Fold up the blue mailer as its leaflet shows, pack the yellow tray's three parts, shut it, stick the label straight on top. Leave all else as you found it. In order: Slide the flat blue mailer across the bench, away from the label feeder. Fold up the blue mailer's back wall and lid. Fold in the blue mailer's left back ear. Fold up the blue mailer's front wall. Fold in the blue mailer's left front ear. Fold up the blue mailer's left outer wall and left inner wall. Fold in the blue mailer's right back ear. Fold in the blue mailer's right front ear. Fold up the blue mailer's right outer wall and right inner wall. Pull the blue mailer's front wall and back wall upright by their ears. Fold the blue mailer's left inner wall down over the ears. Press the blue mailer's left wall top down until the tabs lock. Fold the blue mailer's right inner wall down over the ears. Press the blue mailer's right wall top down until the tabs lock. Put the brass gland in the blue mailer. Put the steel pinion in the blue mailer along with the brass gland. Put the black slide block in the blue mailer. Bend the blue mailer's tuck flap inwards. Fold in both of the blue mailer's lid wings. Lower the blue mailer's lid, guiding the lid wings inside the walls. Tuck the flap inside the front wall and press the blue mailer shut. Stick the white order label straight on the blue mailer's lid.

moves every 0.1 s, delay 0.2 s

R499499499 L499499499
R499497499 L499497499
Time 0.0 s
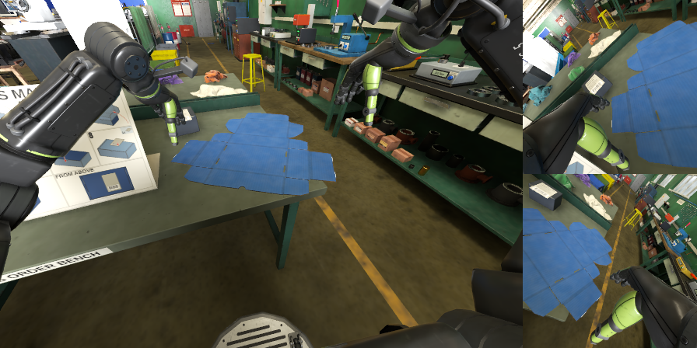C543 R555537349501600499481501598096t515488623i521606624m504606625r487607622l472604602e614531293 L444557362501600500519500402096t515512623i521394624m504394625r487393622l472396602e402546288 E489543

R499492499e500494500 L500492499e500494500
R499486498e500487500 L500486499e500487500
R499480498e500481500 L499480499e500482500
R500476499e499479501 L499476498e501479500
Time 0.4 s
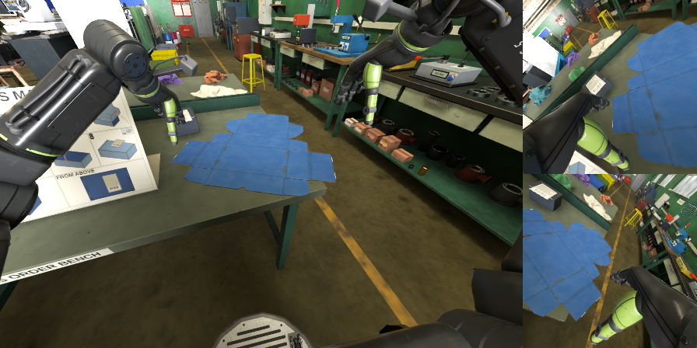C543 R555537349501600499481501598096t515488623i521606624m504606625r487607622l472604602e614531293 L444557362501600500519500402096t515512623i521394624m504394625r487393622l472396602e402546288 E489543

R500474499e498478502 L500475498e501478501
R499475499e499478501 L500476499e501478501
R499477499e500478500 L499478499e500479500
R499477498e500478500 L499477499e500478500
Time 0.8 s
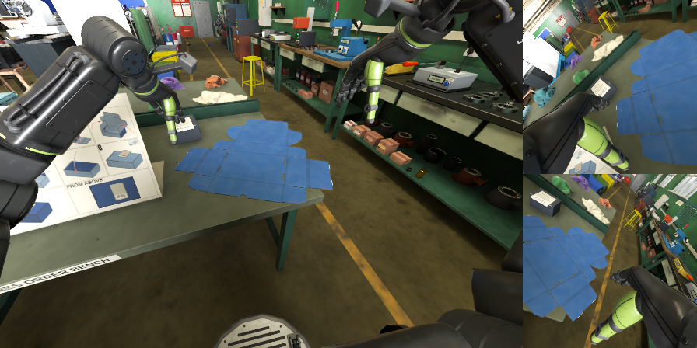C543 R555536349501600499481501598096t515488623i521606624m504606625r487607622l472604602e614531294 L444556362501600500519500402096t515512623i521394624m504394625r487393622l472396602e402546288 E489543

R499477498e500479500 L499477499e500478500
R499478498e499479501 L499478498e500479500
R499479499e500480501 L499479498e500480500
R499478499e500479500 L499477499e500479500
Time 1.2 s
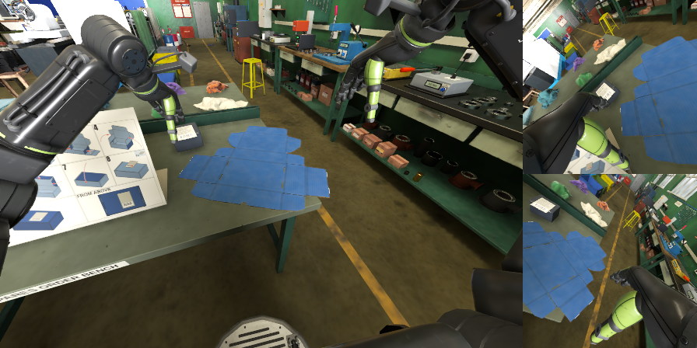C543 R555536349501600499481501598096t515488623i521606624m504606625r487607622l472604602e614531294 L444555362501600500519500402096t515512623i521394624m504394625r487393622l472396602e402546288 E489543

R499479499e500480500 L499479499e500480500
R500479498e500481500 L500480499e500481500
R500479498e500480501 L499479498e500481500
R499478498e500479500 L499479498e500480500
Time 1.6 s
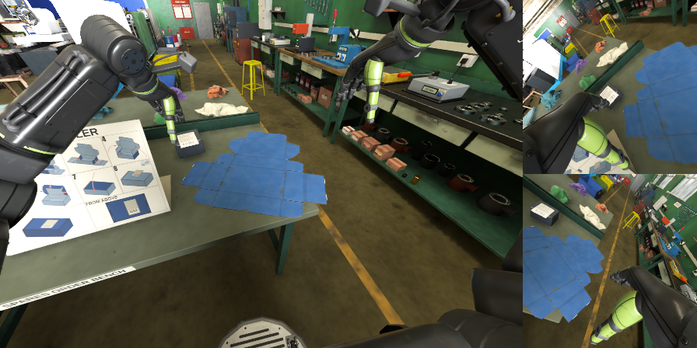C543 R555536349501600499481501598096t515488623i521606624m504606625r487607622l472604602e614531293 L444555362501600500519500402096t515512623i521394624m504394625r487393622l472396602e402546288 E489543

R499481499e500481500 L499482499e500482500
R499487499e502485500 L499487499e499485500
R499494499e501492500 L499493498
hold
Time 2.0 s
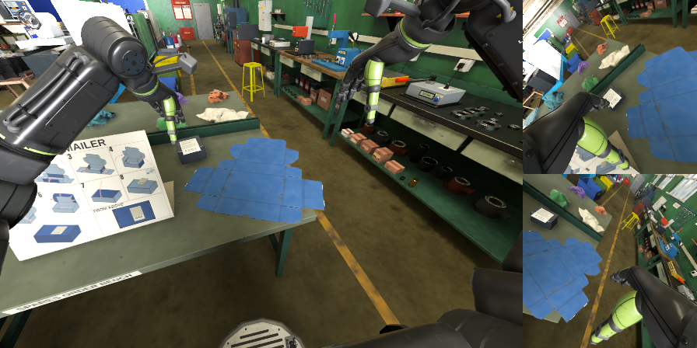C543 R555536349501600499481501598096t515488623i521606624m504606625r487607622l472604602e614531293 L444556362501600500519500402096t515512623i521394624m504394625r487393622l472396602e402546288 E489543

hold
L500497499
hold
R499498498
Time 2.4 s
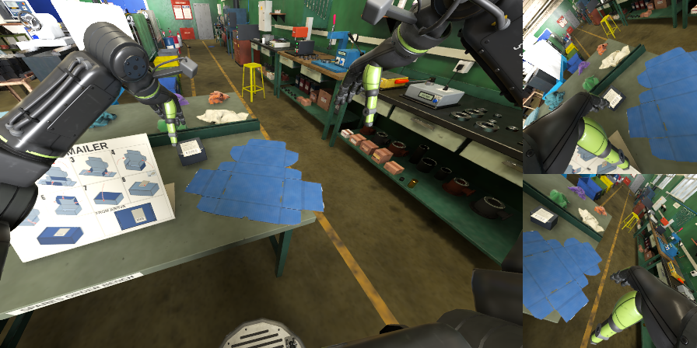C543 R555538349501600499481501598096t515488623i521606624m504606625r487607622l472604602e614531293 L444557361501600500519500402096t515512623i521394624m504394625r487393622l472396602e401546287 E489543

E511508
E530520
E545530
E542528
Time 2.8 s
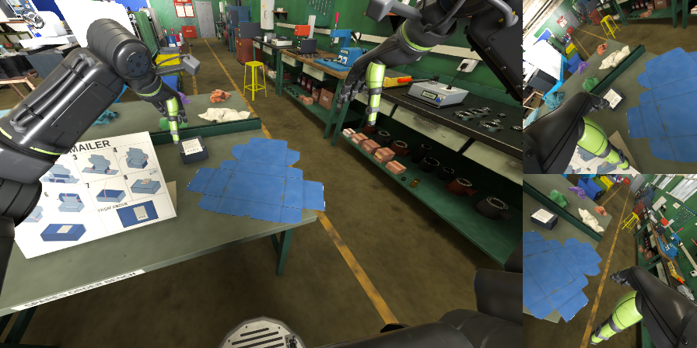C544 R558537348501600499483501599096t515488623i521606624m504606625r487607622l472604602e616530291 L447557363501600500517500401096t515512623i521394624m504394625r487393622l472396602e403545290 E490544

hold
hold
hold
hold
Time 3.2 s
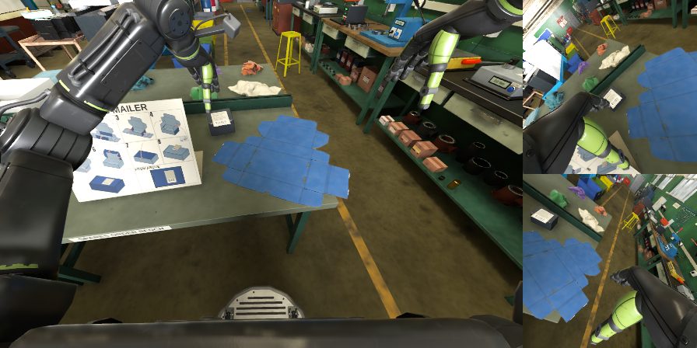C550 R576535339501600499499501600096t515488623i521606624m504606625r487607622l472604602e624528274 L469555372501600500501500400096t515512623i521394624m504394625r487393622l472396602e414543307 E500550

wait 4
R497499499500500501500
R494500500500499503500
R490502501500499505500
R486503502500499508500
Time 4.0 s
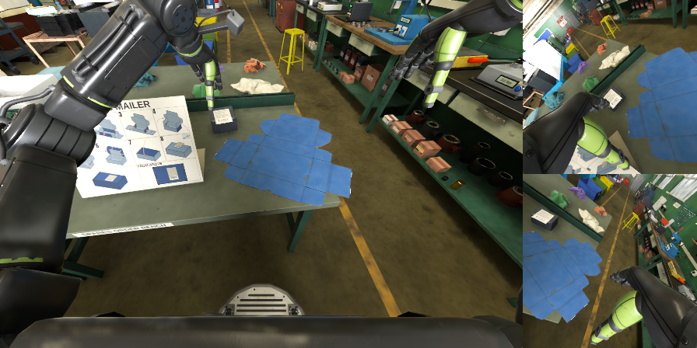C550 R576535339499600499500501600096t515488623i521606624m504606625r487607622l472604602e624528273 L470555372501600500500500400096t515512623i521394624m504394625r487393622l472396602e414543308 E500550

R482504503500498510500e501502500
R479505503500498512500e501502499
R476504502499498515500e501504500
R472504502498499518500e501505501
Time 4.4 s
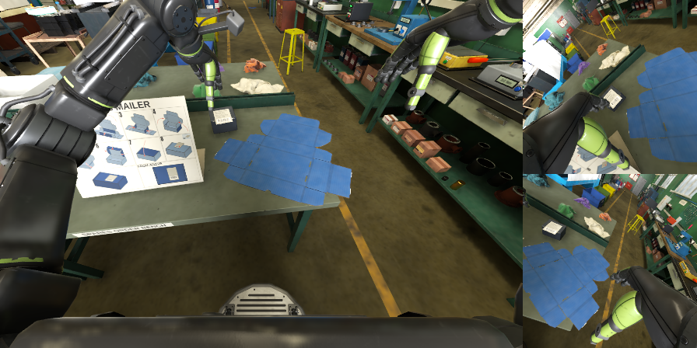C550 R569537340487599499497501600096t515488623i521606624m504606625r487607622l472604602e624530273 L470555372501600500500500400096t515512623i521394624m504394625r487393622l472396602e414543308 E500550

R470502502497499520500e501505501
R468502501496500523500e501507501
R467499501495501526500e501508501
R467495501494501528500e501507501
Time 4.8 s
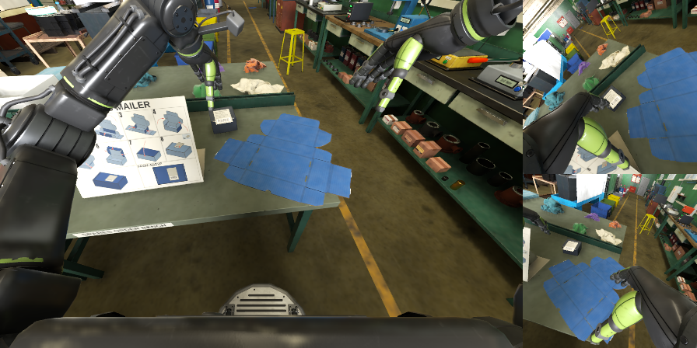C550 R556539342460592495495504600096t515488623i521606624m504606625r487607622l472604602e625531273 L470555372501600500500500400096t515512623i521394624m504394625r487393622l472396602e414543308 E500550

R468492501492502530500e501507501
R470489502490504532500e502507499
R473486504488506534500e502508499
R479482507486508536500e502508499
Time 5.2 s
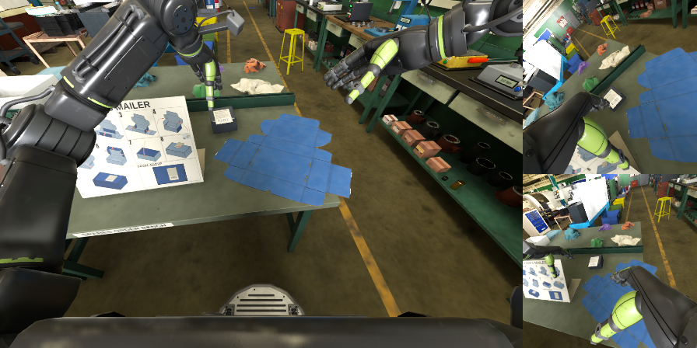C550 R540536342425565487494512599096t515488623i521606624m504606625r487607622l472604602e626534273 L470555372501600500500500400096t515512623i521394624m504394625r487393622l472396602e414543308 E500550

R485480511484509538500e502511500
R493480515482510539500e502509499
R502480520481512540500e501509500
R511480525479514542500e502511499
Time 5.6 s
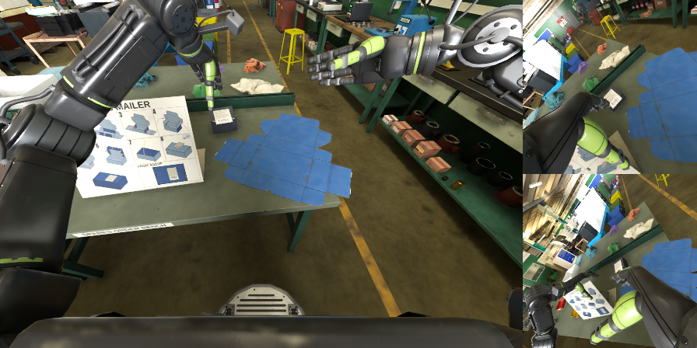C550 R531527347401513489494532595096t515488623i521606624m504606625r487607622l472604602e627538273 L470555372501600500500500400096t515512623i521394624m504394625r487393622l472396602e414543308 E500550

R520482527477515544500e502509498
R527482529475516546500
R533480529473515550500
R536480526471512555500
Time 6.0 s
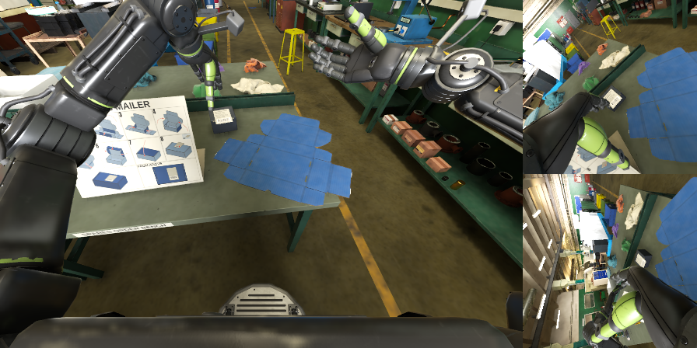C550 R538516359414452516484556582096t515488623i521606624m504606625r487607622l472604602e627542272 L470555372501600500500500400096t515512623i521394624m504394625r487393622l472396602e414543307 E500550

R537483523471510558500e497501506
R536489519472508558500e496497507
R534496514474506558500e496499507
R532508511475506558500e496500507
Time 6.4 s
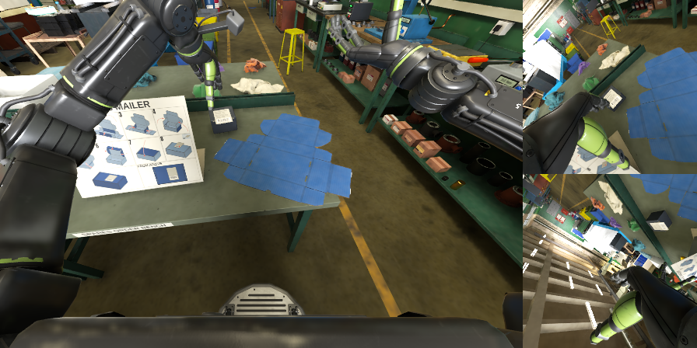C550 R556508373478421557446559560096t515488623i521606624m504606625r487607622l472604602e627544273 L470555372501600500500500400096t515512623i521394624m504394625r487393622l472396602e414543307 E500550

R528517507476507557500e496499507
R523525503477509555500e496497507
R518531498478510552500e495499508
R513535494479512549500e495499508
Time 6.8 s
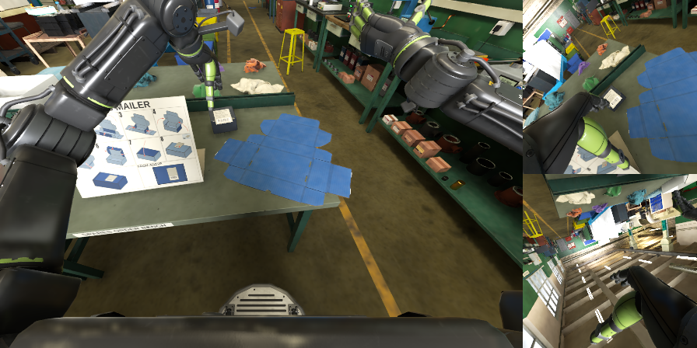C550 R573514379541459581416518552096t515488623i521606624m504606625r487607622l472604602e626543275 L470555372501600500500500400096t515512623i521394624m504394625r487393622l472396602e414543307 E500550

R510539492480514547500e495499508
R508541491481516544500
R505542491481517541500
R503544491481519538500
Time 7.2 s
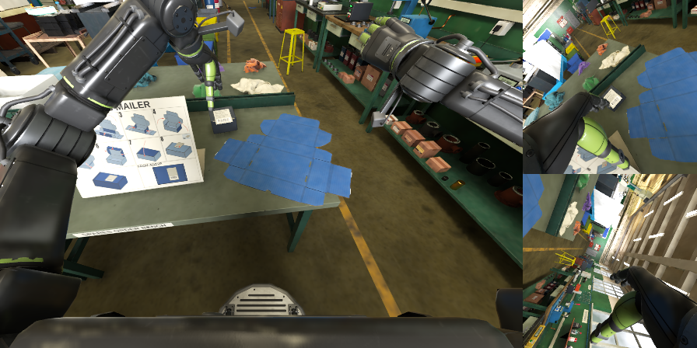C550 R579533376563525573430478568096t515488623i521606624m504606625r487607622l472604602e624542278 L470555372501600500500500400096t515512623i521394624m504394625r487393622l472396602e414543307 E500550

R502544492482520535500
R500542493483521532500e491505512
R498539492483522529500
R496536491484521526500
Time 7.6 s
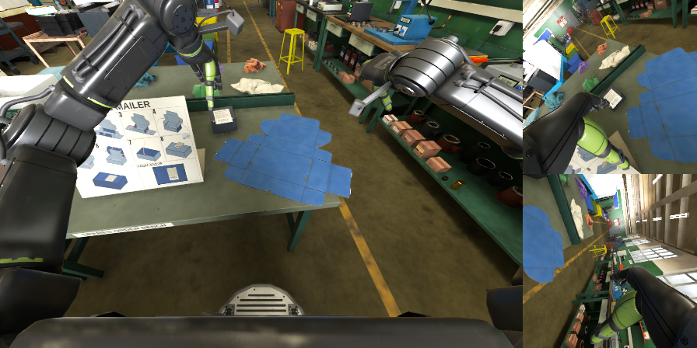C550 R581555372550576542469471590096t515488623i521606624m504606625r487607622l472604602e621545282 L470555372501600500500500400096t515512623i521394624m504394625r487393622l472396602e414543307 E500550

R495533491486520523500
R495529490487519519500
R494525490487517516500
R494520491489515513500
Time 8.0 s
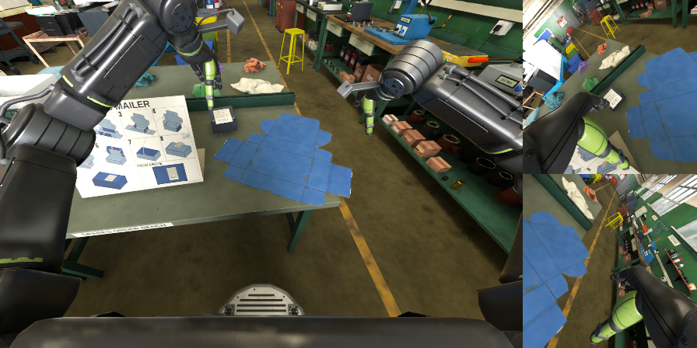C550 R578572368525597509507489599096t515488623i521606624m504606625r487607622l472604602e618548287 L470554372501600500500500400096t515512623i521394624m504394625r487393622l472396602e415543307 E500550

R494516491491513510500
R495512492492511508500
R496509494494508506500
R496505496496505504500
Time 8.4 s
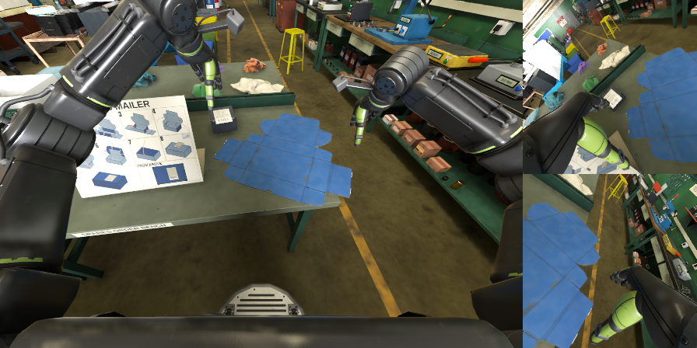C550 R575581363506599489529508595096t515488623i521606624m504606625r487607622l472604602e615552289 L470554372501600500500500400096t515512623i521394624m504394625r487393622l472396602e415543307 E500550

R498502497497503502500
R499500498
hold
hold
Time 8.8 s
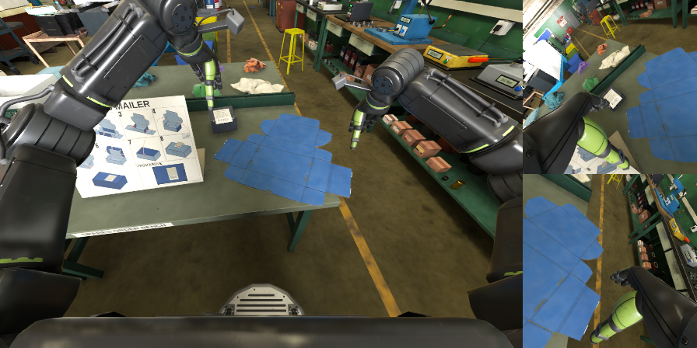C550 R574583362499599483535516592096t515488623i521606624m504606625r487607622l472604602e614553291 L470554372501600500500500400096t515512623i521394624m504394625r487393622l472396602e415543307 E500550

hold
hold
R499498498
R499497498
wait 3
R500509500 L501519508500503501500
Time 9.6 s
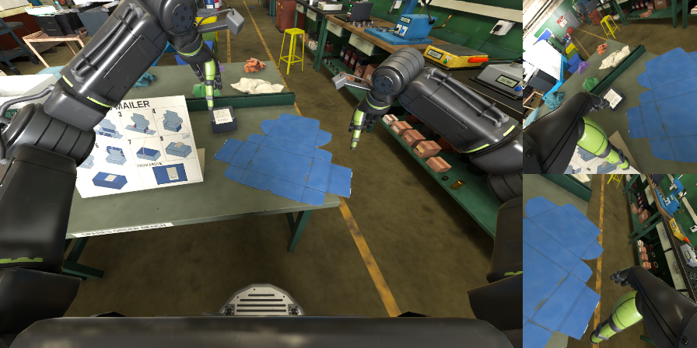C550 R574583361500599483535516592096t515488623i521606624m504606625r487607622l472604602e614553291 L470554372501600500500500400096t515512623i521394624m504394625r487393622l472396602e415543307 E500550

R500519501 L504538518500507503500
R500523502 L505547523500508503500
R500522502 L506546523500508503500
R501522501 L505546522500508503500
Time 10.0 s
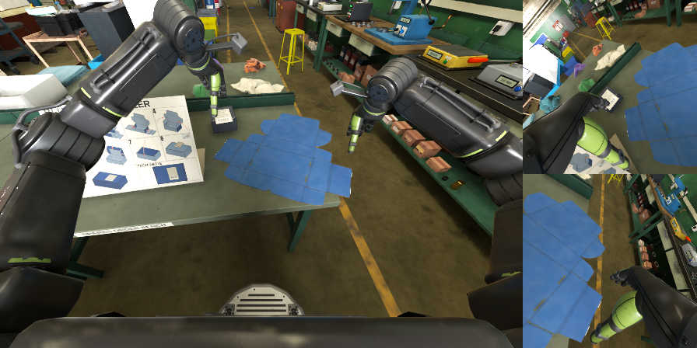C550 R574589362500599483535516592096t515488623i521606624m504606625r487607622l472604602e614555290 L471565378498600500493500400096t515512623i521394624m504394625r487393622l472396602e416547308 E500550

R500521501 L505545521501508503500e511516503
R500521501 L505545521501508503500
R500522502 L505545522501508503500
R500522502 L505546522500508503500
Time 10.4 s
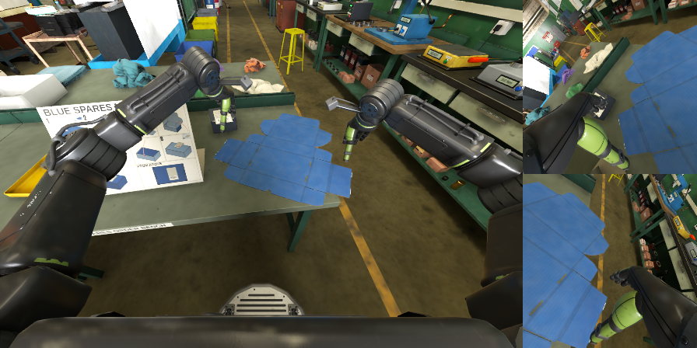C550 R575599363499599483535516592096t515488623i521606624m504606625r487607622l472604602e614559289 L474586388493600500482499402096t515512623i521394624m504394625r487393622l472396602e420556309 E500550

R500521502 L505545522500508503500
R500521501 L505545522501508503500
R500520501 L504542520501507503500
R500512500 L502525511501505502500
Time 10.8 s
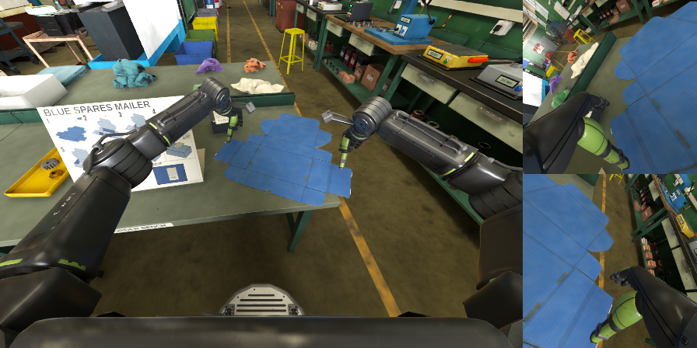C550 R575609364499599483535516592096t515488623i521606624m504606625r487607622l472604602e614563289 L476606398488599501470497405096t515512623i521394624m504394625r487393622l472396602e429563311 E500550

hold
L499498499
hold
R499499499
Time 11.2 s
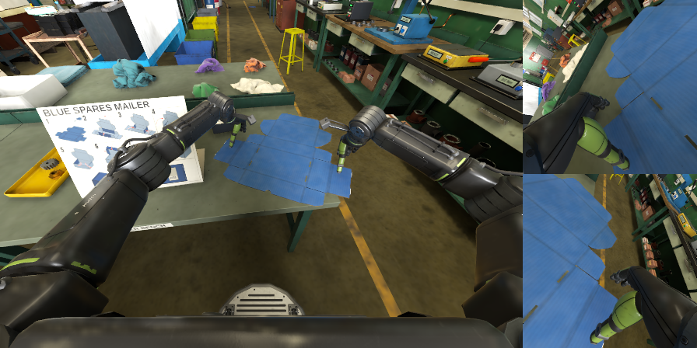C550 R575614365499599483535516592096t515488623i521606624m504606625r487607622l472604602e613565288 L477616403486599502464497407096t515512623i521394624m504394625r487393622l472396602e437566312 E500550

hold
hold
L499498498
L498497497
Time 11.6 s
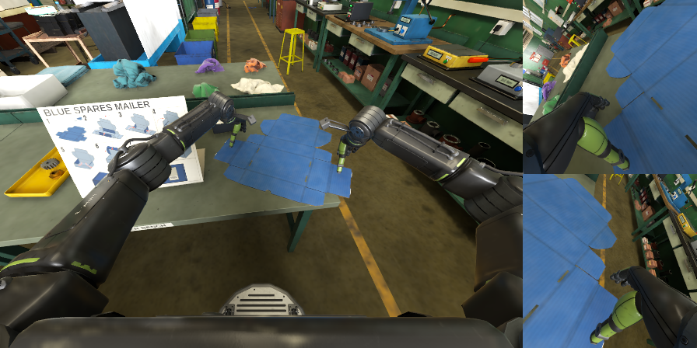C550 R575614365499599483535516592096t515488623i521606624m504606625r487607622l472604602e614566288 L477616403486599502464497407096t515512623i521394624m504394625r487393622l472396602e438566312 E500550

hold
R499498499 L499498498
hold
hold
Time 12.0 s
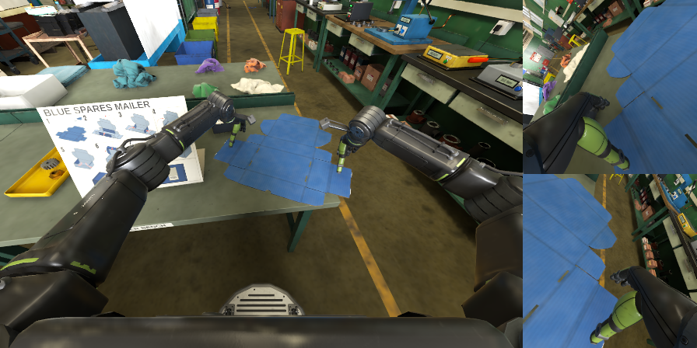C550 R575614365499599483535516592096t515488623i521606624m504606625r487607622l472604602e614566288 L477615403486599502464497407096t515512623i521394624m504394625r487393622l472396602e437566312 E500550

R498517499501500501500 L499515497
R497533499 L499529496
R497531499 L499528496
R498518499 L498516498
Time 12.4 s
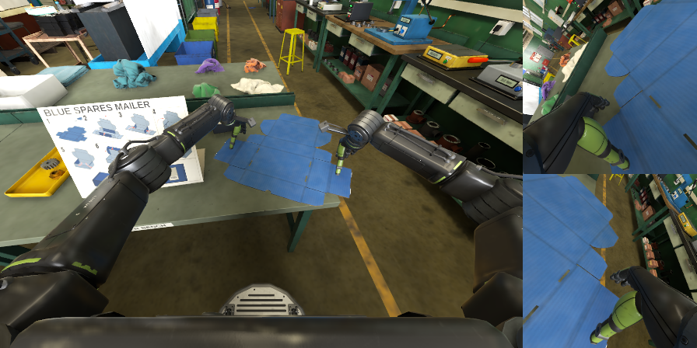C550 R575619365499599484535516592096t515488623i521606624m504606625r487607622l472604602e614567288 L477620402486599502464497407096t515512623i521394624m504394625r487393622l472396602e437568312 E500550

R498509498501500500500 L498509497
R499504497 L498507497
L498507497
R499500500
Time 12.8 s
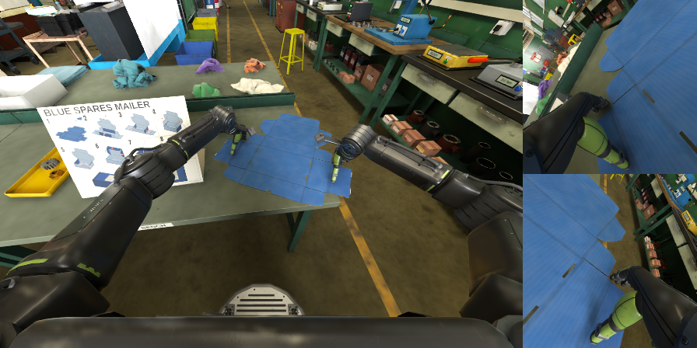C550 R574627365498599484535515592096t515488623i521606624m504606625r487607622l472604602e613571288 L477626402486599503464498407096t515512623i521394624m504394625r487393622l472396602e438572311 E500550

hold
hold
Lm501499501
hold
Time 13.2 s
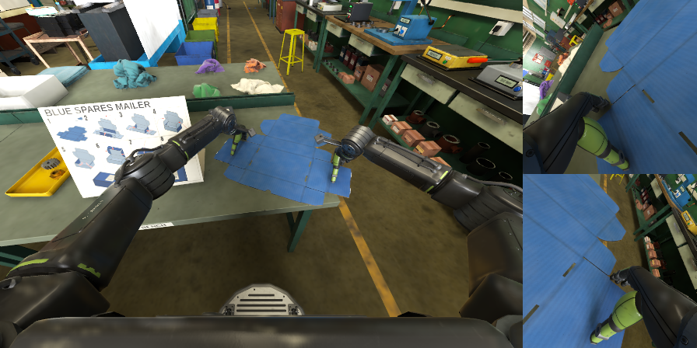C550 R574627365499599484535515593096t515488623i521606624m504606625r487607622l472604602e612572288 L477626403487599504464499407096t515513623i521394624m503394625r487393622l472396602e438572311 E500550

R499498498 L497505496
R498498496 L496502493
R499499494500499500500 L496501488497499500500m502499501e489500498
R502499494500497500500 L498501482498497500500e484502497
R505498493500495500500 L500501475498495500500m501504501e480505493
R508498492500494500500 L501501468498494500500m501505501e479507493
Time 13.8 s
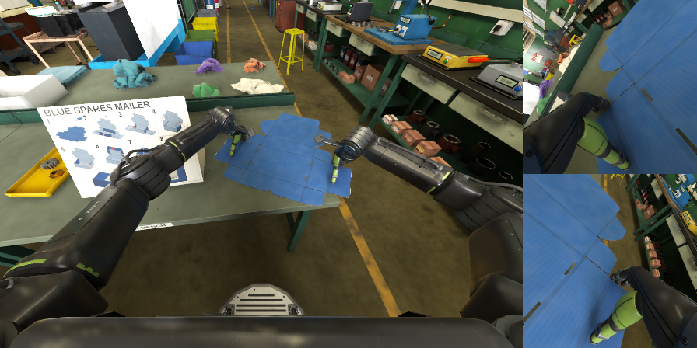C550 R574627363499599484534515593096t515488623i521606624m504606625r487607622l472604602e613571286 L476626400487599504465499406096t515512623i521394624m504390625r487393622l472396602e435572310 E500550

R510498491500493500500 L501501464498493500500m500506501
R511499491500492500500e510493490 L502501461499492500500m500506501
R510499491500492500500 L503502460499491500500i501501500
R509498491500492500500 L504501460498491501500m500505501
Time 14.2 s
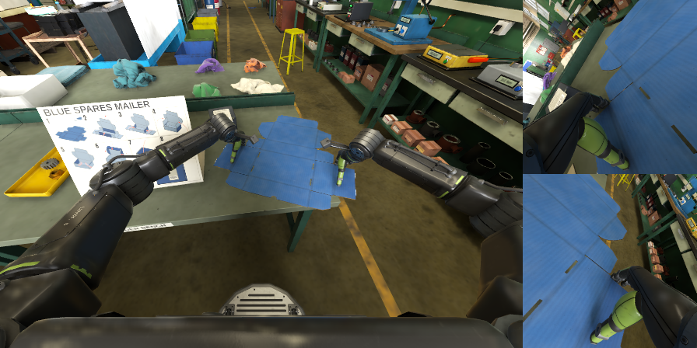C550 R578627361500599484526515595096t515488623i521606624m504606625r487607622l472604602e617570282 L477626389487599502473499404096t515512623i521394624m505391625r487393622l472396602e425575307 E500550

R509499491500491500500 L504501459498492501500
R510499491501491500500 L505502459498492500500
R508499491500492500500 L505502459498491500500i500501501
R507498491500492500500 L506502458498491500500i499502501e497506496
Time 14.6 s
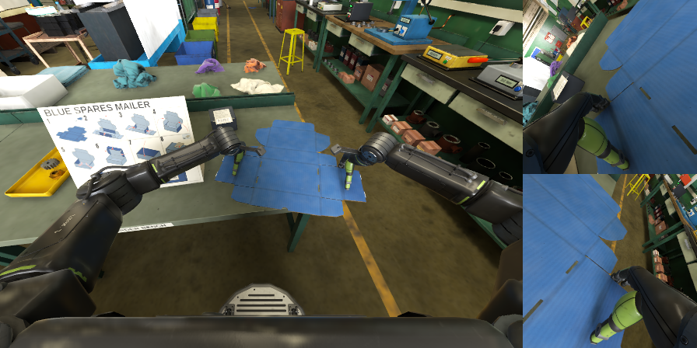C550 R583627357502599484513515598096t515488623i521606624m504606625r487607622l472604602e622568277 L479626372487599501485499401096t515512623i522394624m504394626r487393622l472396602e418579303 E500550

R507498492500492500500 L506502459498492500500i499501501m501502501
R507499492500492500500 L505502461498492500500
R506499492500493500500 L506502462498492500500
R505499492500493500500 L506502463498493500500
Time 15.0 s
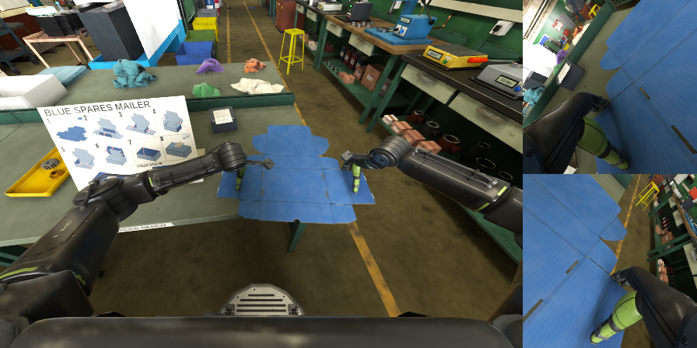C550 R586627354504599485501515599096t515488623i521606624m504606625r487607622l472604602e625566272 L482626356487599499498499400096t515512623i521394624m504394626r487393622l472396602e416582300 E500550

R504498492500493500500 L506502466498494501500
R503499493500495500500 L505502471498494501500
R501499496500497500500 L503502480497496500500m500504500
R500499498 L500502490i501498499
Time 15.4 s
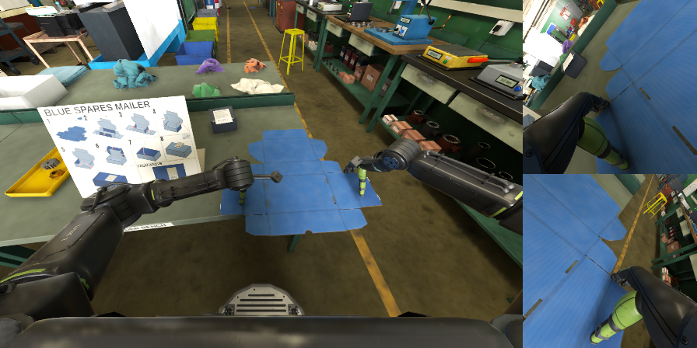C550 R589627351506599486490515598096t515488623i521606624m504606625r487607622l472604602e627564268 L485626341487599498509499400096t515512623i521396625m504393626r487393622l472396602e418586299 E500550

R499488502t500511501i500489501m500488500r500488500l500491504 L499496497e501496503
R499469508500502502500 L499486500e501491506
R497465512499506506500t500513501i500487500m500488500r500489500l500493503 L500479503500501499500t500495501i500499500m500506500r500505500l500503502e501490506
R495477513497510510500t500512500i500489500m500488500r500488500l501492503 L502480504503502499500e500491505
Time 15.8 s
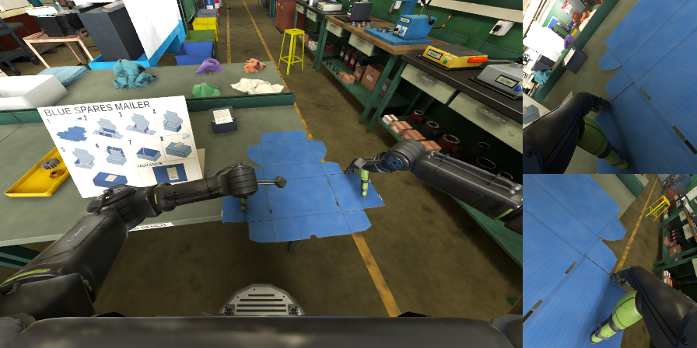C550 R590626350506599486488515598096t515491624i521602625m504603625r488604622l472602604e628564268 L486626336487599496512497401096t515512623i521396625m504395625r487393622l472396602e419587299 E500550

R493490513496512512500t500512500i500488500m500488500r500488500l501481503 L503486504505503499500t500493501m500504500r500505500l500503502
R493495513496513513500t500511500i500488500m500488500r500489500 L504491504506505498500t500493501m500505500r500505500l500504502
R493495513496514513500t500511500i500489500m500488500r500489500l500493500 L504495503507505497500t500494500r500505500
R493495512497514513500t500504500i500498500m500499500r500494500l499500500 L504497503507505497500t500495500m500505500r500505500l500503501
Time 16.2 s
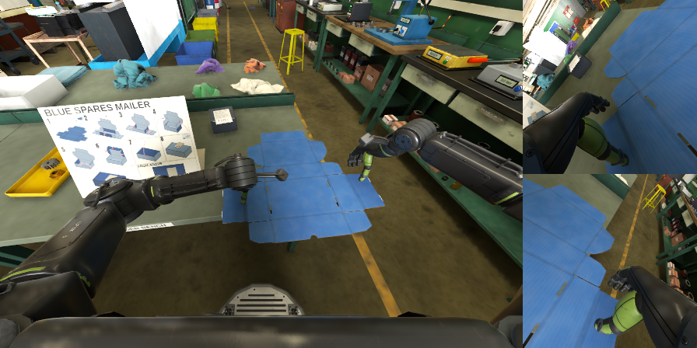C550 R588616356491598482498518598063t515507625i521585625m504586625r488586622l473587609e626562272 L487618338488599500509501400094t515507624i521396625m504401625r488398622l472399604e419584301 E500550

R492495512497513513500t501517497i500492499m500496499r500495500l500499500 L504498503507505498500t500496500m500505500r500505500
R493497511496513513500t500503500i500498500m500497500 L505497502507505498500t500495500m500505500r500505500
R493497511496513513500t500507499i500495499m500496499 L505498502507506497500t500495500m500505500r500505500l501509504
R493496511497513513500t499495501i500501500m500498500 L505498503506506497500t500496500m499505500r500505500l501515504
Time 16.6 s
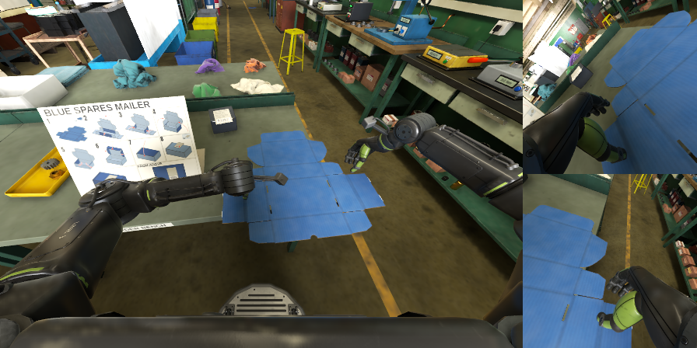C550 R584614362468593481514525596044t515519624i521576625m504578625r488577622l472579609e624564276 L489617341492599511502511401083t515500624i521395625m504407625r488405622l472403606e417584300 E500550

R492496511497513513500 L504498503506505498500t500496500m499505500r500505500l500512503
R493496512497514513500 L504498502507505498500t500496500m500505500r500505500l500505500
R493497512496514513500 L504498502507505497500t500496500m500505500r500505500l500503499
R492497511496513513500 L505498502507505497500t500496500m500505500r500505500l500504500
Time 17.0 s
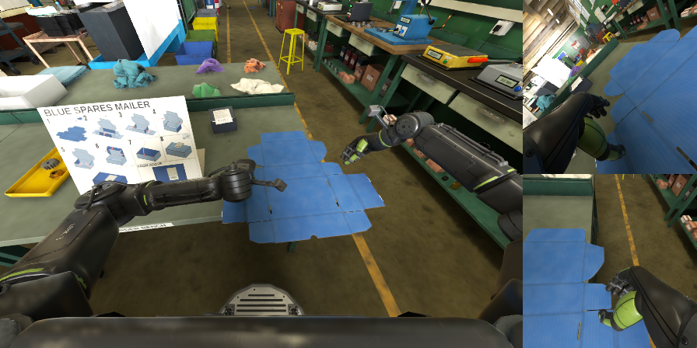C550 R580613367446583484526534590038t515521624i521574625m504574625r488575622l473577609e621566278 L492616343497598521494521402075t515494624i521395625m504414625r488411622l473416610e415584299 E500550

R492496510497513513500e496502505 L505498503507505498500t500496500m500505500r500505500l500505500
R492497510497513513500 L504498503507505498500t500496500m500505500r500505500l500505500
R493497511496513513500 L504498503507505497500t500496500m500505500r500505500l500504500
R492497511496513513500 L505498503506505497500t500496500m500505500r500505500l500505500
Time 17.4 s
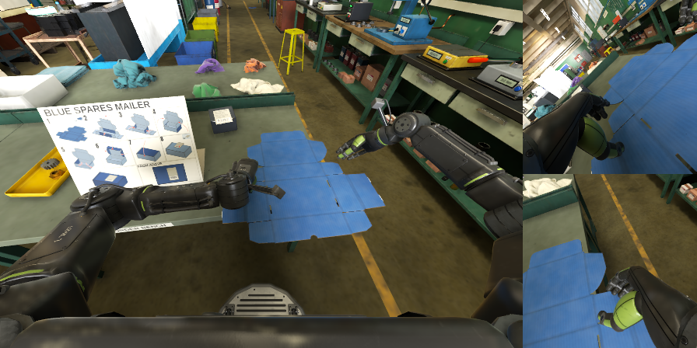C550 R577611373428569493536546581040t515519624i521574625m504574625r488575622l473577609e619568281 L495616344502595531487531406067t515489624i521395625m504420626r488418622l472421609e414585297 E500550

R491497511497513513500 L504498503506505498500t500497500m500505500r500505500l500505500
R492497510497514513500 L504498503507505498500t500497500m500505500r500505500l500505500
R492496510496514513500 L504498502507505497500t500497500m500505500r500505500l500505500
R491497510496513513500 L504498502507505497500t500497500m500505500r500505500l500505500
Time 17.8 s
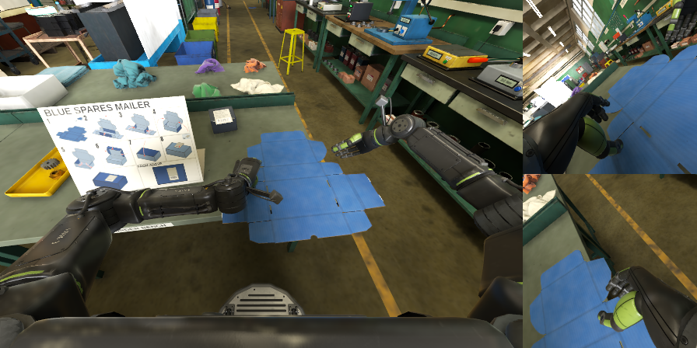C550 R573610379415553504540558571040t515519624i521574625m504574625r488575622l473577609e617570282 L497615346508591540482540410059t515485624i521395625m504426625r488424622l472427609e412586296 E500550

R490497510497513513500 L504498503507505498500t500496500m500505500r500505500l500505500e496499498
R491497510497513512500 L504498503507505498500t500496500m500505500r500505500l500505500
R491497510496513513500 L505498503507505497500t500496500m500506500r500505500l500505500
R491497510496513513500 L505498503506505497500t500496500m500506500r500505500l500505500
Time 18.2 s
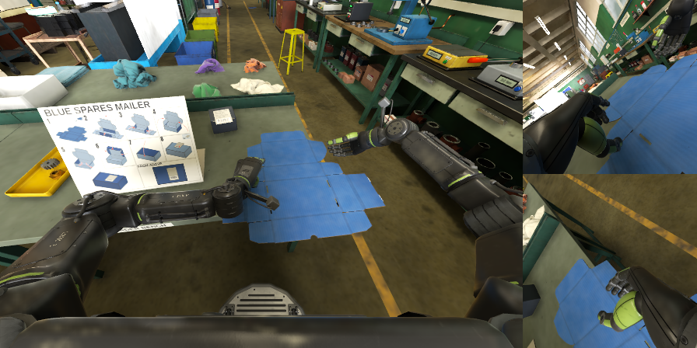C550 R570608384409536520540570559040t515519624i521574625m504574625r488575622l473577609e616573283 L500614348515586548477550417053t515481624i521395625m504433626r488430622l472433609e410587294 E500550

R490496510496513513500 L504498503506506497500t500496500m500506500r500505500l500505500
R490496510497513513500 L504498503507506498500t500496500m500506500r500505500
R490497510497514513500 L504498503507505498500t500496500r500505500
R490497509496514513500 L504498503507505497500t500496500r500505500
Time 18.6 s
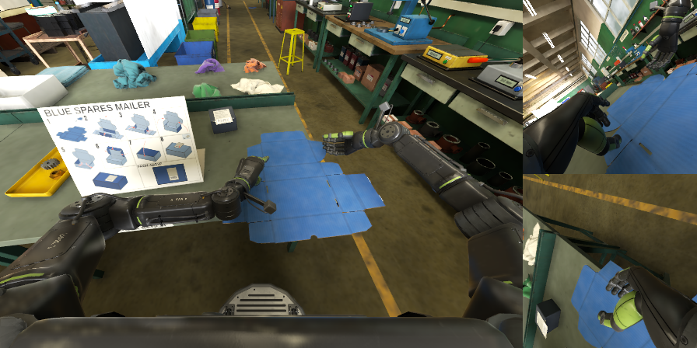C550 R566607390409519536536581547040t515519624i521574625m504574625r488575622l473577609e613576284 L503614350522581555472559424044t515477625i521395625m504440626r488437622l472440609e408588292 E500550

R492497507497510510500 L503499502505504498500t500495500
R495498503 Lt500495500
R498499500500501501500 Lt499496500
Lt499495500
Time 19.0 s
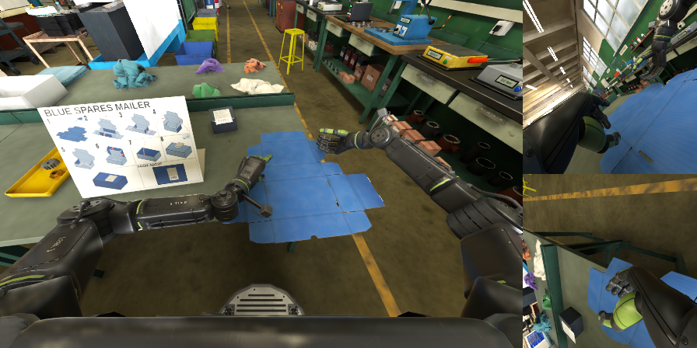C550 R563605395415505552528589537040t515519624i521574625m504574625r488575622l473577609e612578285 L505613352528575560469567432037t516472625i521395625m504444626r488443622l472441609e407589291 E500550

Lt500495500
Lt500495500
Lt501493498i500507502m500502499r500484500l500484500
Lt500500499i500503501m500499500r500487500l500487500 B499499500
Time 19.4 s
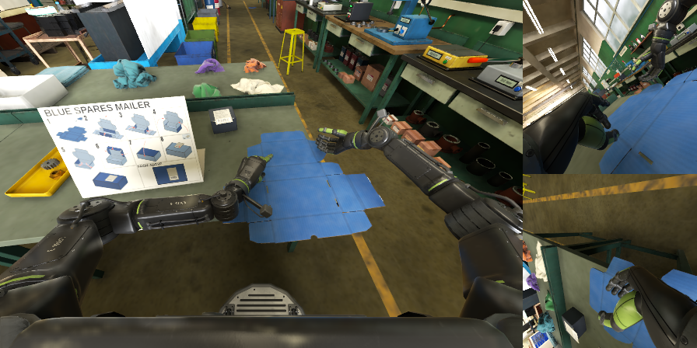C550 R562606395415504553527589536040t515519624i521574625m504574625r488575622l473577609e611578285 L505613352529574560469567433031t515466625i521395625m504444626r488443622l472441609e407589291 E500550

Lt500501500i500505500m500499500r500504500l501503500 B497492503
Lt499502501i500503499r500505500l501506500 B493480507
L502498498501500500500i500503500r500506500l501506500 B488468511
Li500504500r500505500l500504499 B484458514
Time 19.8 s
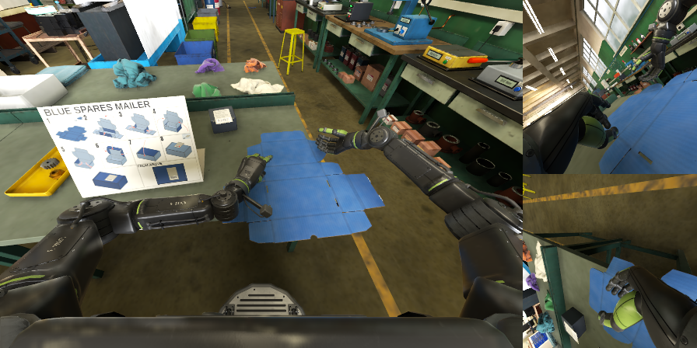C550 R563606395415505553527589536040t515519624i521574625m504574625r488575622l473577609e613578285 L506613352529574560469567432026t515463624i521400626m504444625r488433622l472432610e409589290 E500550

Li500505500r500505500 B481450516
Ll500503500 B480446518
Li500504500 B479445519
Li500505500 B480446518
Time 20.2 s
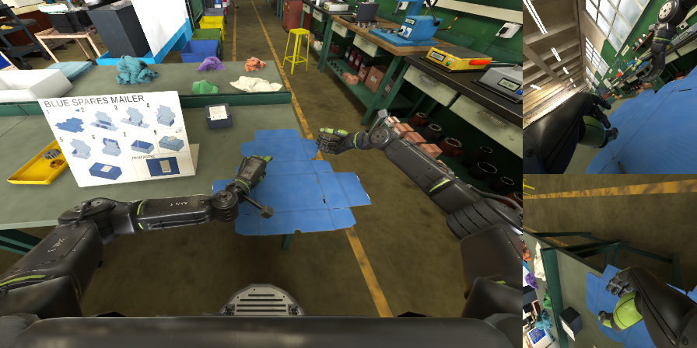C550 R563605395415504553527589536040t515519624i521574625m504574625r488575622l473577609e613578284 L506613352529574561469567433023t515463624i521406626m504444625r488442622l472440609e408590290 E500550

B482450517
Li500504500 B484457515
Li500504500 B487467511
Li500505500 B492478507
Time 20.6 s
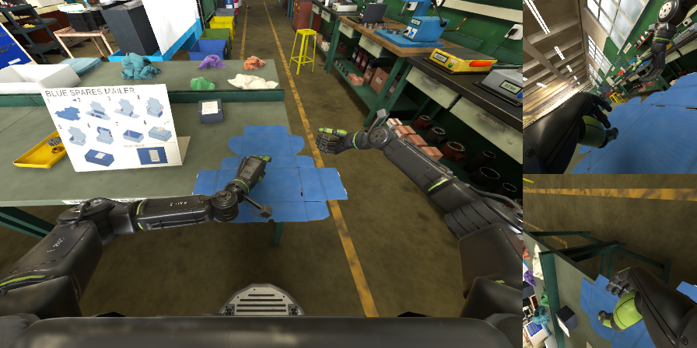C550 R562606395415504553527589536040t515519624i521574625m504574625r488575622l473577609e611578286 L505613353529574561469567433021t515463624i521412625m504444625r488443622l473441609e407589291 E500550

Li500505500 B497490503
R496498500 Li500505500
Li500505500
Li500505500
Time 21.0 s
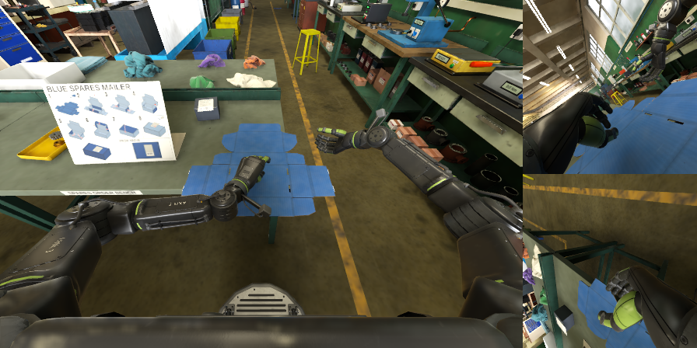C550 R561606396415504553527589536040t515519624i521574625m504574625r488575622l473577609e609578286 L504613353529574561469567433018t515463624i521417625m504444625r488443622l473441609e405589291 E500550

Li500505500
Li500505500
Li500505500
Li500506500
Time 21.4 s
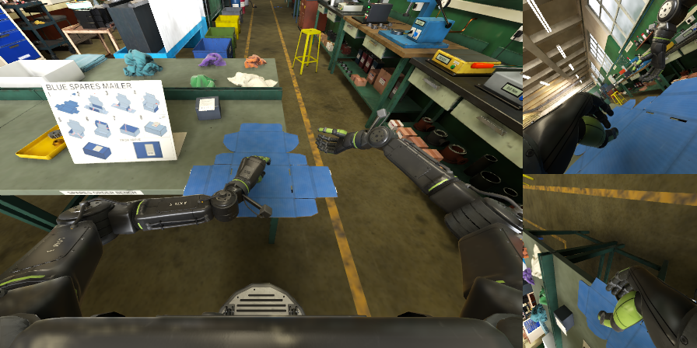C550 R563605395415504553527589536040t515519624i521574625m504574625r488575622l473577609e612578285 L505613352529574561469567433015t515463624i521424626m504444625r488443622l473441609e408589290 E500550

Li500505500
Li500506500
Li500506500
Li500506500
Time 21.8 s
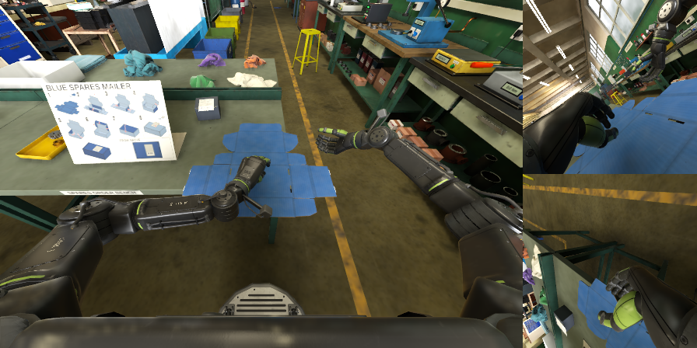C550 R562606395415504553527589536040t515519624i521574625m504574625r488575622l473577609e612578285 L505613352529574561469567433011t515463624i521431626m504444625r488443622l473441609e407589291 E500550

R497505500 L501501498500499500500i500506500
R491521505 L503508495500496500500i500506500
R486535510500501500500 L504515493500493500500i500506500
R484540512 L504517493500492500500
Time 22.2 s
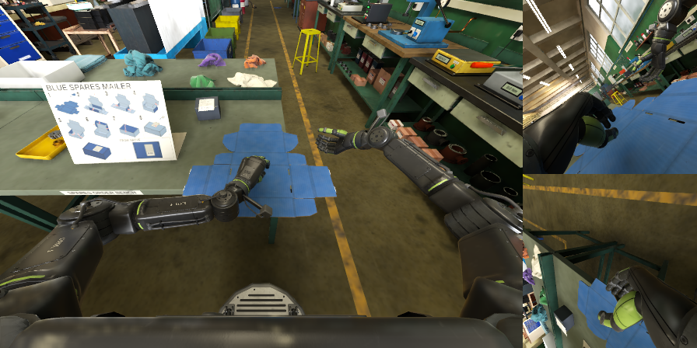C550 R562606395415504553527589536040t515519624i521574625m504574625r488575622l473577609e611579285 L505613352529574561469567433007t515463624i521438626m504444625r488443622l473441609e408590291 E500550

R483537511 L504515494500493500500
R480528511 L504513494500495500500
R478517512 L502510495500496499500
R475506512 L500507497
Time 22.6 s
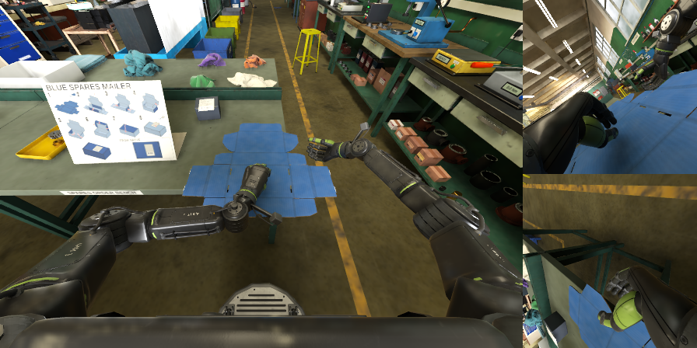C550 R556623400415504553527589536040t515519624i521574625m504574625r488575622l473577609e600586290 L507620350522574563477567430004t515463624i521444626m504444625r488443622l473441609e414597288 E500550

R474500512 L500505499e502500501
R474498512 L499504499
R479498510 L499504499
R488498505 L499504500t501502501
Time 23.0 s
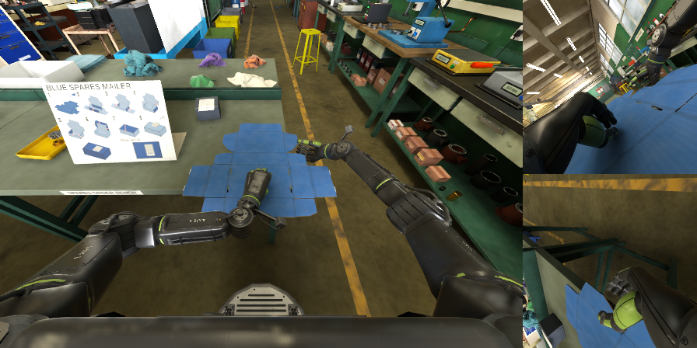C550 R546628406416504553527589536040t515519624i521574625m504574625r488575622l473577609e589588296 L508624349520574564480567429003t515462624i521444626m504444625r488443622l473441609e417600288 E500550

R497499501 L500502500500500501500t500504501
Lt500506502
Lt500507502
Lt500508502
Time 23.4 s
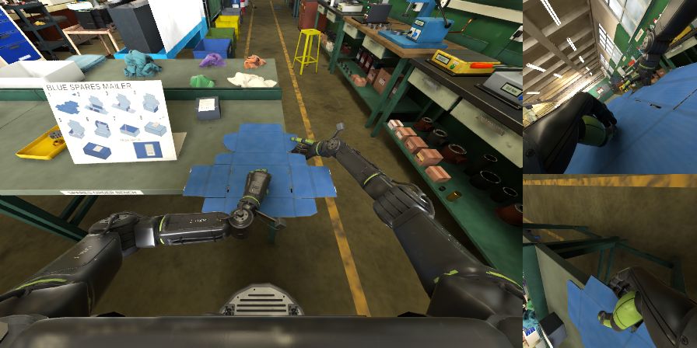C550 R540628409416504554528589536040t515519624i521574625m504574625r488575622l473577609e584587300 L508625349520574564480567429000t515458623i521444626m504444625r488443622l473441609e417600288 E500550

Lt500509502
hold
R501498499 Lt501510503
Lt501510503
Lt501511503
R499499499 Lt501512503
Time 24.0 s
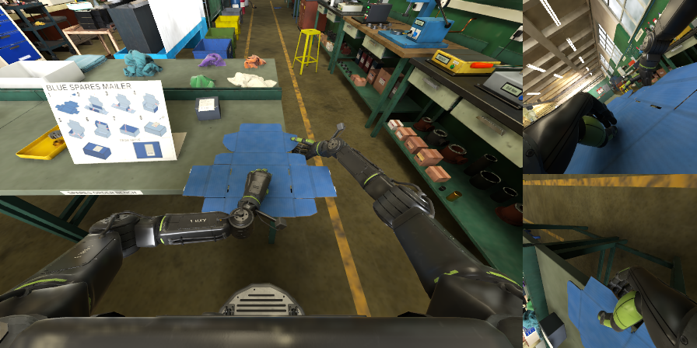C550 R540628409416504554528589536040t515519624i521574625m504574625r488575622l473577609e584587300 L508625349520574564479567429001t515459623i521444626m504444625r488443622l473441609e417600288 E500550

R499498499
R498487499501499499500 Lt501512503
R497473499503498498500 Lt500513503
R495465497505496497500e517486500
R493463496506495497500 Lt501513503
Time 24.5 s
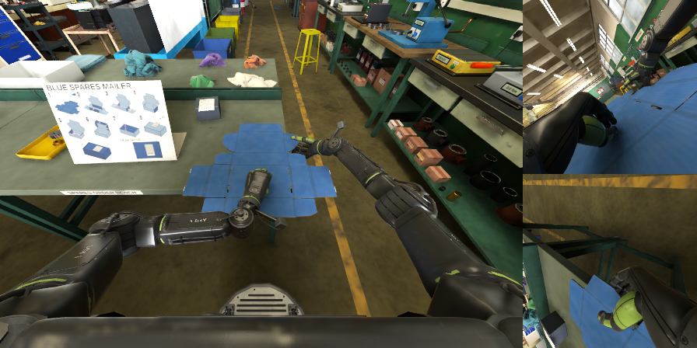C550 R540624409415505553528589537040t515519624i521575625m504574625r488575622l473577609e585587300 L508625349520574565479568429002t515460624i521444626m504444625r488443622l473441609e417600288 E500550

R490463493509494496500 L499504499t501514503
R488463489512493495500
R490464485514493494500i500497500 Lt501516503
R492466483516493494500
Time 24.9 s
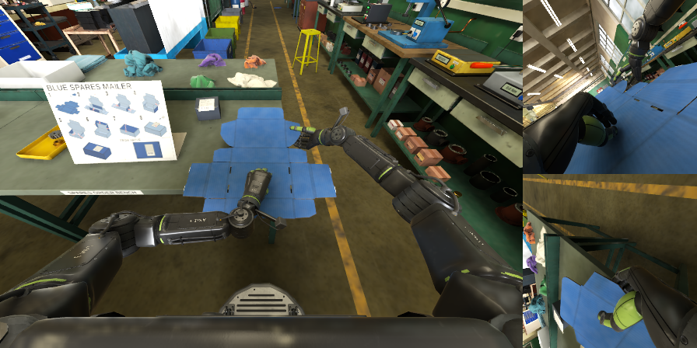C550 R536609407412504547530582549041t515519624i521576625m504574625r488575622l473577609e592582299 L508624349520573565480568429001t515460624i521444626m504444625r488443622l473441609e417600288 E500550

R495471478517494494500 Lt501517503
R497475474517494494500i500496500 Lt501519503
R498478470516494493500i500495500
R498479469516495492500 Lt501520504
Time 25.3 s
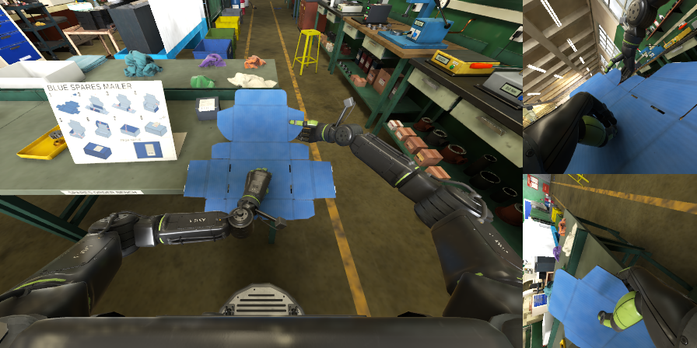C550 R534595399408502539531565570041t515519624i521576625m504574625r488575622l473577609e601580295 L508623349520573565479568430000t515459623i521444626m504444625r488443622l473441609e417600288 E500550

R498483468516495491500i500495500 Lt501521505
R498488467515495490500 Lt501522505
R498493466514495490500 Lt501510503i500502499m500501500
R498494466515495490500i499495499 Lt500506502i501500500m501500500
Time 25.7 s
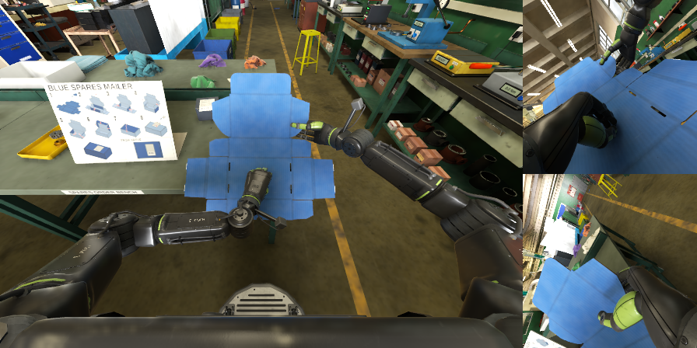C550 R533587385406506533532541585041t515519624i521576626m504574625r488575622l473577609e611580286 L508623349521573565479568430000t515459623i521444626m504444625r488443622l473441609e417600289 E500550

R498498466515496489500i499495499 Lt500507503i500499500m500500499
R498502465514497489500m500499500 Lt501509503i500499500m500499500
R498506465514498489500r500498499 Lt501512504m499500500
R499508466515499489500i500499500r500497499 Lt501514504
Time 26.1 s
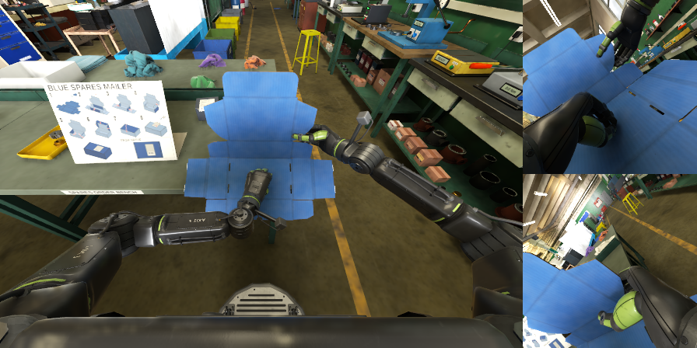C550 R532586369406515529532516594039t515519624i521572625m504575625r487577622l473577609e617583276 L508623349520574564479568429000t514456622i521444625m504444625r488443622l473441609e417600289 E500550

R499511467515499489500i500503500r500495499 Lt501515504
R499514467514500489500r500494499 Lt501516504
R498518465513500490500i500503500 Lt501517504
R498521464512500490500r500494499 Lt501517504
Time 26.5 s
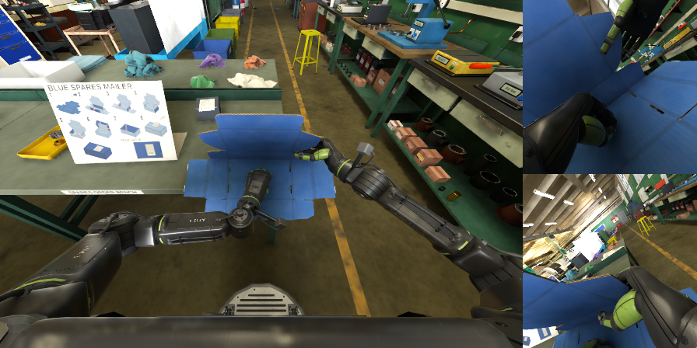C550 R532590354408524532530489595039t515519624i521572625m504574625r487578622l473577609e619591262 L508624349520574565479568429000t515457623i521444625m503444625r488443622l473441609e417600289 E500550

R498516475508501494500r500494499 Lt502518504
R499507490503500498500 Lt502519504
Rr500493499l502498500 Lt501518504
R498500503l502497500e503496504 Lt501518504
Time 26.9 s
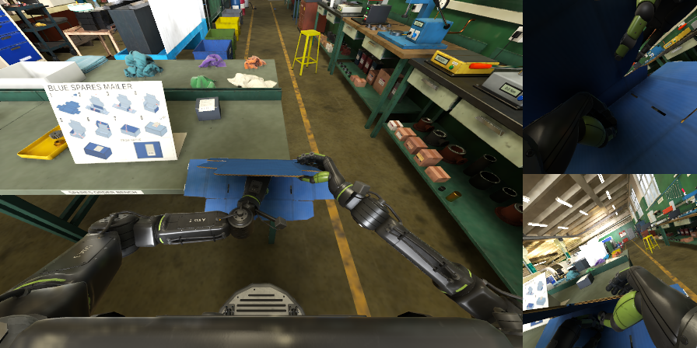C550 R532597342412529537529471591040t515519624i521574625m504574625r487577622l471579609e616601247 L508623349520573565479568430001t515460623i521444625m503444625r488443622l473441609e417600289 E500550

R499494513494500504500t501500500r501492499e506490518 Lt501519504
R499486527489500509500l503497500e508481534
R499482535486499511500e508476541 Lt501519504
R499481537485499511500r500496499l504497500
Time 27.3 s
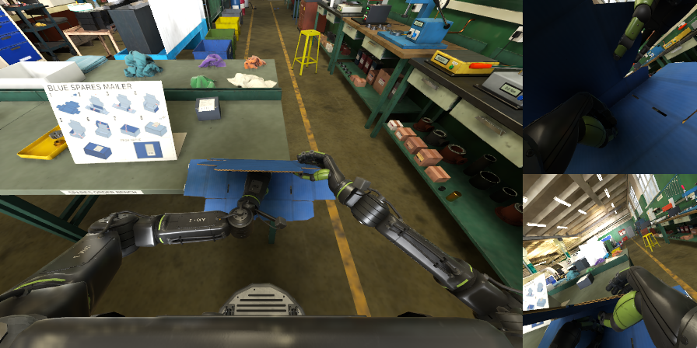C550 R532595345411527536530476592040t515519624i521574625m504574625r488574622l470578609e617599249 L508623349520573565479568430003t515461624i521444625m503444625r488443622l473441609e416599289 E500550

R499482536485500511500l505497500
R500484535486500511500r500497499
R500489534486500511500r500498499 Lt502518503
R504494535486502510500r500502500l503498500
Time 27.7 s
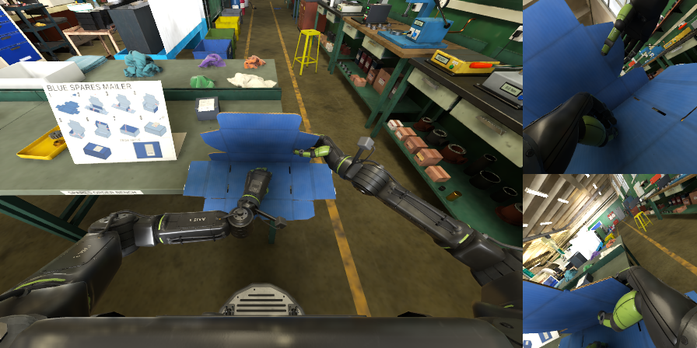C550 R532588360407520530531501595040t515519624i521574625m504574625r488571621l472577609e619589265 L508623349520573565479568429004t515462625i521444625m503444625r488443622l473441609e416599289 E500550

R506497536487502509500r500504501l501500500 L497498500
R508501536490501507500r500504501e495475527 L496488499t500516502
R508501530495501504500l499501500e495479521 L495485499t498513501
R506501520l497501500e496484515 L495488499t498505500
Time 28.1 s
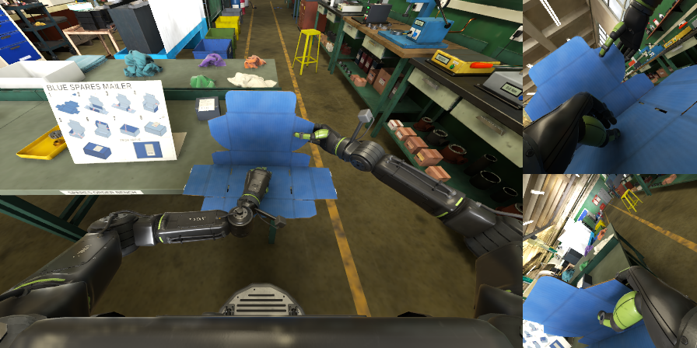C550 R534586375405512528530524592040t515519624i521574625m504574625r488573621l476575609e617580276 L508622349520574564479567429011t517469626i521444625m503444625r488443622l473441609e416599288 E500550

R504502514l497501500 L496489499t499489498
R504502513l498501500 L496490499t499486498
R503502514 L496490500500501500500t500487498
R505502514 L495492500
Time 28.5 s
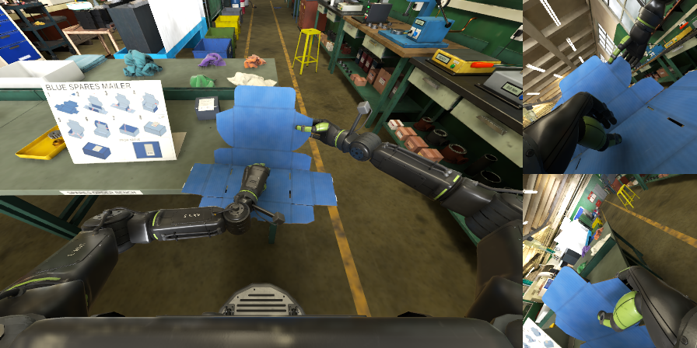C550 R537587384405510529530527591040t515519624i521574625m504574625r488574621l473576609e616572284 L506617349520574564479567429014t515472626i521444625m503444625r488443622l473441609e414597289 E500550

R512501510e497501503 L494492500500501500500t500497499
R520500505e499522492 L492492501500502500500
R524501500e500526489 L490493502500503500500
R524499500500499500500e500519490 L490493501500503500500
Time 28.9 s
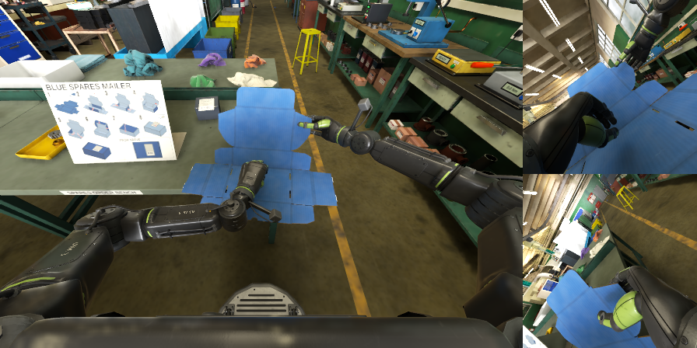C550 R541589390405511530532527591040t515519624i521574625m504574625r488574621l473577609e614567287 L504614349521574564478567429004t515463624i521444625m503444625r488443622l473441609e412595289 E500550

R525501499502496498500e498519491 L486494503499503500500
R527502495506492494500e497521492 L480494506499505500500
R522503491508489491500 L476495507499507501500
R513502488509487490500 L475495506499507501500e473478492
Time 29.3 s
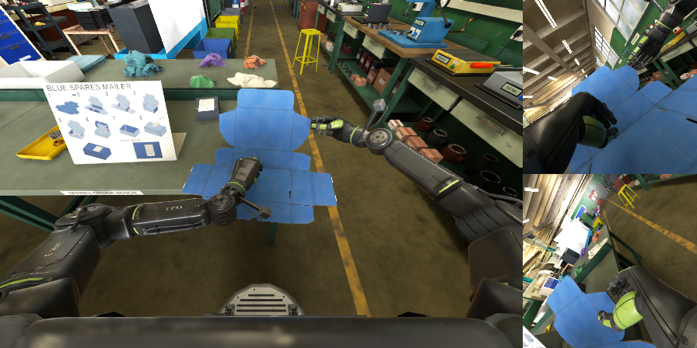C550 R553590390404512526529525593040t515519624i521574625m504574625r488574621l473577609e614577283 L499612351524575562474566430004t515463624i521444625m503444625r488443622l473441609e406591288 E500550

R506501487510486490500 L475495506499507501500e475477491
R502503487510486490500 L475496506499507501500e477480489
R500502487510487490500 L475496507499507500500e479481488
R500502487510487489500 L476495507499507500500
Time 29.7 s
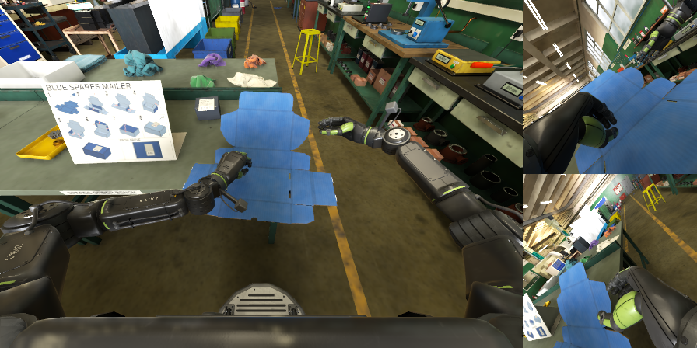C550 R559592385403524510512509599040t515519624i521574625m504574625r488574621l473577609e613582281 L489610354529576558465565432004t515463624i521444625m503444625r488443622l473441609e395582284 E500550

R499502487510486489500 L476495507499507501500
R498502488510486490500t500499500i500502500m500502500r500502500l500502500 L476496506498507501500
R496502488509487490500t500487500i500513500m500513500r500514500l500513500 L475496507498507501500
R494502488509487489500t500478500i500522500m500521500r500521500l499520497 L475496507499507501500
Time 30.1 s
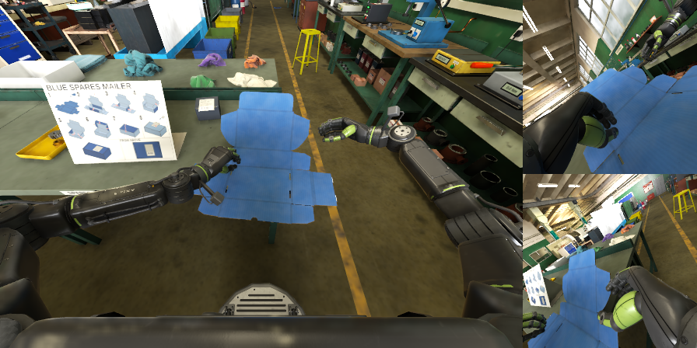C550 R559594379408539495492493599040t515519624i521574625m504574625r488574621l473577609e612582282 L478609357534578553458563435004t515463624i521444625m503444625r488443622l473441609e386574279 E500550

R491502488509487489500m500518500r500518500 L476495507499507501500
R489503489509487490500 L476495506499507501500
R487504490509486490500 L476495506499507500500
R484504490509486490500 L476496507499507500500
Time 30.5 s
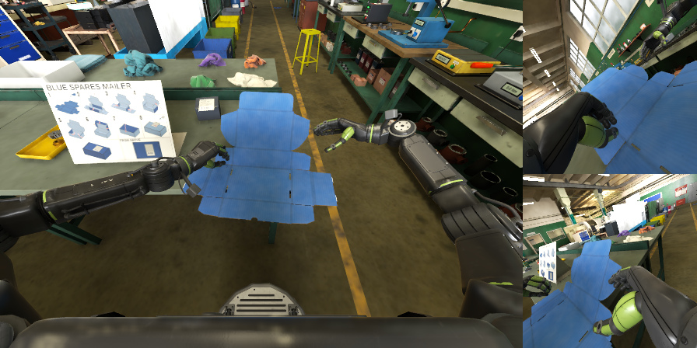C550 R556596374418554485471483594081t515499625i521595625m504595625r488595622l472596607e611581284 L468607360538579548450561439004t515463624i521444625m503444625r488443622l473441609e381567275 E500550

R482503491510487490500 L477496508499507501500
R481503490510487490500 L477496509498507501500
R481503490509487490500 L479496511499507501500
R482504490509487490500 L480496514499506501500
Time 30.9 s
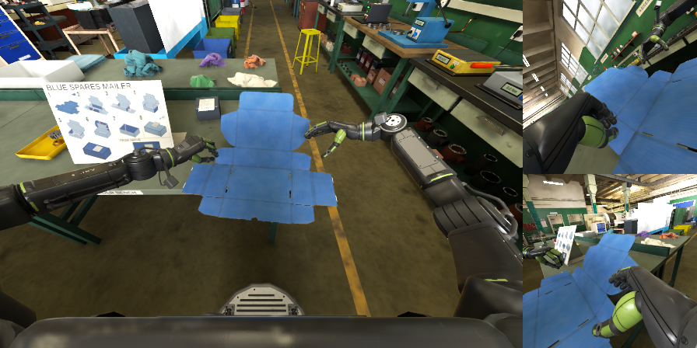C550 R550599370431569478450476583084t515497624i521596625m504596625r488596622l472597606e608580288 L458606364542580542443560444004t515463624i521444625m503444625r488443622l473441609e379561273 E500550

R481504490509487490500 L483497516499505501500
R481504490509487490500 L485497518499505501500
R482504491510487490500e494493509 L489498520500504500500
R481505490510486490500 L492497522500503500500
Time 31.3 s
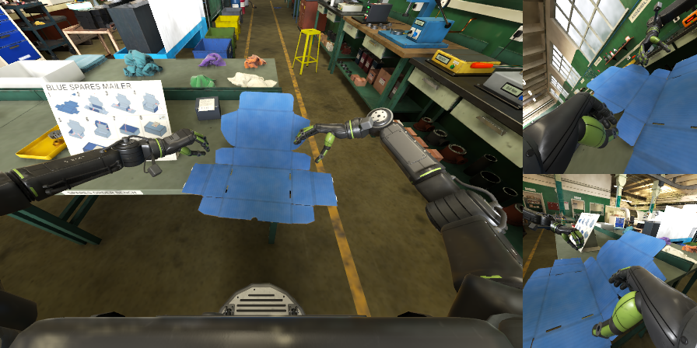C550 R542602366447582476431475568084t515497624i521596625m504596625r488597622l472597606e605579291 L450605370545581537437558448004t515463624i521444625m503444625r488443622l473441609e380557277 E500550

R481505490509487490500 L494498523500503500500
R480506490509487490500 L495498523500502500500
R479507492509487490500 L496499523500502500500
R477509493509487490500 L496499523
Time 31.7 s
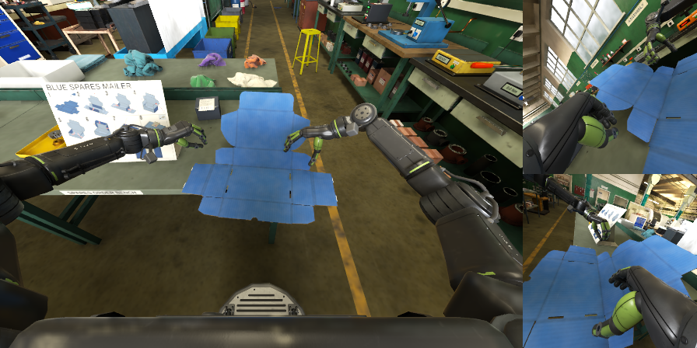C550 R534605362466592480415479549084t515497624i521596625m504596625r488597622l472597606e603577294 L446604380547581534435558451004t515463624i521444625m503444625r488443622l473441609e386557284 E500550

R474512495509486490500 L497499517500501501500
R471516497509487490500
R478513498507491492500
R490505498504496496500
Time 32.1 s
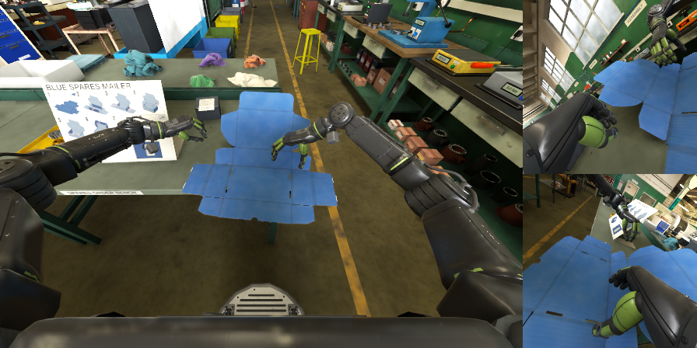C550 R524610360484598487405488528084t515497624i521596625m504596625r488597622l472597606e596576299 L445605389547582533433558453004t515463624i521444625m503444625r488443622l473441609e393559292 E500550

L501498499
hold
R502499499
hold
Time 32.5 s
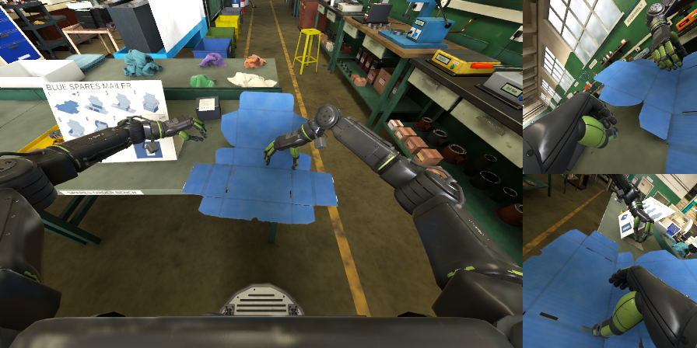C550 R520613360490599492403492522084t515497624i521596625m504596625r488597622l472597606e592577301 L445604389547582533433558453004t515463624i521444625m503444625r488443622l473441609e394558293 E500550

hold
L501499498
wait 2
R500500499500499500500
R495507500502493498500
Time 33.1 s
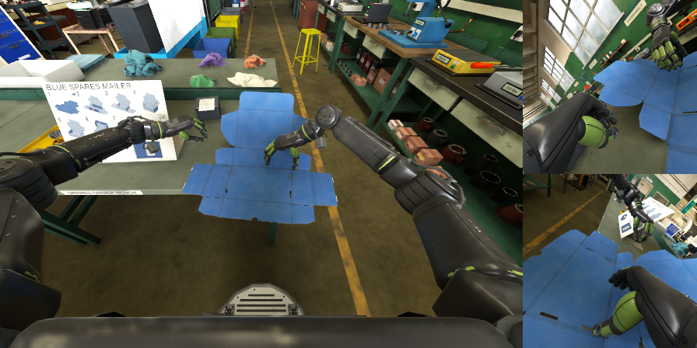C550 R520613360490599492403492522084t515497624i521596625m504596625r488597622l472597606e592577301 L445605389547582533433558453004t515463624i521444625m503444625r488443622l473441609e394559292 E500550

R490514502505487496500
R488517503506485496500
R489517504506485496500
R493516509505485496500
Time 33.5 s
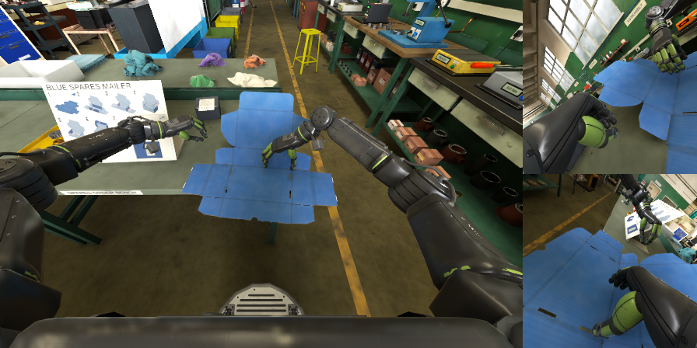C550 R518617361494600494401494512084t515497624i521596625m504596625r488597622l472597606e588577303 L445605389547582533433557453004t515463624i521444625m503444625r488443622l473441609e394559293 E500550

R497514514503487498500
R498508513502490500500
R498502510501493500500
R497498509500495500500
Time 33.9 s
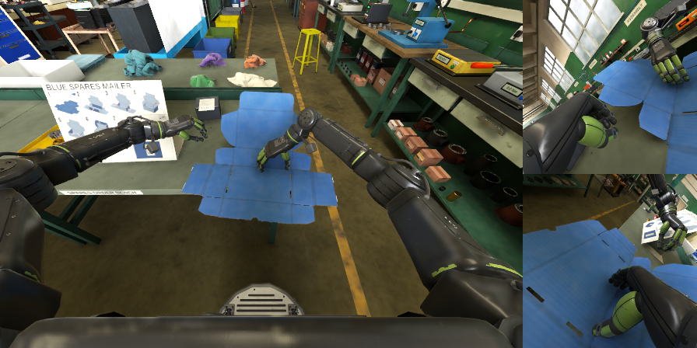C550 R515624366499600500401499490084t515497624i521596625m504596625r488597622l472597606e577576307 L445605389547582533433557453004t515463624i521444625m503444625r488443622l473441609e394559292 E500550

R497498507500495500500t499501500
R498499505501496500500
R499499503
R498499496500504500500
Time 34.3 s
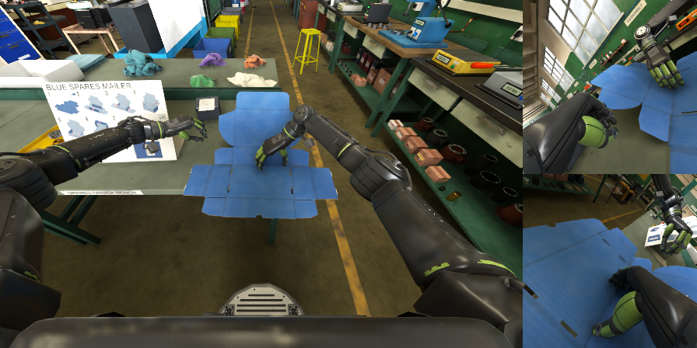C550 R513625370499600500402500480084t516497624i521596625m504596625r488597622l472597606e567573310 L445605389547582533433558453004t515463624i521444625m503444625r488443622l473441609e394558292 E500550

R497499489500510500500
R497499485500514500500
R497499485500514500500e526509491
R496499485500514500500e523506492
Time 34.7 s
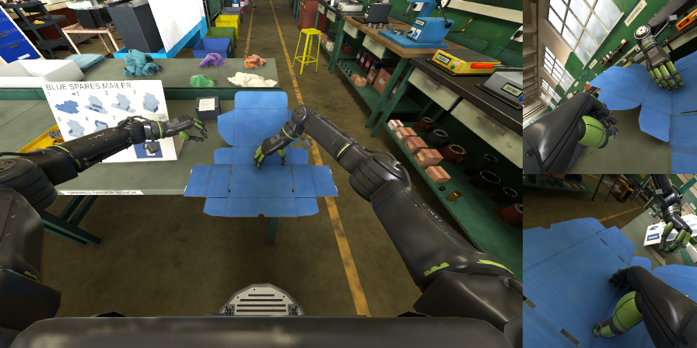C550 R512625369500600501401500486084t515497624i521596625m504596625r488597622l472597606e569575309 L445605389547582533433558453004t515463624i521444625m503444625r488443622l473441609e394558292 E500550

R496501486500513500500
R498506491500508501500
R500509497
R501509498
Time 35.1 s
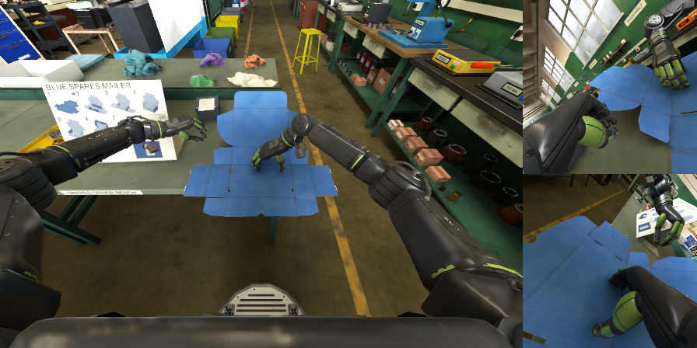C550 R510625364500600501400500506084t515498624i521596625m504596625r488597622l472597606e580578306 L445604389547582533433558453004t515463624i521444625m503444625r488443622l473441609e394558292 E500550

Rm500502501
Rm500503501
hold
Rm500504501 L503502500
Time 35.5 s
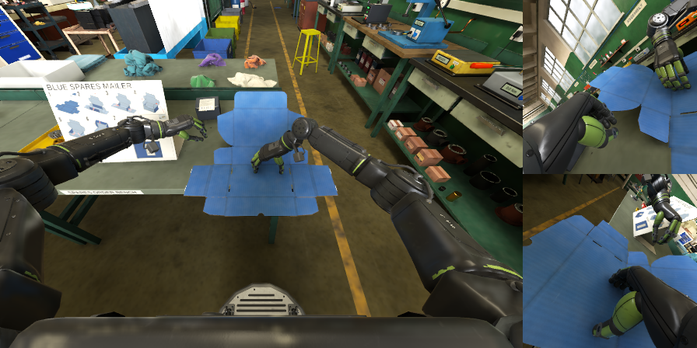C550 R509626364498600502400498509084t515497624i521596625m504594625r488597622l472597606e581579306 L445604389547582533433558453004t515463624i521444625m503444625r488443622l473441609e394559293 E500550

L510519502500502500500
Rm500505501 L518535504500504500500
L522538498500506500500
Rm500506501 L520528489501508500500
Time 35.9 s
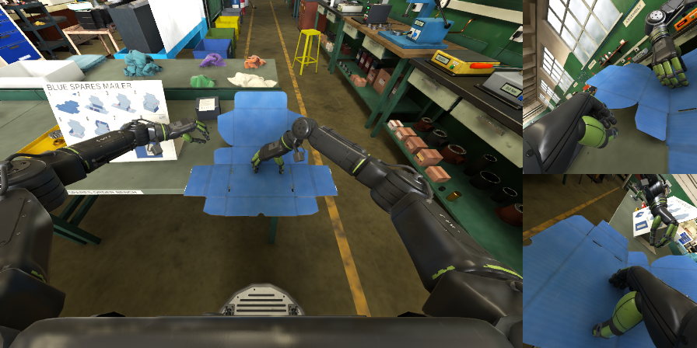C550 R509626364498600502400498509084t515497624i521596625m504594625r488597622l472597606e581579306 L447610390548582532432558454004t515463624i521444625m503444625r488443622l473441609e396561295 E500550

Rm499506501 L515508477501510500500
L512490468500511500500
Rm499507501 L516482465499510500500
Rt500502501 L524482468
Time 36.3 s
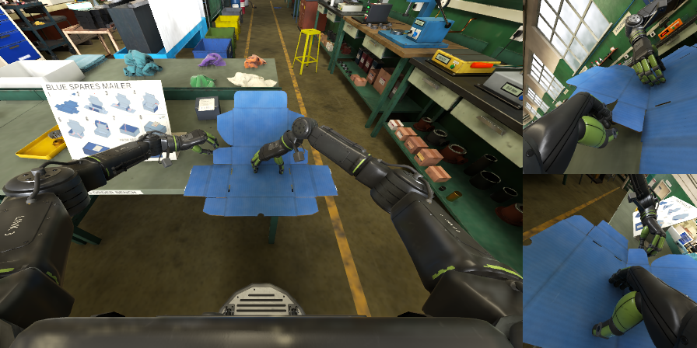C550 R509626364498600502400498509084t515497624i521596625m505594625r488597622l472597606e581579305 L454618384552581527428558463004t515463624i521444625m503444625r488443622l473441609e401568297 E500550

L530485478500495500500
Rm499508501 L533491485500486500500
L534500492500483500500i501498501
Rm499508501 L534507499500482500500
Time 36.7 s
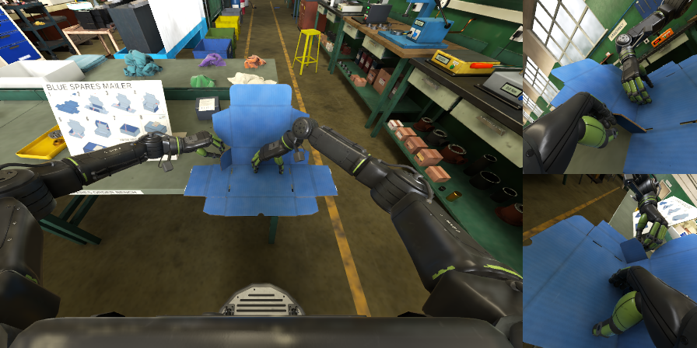C550 R509626364498600502400498509083t515497625i521596625m504595625r488597622l472597606e581579306 L465612372552581526428558463004t515463624i521445625m503444625r488443622l473441609e392562290 E500550

L534515507500483500500
Rm499508501 L528517509500486500500t500506500i500492500m500493500r500494500l500494500
L509500495502495498500t500518500i501482500m501486500r500485500l500487500
L488478478503504497500i500478499m500486500l500488500
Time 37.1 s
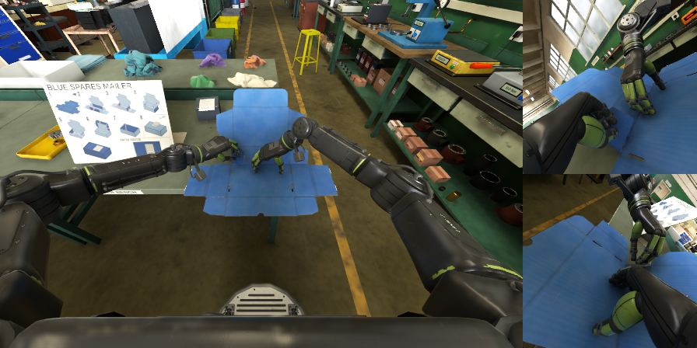C550 R509626364498600502400498509083t515498625i521596625m504596626r488597622l472597606e581579306 L479616374544582538439558445004t515463624i522444625m503444625r488443622l473441609e393566290 E500550

R501509498t500499500i500499500m500504500 L478468469504509497500i499480498m500488500r500490500l500490500
Rt500507501i500495501m500499500 L481471465503510496500i499493499r500494500l500493500
Rt500515501i500491501m500495500 L492483460502509497500i499502501
Rt500522501i500490501m500494500 L504496456501507499500i500506501
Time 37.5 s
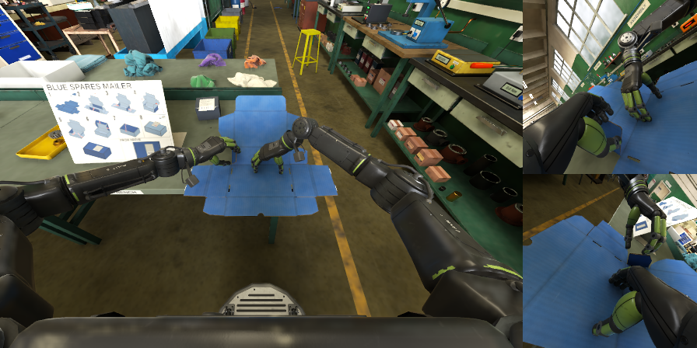C550 R509626364498600502400498509084t515497625i521596625m504598626r488597622l472597606e581579306 L475608364549578539439563451042t515480624i521420624m504427625r488428622l472426610e387566284 E500550

Rt500520501 L513506455500504500500i500505501
Rt501515500i500497500 L518511456499503500500
Rt501508500i500500501m500499500 L519514456499503501500
Rt501503500i500502500 L519514457499503501500
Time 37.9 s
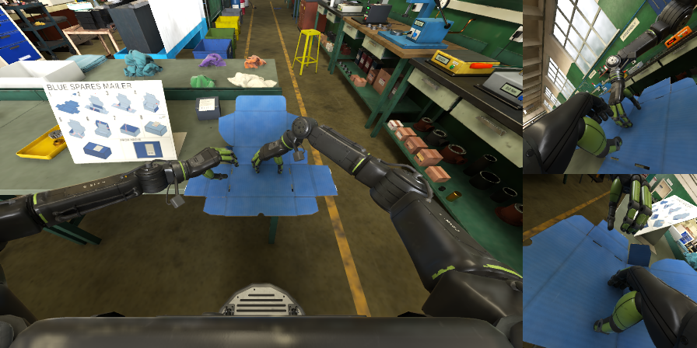C550 R509625364499600501400499509072t515504626i521589626m504593625r488597622l472597606e580579306 L477607345553577536436564457041t515481624i521425625m504425625r488425622l472423610e380566273 E500550

Rt500499500i500503500m500501500 L519513457
Rt500497500i500504499m500502500 L519514456500502501500
Rt500496500i500505499 L519514456500503501500
Rt500495499i500506499 L519516460499503501500
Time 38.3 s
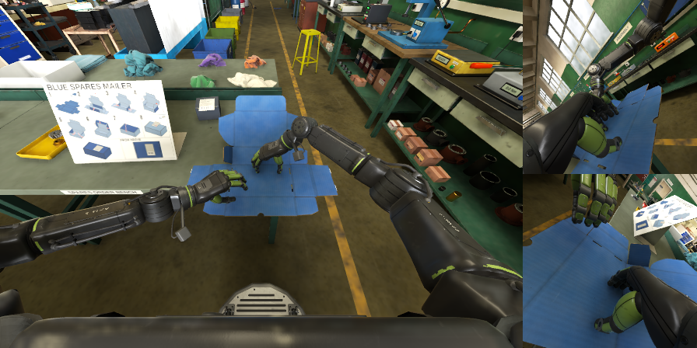C550 R509625364499600501400499509071t515506625i521589626m504594625r488597622l472597606e580579306 L485613326554578533434563459040t515481624i521426625m504425625r488425622l472423610e379573267 E500550

L517527478
Rt500496500 L514536498500501500500
Rm500502501 L511526513
Ri500501500 L509506520
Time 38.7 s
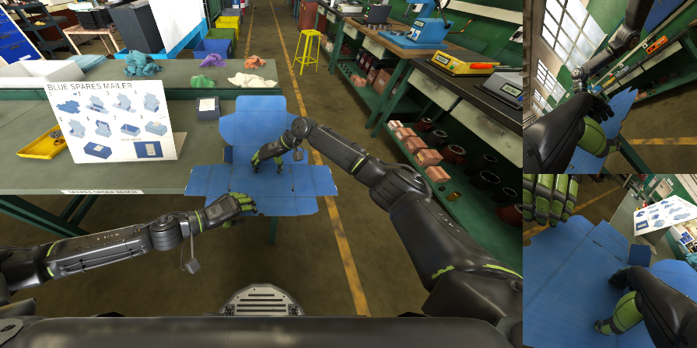C550 R509626364499600502400499509076t514503625i521595625m504593625r488597622l472597606e580579306 L492624314554578531432562460040t515481624i521426625m504425625r488425622l472423610e381583262 E500550

Rt501495499 L506485517499500502500
Rm500503500 L505471512497500505500
L503466515496500507500
L502467521496500507500t497496500
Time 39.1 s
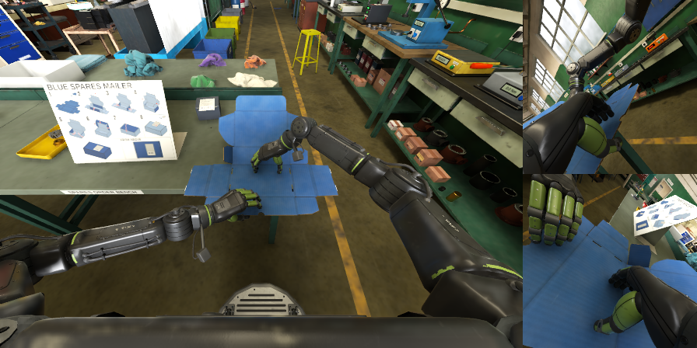C550 R509626364499600502400499509076t515503625i521595625m504593625r488597622l472597606e580579306 L496624320553580530431561460043t517483624i521426625m504425625r488425622l472423610e385585267 E500550

Rt502497500 L502471526497500506500t496494500
L502476531498500505500t495492500
L501484534t495491499
L501492535t495491499
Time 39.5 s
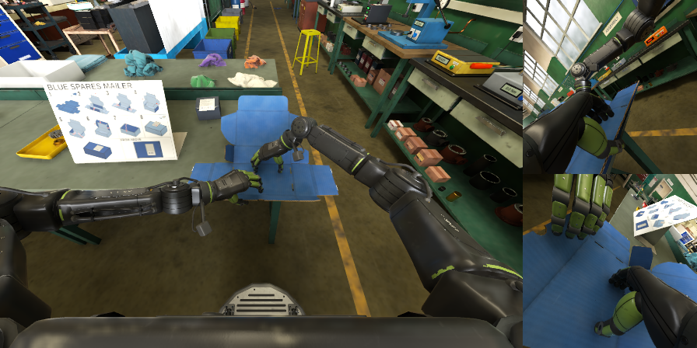C550 R509626364499600502400499509079t513501624i521596625m503595625r488597622l472597606e580579306 L496612329545586525426552457045t518486625i521426625m504425625r488425622l472423610e386566282 E500550

L501502536t495491499
L499507531t495492499
L492502505502500498500
L483494479503500496500t495494499
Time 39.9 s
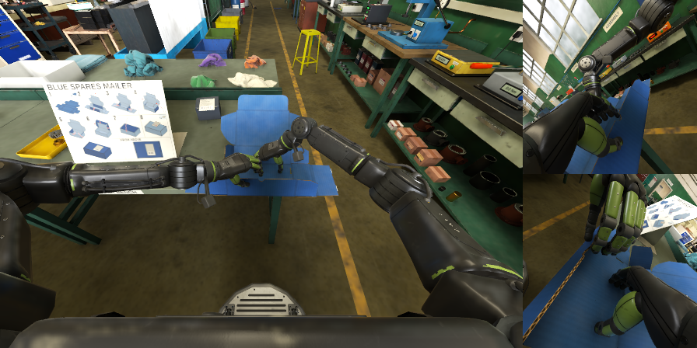C550 R509626364499600502400499509079t513501624i521596625m503595625r488597622l472597606e580579306 L496611343544586524425550456041t516481625i521426625m504425625r488425622l472423610e391557291 E500550

L473496468504499495500t495498499
L466502470504500494500t496501499
L462508475504500494500t497503500
L461511480504500494500t499504500
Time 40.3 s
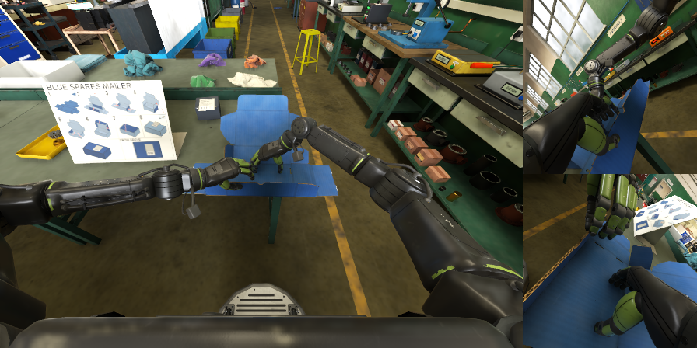C550 R509626364499600502400499509079t513501624i521596625m503595625r488597622l472597606e580579306 L487610335549582528429557458034t513475624i521426625m504425625r488425622l472423610e384561281 E500550

L461513482504500494500t501504501
L463512484503501494500t503503501
L477507490502501496500t503502501
hold
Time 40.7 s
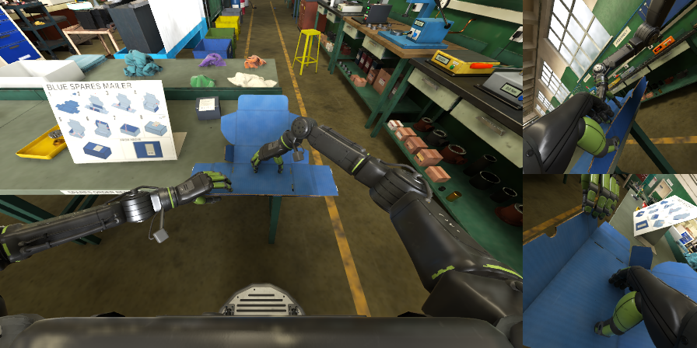C550 R509626364499600502400499509079t513501624i521596625m503595625r488597622l472597606e580579306 L470614327557576533435565462039t512479624i521426625m504425625r488425622l472423610e375568259 E500550

L501500500
L502500500
hold
hold
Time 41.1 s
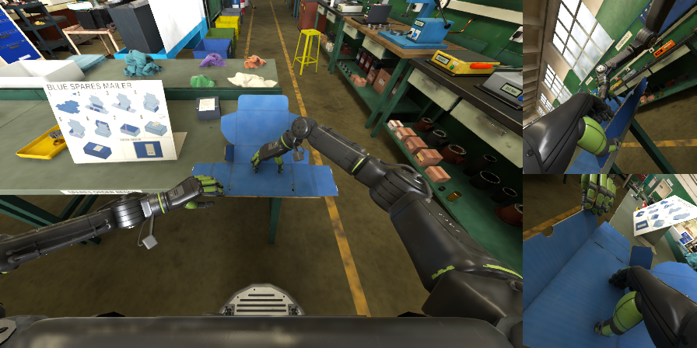C550 R509626364499600502400499509079t513501624i521596625m503595625r488597622l472597606e580579306 L466616326559574534436568463040t514480625i521426626m504425625r488425622l472423610e373567254 E500550

L502500499
hold
hold
hold
L493492512501501498500
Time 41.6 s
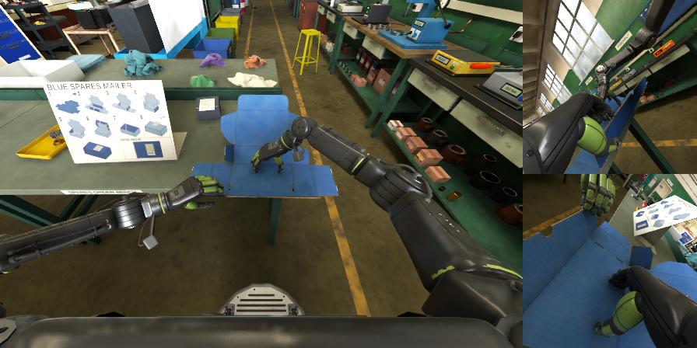C550 R509626364499600502400499509079t513501624i521596625m503595625r488597622l472597606e580579306 L466616326559574534436568463040t514480625i521426626m504425625r488425622l472423610e373568254 E500550

L487485526502503497500
L496481531501506498500
L512479529500509499500
L525481524500511500500
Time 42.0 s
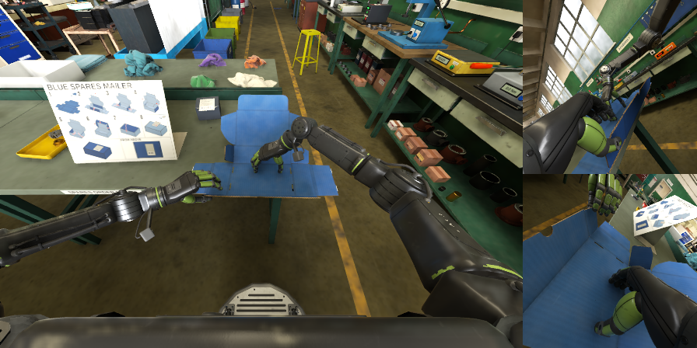C550 R509626364499600502400499509079t513501624i521596625m503595625r488597622l472597606e580579306 L463613331561572533437570465040t515481625i521426626m504425625r488425622l472423610e374567256 E500550

L533486517500512500500t500498499
L537494505500513500500
L538501494500513500500t501497499
L535508484501513500500t501497500
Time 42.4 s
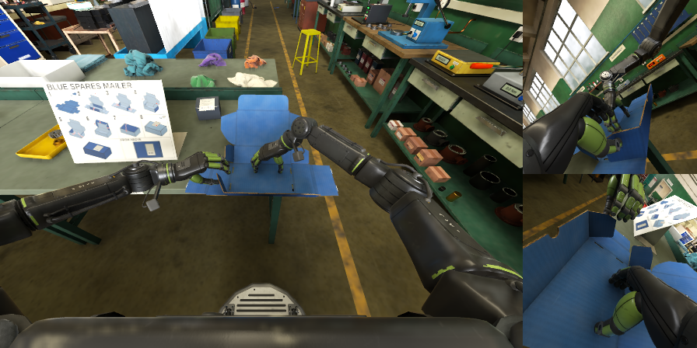C550 R509626364499600502400499509080t513501624i521596625m503595625r488597622l472597606e581579306 L472606341566571523433570476043t514483625i521426626m504425625r488425622l472423610e379566271 E500550

L525512481501511500500t501497500
L496504493500501499500
L467493508500491497500
L453488514501486497500
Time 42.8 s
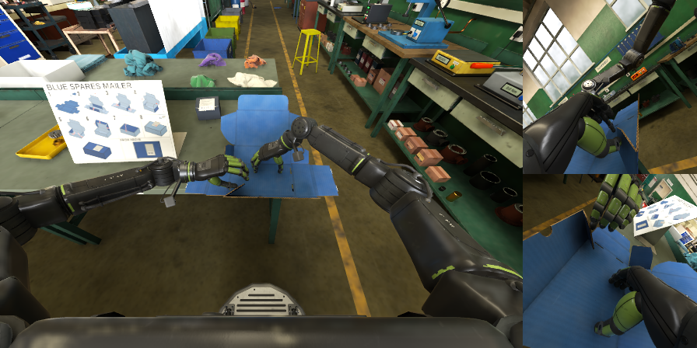C550 R509626364499600502400499509079t513501624i521596625m503595625r488597622l472597606e580579306 L486609336569571511429570490040t515480624i521426626m504425625r488425622l472423610e385569280 E500550

L451491512501486497500t500501500
L452500503501487497500
L452511495501489498500
L454517488501491498500
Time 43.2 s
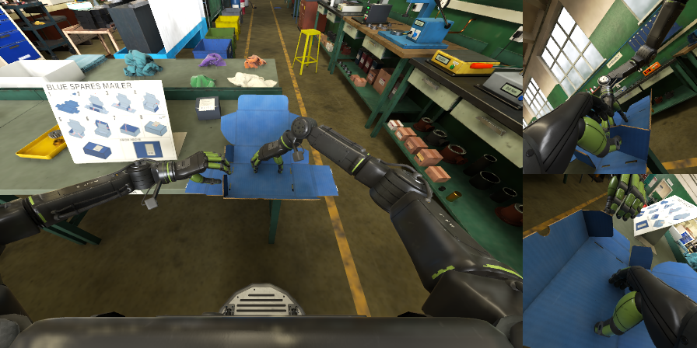C550 R509626364499600502400499509079t513501624i521596625m503595625r488597622l472597606e580579306 L468605341570568523435573479039t515479624i521426626m504425625r488425622l472423610e379567269 E500550

L455520485501492498500
L456522484501492498500
L459524486501493498500
L476532494501496499500
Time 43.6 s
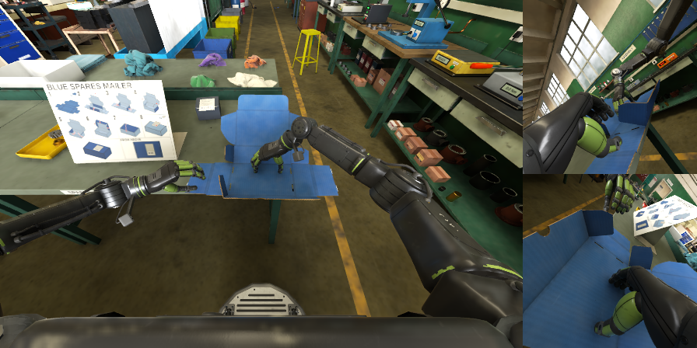C550 R509626364499600502400499509079t513501624i521596625m503595625r488597622l472597606e581579306 L447612337568565534442576471040t515480624i521426626m504425625r488425622l472423610e373566255 E500550

L494539504
L510526517
L517504525t500507500i500494500m500494500r500494500l500494500
L514480518500503501500t500519500i500482500m500482500r500484500l501487499
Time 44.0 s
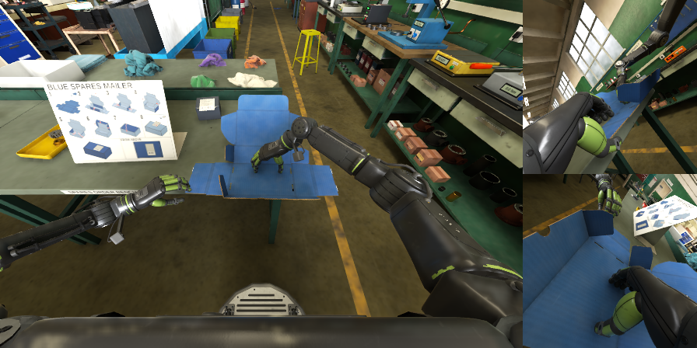C550 R509626364499600502400499509079t513501624i521596625m503595625r488597622l472597606e581579306 L436626335567563540446578468040t515480624i521426626m504425625r488425622l472423610e374570254 E500550

L509465505500507501500t500528499i500471499m500472500r500476501l500479495
L509459499500509500500t500522499r500477499l500483495
L515459499500511500500t500513499e498483508
L523463499500512500500t500506499l500494497
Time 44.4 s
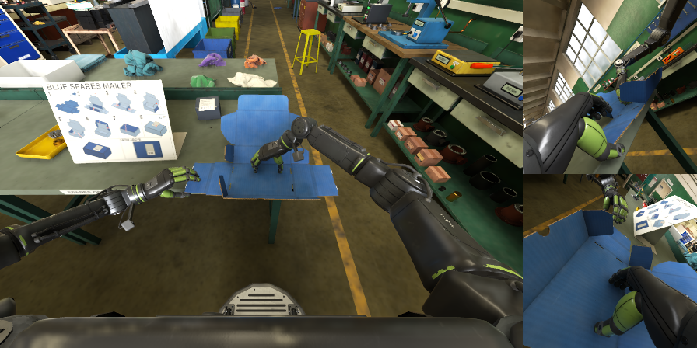C550 R509626364499600502400499509079t513501624i521596625m504595624r488597622l472597606e580579306 L441620342568564536444577471076t515498624i521407626m504408626r488409623l473409608e376571259 E500550

L529468500500512500500
L535475500500511500500t499499500
L538480500500511500500t498497501
L541487499500511499500t497494501
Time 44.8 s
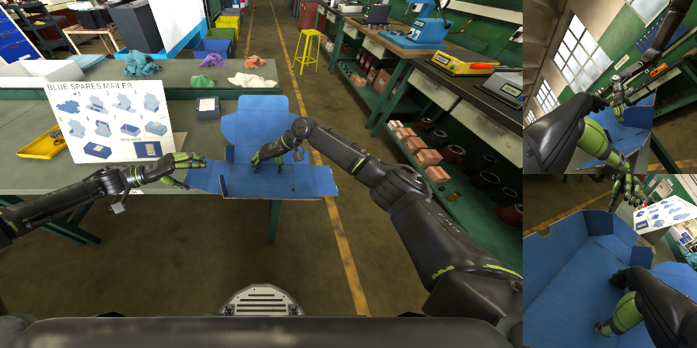C550 R509626364499600502400499509080t513501624i521596625m503595625r488597622l472597606e581579306 L450605341573564524439577480096t517515622i521396625m504396625r488395621l472397603e376566263 E500550

L543492499500510499500t496493502
L544499500501507500500t496492502
L543504499501504500500t498493501
L543505498t500493501
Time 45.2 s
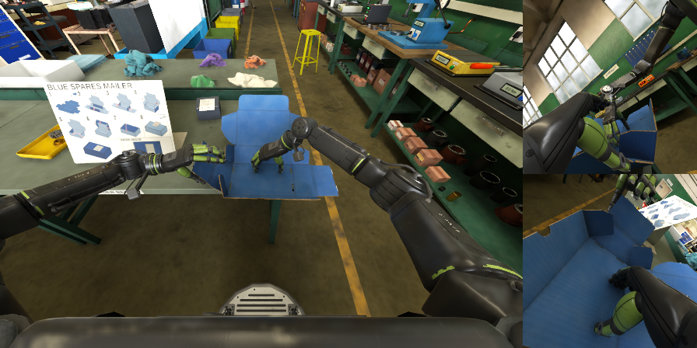C550 R509626364499600502400499509080t513501624i521596625m503595625r488597622l472597606e581579306 L466599340576564511437577490096t515514622i521396625m504396625r488395621l472397603e380567273 E500550

L540504499t501494501
L526502499t502495501
L507499500500500500500t501489503i500507501m500507500r500507500l500504502
L484491504499500504500t501481502i500515501m500513500r500513500l500509505
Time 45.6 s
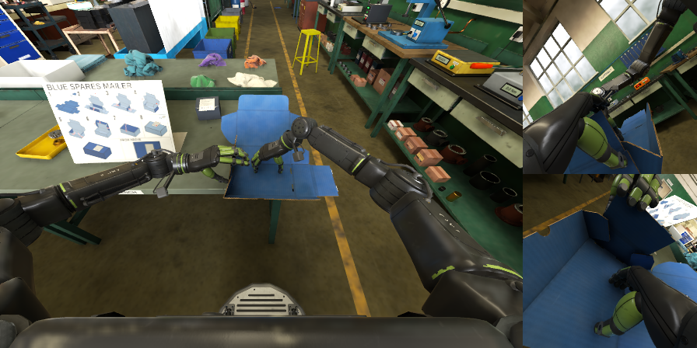C550 R509626364499600502400499509080t513500624i521596625m504594624r488597622l472597606e581579306 L484601340576564509436577493096t513509623i521396625m504396625r488395621l472397603e387571281 E500550

L465484509499500508500t501483501m500513500r500513500
L456480508499500512500t501489500i500510500m500512501r500513500l500506503
L456479504498500515500t500501500i500499500m501500500r500504500l500505502
L458481503498500516500t500500501i500498500m500498500
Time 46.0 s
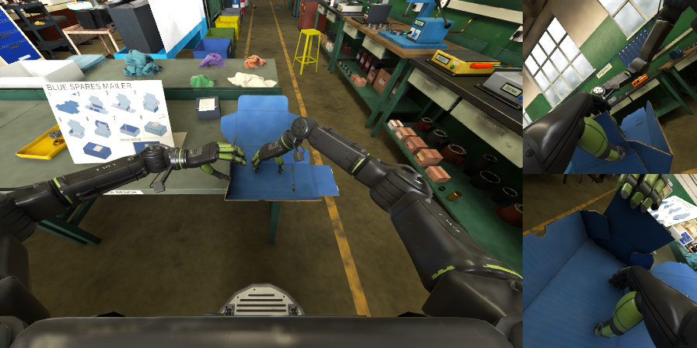C550 R509626364499600502400499509080t513499624i521596625m504594624r488597622l472597606e580579306 L478598342572569508431572492072t515495625i521409626m504408625r488407621l472405607e384566280 E500550

L463484504498500517500t500492500i500505500m500503500r500502500l500506501
L477483505498500518500t500489500i500508500m500506500e499473502
R503505498 L495480507498500518500t500490499i500507500
R503486498 L518482509498500517500t500498500i500501500
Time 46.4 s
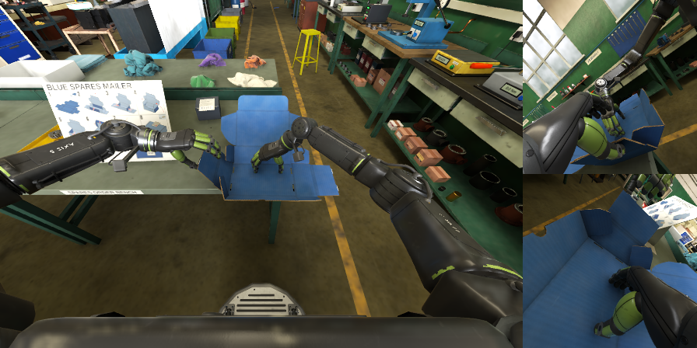C550 R509626364499600502400499509080t513499624i521596625m504594624r488597622l472597606e581579306 L459591344554584506416554490067t515492625i521411626m504410625r488412621l472411609e380554276 E500550

R503464498t502505501i500493500m500498501r500490500l501492503 L537487510498501516500t500506500
R502448499t501520500i500486500m500492500 L548493510499502515500
R504449500500501501500t502536497i500479500m500488500 L551499509499502513500
R515460506501505504500t500501499i500496500m500495500r500495500l500493501 L551502508499501512500
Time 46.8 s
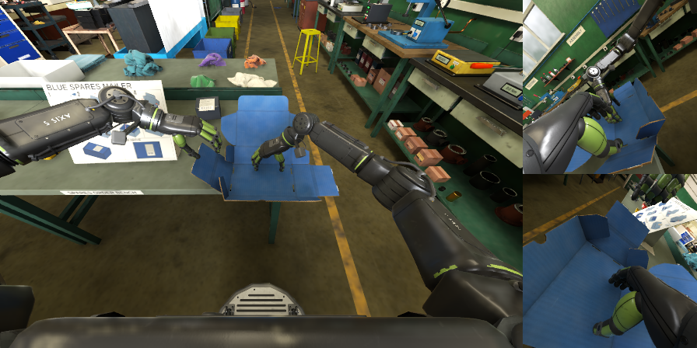C550 R509619363499600501400499509080t515500625i521594625m504595625r488594622l472595607e582576306 L464585347530595503405531490055t515486625i521417626m504415625r488415621l472413609e385543283 E500550

R529474513502508508500t499499500i500495500m500495500r500495500 L551504509499501512500
R539489518503511512500t499499501i500494500m500495500r500495500l500496500e528503487 L549511509499502512500
R542501520504512513500t500502500i500495500r500495500l500497500 L543521507500502510500e547493526
R543505521504513512500t500503500i500494500m500495500r500495500l500496500 L527534504500501506500
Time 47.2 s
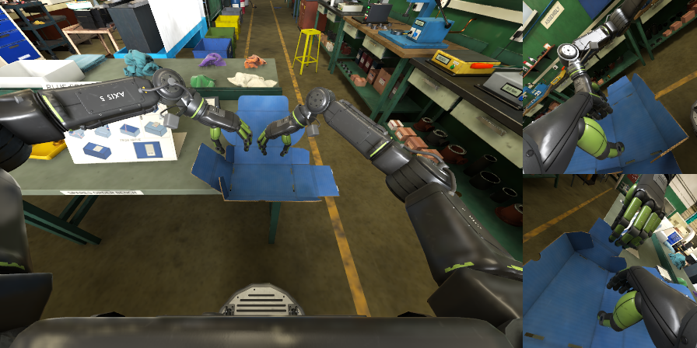C550 R516602366493600503401493515052t515516624i521580626m504585625r488584622l473584610e588571306 L485586352511599500401511491059t515490625i521416626m504415625r488415621l472413609e403535299 E500550

R541505520503513512500t500504500i500494500m500495500r500495500 L511543501500500503500
R539505520503513512500t500504500m500495500r500495500l500497500 L501549499
R539505520504513512500t500504500i500494500m500495500r500495500l500497500 L498549499
R540505520504512513500t500505500i500494500m500495500r500495500l500497500 L499548499
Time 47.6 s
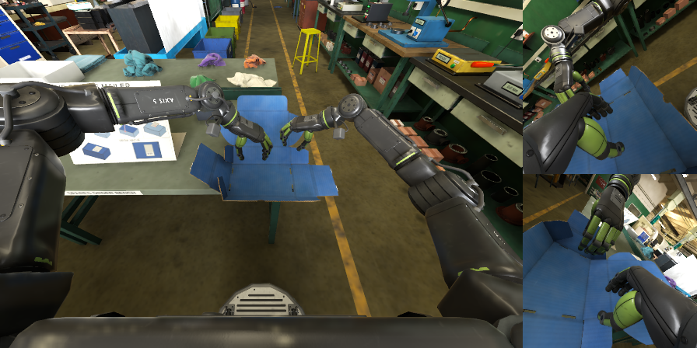C550 R533603376475596511409473533040t515520625i521571626m504579625r488578622l473580610e597575298 L496600354500600499400500493059t515490625i521416626m504415625r488415621l472413609e416536307 E500550

R541506520504512513500i500494500m500495500r500495500l500497500 L500545498
R540506520504513512500t500505500i500494500m500495500r500495500l500497500 L500535499
R537505518503512511500t500505500i500494500m500495500r500495500l500496500 L499523499
R522502510502507507500t500505499i500494499m500495500r500495500 L499511499
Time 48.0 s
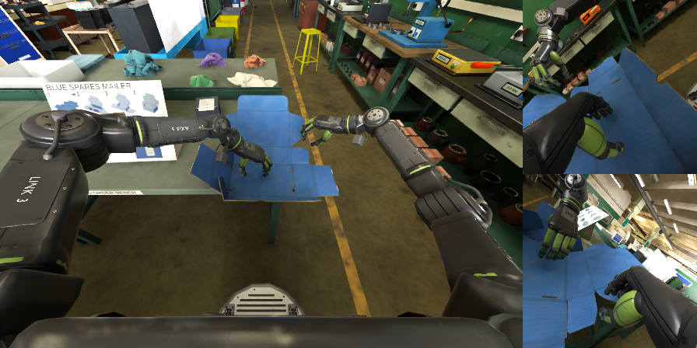C550 R551605386460589522424455547027t515526625i521564626m504572625r488572622l473577610e601581293 L497622354500600499400500493060t515490625i521416626m504415625r488415621l472413609e419548309 E500550

Rt500505499m500495500r500495500l500496500 L497511498i500498500
R498500501t500505500i500498500m500495500r500495500l500496500 Lt499499500i500497500
Rt500503500m500495500r500495500l500496500
Rt500503500m500495500r500495500l500495500 Li499497500
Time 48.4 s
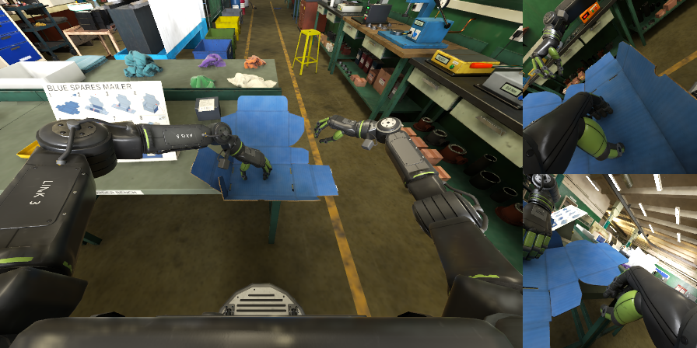C550 R561607392454583530435445553015t515532624i521557625m504566625r488565622l473572610e600583293 L497626356501600500400501493060t515491625i521418626m504416625r488415621l472413609e419551311 E500550

R499499500t500503500m500495500r500495500l500495500 Li499496500
Rt500502500i500499500m500497500l500494500
R494512502498499500500t501516494i500491496m500496498l500492500
R486532505496496500500t500502499i500499499m500499499 Li499495500m500499501
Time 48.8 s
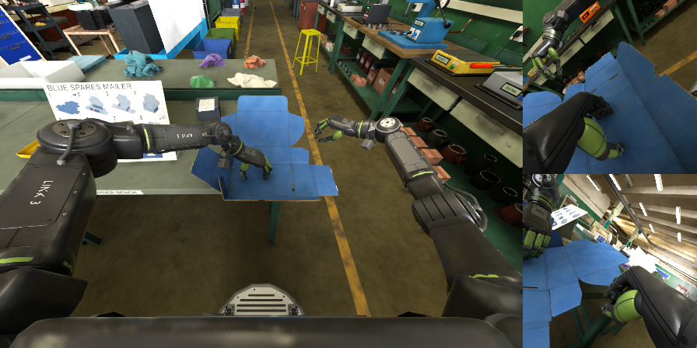C550 R561607392454584530435445553007t515536624i521556626m504560625r488559622l473566610e600583294 L497626356501600500400501493060t516491624i521417625m504416625r488415621l472413609e420551311 E500550

R480539500495493501500t501510496i500495498m500497499 Lt498499500
R479531491495491501500t501509497 Lt498498500
R483511480497489501500i500494498
R487490472499487501500t500499501i500499500m500501501e514503490 Lm499498501
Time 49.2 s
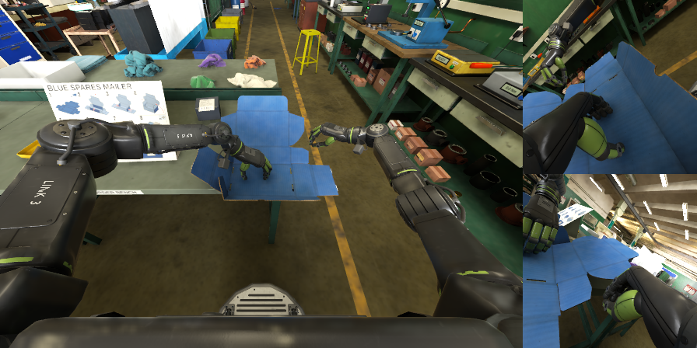C550 R556618393452585523433448552000t515542622i521554624m504556624r488557622l473559610e592584298 L497625356501600500400501493061t516491624i521416625m504416625r488415621l472413609e420551311 E500550

R486479470499490501500t500493503i500503501
R477479471499496500500t500493502
R470483478500505499500i500504501
R467489485500513498500 Lt497497500i501498500
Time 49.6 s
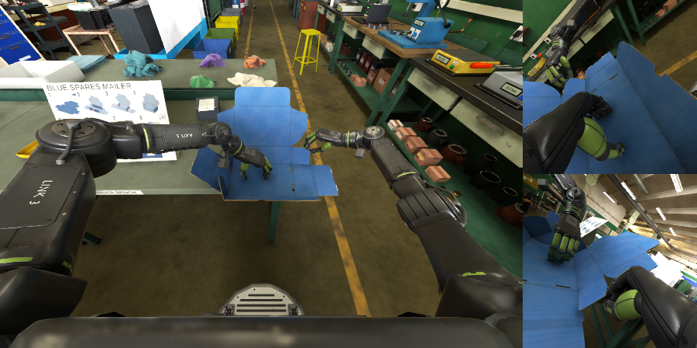C550 R549617382448584512426448542000t515542623i521554625m504556625r488557622l473559610e595585295 L497625355501600500400501493061t516491624i520415625m504416625r488415621l472413609e419551310 E500550

R465497491499517498500
R464505496500518498500t500498500i500505500m500502500r500501500l500502500
R476498489505512501500t500487500i500518500m500514500r500509500l500509500e512499488
R496483475511502505500t500482500i500524499m500515500r500515500l500516500 Li501499500
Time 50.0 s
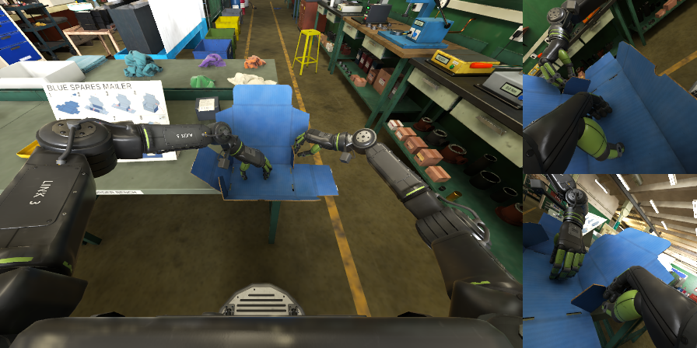C550 R536612376452586520432450554004t515537624i521556625m504556625r488557622l473558610e604589286 L497625356501600500400501493061t516491624i521415625m504416625r488415621l472413609e420551311 E500550

R512476465514496506500m500515500l499513500 Lm499498502
R517477459513495506500i500511499r500509500l500509499
R517485455510495505500t500498500i500499501m500504501 Li500501500
R516495453506495504500i500495501 Lt497497500
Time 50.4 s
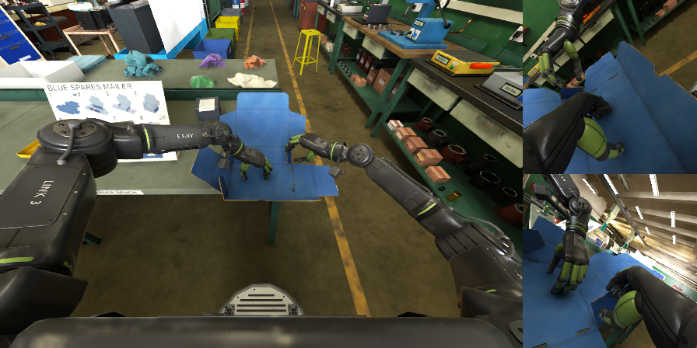C550 R533607367450579535439439551038t515521624i521578624m504571625r488570622l472573610e612590276 L497626356501600500400501493062t515491624i521414625m504416625r488415621l472413609e420551311 E500550

R516502452502496502500i500494501l500501500 Li500502500
R517504452501497501500 Lt497496500
R517505452500496501500
R516506452500496501500e512490453
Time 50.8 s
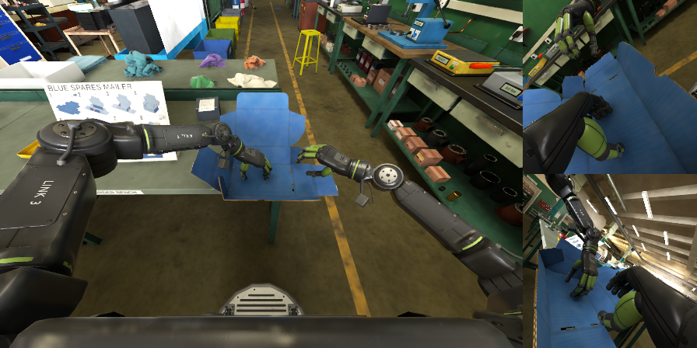C550 R540604347444573539440432541041t515519624i521576625m504575626r488574622l473576609e621590257 L497626356501600500400501493061t515492624i521415625m504416625r488415621l472413609e420551311 E500550

R511514461500497501500e504497460 Lm499497502
R504527474500497501500e493512471
R497525497
R492510522 Lt497495500
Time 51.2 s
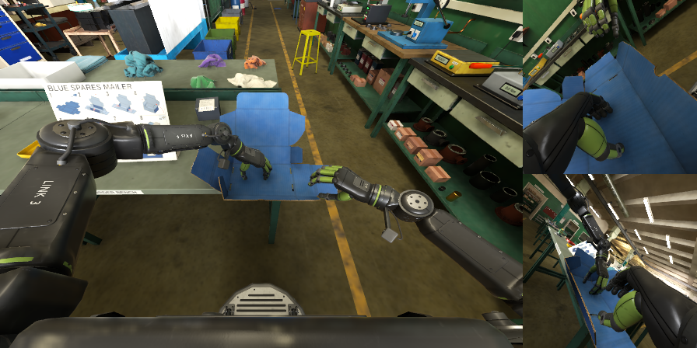C550 R546608327441572537439431538040t515519624i521574625m504575626r488574622l472577609e626587237 L497626356501600500400501493061t515491624i521416625m504416625r488415621l472413609e419551311 E500550

R488493534500497499500 Lm500496501
R485482533500493499500 Lt498495500
R479479526500490500500
R470482520500488500500
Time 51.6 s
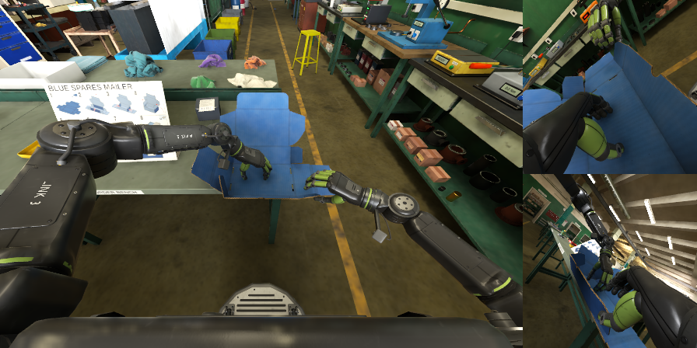C550 R543613332440572535438430536041t515519624i521574625m504575626r488574622l472577609e622594243 L497626356501600500400501493061t515491624i521416625m503416625r488415621l472413609e419551311 E500550

R465490510500487500500e483507538 Li499500500m500496502
R462498500500487500500t501503500e482508530
R464507491500487500500e481511520
R468514485500487500500t501503500e482513512
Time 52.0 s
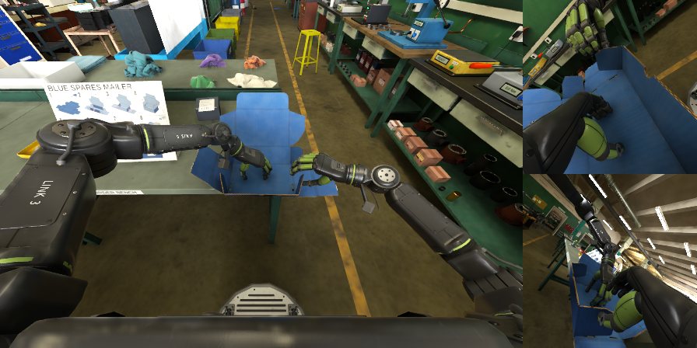C550 R531606340435572524433430524042t514517624i521574625m504575626r488574622l472577609e616596260 L497626356501600500400501493061t515491624i521416625m504416625r488415621l472413609e419551311 E500550

R491510491500494501500e493507500
R523498505500505503500t501502500e509498487
R544490515501513503500t501501500
R550489517501515503500t501500500
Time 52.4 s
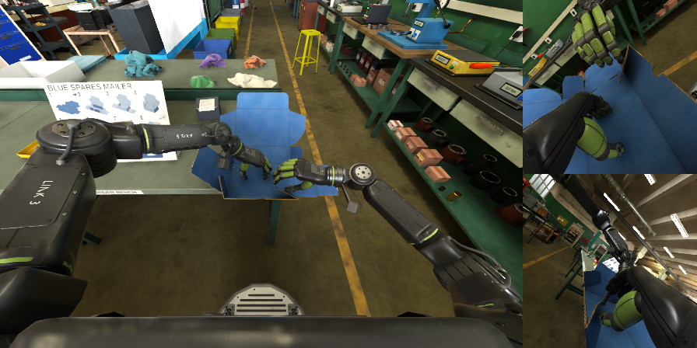C550 R520610335432572514430430513039t515520624i521574625m504575626r488574622l472577609e610600266 L497625356501600500400501493060t515490624i521416625m504415625r488415621l472413609e420551311 E500550

R550495510501513503500t500499500
R549507499501511503500t500498500
R547516490501510502500e511497462
R546521486501509502500e508498462
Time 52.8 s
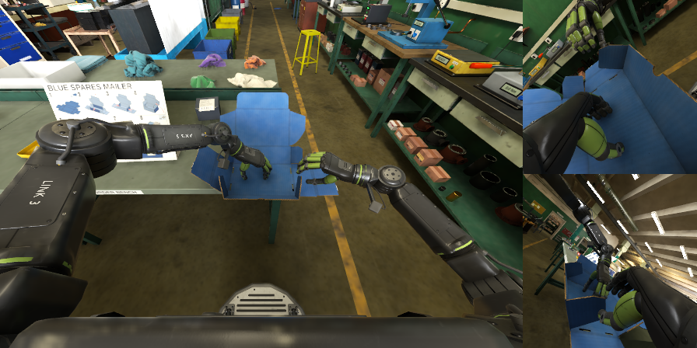C550 R541606341432568528437427525039t515521624i521574625m504575626r488574622l472577609e617597256 L497625356501600500400501493060t515491624i521416625m504415625r488415621l472413609e419551311 E500550

R534516489501506502500
R514508495
R501502500
hold
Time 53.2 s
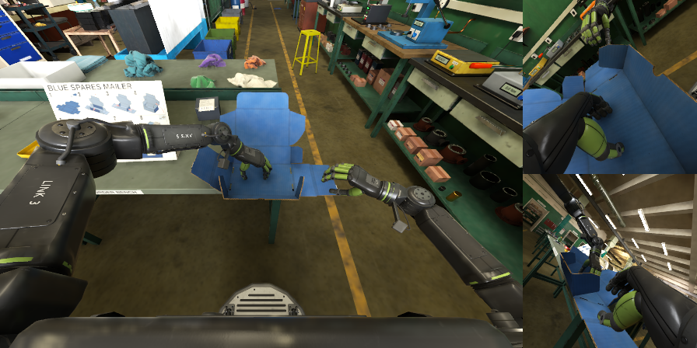C550 R560613337434565538443424532040t515519624i521574625m504575626r488574622l472577609e620597241 L497625356501600500400501492060t515491624i521416625m504416625r488415621l472413609e419551311 E500550

hold
hold
hold
R498501502
hold
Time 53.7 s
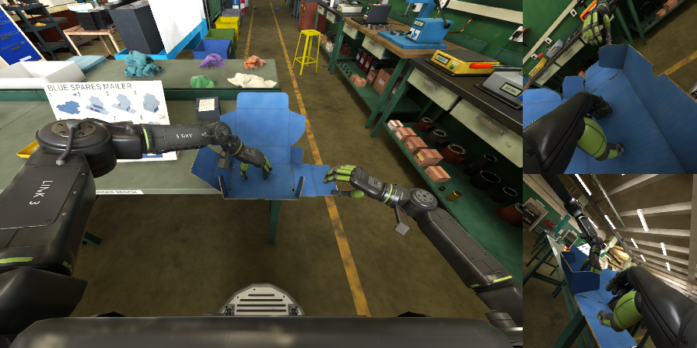C550 R560613336434565538443424532040t515519624i521574625m504575626r488574622l472577609e620597241 L497625356501600500400501492060t515491624i521416625m504415625r488415621l472413609e419551311 E500550

hold
Lm500497501
hold
R502501500500501500500
R519509494500504500500 Lt497496501m500497502
R533520488500506501500
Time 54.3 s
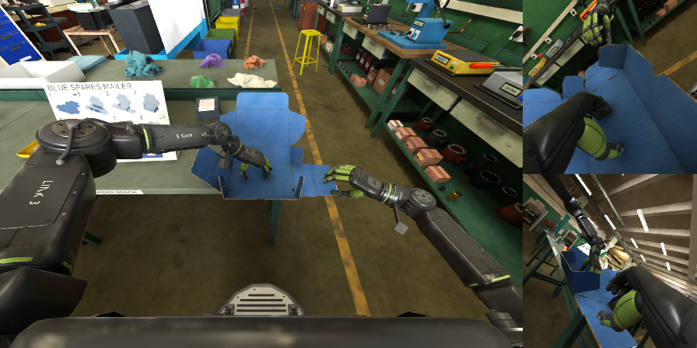C550 R560614337434565538443424532040t515519624i521574625m504575626r488574622l472577609e620597241 L497625356501600500400501492060t515491624i521416625m504415625r488415621l472413609e419551311 E500550

R525533493500504501500 Li501500500
R507540505e485517506 Lt497496500
R491527523500500500500e486515523 Lt499495499i500503500m500501500
R484505534t500494500i500506500m500505500r500506500l500505500e490509532 Lt501488499i499507500m500503500
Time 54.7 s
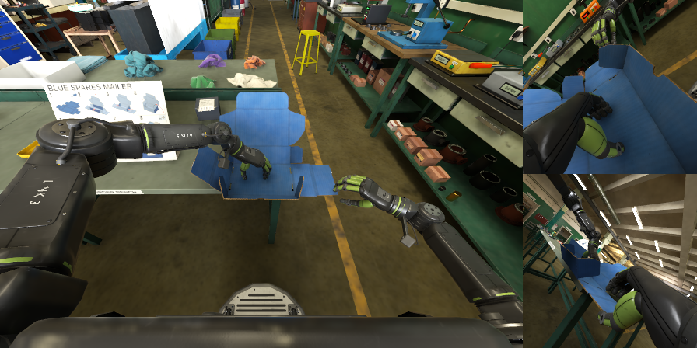C550 R570625334436564542446423535040t515519624i521574625m504575626r488574622l472577609e617600235 L497625356500600500400500492060t515491625i521416625m504416625r488415621l472413609e419551311 E500550

R487481525500496499500t500482500i500518500m500517500r500516500l500517499e500497526 Lt501479497i499511499m500506499
R492464509500493500500t500474500i500528500m500527500r500523501l500525494e510487517 Lt501483499i500508500m500505500
R490458501500490500500t500477499m500523499r500521500e512483514 Lt500488499i500503500m500502500
R484459500500489500500t500486498r500513499e509485517 Lt500496500i500499500m500498500
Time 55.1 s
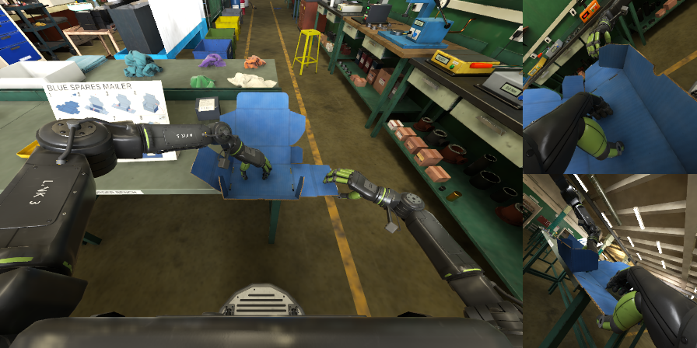C550 R565624344434564540445423533064t515508625i521587626m504586626r488586622l472590609e614603245 L497625356500600500400500493052t516487624i521421625m504419625r488415621l472413609e420551311 E500550

R477463500500488500500t501494498i500502499r500507499 Lt499500500i500497500
R469469500500488500500t501498499 Lt500502500m500497500
R463475501500488500500r500502500 Lt500503501i500496501
R459481501500488501500t502503501 Lt500504501i500495501
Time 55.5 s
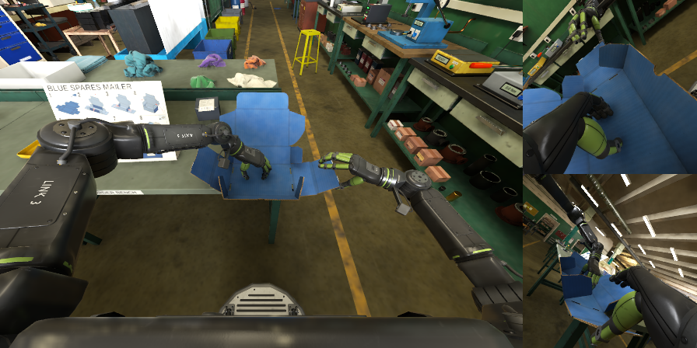C550 R558607343429564528440423523096t514485622i521601626m504604625r488603622l472603603e617597253 L497626356500600500400500493047t516483624i521422625m504419624r488415621l472413609e419551311 E500550

R458488501500490501500t501503501 Lt499505501m500498501
R457494501500491500500t501503501e485505523
R456500500500494500500t501504501e484506519 Li500494500
R456504501t501505501e483509514 Lt499506500
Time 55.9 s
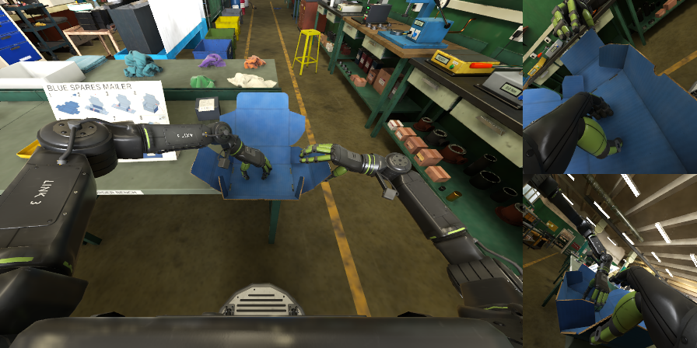C550 R540600343425564516437423513096t515486622i521600626m504604625r488605622l472603603e613598264 L497625356500600500400500493048t516483624i521423625m504417625r488415621l472413609e420551311 E500550

R456506501500499501500t501505501e481511511
R459506501t501504501e482510510
R474504500t500504501
R492500500500501500500t500512503i500499499m500493500r500495500l500496502
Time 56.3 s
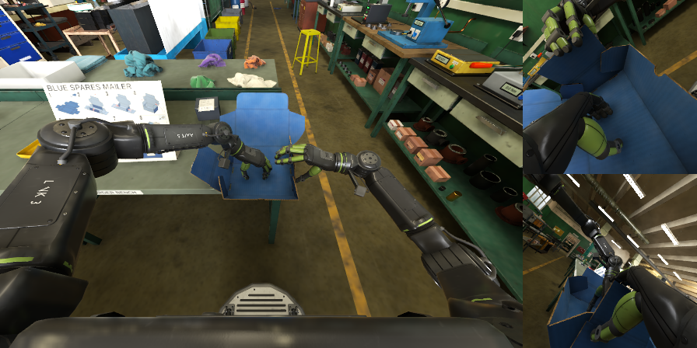C550 R522602343424564512437423510096t516490623i521600626m504604625r488605622l472603603e605601271 L497626356500600500400500493051t516484624i521420625m504418625r488415621l472413609e420551311 E500550

R516492500500500497500t500519502i500493499m500487500r500489500l500491504
R535485500500500493500t500518502m500487500r500489500l500490505
R543480501499500490500t500512500i500494498m500487500r500489500l500488503
R543479501498500487500t500494499i500492499m500488500r500489500l500488501
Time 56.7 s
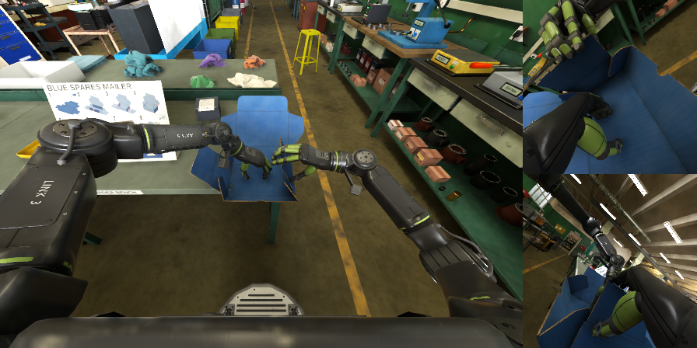C550 R523601343427567512434426510079t515500625i520594627m504595625r488597622l473594607e605600273 L497626356501600500400501493051t516484623i521419625m504418625r488415621l472413609e420551311 E500550

R542481502497500484500t500491500i500488500m500488500r500489500l500488500
R539483502497500483500i500487500m500488500r500488500l499489500e520466504
R529484503497500483500i501488500m500488500r500488500l499495500
R516484505497500483500i501488500m500495500r500488500l500495500
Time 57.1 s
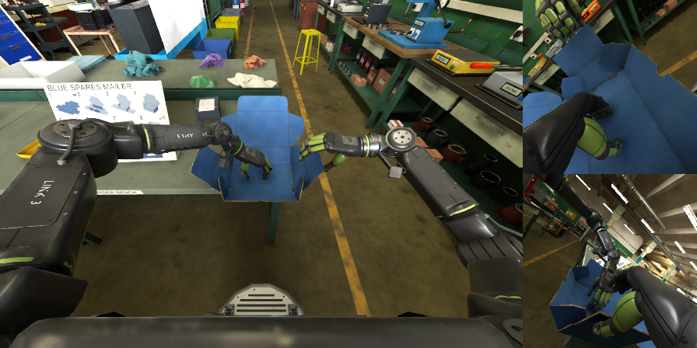C550 R543593344442581510420442512068t515498624i521582625m504579625r488583622l473579609e615588273 L497626356501600500400501493051t516484623i521419625m504418625r488415621l472413609e420551311 E500550

R499483511498498483500t500499500i500495500m500495500r500495500l500496500
R486484517498496484500i500496500r500496500
R483495524497494484500t500511501i500497499
R485506527496492485500t500504500i500498500
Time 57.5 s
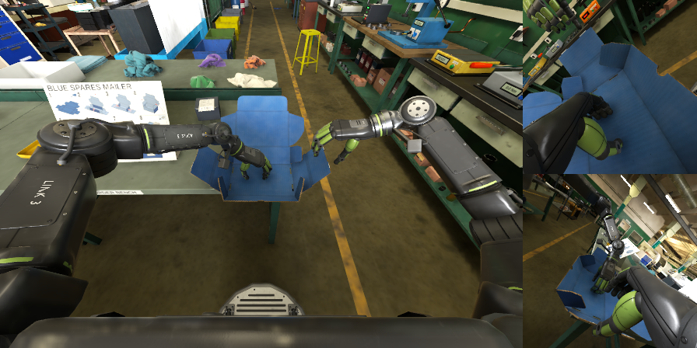C550 R548587348464593505408464512059t515496625i521570625m504570625r488571622l472572609e617577280 L497626356501600500400501493051t516484623i521419625m504418625r488415621l472413609e419551311 E500550

R486512528496491486500t500509499
R487512528497490486500t500507499
R486513528497490486500t500510499
R486515528497491486500t500514500
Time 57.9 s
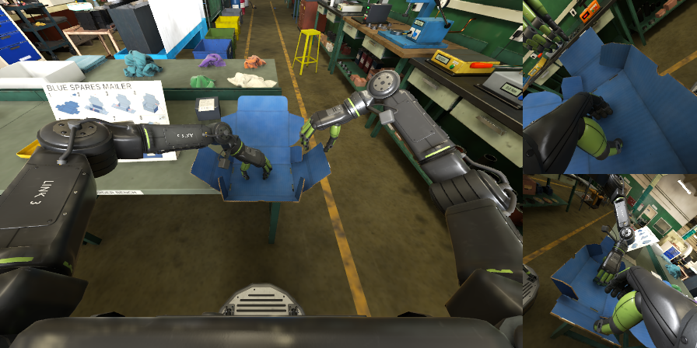C550 R543590359485599496401486502049t515505625i521568625m504568625r488569622l472571609e603570297 L497626356501600500400501493051t516484623i521419625m504418625r488415621l472413609e420551310 E500550

R487524525498493488500t500515500
R489529521499495492500t500510499i500496499m500498499
R494521512500497496500t502523494i499487496m500494498
R498507504500499498500t500504500i500498500m500499500
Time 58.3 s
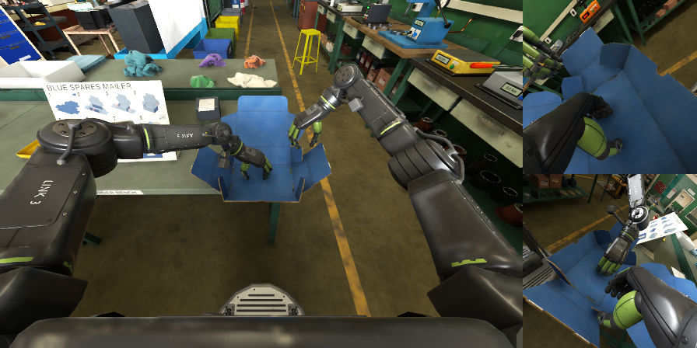C550 R538599370505600491401504490033t515521624i521568625m504568625r488569622l472571609e583562310 L497626356501600500400501493051t516484623i521419625m504418625r488415621l472413609e420551310 E500550

Rt501515497i500495499m500497500
Rt499492503i500508503m500504502
Rt499493502i500506501m500503501
hold
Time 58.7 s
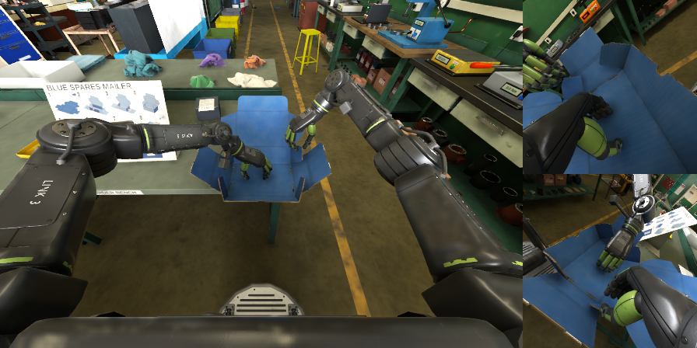C550 R538602372508599491401507488013t516535622i521561624m504565624r488569622l472571609e576561312 L497626356501600500400501493051t516484623i521419625m504418625r488415621l472413609e420551310 E500550

R500500499
R500499498
hold
hold
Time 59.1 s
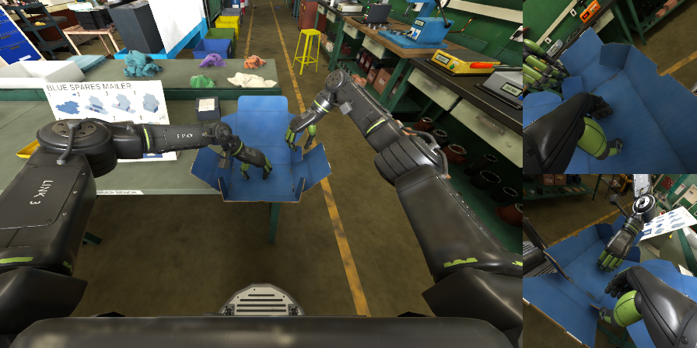C550 R538603372508599491401507488027t515526624i521568625m504568625r488569622l472571609e576561312 L497626356501600500400501493051t516484623i521419625m504418625r488415621l472413609e420551310 E500550

hold
R501514500
R501528500
R489529502
R477522504t500506500i500496500m500495500r500494500l500495500 L497507497t499506501
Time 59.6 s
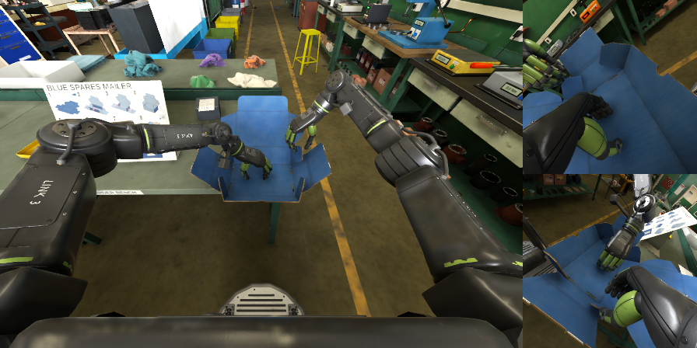C550 R538604372508599491401507488027t515526624i521568625m504568625r488569622l472571609e576562312 L497626356501600500400501493051t516484623i521419625m504418625r488415621l472413609e420551310 E500550

R480513503 L496491497t499507501i500496501m500497501l500499500
Rt500506500i500496500m500495500r500494500l500495500 L495472496t499496501i500506501m500505501r500506500l500507500
R500498499t500505500i500496500m500495500r500494500l500494500 L491455492t500488500i500512500m500512500r500512500l500513500
R504497497t500505500i500496500m500495500r500494500 L485453485501500500500m500512500r500512500l500512500
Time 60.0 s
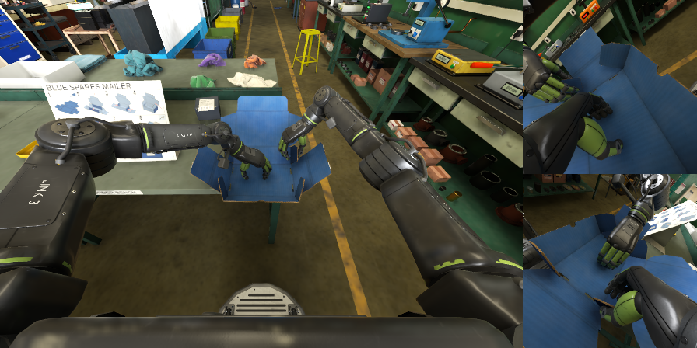C550 R532615373508599491401507488021t515529625i521565625m504564625r488565622l472567609e570566312 L497625355500600499400500493056t515488624i521417625m504416625r488415621l472413609e419550310 E500550

R504498497t500505500i500496500m500495500r500494500l500494500 L479459480504501500500t501497499i500502499m500502499r500508500
R503498498t500505500i500496500m500495500r500494500l500494500 L476467478508502501500t501489498i500506499m500503499r500506500l500504500
R503498498t500505500i500496500m500495500r500494500l500494500 L477481477512502502500t500498500i500504500m500504500l500503500
R503499498t500506500i500496500m500494500l501494500 L479494477515502502500i500503501m500504501
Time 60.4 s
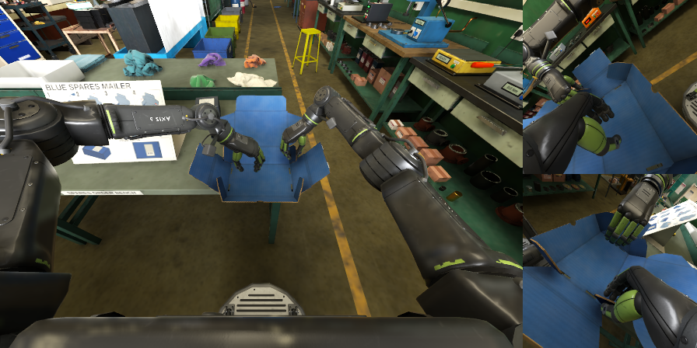C550 R533615373508599491401507488010t515535625i521560625m504559625r488557622l472561609e570566312 L490607349500600502400500494035t515477624i521428625m504427625r488427621l472426609e409537304 E500550

Ri500495500r500499499 L481500477517503502500t500500501m500500501
R502499498t500501499i500495500m500499499r500499499 L482501477517503502500t501489498i500505499m500502499
Ri500495500 L483502476517503503500t500501501i500501500m500501500e480492478
Rt501512496i500497498m501495498l500497500 L483502476517504503500t499504501e476505477
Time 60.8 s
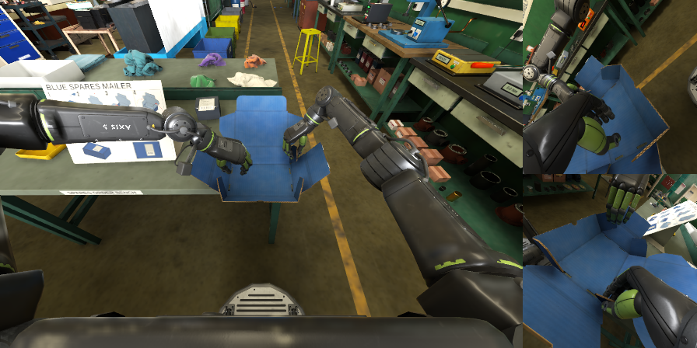C550 R534615373508599491401507488002t515538626i521555625m504554626r488553622l473554609e571565312 L481602341498597524400499497029t515474624i521431626m504430626r488431621l472429609e398529293 E500550

Rt502521493i500494497m501494498r500498499 L483502477517504502500e472519475
Rt503528489i499491495m501492497r500497499 L484503479516503502500e473526475
Rt502525490i499489495 L490501487510502501500e485518484
Rt502523490i499488495m500491496r501497499
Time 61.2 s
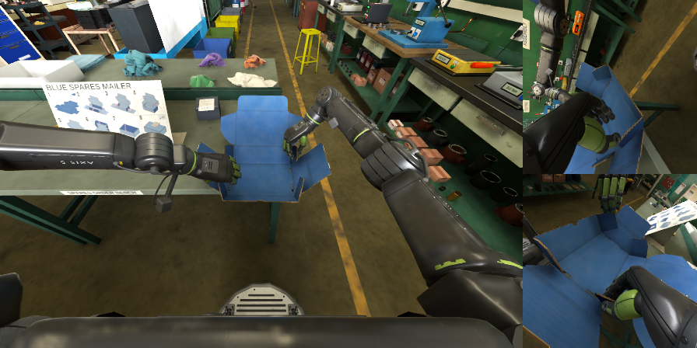C550 R534615373508599491401507488000t515540625i521554625m504553626r488553622l473551610e571565312 L473603332497588548400496501027t515474625i521432626m504431626r488431621l472429609e386530282 E500550

Rr501496498 L501499501501500501500
L502499501
hold
Ri499487494r500498499
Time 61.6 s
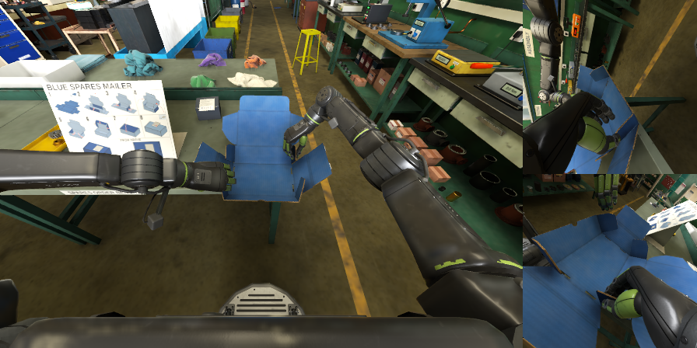C550 R534615374508599491401507488000t516541624i521555625m504553626r488552621l473550609e571565312 L470603329497583556400495502028t515475625i521432626m504431626r488431621l472429609e382535278 E500550

hold
L500499499
R502499497 L500498499
hold
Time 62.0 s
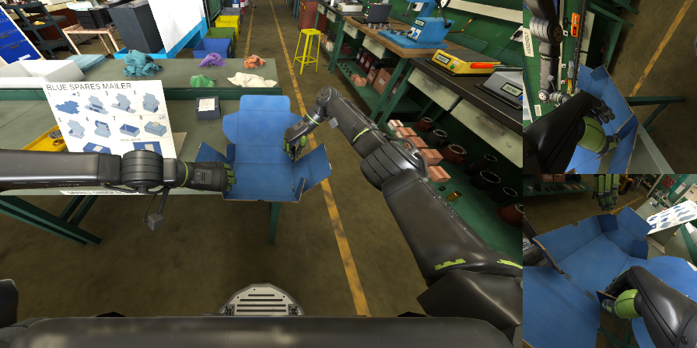C550 R534615374508599491401507488000t516541624i522555625m504553626r488551621l473550609e571565312 L470603329496583556400494502028t515475625i521432626m504431626r488431621l472429609e382535278 E500550

hold
hold
Rt503532484i498482492m501489495r501497499 L499513506500501500500e500514504
Rt503536480i497479490m501488493r501496498 L498526513500502500500e503524509
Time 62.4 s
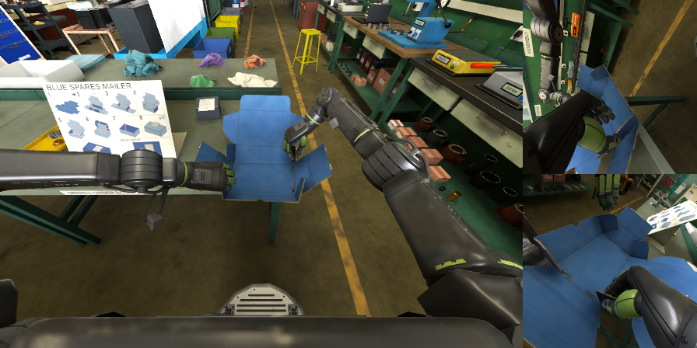C550 R534615373508599491401507488000t516541624i522555625m504553626r488551621l473550609e572566312 L470603329496583556400494502028t515475625i521432626m504431626r488431621l472429609e382535278 E500550

L500529512e504525510
Rm502488493 L504522508e503522508
Rt504536479i497479489 L504512503
R501499498
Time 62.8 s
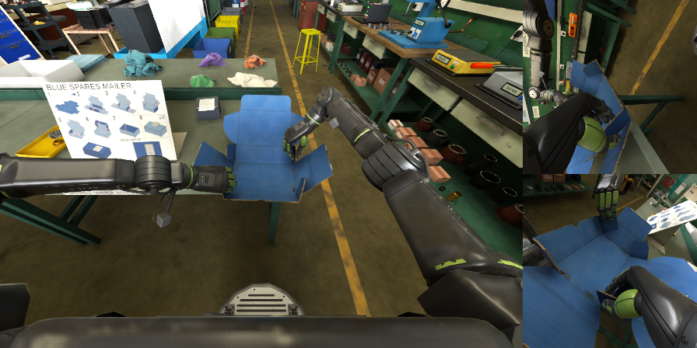C550 R535615373508599491401507488000t516542624i522554625m502552625r488550621l473550609e572566312 L470613334497583556400494504028t515475625i521432626m504431626r488431621l472429609e383542280 E500550

hold
Lt500493500i500506500m500506500r500505500l500505500
hold
Lt500493500i500506500m500506500r500505500l500505500
Rt502536480i497478489r500498499 Lt500494500i500506500m500506500r500505500l500505500
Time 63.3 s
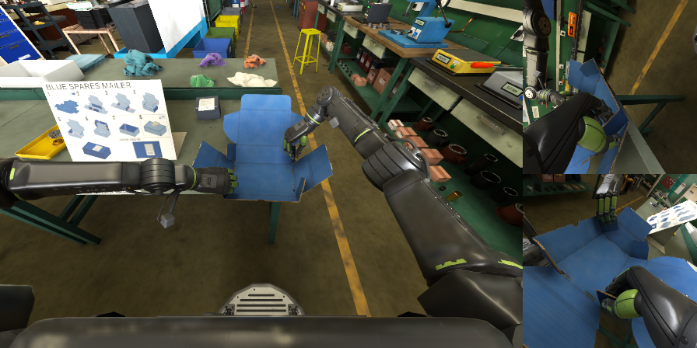C550 R535614373508599491401507488000t516542624i522554625m503552625r488550621l473550609e572566312 L470615335497583556400494504026t515473625i521433626m504433626r488432621l472430609e383545282 E500550

Lt500494500i500506500m500506500r500505500l500505500
Lt500494499i500506499m500506499r500505500l500505500
Lt500494499i500507499m500506499r500505500l500505500
Lt500499500i500502500m500506500r500505500l500505500
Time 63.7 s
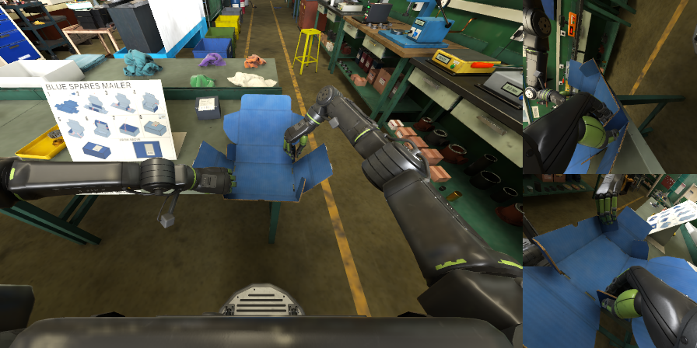C550 R534614373508599491401507488000t516542624i521555625m503552625r488550621l473550609e572566312 L470615335497583556400494504009t515465625i521442626m504441626r488439622l472437609e383545282 E500550

Lr500505500l501505500
Lt501491497i500506498m500500499r500507500l501507500
Lt502476490i499513494m500503497
Lt504465481i499520490m501506495
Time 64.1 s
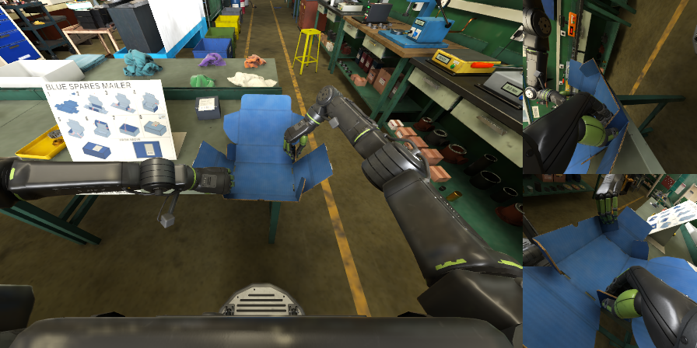C550 R534614373508599491401507488000t516542624i521555625m503552625r488550621l473550609e572566312 L470614335498583556400494504003t515463625i521444626m504448626r488445622l472443609e383545282 E500550

Lt505465481i499523489m501508496
Lt505467482
Lt504468482m500509495
Li500524489
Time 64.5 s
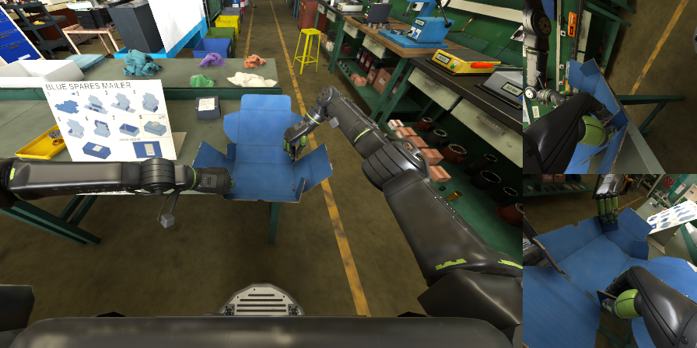C550 R534614373508599491401507488000t516542624i521555625m503552625r488550621l473550609e572566312 L470615335498583556400495504000t515457623i520444626m505447624r488451622l473449609e383545282 E500550

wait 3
Rt501535480i498477488
R501499498501501500500e504498499
R500500496506503500500 L501499502496501501500e505495506
R500501493511505501500 L502498504491503501500e510492511
R500502489514505502500 L504498506488504502500e513489515
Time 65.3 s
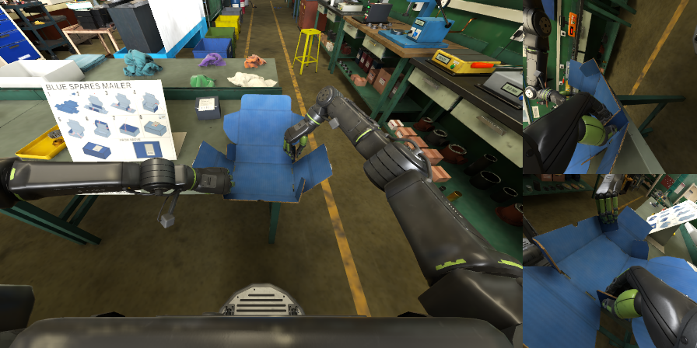C550 R535614373508599493401507489000t516542624i521554625m503552625r488551621l473550609e573566312 L471615335498583555400495504000t515457623i519444626m504448624r488450622l473449609e383546282 E500550

R500503488515503502500 L505499508487506502500
R499505488515502501500 L505499509487506502500r501505497
R499506489516502501500 L505500508487506502500
R499507489516501501500 L505501508487505502500
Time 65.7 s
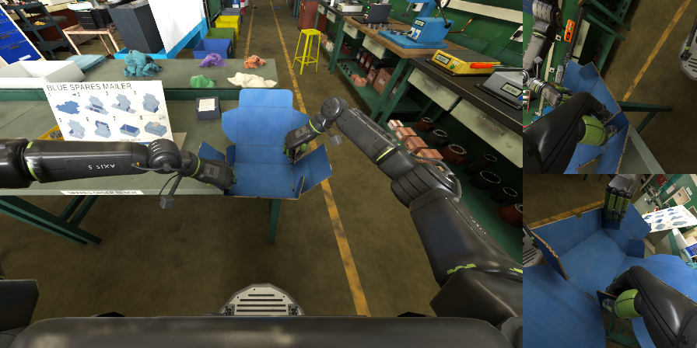C550 R534616370506599513400506496000t515542624i521554625m503553625r488551621l473550609e589573304 L472615338499592540401494513000t515458623i519445626m504448624r487450622l473449609e387542287 E500550

R500508489515500501500 L504502509487502503500
R501509490515500501500 L503503509487500503500
R502510491515501501500 L502504509487500503500
R501510492515501500500 L501505508487500503500
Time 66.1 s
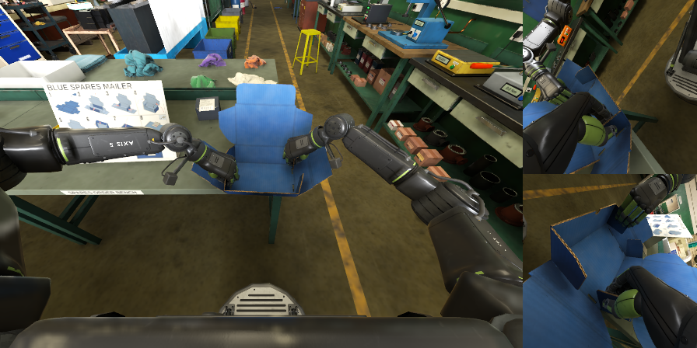C550 R533617366505593537400506499000t515542624i521554625m503552625r488551621l473550609e600579296 L473615341498598521402493519000t515458623i519446625m504448624r488450621l473449609e394543294 E500550

R501511493515500500500 L501506508487499503500
R502513493515500501500t502535481i498477488m502487493l500498499 L501507508487499503500
R502514494515500501500 L502508508487500503500
R501511500511500500500 L500508509491500503500
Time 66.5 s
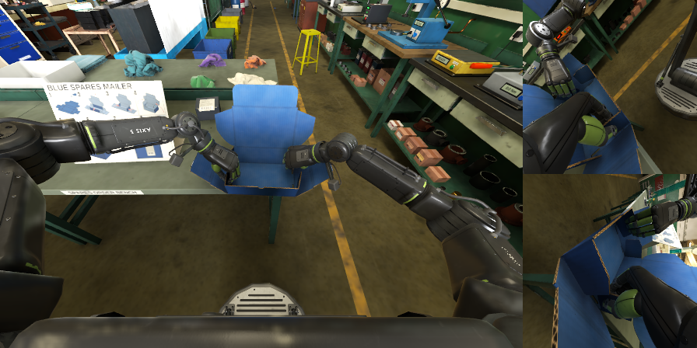C550 R533620364504582558400505500000t515542624i521554625m503553625r488551621l473550609e607583288 L473616345494600502402494521000t515458623i519446625m504448624r488450621l473449609e402545301 E500550

R499507508m498489495 L498506510496499502500
R496505517500499500500 L495504513499498501500
R494504522 L492504517500498501500
R492503525499498500500m502488493l502499500 L490504519501497501500
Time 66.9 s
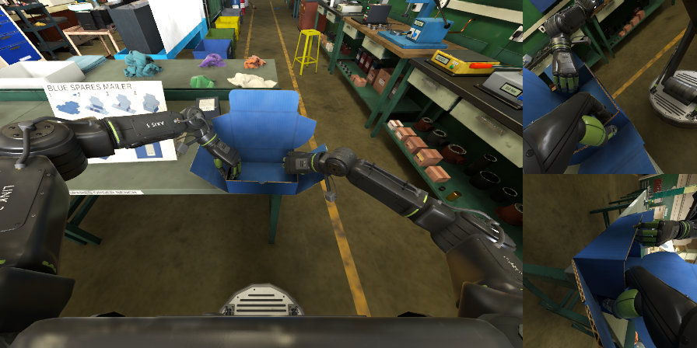C550 R532622365503573568400504500000t515542624i521554625m504553626r488551621l472549609e609587283 L473617349492599490402494521000t515458623i519446625m504448624r488451621l473449609e409548306 E500550

R492503524 L491504519
R494503520499499500500 L492504515501498501500
R496503514499499500500m497489495l500499499 L494503510
R498503508 L495503505
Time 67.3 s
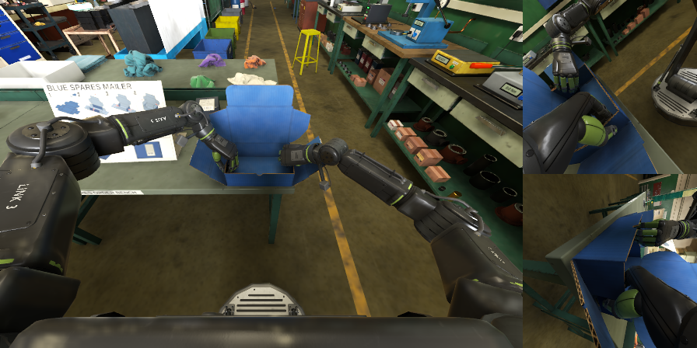C550 R529622375501573568400504498000t515542624i521554625m508552625r488551621l474549609e603587289 L470617357493599490402495518000t515458623i519445626m504448624r488451621l473449609e413550307 E500550

hold
Rm501488493l501499499 Lt503468483r500503499
hold
hold
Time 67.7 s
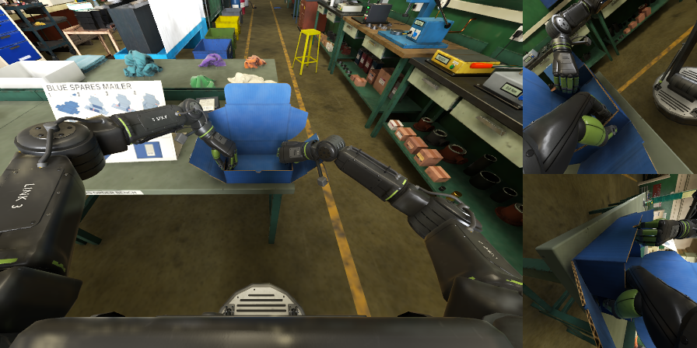C550 R528622378501573568400504497000t514542624i521554625m502552626r488551621l473550609e600586291 L470617359493599490402495517000t515458623i519445626m504448624r488452621l473449609e414550308 E500550

R501503500503500499500
R503504500509500499500
R504505499513500500500
R504504500515501500500t503534482m504487493r501496499l501500500 Lt503470484m501508496r501502499
R503503500512501500500 Lt501485494i500511496m500504498r500501500
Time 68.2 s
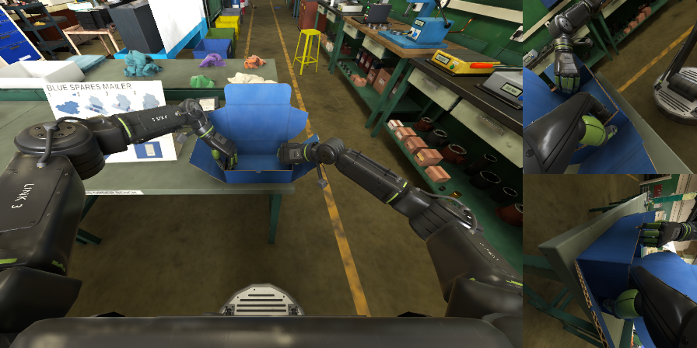C550 R528623377501569573400505496000t514542624i521554625m501552625r488551621l473550608e601587289 L470617359493599490402495517000t515458623i519445626m504448624r487452621l473449609e414550308 E500550

R503504500 Lt500501500i500499500m499500500r500499500
Rm498488494r501494497 Lt500502500i500498500m500498500r500498500l500497500
Lt500504500i500496500m500496500r500495500l500495500
Lt500512500i500489499m500490500r499481501l500485500
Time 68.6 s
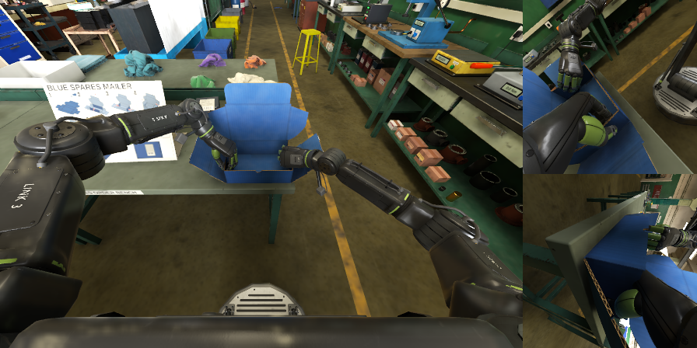C550 R529622378501558582400505498000t515542624i521554625m508553626r488552622l473551609e603591286 L470617359493599491402495517000t515459624i519444626m504447624r487451621l473449609e414550308 E500550

R503505500m501487493 L499501499t500515501i501486499m500487500r500485500
Lm500488501r501491499
Li501497500r501494500l500492500
hold
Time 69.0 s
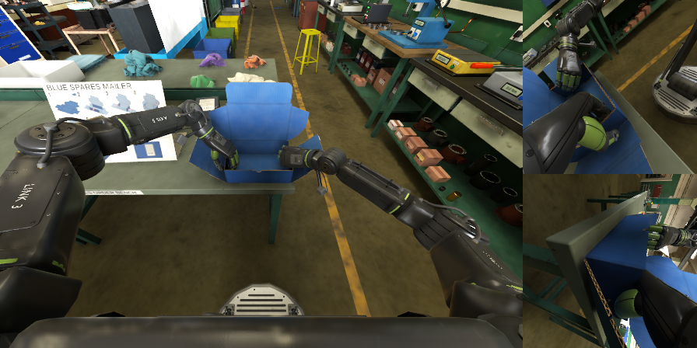C550 R529622377501559581400505498000t515542624i521554625m502552626r488551622l473551609e603590285 L469618359492599491402494517019t515470624i519433625m504437624r487436622l473436609e414551308 E500550

Rm504487492
L500496499
L500492499
L500478499
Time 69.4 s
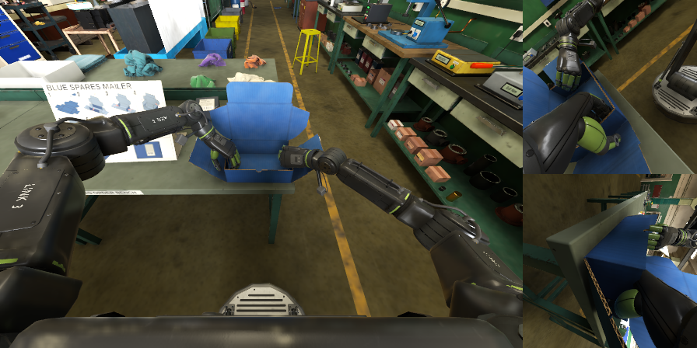C550 R529622377501559581400505498000t515541624i521554625m501552626r488551621l473551609e603590285 L469618359492599491402494517030t515475624i520430625m504431625r488431622l473429609e414551308 E500550

L500460499
L492456499501497497500
L479464499503492493500
L467475499504489489500
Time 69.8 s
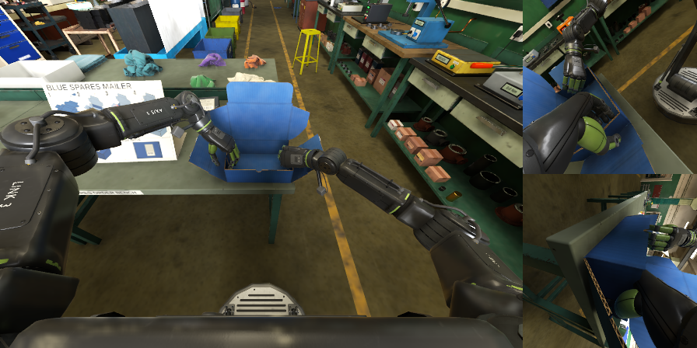C550 R529622377501558581400505498000t515541624i521554625m503552626r488551621l473551609e603590285 L469609358492599491402494517030t515476625i520430625m504431625r488430622l473428609e413546307 E500550

L463483499504488488500
L461490499504488487500
L458493499504490486500
L454499499503493484500
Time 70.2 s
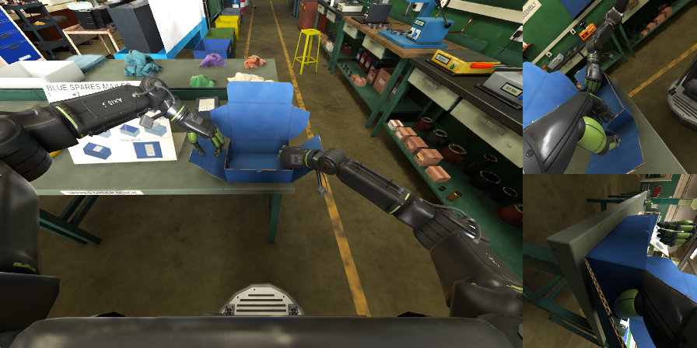C550 R529622377501558581400505498000t515541624i521554625m503552626r488551621l473550609e603590285 L457597359507600496400507503030t515476625i520430625m504431625r488430622l473428609e398543297 E500550

L451506499501497483500
L457515499501499482500
L470524499501500482500
L486528499501500482500
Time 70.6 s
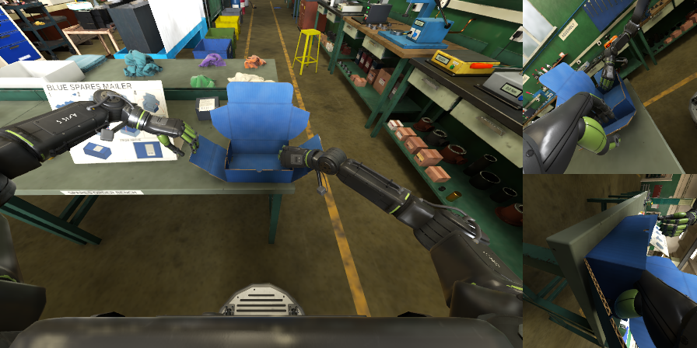C550 R529622377501558581400505498000t515541624i521554625m503552626r488551621l473550609e603590286 L438597359531595502405531493030t515476625i520430625m504431625r488430622l473428609e387550287 E500550

L502527499502500482500t500501500m500499500r500499500l500499500
L517517499502501483500t500510500i501490500m500490500r500490500l500490500
L529502499501501485500
L537490500501502488500e507507505
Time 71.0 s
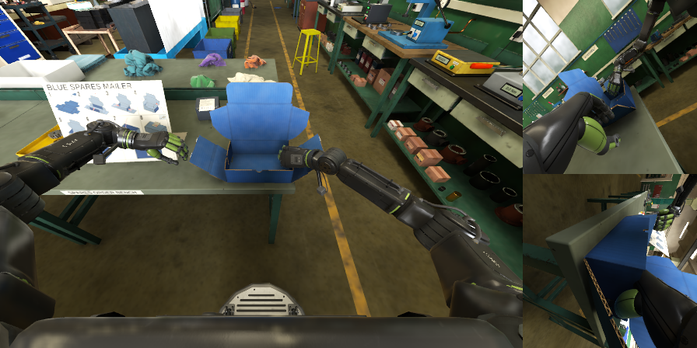C550 R529622377501558581400505498000t515541624i521554625m503552626r488551621l473550609e604590285 L431607359556583505418556494031t515476625i520430625m504430625r488430622l473428609e390563287 E500550

L541484500501502490500i500498500e505501505
L542484501500502493500
L541487501500502495500
L541491502500503497500
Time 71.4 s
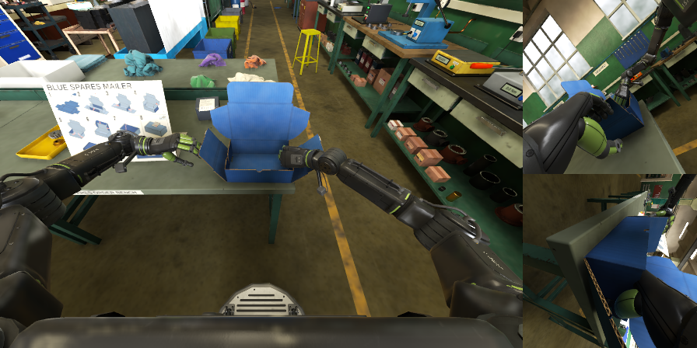C550 R529622377501558581400505498000t515541624i521554625m503552626r488551621l473550609e604590285 L446605359572570504430572497050t515485625i521421625m504421625r488421622l473419609e393568289 E500550

L540497504500503499500
L530499504500502500500
L514499502
L503499500
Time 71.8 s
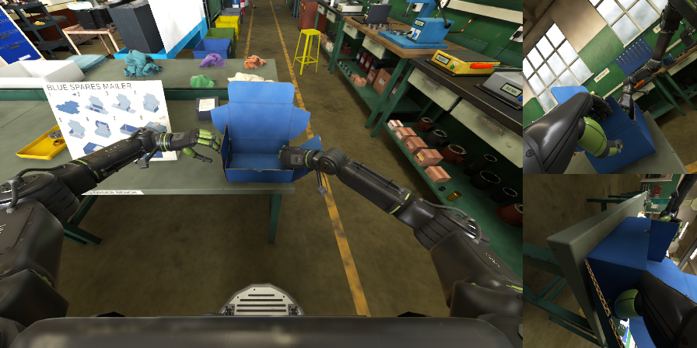C550 R529622377501558581400505498000t515541624i521554625m503552626r488551621l474550609e603590285 L464601361575566501434575499050t515485625i521421625m504421625r488420622l473418609e397569293 E500550

hold
Li499498501
L505501502500500502500i499497501
L515505510500501507500
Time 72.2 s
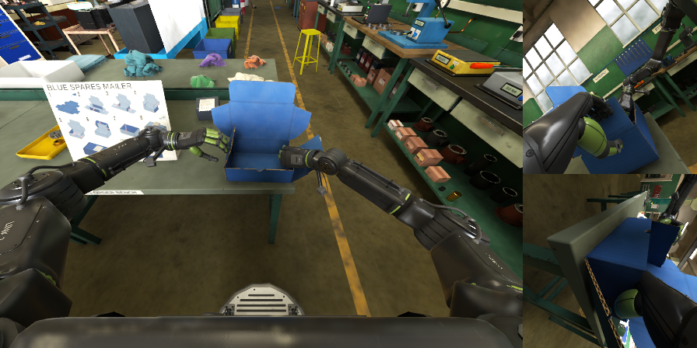C550 R529622377501558581400505498000t515541624i521554625m503552626r488550621l474550609e603590285 L467601361575566500434575500049t515485625i521422625m504421625r488420622l473418609e399569295 E500550

L522507515500502513500i500497500
L519507510500502516500
L513505503501500517500
Rt501534482l499500500 L510504499501500517500
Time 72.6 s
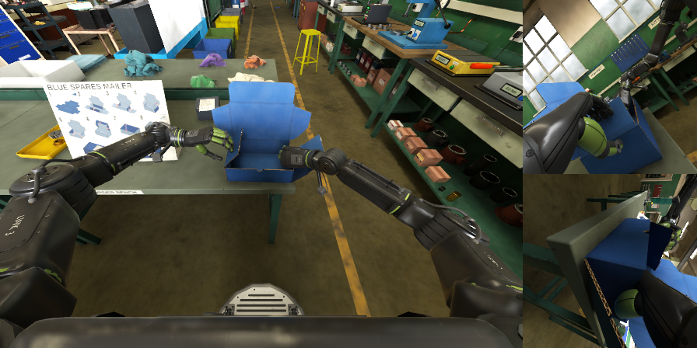C550 R529622377501558581400505498000t515541624i521554625m503552626r488550621l474550609e604590285 L471603365568573499427568501050t515486625i521421626m504421625r488420622l473418609e404567299 E500550

L508505499500500517500
L508507499500500517500
L507509499501500517500i500501500
Ri498477488r500496498l501499500 L507510499501500517500m500499501
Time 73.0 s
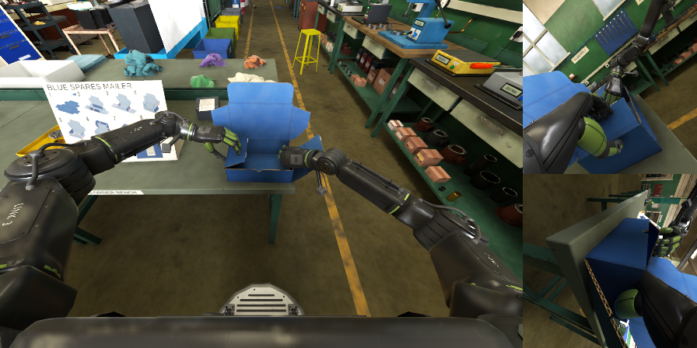C550 R529622377502558581400505498000t515541624i521554625m503552626r488550621l473550609e603591285 L475606366548588499412548502050t515486625i521419626m504421625r488420622l473418609e406560302 E500550

L507511499500500517500
L506513499500500517500
L504515499500500516500i500505500m500504501r500505500l500504500
L500517501501501515500t500499500m501500500
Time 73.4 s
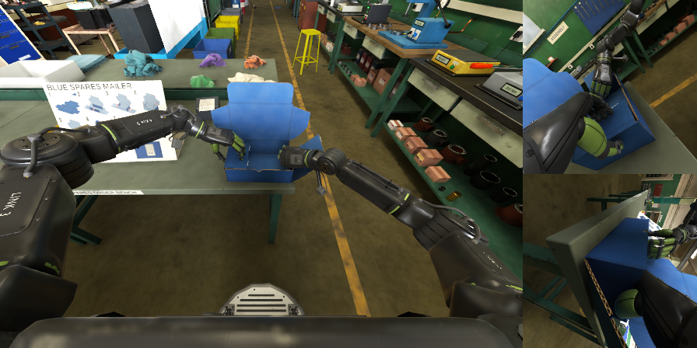C550 R529622377502558581400505498000t515541624i521554625m503552626r488550621l473550609e603591285 L476611366525597499403525502051t515487625i521420626m504421625r488420622l473418609e409553305 E500550

L497517502501503514500i500506500r500505500l500504500
L497513502500503512500t500497500i500502500m500502500r500505500l500505500
L498509500500503510500t500492499i500504499m500504499
L498507500501504507500t500492499i500504499r500503500l500504500
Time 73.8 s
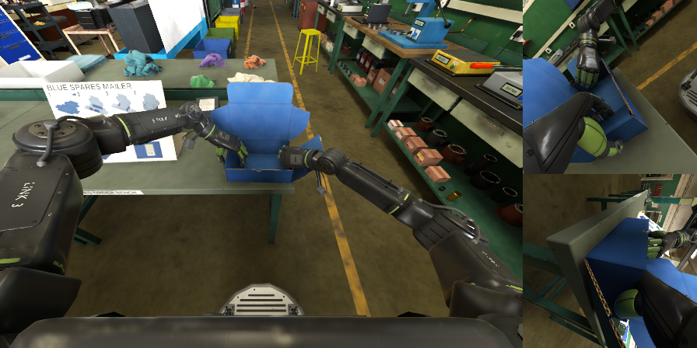C550 R529622377502558581400505498000t515541624i522554625m503552626r488550621l473550609e603591285 L476619366502600500400502504049t515486625i521424626m505421625r488425622l473422609e415549308 E500550

L497506500501504505500t500493499i500505499m500503499r500503500l500503500
Rt501533483l501498499 L497507499500503503500t500496500i500504500m500503500r500503500l500503500
L498506499500503501500t500497500i500504500m500503500r500503500l500503500
L498504498500503500500t500497500i500504500m500503501l500503500
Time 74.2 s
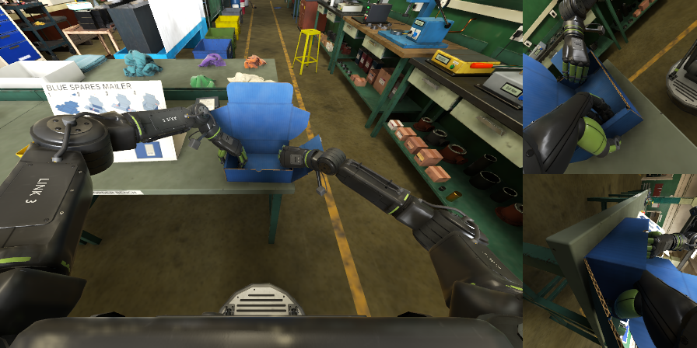C550 R529622377502558581400505498000t515541624i522554625m503552626r488550621l473550609e603591285 L474622367491600501401491509037t515478624i521428625m504425624r488430622l473428609e420549310 E500550

L498502497t500497499i500504499m500503500r500503500l500503500
L498501498500501499500t500497500i500505500m500503500r500503500l500503500
L498501498500501498500
L497500499500500498500t500497500
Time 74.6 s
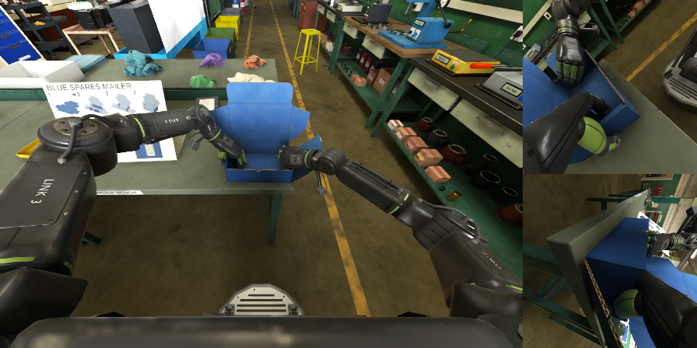C550 R529622377502558581400505498000t515541624i522554625m503552626r488550621l474549609e603591285 L473624366490600501401490513030t515475624i521430625m504429625r488433622l472431609e421550310 E500550

L497500499500500498500t500496499i500506499r500502499
L497501499499500498500t500495499m500502500
L497500499499500498500t500492498i500510498m500505499l500502500
L497500499500500498500t500492498i500511498
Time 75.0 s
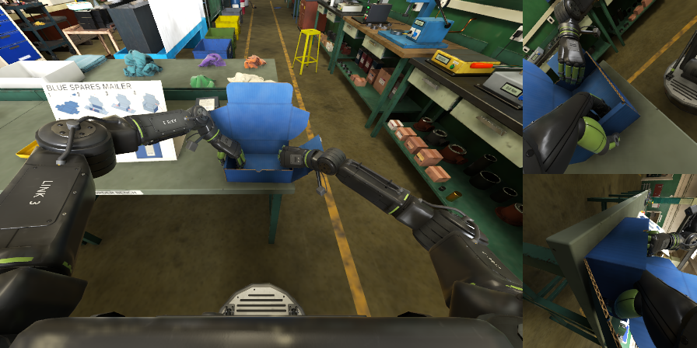C550 R529622377502558581400505498000t515541624i522553625m503552626r488550621l474549609e603591285 L473624366494600501401494513028t516473624i521430626m504430625r488434622l472433609e419551310 E500550

L497500499500500498500t500490498i500511498l500502500
L498500499500500498500t500490497i500511497m500504499l500502500
L498500500500500498500t500489497i500512497
L497500500500500498500t501488497m500505499r500502500
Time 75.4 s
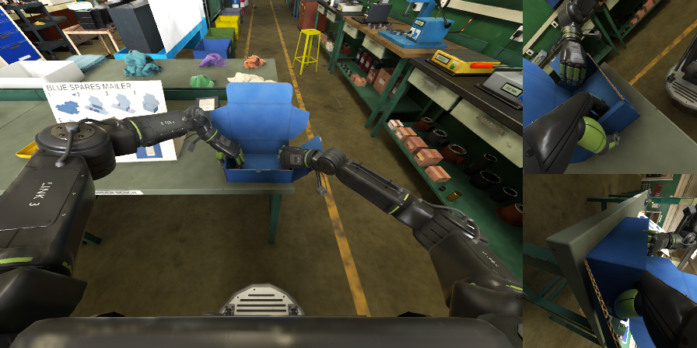C550 R529622377502558581400505498000t515541624i522553625m503552626r488550621l474549609e603591285 L473624366497600500401497514025t516472623i521431626m504432625r488435621l472435609e419552309 E500550

L497499499500499498500t501487497i499513497
L497499499500499498500t501486496i499514496
L498499500499500498500t501486496i499515496m500506498r500503499
L498499500499500498500t501484495i500517495m500508497r500504499l500501500
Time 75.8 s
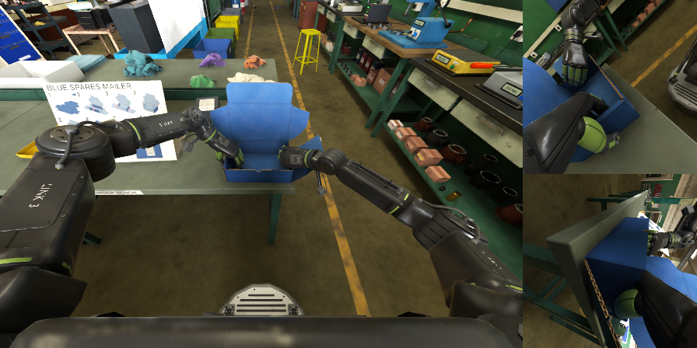C550 R529622377502558581400505498000t515541624i522553625m503552626r488551621l474549609e603591285 L473624366500600500401500513024t516471623i521431626m504433625r487435622l472437609e418553309 E500550

L498499499500500498500
Ri498477487l502498499 L498499499500500497500t501482494i499517495
L498499500t501482494i499516495m500506498r501503499l500501500
Lt502481494i499516495
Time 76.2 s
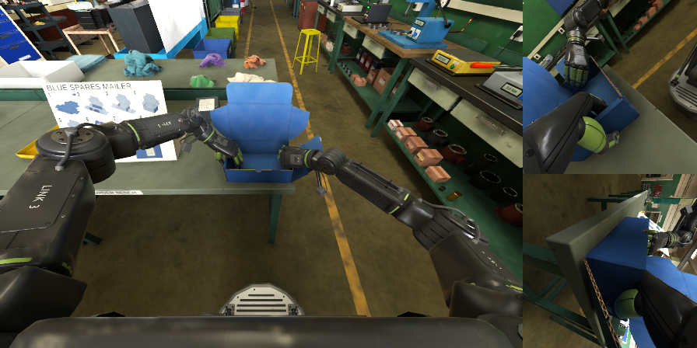C550 R529622377501558581400505498000t515541624i522553625m503552626r488550621l474549609e603591285 L472624366503600499401503514020t516469623i521434625m504435624r487437621l472437609e417554309 E500550

Lt502482494i499516495m500506499r500503499l500501500
Lt503481493i499517494m500506498l500502500
Lt503480492i499517494m500506498r500501500l500503500
Ri499477488l501499499 Lt504479491i500516494m500506498r500501500
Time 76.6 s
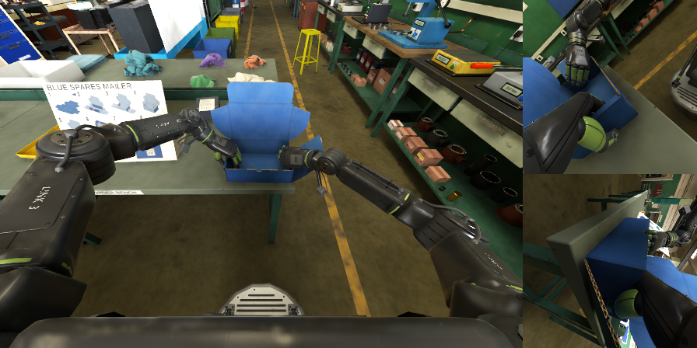C550 R529622377501558581400505498000t515541624i520553625m503552625r488550621l474549608e603590285 L472624366505600499401505513012t515465622i521438625m504438624r488440621l472438609e417555309 E500550

L503498498500500499500t504479491i500515494
L502498498500500498500t504479491i500515494r500501500l500501500
L501499499500500497500t503477490i499516494m500504499r500501500l500502500
L501499499t503476490i499517494m500505499r500502500
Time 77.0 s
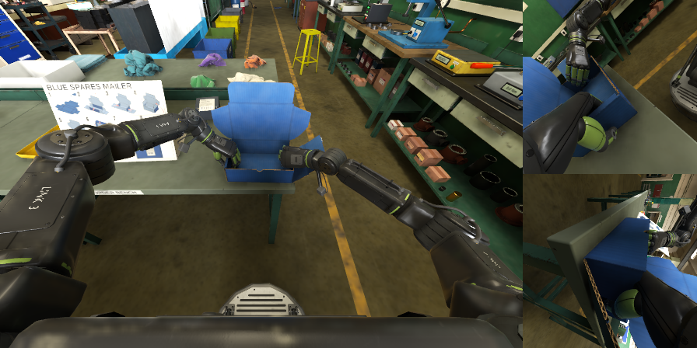C550 R529622377501558581400505498000t515541624i521554625m503551625r488550621l474549608e603590285 L471624366505600499401505513004t515462621i521442624m504443623r488441620l472441609e417555308 E500550

Rl501500500 L501499499500500498500t504475489i499519492m501507498l500502500
L502498499t504474488i500521491m501508497r500502500l500502500
Lt505472486i500522490m501509496r500502499l500502500
hold
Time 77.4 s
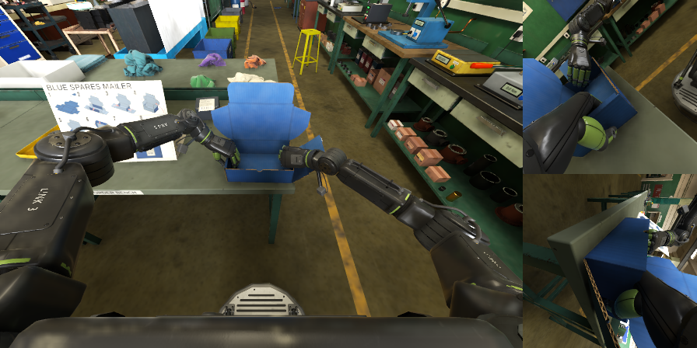C550 R529622377501558581400505498000t515541624i521554625m503551625r488550621l474550608e603590285 L471624366509600499401509513004t515461622i519442625m504443624r488443620l472443609e416556308 E500550

Lt505470485i501523490r500502499
Rl499500500 Lt503468483
L501500498t501475488i497517492m500506497r500501500
L501502498t500491497i499506498m500502499r501500500
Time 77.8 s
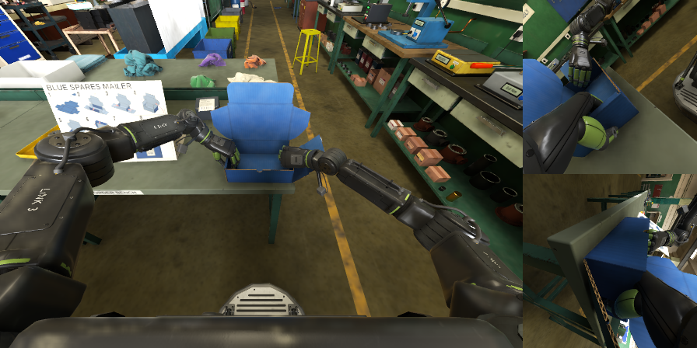C550 R529622377501558581400505498000t515541624i521554625m503552625r488550621l474550608e603590285 L471624366509600499401509513003t517461622i523443625m505444624r488444620l472445609e416556308 E500550

L501503499t500501500i501499500m500499500r500499500l500499500
Rl501498499 L501500499t500503500i501497500m500497500r500496500l500496500
L501495500t500505500i501495500m500495500r499494500l500494500
L500480506499495500500t499510501i500490500m500491501r500490501l500488500
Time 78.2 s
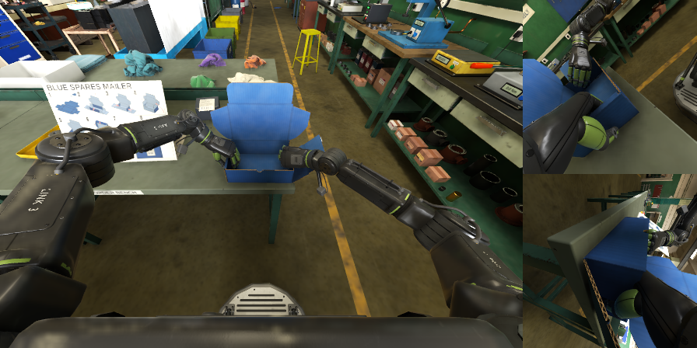C550 R529622377501558581400505498000t515541624i521554625m503552625r488550621l473550608e603590285 L472624367509600499401509513006t517463623i523441626m505443624r488444620l472445609e416556308 E500550

L500465512500489500500t498510501i498492500m499492501r500491501
L497459511500489500500t498507501m499494501r500494501l500491500e494475499
L494463507500493500500i498499500
L490476504500496500500
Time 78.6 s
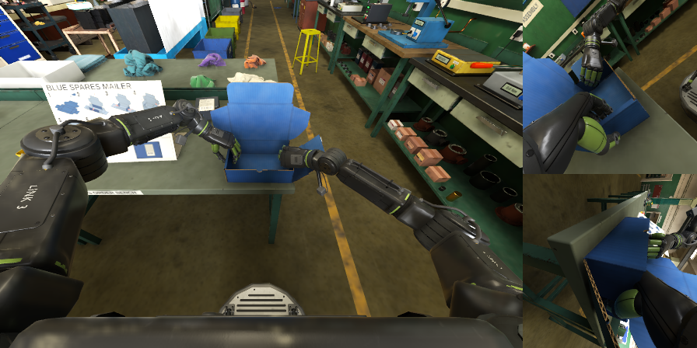C550 R529622377501558581400505498000t515541624i521554625m503552625r488550621l474550608e603590285 L471614370509600500400509503026t516473624i523432625m504434625r488433621l472433609e415552308 E500550

L488489501
L491499500
L497504499r500499500
L500508499
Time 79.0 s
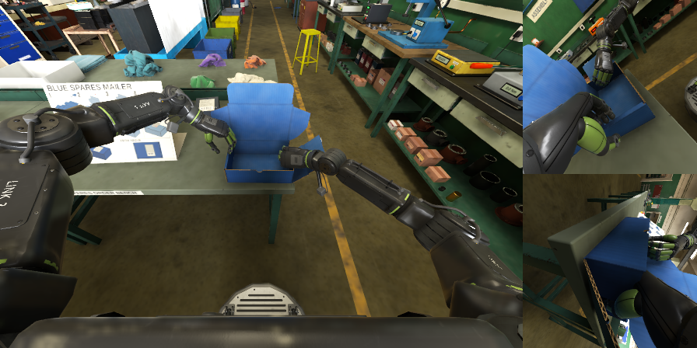C550 R529623377501558581400505498000t515541624i521554625m503552625r488550621l474550608e603590285 L467606372509600500400509498029t515475624i521432625m504432625r487432621l472429609e412546307 E500550

L501508499
L500511499
L499514499m500498502
Lm500497503
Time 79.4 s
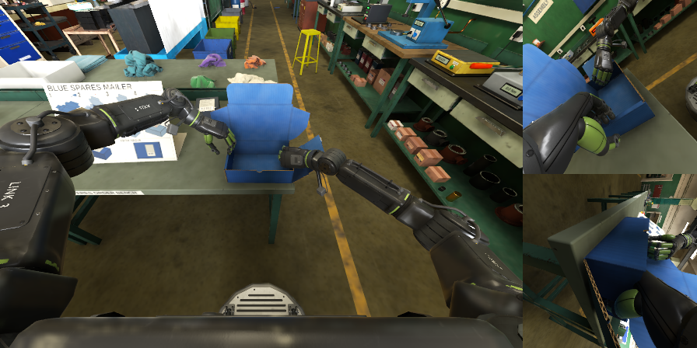C550 R529623378501558581400505498000t515541624i521553625m503552625r488550621l474550608e603591286 L467608372510599500401510498027t515475624i521432625m504434623r487431621l472429609e412547307 E500550

Lm500495504
Lm499494505
hold
Lm499493506
Li499500500m499492506
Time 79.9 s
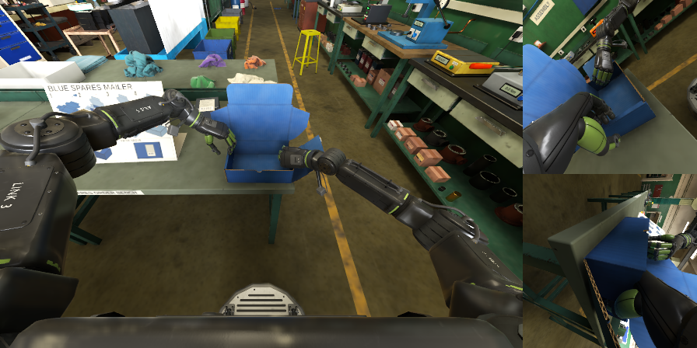C550 R529623378501558581400505498000t515541624i521553625m503552625r488550621l474550608e603591286 L468608372511599501401511498027t515475624i521432625m504435622r487431621l472429609e412548307 E500550

Lm499491507
Lm499490507
hold
Li501500500m499489506
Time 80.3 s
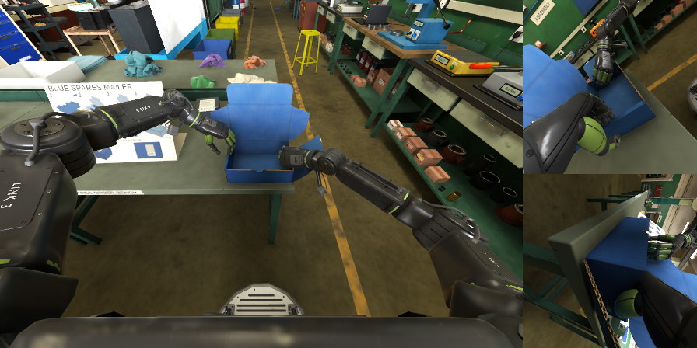C550 R529623378501558581400505498000t515541625i521553625m503552625r488550621l474550608e603591286 L468608373511599501401511498027t515475624i520432625m504435624r487431621l472429609e412548308 E500550

Lm499489505
Lm499488505
Rt500530485i498478488m502488493r501497499l500499500
Rt499514495i499490496m501495498r500499499 Lm499488505
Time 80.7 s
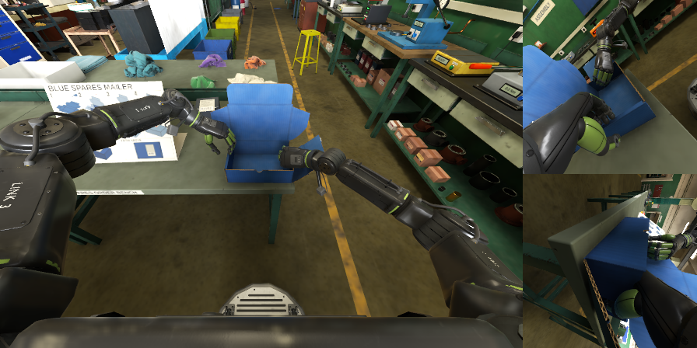C550 R529623378501558581400505498000t515541625i521553625m503552625r488550621l474550608e603591286 L467608373512599501401512498028t515475624i521432625m504434625r487431621l472429609e412548308 E500550

Rt500499500i500501500m500501500r500501500l500501500
Rt500498500i500503500m500503500r500503500l499502500 Lm499488505
Rt500496500i500504500m500504500r500505500l500504500 Lm499487506
Rt500488499i500513500m500513500r500511500l499515501
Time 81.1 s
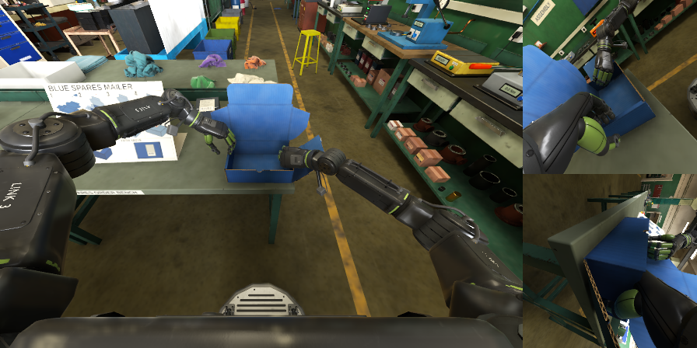C550 R529623378501558581400505498000t515539625i521555625m502553626r488551621l473550608e603591286 L467608373512599501401512498028t515475624i521432625m504433625r487431621l472429609e412548308 E500550

Rt500482498i500515500m501513499r500516500l499515501
Rt500487499i500509500m501512499l500514501 Lm498486505
Rt500495500m501506500l500509500
Rt500501501
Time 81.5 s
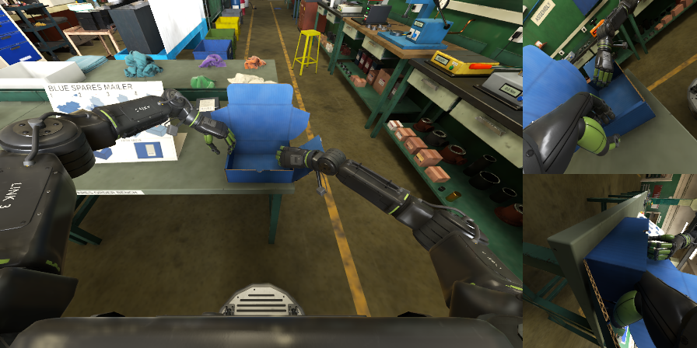C550 R529622378501558582400505498027t515525624i521568625m503565625r488565621l472565609e603591286 L467608373512599501401512498028t515475624i521432625m504433625r487431621l472429609e412548308 E500550

hold
R502502501 Lm498486505
R502498500
R502486498496500501500
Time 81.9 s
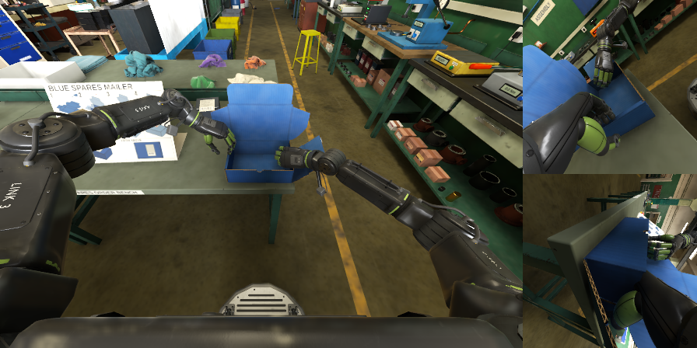C550 R529622378501557582400505498030t515524624i521569625m504569625r488569621l472572609e603591286 L467608373512599501401512498028t515475624i521432625m504432625r487431621l472429609e412548308 E500550

R501473496489501504500 Lm498485505
R501464494484501505500
R501465493482500505500
R504469493482500504500
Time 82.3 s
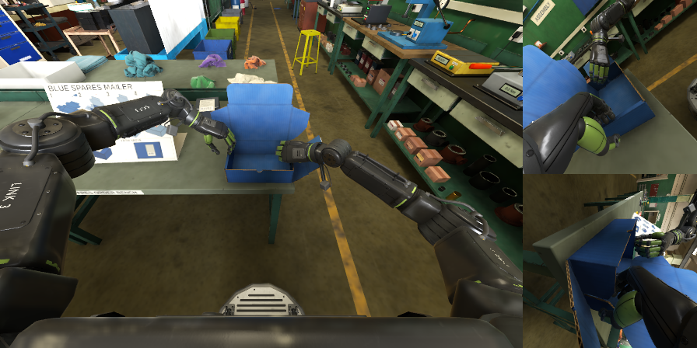C550 R529615376499566575400501498030t515524625i521569625m504569625r488569621l472572609e604587288 L467608373512599501401512498028t515475624i521432625m504432625r487431621l472429609e412548307 E500550

R509474492482501504500
R515480491482501505500 L500514499m498485506
R519486491482501505500
R522490492482501505500
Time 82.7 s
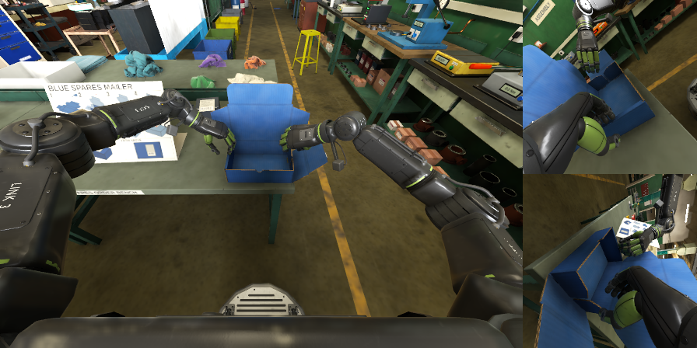C550 R532603371495584555400494499030t515524625i521569625m504569625r488569621l472572609e605579292 L467608373512599501401512498028t515475624i521432625m504432625r487431621l472429609e412548307 E500550

R522490492482500504500 Lm499484506
R522490492482500504500
R523490492482501505500
R527492492482501506500 Lm498483506
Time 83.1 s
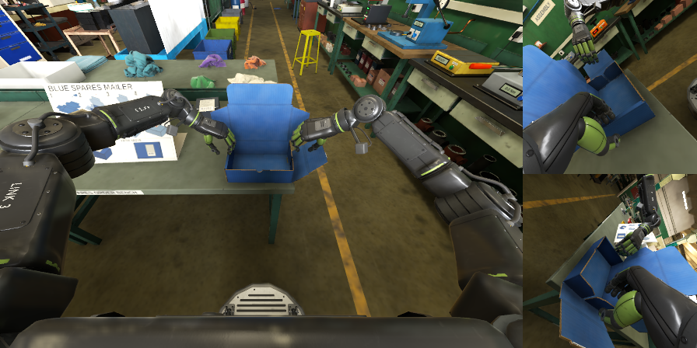C550 R541599366489595530401488502030t515524625i521569625m504569625r488569621l472572609e607574293 L467608373512599501401512498028t515475624i521432625m504433625r487431621l472429609e412548307 E500550

R531494492483500507500
R539498494489500510500e510498492
R548504497495500514500e513503487
R546514498499500517500e510510486
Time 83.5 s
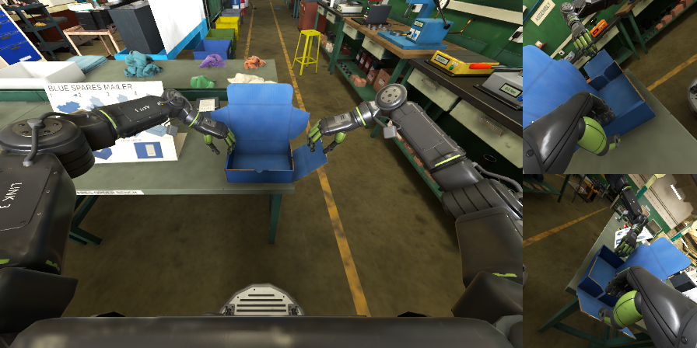C550 R553595362479598506403478507030t515524625i521569625m504569625r488569621l472572609e608571293 L467608373512599501401512498028t515475624i521432625m504432625r487431621l472429609e412548307 E500550

R534523499501500518500
R518529500501500518500
R502529501501500518500t500498500i500503500m500502500r500503501l500502500 Lm498482506
R486520501501500517500t500490500i500511500m500510500r500511501l500509500
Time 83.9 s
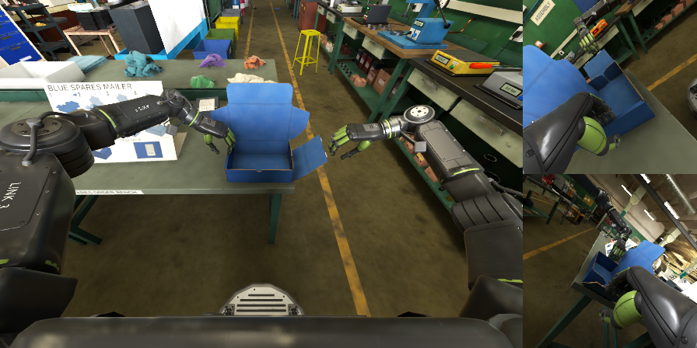C550 R570602361455589505411454508030t515524625i521569625m504569625r488569621l472572609e612575288 L467607373511599501401511498028t515475624i521432625m504433625r487431621l472429609e411548307 E500550

R473507502501499516500r500510500
R465495502501498513500l500507500
R460487502501498510500
R459485502501498507500
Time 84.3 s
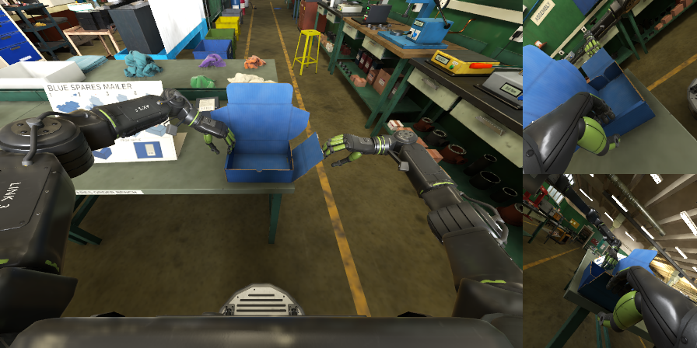C550 R562608361433574506426433506048t515516625i521579625m504578625r488579622l472580609e606584288 L467607373511599501401511498028t515475624i521432625m504432625r487431621l472429609e411548307 E500550

R459489503500498505500e489505506 Lm498481506
R459494504500497503500
R460498506500497501500 Lm498481505
R472500505500498500500m501501500
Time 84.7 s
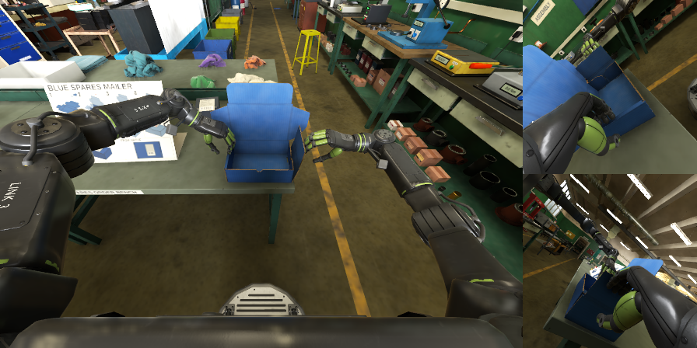C550 R544602362426567504433426503050t515514625i521580625m504579625r488580621l472582609e601588290 L467607373512599501401512498028t515475624i521432625m504432625r487431621l472429609e412548307 E500550

hold
Ri500501501
hold
R499501501i500502501
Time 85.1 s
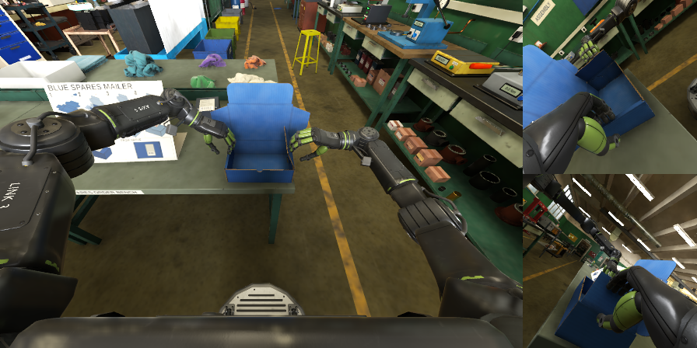C550 R535602363426567502433426501050t515514625i521578625m504579625r488580621l472582609e596589293 L467607373512599501401512498029t515475624i521432625m504431625r487431621l472429609e412548307 E500550

R491504505500500494500
R481508510500500486500i500502500
R479509510500500482500 Lm498482506
R484508505499501481500
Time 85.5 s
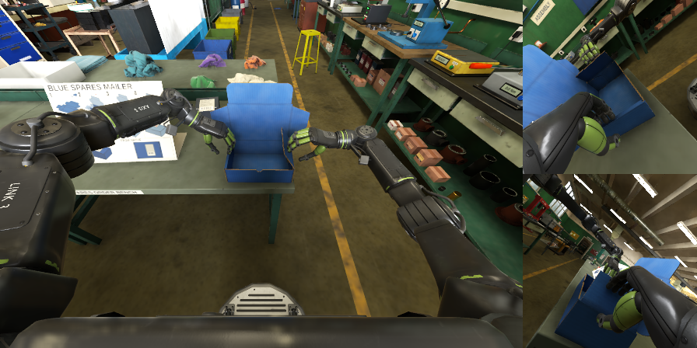C550 R532603365430571502429430501051t515514625i521579626m505580625r488580621l472582609e595588294 L467607373511599501401511498029t515475624i521432625m504431625r487431621l472429609e411548307 E500550

R490507502499501480500m499500500
R493508501500500480500e502483508 Lm497483506
R493510501500500481500i500499500
R494512501500500481500
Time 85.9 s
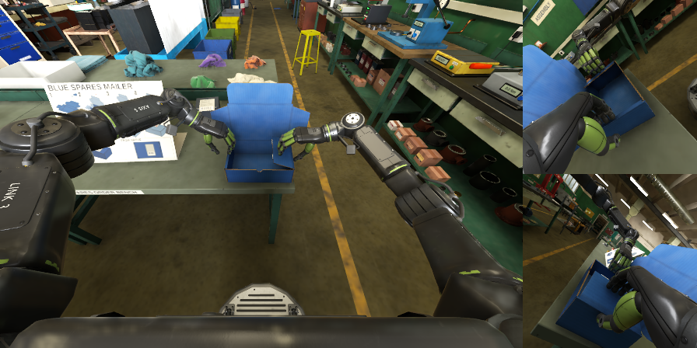C550 R527607367453588502412453502051t515514625i521580626m504579625r488580621l472582609e593583299 L467607373512599501401512498029t515475624i521432625m504431625r487431621l472429609e412548307 E500550

R494514501500500480500t500501500
R495517501499500480500t500501500i500497500m500498501r500498500l500498500 Lm498483506
R498519501499499482500i500495500m500495501r500495500l500495500
R502519502500498485500i500494500m501500500
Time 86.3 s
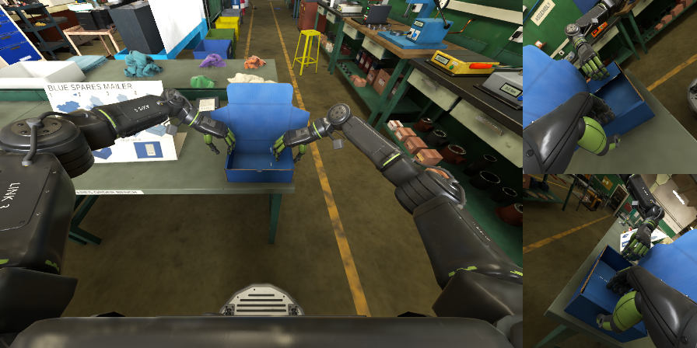C550 R525613367481598502402481502051t515513625i521579626m504579625r488580621l472582609e592577303 L467607373512599501401512498029t515475624i521432625m504432625r487431621l472429609e412548307 E500550

R504517503500497488500i500497500m500502500r500495500l500495500
R504512502500496490500t500508499i500496499m500498499r500495500l500495500
R503509502500496492500
R503508501501497494500t500507499i500496499m500496499r500497500l500497500
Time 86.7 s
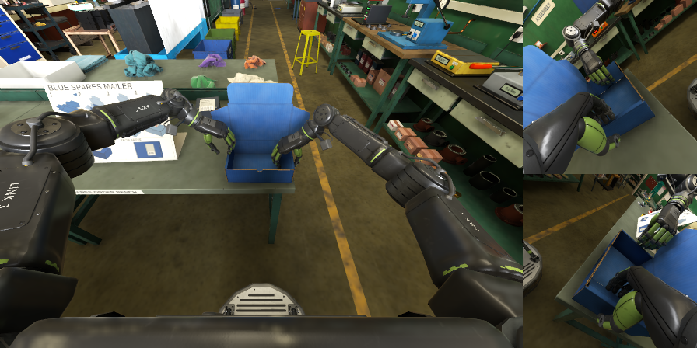C550 R527620367502600501400502498047t515514625i521575626m504579625r488574621l472576609e587574306 L467607373512599501401512498029t515475624i521432625m504431625r487431621l472429609e412548307 E500550

R504507501501497496500t500504500i500496500m500497500r500497500l500497500
R504507501500497498500t500503500m500497500r500497500l500497500 Lm498483505
R503506500500497500500t500503500i500496500m500497500r500497500l500497500
R503504498500497500500t500503500i500496500m500497500r500497500l500497500
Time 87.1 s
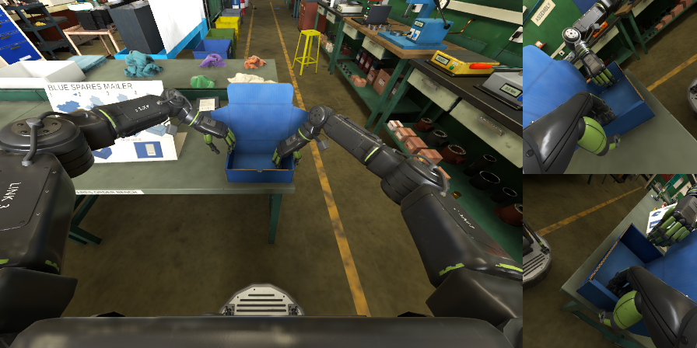C550 R528623368510599502401510493035t515523624i521571625m504574625r488569621l473571609e584573308 L467607373512599501401512498029t515475624i521432625m504431625r487431621l472429609e412548307 E500550

R503502499500498501500t500503499i500496499m500497500r500497500l500497500 Lm499484505
Rt500504499i500495499m500497500r500497500l500497500 Lm499485505
R502501500499500502500t500505499i500494499m500497500
R503500499499500503500t500505499i500493499 Lm498486505
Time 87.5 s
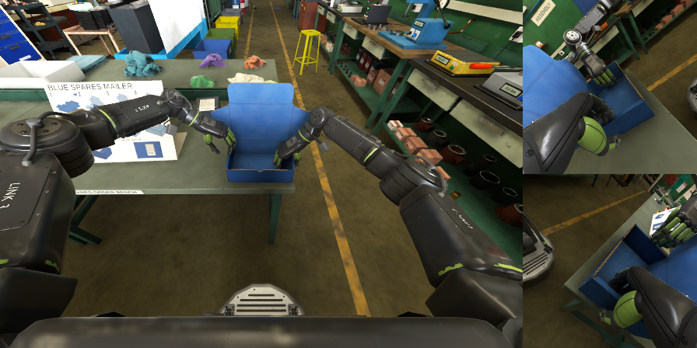C550 R529625367509600502401509490030t515525623i521570625m504570625r488566621l473568609e584573307 L467607373512599501401512498030t515475624i521431626m504430625r487431621l472429609e412548307 E500550

Rt500507499m500498500l500499500
R503500500500500502500t501508499i500491499m500497500l500499500
R502500500500500503500t501509498i500490498m500496499r500498499 Lm498487505
R502500500t501510498i500489498m500495499l500498500
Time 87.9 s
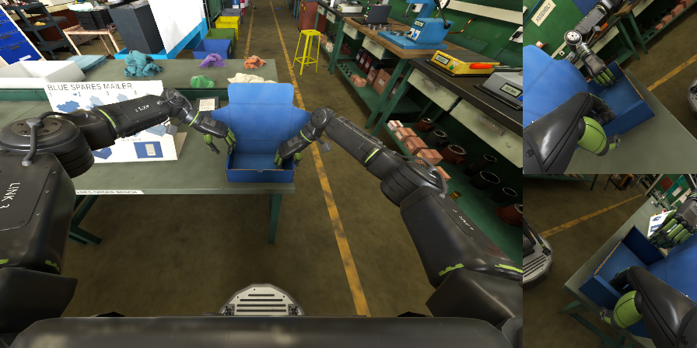C550 R529625367506600502401506490027t515527623i521569625m504569625r488565622l473566609e584574307 L467607373512599501401512498030t515475624i521431626m504430625r487431621l472429609e412548307 E500550

R502500500499500502500t501512497i500488497r500499500l500498500
R502500500499500503500t501513497m500495499
Rt501514497i499487497r500499500l500499500 Lm498488505
R503500500500500502500t501515496i499486497m500494498r500498500l500499500
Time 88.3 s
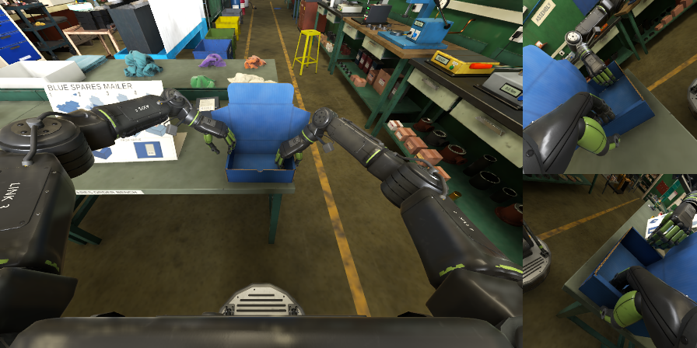C550 R529625367502600501401502490025t515528623i521568626m504567625r488564621l473564609e585575307 L467607373512599501401512498030t515475624i521431625m504430625r487431621l472429609e412548307 E500550

R503500500500500503500t501516495i499485496
Rt502517495i500484496m501492498r500497499l500498500
R502500500499500502500t502518494i500483495m501492497r500497499
R502500500499500503500t502519494i499483495r500497499
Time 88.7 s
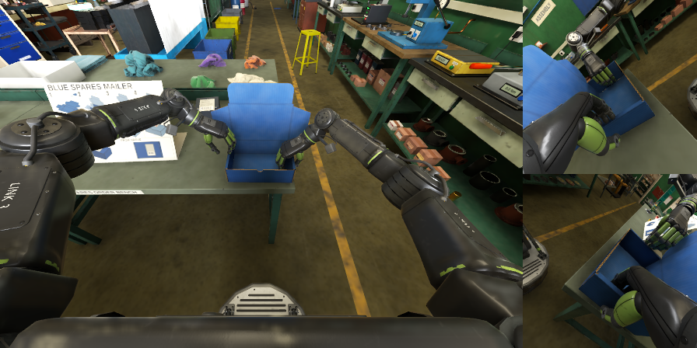C550 R529624367499600501401499490023t515530623i521568626m504566625r487564622l473563609e585575306 L467607373512599501401512498029t515475624i521431625m504431625r487431621l472429609e412548307 E500550

R501499500500500503500t502520494i499483495m500493498l500499500 Lm498488506
R501499500500500503500
Rt503520493i499484495m500494498r500499500l500498500
R499499500500500502500t503522492i499483494m500493498r500499500l500497500 Lm498487505
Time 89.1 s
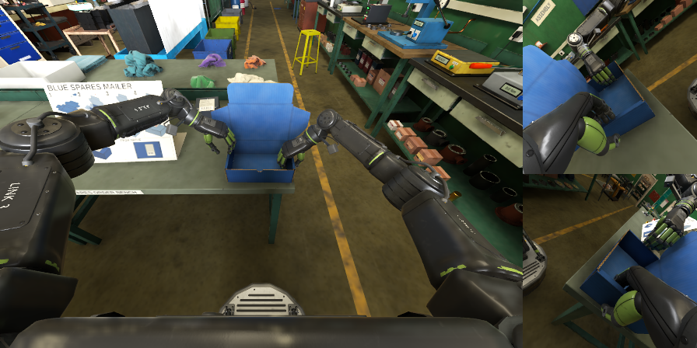C550 R530625367496600501401496490014t515533623i521563625m504562624r487561621l473561609e586576305 L467607373512599501401512498029t515475624i521431625m504432625r487431621l472429609e412548307 E500550

R499499500500500502500t503522492r500499500
Rt504523491i500484494m500495498r500498500 Lm498486505
R498498500499500502500t504523490i500485494m500495498l500498500
R497499500499499502500t504524489i499485494r500498500
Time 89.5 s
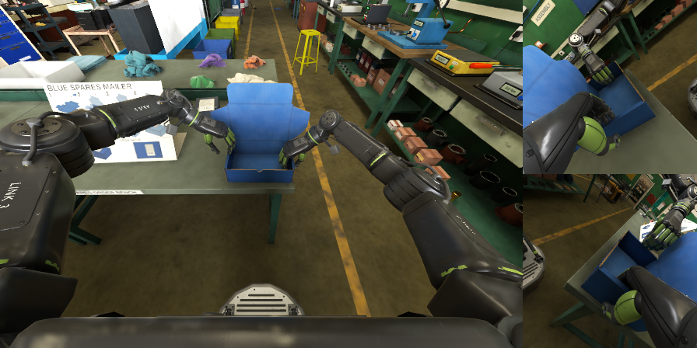C550 R530625367493600501401493490004t515537622i521557624m504557623r487560621l473558609e586577305 L467607373512599501401512498028t515475624i521431625m504433625r487431621l472429609e411548307 E500550

R497499500500499502500t503525489i498484493m500495498r500498500l500498500 Lm498485505
Rt503526488i498483493m500494498
Rt504527487i500482493r500498499l500499500
Rt504528486i500481492r500497499
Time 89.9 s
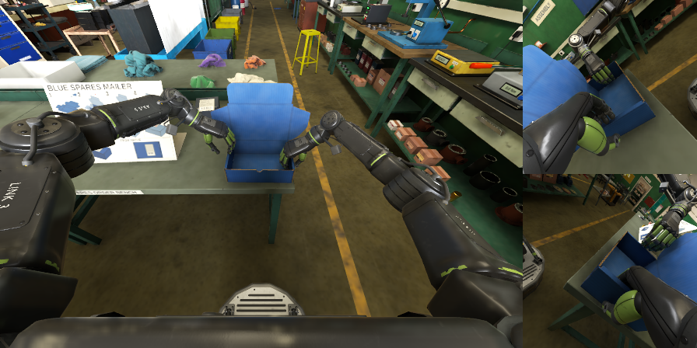C550 R531625367491600500401491490004t515538622i520557624m504556623r487557621l473556609e586577305 L467607373512599501401512498028t515475624i521431625m504432626r487431621l472429609e412548307 E500550

Rt504526488i499483493
R497501500t501512496i500492497m500497499r500500501
R497503500t500499500i504501500m500501500r500502501l500501500 Lm499485504
R497502500t500498500i501503500m500503500r500504500l500503500
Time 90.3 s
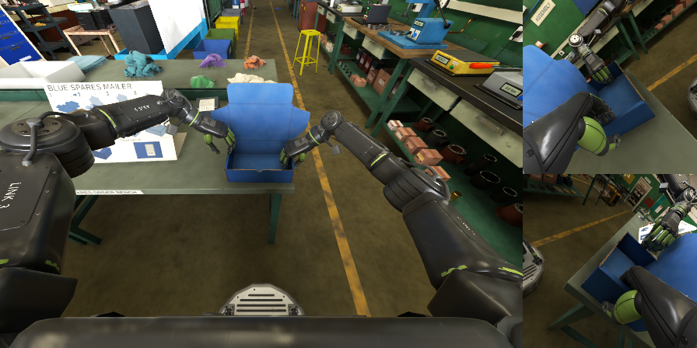C550 R531625367491600500401491490003t515538622i517556625m504556624r487555620l473555609e586577305 L467607373512599501401512498029t515475624i521431625m504432625r487431621l472429609e412548307 E500550

R497498500t499496500i500505500m500505500r500506500l500505500e501496501
R499485504500504500500t500492500i500510500m500510500r500510500l500512500
R501468510500510500500t500491500m500509501r500509501l499510500
R504461512500512500500t500493501i501506500l500508500
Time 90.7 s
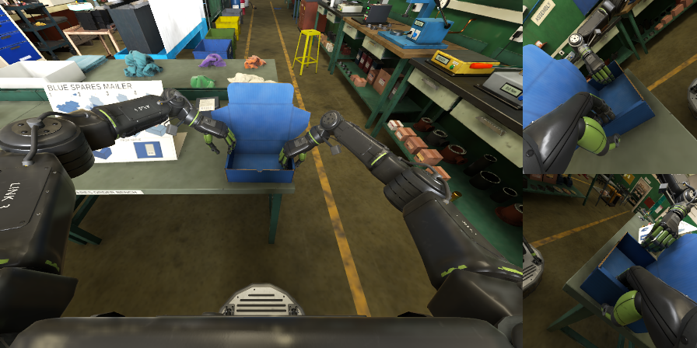C550 R530624367491600500401491490013t515532623i520561625m503560624r487560620l473560609e587577305 L467607373512599501401512498029t515475624i521431625m504431625r487431621l472429609e412548307 E500550

R507462509500509500500t500497501r500503501l500504500 Lm498487506
R510472505500505500500t500500501m501501501l500503500
R513485502i500500501
R510497500
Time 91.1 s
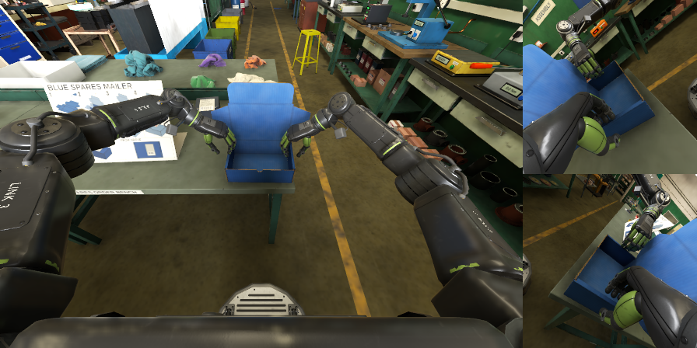C550 R532608371491600502401491505028t515524624i521568625m503567625r487568622l473570609e590571305 L467607373512599501401512498029t515475624i521431625m504431625r487431621l472429609e412548307 E500550

R505504500
R501508500 Lm499487506
R500509500
R500511500m499501500
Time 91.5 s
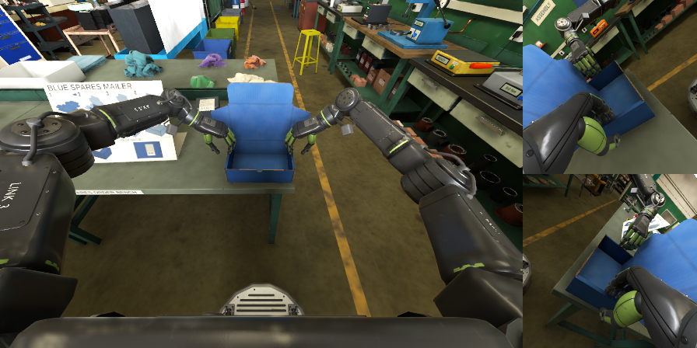C550 R536607372491600502401491506028t515525624i521568626m504568625r487568622l473571609e592569305 L467607373512599501401512498029t515475624i521431625m504431625r487431621l472429609e412548307 E500550

R501514500m499502501 Lm499487505
R501515500i501501500m499503502
R502514500
Ri501502500m500505504 Lm499488504
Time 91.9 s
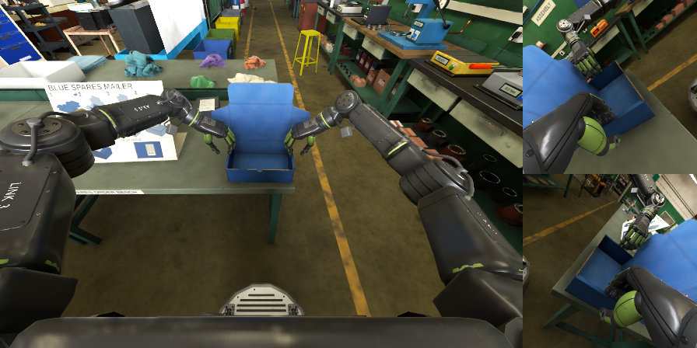C550 R535608372489599503401489505026t515525624i520567625m504565623r487568622l473571609e592570305 L467607373512599502401512498029t515475624i521431625m504431626r487431621l472429609e412548308 E500550

Ri500503500m500506505 Lm499489504
Rm500507505
Rm499508506
Ri500499500m499509506 L500514499t500503501i500497500m499486504r500497500l501497500
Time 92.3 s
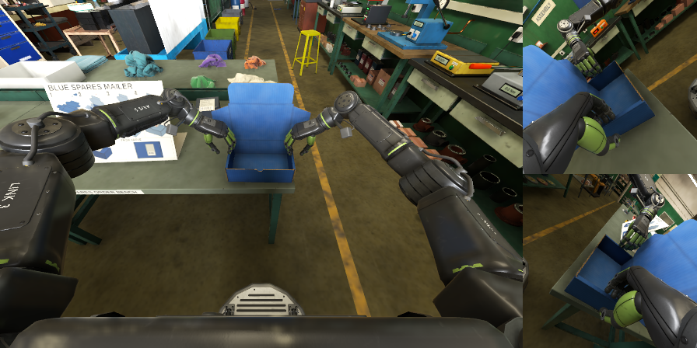C550 R535608372489599503401489505027t515525624i521569625m504565622r487568622l473571609e592571305 L467607373512599501401512498030t515475624i521431625m504430626r487431621l472429609e412548308 E500550

R502503499m499510506 L498500498499499502500t500515500i500485500m500472501r500486501l501485500
R502489499t500497500i500502500m499514506r500504500l500503500e502490502 L496481496500498500500t500526500i500474500m500459498r500480501l500478498
R500480494498503498500t500485500i500515500m500523504r500515500l500515500e509488498 L492471495502494495500t500532499i500468499m501462495r500473501l499475494
R498476485499508499500t500474500i500526500m500530498r500526500l499522498 L486474490504490491500m501487497r500479499l500484494
R497481478500511499500t500468499i500532499m501529497r500526501l499525494 L483483485506488488500t500512498m500502500r500487499l500491496
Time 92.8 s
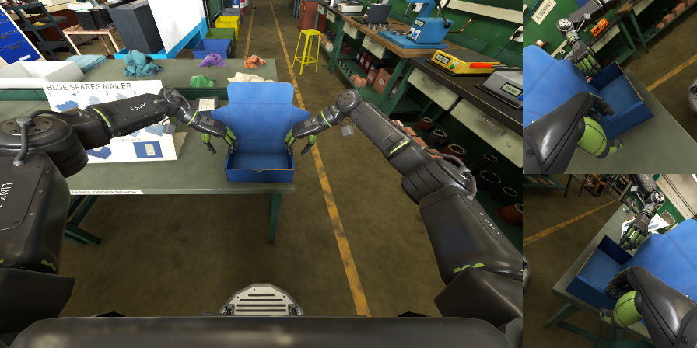C550 R535606371490599502401490505031t515525624i521569625m503572627r487569622l473572609e593569304 L466605371512599501401512496064t515489625i521417626m503404627r487418622l473415609e409545305 E500550

R497487477500512499500t500476498m500518497r500519499l500516494 L483486486507487488500m500507501r500492499l500496498
R497492479500512500500m500506498r500511499l500509496 L483490488506487488500l500497499
R498494481500512500500m500500499r500508499l500505498 L484490490505488487500l500498499
R498495481499512500500 L484491491505488488500
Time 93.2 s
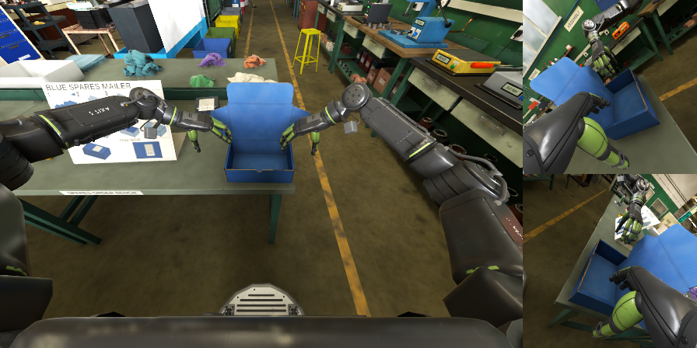C550 R535599364492600502402491520096t515492624i521604625m504606626r487599623l472599605e602567299 L460596367526596513406528481096t515512623i521396625m504392625r487396622l472398603e393544293 E500550

R497494480499512500500l500501499 L484491490505488488500
R497493479500512500500 L484491489506487489500
R498493479500512500500 L484491489505485491500
R498493479499512500500 L485492490504484493500
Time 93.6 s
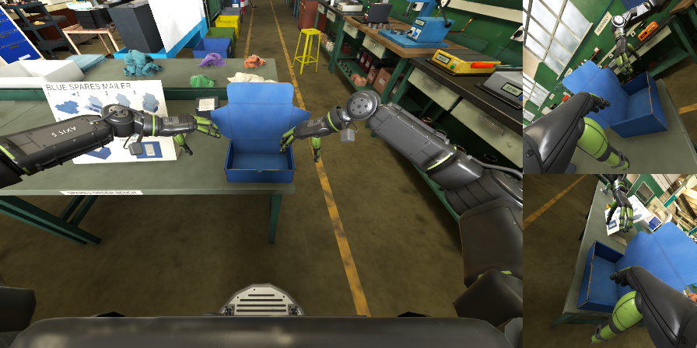C550 R533596355492600503408492537096t515488623i521605624m504606625r487607622l472602603e609567293 L453592364540588526418547468096t515512623i521396625m504393625r487394622l472396602e381549279 E500550

R498493480499512499500 L486494492504483495500
R498493480500512499500e509491493 L486495494503483496500
R498494480500512500500e507492494 L487496494502483498500
R498494480499512500500 L488496494501482499500
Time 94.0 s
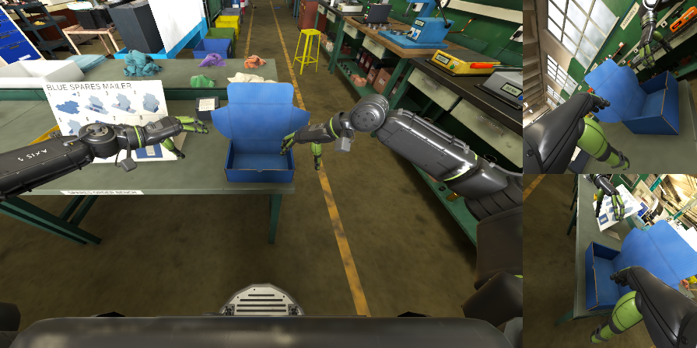C550 R532594347493600504416492553096t515488623i521605624m504606625r487607622l473601604e614565289 L446589361541581542433558453096t515512623i521396625m504393625r487394622l472396602e374550266 E500550

R498494481499511500500 L489494494502483498500
R498494481500511500500 L489494495502483498500e499478492
R497493480500512500500 L489496494500482499500e500481494
R498495485499509500500 L490497492497482500500e501482496
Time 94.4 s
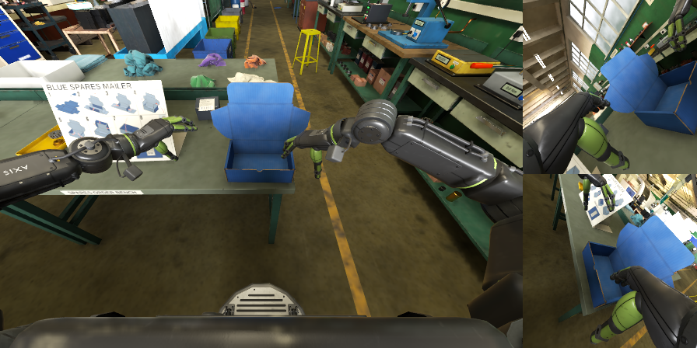C550 R531591339495600505426493567096t515488623i521605624m504606625r487607622l473601604e617562286 L440587359531578554450562439096t515512623i521396625m504393625r487394622l472396602e372545258 E500550

R500498493 L493498488493484501500e500486495
L497498486488487502500e502488499
R501499499 L501500485484490502500e503488502
L504500484483492502500e504486504
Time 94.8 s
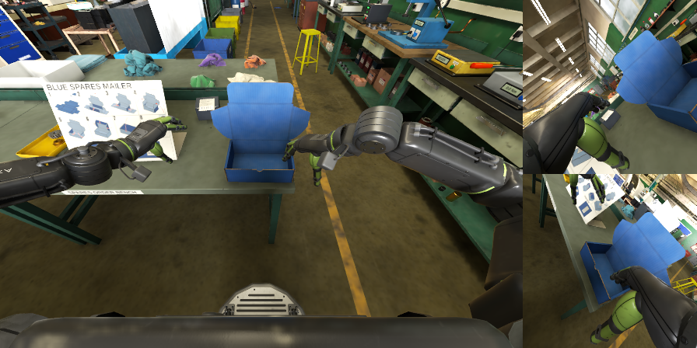C550 R530589333495600505435493576096t515488623i521605624m504606625r487607622l473601604e618561286 L435585356517580557468559426096t515512623i521396625m504393625r487394622l472396602e372537256 E500550

L505500483483493502500e505486506
L505500482483493502500e506483507
L504499483484492502500e506483508
L504500484483492502500e507486511
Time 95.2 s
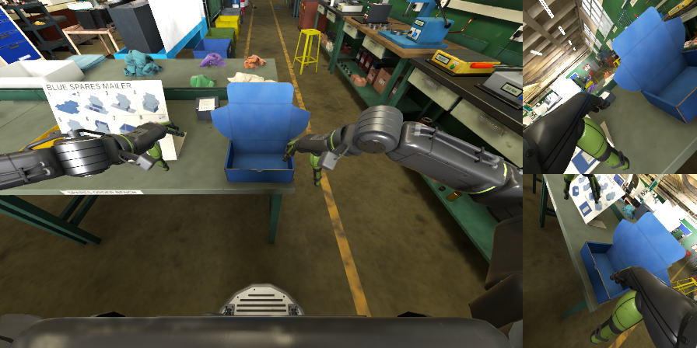C550 R530589333495600504435494576096t515488623i521605624m504606625r487607622l473601604e618561286 L435586349508592538478538410096t515512623i521396625m504393625r487394622l472396602e373532257 E500550

L504500484483492502500e507489512
L503500487487495501500e505493508
hold
R500499499
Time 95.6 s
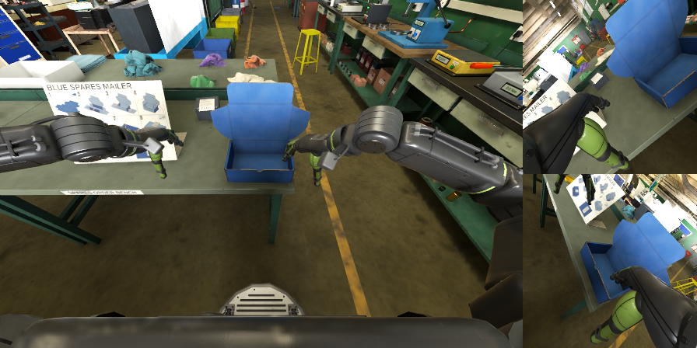C550 R530589333495600504435493576096t515488623i521605624m504606625r487607622l473601604e618561286 L437587341502599514488514402096t515512623i521396625m504393625r487394622l472396602e376526261 E500550

L500499499
hold
hold
hold
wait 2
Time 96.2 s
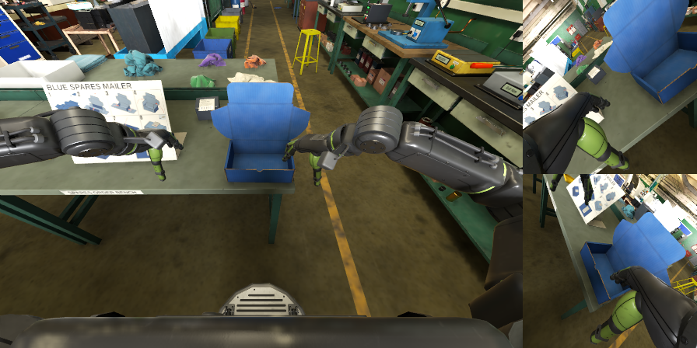C550 R530589333495600504435494576096t515488623i521605624m504606625r487607622l472602603e618561286 L437587340502600509490509401096t515512623i521396625m504393625r487394622l472396602e376525261 E500550

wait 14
Li501498499r500513501l500503502
Li502498499m501500500r500539494l502527507
Lm502501500r502560468l506556494
Lr503550451l507559465
Lr502523454l504533454
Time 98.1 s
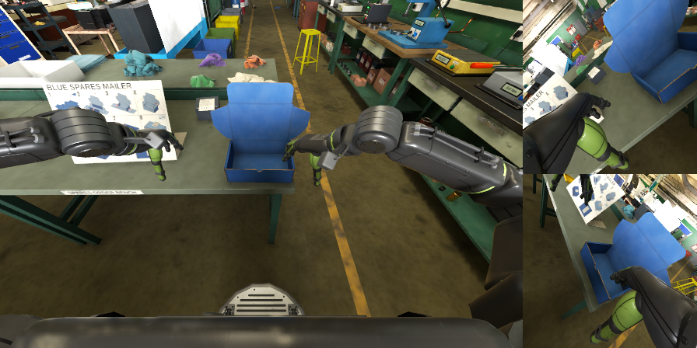C550 R530589333495600504435494576096t515488623i521605624m504606625r487607622l472603603e618561286 L437587340502600509490509401096t515512623i523398625m505393625r487423619l473414609e376525261 E500550

Lr501504476l501508466
Lr500500492
Lr500500498
Lr500500498l501500498
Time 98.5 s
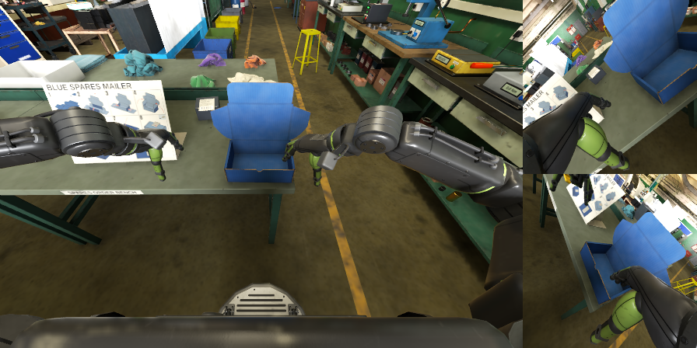C550 R530589333495600504435494576096t515488623i521605624m504606625r487607622l472603603e618561286 L437587340502600509490509401096t515512623i523398626m506394625r490460568l478461563e376525261 E500550

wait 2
Ri501500500m501500500r500487501l500498501
Ri502500500r500460494l502475506
Rm502500500r502439468l506445493
Ri502501500r503450451l507441465
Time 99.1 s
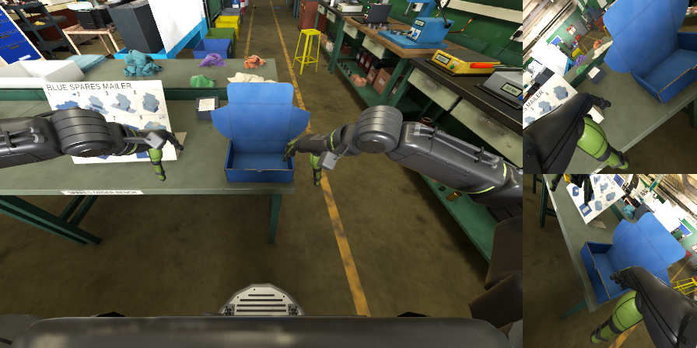C550 R530589333495600504435494576096t515488623i522605624m504606625r487598622l473600604e618561286 L437587340502600509489509401096t515512623i523398626m506394625r490460566l479461560e376525261 E500550

Rr502477454l504466454
hold
Rl500501486
hold
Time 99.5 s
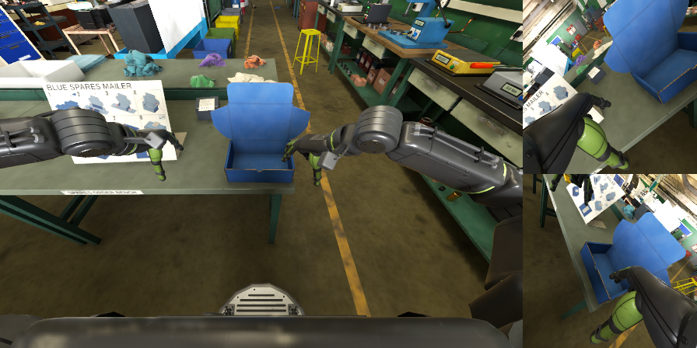C550 R530589333495600504435494576096t515488623i524606624m506606625r490540571l479538568e618561286 L437587340502600509489509401096t515512623i523398626m506394625r490460566l479461560e376525261 E500550

Rr500500499l500501497
Rl500500499
Rl500500499 B500502500
B501505500
R499499499500500499500 L500499499500499500500 B502510500
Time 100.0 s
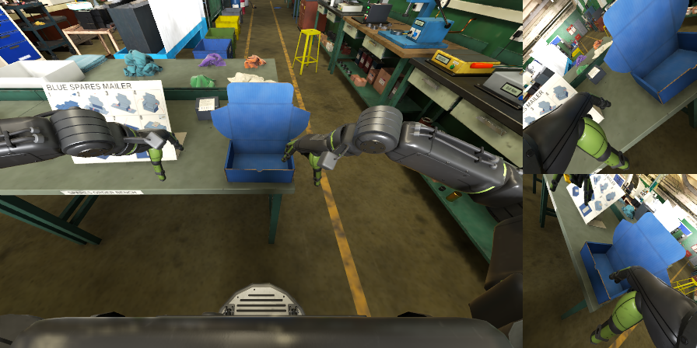C550 R530589333495600504435494576096t515488623i524605624m506606625r490540566l478539560e618561286 L437587340502600509489509401096t515512623i523398626m506394625r490460566l479461560e376525261 E500550

B503516500
R498499500 L497500500500500500500 B503521500
B504526500
B505530500
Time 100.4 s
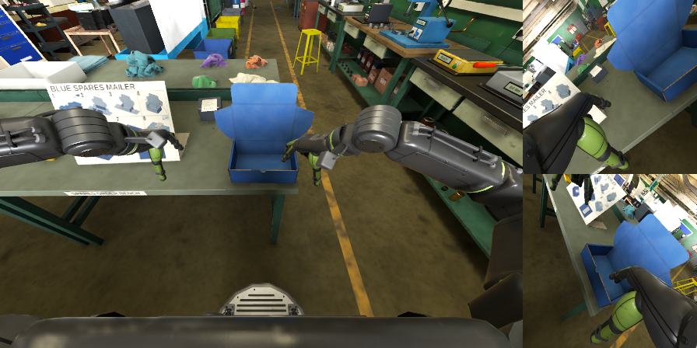C550 R530589333496600504435494576096t515488623i524605624m506606625r490540566l478539560e617561286 L437587340501600509490509401096t515512623i523398626m506394625r490460566l479461560e376525261 E500550

B506535500
L500499499 B507539500
B508543500
B508546500
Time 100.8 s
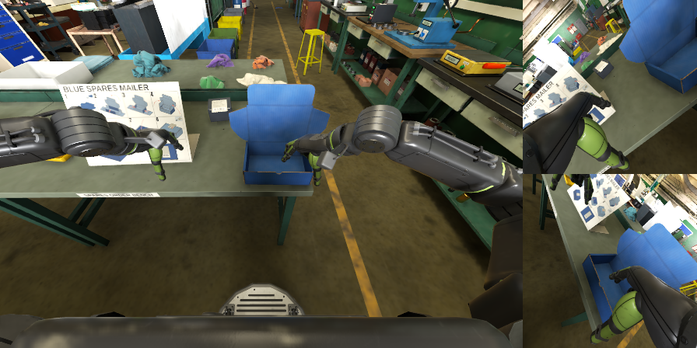C550 R530589333496600504435494576096t515488623i524605624m506606625r490540566l478539560e619561286 L437587340501600509490509401096t515512623i523398626m506394625r490460566l479461560e378525261 E500550

B508549500
B509553500
B510556500
B510559500
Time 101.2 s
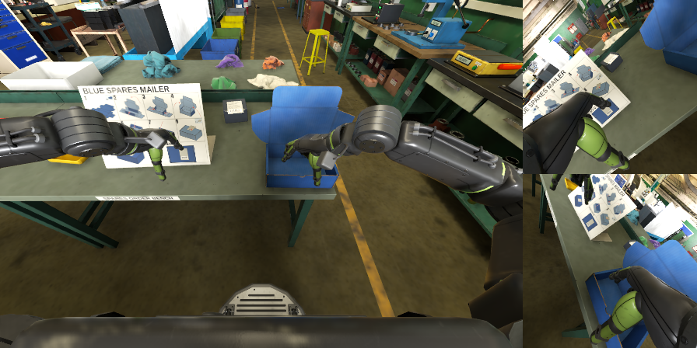C550 R530589333496600504435494576096t515488623i524605624m506606625r490540566l478539560e620561286 L437587340501600509490509401096t515512623i523398626m506394625r490460566l479461560e379525261 E500550

B511561500
B511563500
B511564500
B511565500
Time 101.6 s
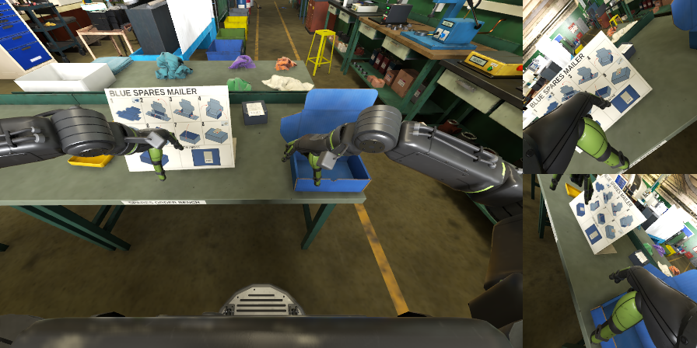C550 R530589333496600504435494576096t515488623i524605624m506606625r490540566l478539560e621561286 L437587340501600509490509401096t515512623i523398626m506394625r490460566l479461560e379525261 E500550

B512566500
B512566500
B511567500
B511566500
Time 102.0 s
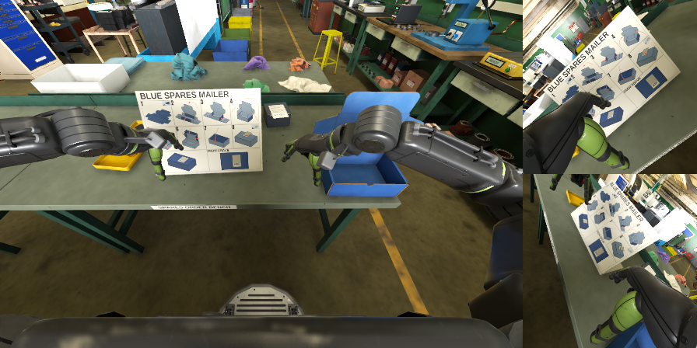C550 R530589333496600504435494576096t515488623i524605624m506606625r490540566l478539560e621561286 L437587340502600509490509401096t515512623i523398626m506394625r490460566l479461560e380525261 E500550

B511565500
B511564500
B511563499
B511561499
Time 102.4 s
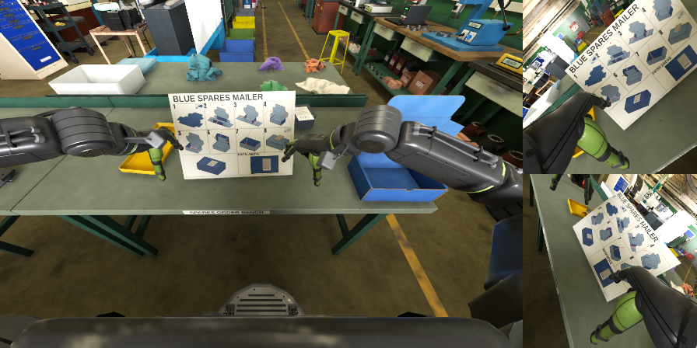C550 R530589333496600504435494576096t515488623i524605624m506606625r490540566l478539560e621561286 L437587340502600509490509401096t515512623i523398625m506394625r490460566l479461560e380525261 E500550

B510559500
B510556501
B509553500
B508549500
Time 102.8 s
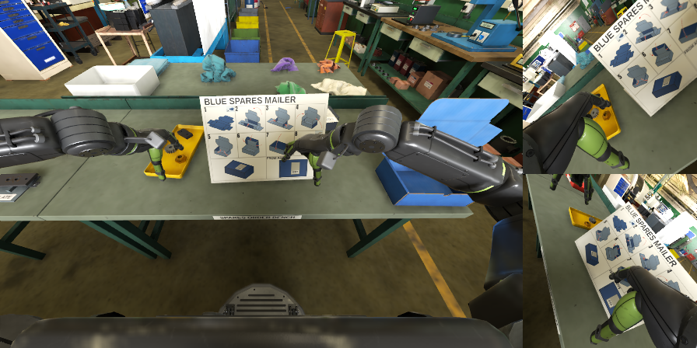C550 R530589333496600504435494576096t515488623i524605624m506606625r490540566l478539560e621561286 L437587340502600509490509401096t515512623i523398625m506394625r490460566l479461560e380525261 E500550

B508546500
B508543500
B507539500
B506534500
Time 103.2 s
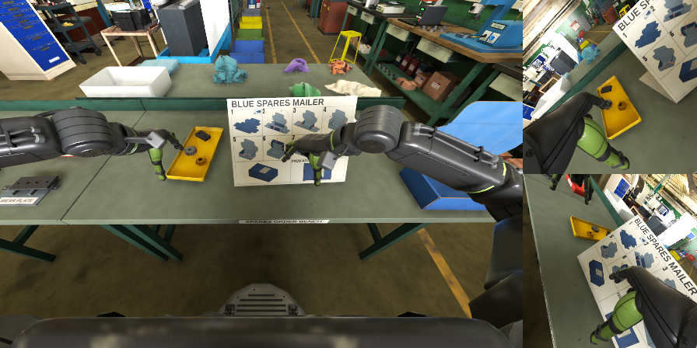C550 R530589333496600504435494576096t515488623i524605624m506606625r490540566l478539560e620561286 L437587340502600509490509401096t515512623i523398625m506394625r490460566l479461560e379525261 E500550

B505529500
B504525500
B503521500
B503516500
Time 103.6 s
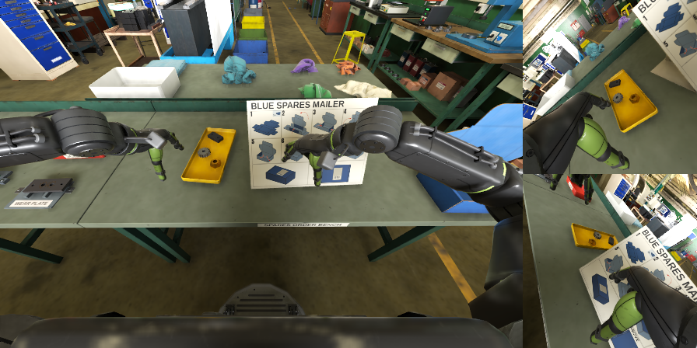C550 R530589333496600504435494576096t515488623i524605624m506606625r490540566l478539560e620561286 L437587339502600509490509401096t515512623i523398625m506394625r490460566l479461560e378525261 E500550

B502510500
B501505500
hold
hold
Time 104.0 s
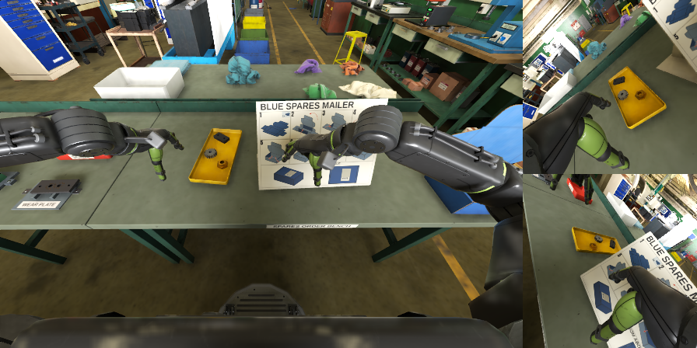C550 R530589333496600504435494576096t515488623i524605624m506606625r490540566l478539560e619561286 L437587340502600509490509401096t515512623i523398625m506394625r490460566l479461560e377525261 E500550

hold
hold
hold
hold
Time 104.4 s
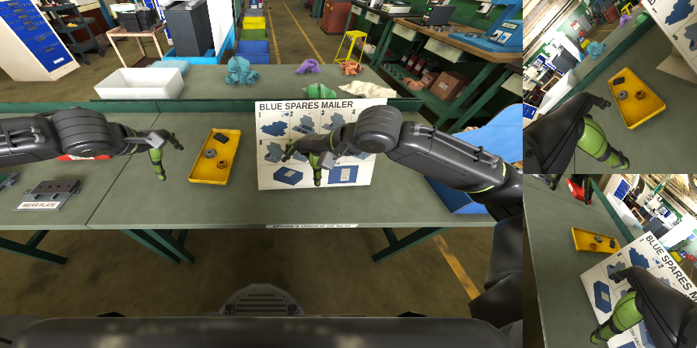C550 R530589333496600504435494576096t515488623i524605624m506606625r490540566l478539560e617561286 L437587340501600509490509401096t515512623i523398625m506394625r490460566l479461560e376525262 E500550

hold
hold
hold
hold
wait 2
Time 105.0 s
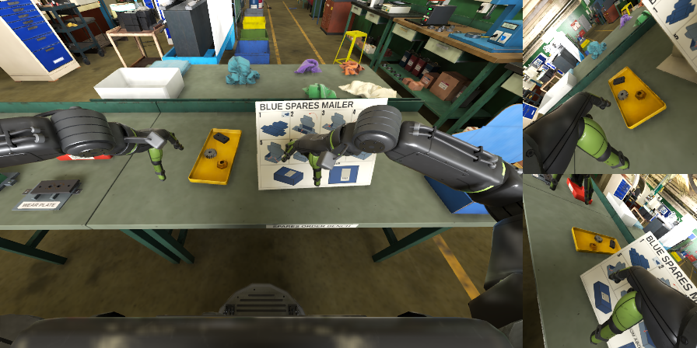C550 R530589333496600504435494576096t515488623i524605624m506606625r490540566l478539560e617561286 L437587340502600509490509401096t515512623i523397625m506394625r490460566l479461560e376525261 E500550

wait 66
R479502503500501500500t500508501i500495501m500494500 L499500502500502500500t500492502i501504501m500505500
R456504506t500517501i500488501m500487500 L497501505500505500500t500482502i501512501m500512500e498506500
R446505508499501499500t500516501i500489500m500487500 L495502506499506500500t500484501m500512500e498507500
R447505508500502499500t500513500i500493499m500487500 L495502506499506500500t500490500i500506499m500512500e499506501
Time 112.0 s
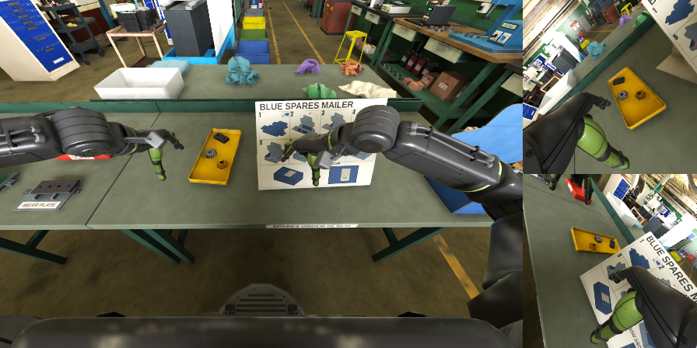C550 R526590334496600504436494576096t515490623i524604625m506605625r490540566l478539560e614562290 L437587340502600509489509401096t515510623i523397625m506395625r490460566l479461560e376525262 E500550

R448505507500502500500t500514500i500492499m500488500 L497501506499506500500i500505499m500505500e499506502
R449505506500502500500t500513500i500488500m500488500 L498501504499506501500i500502499m500505500e499506502
R450505508t500506500i500488500m500488500 L498501504499506501500i500503500e499505502
R452506512500501500500t500503500i500490500m500495500 L498501506499506500500t500495500i500499500e500503503
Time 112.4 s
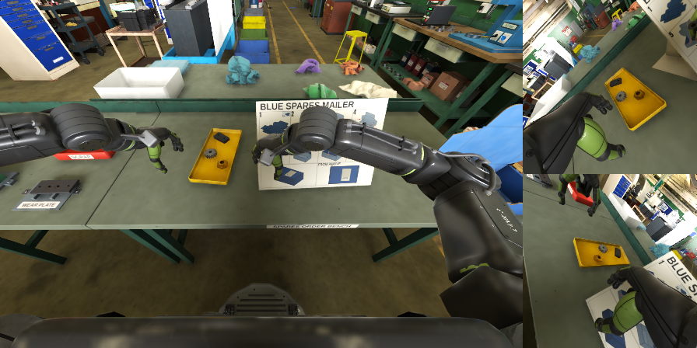C550 R504593337497600503437496578064t515509624i524590625m506587625r490540566l478539560e594564304 L435588343502600507480507402070t515494624i524409626m506410625r490460566l479461560e376528262 E500550

R455508519500501500500t500502500i500495500m500496500 L498501506500506500500t500488500i499503501m500504500r500499498l500500498e500504503
R458510526t500503500i500498500 L497502506500506501500t500497500i500502500m500502500r500499500l500500499e500504503
R465511533501501501500t501517497i499493499m500491498r500501498l501501498 L497501505499506500500t500505500m501500500r500500501e500504503
R471512539t500506499i500496499m500497499r500500499l501500500 L498501505499506500500t500507500l500500501e500505504
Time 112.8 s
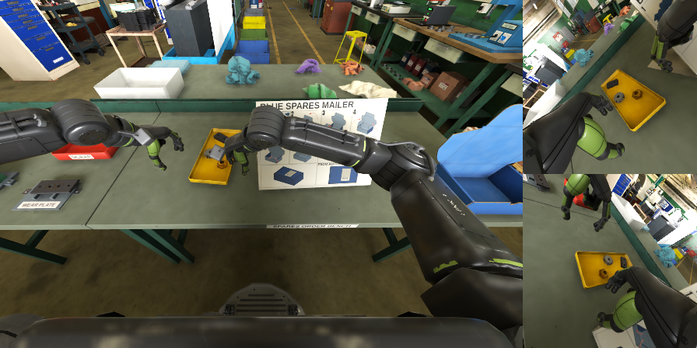C550 R482596343498600502439497579045t515517624i524577625m506577625r490540566l478539560e573565312 L434589346502600506471506405062t515489625i524411626m506413625r490460565l479461559e376530263 E500550

R476514542t500496501i500501500m500501501r500500501 L498501505499506500500i500499500e501505505
R479518542i500503501r500500501e464496500 L498501506499506501500m500499500e501505505
R485527538501500500500t500494501e468491499 L498501506500506501500e501505505
R491532531e472496497 L498501505500505500500e501504504
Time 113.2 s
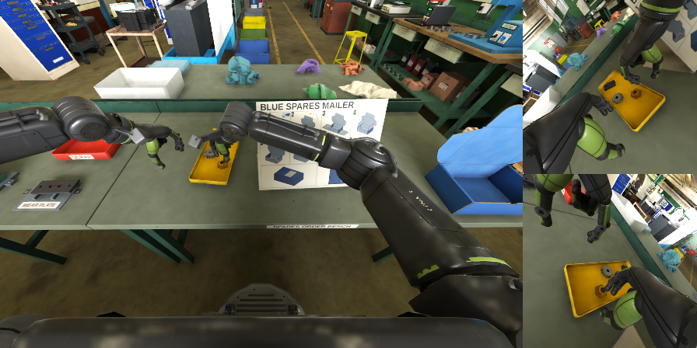C550 R468602359498600502439497579034t515524624i524573625m506573624r490540566l479539559e556565313 L432591348502600504462504408065t515493625i524413626m507413625r490460566l479461559e376532264 E500550

R497521519e483501497 L499500502500503500500e501503503
L501499500
hold
hold
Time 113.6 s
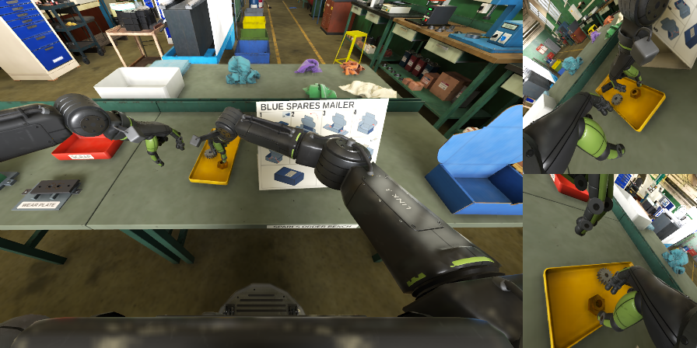C550 R462613372499600502439497579042t515518625i523575626m506575626r490540566l479539560e544563312 L431592351502600503455504411066t515493625i524413626m507413625r490460566l479461560e377534265 E500550

hold
hold
R500512499
R500523499
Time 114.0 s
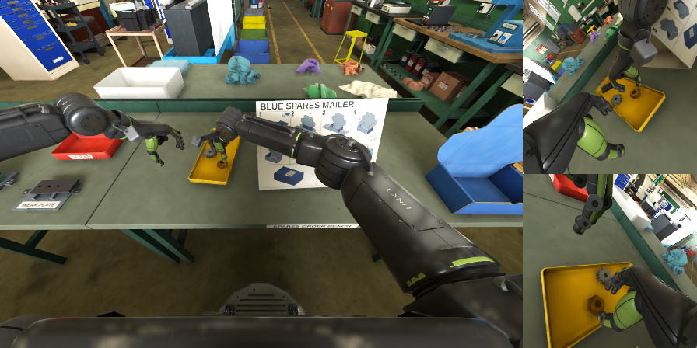C550 R462613373498600503439497579042t515518625i523575626m506575626r490540566l479539560e544563313 L431591351502600503455504411066t515493625i524413626m507413625r490460566l479461560e376534266 E500550

R501524499
R501518499
R501510498
hold
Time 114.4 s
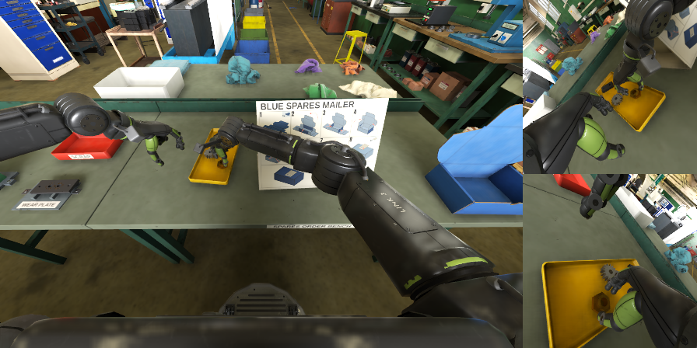C550 R462621373498600503439497579042t515518625i523575626m506575626r490540566l479539560e543567311 L431591351502600503455504411066t515493625i524413626m507413625r490460566l479461560e376534266 E500550

hold
Rt500506500i500494500m500495500
hold
Rt500506500i500499500m500494500
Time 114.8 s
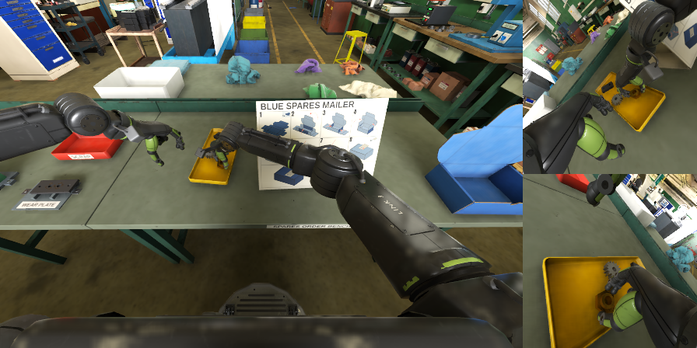C550 R462624373498600503439497579042t515518625i523575626m506575626r490540566l479539560e543569311 L431591351502600503455504411066t515493625i524413626m507413625r490460566l479461560e376534266 E500550

Rt500506499i500496499m500498499
Rt500508498i500495498m500497498r500500498l500501498
Rt501509498i500494499m500496499
Rr500500497l500500498
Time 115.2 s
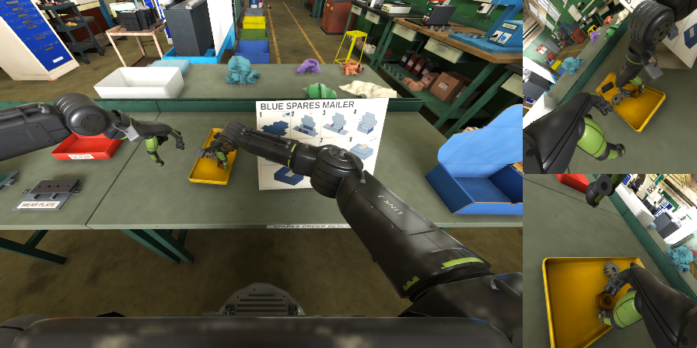C550 R462624373498600503439496579033t515523625i523571625m506571625r490540566l479539560e543568311 L431591351502600503455504411066t515493625i524413626m507413625r490460566l479461560e376534266 E500550

Rt501506499i500497500m500496499r500501498l500500498
Rt501507499r500501498
Rt501509498i499496499m500495498r500501498l500501498
Rt501510498
Rt501511498i499494499m500493498r500500498
R501499499t501512497l501500499
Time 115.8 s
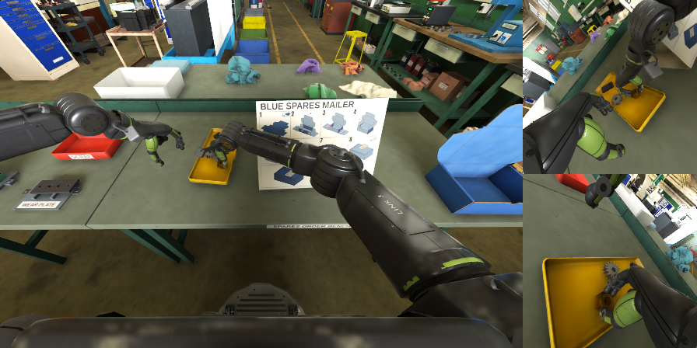C550 R462623373498600503439496579028t515526624i524568625m506570625r490541562l478540556e543568311 L431591351502600503455504411066t515493625i524413626m507413625r490460566l479461560e376534266 E500550

R501494499t501513497i499493499m500492498
R502485498t501515496i499492498m500491497r500501499
R503467493t502517496i499491498m500490497r500501499l500500499
R506455484t501511497i500494498m500494498e517478507
R512459472t500506498i500495499m500496499r500500499e526480507
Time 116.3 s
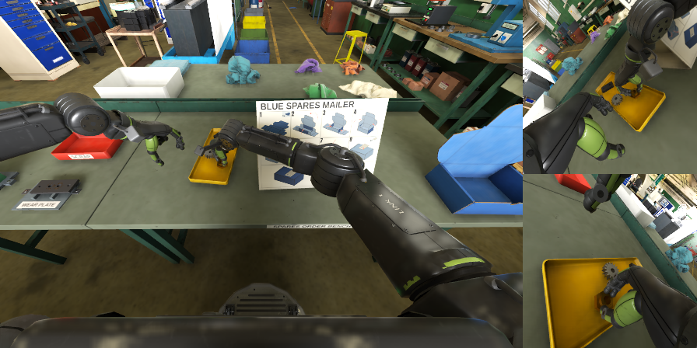C550 R462621373498600503439496579015t516534622i523564624m506564624r490541560l479540555e544567311 L431591351502600503455504411066t515493625i524413626m507413625r490460566l479461560e377534266 E500550

R517471461t498491504i501502502m500500503r500498507l500499506e533489504
R514484469t498490505i501503503m500501503e523494502
R506494486t499493504i501501502m500499502
Rt500501501i500496500m500496500
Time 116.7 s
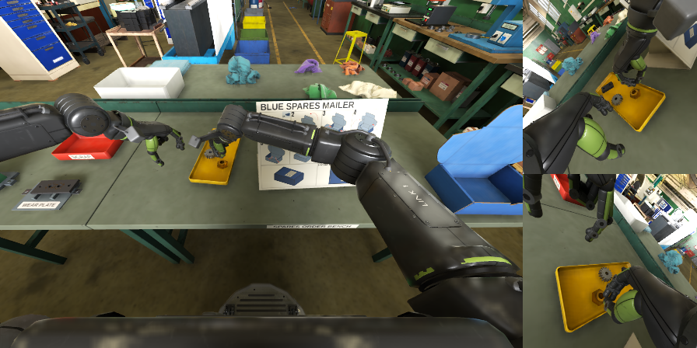C550 R466605362498600503439496579000t516543620i523558623m506559623r490541561l478540555e555560314 L431592351502600503455504411066t515493625i524413626m507413625r490460566l479461560e376534266 E500550

Rt500504500i500494500m500495500
Rt500505500i500495500m500495500
Rt500504500i500495500m500495500
R501499500t500493500i500503500m500507500
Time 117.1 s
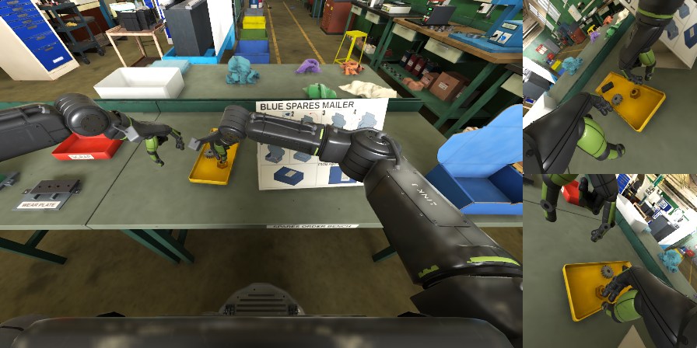C550 R468604359498600503439497579004t515537624i524557625m506556625r490540566l478539560e557559314 L431592351502600503455504411066t515493625i524413626m507413625r490460566l479461560e376534266 E500550

R498502506t500480500i500515499m500520500
R495506513t500474500i501523500m500522500
R494508517500501500500i500521500m500519500
R493509518i500514500
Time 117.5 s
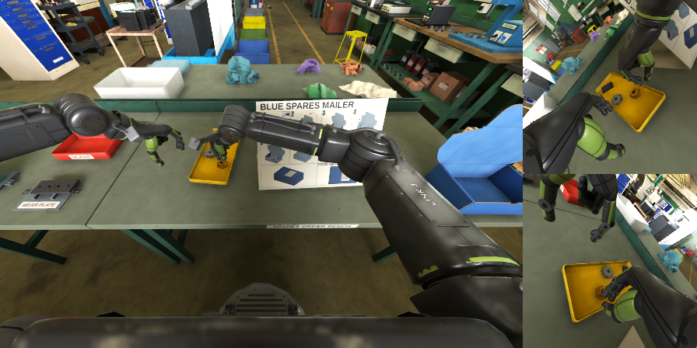C550 R467604360498600503439497579013t515532624i524559625m506562625r490540566l478539560e556559314 L431591351502600503455504411066t515493625i524413626m507413625r490460566l479461560e376534266 E500550

R494508517t500496500
R495508516501501501500i500502500m500502500
R495511514
R496515511
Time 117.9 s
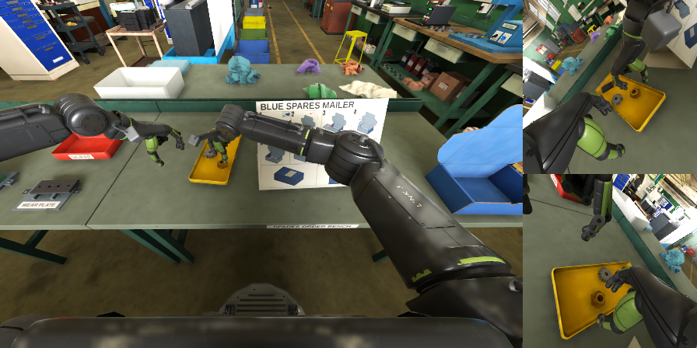C550 R464609368498600502440497580052t515513624i524581625m506580625r490540566l478539560e549561314 L431592351502600503455504411066t515493625i524413626m507413625r490460566l479461560e376534266 E500550

R499518505
R500520501
R501521499
R501521499
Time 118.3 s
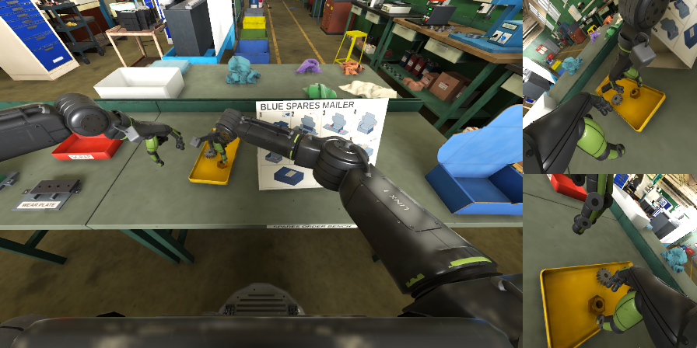C550 R462615373498600503441496580053t515512624i524581625m506581625r490540566l478539560e544564312 L431591351502600503455504411066t515493625i524413626m507413625r490460566l479461560e377534266 E500550

R501517498
R501511498
R502505499
Rt500506500i500495500m500495500
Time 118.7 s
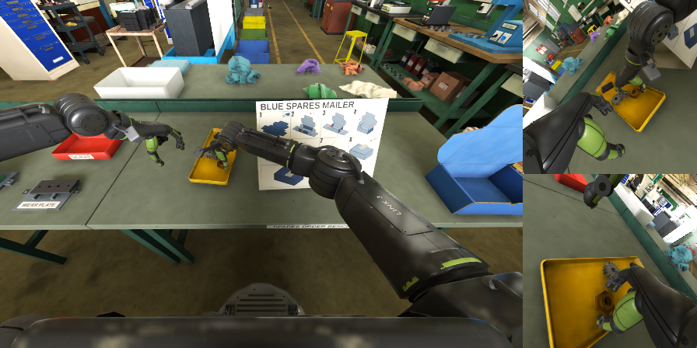C550 R462624373498600503441496580053t515512624i524581625m506581625r490540566l478539560e542569311 L431591351502600503455504411066t515493625i524413626m507413625r490460566l479461560e376534266 E500550

hold
Ri500495500m500495500
Ri500495500m500495500
Ri500495500m500495500
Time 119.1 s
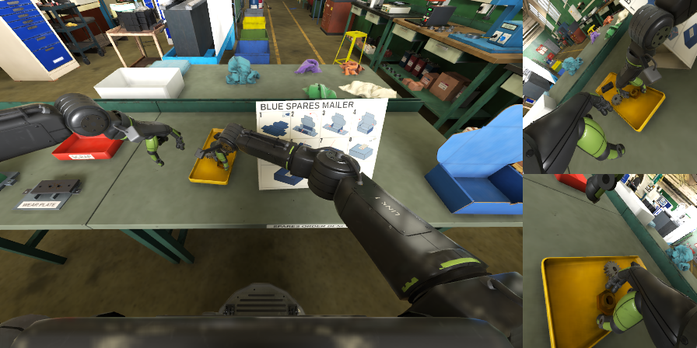C550 R462625374498600503441496580049t515513624i524577625m506577625r490540566l478539560e541570311 L431591351502600503455504411066t515493625i524413626m507413625r490460566l479461560e376534266 E500550

Rt500505500i500498500m500495500
Rt500501500i500501500m500495500
Ri500499500m500499500
Rt501508499i499496499m500498499r500501499l501500499
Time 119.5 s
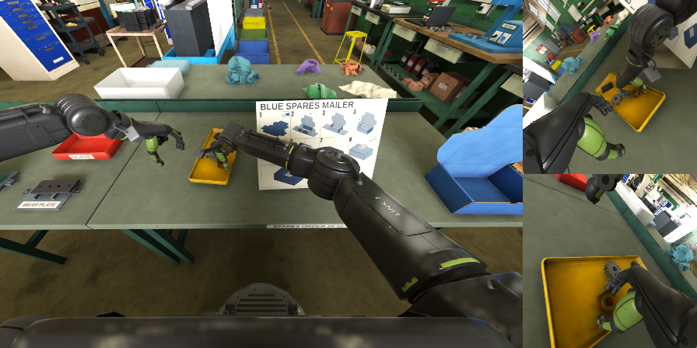C550 R462625374498600503441497580044t515513624i524572626m506572625r490540566l478539560e541570311 L431591351502600503455504411066t515493625i524413626m507413625r490460566l479461560e376534266 E500550

Rt501517498i499491499m500494498r500500497l501500497
Rt502526495i499488497m500490496
Rt502526495m500490497r500500497l501500497
R501502500t502527494i499489497m499489496r500500497l501500498
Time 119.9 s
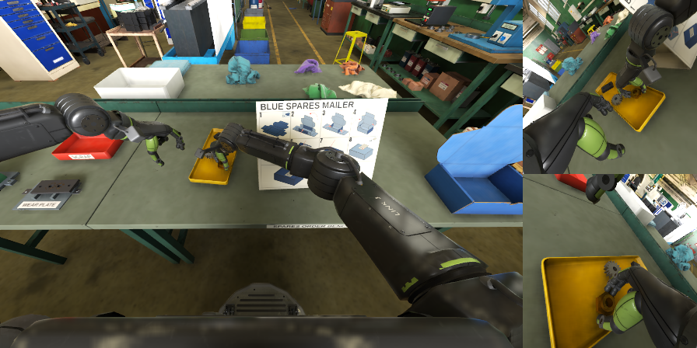C550 R462625373498600503441497580040t515514624i523569625m506569625r490540565l479539559e541570311 L431591351502600503455504411066t515493625i524413626m507413625r490460566l479461560e376534266 E500550

Rm499490497r500500497l500500498
Rr500500497l500500498
Rm500490497r500500497l500500498
hold
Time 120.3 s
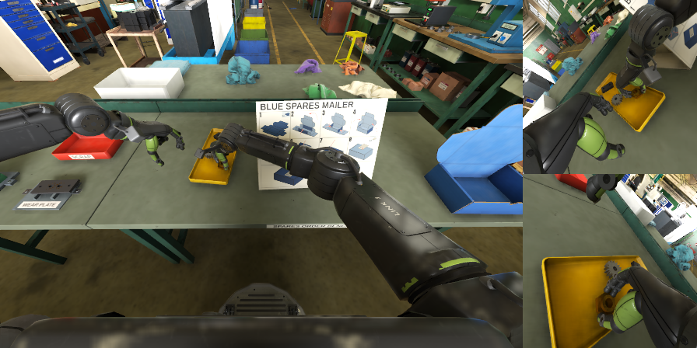C550 R462625373498600502441497580036t515516624i524567625m506567624r490540561l479539555e541570311 L431591351502600503455504411066t515493625i524413626m507413625r490460566l479461560e376534266 E500550

Rr500501498l500501498
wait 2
Rr499501499l500501499
R501498500
R502494500e502494502
R501487500i498489497r500501499l500501499
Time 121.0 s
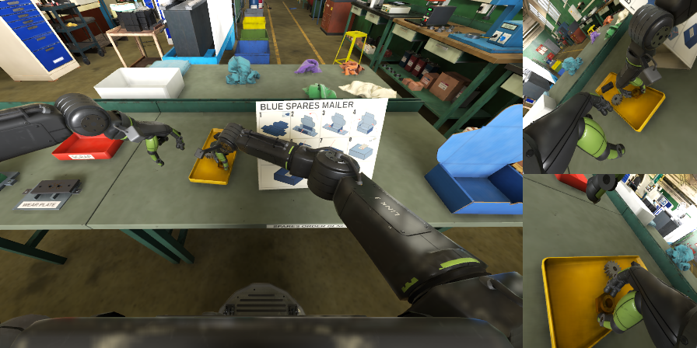C550 R462625373498600503441497580036t514516624i524567625m506567625r490541557l479541552e541570311 L431591351502600503455504411066t515493625i524413626m507413625r490460566l479461560e376534266 E500550

R502478497
R504464491
R506455483
R512460471
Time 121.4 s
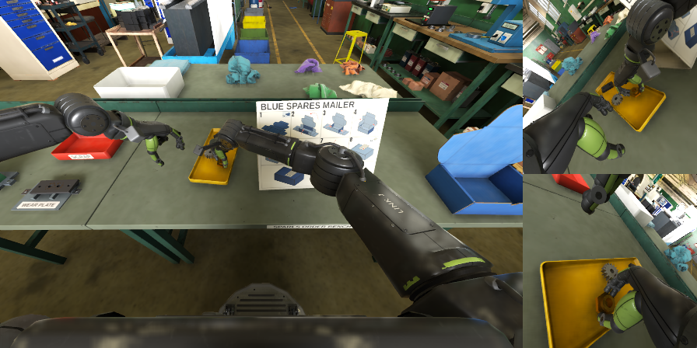C550 R462621373498600503441496580036t515517624i523568625m506568625r490542556l478542551e543567311 L431591351502600503455504411066t515493625i524413626m507413625r490460566l479461560e377534265 E500550

R517472459e532488505
R521480453e533491503
R524485453e533495500 L502500502
R530488456e534496498 L508505515
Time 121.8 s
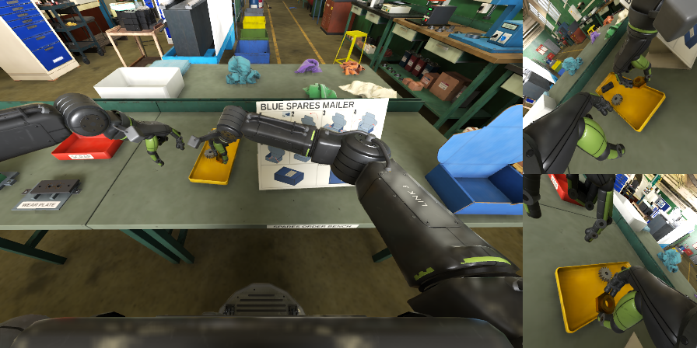C550 R466605361497600504441495580036t515517624i523568625m506568625r490542556l478542551e555560314 L431591351502600503455504411066t515493625i524413626m507413625r490460566l479461560e376534266 E500550

R536489461 L515511530
R544492470 L519514537
R549494479499499500500t502520495i500491498m500488496r500501499 L519514537
R553497485t501508498i500494499m500493498 L518514537
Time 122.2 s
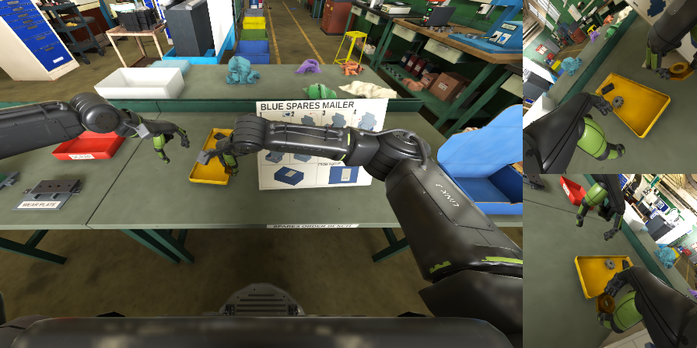C550 R479600343497600504441495580025t515525623i522563624m506566625r490542556l478542551e572558314 L434594358502600503455504411066t515493625i524413626m507413625r490460566l479461560e380532274 E500550

R550498489499498499500t498488506i502505504m500503504r500498510l501497509 L517513535e527504533
R529498493t498489506i501504504m500503505 L511508521
R509499497t498493504i501502502m500501503 L504502506
Rt500503501i500495500m500496501
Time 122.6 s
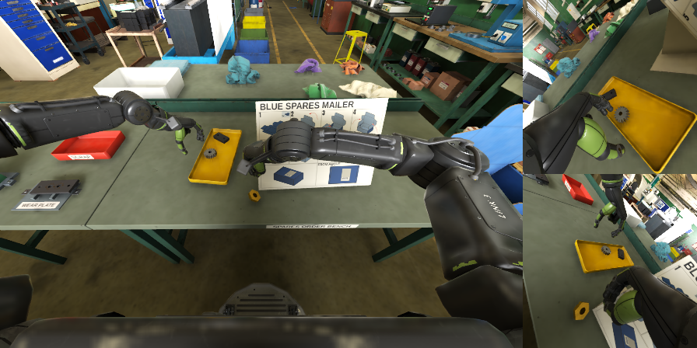C550 R500598336497600504439495579000t517541620i523556623m506555622r490541558l478541553e592558306 L442601374502600503455503411066t515493625i524413626m507413625r490460566l479461560e391534289 E500550

R499499499500500500500t500505500i500494500m500495500 L499499498500500500500
Rt500505500i500495500m500495500
R500500499500502500500t500493500i500507500m500510500 L503500502
R496505497500507500500t500480500i500520500m500523500 L508504511
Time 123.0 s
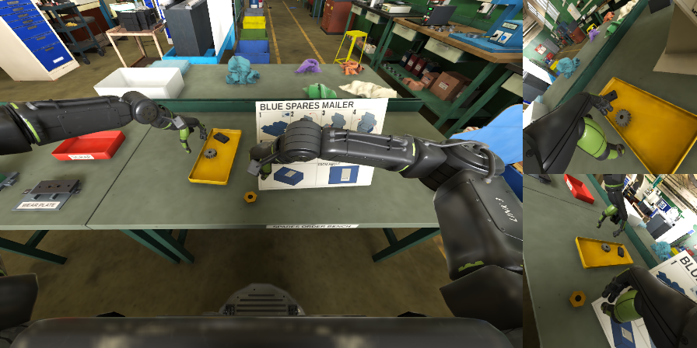C550 R502598335497600503439496579004t515536624i524555626m506554626r490540566l479539560e595558305 L442602376502600503455503411066t515493625i524413626m507413625r490460566l479461560e393534290 E500550

R491510495500513500500t500476500i501525500 L512510520
R488512495500516500500i500519500m500518500 L513514523
R487512496500516500500t500491500 L511516521
R488513495500516500500 L507521513501500500500
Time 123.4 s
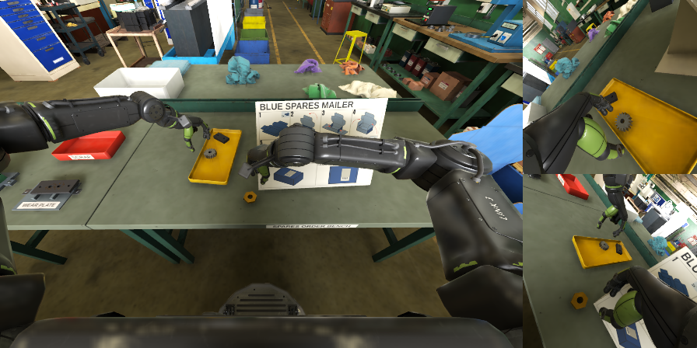C550 R499600335498600503447496585036t515521625i524572626m506572626r490540566l479539560e590560307 L445604381502600502455503411066t515493625i524413626m507413625r490460566l479461560e396536295 E500550

R489516495500515500500 L504522506
R491526495500512500500 L502514501
R494531496500508500500e486518499
R499520498500504500500e493509499
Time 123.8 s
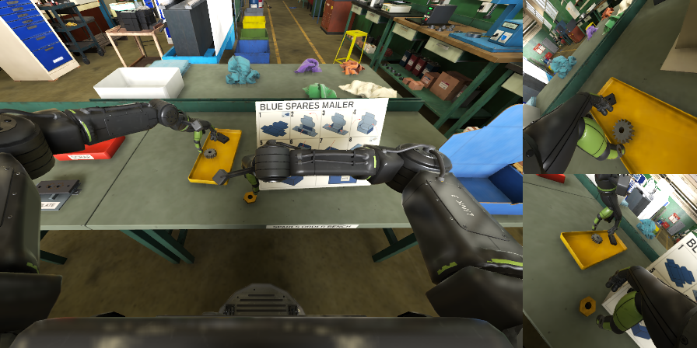C550 R494607333498600503469497595054t515512625i524581626m506581626r490540566l479539560e580565310 L448613388502600502455503411066t515493625i524413626m507413625r490460566l479461560e403543300 E500550

R501506499
hold
hold
hold
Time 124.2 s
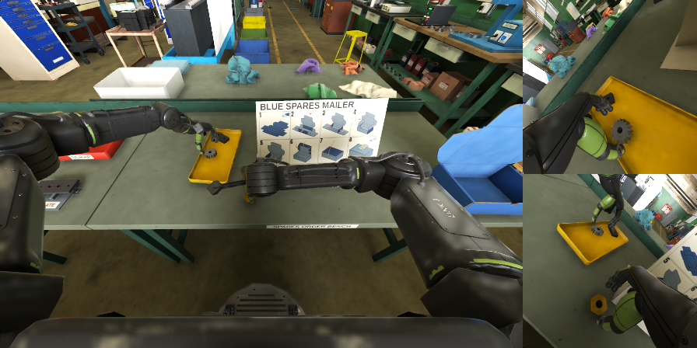C550 R492616332498600503476497597054t515512625i524581626m506581626r490540566l479539560e576570310 L449615388502600503455504411066t515493625i524413626m507413625r490460566l479461560e403544301 E500550

hold
R501498499
R501498500
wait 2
R501501499 L501501499
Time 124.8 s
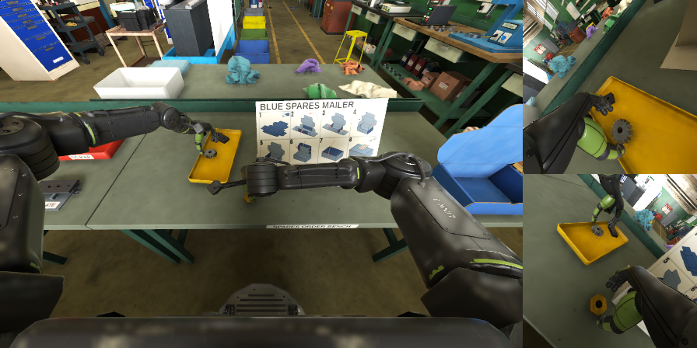C550 R492616332498600503476497597054t515512625i524581626m506581626r490540566l479539560e576570310 L449615388502600503455504411066t515493625i524413626m507413625r490460566l479461560e403544301 E500550

R501511499 L501511499e504504502
R501522499499500500500 L501522498
R501523499 L501523498
R501519499 L501518499
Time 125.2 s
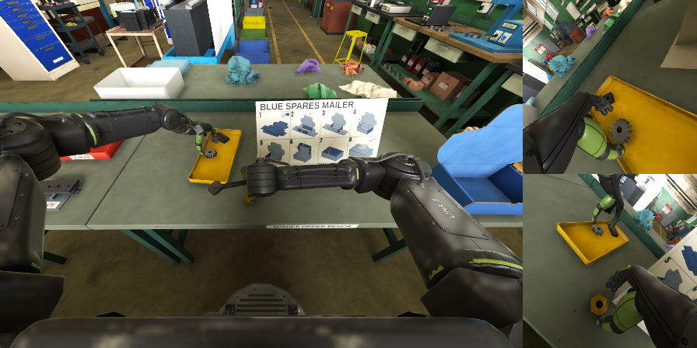C550 R492618333499600502476497597054t515512625i524581626m506581626r490540566l479539560e576571309 L448617388502600503455504411066t515493625i524413626m507413625r490460566l479461560e404544301 E500550

R500510499 L501509499
hold
hold
Rt500506500i500495500m500494500 Lt500496500i500504500m500505500
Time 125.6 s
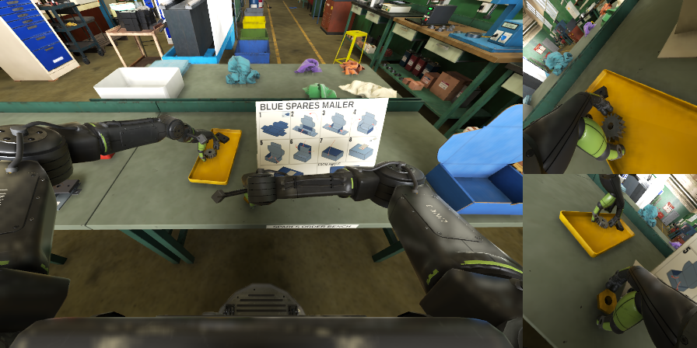C550 R492626333499600502476498597054t515512625i524581626m506581626r490540566l479539560e576575308 L448625388502600503455504411066t515494625i524413626m507413625r490460566l479461560e405548302 E500550

hold
Rt500506500i500495500m500494500 Lt500496500i500504500m500505500
Rt500505500i500494500m500494500 Lt500495500i500504500m500505500
Rt500504500i500494500m500494500 Li500504500m500505500
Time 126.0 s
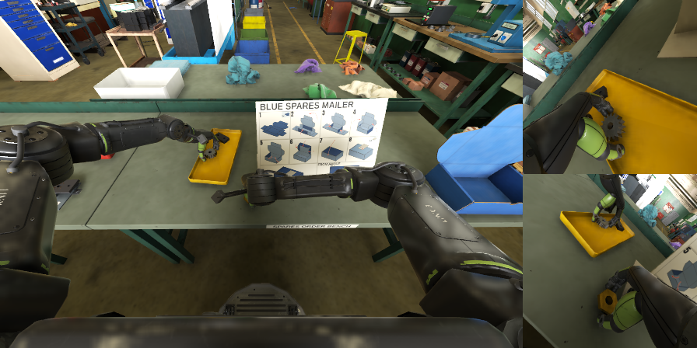C550 R492626333499600502476498597046t515516625i524577626m506577626r490540566l479539560e576576308 L448625388502600503455503411062t515493624i524415626m507416625r490460566l479461560e405549302 E500550

Rt500504500i500494500m500497500 Li500504500m500505500
Rt500506499i500497499m500497499 Lt501500500i500505500m500499500
Rt501517496i499493498m500493497r500500498l500500498 Li500505500m500499500
Rt502527492i498488496m500488495r500500497 Li500506500
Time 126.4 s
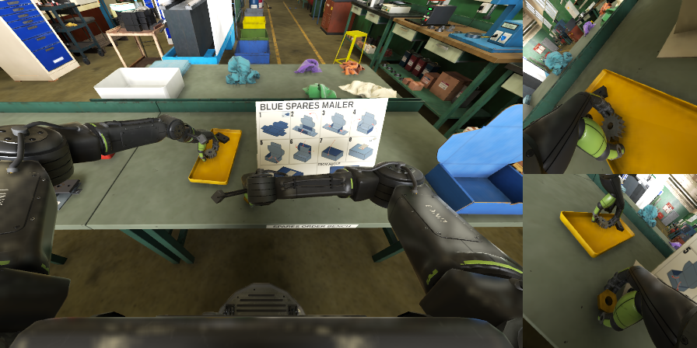C550 R492626333499600502476498597039t515518625i524572626m506572626r490540566l479539560e576575308 L448625388502600503455503411058t515493624i524420626m507421625r490460566l479461560e405549302 E500550

Rt503529492i498486497m500486495r500500497l501500497 Lt501495500i500502499m500503499
Rt503529491i499485496m499485495r500500497 Lt501485500i499505499m500507499r500500498l500500498
Rr500500497l501501497 Lt502475498i499509498m499511498r500500497l501500497
Rr500500497 Lt502469495i499513497m499512497r500500497
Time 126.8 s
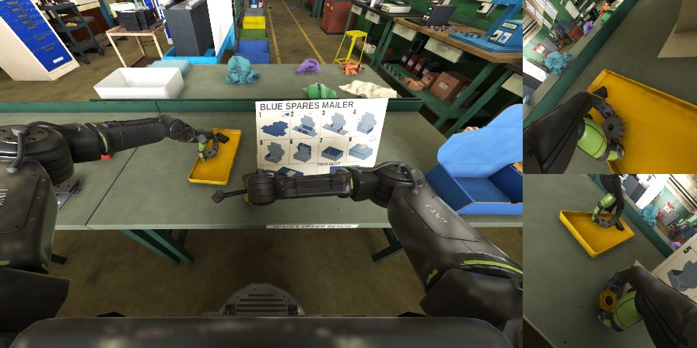C550 R492626333499600502476498597036t515521624i523572625m507572625r490540563l479539558e576575308 L448625388502600503455503411057t515494624i524425626m507420625r490460566l479461560e405549302 E500550

Rr500500497l500500498 Li499511498r500500497l501499497
Rr500501497l500500498 Lt502470493i499515497m500514496r500500497
Lr500500497l500500498
Rr500501498l500501498 Li498515497m500515497r500500497l500500498
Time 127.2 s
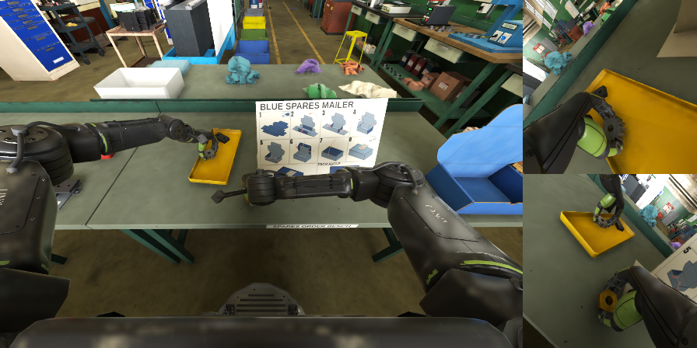C550 R492626333499600502476498597036t515521624i524571625m506572625r490540560l479540554e576576308 L448625388502600502455503411045t515487624i524428625m506426624r490460563l479461556e405549303 E500550

Lm500514496l500500498
Lr500499497l500499498
Rr499501499l500501499
hold
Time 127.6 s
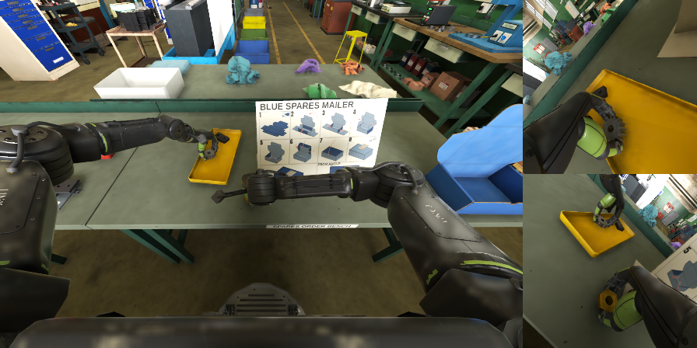C550 R492626333499600502476498597036t515521624i524571625m506572625r490541557l479541552e576576308 L448625388502600503455503411044t515487624i524429625m506427625r490460559l479460553e405549302 E500550

Lr500499499l500499499
R501498499i498485496r500502499 L501500499
R501495499 L501496499
R501490499 L501492499r499499499
R501485499 L501485499
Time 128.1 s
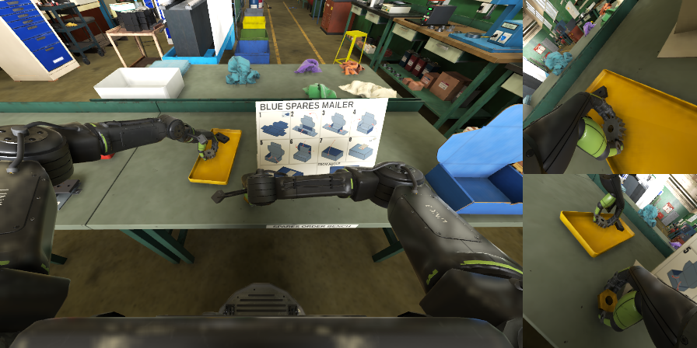C550 R492626333499600502476498597036t515521624i524571625m506572625r490542556l478542551e576576308 L448625388502600503455503411044t515487624i524429625m506427625r490458557l478459552e405549302 E500550

R501481499 L502478496
R505475499500498500500e504484504 L503468488e491477493
R509471500500495499500e512480503 L503463478
R516475501500490500500e523482498 L506472464500498500500e480477482
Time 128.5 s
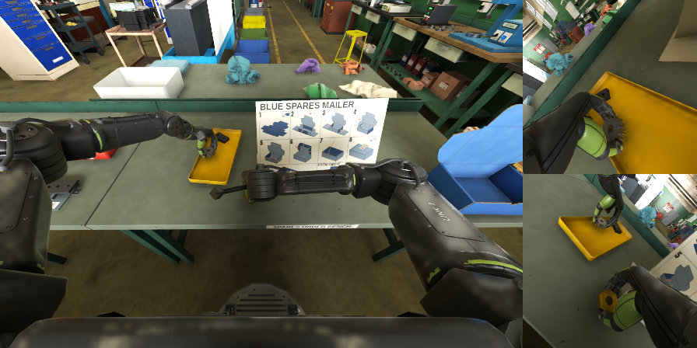C550 R492621332498600502476498597036t515521624i524572625m506572625r490543556l478542551e576573308 L449620387502600503455503411044t515487624i524429625m506427625r490458556l478458551e404546301 E500550

R523482501500485500500 L509487454499497500500e477489479
R526486502500483500500 L511495450499497500500e480491480
R524488503500485500500 L512496450500497500500e482494481
R515492502500491501500 L512497450500497500500e482500481
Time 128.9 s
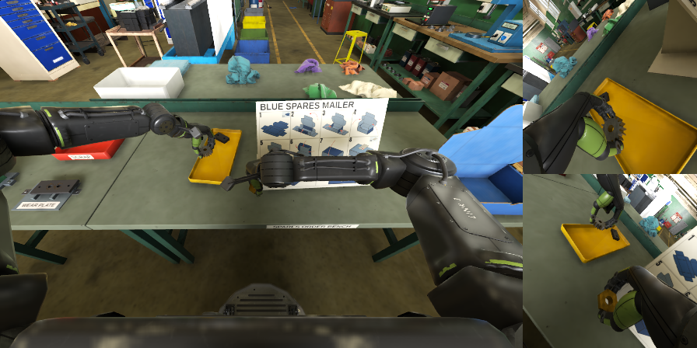C550 R499611333499600502463498593036t515521624i524572625m506572625r490543556l478542551e586565308 L451609374502600503457504410044t515487624i524429625m506427625r490458556l478458551e395536293 E500550

L511497450499497500500t501469494r500499499e484502482
L510497450499497500500e487502484
L510497450499497500500e488503485
L511497450500497500500e490504487
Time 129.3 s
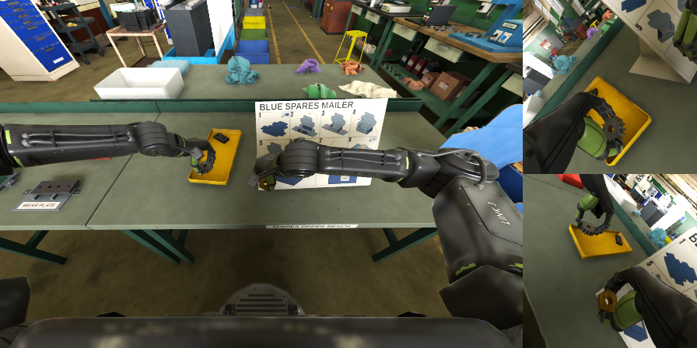C550 R505608335498600502449498586036t515521624i524572625m506572625r490543556l478542551e595562304 L455609352502600503461504408044t515487624i524429625m506427625r490457556l478458551e387535284 E500550

L511497453500497500500e492505490
L507498471e496502495
L503499490
Rt502529491
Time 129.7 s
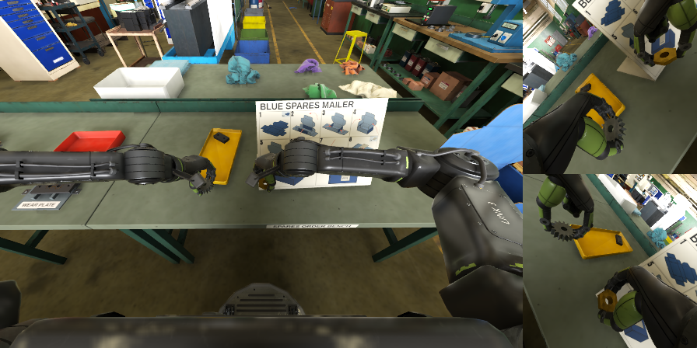C550 R505608335498600502450498586036t515521624i524572625m506572625r490543556l478542551e595562304 L459608331502600504466504406044t515487625i524429625m506427625r490457556l478458551e382537278 E500550

hold
hold
hold
R501498498
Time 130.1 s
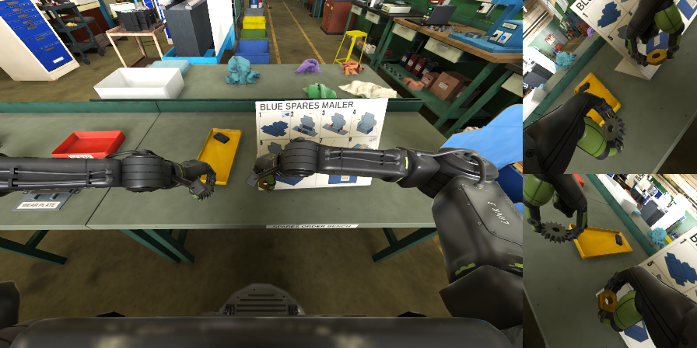C550 R505608335498600502450498586036t515521624i524571625m506572625r490543556l478542551e595562304 L460608329502600503466503406044t515487625i524429625m506427625r490457556l478458551e382537278 E500550

R501498498
hold
hold
hold
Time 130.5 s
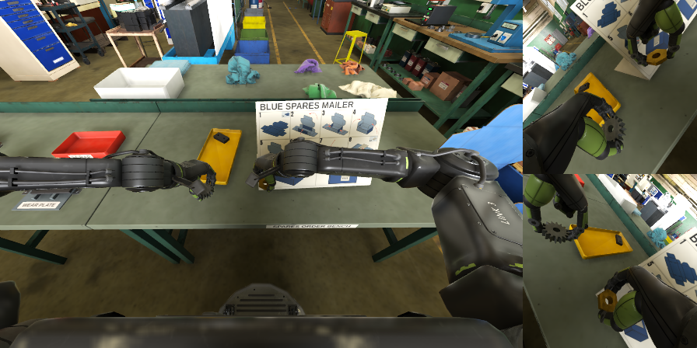C550 R505608334498600502450498586036t515521624i524571625m506572625r490543556l478542551e595562304 L460608329502600503466503406044t515487625i524429625m506427625r490457556l478458551e382537278 E500550

B500496500
B500489500
B500481500
B500474500
B500467500
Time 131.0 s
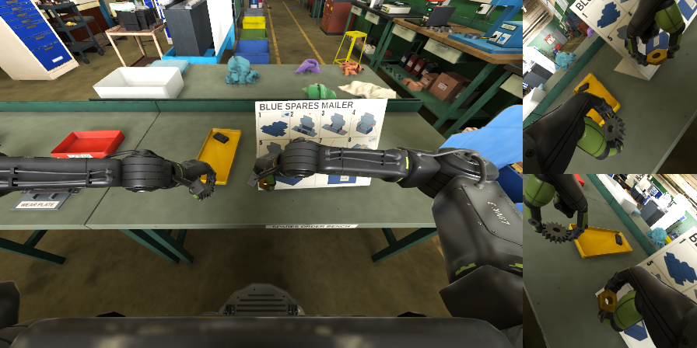C550 R505608334498600502450498586036t515521624i524571625m506572625r490543556l478542551e597562304 L460608329502600503466503406044t515487625i524429625m506427625r490457556l478458551e383537278 E500550

B500460500
R500499498 B499454500
B499449500
B500444500
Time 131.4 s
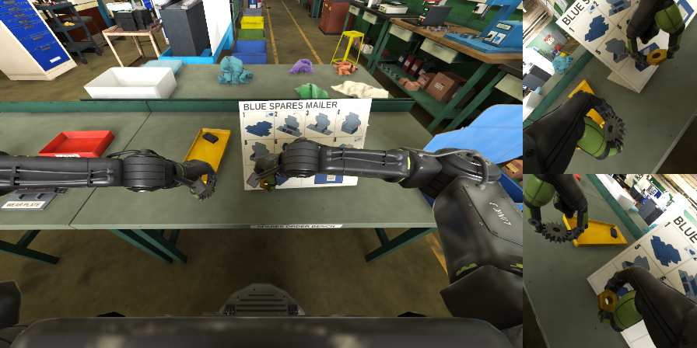C550 R506608334498600502450498586036t515521624i524571625m506572625r490543556l478542551e596562304 L460608329502600503466503406044t515487625i524429625m506427625r490457556l478458551e383537278 E500550

B500440500
Lt500469493 B499437500
B499434500
B500432500
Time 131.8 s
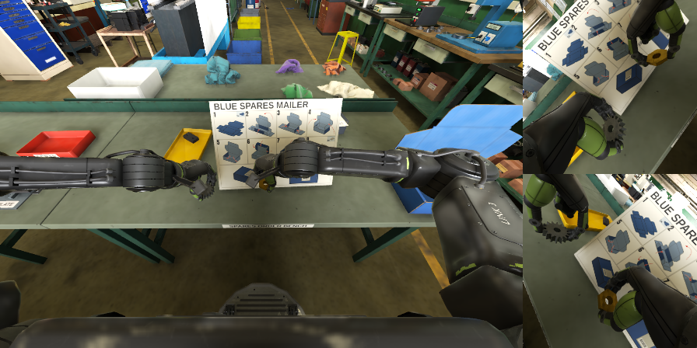C550 R505608334498600502450498586036t515521624i524571625m506572625r490543556l478542551e596562304 L460608329502600503466503406044t515487625i524429625m506427625r490457556l478458551e383537278 E500550

B500432500
B499433500
B499433500
Lt503470493 B499435500
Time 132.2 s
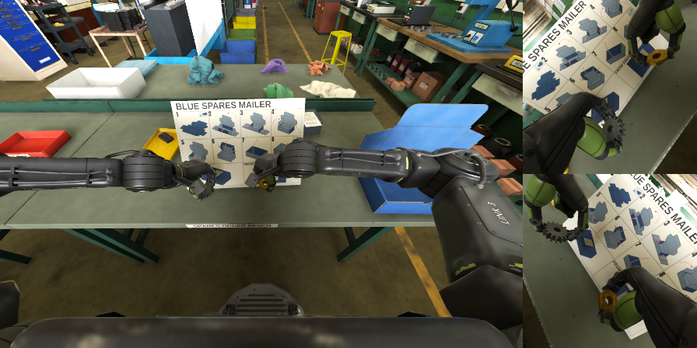C550 R505608334498600502450498586036t515521624i524571625m506572625r490543556l478542551e595562304 L460608329502600503466503406044t513487624i524429625m506427625r490457556l478458551e382537278 E500550

B500438499
B500442499
B500446500
Rt501529491 B499451500
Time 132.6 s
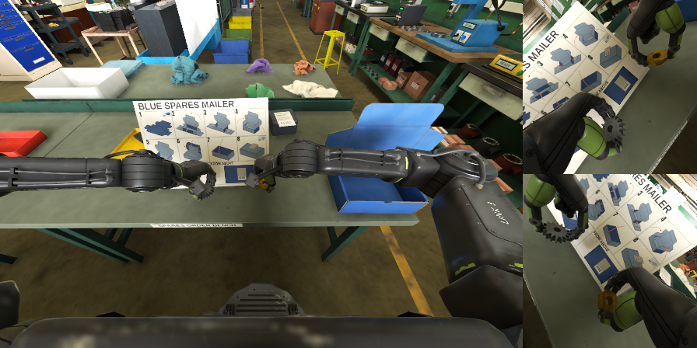C550 R504608334498600502450498586036t515521624i524571625m506572625r490543556l478542551e595562305 L459608329501600503466503406044t514487624i524429625m506427625r490457556l478458551e381537278 E500550

B499457500
B500464500
B500470500
B500477500
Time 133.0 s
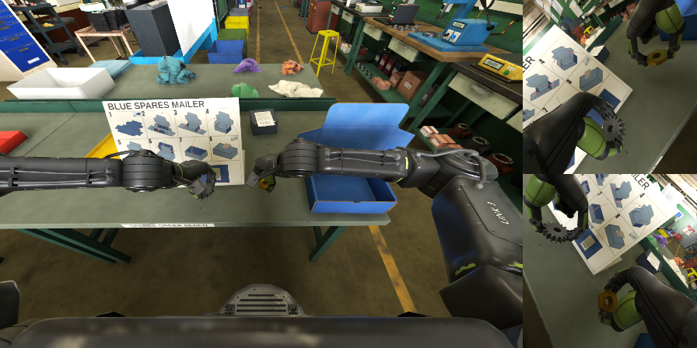C550 R504608334498600502450498586036t514521624i524571625m506572625r490543556l478542551e594562304 L459608329501600503466503406044t514487624i524429625m506427625r490457556l478458551e381537278 E500550

B500485500
B500493500
hold
hold
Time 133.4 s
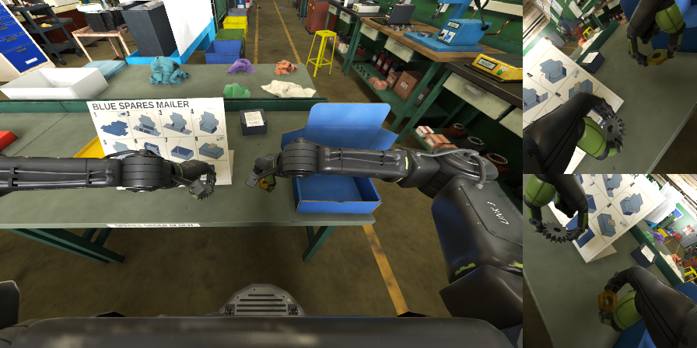C550 R504608334498600502450497586036t514521624i524571625m506572625r490543556l478542551e594562304 L459608329501600503466503406044t514487624i524429625m506427625r490457556l478458551e381537278 E500550

Rt503528491m500485495
hold
hold
R521487501 L524495501500503500500
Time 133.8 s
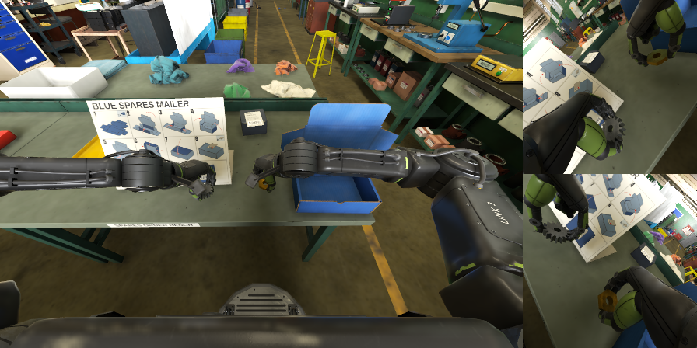C550 R505608334498600502450498586036t514521624i524571625m506572625r490543556l478542551e595562304 L460608329502600503466503406044t514487624i524429625m506427625r490457556l478458551e382537278 E500550

R540476502 L546491503500506500500t503470493i498515496
R550476503 L556490504500508501500e540487543
R552483502500499500500 L557490505500508501500e543487539
R553490501500498500500t504529492 L555489504500507500500e542489533
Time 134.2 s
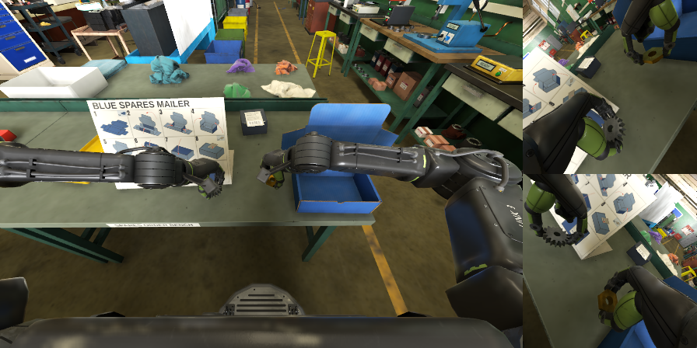C550 R513603335498600502450498586036t514521624i524571625m507572625r490543556l478542551e603559300 L469607330502600503462503408044t514487624i524429625m506427625r490457556l478458551e389535286 E500550

R552495499500497500500 L553489503500507499500e545493529
R552498499500497500500 L552489504501507499500e544493525
R552499500500497500500 L552491504500507500500e546494522
R553499501500498500500 L552492504500507500500e547496518
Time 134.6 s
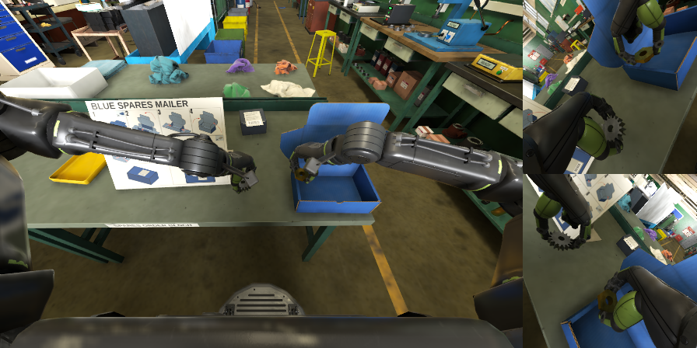C550 R535599336498600502448497585036t515521624i524571625m507571625r490543556l478542551e619555284 L493603332502600502452502412044t515487624i524429625m506427625r490457556l478458551e407530301 E500550

R553499501500498500500 L553493504500506499500e547499515
R552501500500497500500 L553495503e549501513
R549504500 L552496503501502500500e551503510
R539519500500498499500 L552497503501501500500e551506507
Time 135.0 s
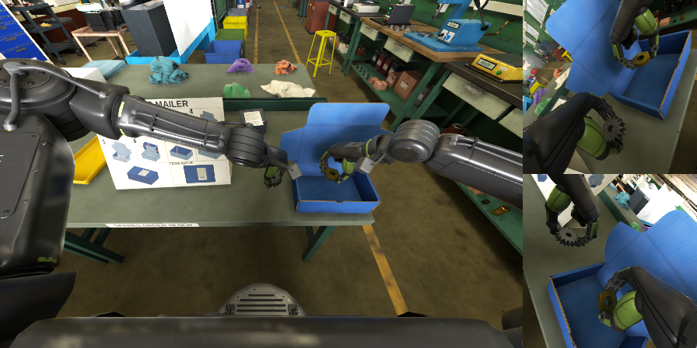C550 R558599337497600502445497583036t515521624i524571625m507571625r490543556l478542551e630553265 L516600334502600501443502418044t515487624i524429625m506427625r490457556l478458551e427528310 E500550

R528535500 L550502503e550510504
R514543500 L539517502e539524504
R503545499 L525533501e524545505
R497537499 L510544500e510559505
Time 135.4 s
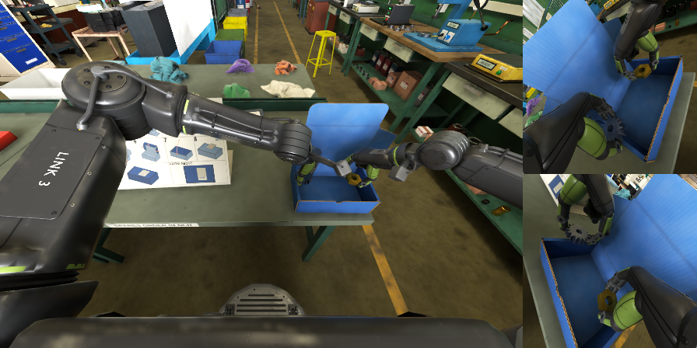C550 R576608338498600502442497582036t515521624i524571625m507571625r490543556l478542551e633552255 L539600336501600501442502419044t515487624i524429625m506427625r490457556l478458551e449531313 E500550

R497525498 L501547500e501563500
R499512498 L497539499e498552497
R499502499501500500500 L498527498e500535496
L499514498e500520497
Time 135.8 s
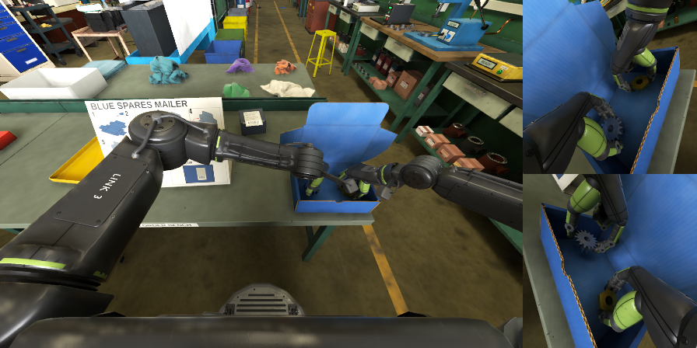C550 R577625337498600502442497582036t515521624i524571625m507571625r490543556l478542551e632556257 L546618336501600501442502419044t515487624i524429625m506427625r490457556l478458551e455554314 E500550

R499499498t502522495i499489498m499489497 L500503499t502477496i498511497m501511496e502505499
R499499499t501508499i499496499m500496499 Lt500492499i499504499m500504499e502500500
Rt500499500i500501500m500501500 Lt500501500i500499500m500499500
Rt500497500i500503500m500503500 Lt500503500i500497500m499497500
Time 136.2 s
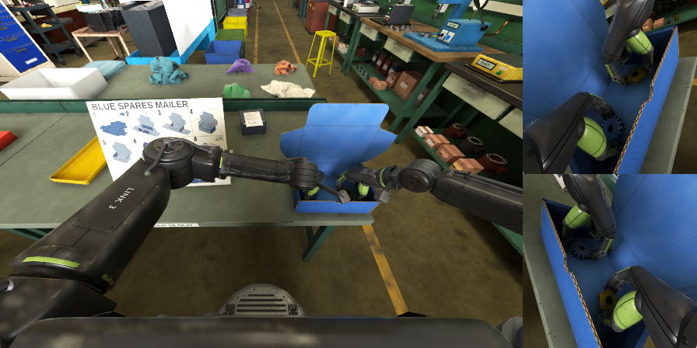C550 R577625338498600503442496582036t515520624i524571625m506571625r490543556l478542551e633556257 L547625337502600502442503419044t515487624i523429625m506427625r490457556l478458551e454563313 E500550

Rt500496500i500505500m500505500 Lt500504500i500495500m500495500
Rt500490500i500511500m500511500r500498504l501498502 Lt500511500i500483500m500485500r500502504l500501502
Rt500490500i500508500m500508500r500499503l501497503 Li500486500m500488500r500501504l501502505
Rr500498507l500498505 Lt501510500i500491500m500493500r500502507l500501504
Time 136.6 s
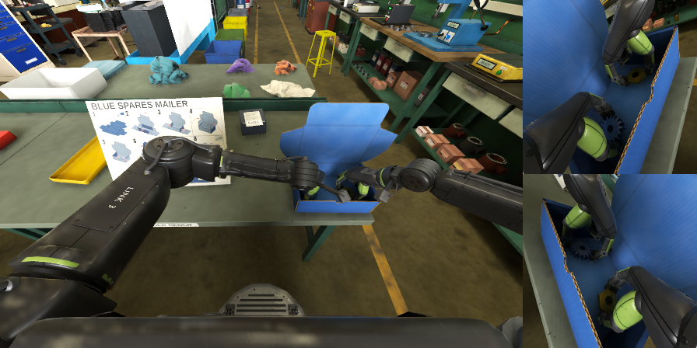C550 R577625338498600503442497582042t515517624i524575625m506575626r490543556l478542551e633556257 L547625337502600502442503419050t515489624i523426625m506424625r490457556l478458551e455563313 E500550

Rt500499500r500499504 Lr500500504
Rt500502500l500500502 Lr500500503l500500502
Rt500503500r500500502l501500502 Lr500500502
Lt500501500i500501500r500500502
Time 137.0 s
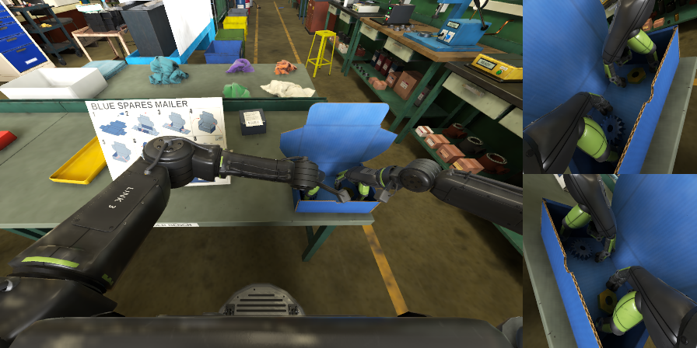C550 R577625338498600503442497582060t515508624i524582625m506583626r490541562l478539556e633556257 L547625337502600502442502419072t515499624i523412625m506412625r490459562l478460556e455563313 E500550

Rr500500502 Lt500499500r500500502l501500502
Rr500500502l500500502
R499497499 L498498499t500498500r500501501
R499487499r500499501 L498489499t500498500r500501501l500501501e499501500
R499474500r500499501 L498476499t500497500e497501500
R499460499 L499462498t500496500
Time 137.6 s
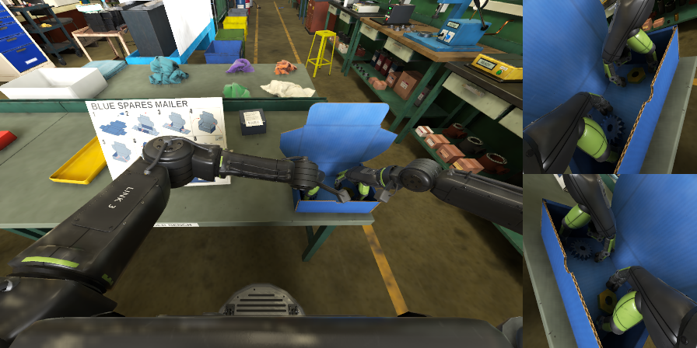C550 R577624337498600503442497582057t515511624i524582625m506583626r490541565l478539559e633556257 L546625337502600502442502419071t515498624i523412625m506412625r490459566l479460559e454562313 E500550

R498451498 L498454498t500497500
R493449495501501500500 L490453499500497500500
R487451492501503501500 L480458498500494500500
R477456488501506501500 L467471497500491500500
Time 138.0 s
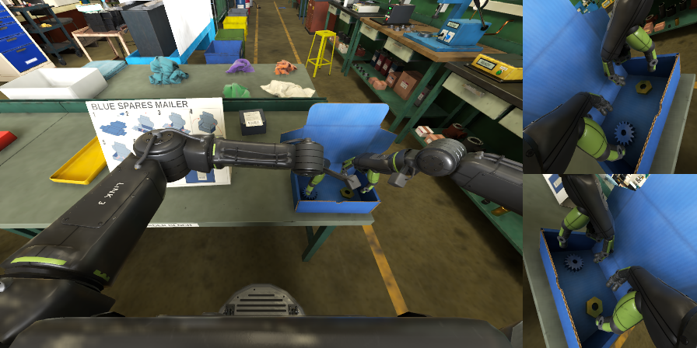C550 R577607337498600503443496582057t515511624i524583625m506583626r490540566l478539560e634553254 L546608336502600502442503418067t515495624i523412625m506412625r490460566l478461559e453559314 E500550

R471463485501507501500 L456483496500487500500e470489500
R479478489501505501500 L450489497500485500500e466490499
Re501499501 L453491497500486500500
R500500498 L471495497
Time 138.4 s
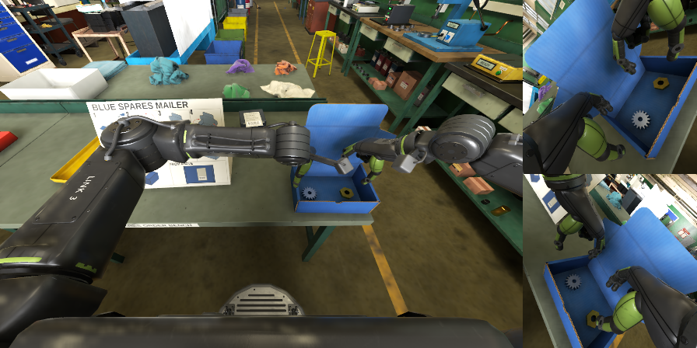C550 R568590332496600506449493586057t515511624i524583625m506583626r490540566l479539560e634550254 L530598336502600503456503410067t515495624i523412625m506412625r490460566l478461559e442553315 E500550

L491495499500497500500
hold
hold
hold
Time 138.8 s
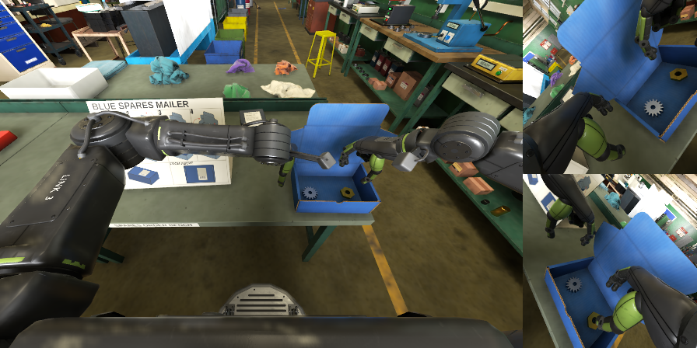C550 R568589332496600505450493586057t515511624i524583625m506583626r490540566l479539560e634549254 L521596335502600503466503406067t515494624i523412625m506412625r490460566l478461559e433549314 E500550

hold
R497498499
R496498499 L497498499
R496498499
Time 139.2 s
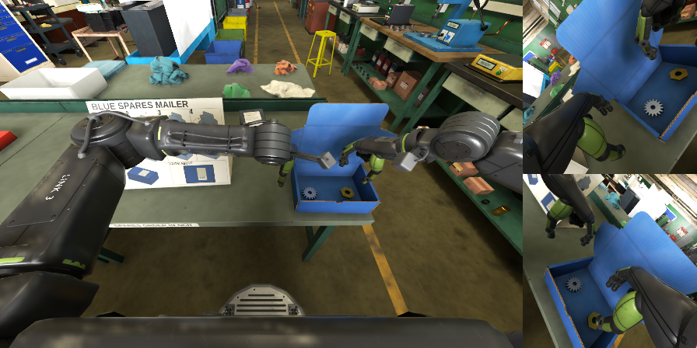C550 R567589332496600505450493586057t515511624i524583625m506583626r490540566l479539560e634549254 L520596335502600502466503406067t515494624i523412625m506412625r490460566l478461559e433549314 E500550

L498499499
hold
hold
hold
B500503499
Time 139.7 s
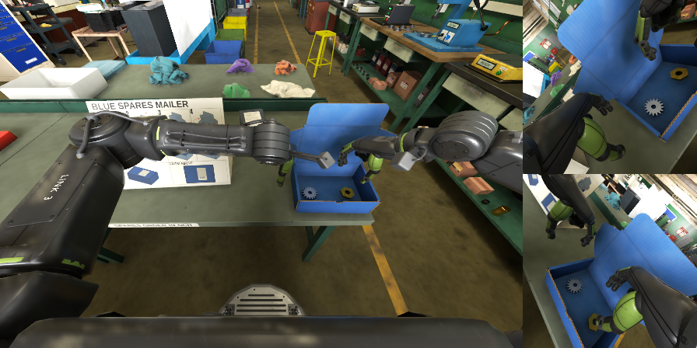C550 R566589332496600505450493586057t515511624i524583625m506583626r490540566l479539560e634549255 L520596335502600502466503406067t515494624i523412625m506412625r490460566l478461559e433549314 E500550

B499510495
B497519491
B495528487
B494537483
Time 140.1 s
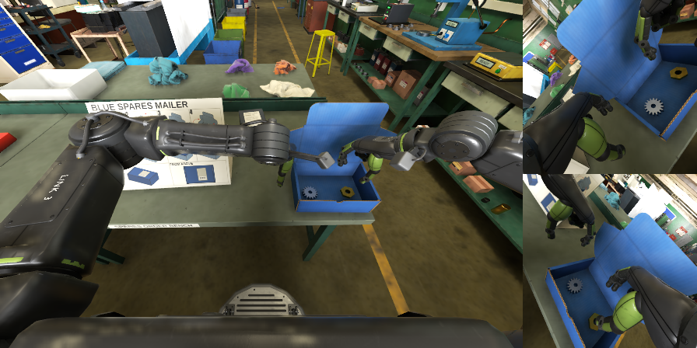C550 R566590332496600505450493586057t515511624i524583625m506583626r490540566l479539560e633549255 L519596335501600502466503406067t515494624i523412625m506412625r490460566l478461559e432549313 E500550

B494544479
B494550475
B493556473
B492561471
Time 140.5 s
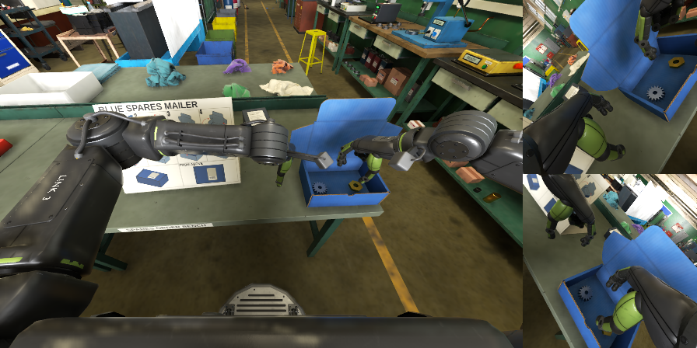C550 R566589332496600506450493586057t515511624i524583625m506583626r490540566l479539560e636549257 L519595335502600503466503406067t515494624i523412625m506412625r490460566l478461559e433549314 E500550

R499499499 B491565469
B491567467
B491568467
B492568467
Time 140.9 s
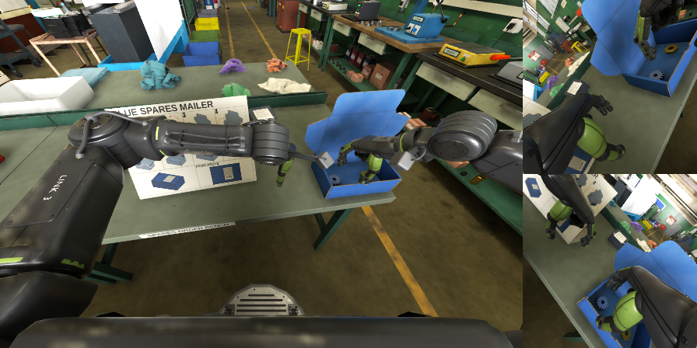C550 R566589332496600505450493586057t515511624i524583625m506583626r490540566l479539560e637549257 L519596335502600502466503406067t515494624i523412625m506412625r490460566l478461559e434549313 E500550

B492567468
B492565469
B492561470
B493557472
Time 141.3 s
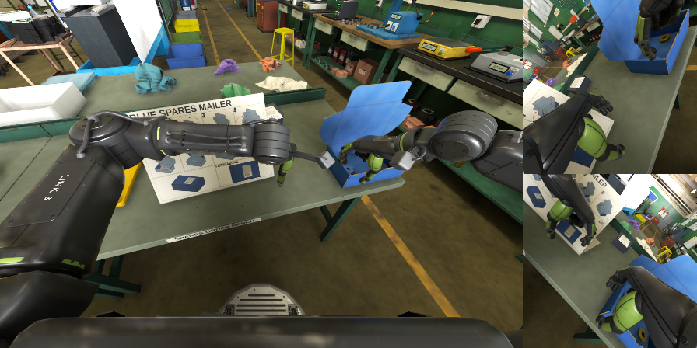C550 R567589332496600505450493586057t515511624i524583625m506583626r490540566l479539560e637549257 L520596335502600502466503406067t515494624i523412625m506412625r490460566l478461559e435549314 E500550

B493551475
B494544479
B495537482
B496529486
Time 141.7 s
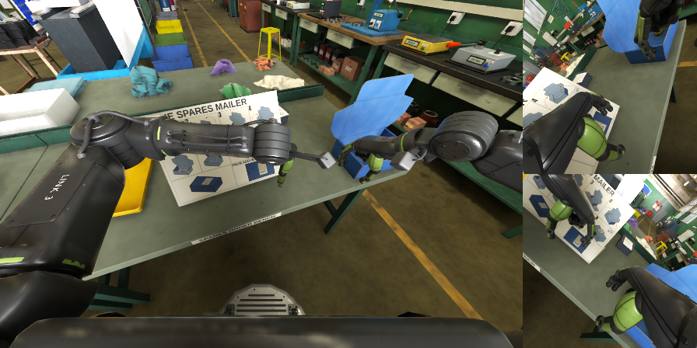C550 R567589332496600505450493586057t515511624i524583625m506583626r490540566l479539560e637549256 L520596335502600502466503406067t515494624i523412625m506412625r490460566l478461559e435549314 E500550

B497521490
B498512494
hold
R502499499500500500500
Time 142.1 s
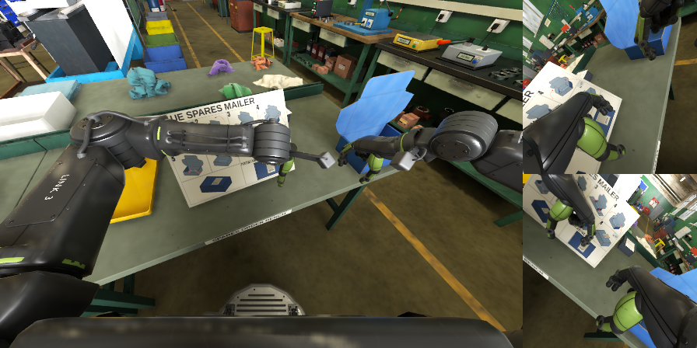C550 R567589332496600505450494586057t515511624i524583625m506583626r490540566l479539560e636549255 L520596335502600502466503406067t515494624i523412625m506412625r490460566l478461559e434549314 E500550

hold
hold
hold
hold
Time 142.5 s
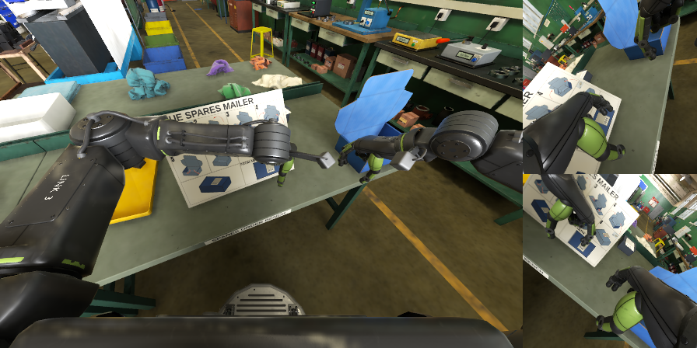C550 R567589332496600505450494586057t515511624i524583625m506583626r490540566l479539560e633549255 L520596335501600502466503406067t515494624i523412625m506412625r490460566l478461559e432549314 E500550

R498499499
hold
hold
hold
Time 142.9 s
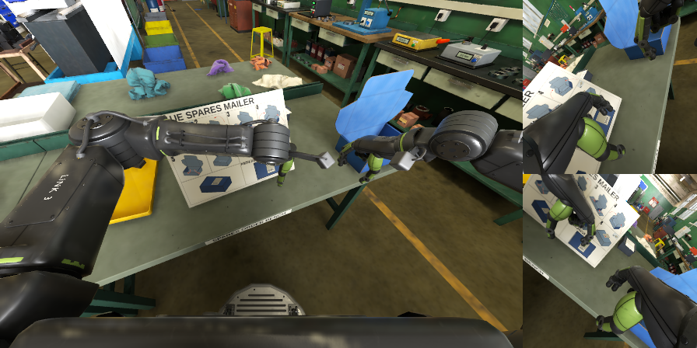C550 R566589332496600505450494586057t515511624i524583625m506583626r490540566l479539560e634549255 L520596335502600502466503406067t515494624i523412625m506412625r490460566l478461559e433549314 E500550

L477499494500502500500t500495500i500505500m500505500
L456499489500505500500
L447499487500506500500t500495500i500505500m500505500
L447499486500506500500t500499500i500501500m501500500e446499477
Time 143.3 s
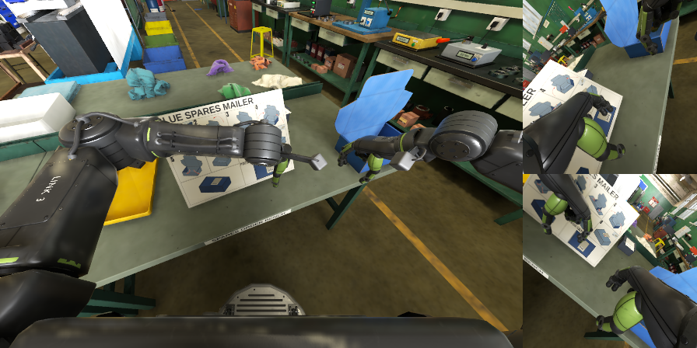C550 R566589332496600505450494586057t515511624i524583625m506583626r490540566l479539560e633549255 L513596334501600502464503407062t515492624i523415625m506415625r490460566l478461559e428549313 E500550

L449499487500506500500t500492500i500504500m500503500r500500499l501500499e448497472
L451499487500506500500t499497500i500502500m500502500r500499500l501500500e447500466
L450499487499506500500t500490499i500505499m500506499r500500499l501500499e449500460
L449500487499505500500t500501500i501500500m500501500r500500501l500500501e453500455
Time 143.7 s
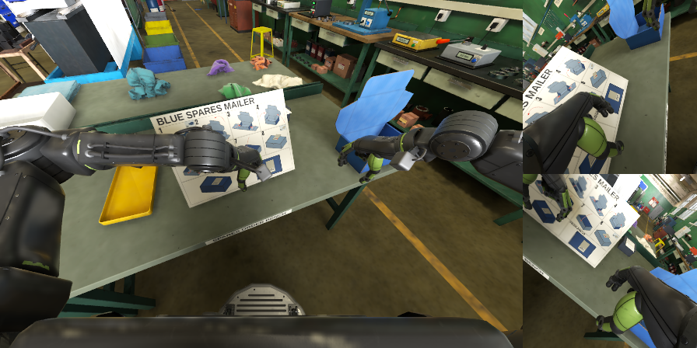C550 R567589332496600505450494586057t515511624i524583625m506583626r490540566l479539560e634549255 L492596329502600503455504411053t515486624i523419625m506418625r490460566l479461559e405549303 E500550

L449500488500505500500i500499500e456499450
L449498488500506500500
L449498487500506500500t500502500
L450499487500505500500
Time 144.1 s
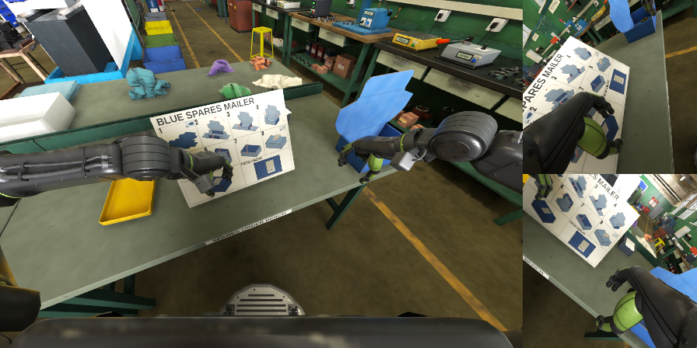C550 R567589332496600505450494586057t515511624i524583625m506583626r490540566l479539560e634549255 L470596323502600503448504415050t515485624i524420625m506420625r490460567l479461560e384549283 E500550

L450500489500505500500
L449500491500505501500
L448500494500504501500
L449500498500503500500
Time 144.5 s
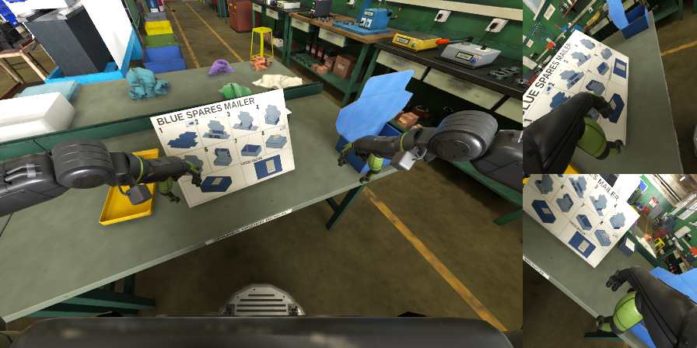C550 R567589332496600505450494586057t515511624i524583625m506583626r490540566l479539560e634549255 L448595319503600503442504419052t515486624i523420625m506420625r490460567l479461560e371549257 E500550

L449501503
L450502509
L453503517500498501500
L456504524500496501500
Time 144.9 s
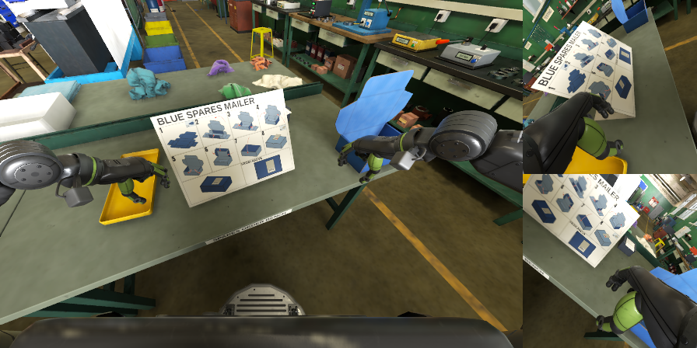C550 R567589332496600505450494586057t515511624i524583625m506583626r490540566l479539560e634549256 L426596319503600503439504421052t515486624i523420625m506420625r490460567l479461560e368548237 E500550

L459505529500494501500
L462505533500492501500
L466505536500491500500
L469505538500490500500
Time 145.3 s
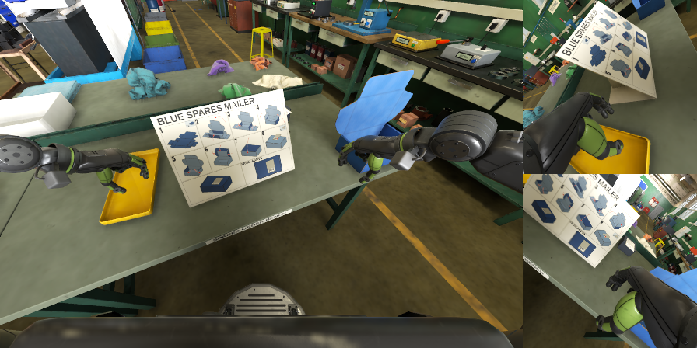C550 R567589332496600505450494586057t515511624i524583625m506583626r490540566l479539560e634549255 L407598331503600503445504417052t515486624i523420625m506420625r490460567l479461560e368548237 E500550

L470505540500490501500
L470505541501490501500e505501534
L471505541501490501500e507500534
L471504541501489501500r500500499e510502535
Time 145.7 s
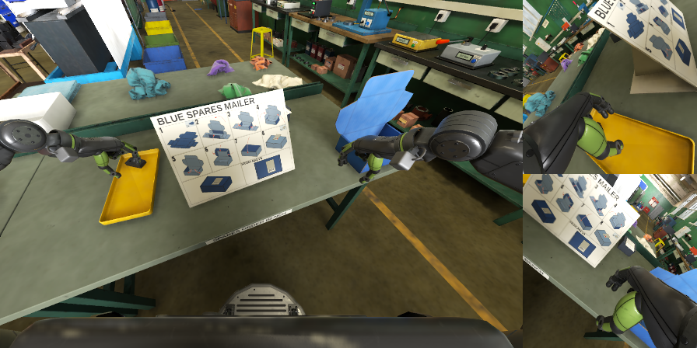C550 R567589332496600505450494586057t515511624i524583625m506583626r490540566l479539560e635549255 L392601348503600503457503410052t515486624i523420625m506420625r490460567l479461560e369550249 E500550

L472508539500490501500e512503537
L473513537500491501500
L477523532501494501500
L483532524501497501500
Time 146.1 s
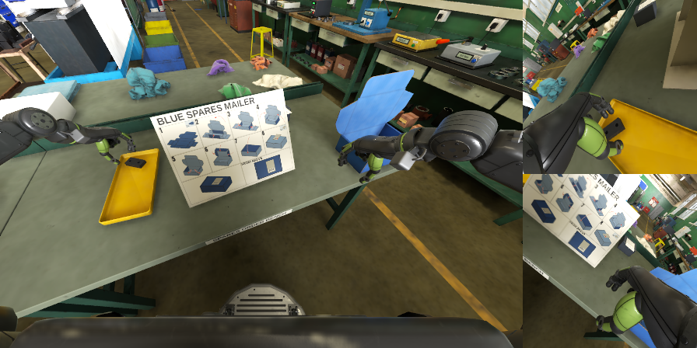C550 R567589332496600505450494586057t515511624i524583625m506583626r490540566l479539560e635549255 L379604365502600503471503404052t515486624i523420625m506420625r490460566l479461560e374550264 E500550

L491523513
L498508504
hold
hold
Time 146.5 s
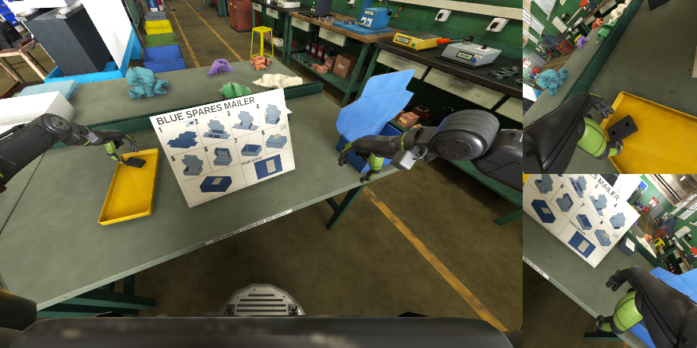C550 R567589332497600505450494586057t515511624i524583625m506583626r490540566l479539560e635549255 L373614374502600503476503403052t515486624i523420625m506420625r490460566l479461560e380555277 E500550

hold
hold
L502499500
L503498500
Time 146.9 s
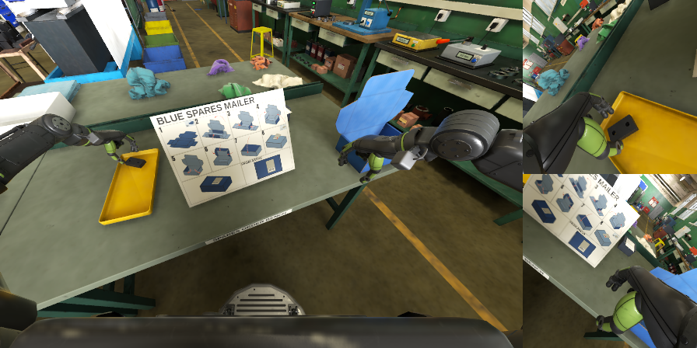C550 R567589332496600505450494586057t515511624i524583625m506583626r490540566l479539560e635549255 L373614374501600504476504403052t515486624i523420625m506420625r490460566l479461560e380555277 E500550

hold
hold
hold
L501511500499499500500
L501523500
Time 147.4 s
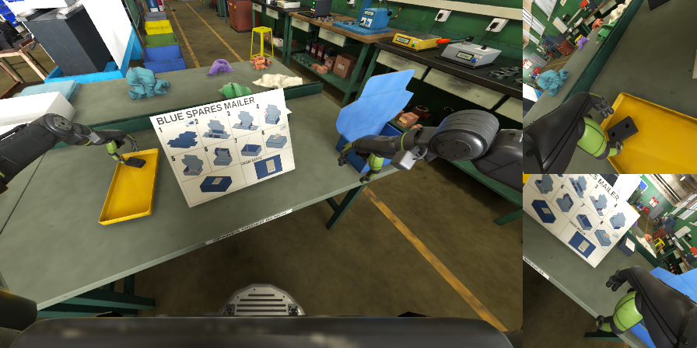C550 R567589332496600505450494586057t515511624i524583625m506583626r490540566l479539560e635549255 L374614375501600504476504403052t515486624i523420625m506420625r490460566l479461560e380555277 E500550

L501525499
L499519499
L500510499
hold
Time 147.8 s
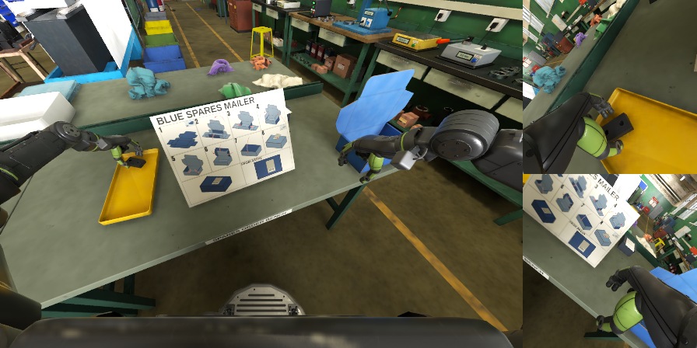C550 R567589332496600505450494586057t515511624i524583625m506583626r490540566l479539560e635549255 L374622375501600502476503403052t515486624i523420625m506420625r490460566l479461560e382559279 E500550

hold
Lt500495500i500505500m500505500
hold
Li500505500m500505500
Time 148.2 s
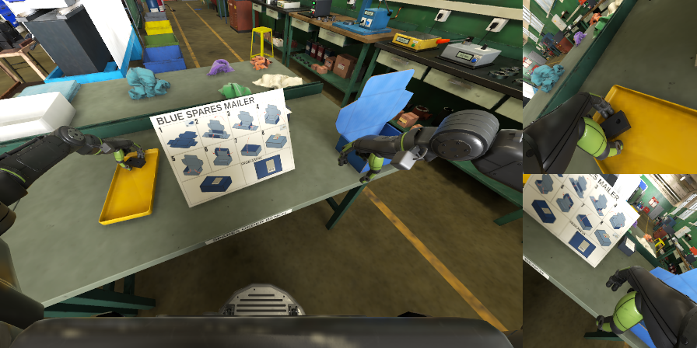C550 R567589332496600505450494586057t515511624i524583625m506583626r490540566l479539560e634549255 L374625375501600503476503403052t515486624i523420625m506420625r490460566l479461560e383560280 E500550

Lt500495500i500505500m500505500
Lm500504500
Lt500495500i500504500m500505500
Lt500499500i500505500m500499500
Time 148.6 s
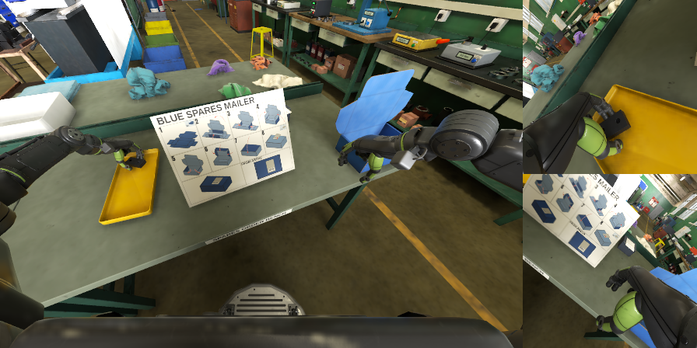C550 R567589332496600505450494586057t515511624i524583625m506583626r490540566l479539560e634549255 L374625375501600502477503403044t515485624i523426625m506426625r490460566l479461560e383560280 E500550

hold
Li500502500
Lt501490499i500502499m500505499l500500499
Lt501479496i499507498m500511497r500500497l501500497
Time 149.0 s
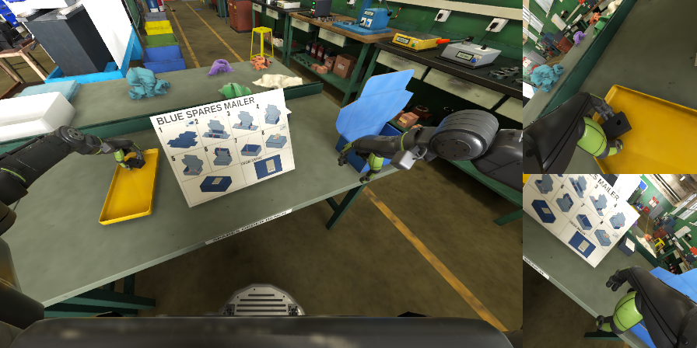C550 R567589332496600505450494586057t515511624i524583625m506583626r490540566l479539560e634549255 L374625375501600502477503403042t515486624i524431625m506427625r490460566l479461560e383560280 E500550

Lt502468492i499512496m500515495
Lt502471492i499513496m500512496r500500497l501499497
Lt503470492i498515496m499513496r500500497l501500497
Lt503470491m499513496l501500498
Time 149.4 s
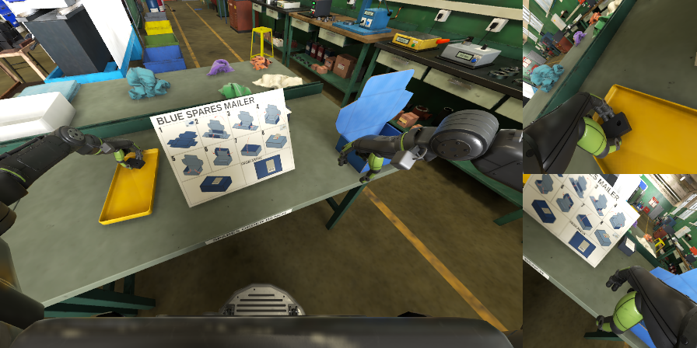C550 R567589332496600505450494586057t515511624i524583625m506583626r490540566l479539560e634549255 L374625375501600502476502403031t515479624i523433625m506433624r490460564l479461557e383560280 E500550

Li498515496m499514495r500500497l500500498
Lr500500497l500500498
hold
Lr500499498l500499498
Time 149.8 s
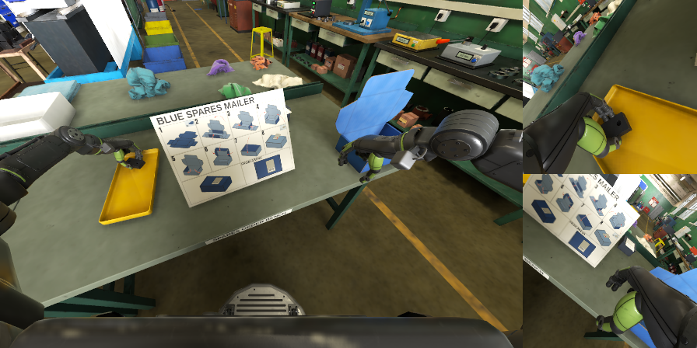C550 R567589332496600505450494586057t515511624i524583625m506583626r490540566l479539560e634549255 L374625375501600502477503403030t515479624i523434625m506434624r490460560l479461555e383560280 E500550

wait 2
Lr499499499l500499499
L500499499
L500496499
L500492499r500499499l500499499
L501485499
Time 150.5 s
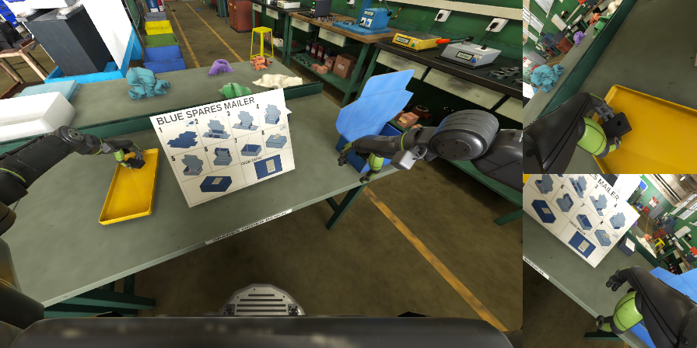C550 R567589332496600505450494586057t515511624i524583625m506583626r490540566l479539560e634549255 L374625375501600502476503403030t515479624i523434625m506433624r490459557l478459551e383560280 E500550

L502478497
L505470491500501500500
L510465483500502500500e486481480
L519473470500505500500e482484468
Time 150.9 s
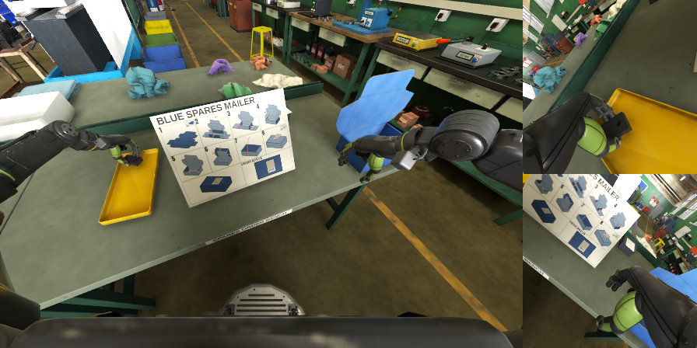C550 R567589332497600505450494586057t515511624i524583625m506583626r490540566l479539560e635549255 L374619374501600502476503403030t515479624i523434625m506433625r490458556l478458551e381558278 E500550

L526486458500508500500e481491459
L530495453500509500500e483493458
L531497453500509499500
L531497454500509499500
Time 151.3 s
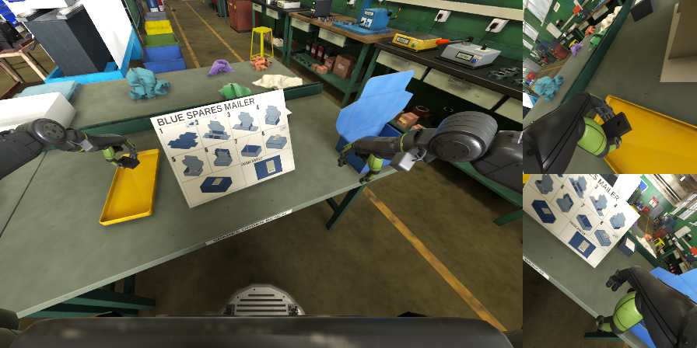C550 R567589332496600505450494586057t515511624i524583625m506583626r490540566l479539560e635549255 L383611360501600503468503405030t515479624i523434625m506433625r490458556l478458551e374553264 E500550

L531497454499509500500
L531497453499509500500
L531497454500509499500
L533496455500509499500
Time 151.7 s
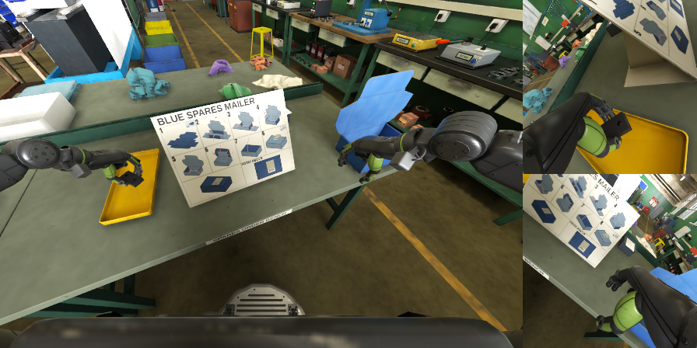C550 R567589332496600505450494586057t515511624i524583625m506583626r490540566l479539560e635549255 L396610340501600502456503410030t515479624i523434625m506433625r490458556l478458551e369550247 E500550

L535496458499509500500
L540496463499509500500
L545497469499508500500
L549496479500506499500
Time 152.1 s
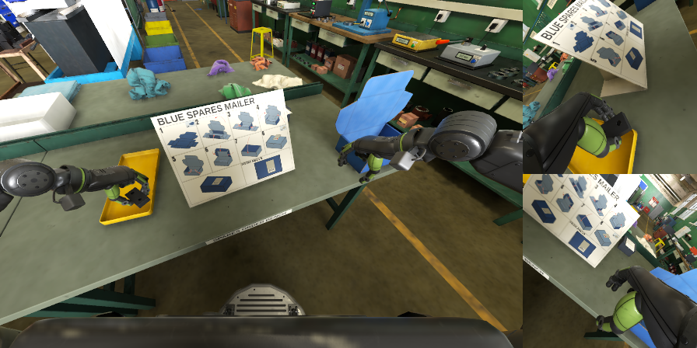C550 R567589332496600505450494586057t515511624i524583625m506583626r490540566l479539560e635549255 L410609322501600502444502417030t515479624i523434625m506433625r490458556l478458551e368548233 E500550

L552496488500505499500
L553496498
L554495506499502500500
L553495512e506508557
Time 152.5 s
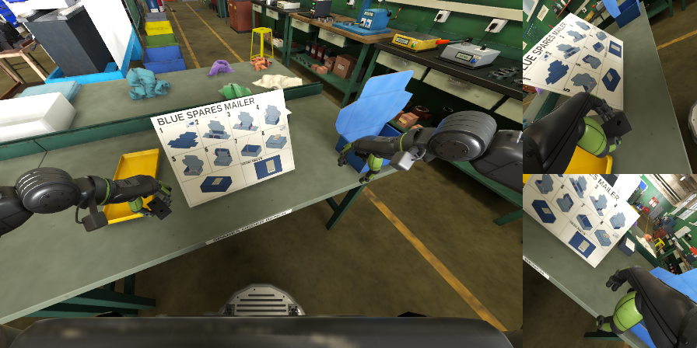C550 R567589332496600505450494586057t515511624i524583625m506583626r490540566l479539560e634549256 L432608314502600502437503422030t515479624i523434625m506433625r490458556l478458551e368548235 E500550

L552495516
L551495518
L551495518
L551493519501498499500
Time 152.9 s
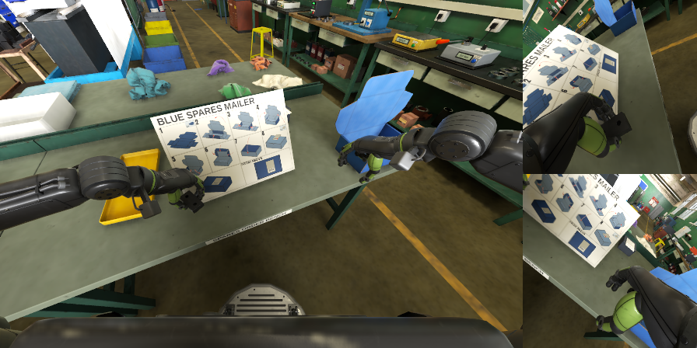C550 R567589332497600505450494586057t515511624i524583625m506583626r490540566l479539560e634549255 L455607319501600501436502423030t515479624i523434625m506433625r490458556l478458551e371551258 E500550

L549493521501496499500e536501555
L548492523500494500500e540499552
L547490525500493500500e544501547
L546489527501491500500e547499542
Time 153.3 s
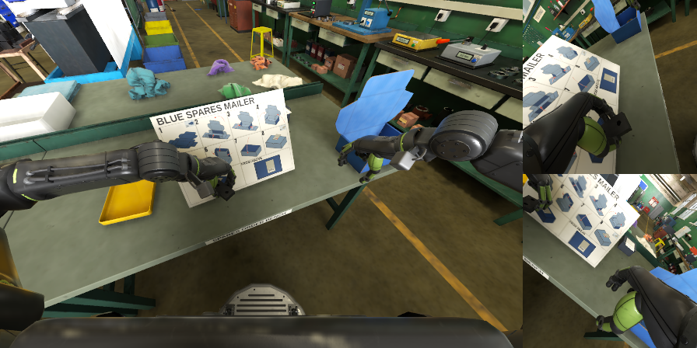C550 R567589332496600505450494586057t515511624i524583625m506583626r490540566l479539560e634549255 L477604328502600501439502421030t515479624i523434625m506433625r490458556l478458551e384554284 E500550

L544489529501490500500
L543488529501489500500
L539489527501490500500
L524492516501494500500
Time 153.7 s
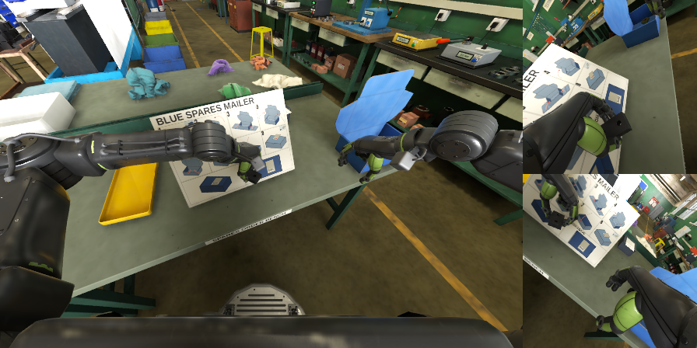C550 R567589332496600505450494586057t515511624i524583625m506583626r490540566l479539560e634549255 L497601341501600501451501413030t515479624i523434625m506433625r490458556l478458551e405553302 E500550

L507496505
hold
L496498498500500499500
Lt501470491r500499500
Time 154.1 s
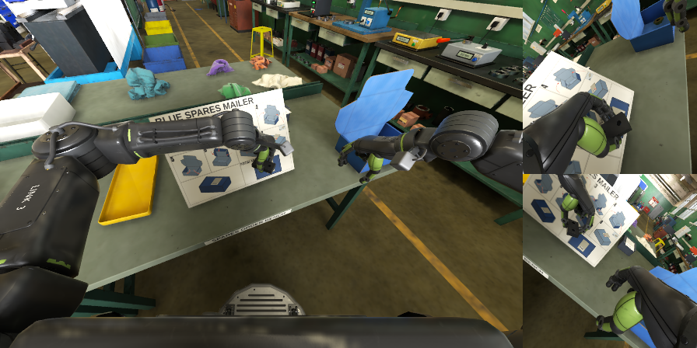C550 R566589332496600505450494586057t515511624i524583625m506583626r490540566l479539560e633549255 L505599347501600502458502409030t515479624i523434625m506433625r490458556l478458551e417553309 E500550

L500498499
B500497501
B500493502
B501488504
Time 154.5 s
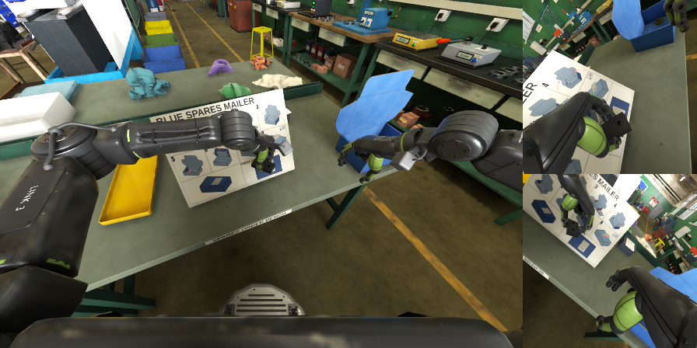C550 R567589332496600505450494586057t515511624i524583625m506583626r490540566l479539560e634549255 L505598347502600501458502409030t514479624i523434625m506433625r490457556l478458551e417553309 E500550

B501483505
B501477507
B501473508
B501468509
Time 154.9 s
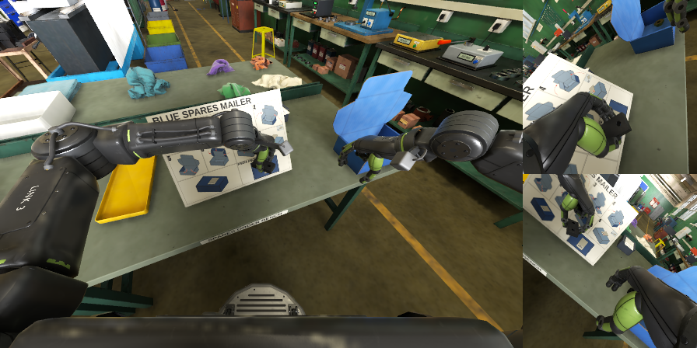C550 R567589332497600505450494586057t515511624i524583625m506583626r490540566l479539560e634549254 L506598347502600501458502409030t514479624i523434625m506433625r490457556l478458551e417553309 E500550

Lt504470491i498515495 B501464511
B502460512
B502457513
B502453514
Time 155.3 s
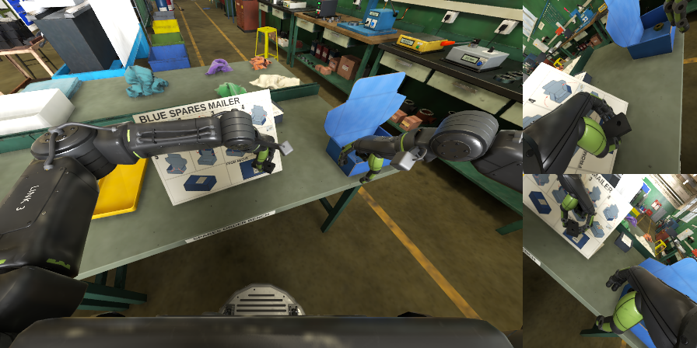C550 R567589332496600505450494586057t515511624i524583625m506583626r490540566l479539560e632549254 L506598347502600501458502409030t515479624i523434625m506433625r490457556l478458551e416553310 E500550

B503450516
B503446516
B503444517
B503442518
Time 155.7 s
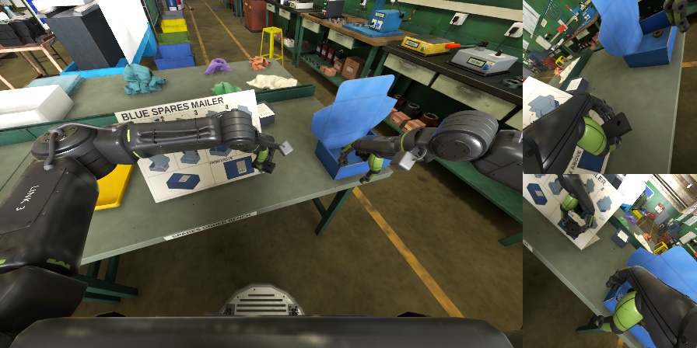C550 R567589332496600505450494586057t515511624i524583625m506583626r490540566l479539560e632549254 L506598347502600501458502409030t515479624i523434625m506433625r490457556l478458551e416553310 E500550

B503440518
B503438518
B503438519
B503437520
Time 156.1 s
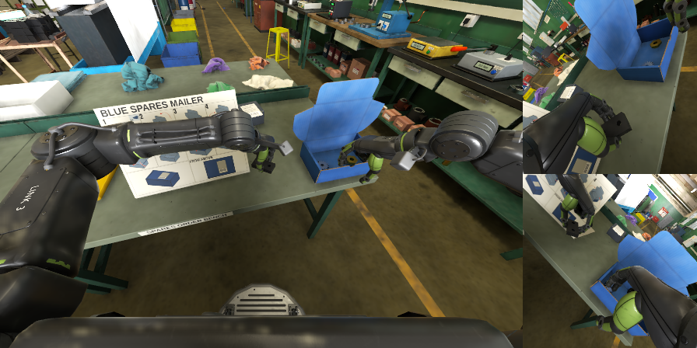C550 R567589332496600505450494586057t515511624i524583625m506583626r490540566l479539560e631549254 L505598347502600501458502409030t515479624i523434625m506433625r490457556l478458551e415553310 E500550

B503436519
B504437519
B504438519
B503439519
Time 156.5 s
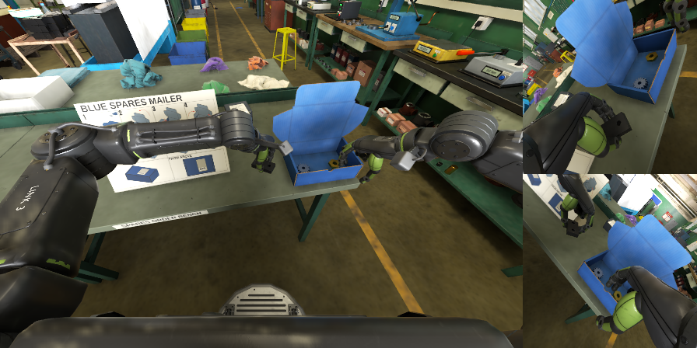C550 R567589332496600505450494586057t515511624i524583625m506583626r490540566l479539560e631549254 L505598347502600501458502409030t515479624i523434625m506433625r490457556l478458551e415553310 E500550

B503440518
B503441518
B503443517
B502446516
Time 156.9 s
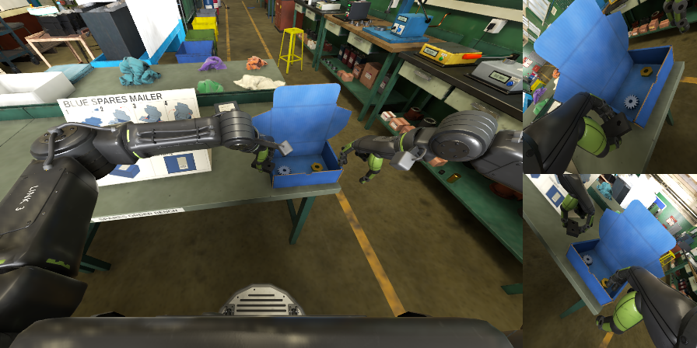C550 R566589332496600505450494586057t515511624i524583625m506583626r490540566l479539560e631549254 L505598347502600501458502409030t515479624i523434625m506433625r490457556l478458551e414553310 E500550

B502449515
B502452515
B503456514
B502460512
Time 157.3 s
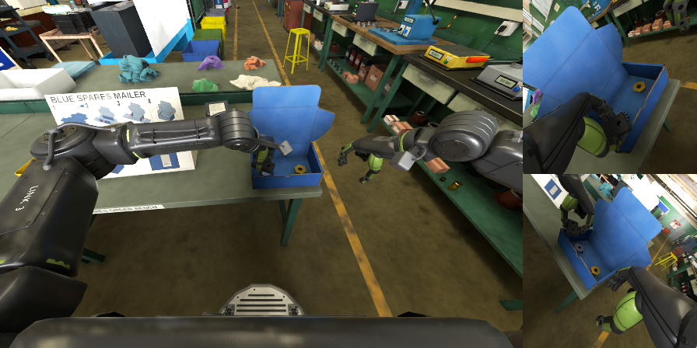C550 R566589332496600505450494586057t515511624i524583625m506583626r490540566l479539560e631549254 L505598347502600501458502409030t515479624i523434625m506433625r490457556l478458551e415553309 E500550

B502464511
B501467510
B501472508
B501477507
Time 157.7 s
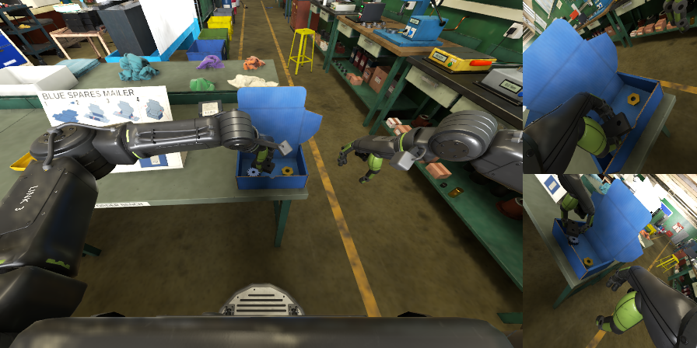C550 R566589332496600505450494586057t515511624i524583625m506583626r490540566l479539560e632549254 L505598347502600501458502409030t515479624i523434625m506433625r490457556l478458551e415553309 E500550

B501482506
B500487504
B500492502
hold
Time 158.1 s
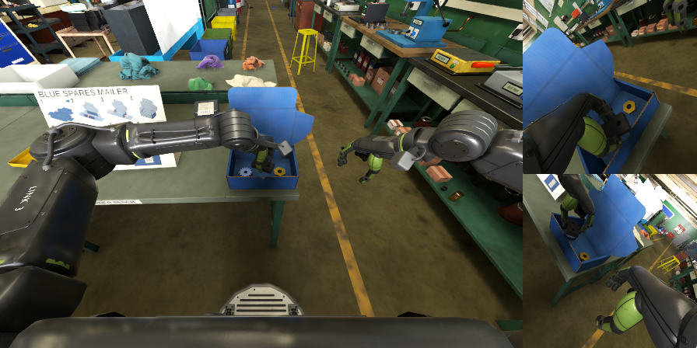C550 R566589332496600505450494586057t515511624i524583625m506583626r490540566l479539560e632549255 L505598347502600501458502409030t515479624i523434625m506433625r490457556l478458551e416553309 E500550

hold
hold
L498500512500507500500
L498502526500514500500
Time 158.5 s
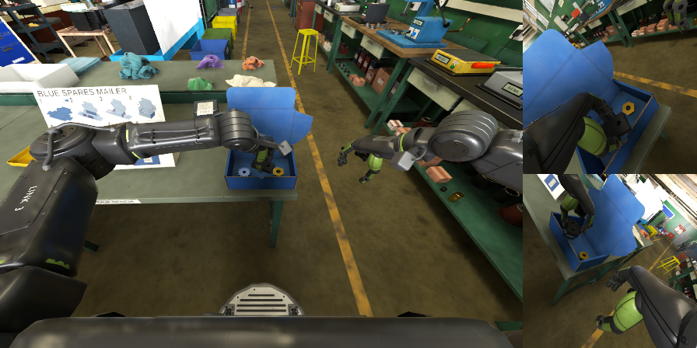C550 R566589332496600505450494586057t515511624i524583625m506583626r490540566l479539560e634549255 L505598347502600501458502409030t515479624i523434625m506433625r490457556l478458551e417553309 E500550

L497504532501516500500
L497507530501516500500t501470491
L496517523500513500500
L497527516500510500500
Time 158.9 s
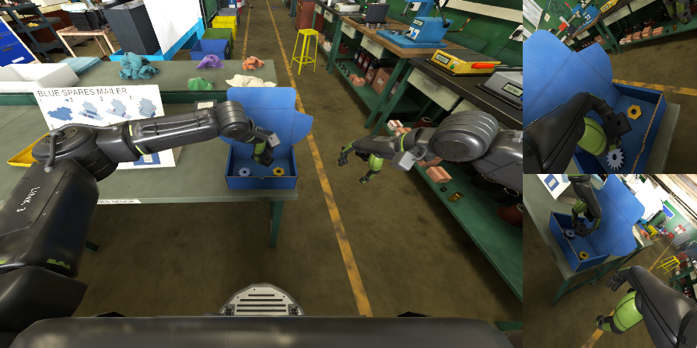C550 R567589332496600505450494586057t515511624i524583625m506583626r490540566l479539560e634549255 L505600358502600501441502419030t515479624i523434625m506433625r490457556l478458551e417554309 E500550

L498534508
L499535501e503518498
L499529498e502513498
L499521498e501510498
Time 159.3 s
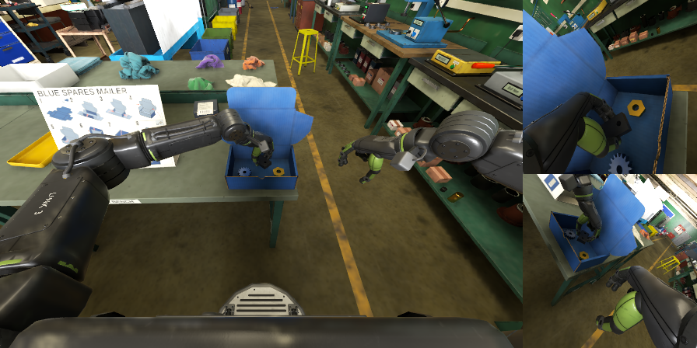C550 R567589332496600505450494586057t515511624i524583625m506583626r490540566l479539560e634549254 L504613364501600501432501427030t514479624i523434625m506433625r490457556l478458551e419560309 E500550

L499516499e502508499
L499515499
L499508499
L499502499t502477494i499512496m500511496
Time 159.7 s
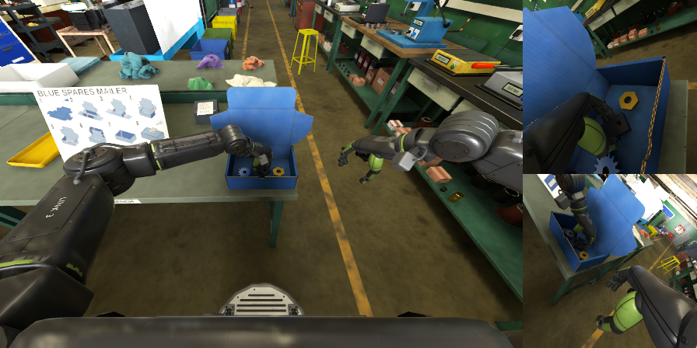C550 R567589332496600505450494586057t515511624i524583625m506583626r490540566l479539560e634549254 L504623364502600501432502427030t514479624i523434625m506433625r490457556l478458551e420565308 E500550

Lt501492499i500504499m500504499
Lt500501500i500499500m500499500
Lt500503500i500496500m500497500
Lt500504500i500495500m500495500
Lt500510499i500486500m500486500r500501502l500502504
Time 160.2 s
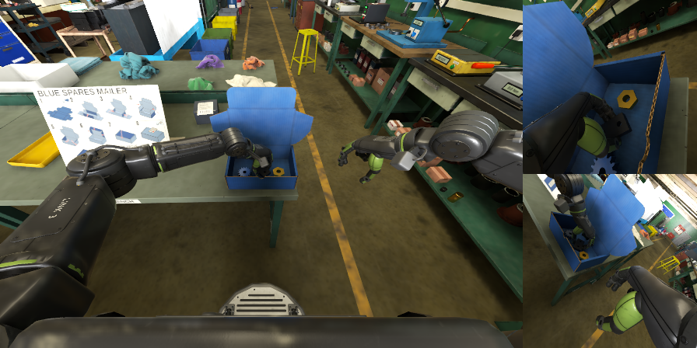C550 R567589332496600505450494586057t515511624i524583625m506583626r490540566l479539560e634549255 L504625365502600501432502427033t514481624i524433625m506433625r490457556l478458551e420566308 E500550

Lt501510499i500488500m500488500r500502506l500501503
Lt501509500i500492500m500493500r500501504l501502505
Lt501500500l501501502
Lr500500502l500500502
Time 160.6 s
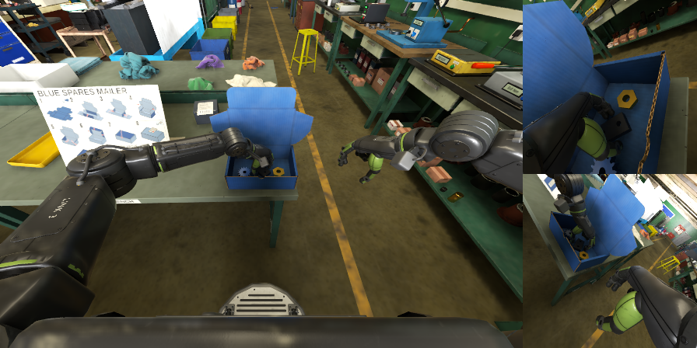C550 R567589332496600505450494586057t515511624i524583625m506583626r490540566l479539560e634549255 L504625364502600501432502427053t514489624i524421625m506420625r490458559l478459553e420566308 E500550

Lt500496500l500500502
Lr500500502
Lr500500502
Lr500500502l500500502
Lr500500502
hold
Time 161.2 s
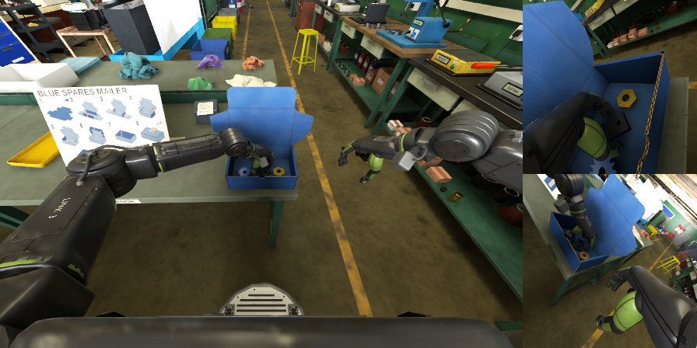C550 R567589332496600505450494586057t515511624i524583625m506583626r490540566l479539560e634549255 L504625364502600501432502427055t515488624i524419625m506419625r490459564l478460557e420567308 E500550

Lr500501501l501500501
L499499498r500501501
L498499498
hold
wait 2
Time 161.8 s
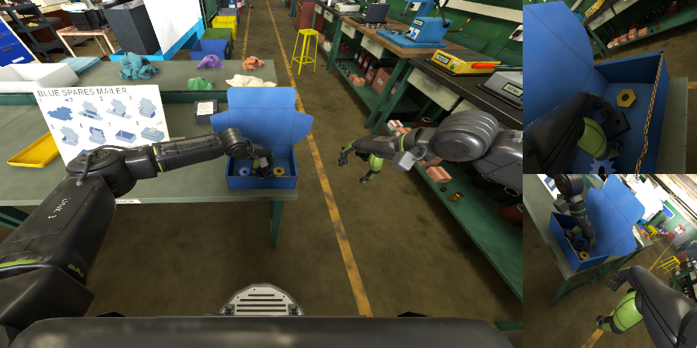C550 R567589332496600505450494586057t515511624i524583625m506583626r490540566l479539560e634549255 L504625364502600501432502427054t515488624i524419625m506419625r490460566l479460559e420567308 E500550

L499486499
L499472498
L499458496
L498449494500500499500t500494500i500506500m500505500
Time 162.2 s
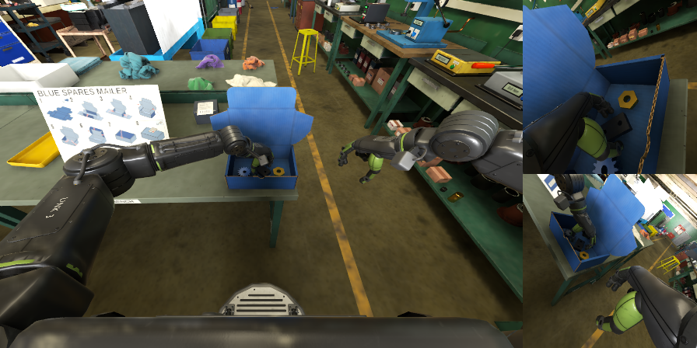C550 R567589332496600505450494586057t515511624i524583625m506583626r490540566l479539560e634549255 L504621364502600501432502427054t515488624i524419625m506419625r490460566l479460559e420566308 E500550

L493447495500498497500t500497500i500501500m500501500e489475499
L487453496498495494500t500487499i500506500m500505499r500500498l500500499e483477495
L478467499497492490500t500496500i500505500m500504500r500500501l500501500e477491490
L472481502496489487500t500497500r500500501e472503485
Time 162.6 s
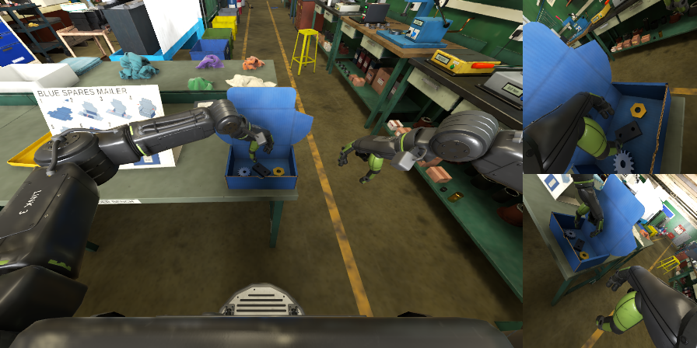C550 R567589332496600505450494586057t515511624i524583625m506583626r490540566l479539560e634549255 L502601362505600501434504425048t515484624i524422625m506422625r490460566l479460559e416557308 E500550

L468490504496488486500t500499501i500505500m500504501r500500501l500500501e472507483
R496497501t500506500i500494500m500494500 L468491504496488486500i500504500m500504500
R485488509502504500500t500512500i500488500m500488500 L469491503496488486500t500497500m500504500
R471477518505509501500t500512500i500488500m500488500 L469492503496488485500t500493499i500504499m500504499r500500499l500500499
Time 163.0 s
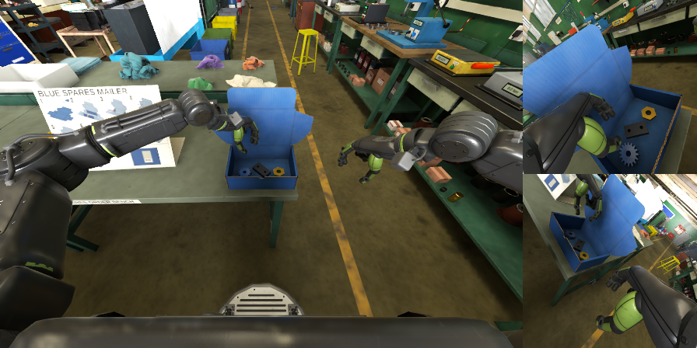C550 R567589332496600505450494586056t515511624i524582625m506582626r490540566l479539560e634549255 L491593364524597498448511415036t515479624i524428625m506427625r490460566l479461560e404555302 E500550

R464472522506510502500t500503500i500498500m500498500 L468492503496488485500t501481495i499509498m500509497r500500497l501500497
R463471522506510501500t501512498i499495499m500494498r500501498l500501498 L468492503496488486500t500496500i500502500m500502500r500500499l501500500
R463471522506510501500t500501499i500498499m500497499r500501500l501500500 L469492503496487486500t501490498i499505499m500505499r500500498l500500499
R464471522506510501500t501511498i499492499m500492498r500500498l501500499 L470492502496487486500t499510502i501495501m500496502r500500502l500500502
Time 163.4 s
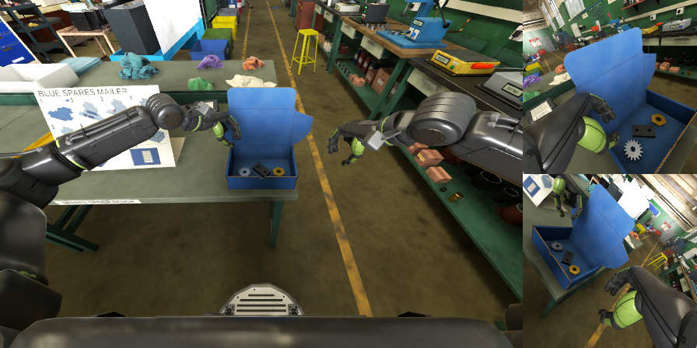C550 R555580340495599512461487591036t515522624i524572625m506572626r490540566l478539559e630549267 L478589365545589498467515407016t516466622i523436624m506435623r490460564l479461558e393559293 E500550

R464472522506510502500t499497501i500502501m500501501r500500501l500500501 L470492502497488486500t499509502l500500501
R464472522506511502500t500507499i500498500m500498500r500500499l500500499e465485540 L470492502497488486500t499510502
R465472521506511501500t499495501i501502500m500503501r500500501l500500501e463482536 L470492502496488486500e486499480
R465472521506510501500e461483533 L471492502496488485500e487497481
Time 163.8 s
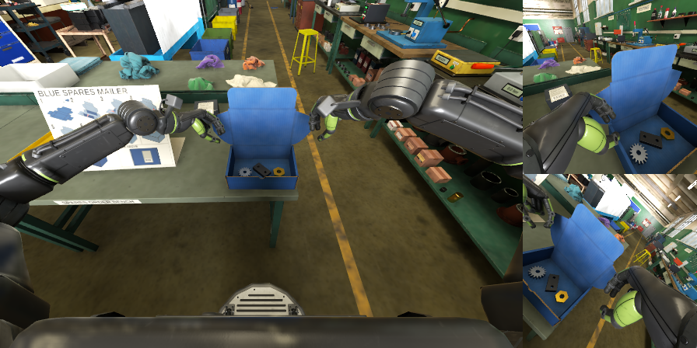C550 R539568351495598521475479595025t516528624i523568625m506567625r490540565l479539559e618545286 L466586367563578504489514402027t515473624i524432625m506432625r490460566l479461559e385561283 E500550

R465472522506510501500i500502501e458484530 L471492502496488485500
R466473523506510501500e457484526 L472493503496488486500
R470475528506508501500e458485521 L473492506496488486500
R476478534505507501500e462488516 L478492512497488487500
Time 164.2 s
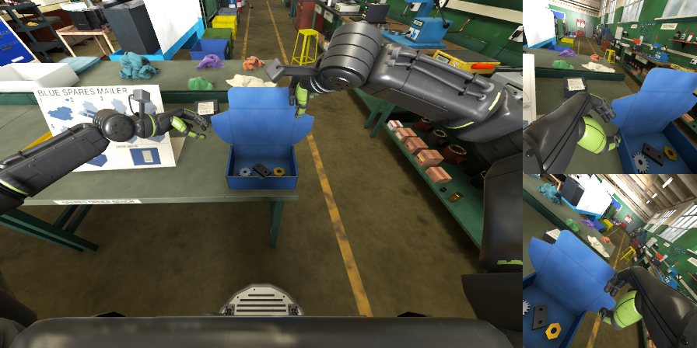C550 R524556361498596529491471595029t515525624i524569625m506569625r490540566l479539560e601537301 L453582369577562513510508401030t515476624i524431625m506431625r490460566l479461560e379560274 E500550

R487486541503504501500e469494512 L495493527498491491500
R497493544e479500508 L511495537499495495500
R503497530501500501500 L514497527
L507498509
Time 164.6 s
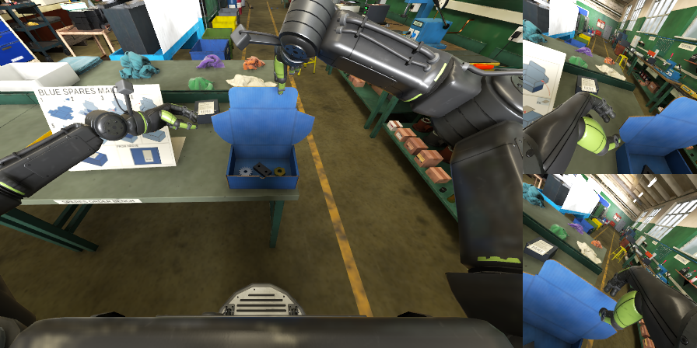C550 R515548378500594534499466594030t515524624i524569626m506569625r490540566l479539560e586532309 L448578378584549522525501403030t515476624i524431625m506431625r490460566l479461560e380561273 E500550

hold
R500498495501500500500
hold
R502500500
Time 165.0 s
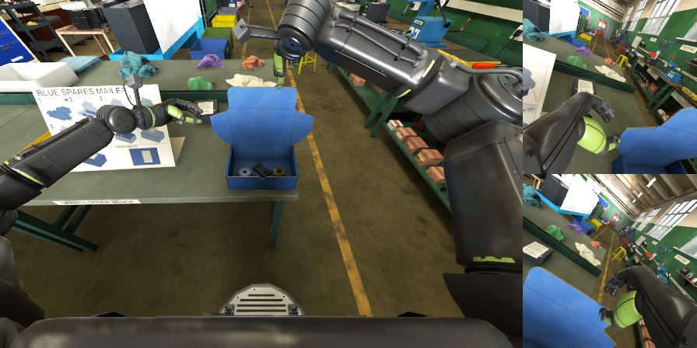C550 R514548382499594535499465594030t515524624i524569626m506569625r490540566l479539560e582532309 L449578382584549523526500403030t515476624i524431625m506431625r490460566l479461560e382562278 E500550

hold
R505500501 L503499500
R505500500 L503499499
R504500499
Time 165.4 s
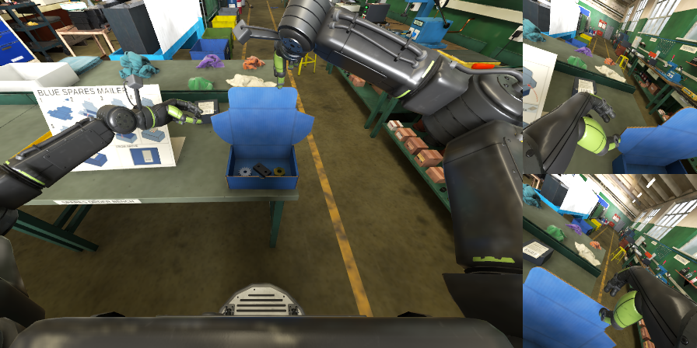C550 R515548383499594535500465594030t515524624i524569626m506569625r490540566l479539560e582532309 L450578383584549523526500403030t515476624i524431625m506431625r490460566l479461560e383562278 E500550

hold
hold
R501508499
R501517500
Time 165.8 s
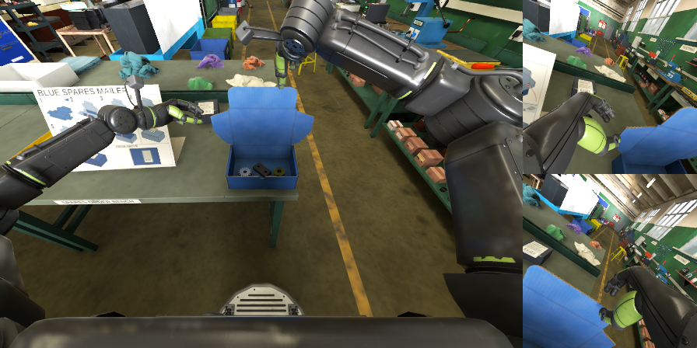C550 R516548383499594535500465594030t515524624i524569626m506569625r490540566l479539560e583533309 L450578383584549523526500403030t515476624i524431625m506431625r490460566l479461560e383562279 E500550

R501520500
R501517500
R501510499
R501503499
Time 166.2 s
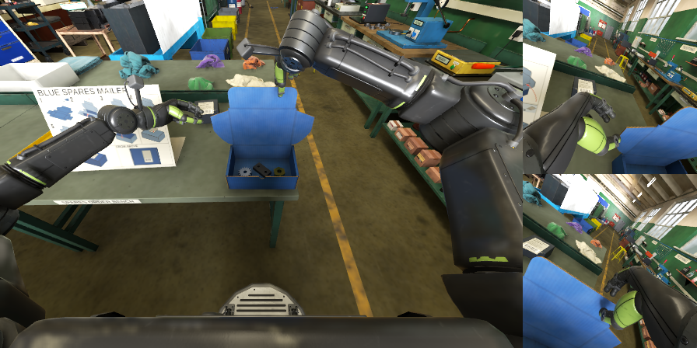C550 R516555383499594535500465594030t515524624i524569626m506569625r490540566l479539560e584536310 L450578383584549523526500403030t515476624i524431625m506431625r490460566l479461560e383562279 E500550

hold
Rt500505500i500494499m500495500
hold
Rt500505500i500494500m500495500
Rt500504500i500496500m500495500
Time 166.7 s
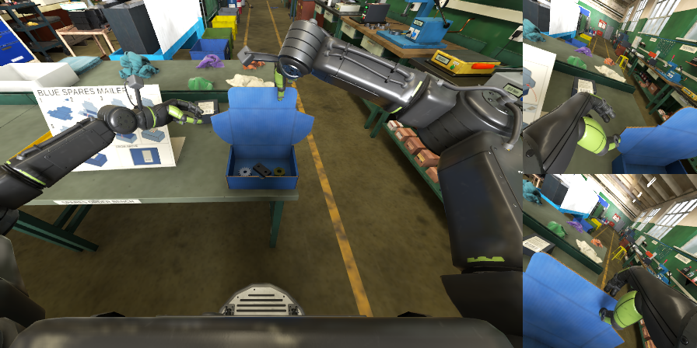C550 R516557384499594535500465594028t515525624i524568626m506568625r490540566l479539560e584538310 L450578383584549523526500403030t515476624i524431625m506431625r490460566l479461560e383562279 E500550

R501499498t500503500i500496500m500495500
Rt500503500i500495500m500495500
Rt500504500i500496500m500495500
Rt500504500i500495500m500495500
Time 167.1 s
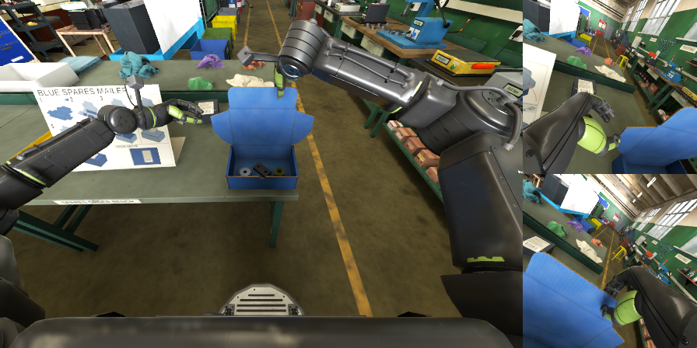C550 R516557383499594535500465594015t515531624i524561625m506561625r490540566l479539560e584538310 L450578383584549523526500403030t515476624i524431625m506431625r490460566l479461560e383562279 E500550

Rt500504500i500495500m500495500
Rt500504500i500495500m500495500
Rt500504500i500495500m500495500
Rt500501500i500498500m500499500
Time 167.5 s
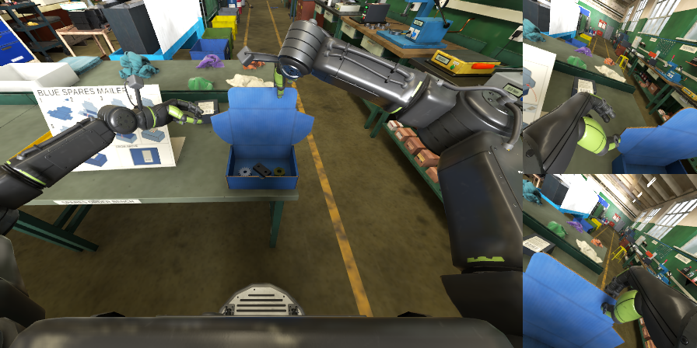C550 R516557383499594535500465594005t515536624i524555625m506555625r490540566l479539560e584538310 L450578383584549523526500403030t515476624i524431625m506431625r490460566l479461560e383562279 E500550

Rt501508497i499496498m499496497r500500499l500500499
Rt502516493i498493496m499493495r500500497l500500497
Rt502521491i497491495m499490494l501500497
Rm499491495r500500497
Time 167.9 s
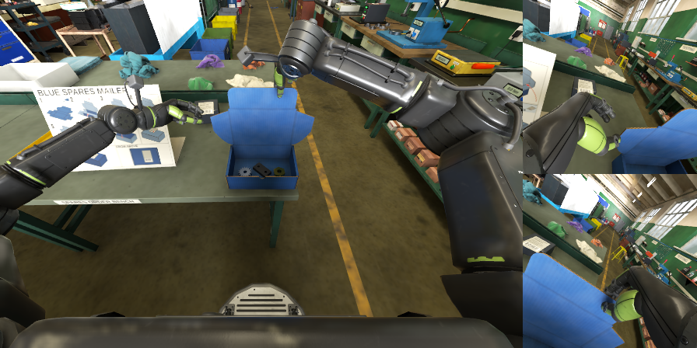C550 R516557383499594535500465594001t515537624i524552626m506553626r490540566l479539559e584538310 L450578383584549523526500403030t515476624i524431625m506431625r490460566l479461560e383562279 E500550

Rr500500497l501501498
Rt502518493l501500498
Rm500490495r500500497l500500498
Rl500500498
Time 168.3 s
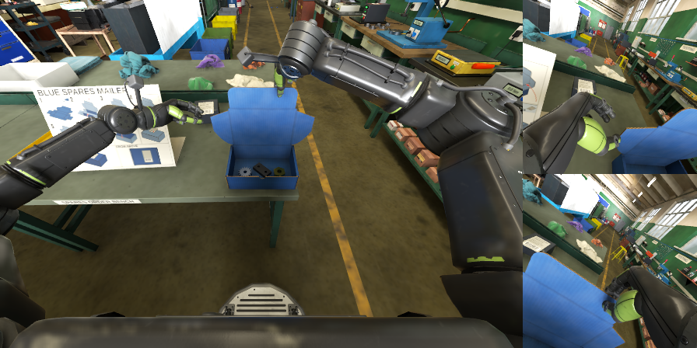C550 R516557383499594535499465594000t515539623i523552625m505552625r490540561l479540556e584538310 L450578383584549523526500403030t515476624i524431625m506431625r490460566l479461560e383562279 E500550

R501498498501500500500i499491497r500501497l500500498
R501500490507500500500
R501502482514500500500r499501498l500501498
R501505479517500500500e515509495
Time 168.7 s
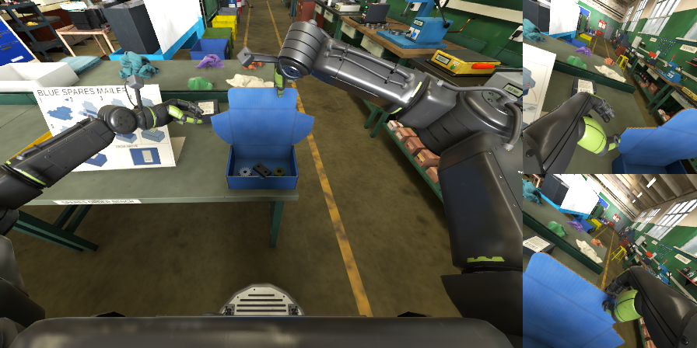C550 R516557383500593536500464593000t515539623i523552625m507552625r491541558l479540553e584538310 L450578383584549523526500403030t515476624i524431625m506431625r490460566l479461560e383562278 E500550

R501508481517500500500
R501512482517500500500r500501499l500501499
R501515484517500500500
R501519485516500500500
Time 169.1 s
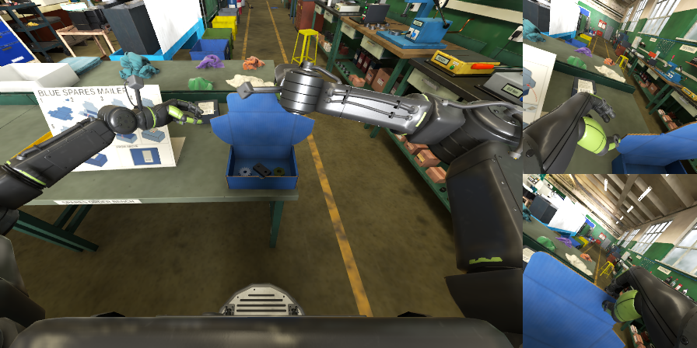C550 R515559376499581559499441581000t515539623i524552625m507552625r490541557l478541551e590542308 L450578383584549523526501403030t515476624i524431625m506431625r490460566l479461560e383562279 E500550

R501522487516500499500i497489495r500501499
R501527489516501499500t502514494i496487494m498487493e499522500
R501531491516501499500t502515494i496488495m498488494
R501533492515500499500
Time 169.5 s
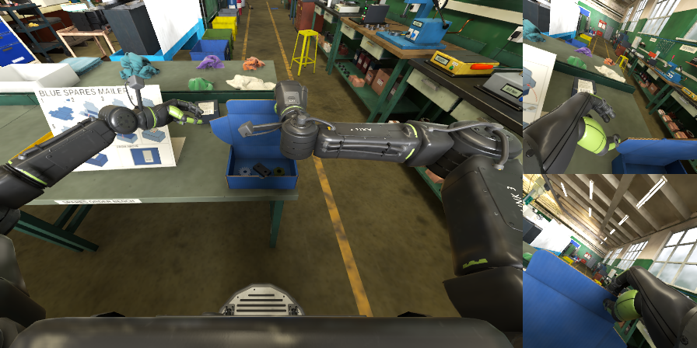C550 R515562370499562578500422562000t515544622i525555626m507555626r490542556l478541551e593549308 L450578383584549523526501403030t515476624i524431625m506431625r490460566l479461560e383562280 E500550

R502532494515500499500
R502529495516500500500
R502528496516500500500e492523499
R502528499516501500500t503519492i499489496m500488494e489521500
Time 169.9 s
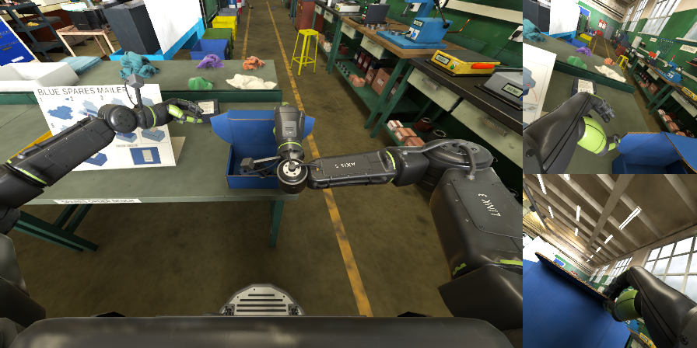C550 R515571367499541591499409541000t514541623i523555626m505556626r490543556l478541551e592559307 L450578383584549523526500403030t515476624i524431625m506431625r490460566l479461560e383562280 E500550

R502528502514501499500
R502522503507500499500
R502513502498500499500t501514494i497490496m500488495
R502499499488500499500t500505498i499496498m500495498
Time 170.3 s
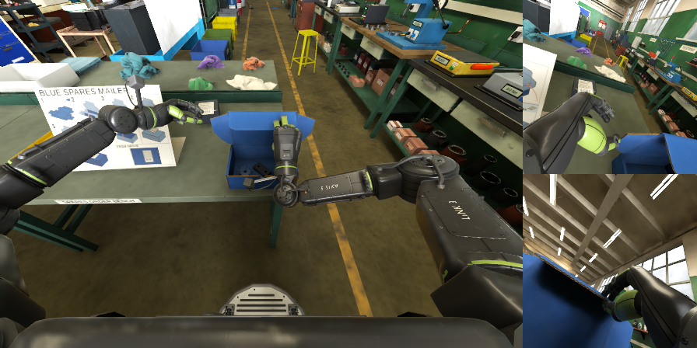C550 R516578367500515599500401515004t515540624i525557627m506560627r490543556l478541551e588568308 L450578383584549523526501403030t515476624i524431625m506431625r490460566l479461560e383562280 E500550

R501485496481500499500t499499500i499500500m500499500
R501471497478500500500t499497500i500502500m499502500e512472501
R502462497479500501500t499498500i499500500m499501500e512467501
R506461489481499502500t500496500i500502499m499503499e512468498
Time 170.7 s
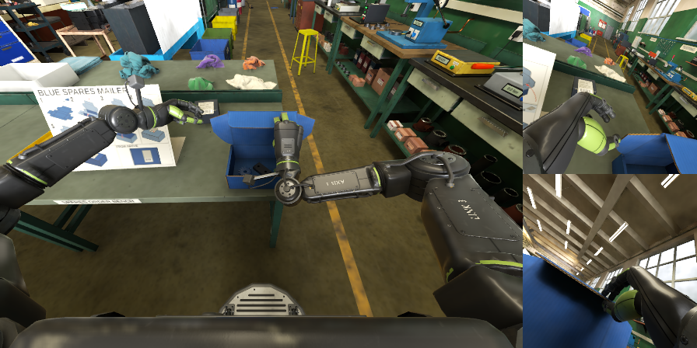C550 R515574365500531595499405531005t515540623i525559627m506560627r490543556l478541551e590566306 L450578383584549523526500403030t515476624i524431625m506431625r490460566l479461560e383562279 E500550

R510467483483498505500t500490500i500509499m500508499r500499502l500499501
R518482487485497509500t500488501i500511499m501509499r500498506l501498505
R525497495487496512500i499508500r500498506l500499504
R528506500489496514500t500495501r500498504l500499503 L502499500
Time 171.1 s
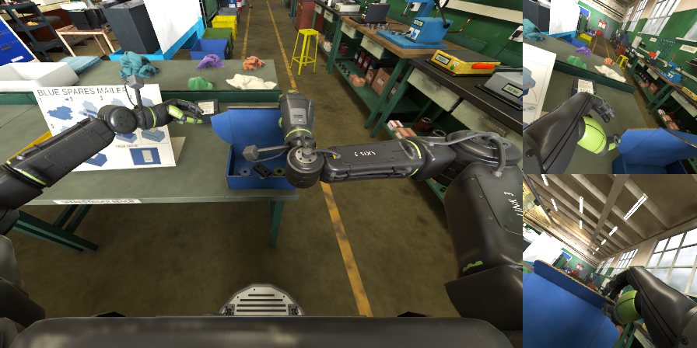C550 R518561361495555583503417555018t515532623i524565626m505566626r490542557l478541551e596553305 L450578383584549523526500403030t515476624i524431625m506431625r490460566l479461560e383562279 E500550

R528508501489496515500r500500504l500500502e534502473
R528508502489496515500i500499500e532501471
R528508501489496515500m500499500r500501503l501500502e530501469
R528508501489496515500r500500502e528500468
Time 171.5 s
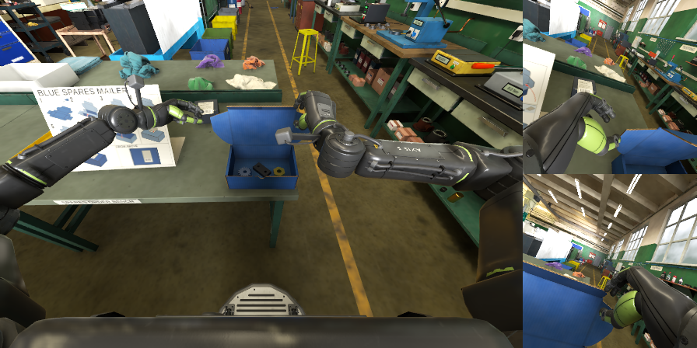C550 R529564360477566571516430570030t514525625i523570626m506570626r490540563l478539556e610554295 L450578383584549523526500403030t515476624i524431625m506431625r490460566l479461560e383562279 E500550

R528508502489496515500l500500502e525500468
R528509502489496515500l500500502e521498469
R527509503490495515500
R526509504490495515500
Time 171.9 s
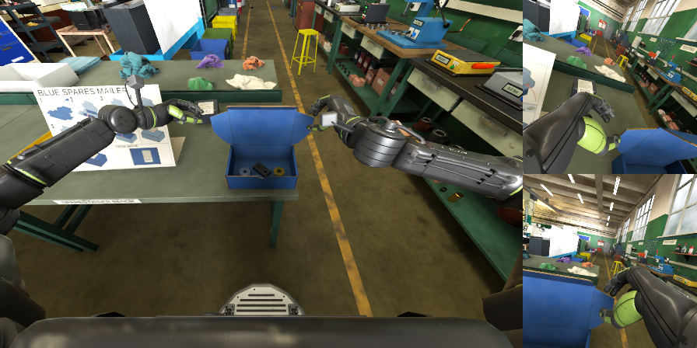C550 R540568361458570558525448582030t514525625i524569626m506569626r490540566l479539558e622554281 L450578383584549523526500403030t515476624i524431625m506431625r490460566l479461560e383562279 E500550

R525509506489496514500
R523509511489496514500
R520510516489496515500
R515510522489496515500
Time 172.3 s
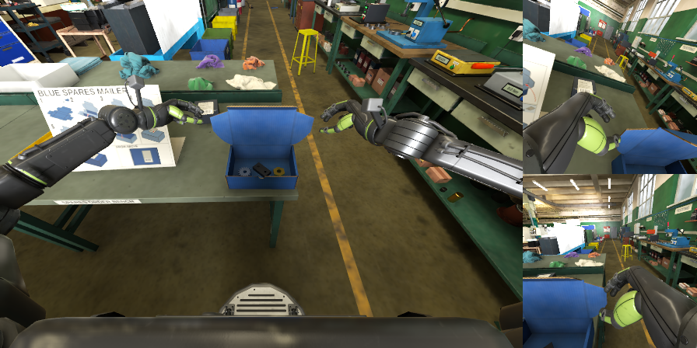C550 R550572363439567543529468590029t514525625i524569626m506569626r490540566l479539559e629553270 L450578383584549523526500403030t515476624i524431625m506431625r490460566l479461560e383562279 E500550

R511510528490496514500
R508509531491497513500
R506507531492497512500
R504506526494498510500e487511521
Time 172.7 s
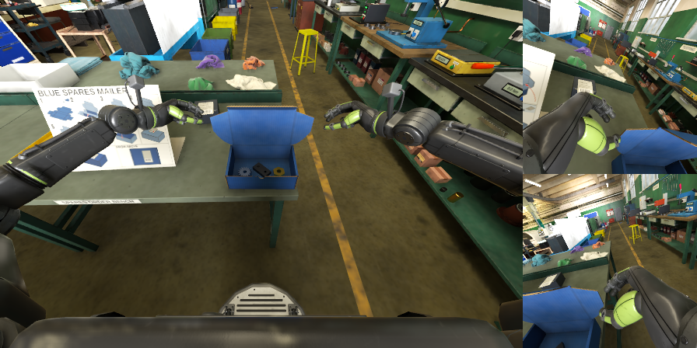C550 R556577374423557529528489595029t514525625i524569626m506569626r490540566l479539559e628551271 L450578383584549523526500403030t515476624i524431625m506431625r490460566l479461560e383562279 E500550

R502503514497499506500
hold
hold
hold
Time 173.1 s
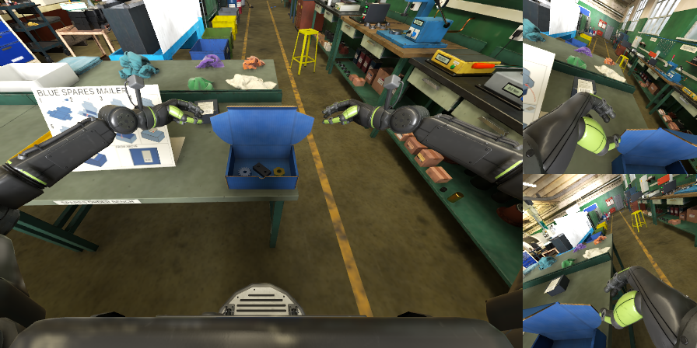C550 R558579383416549523526499596029t514525625i524569626m506569626r490540566l479539559e624554278 L450579383584549523526500403030t515476624i524431625m506431625r490460566l479461560e383562279 E500550

hold
hold
R499499499
R498498498
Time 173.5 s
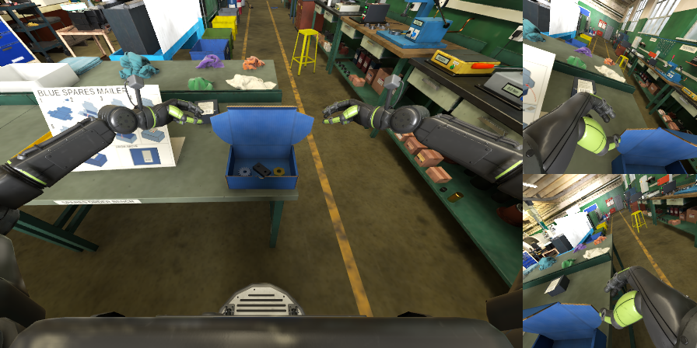C550 R558579383416549524527499596029t514525625i524569626m506569626r490540566l479539559e624554279 L450578383584549523526500403030t515476624i524431625m506431625r490460566l479461560e383562279 E500550

hold
R499498498
hold
hold
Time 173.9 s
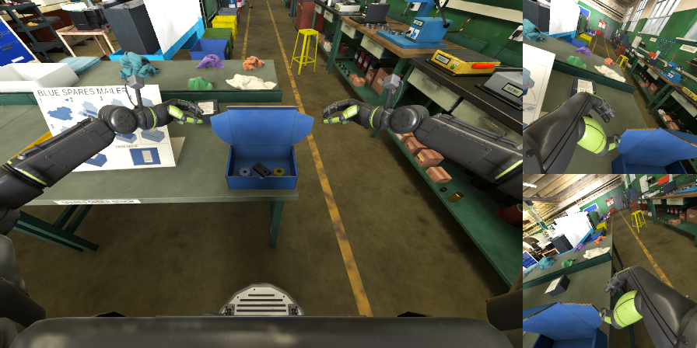C550 R557578383416549524526499596029t514525625i524569626m506569626r490540566l479539559e624554279 L450578383584549523526500403030t515476624i524431625m506431625r490460566l479461560e383562279 E500550

R491502499 L513503498
R482504498 L525507498
R478505498 L531508499
R479505498 L528508498t500494500i500504500m500505500
R479506498 L518504498
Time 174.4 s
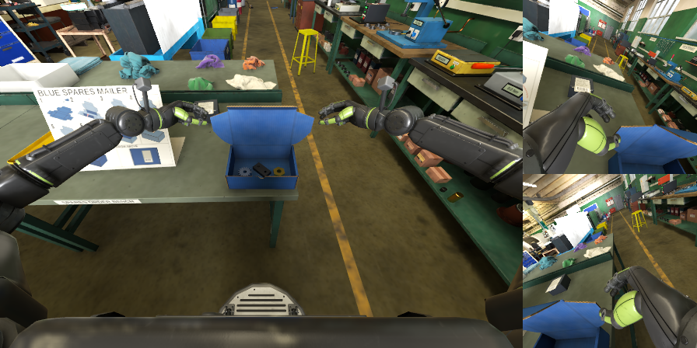C550 R553579383416549523526499596029t514525625i524569626m506569626r490540566l479539559e623554280 L455580383584549523526500403030t515476624i524431625m506431625r490460566l479461560e384563281 E500550

R480505498 L506500498i500504500m500505500
R487502498 Lt500496500i500504500m500505500
Lt500496500i500504500m500505500
Lt500496500i500504500m500505500
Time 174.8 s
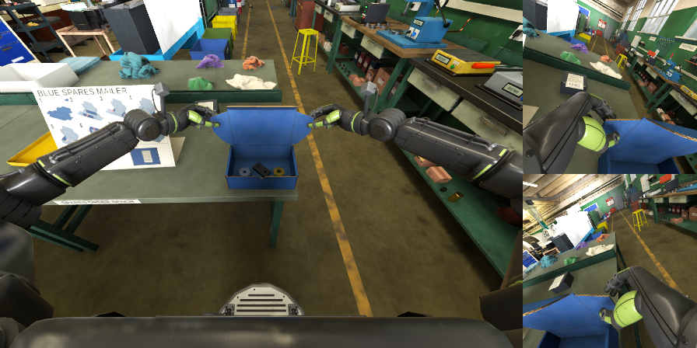C550 R544582382416549523526499597029t514525625i524569626m506569626r490540566l479539559e620555284 L463582383584549523526500403020t515470624i524435625m506436625r490460566l479461560e386565284 E500550

Rt501506500i500493500m500494500 L500499499t500496500i500504500m500505500
Lt500496500i500504500m500505500
Rt500506500i500493500m500494500 Lt500495500i500504500m500505500
Rt500505500i500493500m500494500 Lt500495500i500504500m500506500
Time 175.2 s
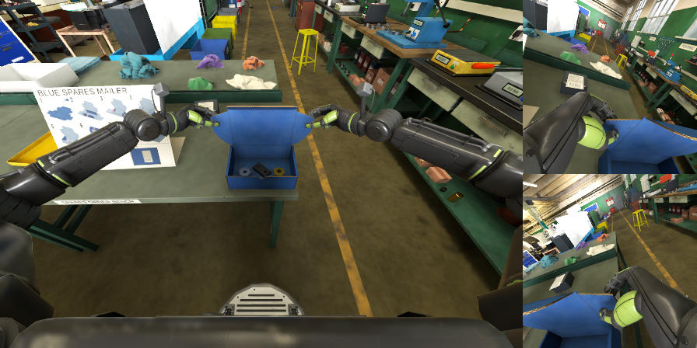C550 R543582382416549523526499597027t515526625i524568626m506568626r490540566l479539559e620555284 L463582383584549523526500403010t515466624i524440625m506442625r490460566l479461560e387565284 E500550

Rt500505500i500493500m500494500 Lt500495500i500504500m500501499
Rt500505500i500493500m500494500 Lt500500499i500505500m500500499
Rt500505499i500493499m500494499 Lt500501499i500505500
Rt500506499i500494499m500494499 Lt500493498i499501499m499505498
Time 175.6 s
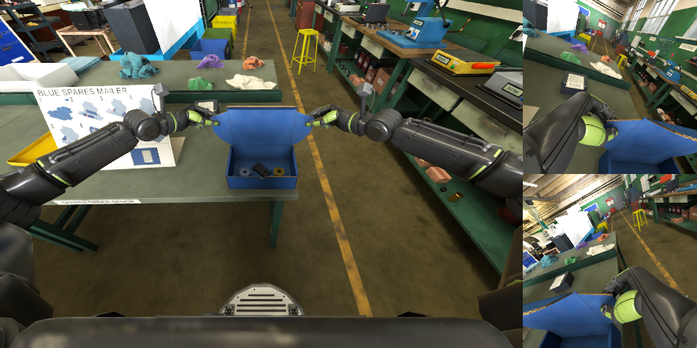C550 R543582382416549523526499597010t515533625i524558626m506559626r490540566l479539559e620555284 L463582383584549523526500403002t515462625i524445625m507446626r490460566l479461560e387565283 E500550

Rt500505500m500494500 Lt502483495i498503498m499509497r500500497l500500498
Rt500503499m500499499 Lt503476491i498506496m499511495
Rt501511496i498494498m500496497r500500498l500500499 Lt503477491i498508496m499512494r500500497l501500497
Rt502518492i497491496m499492494r500500497l501500497 Lt503479491m499513493r500500497
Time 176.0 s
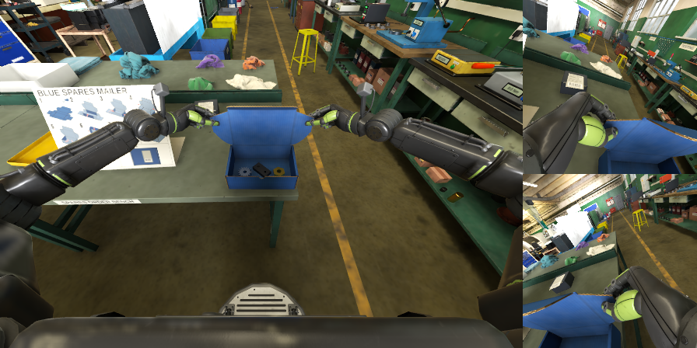C550 R543582382416549523526499597000t515538625i524552626m506554626r490540566l479539559e620555284 L463583383584549523526500403000t515461624i524447625m506446626r490460566l479461559e387565283 E500550

Rt502520491i497489495m499490494 L500499498499499500500r500500497l501499497
Ri497488495m499490495r500500497l501501497 L501500492499494500500r500500497
R500500498r500500497 L502500487500488500500r500500497l500500498
R499500493499505500500r500500497l500500498 L503500485500486500500l500500498
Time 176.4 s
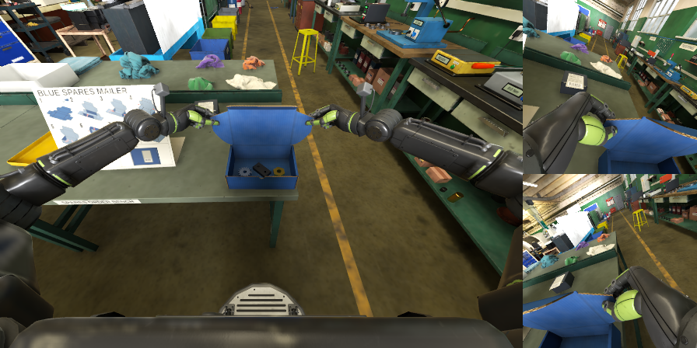C550 R543582382416549523526499597000t515540624i524551625m505554625r490540563l479539557e620555284 L463583382584549523526500403000t515459624i524447624m506445626r490460561l479461556e387565284 E500550

R497501489499510500500r500500497l500500498 L504500487500487500500t502480492r500499497l500500498
R496501487500513500500 L505501487500487500500e503511499
R496501486500514500500i497491496r500501497l500501498 L508501485500486500500
R494501485500515500500 L511502483500485499500t503480492m499515492r499499499l500499499
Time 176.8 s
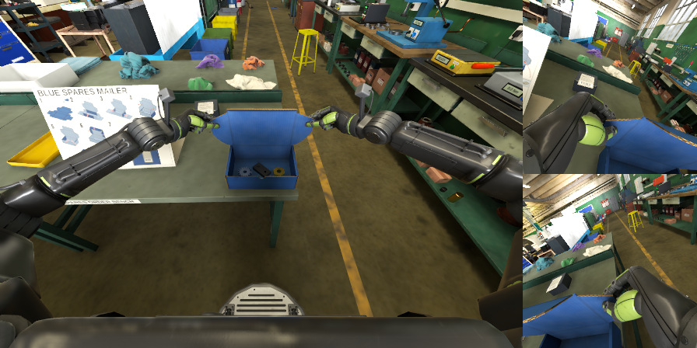C550 R543583380418550528533500595000t514539623i524550625m505554625r490540560l479540554e621557283 L464583378578550538544500410000t514459624i523447624m507445626r491460558l479460553e386570281 E500550

R491502484500516500500 L514502482500485499500
R488502483500516500500t504519493m500488494r499501499l500501499 L519502482500486500500
R485502482500515501500 L524503481500487500500i498508497r500498499l500499499
R481503481500514501500 L523503484500490499500
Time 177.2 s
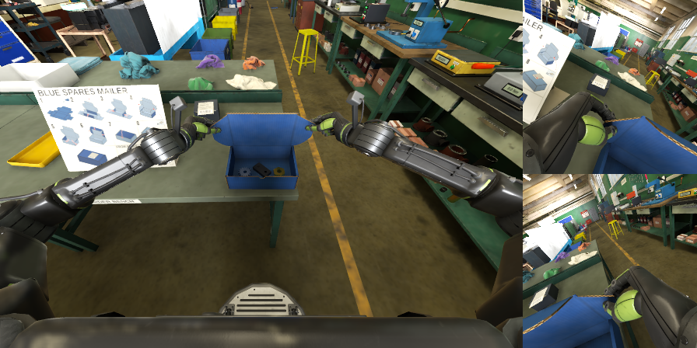C550 R542583375427550546553500585000t514540623i523550625m505555625r491541557l479541552e621565281 L466584372567549555563500422000t515459624i523447624m510445626r490459557l479459552e389575281 E500550

R476504481500513500500i497488495m500490495r500501499l500500499 L515502491
R476503485500510500500 L506501498499505500500t500488496i499505498m497508496
R484502491m500493497r500501499 L495499504498514500500t500499500i500501500m500501500r500501500
R494501497499496500500t500512496i498492497m500496498 L485498509498520501500t500502500i500498500m500498500e471477481
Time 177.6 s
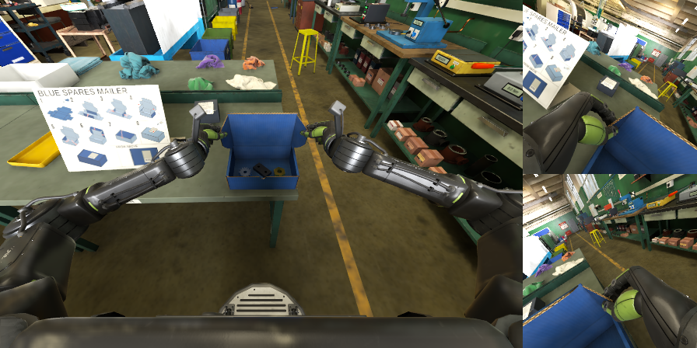C550 R537584369439549562571500570000t516539624i524553626m505551624r490542556l478542551e614571286 L471585368557548566575500434000t516460625i524446625m510446625r490457556l478458551e396581286 E500550

R506500504499487500500t499501500i500498500m500499500r500499500 L478497511498521501500t500504500i500496500m501496500e471472480
R516498509498481499500t499498500i500501500m500502500l500500501 L473496512498521502500t500509500i500491500m501489500r500501502l500501501
R524497511498479498500t499496500i500505500m500504500 L471496513498520502500t499520499i500483500m501481499r500503503l501503503
R527496511498480498500t499491500i500511499m499509500r500499502l500500501 L474495513499519502500i501484500m499483499r500501506l500501504
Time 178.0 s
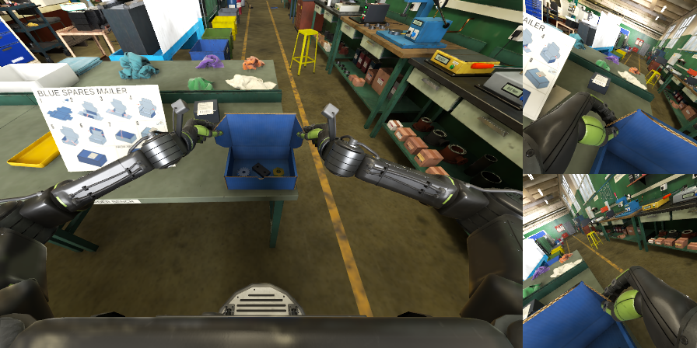C550 R536584368438549561570499572000t516538624i524554626m506552625r490542556l478542551e615571286 L465584371570551550558500419004t516462625i524444625m509444625r490458556l478458551e386573280 E500550

R527496510499483499500t499479499i500527497m500521500r500499504l501499504 L482495512500517501500i500490500m499490500l500501503
R524495510499484499500t500484500i500520498l501498505 L488496512500515501500t500504500m497497500r500500503l501500505
R518497510499485498500t500491500i500511499r500500506 L493498512500514501500r500500502l501501504e506498510
R512497510500486499500m501504500l500500503 L498498512500514500500i500499500m498500500r500500502l501500504e511507514
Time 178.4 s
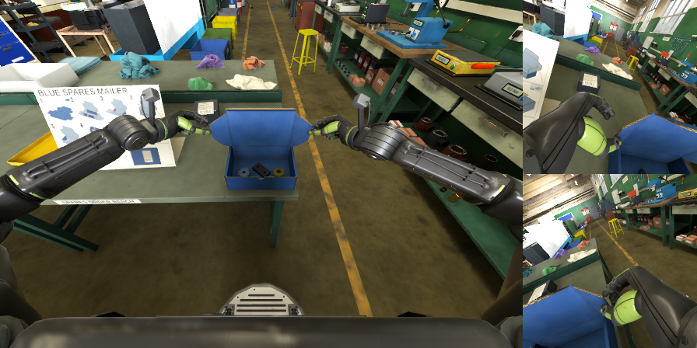C550 R546584372425552540547500588022t515528625i523564626m505563625r490541558l478541553e624563276 L456583376580553528533500406040t515481624i524426625m509425625r490460561l478460555e381563276 E500550

R509497510500487499500r500500504l500500502 L502499511500514500500r500500502l500500502
R505497511500487499500l500500502 L506497510501514500500r500500502
R502498512500486500500r500500502 L510498510501514500500r500500502
R497498513500484500500e484518520 L514499511500516500500
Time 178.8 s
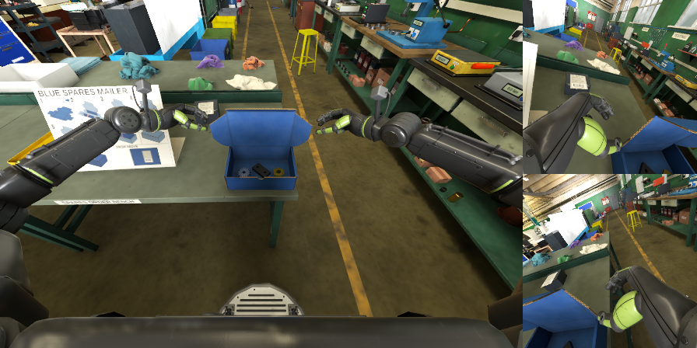C550 R552583377419554523528500596042t515518624i523576625m506575625r490541564l478540557e625556277 L454582381584554511513500401043t515482624i524425625m507425625r490460564l479461559e385564281 E500550

R490498513500482500500e478523524 L519498513500518500500
R484498513501481500500l501499501 L518498511501515500500
R480498514501481500500 L510498504
R480498510501484500500
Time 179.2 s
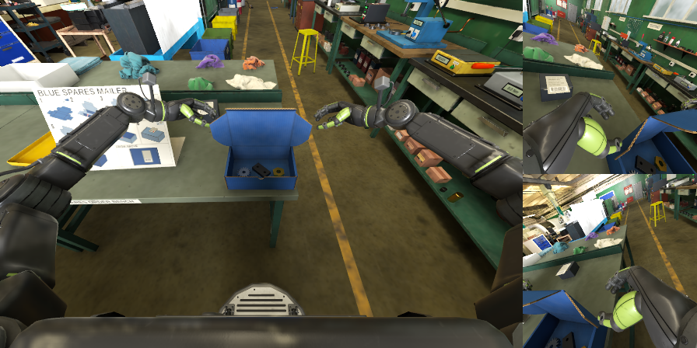C550 R551582383416554504505500600042t515518624i523576625m506575625r490540566l478540559e618561285 L460582386584553491489500401043t515482624i524425625m507425625r490460566l479461560e396567293 E500550

R488497503501492500500 L498498497500500500500
hold
hold
hold
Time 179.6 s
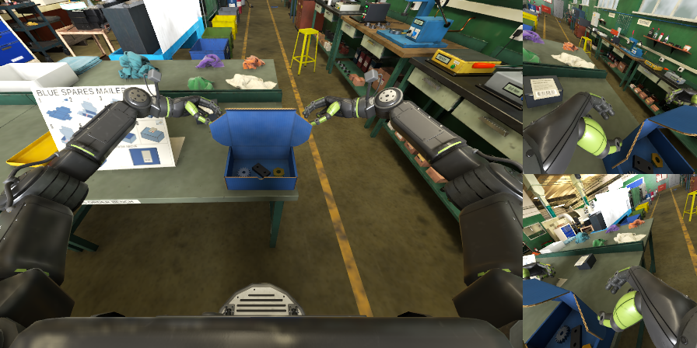C550 R544582386417554487483499599042t515518625i523576625m506575625r490540566l479539560e607564295 L462582386583553486483500402043t515482624i524425625m507425625r490460566l479461560e400567295 E500550

hold
hold
L499499499
hold
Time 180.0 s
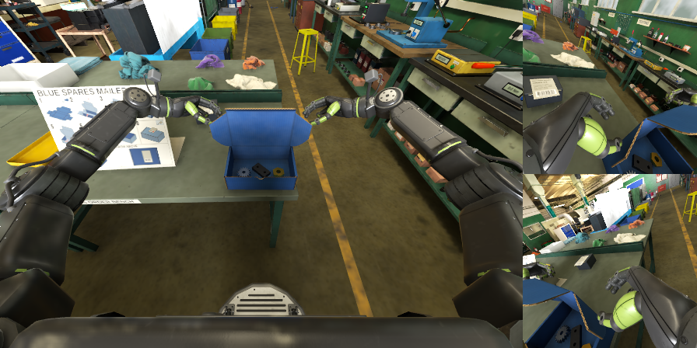C550 R545582386417554487484499599042t515518625i523576625m506575625r490540566l479539560e607564295 L462582386583553485483500402043t515482624i524425625m507425625r490460566l479461560e400567296 E500550

L499498498
hold
hold
R495499498501493499500 L504499497501507501500
R489499496502485498500 L509499496502514502500
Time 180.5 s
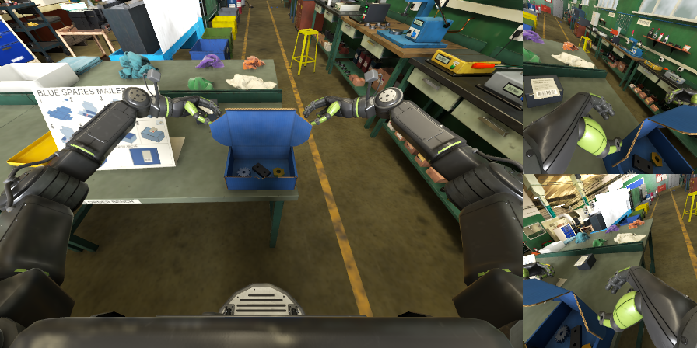C550 R545582386417554487484499599042t515518625i523576625m506575625r490540566l479539560e607564295 L462582386583553485483500402043t515482624i524425625m507425625r490460566l479461560e400567296 E500550

R485499496503483498500 L511499496503517502500
R486499495503483498500 L511499494503517502500
R486498491503485498500 L512499490503515502500
R484498486503488499500 L514499486504512502500
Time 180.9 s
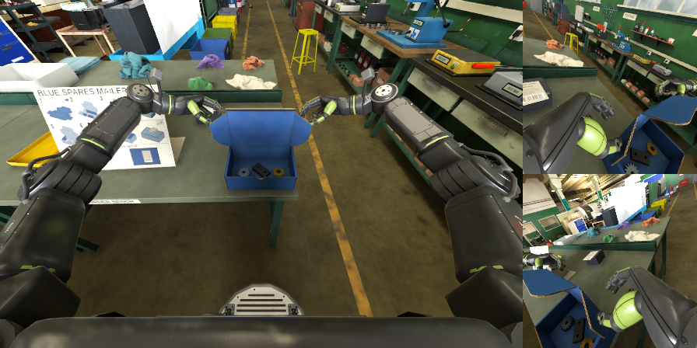C550 R541582385422557475468497595042t515518625i523576625m506575625r490540566l479539560e600564300 L465582385579556473466502406043t515482624i524425625m507425625r490460566l479461560e406566301 E500550

R480499481504493499500 L519499481504507501500
R476500477505497500500 L523500477505502500500
R480502477509499501500e518510486 L520502477509500499500e482513485
R485504479513500501500 L515504479513500499500
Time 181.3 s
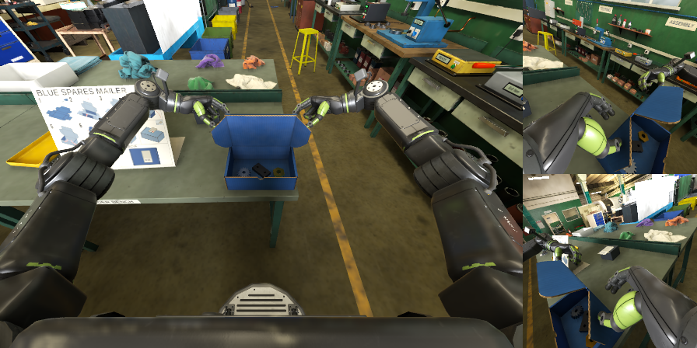C550 R534583380429560464451494587042t514518624i523576625m506575625r490540566l479539560e596564302 L471582379571559463450506413043t514482624i524425625m507425625r490460566l479461560e410566302 E500550

R492506481515500502500t503501500 L508506481515500498500t504498500
R496507481516500503500t504501500 L504507481517501497500t504497500
R498507481517500503500 L502507481517501497500t504497500
R499507482516500502500t504502500 L501507482516500498500t504497500
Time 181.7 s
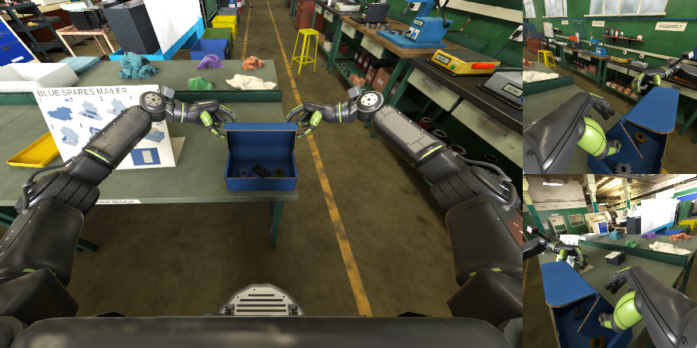C550 R528585372428565474450478584043t513517624i523576625m506575625r490540566l479539560e605569296 L477584371572564474450522416044t513483624i524425625m507425625r490460566l479461560e401573295 E500550

R499504488510500501500 L500504488510500498500
Rt504502500
hold
hold
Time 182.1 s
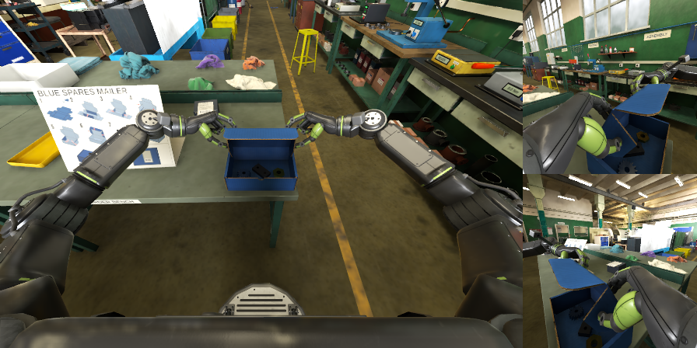C550 R528587366427567488451459577042t515518624i523576625m506575625r490540566l479539560e611575288 L477587366574566487450541424042t515481624i524424625m507425625r490460566l479461560e396579287 E500550

Lt502499501
hold
R500503494504499501500 L501502495504500499500
R500508488510498503500 L500508488510501498500t501499500
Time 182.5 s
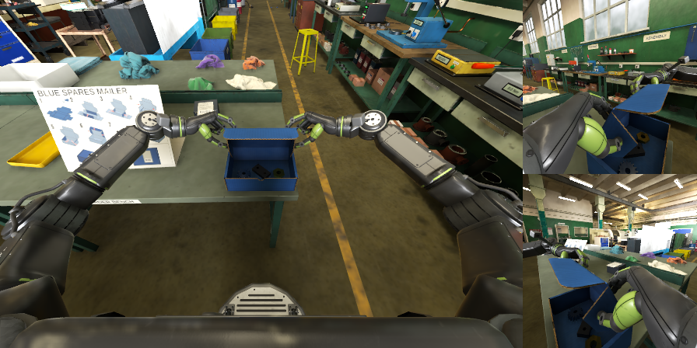C550 R528587366427567489451459577042t516518624i523576625m506575625r490540566l479539560e611575288 L477587366574566487450541424042t516481624i524424625m507425625r490460566l479461560e396579287 E500550

R500512485514498504500t501500500 L500512484514501497500
R500513484515498504500i500499500 L500512483515502496500
R499513486515497503500 L500513485516502497500t500499500e500520484
R499514488515497502500t501500501 L500514488516502498500
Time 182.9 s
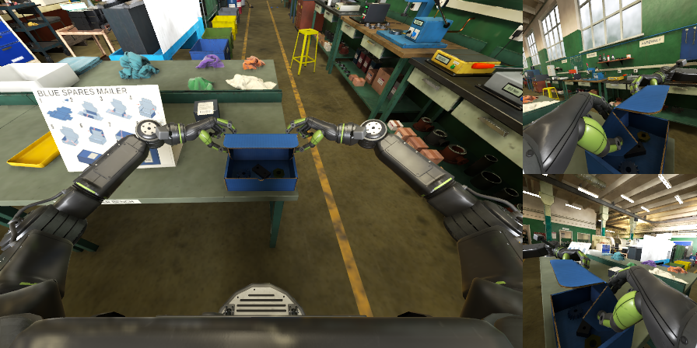C550 R528590363425565495451448570042t516519624i524576625m506575625r490540566l479539560e612581283 L477590362576565495451552430042t516481625i524424625m507425625r490460566l479461560e395584282 E500550

R500514489515498502500i500498500e496520487 L500514489515502498500i500502500
R500515489516498502500e495520486 L500514489515502498500t500500499
R508505485512499501500t500501500 L500510492511502498500t499500499
R522488477506502498500 L501504496505501499500i499502500
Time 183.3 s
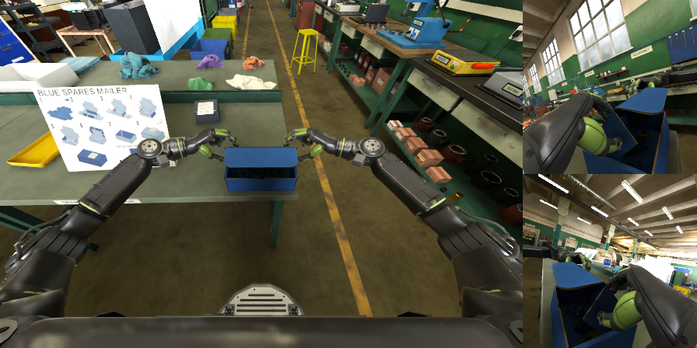C550 R528596358422563507450432554043t516518625i524576625m506575625r490540566l479539560e611590277 L476596358578562507451568446042t516481625i524424625m507425625r490460566l479461560e395593275 E500550

R526475468504506494500
R519470462504510491500
R506475467504510491500t499500499i500501500 L501500499i500503500
R494486479503506494500
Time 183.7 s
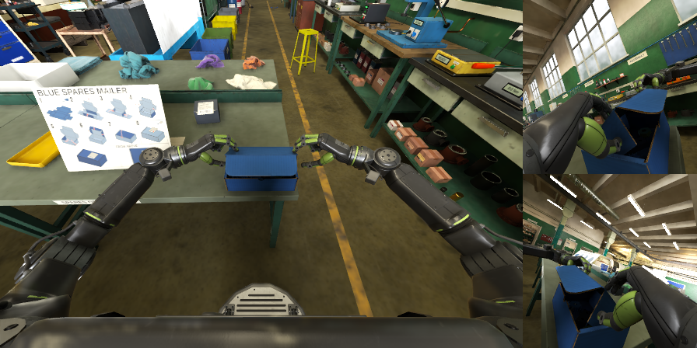C550 R535593349425564518449428547041t516519625i524574625m506575625r490540566l479539560e620588265 L476598356579560513451574454043t515482624i523424625m507425625r490460566l479461560e397597272 E500550

R488493488502504496500
R487496490501504497500e507476503 Lt501499501
R487496489501504496500e507471506 Lt501499501
R489495489502504496500e505471507 Li500503500
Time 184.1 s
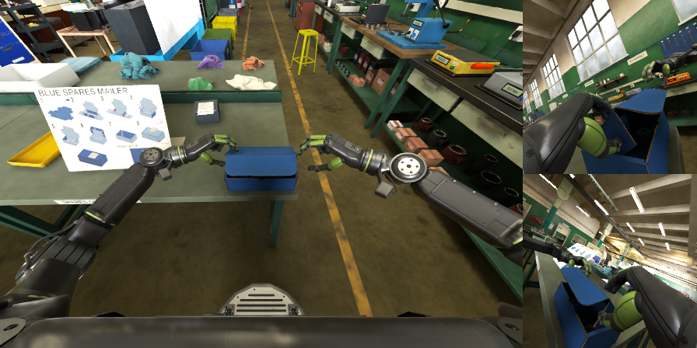C550 R535586340435570529447431549042t515519624i524575625m506575625r490540566l479539560e629574259 L476598356579560513451574454043t515482624i524424626m507425625r490460566l479461560e397597273 E500550

R489497492e502483507
R489500495501502499500e498498507 Li500503500
R488502497e496508507
R489501497500501499500
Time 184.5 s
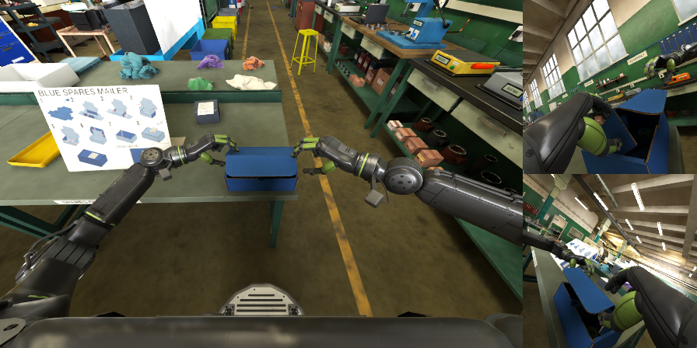C550 R530585336440572534447432550042t515519624i524575625m506575625r490540566l479539560e631563261 L476599356579560513451574454043t515482625i524424626m507425625r490460566l479461560e397597273 E500550

R490500497501502499500
R490501497501502499500 Li499503499
R490501497
R490501497501501499500
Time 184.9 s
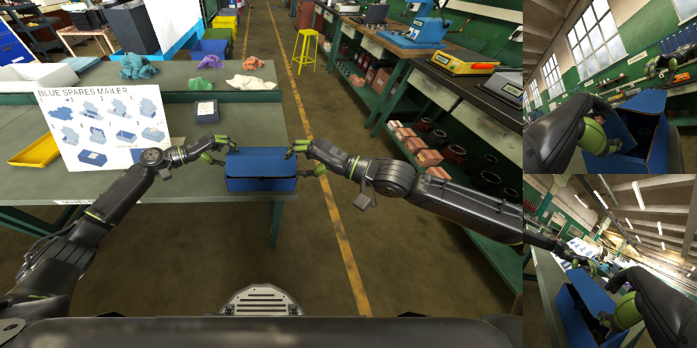C550 R525586334441573535447432550042t515519624i524575625m506575625r490540566l479539560e629569263 L476599356579560512451574454043t515482625i524425626m507425625r490460566l479461560e397597273 E500550

R490501497501501498500 Lt501498499
R486502496501502498500
R471505493502503497500
R455507490502505495500 Li500503500
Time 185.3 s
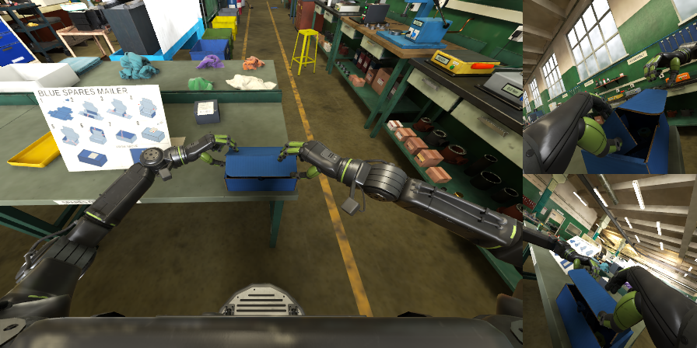C550 R521587334443573537446433551042t515519624i524575625m506575625r490540566l479539560e626575265 L477599356579560512451574454042t515482625i523425625m507425625r490460566l479461560e397597273 E500550

R449507490503507495500
R454506491503506495500
R473504493
R492500497501501499500
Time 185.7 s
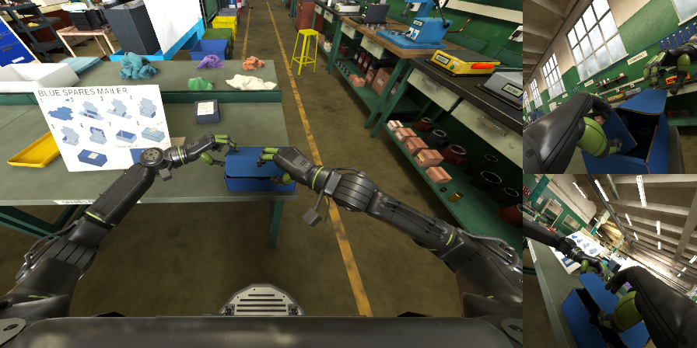C550 R504590331450575543446434552042t515519624i524575625m506575625r490540566l479539560e609595273 L477599356579560512451574454043t515482624i524425625m507425625r490460566l479461560e397597273 E500550

hold
Lt500498500
Li500503499
hold
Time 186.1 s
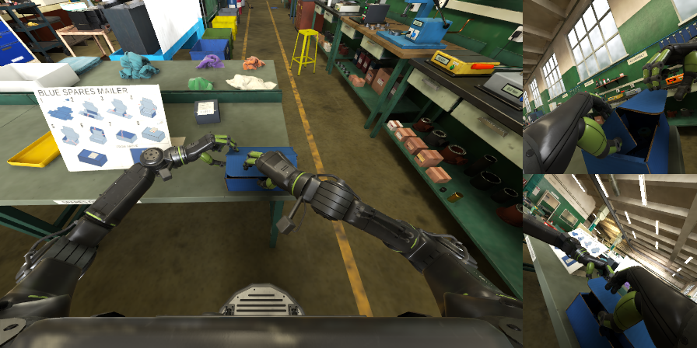C550 R497591329454576546446435553042t515519624i524575625m506575625r490540566l479539560e601601276 L477599356579560512451574454043t515482624i524425626m507425625r490460566l479461560e397597273 E500550

L499500499501500501500t501507501i500493500m500491501
L495500499502499505500t501515501i500486500m500486501
L491500499503498509500t501516500i500485500m500488500
L490500498504498510500t500512499i500489499
R501502499 L490501500505498510500t499503499i500494499
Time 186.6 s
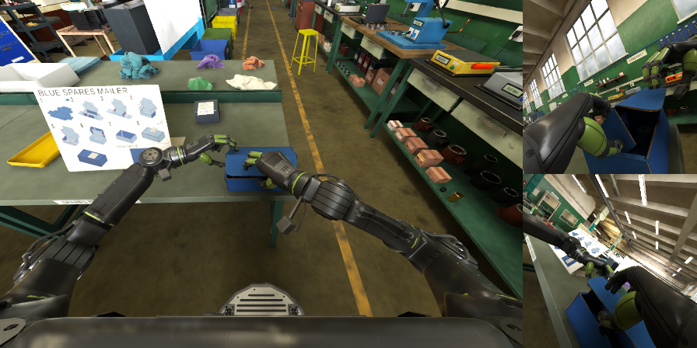C550 R497591329453576545445435553042t515519624i524575625m506575625r490540566l479539560e601601276 L475599356577562514449573454057t515489625i524417625m507417626r490460566l479461560e396596272 E500550

R501511502 L493506507504497510500t499498500i500498500
R501519505 L496510515504497510500i500501500
R501518507 L499511520504498510500i499503501
R502514509 L500510520504498510500t500499500i499504501
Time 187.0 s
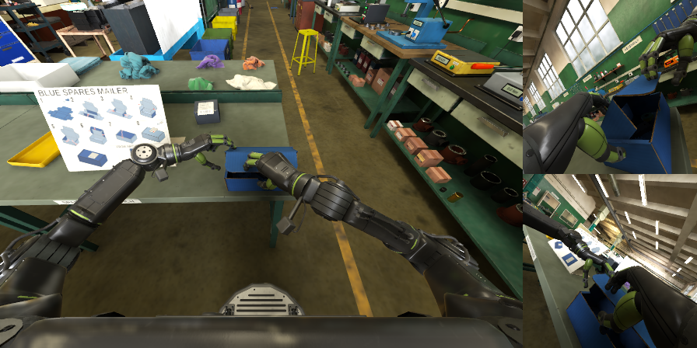C550 R497593330454576545445435553042t515519624i524575625m506575625r490540566l479539560e601602275 L471601358566572520440567456075t515498624i524405624m507411625r490460566l479461560e392592272 E500550

R501510512 L500510520504497510500i500505501
R501507512 L500508517504498509500i500505500
R501504511m499500501 L500504509i500505500e502495507
R501503511 Li500505500
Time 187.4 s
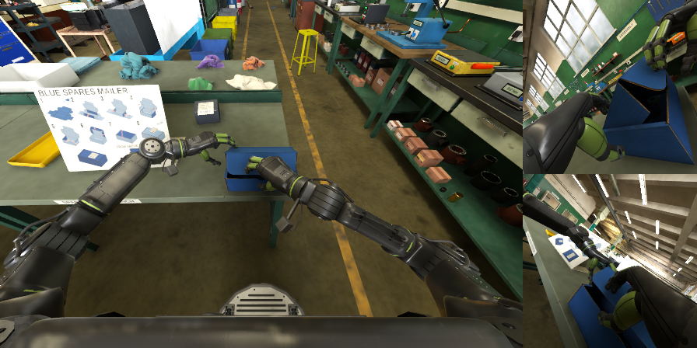C550 R497600334453576545445435553042t515519624i524575625m507575625r490540566l479539560e601603273 L470606367554580527432560458072t515496624i523407625m507411625r490460566l479461560e395590278 E500550

R501502509 L500500499
R501502506 Li500505501
Rm499502501
Li500506501
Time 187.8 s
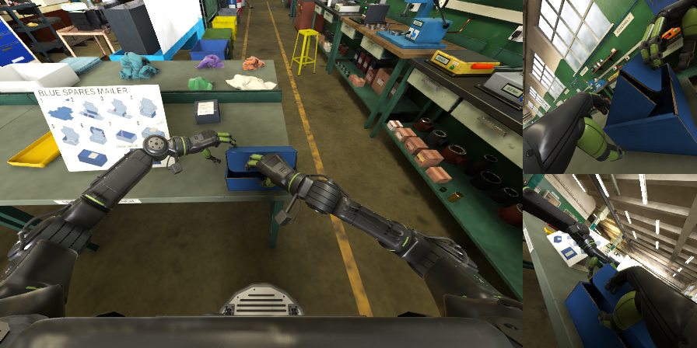C550 R497601338453576545445435553041t515519624i524575625m507574625r490540566l479539560e601602275 L470607370551581529430558459071t515496624i523409625m507411625r490460566l479461560e396589280 E500550

Rm499502501 L501500499500500501500
Rm499503501 Li500506500
Li501506500
R500501501 L500501498500500500500i501506500
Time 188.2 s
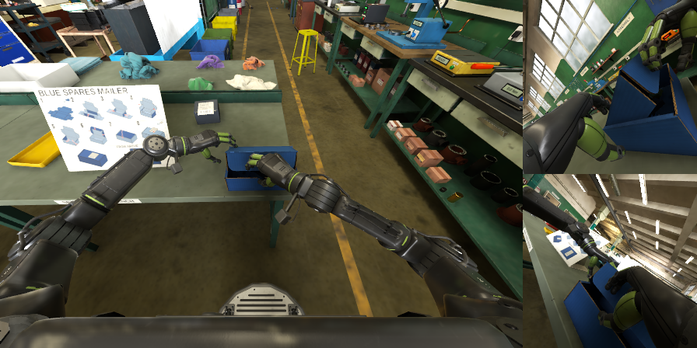C550 R498602339453576546445435552041t515519624i524575625m507574625r490540566l479539560e601602275 L470607370550581529430558458071t515496624i523409625m507411625r490460566l479461560e396589280 E500550

R501507499499500500500 L500503498500499500500i501507500
R501513496499499500500 L501504497
R501516496 L501505496i500507501
R501515497m499502500 L500505496
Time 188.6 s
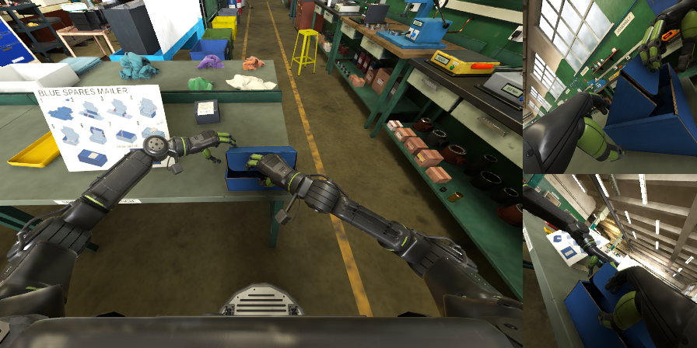C550 R497603339453576545445435552042t515519624i524575625m506575625r490540566l479539560e601603274 L470608370550581530431559458071t515496624i524410625m507411625r490460566l479461560e395589280 E500550

R501515498 L500505496
R500513500m499502500 L500505497i499507500
hold
R500502501
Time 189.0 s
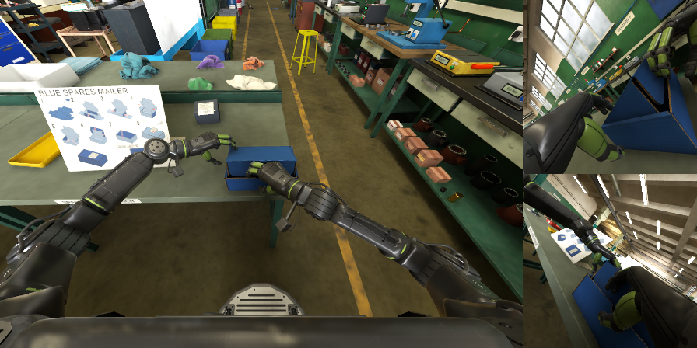C550 R498609337452576545445435552042t515519624i524575625m506575625r490540566l479539560e601605271 L470609369550581530431559458070t515496624i524410626m507411625r490460566l479461560e395590279 E500550

L500501498
hold
R501497499
R502491494
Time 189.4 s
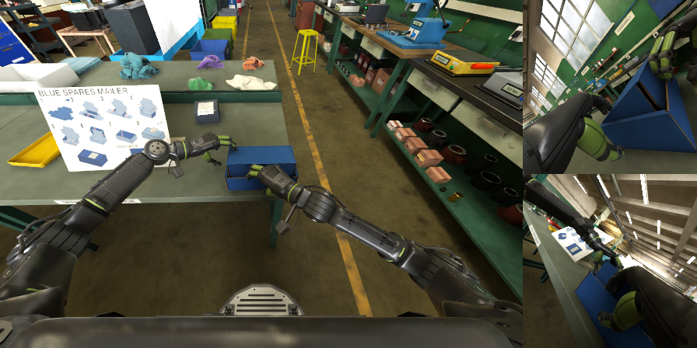C550 R498611337452576545445435552042t515519624i524575625m506575625r490540566l479539560e601606269 L470610369550581530431559458070t515496624i523411625m507411625r490460566l479461560e395590279 E500550

R503485492m499503501 L500502498
R504481496500500500500m500502501 L500504497
R505483503m501499500 L500506497500500501500i501508501
R506492513m501498499e506486513 L500508496
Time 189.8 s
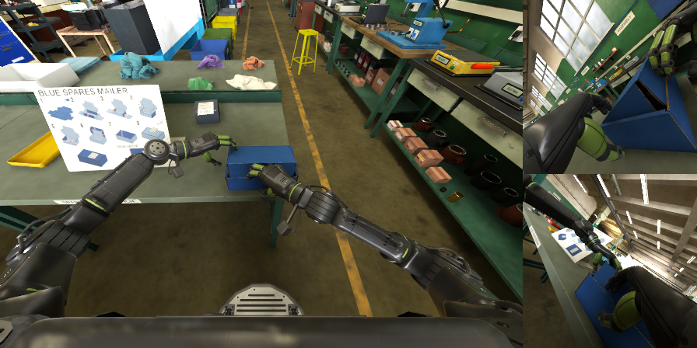C550 R498609335453576545445435552043t515519624i524575625m505577626r490540566l479539560e602605269 L470610369550581530431559458070t515496624i523410625m507411625r490460566l479461560e395590278 E500550

R506502518e505489511 L500510496499500501500
R506512517e502496503 L501512496i501511501
R505519513e499502498 L502512496i501513501
R502519508m499508502e497505497 Li502515500
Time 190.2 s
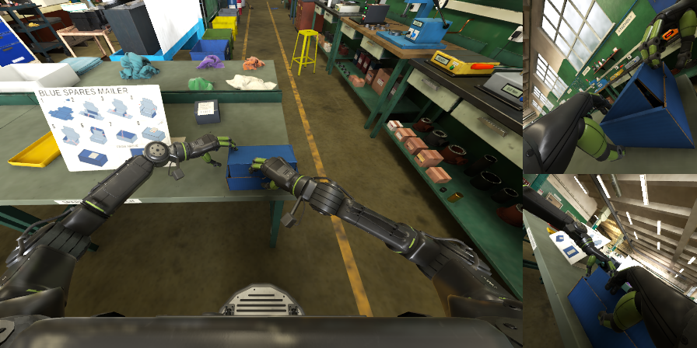C550 R500605339452576545445435551040t515519624i524575625m507571624r490540566l479539560e604601274 L469611369551580531432560457073t515496624i523406625m507410625r490460566l479461560e395591278 E500550

R500516505m498510503e496505497 Li502515500m500503500
R499512503m498511503e496504498 L501506497i501514500m500504500
R499512502499500499500m498511503e497504498
R499511502m499511504 Li501512500
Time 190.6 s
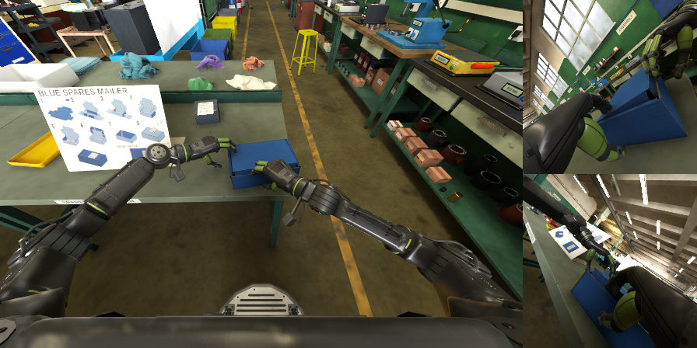C550 R501612342452575545445434551039t515519624i524575625m507570623r490540566l479539560e604602272 L469612368551580531432559457071t515496624i524410625m506409625r490460566l479461560e395592278 E500550

Rm499510504 Lm500503500
Rm500509504
hold
Rm500510505 Li501511501
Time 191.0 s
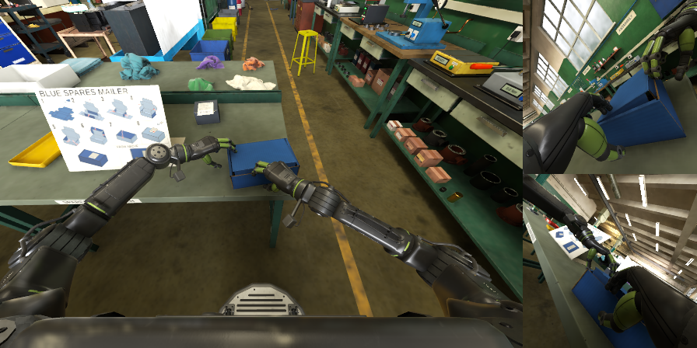C550 R502613342452574546445433550041t515519624i524575625m505574623r490540566l479539560e603603271 L469612369550580531432559457070t515496624i523411625m506410625r490460566l479461560e395592278 E500550

hold
R498505502497501498500m500510505
R500492496495502497500 Lm501502500
R502481493495503496500m500510504 Li502511500
R506476499
R509483506m500497499 Li500508500m500502501
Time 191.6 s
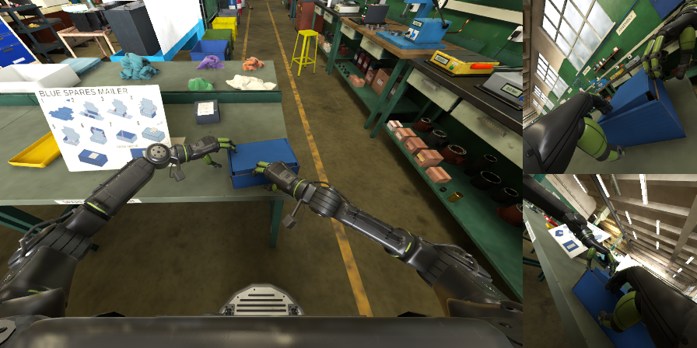C550 R502612341454576545445436553043t515519624i524575625m506577627r490540566l479539560e604603271 L469612369551580531432560457070t515496624i524411626m506411625r490460566l479461560e395592278 E500550

R507492516m500492497
R502501520m500492497 Li499506500
R499510514t500500501 Li498505500m499501500
R499514506 Li498504500
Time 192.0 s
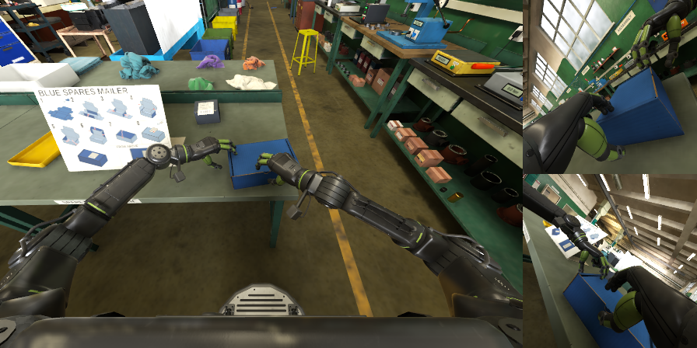C550 R505605343456578544444438555044t515519624i524575625m506580627r490540566l479539560e606597275 L470613368550581531431559457068t515496624i526415626m507412626r490460566l479461560e395592277 E500550

R500515501 Li498503500
R500514499 Li499502500
R500512499 Li499502500m500501500
R500510499 Li499501500
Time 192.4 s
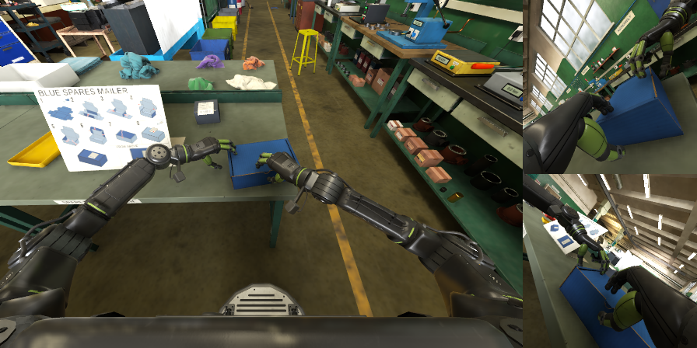C550 R505610348456578544444438555042t515518625i524575625m506576626r490540566l479539560e605599275 L470613368550581530431559458068t515496624i524415626m506411625r490460566l479461560e395592277 E500550

R501508499 Li499501500m500501500
Li500501500
Rm501497500 Li500501500m501501500
Rm501496500 Li500500499
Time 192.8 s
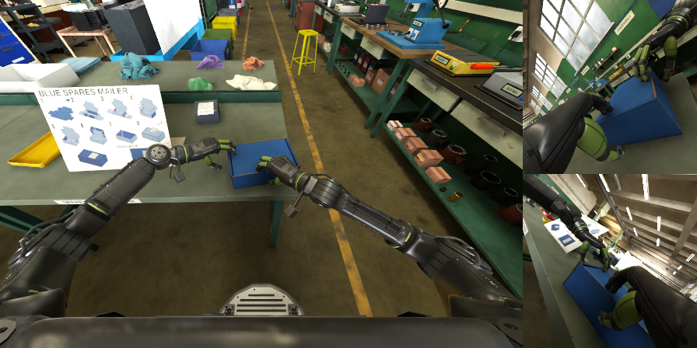C550 R505613348455577545445437554044t515518625i524576625m506578625r490540566l479539560e604600274 L469613368550581530431559457069t515496624i523413626m506411625r490460566l479461560e395592278 E500550

Ri500498500
Rm500495501 Li500499500
R502500498t500506500i500499500m500499501 L499496500500499501500t500492500i500502500m500501500
R509484495497499498500i500500499m500500501 L493480501501496500500t500488500m500501500
R516470493496497495500t500506500i500500499m500500499 L488466504502493499500t500488500i500501500m500499500
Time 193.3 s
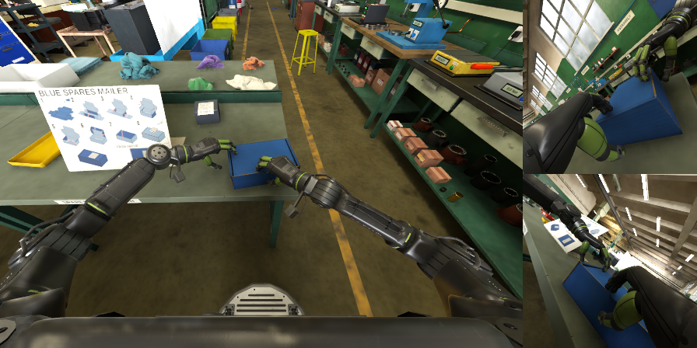C550 R505613348455577545445436554043t515519625i524576626m506578625r490540566l479539560e604601273 L469613368550581531431559457070t515495624i524412625m506410625r490460566l479461560e395592278 E500550

R521468494495494492500t500502499i500498500m500497499 L487472507505488498500t500490500m500499500
R523477496493491489500t501507498i500495500m500494498r500500499l500500499 L488485510506484497500t500491500
R523483499492490488500t500501500i500496501m500495500r500499500l500501500 L489493512506482497500t500491500
R522485500493491489500i500496500m500496500l500500501e514451511 L491494512506483497500t500500499i500504500m500503500
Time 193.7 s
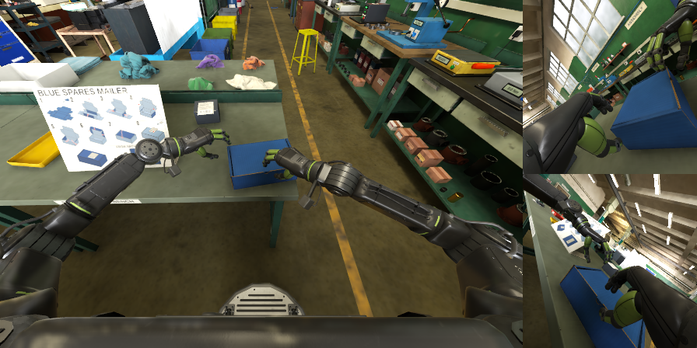C550 R513603345460584538436445554035t515525624i524575625m507576625r490540566l479539560e613588277 L464603370546578541439562451055t515481625i524413625m506410625r490460566l479461560e391587275 E500550

R519486500493492490500i500496500m500496501r500500501l500500501 L493493510506486497500t500498500i500507500m500506500
R517487500494493491500i500496500m500496500 L494493509506487498500t500498500i500513500m500512500
R517487499494493491500t500506499r500501499l500500499 L494495509506486498500t500499500i500513500m500512500
R519486499493491490500t500501500m500498500r500500499 L492495511506484497500t500498500i500512500m500512500
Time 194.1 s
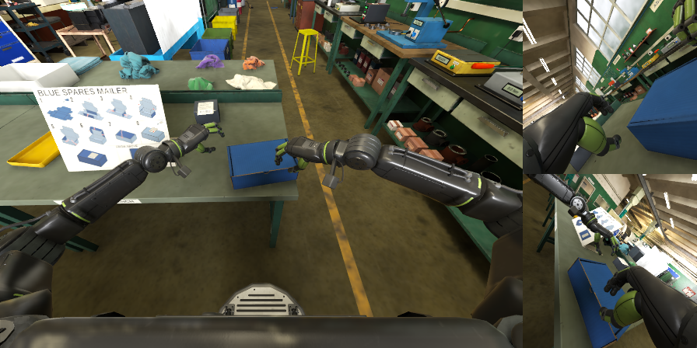C550 R522597345471593524422462550029t515526625i524569625m507570625r490540566l479539560e619567282 L460600376538572558454569444046t515477624i524418625m506414625r490460566l479461560e388586273 E500550

R520485500492490489500t500499500 L489494514506482497500t500498500i500504500m500512500
R521484500492490488500r500500501 L488494515507481497500i500504500m500505500
R521484499493490488500l500500501 L489494514507481497500t500498500m500505500
R521485499493490488500 L490494514507482498500t500494499i500503500m500503499r500500499l500500499
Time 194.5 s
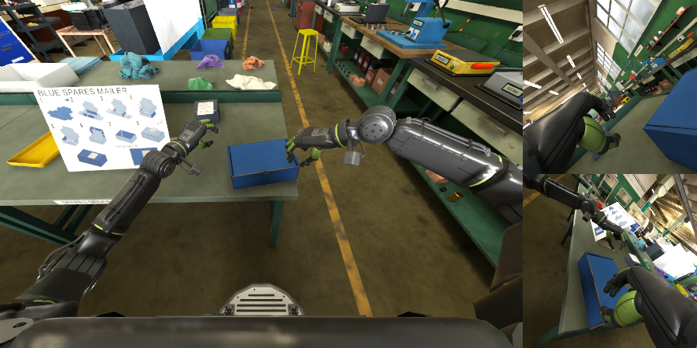C550 R531592345484598512411481542025t515527624i524567625m507567625r490540565l479539559e619560284 L456598383526565571472576441029t515474624i524431625m506430625r490460566l479461560e401603269 E500550

R517487499493492490500 L490494514507482498500t500499500m500502500r499500500l501500500
R509492499496496495500 L490493514507481497500t500495499i500502500m500503499
L490493515506481497500t500502500i500500501m500500501r500500501l500500501
L491493515506481498500
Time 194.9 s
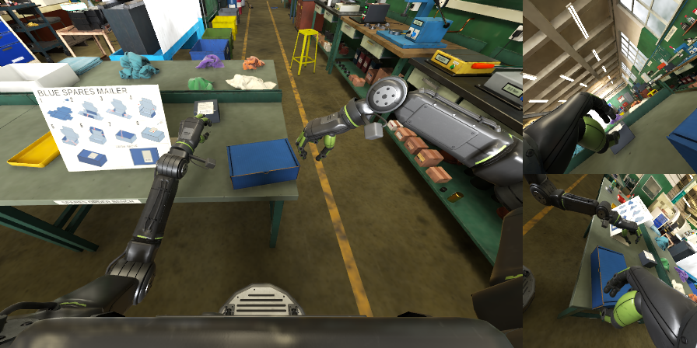C550 R540587345499600501405498531026t515526624i524567625m507567625r490540566l478539560e617554288 L450595389508556582491582444022t515471624i524434625m506433625r490460566l479461559e424617268 E500550

L493494512506485498500i500499500e557496510
L498497506503492499500e530496506
Le510498503
hold
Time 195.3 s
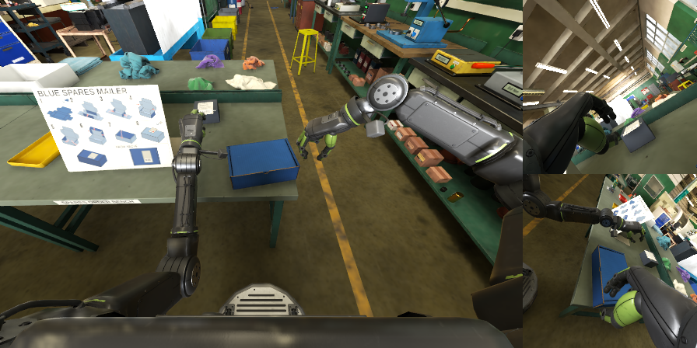C550 R540587345499600501405499531026t515526624i524567625m507567625r490540566l478539560e616554288 L445594395490550586508587450024t515472624i524434626m506433626r490460566l479461560e451619271 E500550

hold
hold
hold
L500498499
L499498499
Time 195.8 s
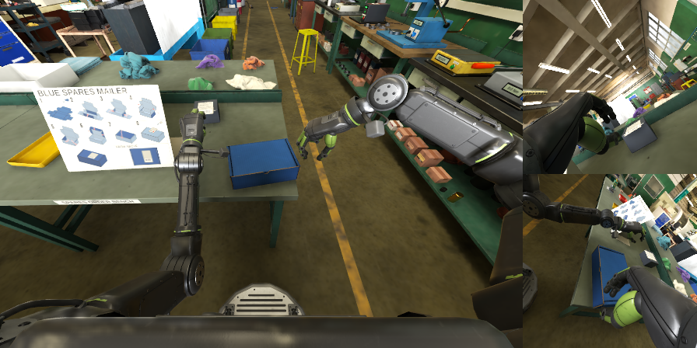C550 R540587345499600501405499531026t515526624i524567625m507567625r490540566l478539560e616554288 L446593395489550586508587451024t515472624i524433625m506433626r490460566l479461560e453619271 E500550

L499498499
hold
hold
B502498501
B511493503
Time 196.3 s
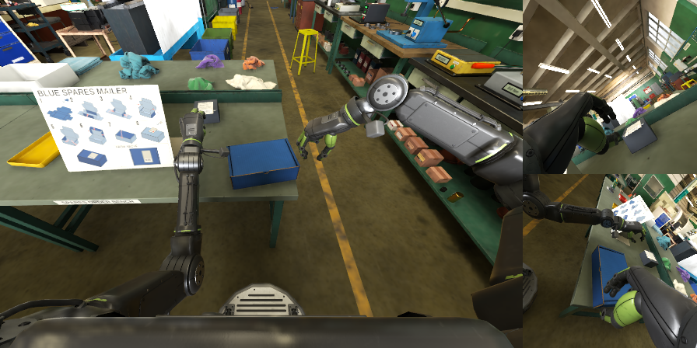C550 R540587345499600501405499531026t515526624i524567625m507567625r490540566l478539560e616554288 L446593395489550586508587451024t515472624i524433625m506433626r490460566l479461560e453619272 E500550

B524487506
B535481509
B541478510
B539479510
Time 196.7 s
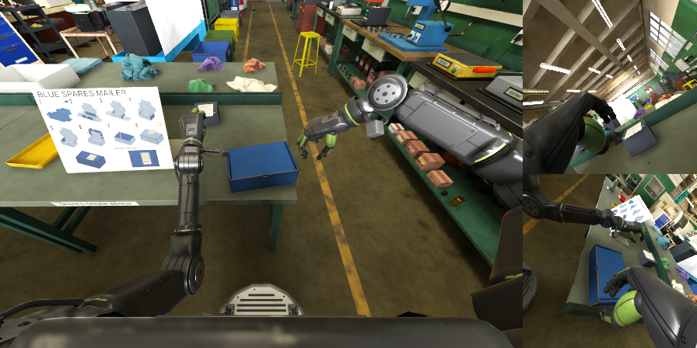C550 R540586346499600501405499531026t515526624i524567625m507567625r490540566l478539560e616554288 L446592396489549586508587451024t515472624i524433625m506433626r490460566l479461560e453619272 E500550

B530483508
L497497494501500500500 B517491505
hold
R495495493501500499500
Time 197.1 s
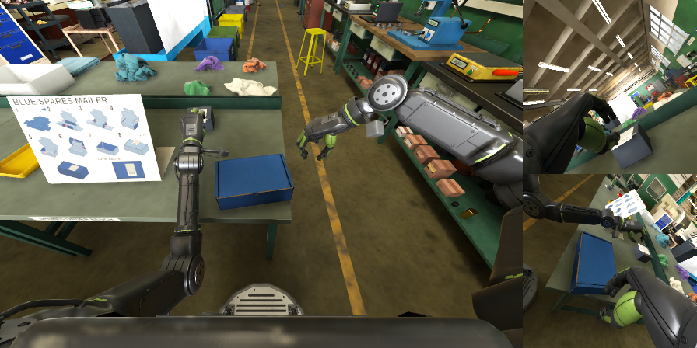C551 R539588344498600500405499531026t515526624i524567625m507567625r490540566l478539560e615554284 L445594394489550586508586450024t515472624i524433625m506433626r490460566l479461560e451619268 E500550

hold
R501501502
hold
hold
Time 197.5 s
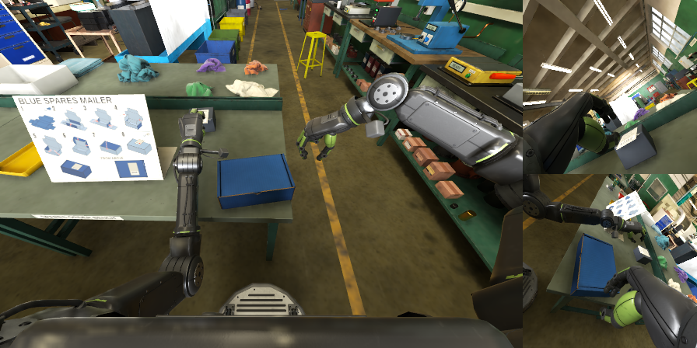C550 R540586345499600501405499531026t515526624i524567625m507567625r490540566l478539560e617554289 L446592395489549586508587451024t515472624i524433625m506433626r490460566l479461560e454619272 E500550

hold
hold
hold
hold
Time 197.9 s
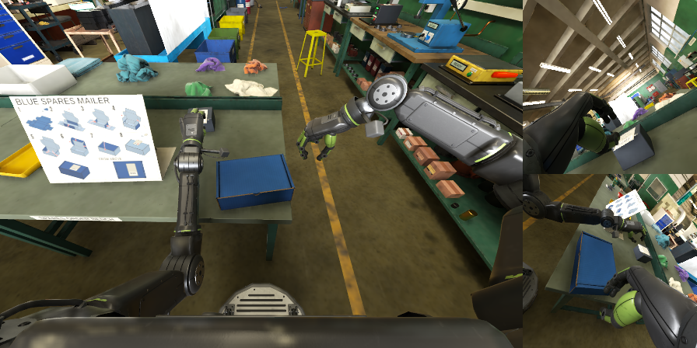C550 R540587344499600500405499531026t515526624i524567625m507567625r490540566l478539560e616554288 L446593395489550586508587451024t515472624i524433625m506433626r490460566l479461560e453619271 E500550

L486511514500499500500e488496510
L472523528
L469528534500499500500
R498499499 L474527533
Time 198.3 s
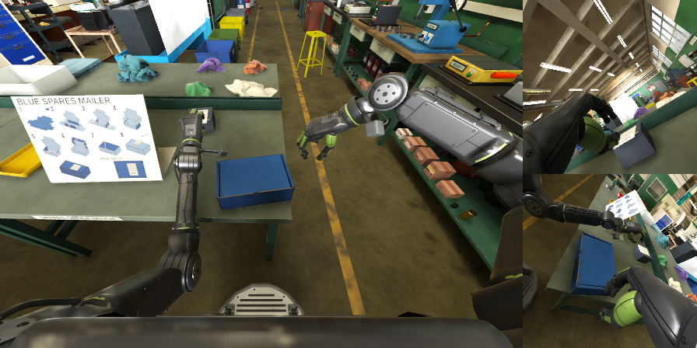C550 R540587345499600501405499531026t515526624i524567625m507567625r490540566l478539560e616554289 L442596400488550586508587451024t515472624i524433625m506433626r490460566l479461560e451618273 E500550

L484524531
L491519530
L496511527
L497505522
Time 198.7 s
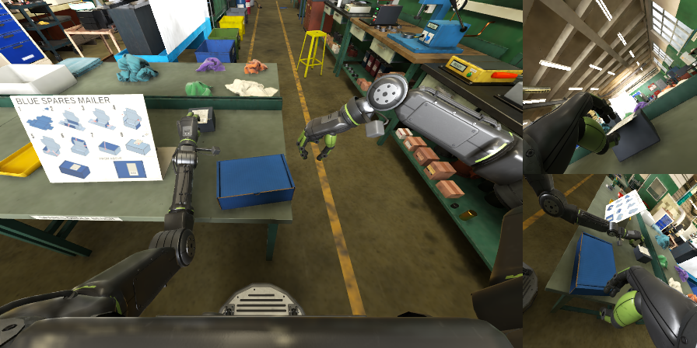C550 R540587344499600501405499531026t515526624i524567625m507567625r490540566l478539560e617554288 L433608414488550586508587451024t515472624i524433625m506433626r490460566l479461560e447611284 E500550

L498501512
L499499503
hold
Lt500496501i500505500m500506500
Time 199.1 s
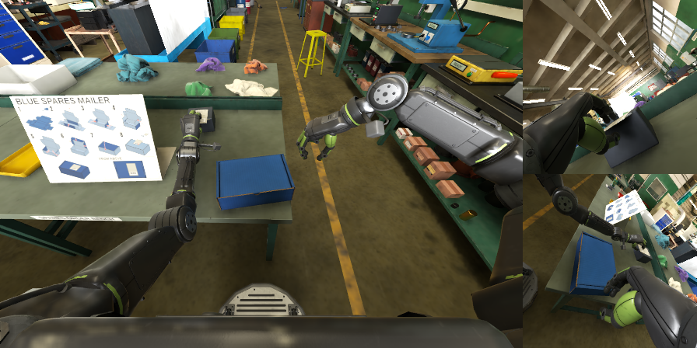C550 R540587344499600501405499531026t515526624i524567625m507567625r490540566l478539560e616554288 L432611422488549586508587451024t515472624i524433625m506433626r490460566l479461560e447601294 E500550

hold
Lt500496500i500505500m500506499
Lt500494500i500506500m500506500
Li500505500m500506500
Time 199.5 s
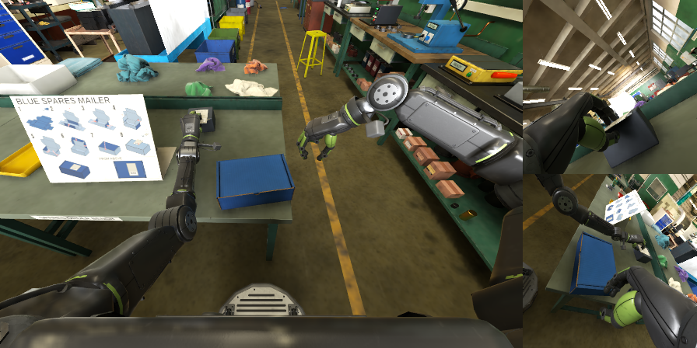C550 R540587344499600501405499531026t515526624i524567625m507567625r490540566l478539560e616554288 L432610423488550586508587451016t515469625i524438626m506438626r490460566l479461560e448601295 E500550

Lt500495500i500506500m500505500
Lt500494500i500506500m500500499
Lt500495500i500503500
Lt500494499i500501499
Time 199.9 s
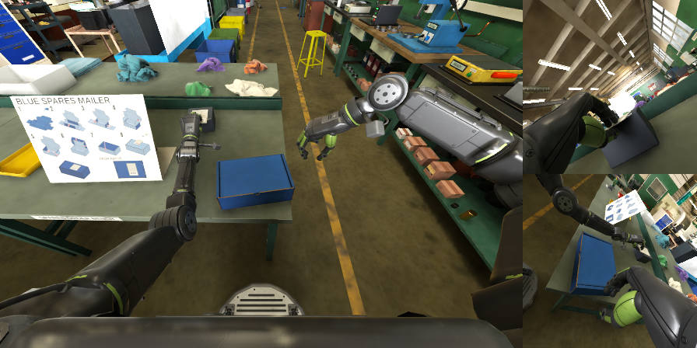C550 R540587344499600501405499531026t515526624i524567625m507567625r490540566l478539560e616554288 L432610423488549586508587451005t515463625i524443626m506443626r490460566l479461560e448601295 E500550

Lt500496498i499505498m500504499r500500499l500500499
Lt500495498i498507498m500505499r500500497l501500497
Li498508498
Li499506498r500500497l501500497
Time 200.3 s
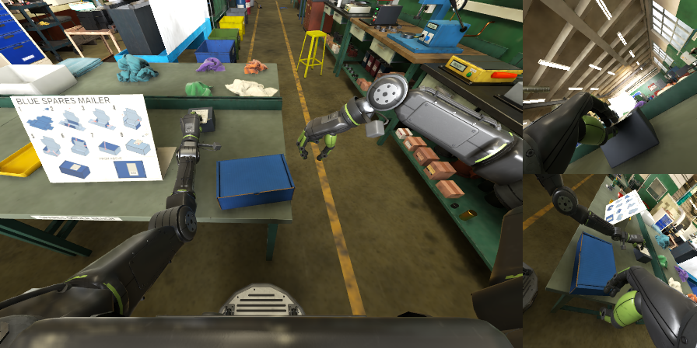C550 R540587345499600501405499531026t515526624i524567625m507567625r490540566l478539560e616554288 L432610423488549586508587451002t515460624i525443626m507443625r490460566l478461560e448601295 E500550

Lt500495498r500500497l500500497
Lr500500497
Ll500499498
Lr500499498
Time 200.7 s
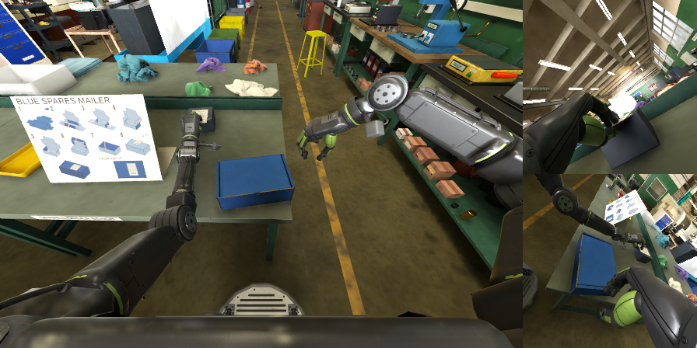C550 R540587345499600501405499531026t515526624i524567625m507567625r490540566l478539560e616554288 L432610423488549586508587452001t515460624i525445626m507444625r490460562l479461556e448601295 E500550

L500501498l500499499
L500497497
L500493494
L501489492
L501485489
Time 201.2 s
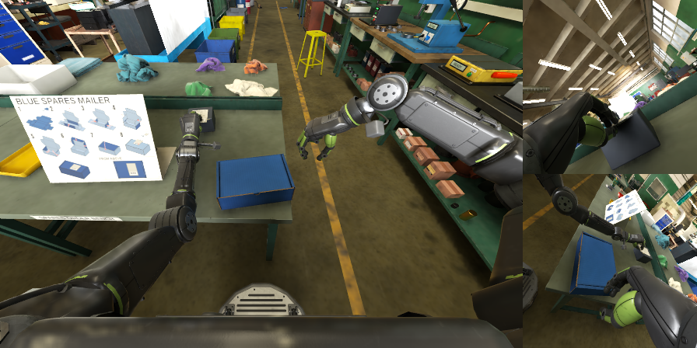C550 R540587344499600500405499531026t515526624i524567625m507567625r490540566l478539560e616554288 L432609422488549586508587451000t515459624i524445626m507445625r490459559l478459554e448601294 E500550

L501480489
L500478490
L501476490
L502473487i499501500m499503499r500499499
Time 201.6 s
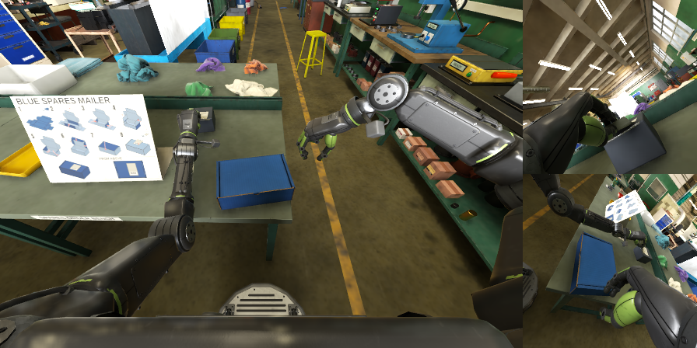C550 R540586344499600501405499531026t515526624i524567625m507567625r490540566l478539560e616554288 L432603419488550586508587451000t515459623i524447625m507445625r490459559l478459554e447605291 E500550

L505467477
L511466466
L521475460501500500500
L528486458502500500500
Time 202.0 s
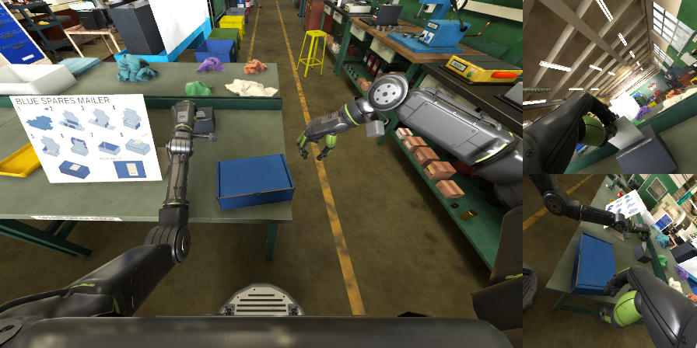C550 R540587344499600500405499531026t515526624i524567625m507567625r490540566l478539560e616554288 L434591411488550586508587451000t515459623i523447626m506446625r490458559l478459554e444609286 E500550

L533494459503500500500e520518469
L535498460e515516468
L535499460503499500500e511515469
L535499459503499501500e509513469
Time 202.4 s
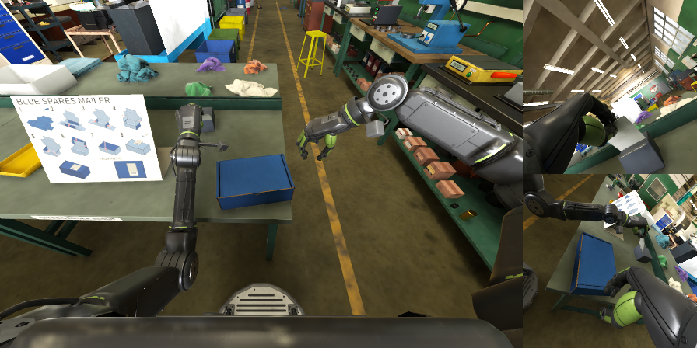C550 R540587345499600500405499531026t515526624i524567625m507567625r490540566l478539560e616554288 L447585393488547587508588453000t515459623i523447626m506446625r490458559l478459554e449618274 E500550

L535499459503500501500e507511469
L535499460e504508471
L535499460502500500500e501507473
L535499460503500500500e497506476
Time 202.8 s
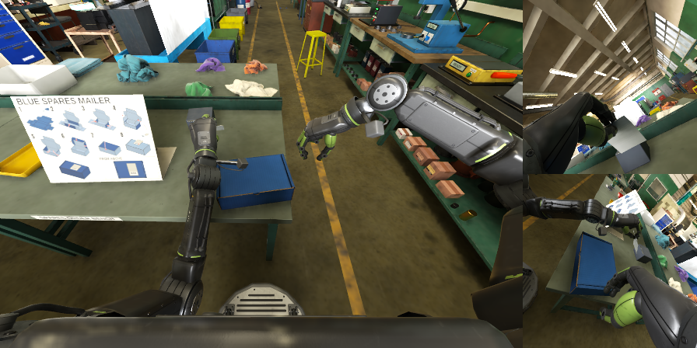C550 R540587345499600500405499531026t515526624i524567625m507567625r490540566l478539560e616554288 L462585376486544589508590457000t515459623i523447626m506446625r490458559l478459554e453624260 E500550

L535499460503500500500e493505480
L536499460502500501500e489503486
L536499460502500501500e487502492
L536500460502500500500e488501498
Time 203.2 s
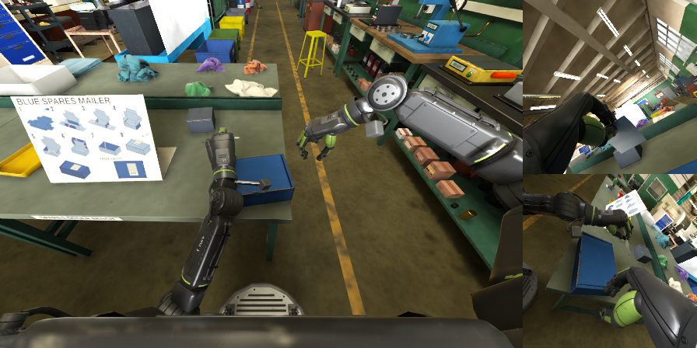C550 R540587345499600500405499531026t515526624i524567625m507567625r490540566l478539560e616554289 L478585359486541590508591460000t515459623i523447626m506446625r490458559l478459554e453627249 E500550

L535500460503500501500e490500504
L532499463e497500503
L520499477e502500501
L508499492
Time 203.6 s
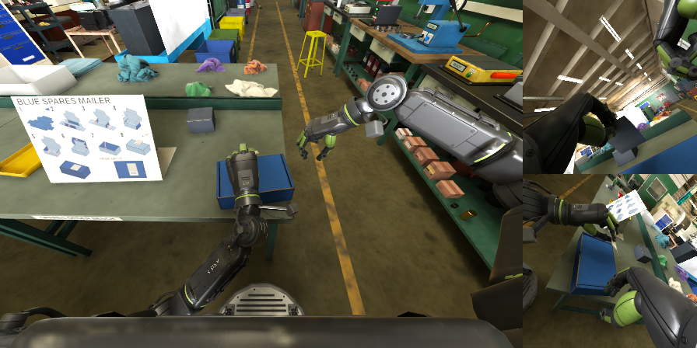C550 R540587345499600500405499531026t515526624i524567625m507567625r490540566l478539560e616554289 L493585341485538591507593463000t515459623i523447626m506446625r490458559l478459554e448627247 E500550

hold
L499500500t500498500i500503499
R497499500500499500500 L499502500501501500500
R486502506500496500500 L500515501501504500500
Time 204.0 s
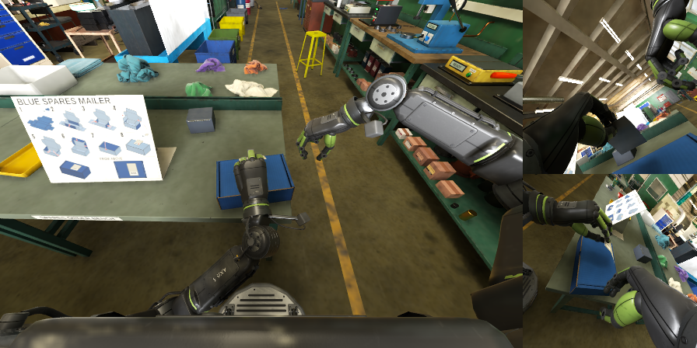C550 R540587345499600501405499531026t515526624i524567625m507567625r490540566l478539560e616554289 L497585338485538591507593463000t515459623i523447626m506446625r490458559l478459554e448627247 E500550

R473506514500493499500 L500528501500506500500t501496499m500503498
R467508518500492498500 L499530500
R467508518500491499500 L499525497
R468507517500491499500 L501520493500501500500
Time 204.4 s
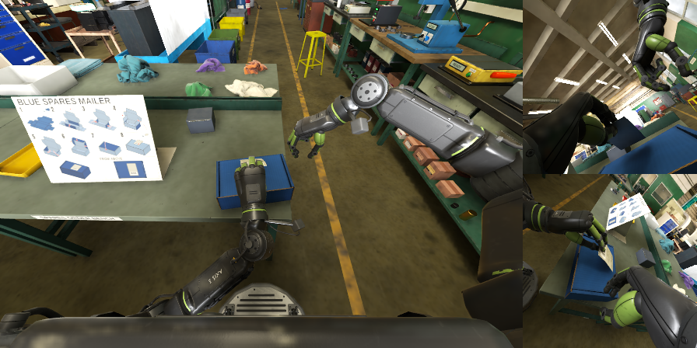C550 R532589349500600500403500524026t515526624i524567625m507567625r490540566l478539560e610555294 L497593339490537592505593463000t515460624i524447625m506447624r490458559l478459554e443627246 E500550

R468507516501492499500 L501516491
R468507517501492499500 L500514492
R470507516501492499500 L500512494
R481504510501495500500 L500507496
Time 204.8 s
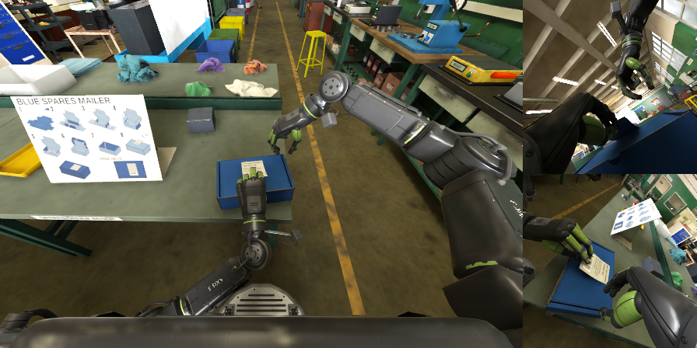C550 R518593357501600500401501511026t515526624i524567625m507567625r490540566l478539560e596557305 L498602336491537592504593463000t515460624i524447625m506447624r490458559l478459554e440627242 E500550

R493500502
R500498499500500500500
Re500497500
hold
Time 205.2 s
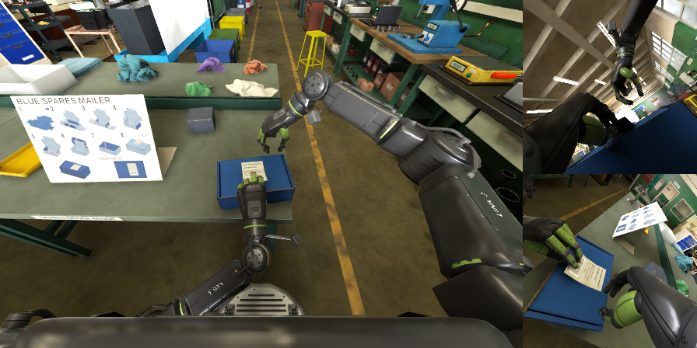C550 R512594361502600501400502505026t515526624i524567625m507567625r490540566l478539560e586557309 L498605335491537592504593463000t515460624i524447625m506447624r490458559l478459554e439627241 E500550

hold
hold
hold
L499499499
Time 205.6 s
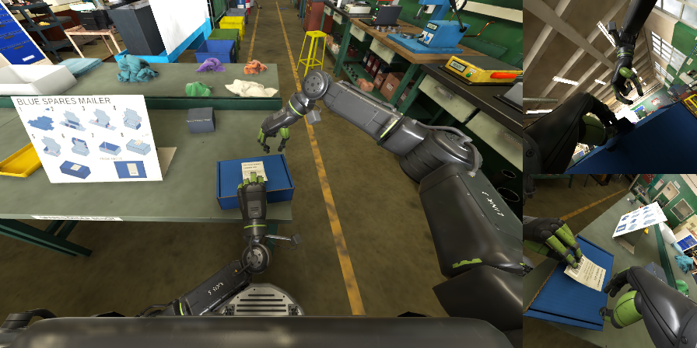C550 R512594361502600501400502505026t515526624i524567625m507567625r490540566l478539560e586557309 L498605335491537592504593463000t515460624i524447625m506447624r490458559l478459554e439627241 E500550

R499499498
hold
hold
L499500500
hold
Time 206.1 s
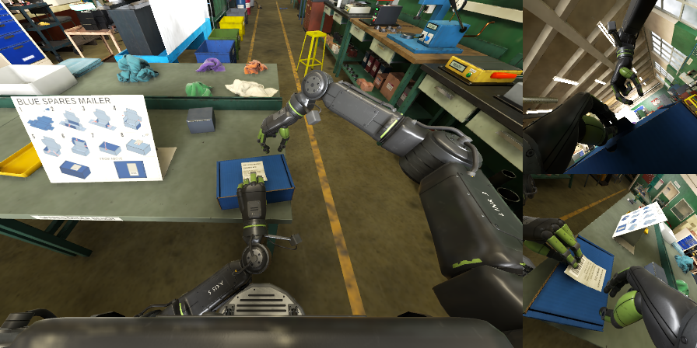C550 R512594361502600500400502505026t515526624i524567625m507567625r490540566l478539560e586557309 L498605335491537592504593463000t515460624i524447625m506447624r490458559l478459554e439627241 E500550

R491502497 L500499499500499500500
R476509492 L501499499500498500500
R465515488 L501499499
R463517488 L500499499500499500500
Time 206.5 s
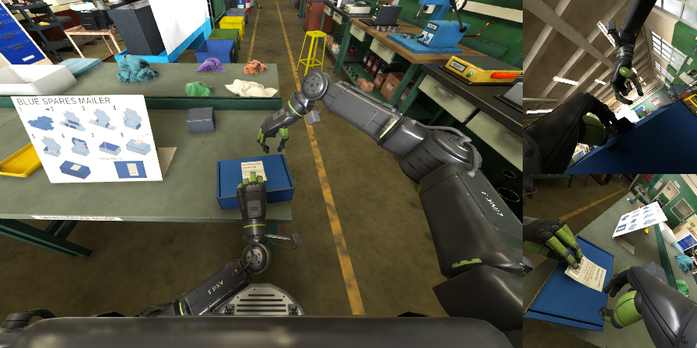C550 R511595361502600500400502505026t515526624i524567625m507567625r490540566l478539560e585557310 L498605335491537592505593463000t515460624i524447625m506447624r490458559l478459554e439627241 E500550

R469518490e483508504
R480519493e489507502
R491518496e495508500
R497516498 L500499500
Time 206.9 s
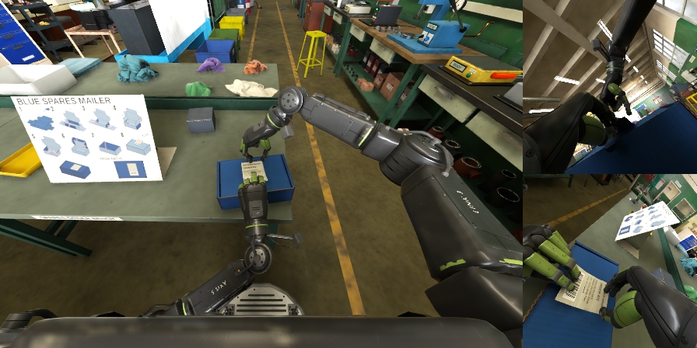C550 R496602356502600500400502505026t515526624i524567625m507567625r490540566l478539560e578561312 L499605335489538592505593463000t515460624i524447625m506447624r490458559l478459554e441627241 E500550

R499510498 L500498501498500499500t500498500i500501500m500501500
L499495503494500499500t500499500i500501500m500499500
R502509499i500503501m500503501 L499493506492500499500t500502500i500498500m500498500
L499492507491500499500t500505500i500496500m500496500
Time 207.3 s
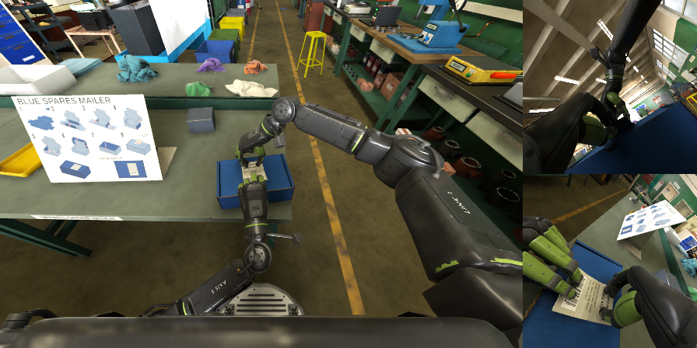C550 R493607356501600501400501505024t515526624i523565625m506565624r490540566l478539560e576563312 L498604336489539592506592462000t515460624i524447626m506447624r490458559l478459554e441627241 E500550

R502509498i500504501m500504502 L499493505493500499500t500511499i501487500m500490500r500500502l500500501
R502509497t501501500i501504501 Lt501514500i500488500m500490501r500500503l500500502
R502509496i501505501m500504502 Lt501513500m500492501r500500504l500500503
R502509495m500505502 Lt501509500
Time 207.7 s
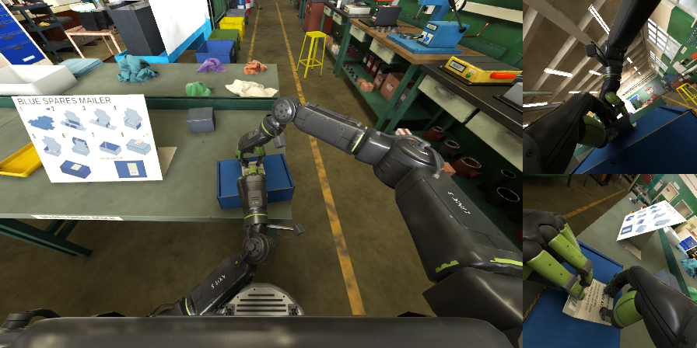C550 R493607356501600501400501505024t514526624i523565625m506566624r490540566l478539560e576563312 L498602338490549586507587451008t514465624i524442626m506442624r490458559l478459554e446628242 E500550

R502509494 Ll500500502
R502509493i501504501 Lr499500502
R502509492i501504502 Lt500501500l500500501
R502509492m501504503 Lt501500500
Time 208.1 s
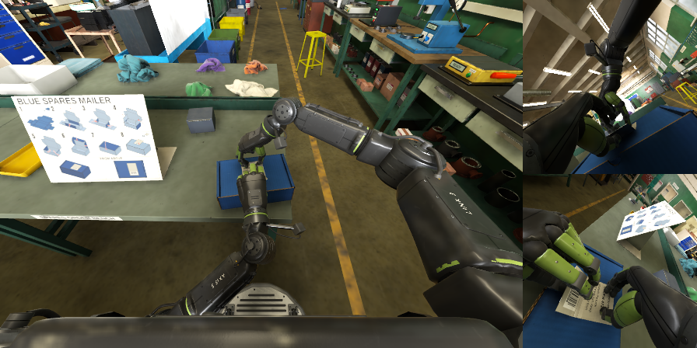C550 R494607355501600502400500506025t514527624i523567625m506567625r490540566l478539560e577563312 L498602338490550586507587451028t515477624i524433626m506434625r490458563l478460557e446628242 E500550

R502509493t502499501 Lt500499500r500501501l500501501
R502510493t500499500 Lt500498501
R502510493 Lt500497501r500501501
R502510492i502503501m501504502 Lt500497501r500501501l501500501
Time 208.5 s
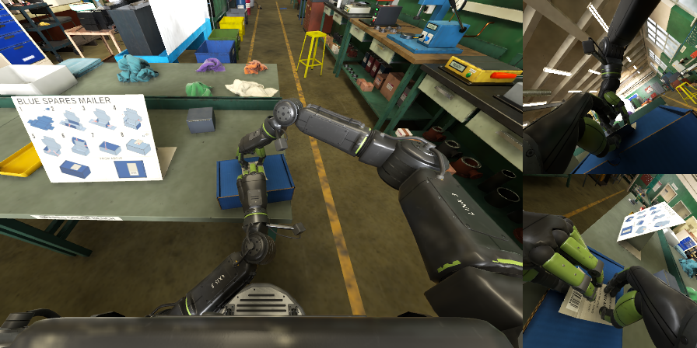C550 R494607354500600502400500506026t516527624i523568626m506568625r490540566l478539560e579563311 L498602338490550586507587451029t515477624i524433626m506434625r490459565l478460558e446628241 E500550

R502510492
R502510492 Lt500499500l501500501
R502510493i501502500 L500499498
Rm501503501 L500499495
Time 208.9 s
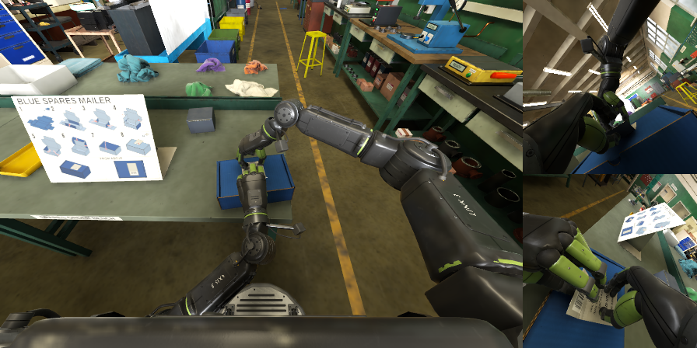C550 R494607353500600502400500506027t515526624i524568626m506568626r490540566l478539560e580563311 L498602338490550586507587451024t515473625i524433626m506434625r490460566l478460559e446628241 E500550

Ri501502500 L501499492
R503510495 L501498490
L502497488t500497499
L502497486
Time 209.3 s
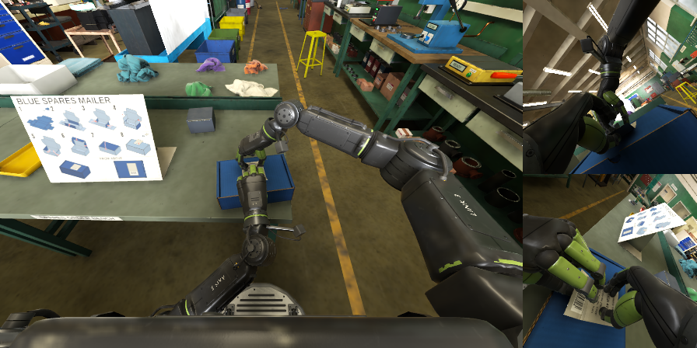C550 R494607352500600501400500506027t515526624i524568625m506568625r490540566l478539560e580563311 L498602336490550586507587451026t515475625i524433626m506434625r490460566l479461560e446628240 E500550

Rt499501500i500502501 L502497488t500496499
Ri499502501m500505502 L501498492
Lt500499500
Lt500501500
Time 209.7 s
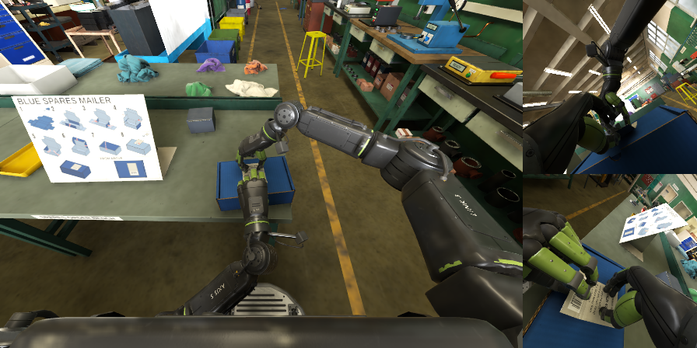C550 R494607351500600501400500505026t515526624i525568625m507567625r490540566l478539560e580564311 L499602332490549586507587451024t515473624i524433626m506434625r490460566l479461560e446628238 E500550

Ri499501500 Lt500501500
Rm500505502
Rt500499500
L500501502
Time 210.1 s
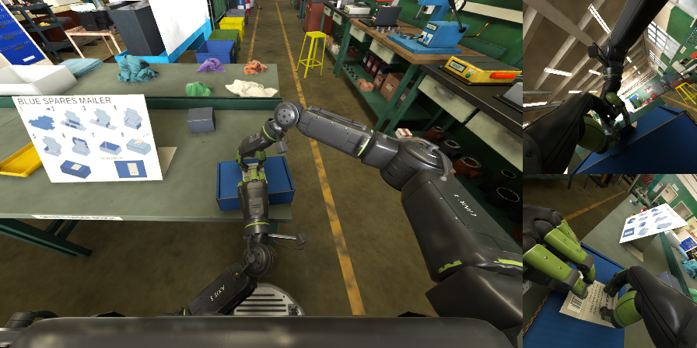C550 R494607351500600501400500505026t515527624i524568625m507567625r490540566l478539560e580564311 L499602332490550586507587451024t515473624i524433626m506434625r490460566l479461560e446628238 E500550

hold
Ri500500501 L499500502
Rm499505503
hold
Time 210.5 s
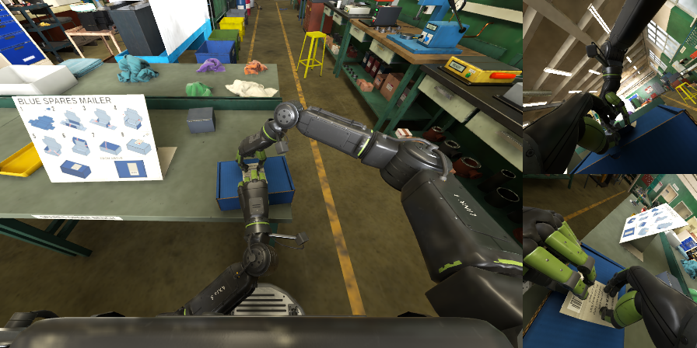C550 R494607351500600501400500505026t515527624i524568625m507567625r490540566l478539560e580564311 L499602332490550586507587451024t515473624i524433626m506434625r490460566l479461560e446628238 E500550

L499500499
Rm500506502 L493498491
R503510500 L484496483
R503510498 L470495485e470497486
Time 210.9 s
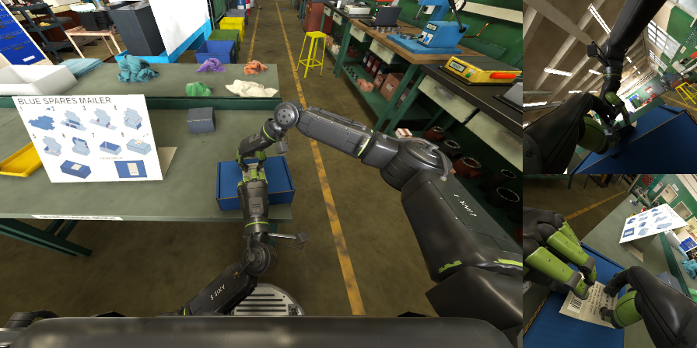C550 R494607351500600501400500505026t515526624i524567626m506567625r490540566l478539560e580564311 L499602332490550586507587451024t515473624i524433626m506434625r490460566l479461560e446628238 E500550

R503510495 L459494491t500505500i500496500m500495500e461494490
R503510492 L454494497t500508500i500492500m500492500e457491491
R504510489 L454495501e457489493
R504510487m501504502 L455496505e457486497
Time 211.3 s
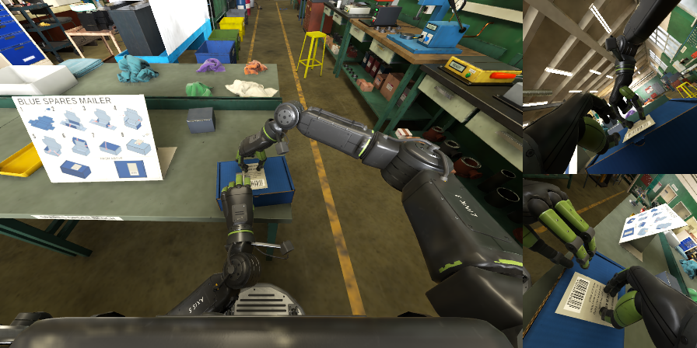C550 R494607351500600501400500506027t515526624i523568626m506568625r490540566l478539560e581564311 L487600326490550586507587451026t515474624i524432626m506433625r490460566l479461560e434627232 E500550

R504511487m501503502 L456496509
R504511487m501502502 L456496512
R505511488i501501500m501501502 L456497513
R505511488 L456497513
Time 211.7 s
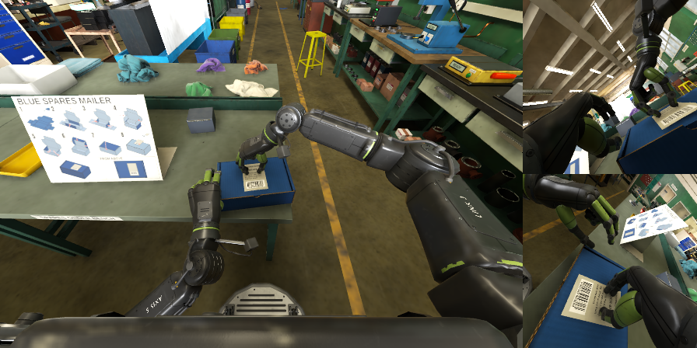C550 R495607347500600502400499506027t515526624i523567626m506570626r490540566l478539560e583564310 L467599328490550586507587451040t515481624i524425626m506426625r490460566l479461560e415621230 E500550

R504510488 L459497513e463474501
R505510488i501502500m501502501 L474498508
R505510488 L491499502
R505510488m502503502 L500499499
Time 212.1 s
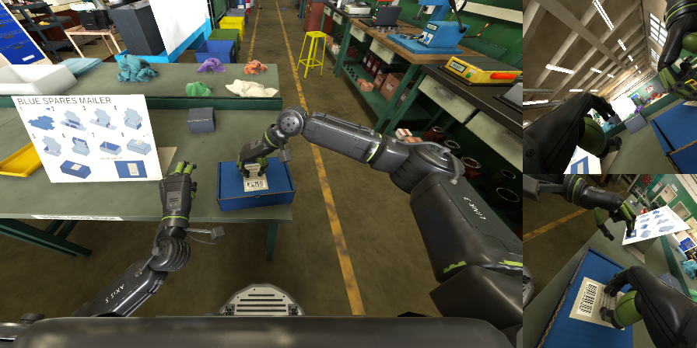C550 R495607344500600502400500506026t514526624i523567625m506567625r490540566l478539560e585564309 L448598334491550586507587451040t515481624i524425626m506426625r490460566l479461560e398610230 E500550

R505509488
R505509488i501501501 L501499499500500500500
R505509488t501500501 L501499499
R504509488
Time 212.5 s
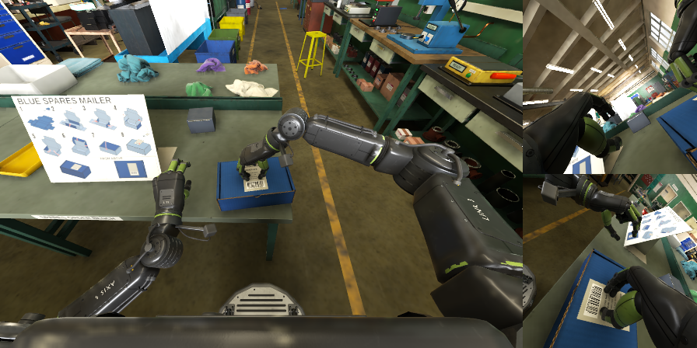C550 R496607341500600502400500506026t514526624i524567625m507567625r490540566l478539560e587564308 L446598335490550586507587451040t515481624i524425626m506426625r490460566l479461560e396608230 E500550

R504509489t502500500m500504503
R504509491
hold
Rm500505503
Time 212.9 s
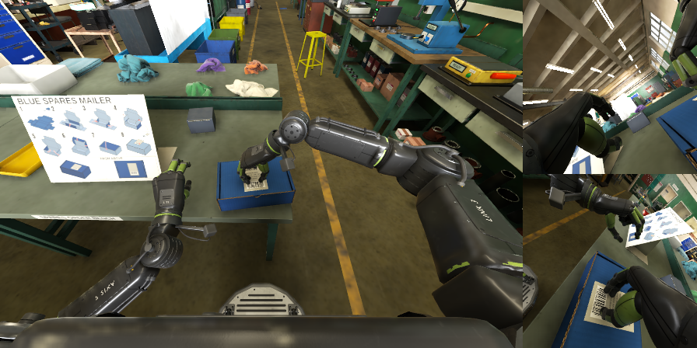C550 R496607338500600502400500506025t514527625i524567625m507567625r490540566l478539560e589564308 L446598335490550586507587451040t515481624i524425626m506426625r490460566l479461560e396608230 E500550

R504508495t499495500i501506500m500510502
R505496496t499488500i501516500m501520502
R507481497i500518500m501521501e504486501
R519473500i499509500m501515500
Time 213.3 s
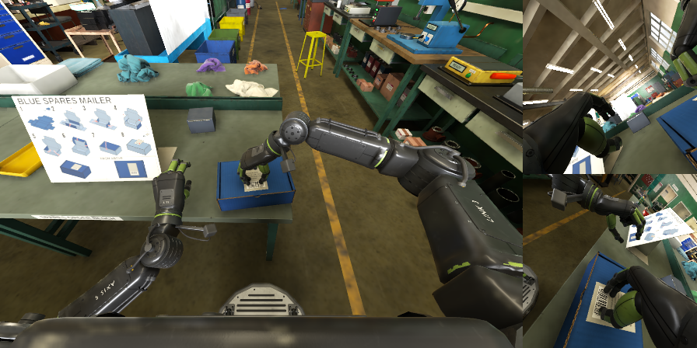C550 R497607337500600502400500506027t516525624i524568625m506567625r490540566l478539560e589564307 L446598335490550586507587451040t515481624i524425626m506426625r490460566l479461560e396608230 E500550

R534475502i499499500m500499499
R544480504m499493499
R547482504i500497500
R547484504m500496499
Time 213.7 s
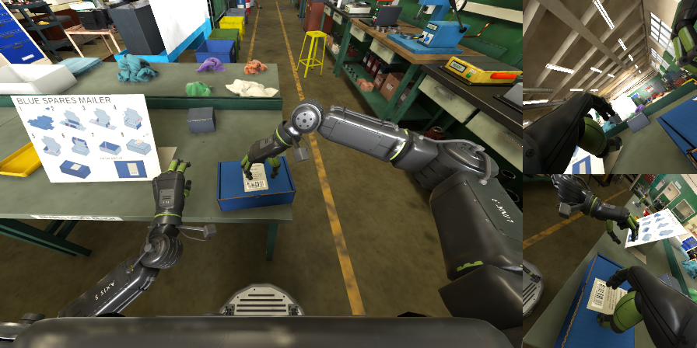C550 R505599337502600501400502505055t515515624i524582626m507587626r490540566l478539560e595559305 L446598335491550586508587451040t515481624i524425626m506426625r490460566l479461560e396608229 E500550

R546485505e525493482
R545484505e523492482
R543484504e520493483
R528490502e513494489
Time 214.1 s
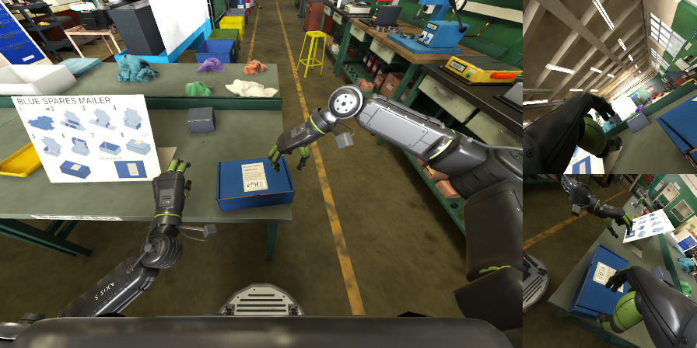C550 R525592340502600501400502505051t515514624i524580626m506580625r490540566l478539560e607557297 L446598335490550586507587451040t515481624i524425626m506426625r490460566l479461560e396608229 E500550

Re504496497
hold
hold
hold
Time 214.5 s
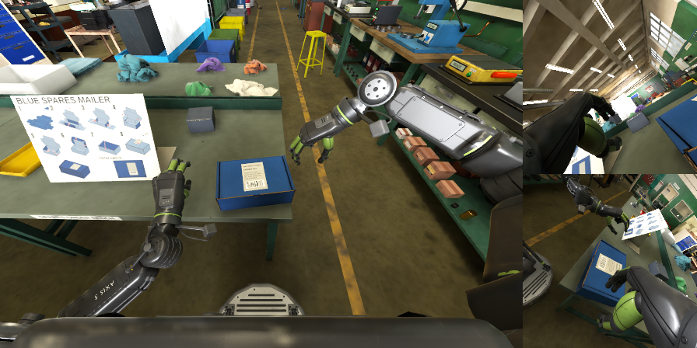C550 R537587341502600501400502505050t515514624i524580626m507579625r490540566l478539560e613554292 L446597335490550586507587451040t515481624i524425626m506426625r490460566l479461560e395608230 E500550

hold
L501499498
L501498497
hold
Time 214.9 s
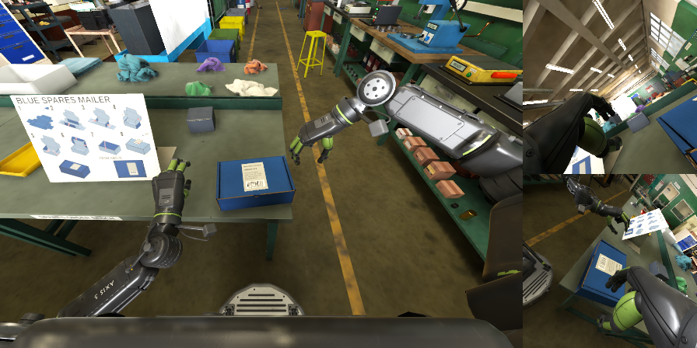C550 R537587341502600500400502505050t515514624i524580626m507579625r490540566l478539560e613553293 L446597335490550586507587451040t515481624i524425626m506426625r490460566l479461560e396608230 E500550

hold
R482505496t500502500i500497500m500498500
R463511492500501500500t500503500i500498500m500499500r500500499l501500499
R455514490t501510499i499495499m500496499r500500498l501500498
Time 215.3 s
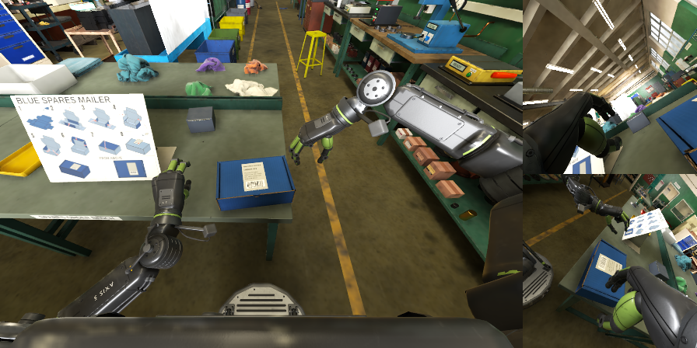C550 R536588341502600501400502506050t515514624i524580626m507579625r490540566l478539560e613553293 L446597334490550586507587451040t515481624i524425626m506426625r490460566l479461560e396608229 E500550

R455514490t500503500i500498500m500499500r500500499l500500499
R456513489501501500500t500509498i500494499m500494499r500500499l500500499
R457513489t499497501i500500501m500499501r500500501l500500501
R459515490500501501500
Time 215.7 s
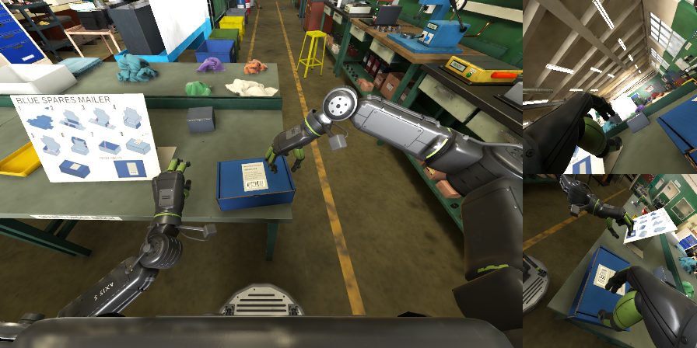C550 R517594337502600500400502506040t516521624i524575625m507577625r490540565l479539559e605556299 L446597334490550586507587451040t515481624i524425626m506426625r490460566l479461560e396608229 E500550

R462517492500501501500t500495501i500502500e475506513
R473521495
R486523497
R495520498
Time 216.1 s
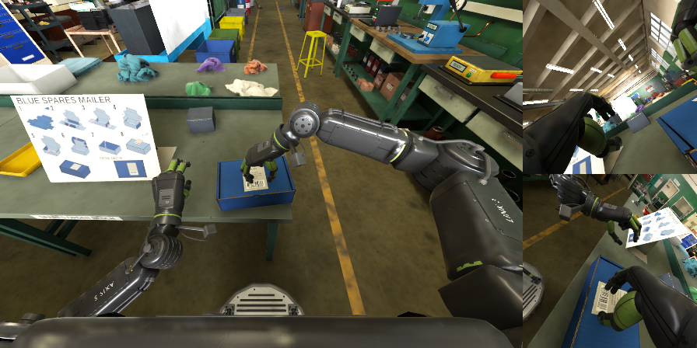C550 R500602334502600500400502507042t515518625i524575625m507575625r490540566l479539559e593560306 L446597334490550586507587451040t515481624i524425626m506426625r490460566l479461560e396608229 E500550

R500513498
R502509499
R503509499m500503501
Ri500502501m500504502
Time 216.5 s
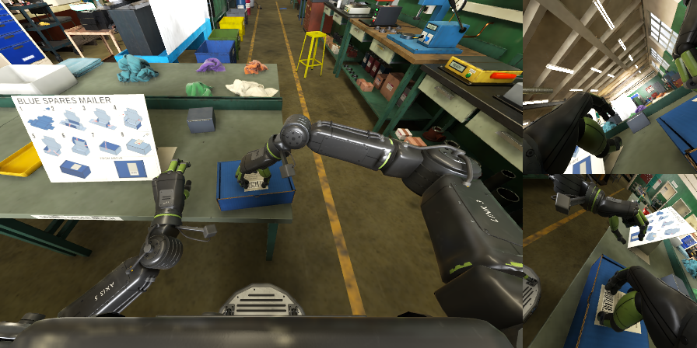C550 R496608334500600501400500508040t515518624i523574625m506573624r490540566l479539560e590563307 L446597334490550586507587451040t515481624i524425626m506426625r490460566l479461560e396608230 E500550

hold
Rm500505502
R503506499t500501500i501503501
R504492499m500506502
R508477499t500495500i501509501m500512502
R523469501t500486500i500515500m500517500
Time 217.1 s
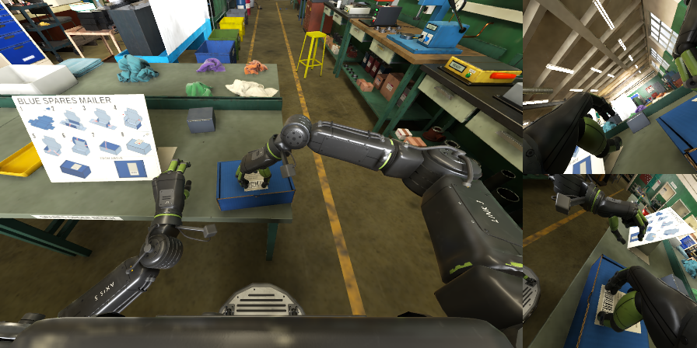C550 R497607334500600501400500508041t515518624i524575625m506574625r490540566l479539560e590564307 L446597335490550586507587451040t515481624i524425626m506426625r490460566l479461560e396608230 E500550

R540472501i499512500m500511499
R549478501i499506499m500504499e534488481
R551481502e534490478
R551481502e531492477
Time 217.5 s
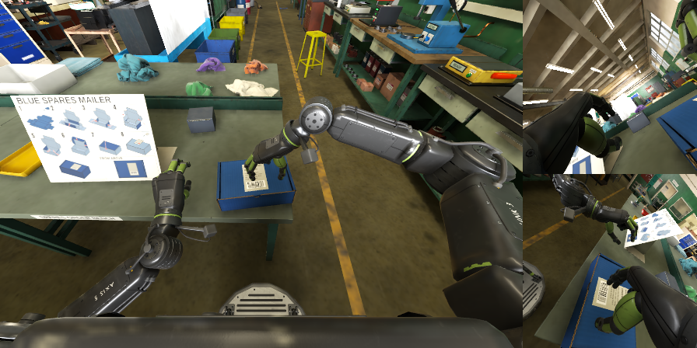C550 R509596334502600501400502508069t515506625i524589626m506591626r490540566l479539560e598559304 L446597334491550586507587451040t515481624i524425626m506426625r490460566l479461560e396608229 E500550

R550483502e529492476
R550482502
R547483502
R529489501
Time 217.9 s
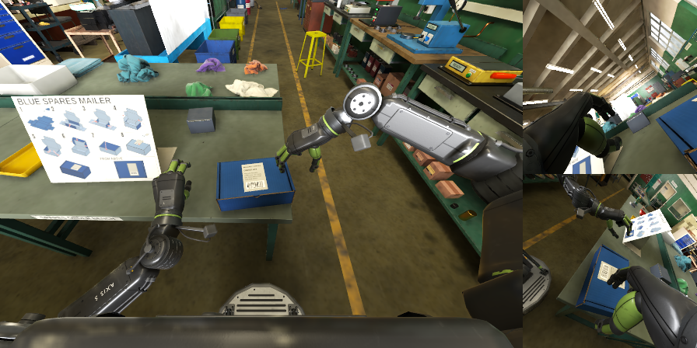C550 R531589335501600501400501508070t515505624i523589625m506590625r490540566l479539560e612555294 L446598334490550586507587451040t515481624i524425626m506426625r490460566l479461560e396608229 E500550

hold
hold
hold
hold
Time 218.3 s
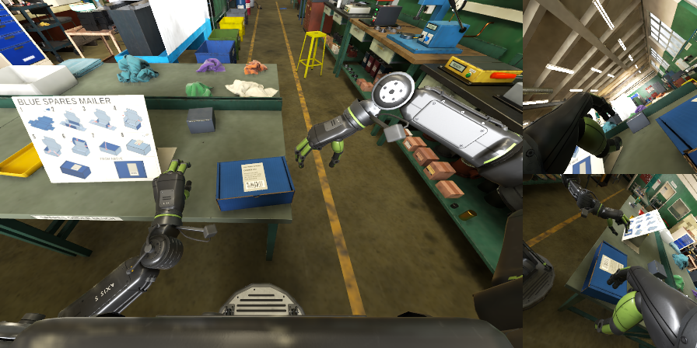C550 R541586336501600501400501508070t515505624i523589625m506590625r490540566l479539560e617554288 L446598334490550586507587451040t515481624i524425626m506426625r490460566l479461560e396608229 E500550

hold
hold
hold
hold
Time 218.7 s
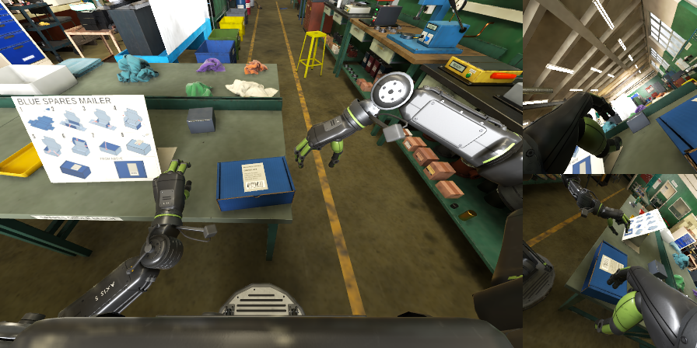C550 R541586336502600501400502508070t515505624i523589625m506590625r490540566l479539560e617554288 L446598334490550586507587451040t515481624i524425626m506426625r490460566l479461560e396608229 E500550

hold
hold
hold
hold
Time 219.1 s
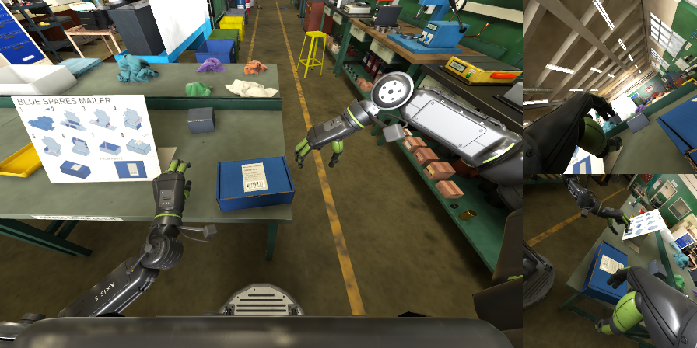C550 R541586336502600501400502508070t515505624i523589625m506590625r490540566l479539560e617554288 L446598334490550586507587451040t515481624i524425626m506426625r490460566l479461560e396608229 E500550

done
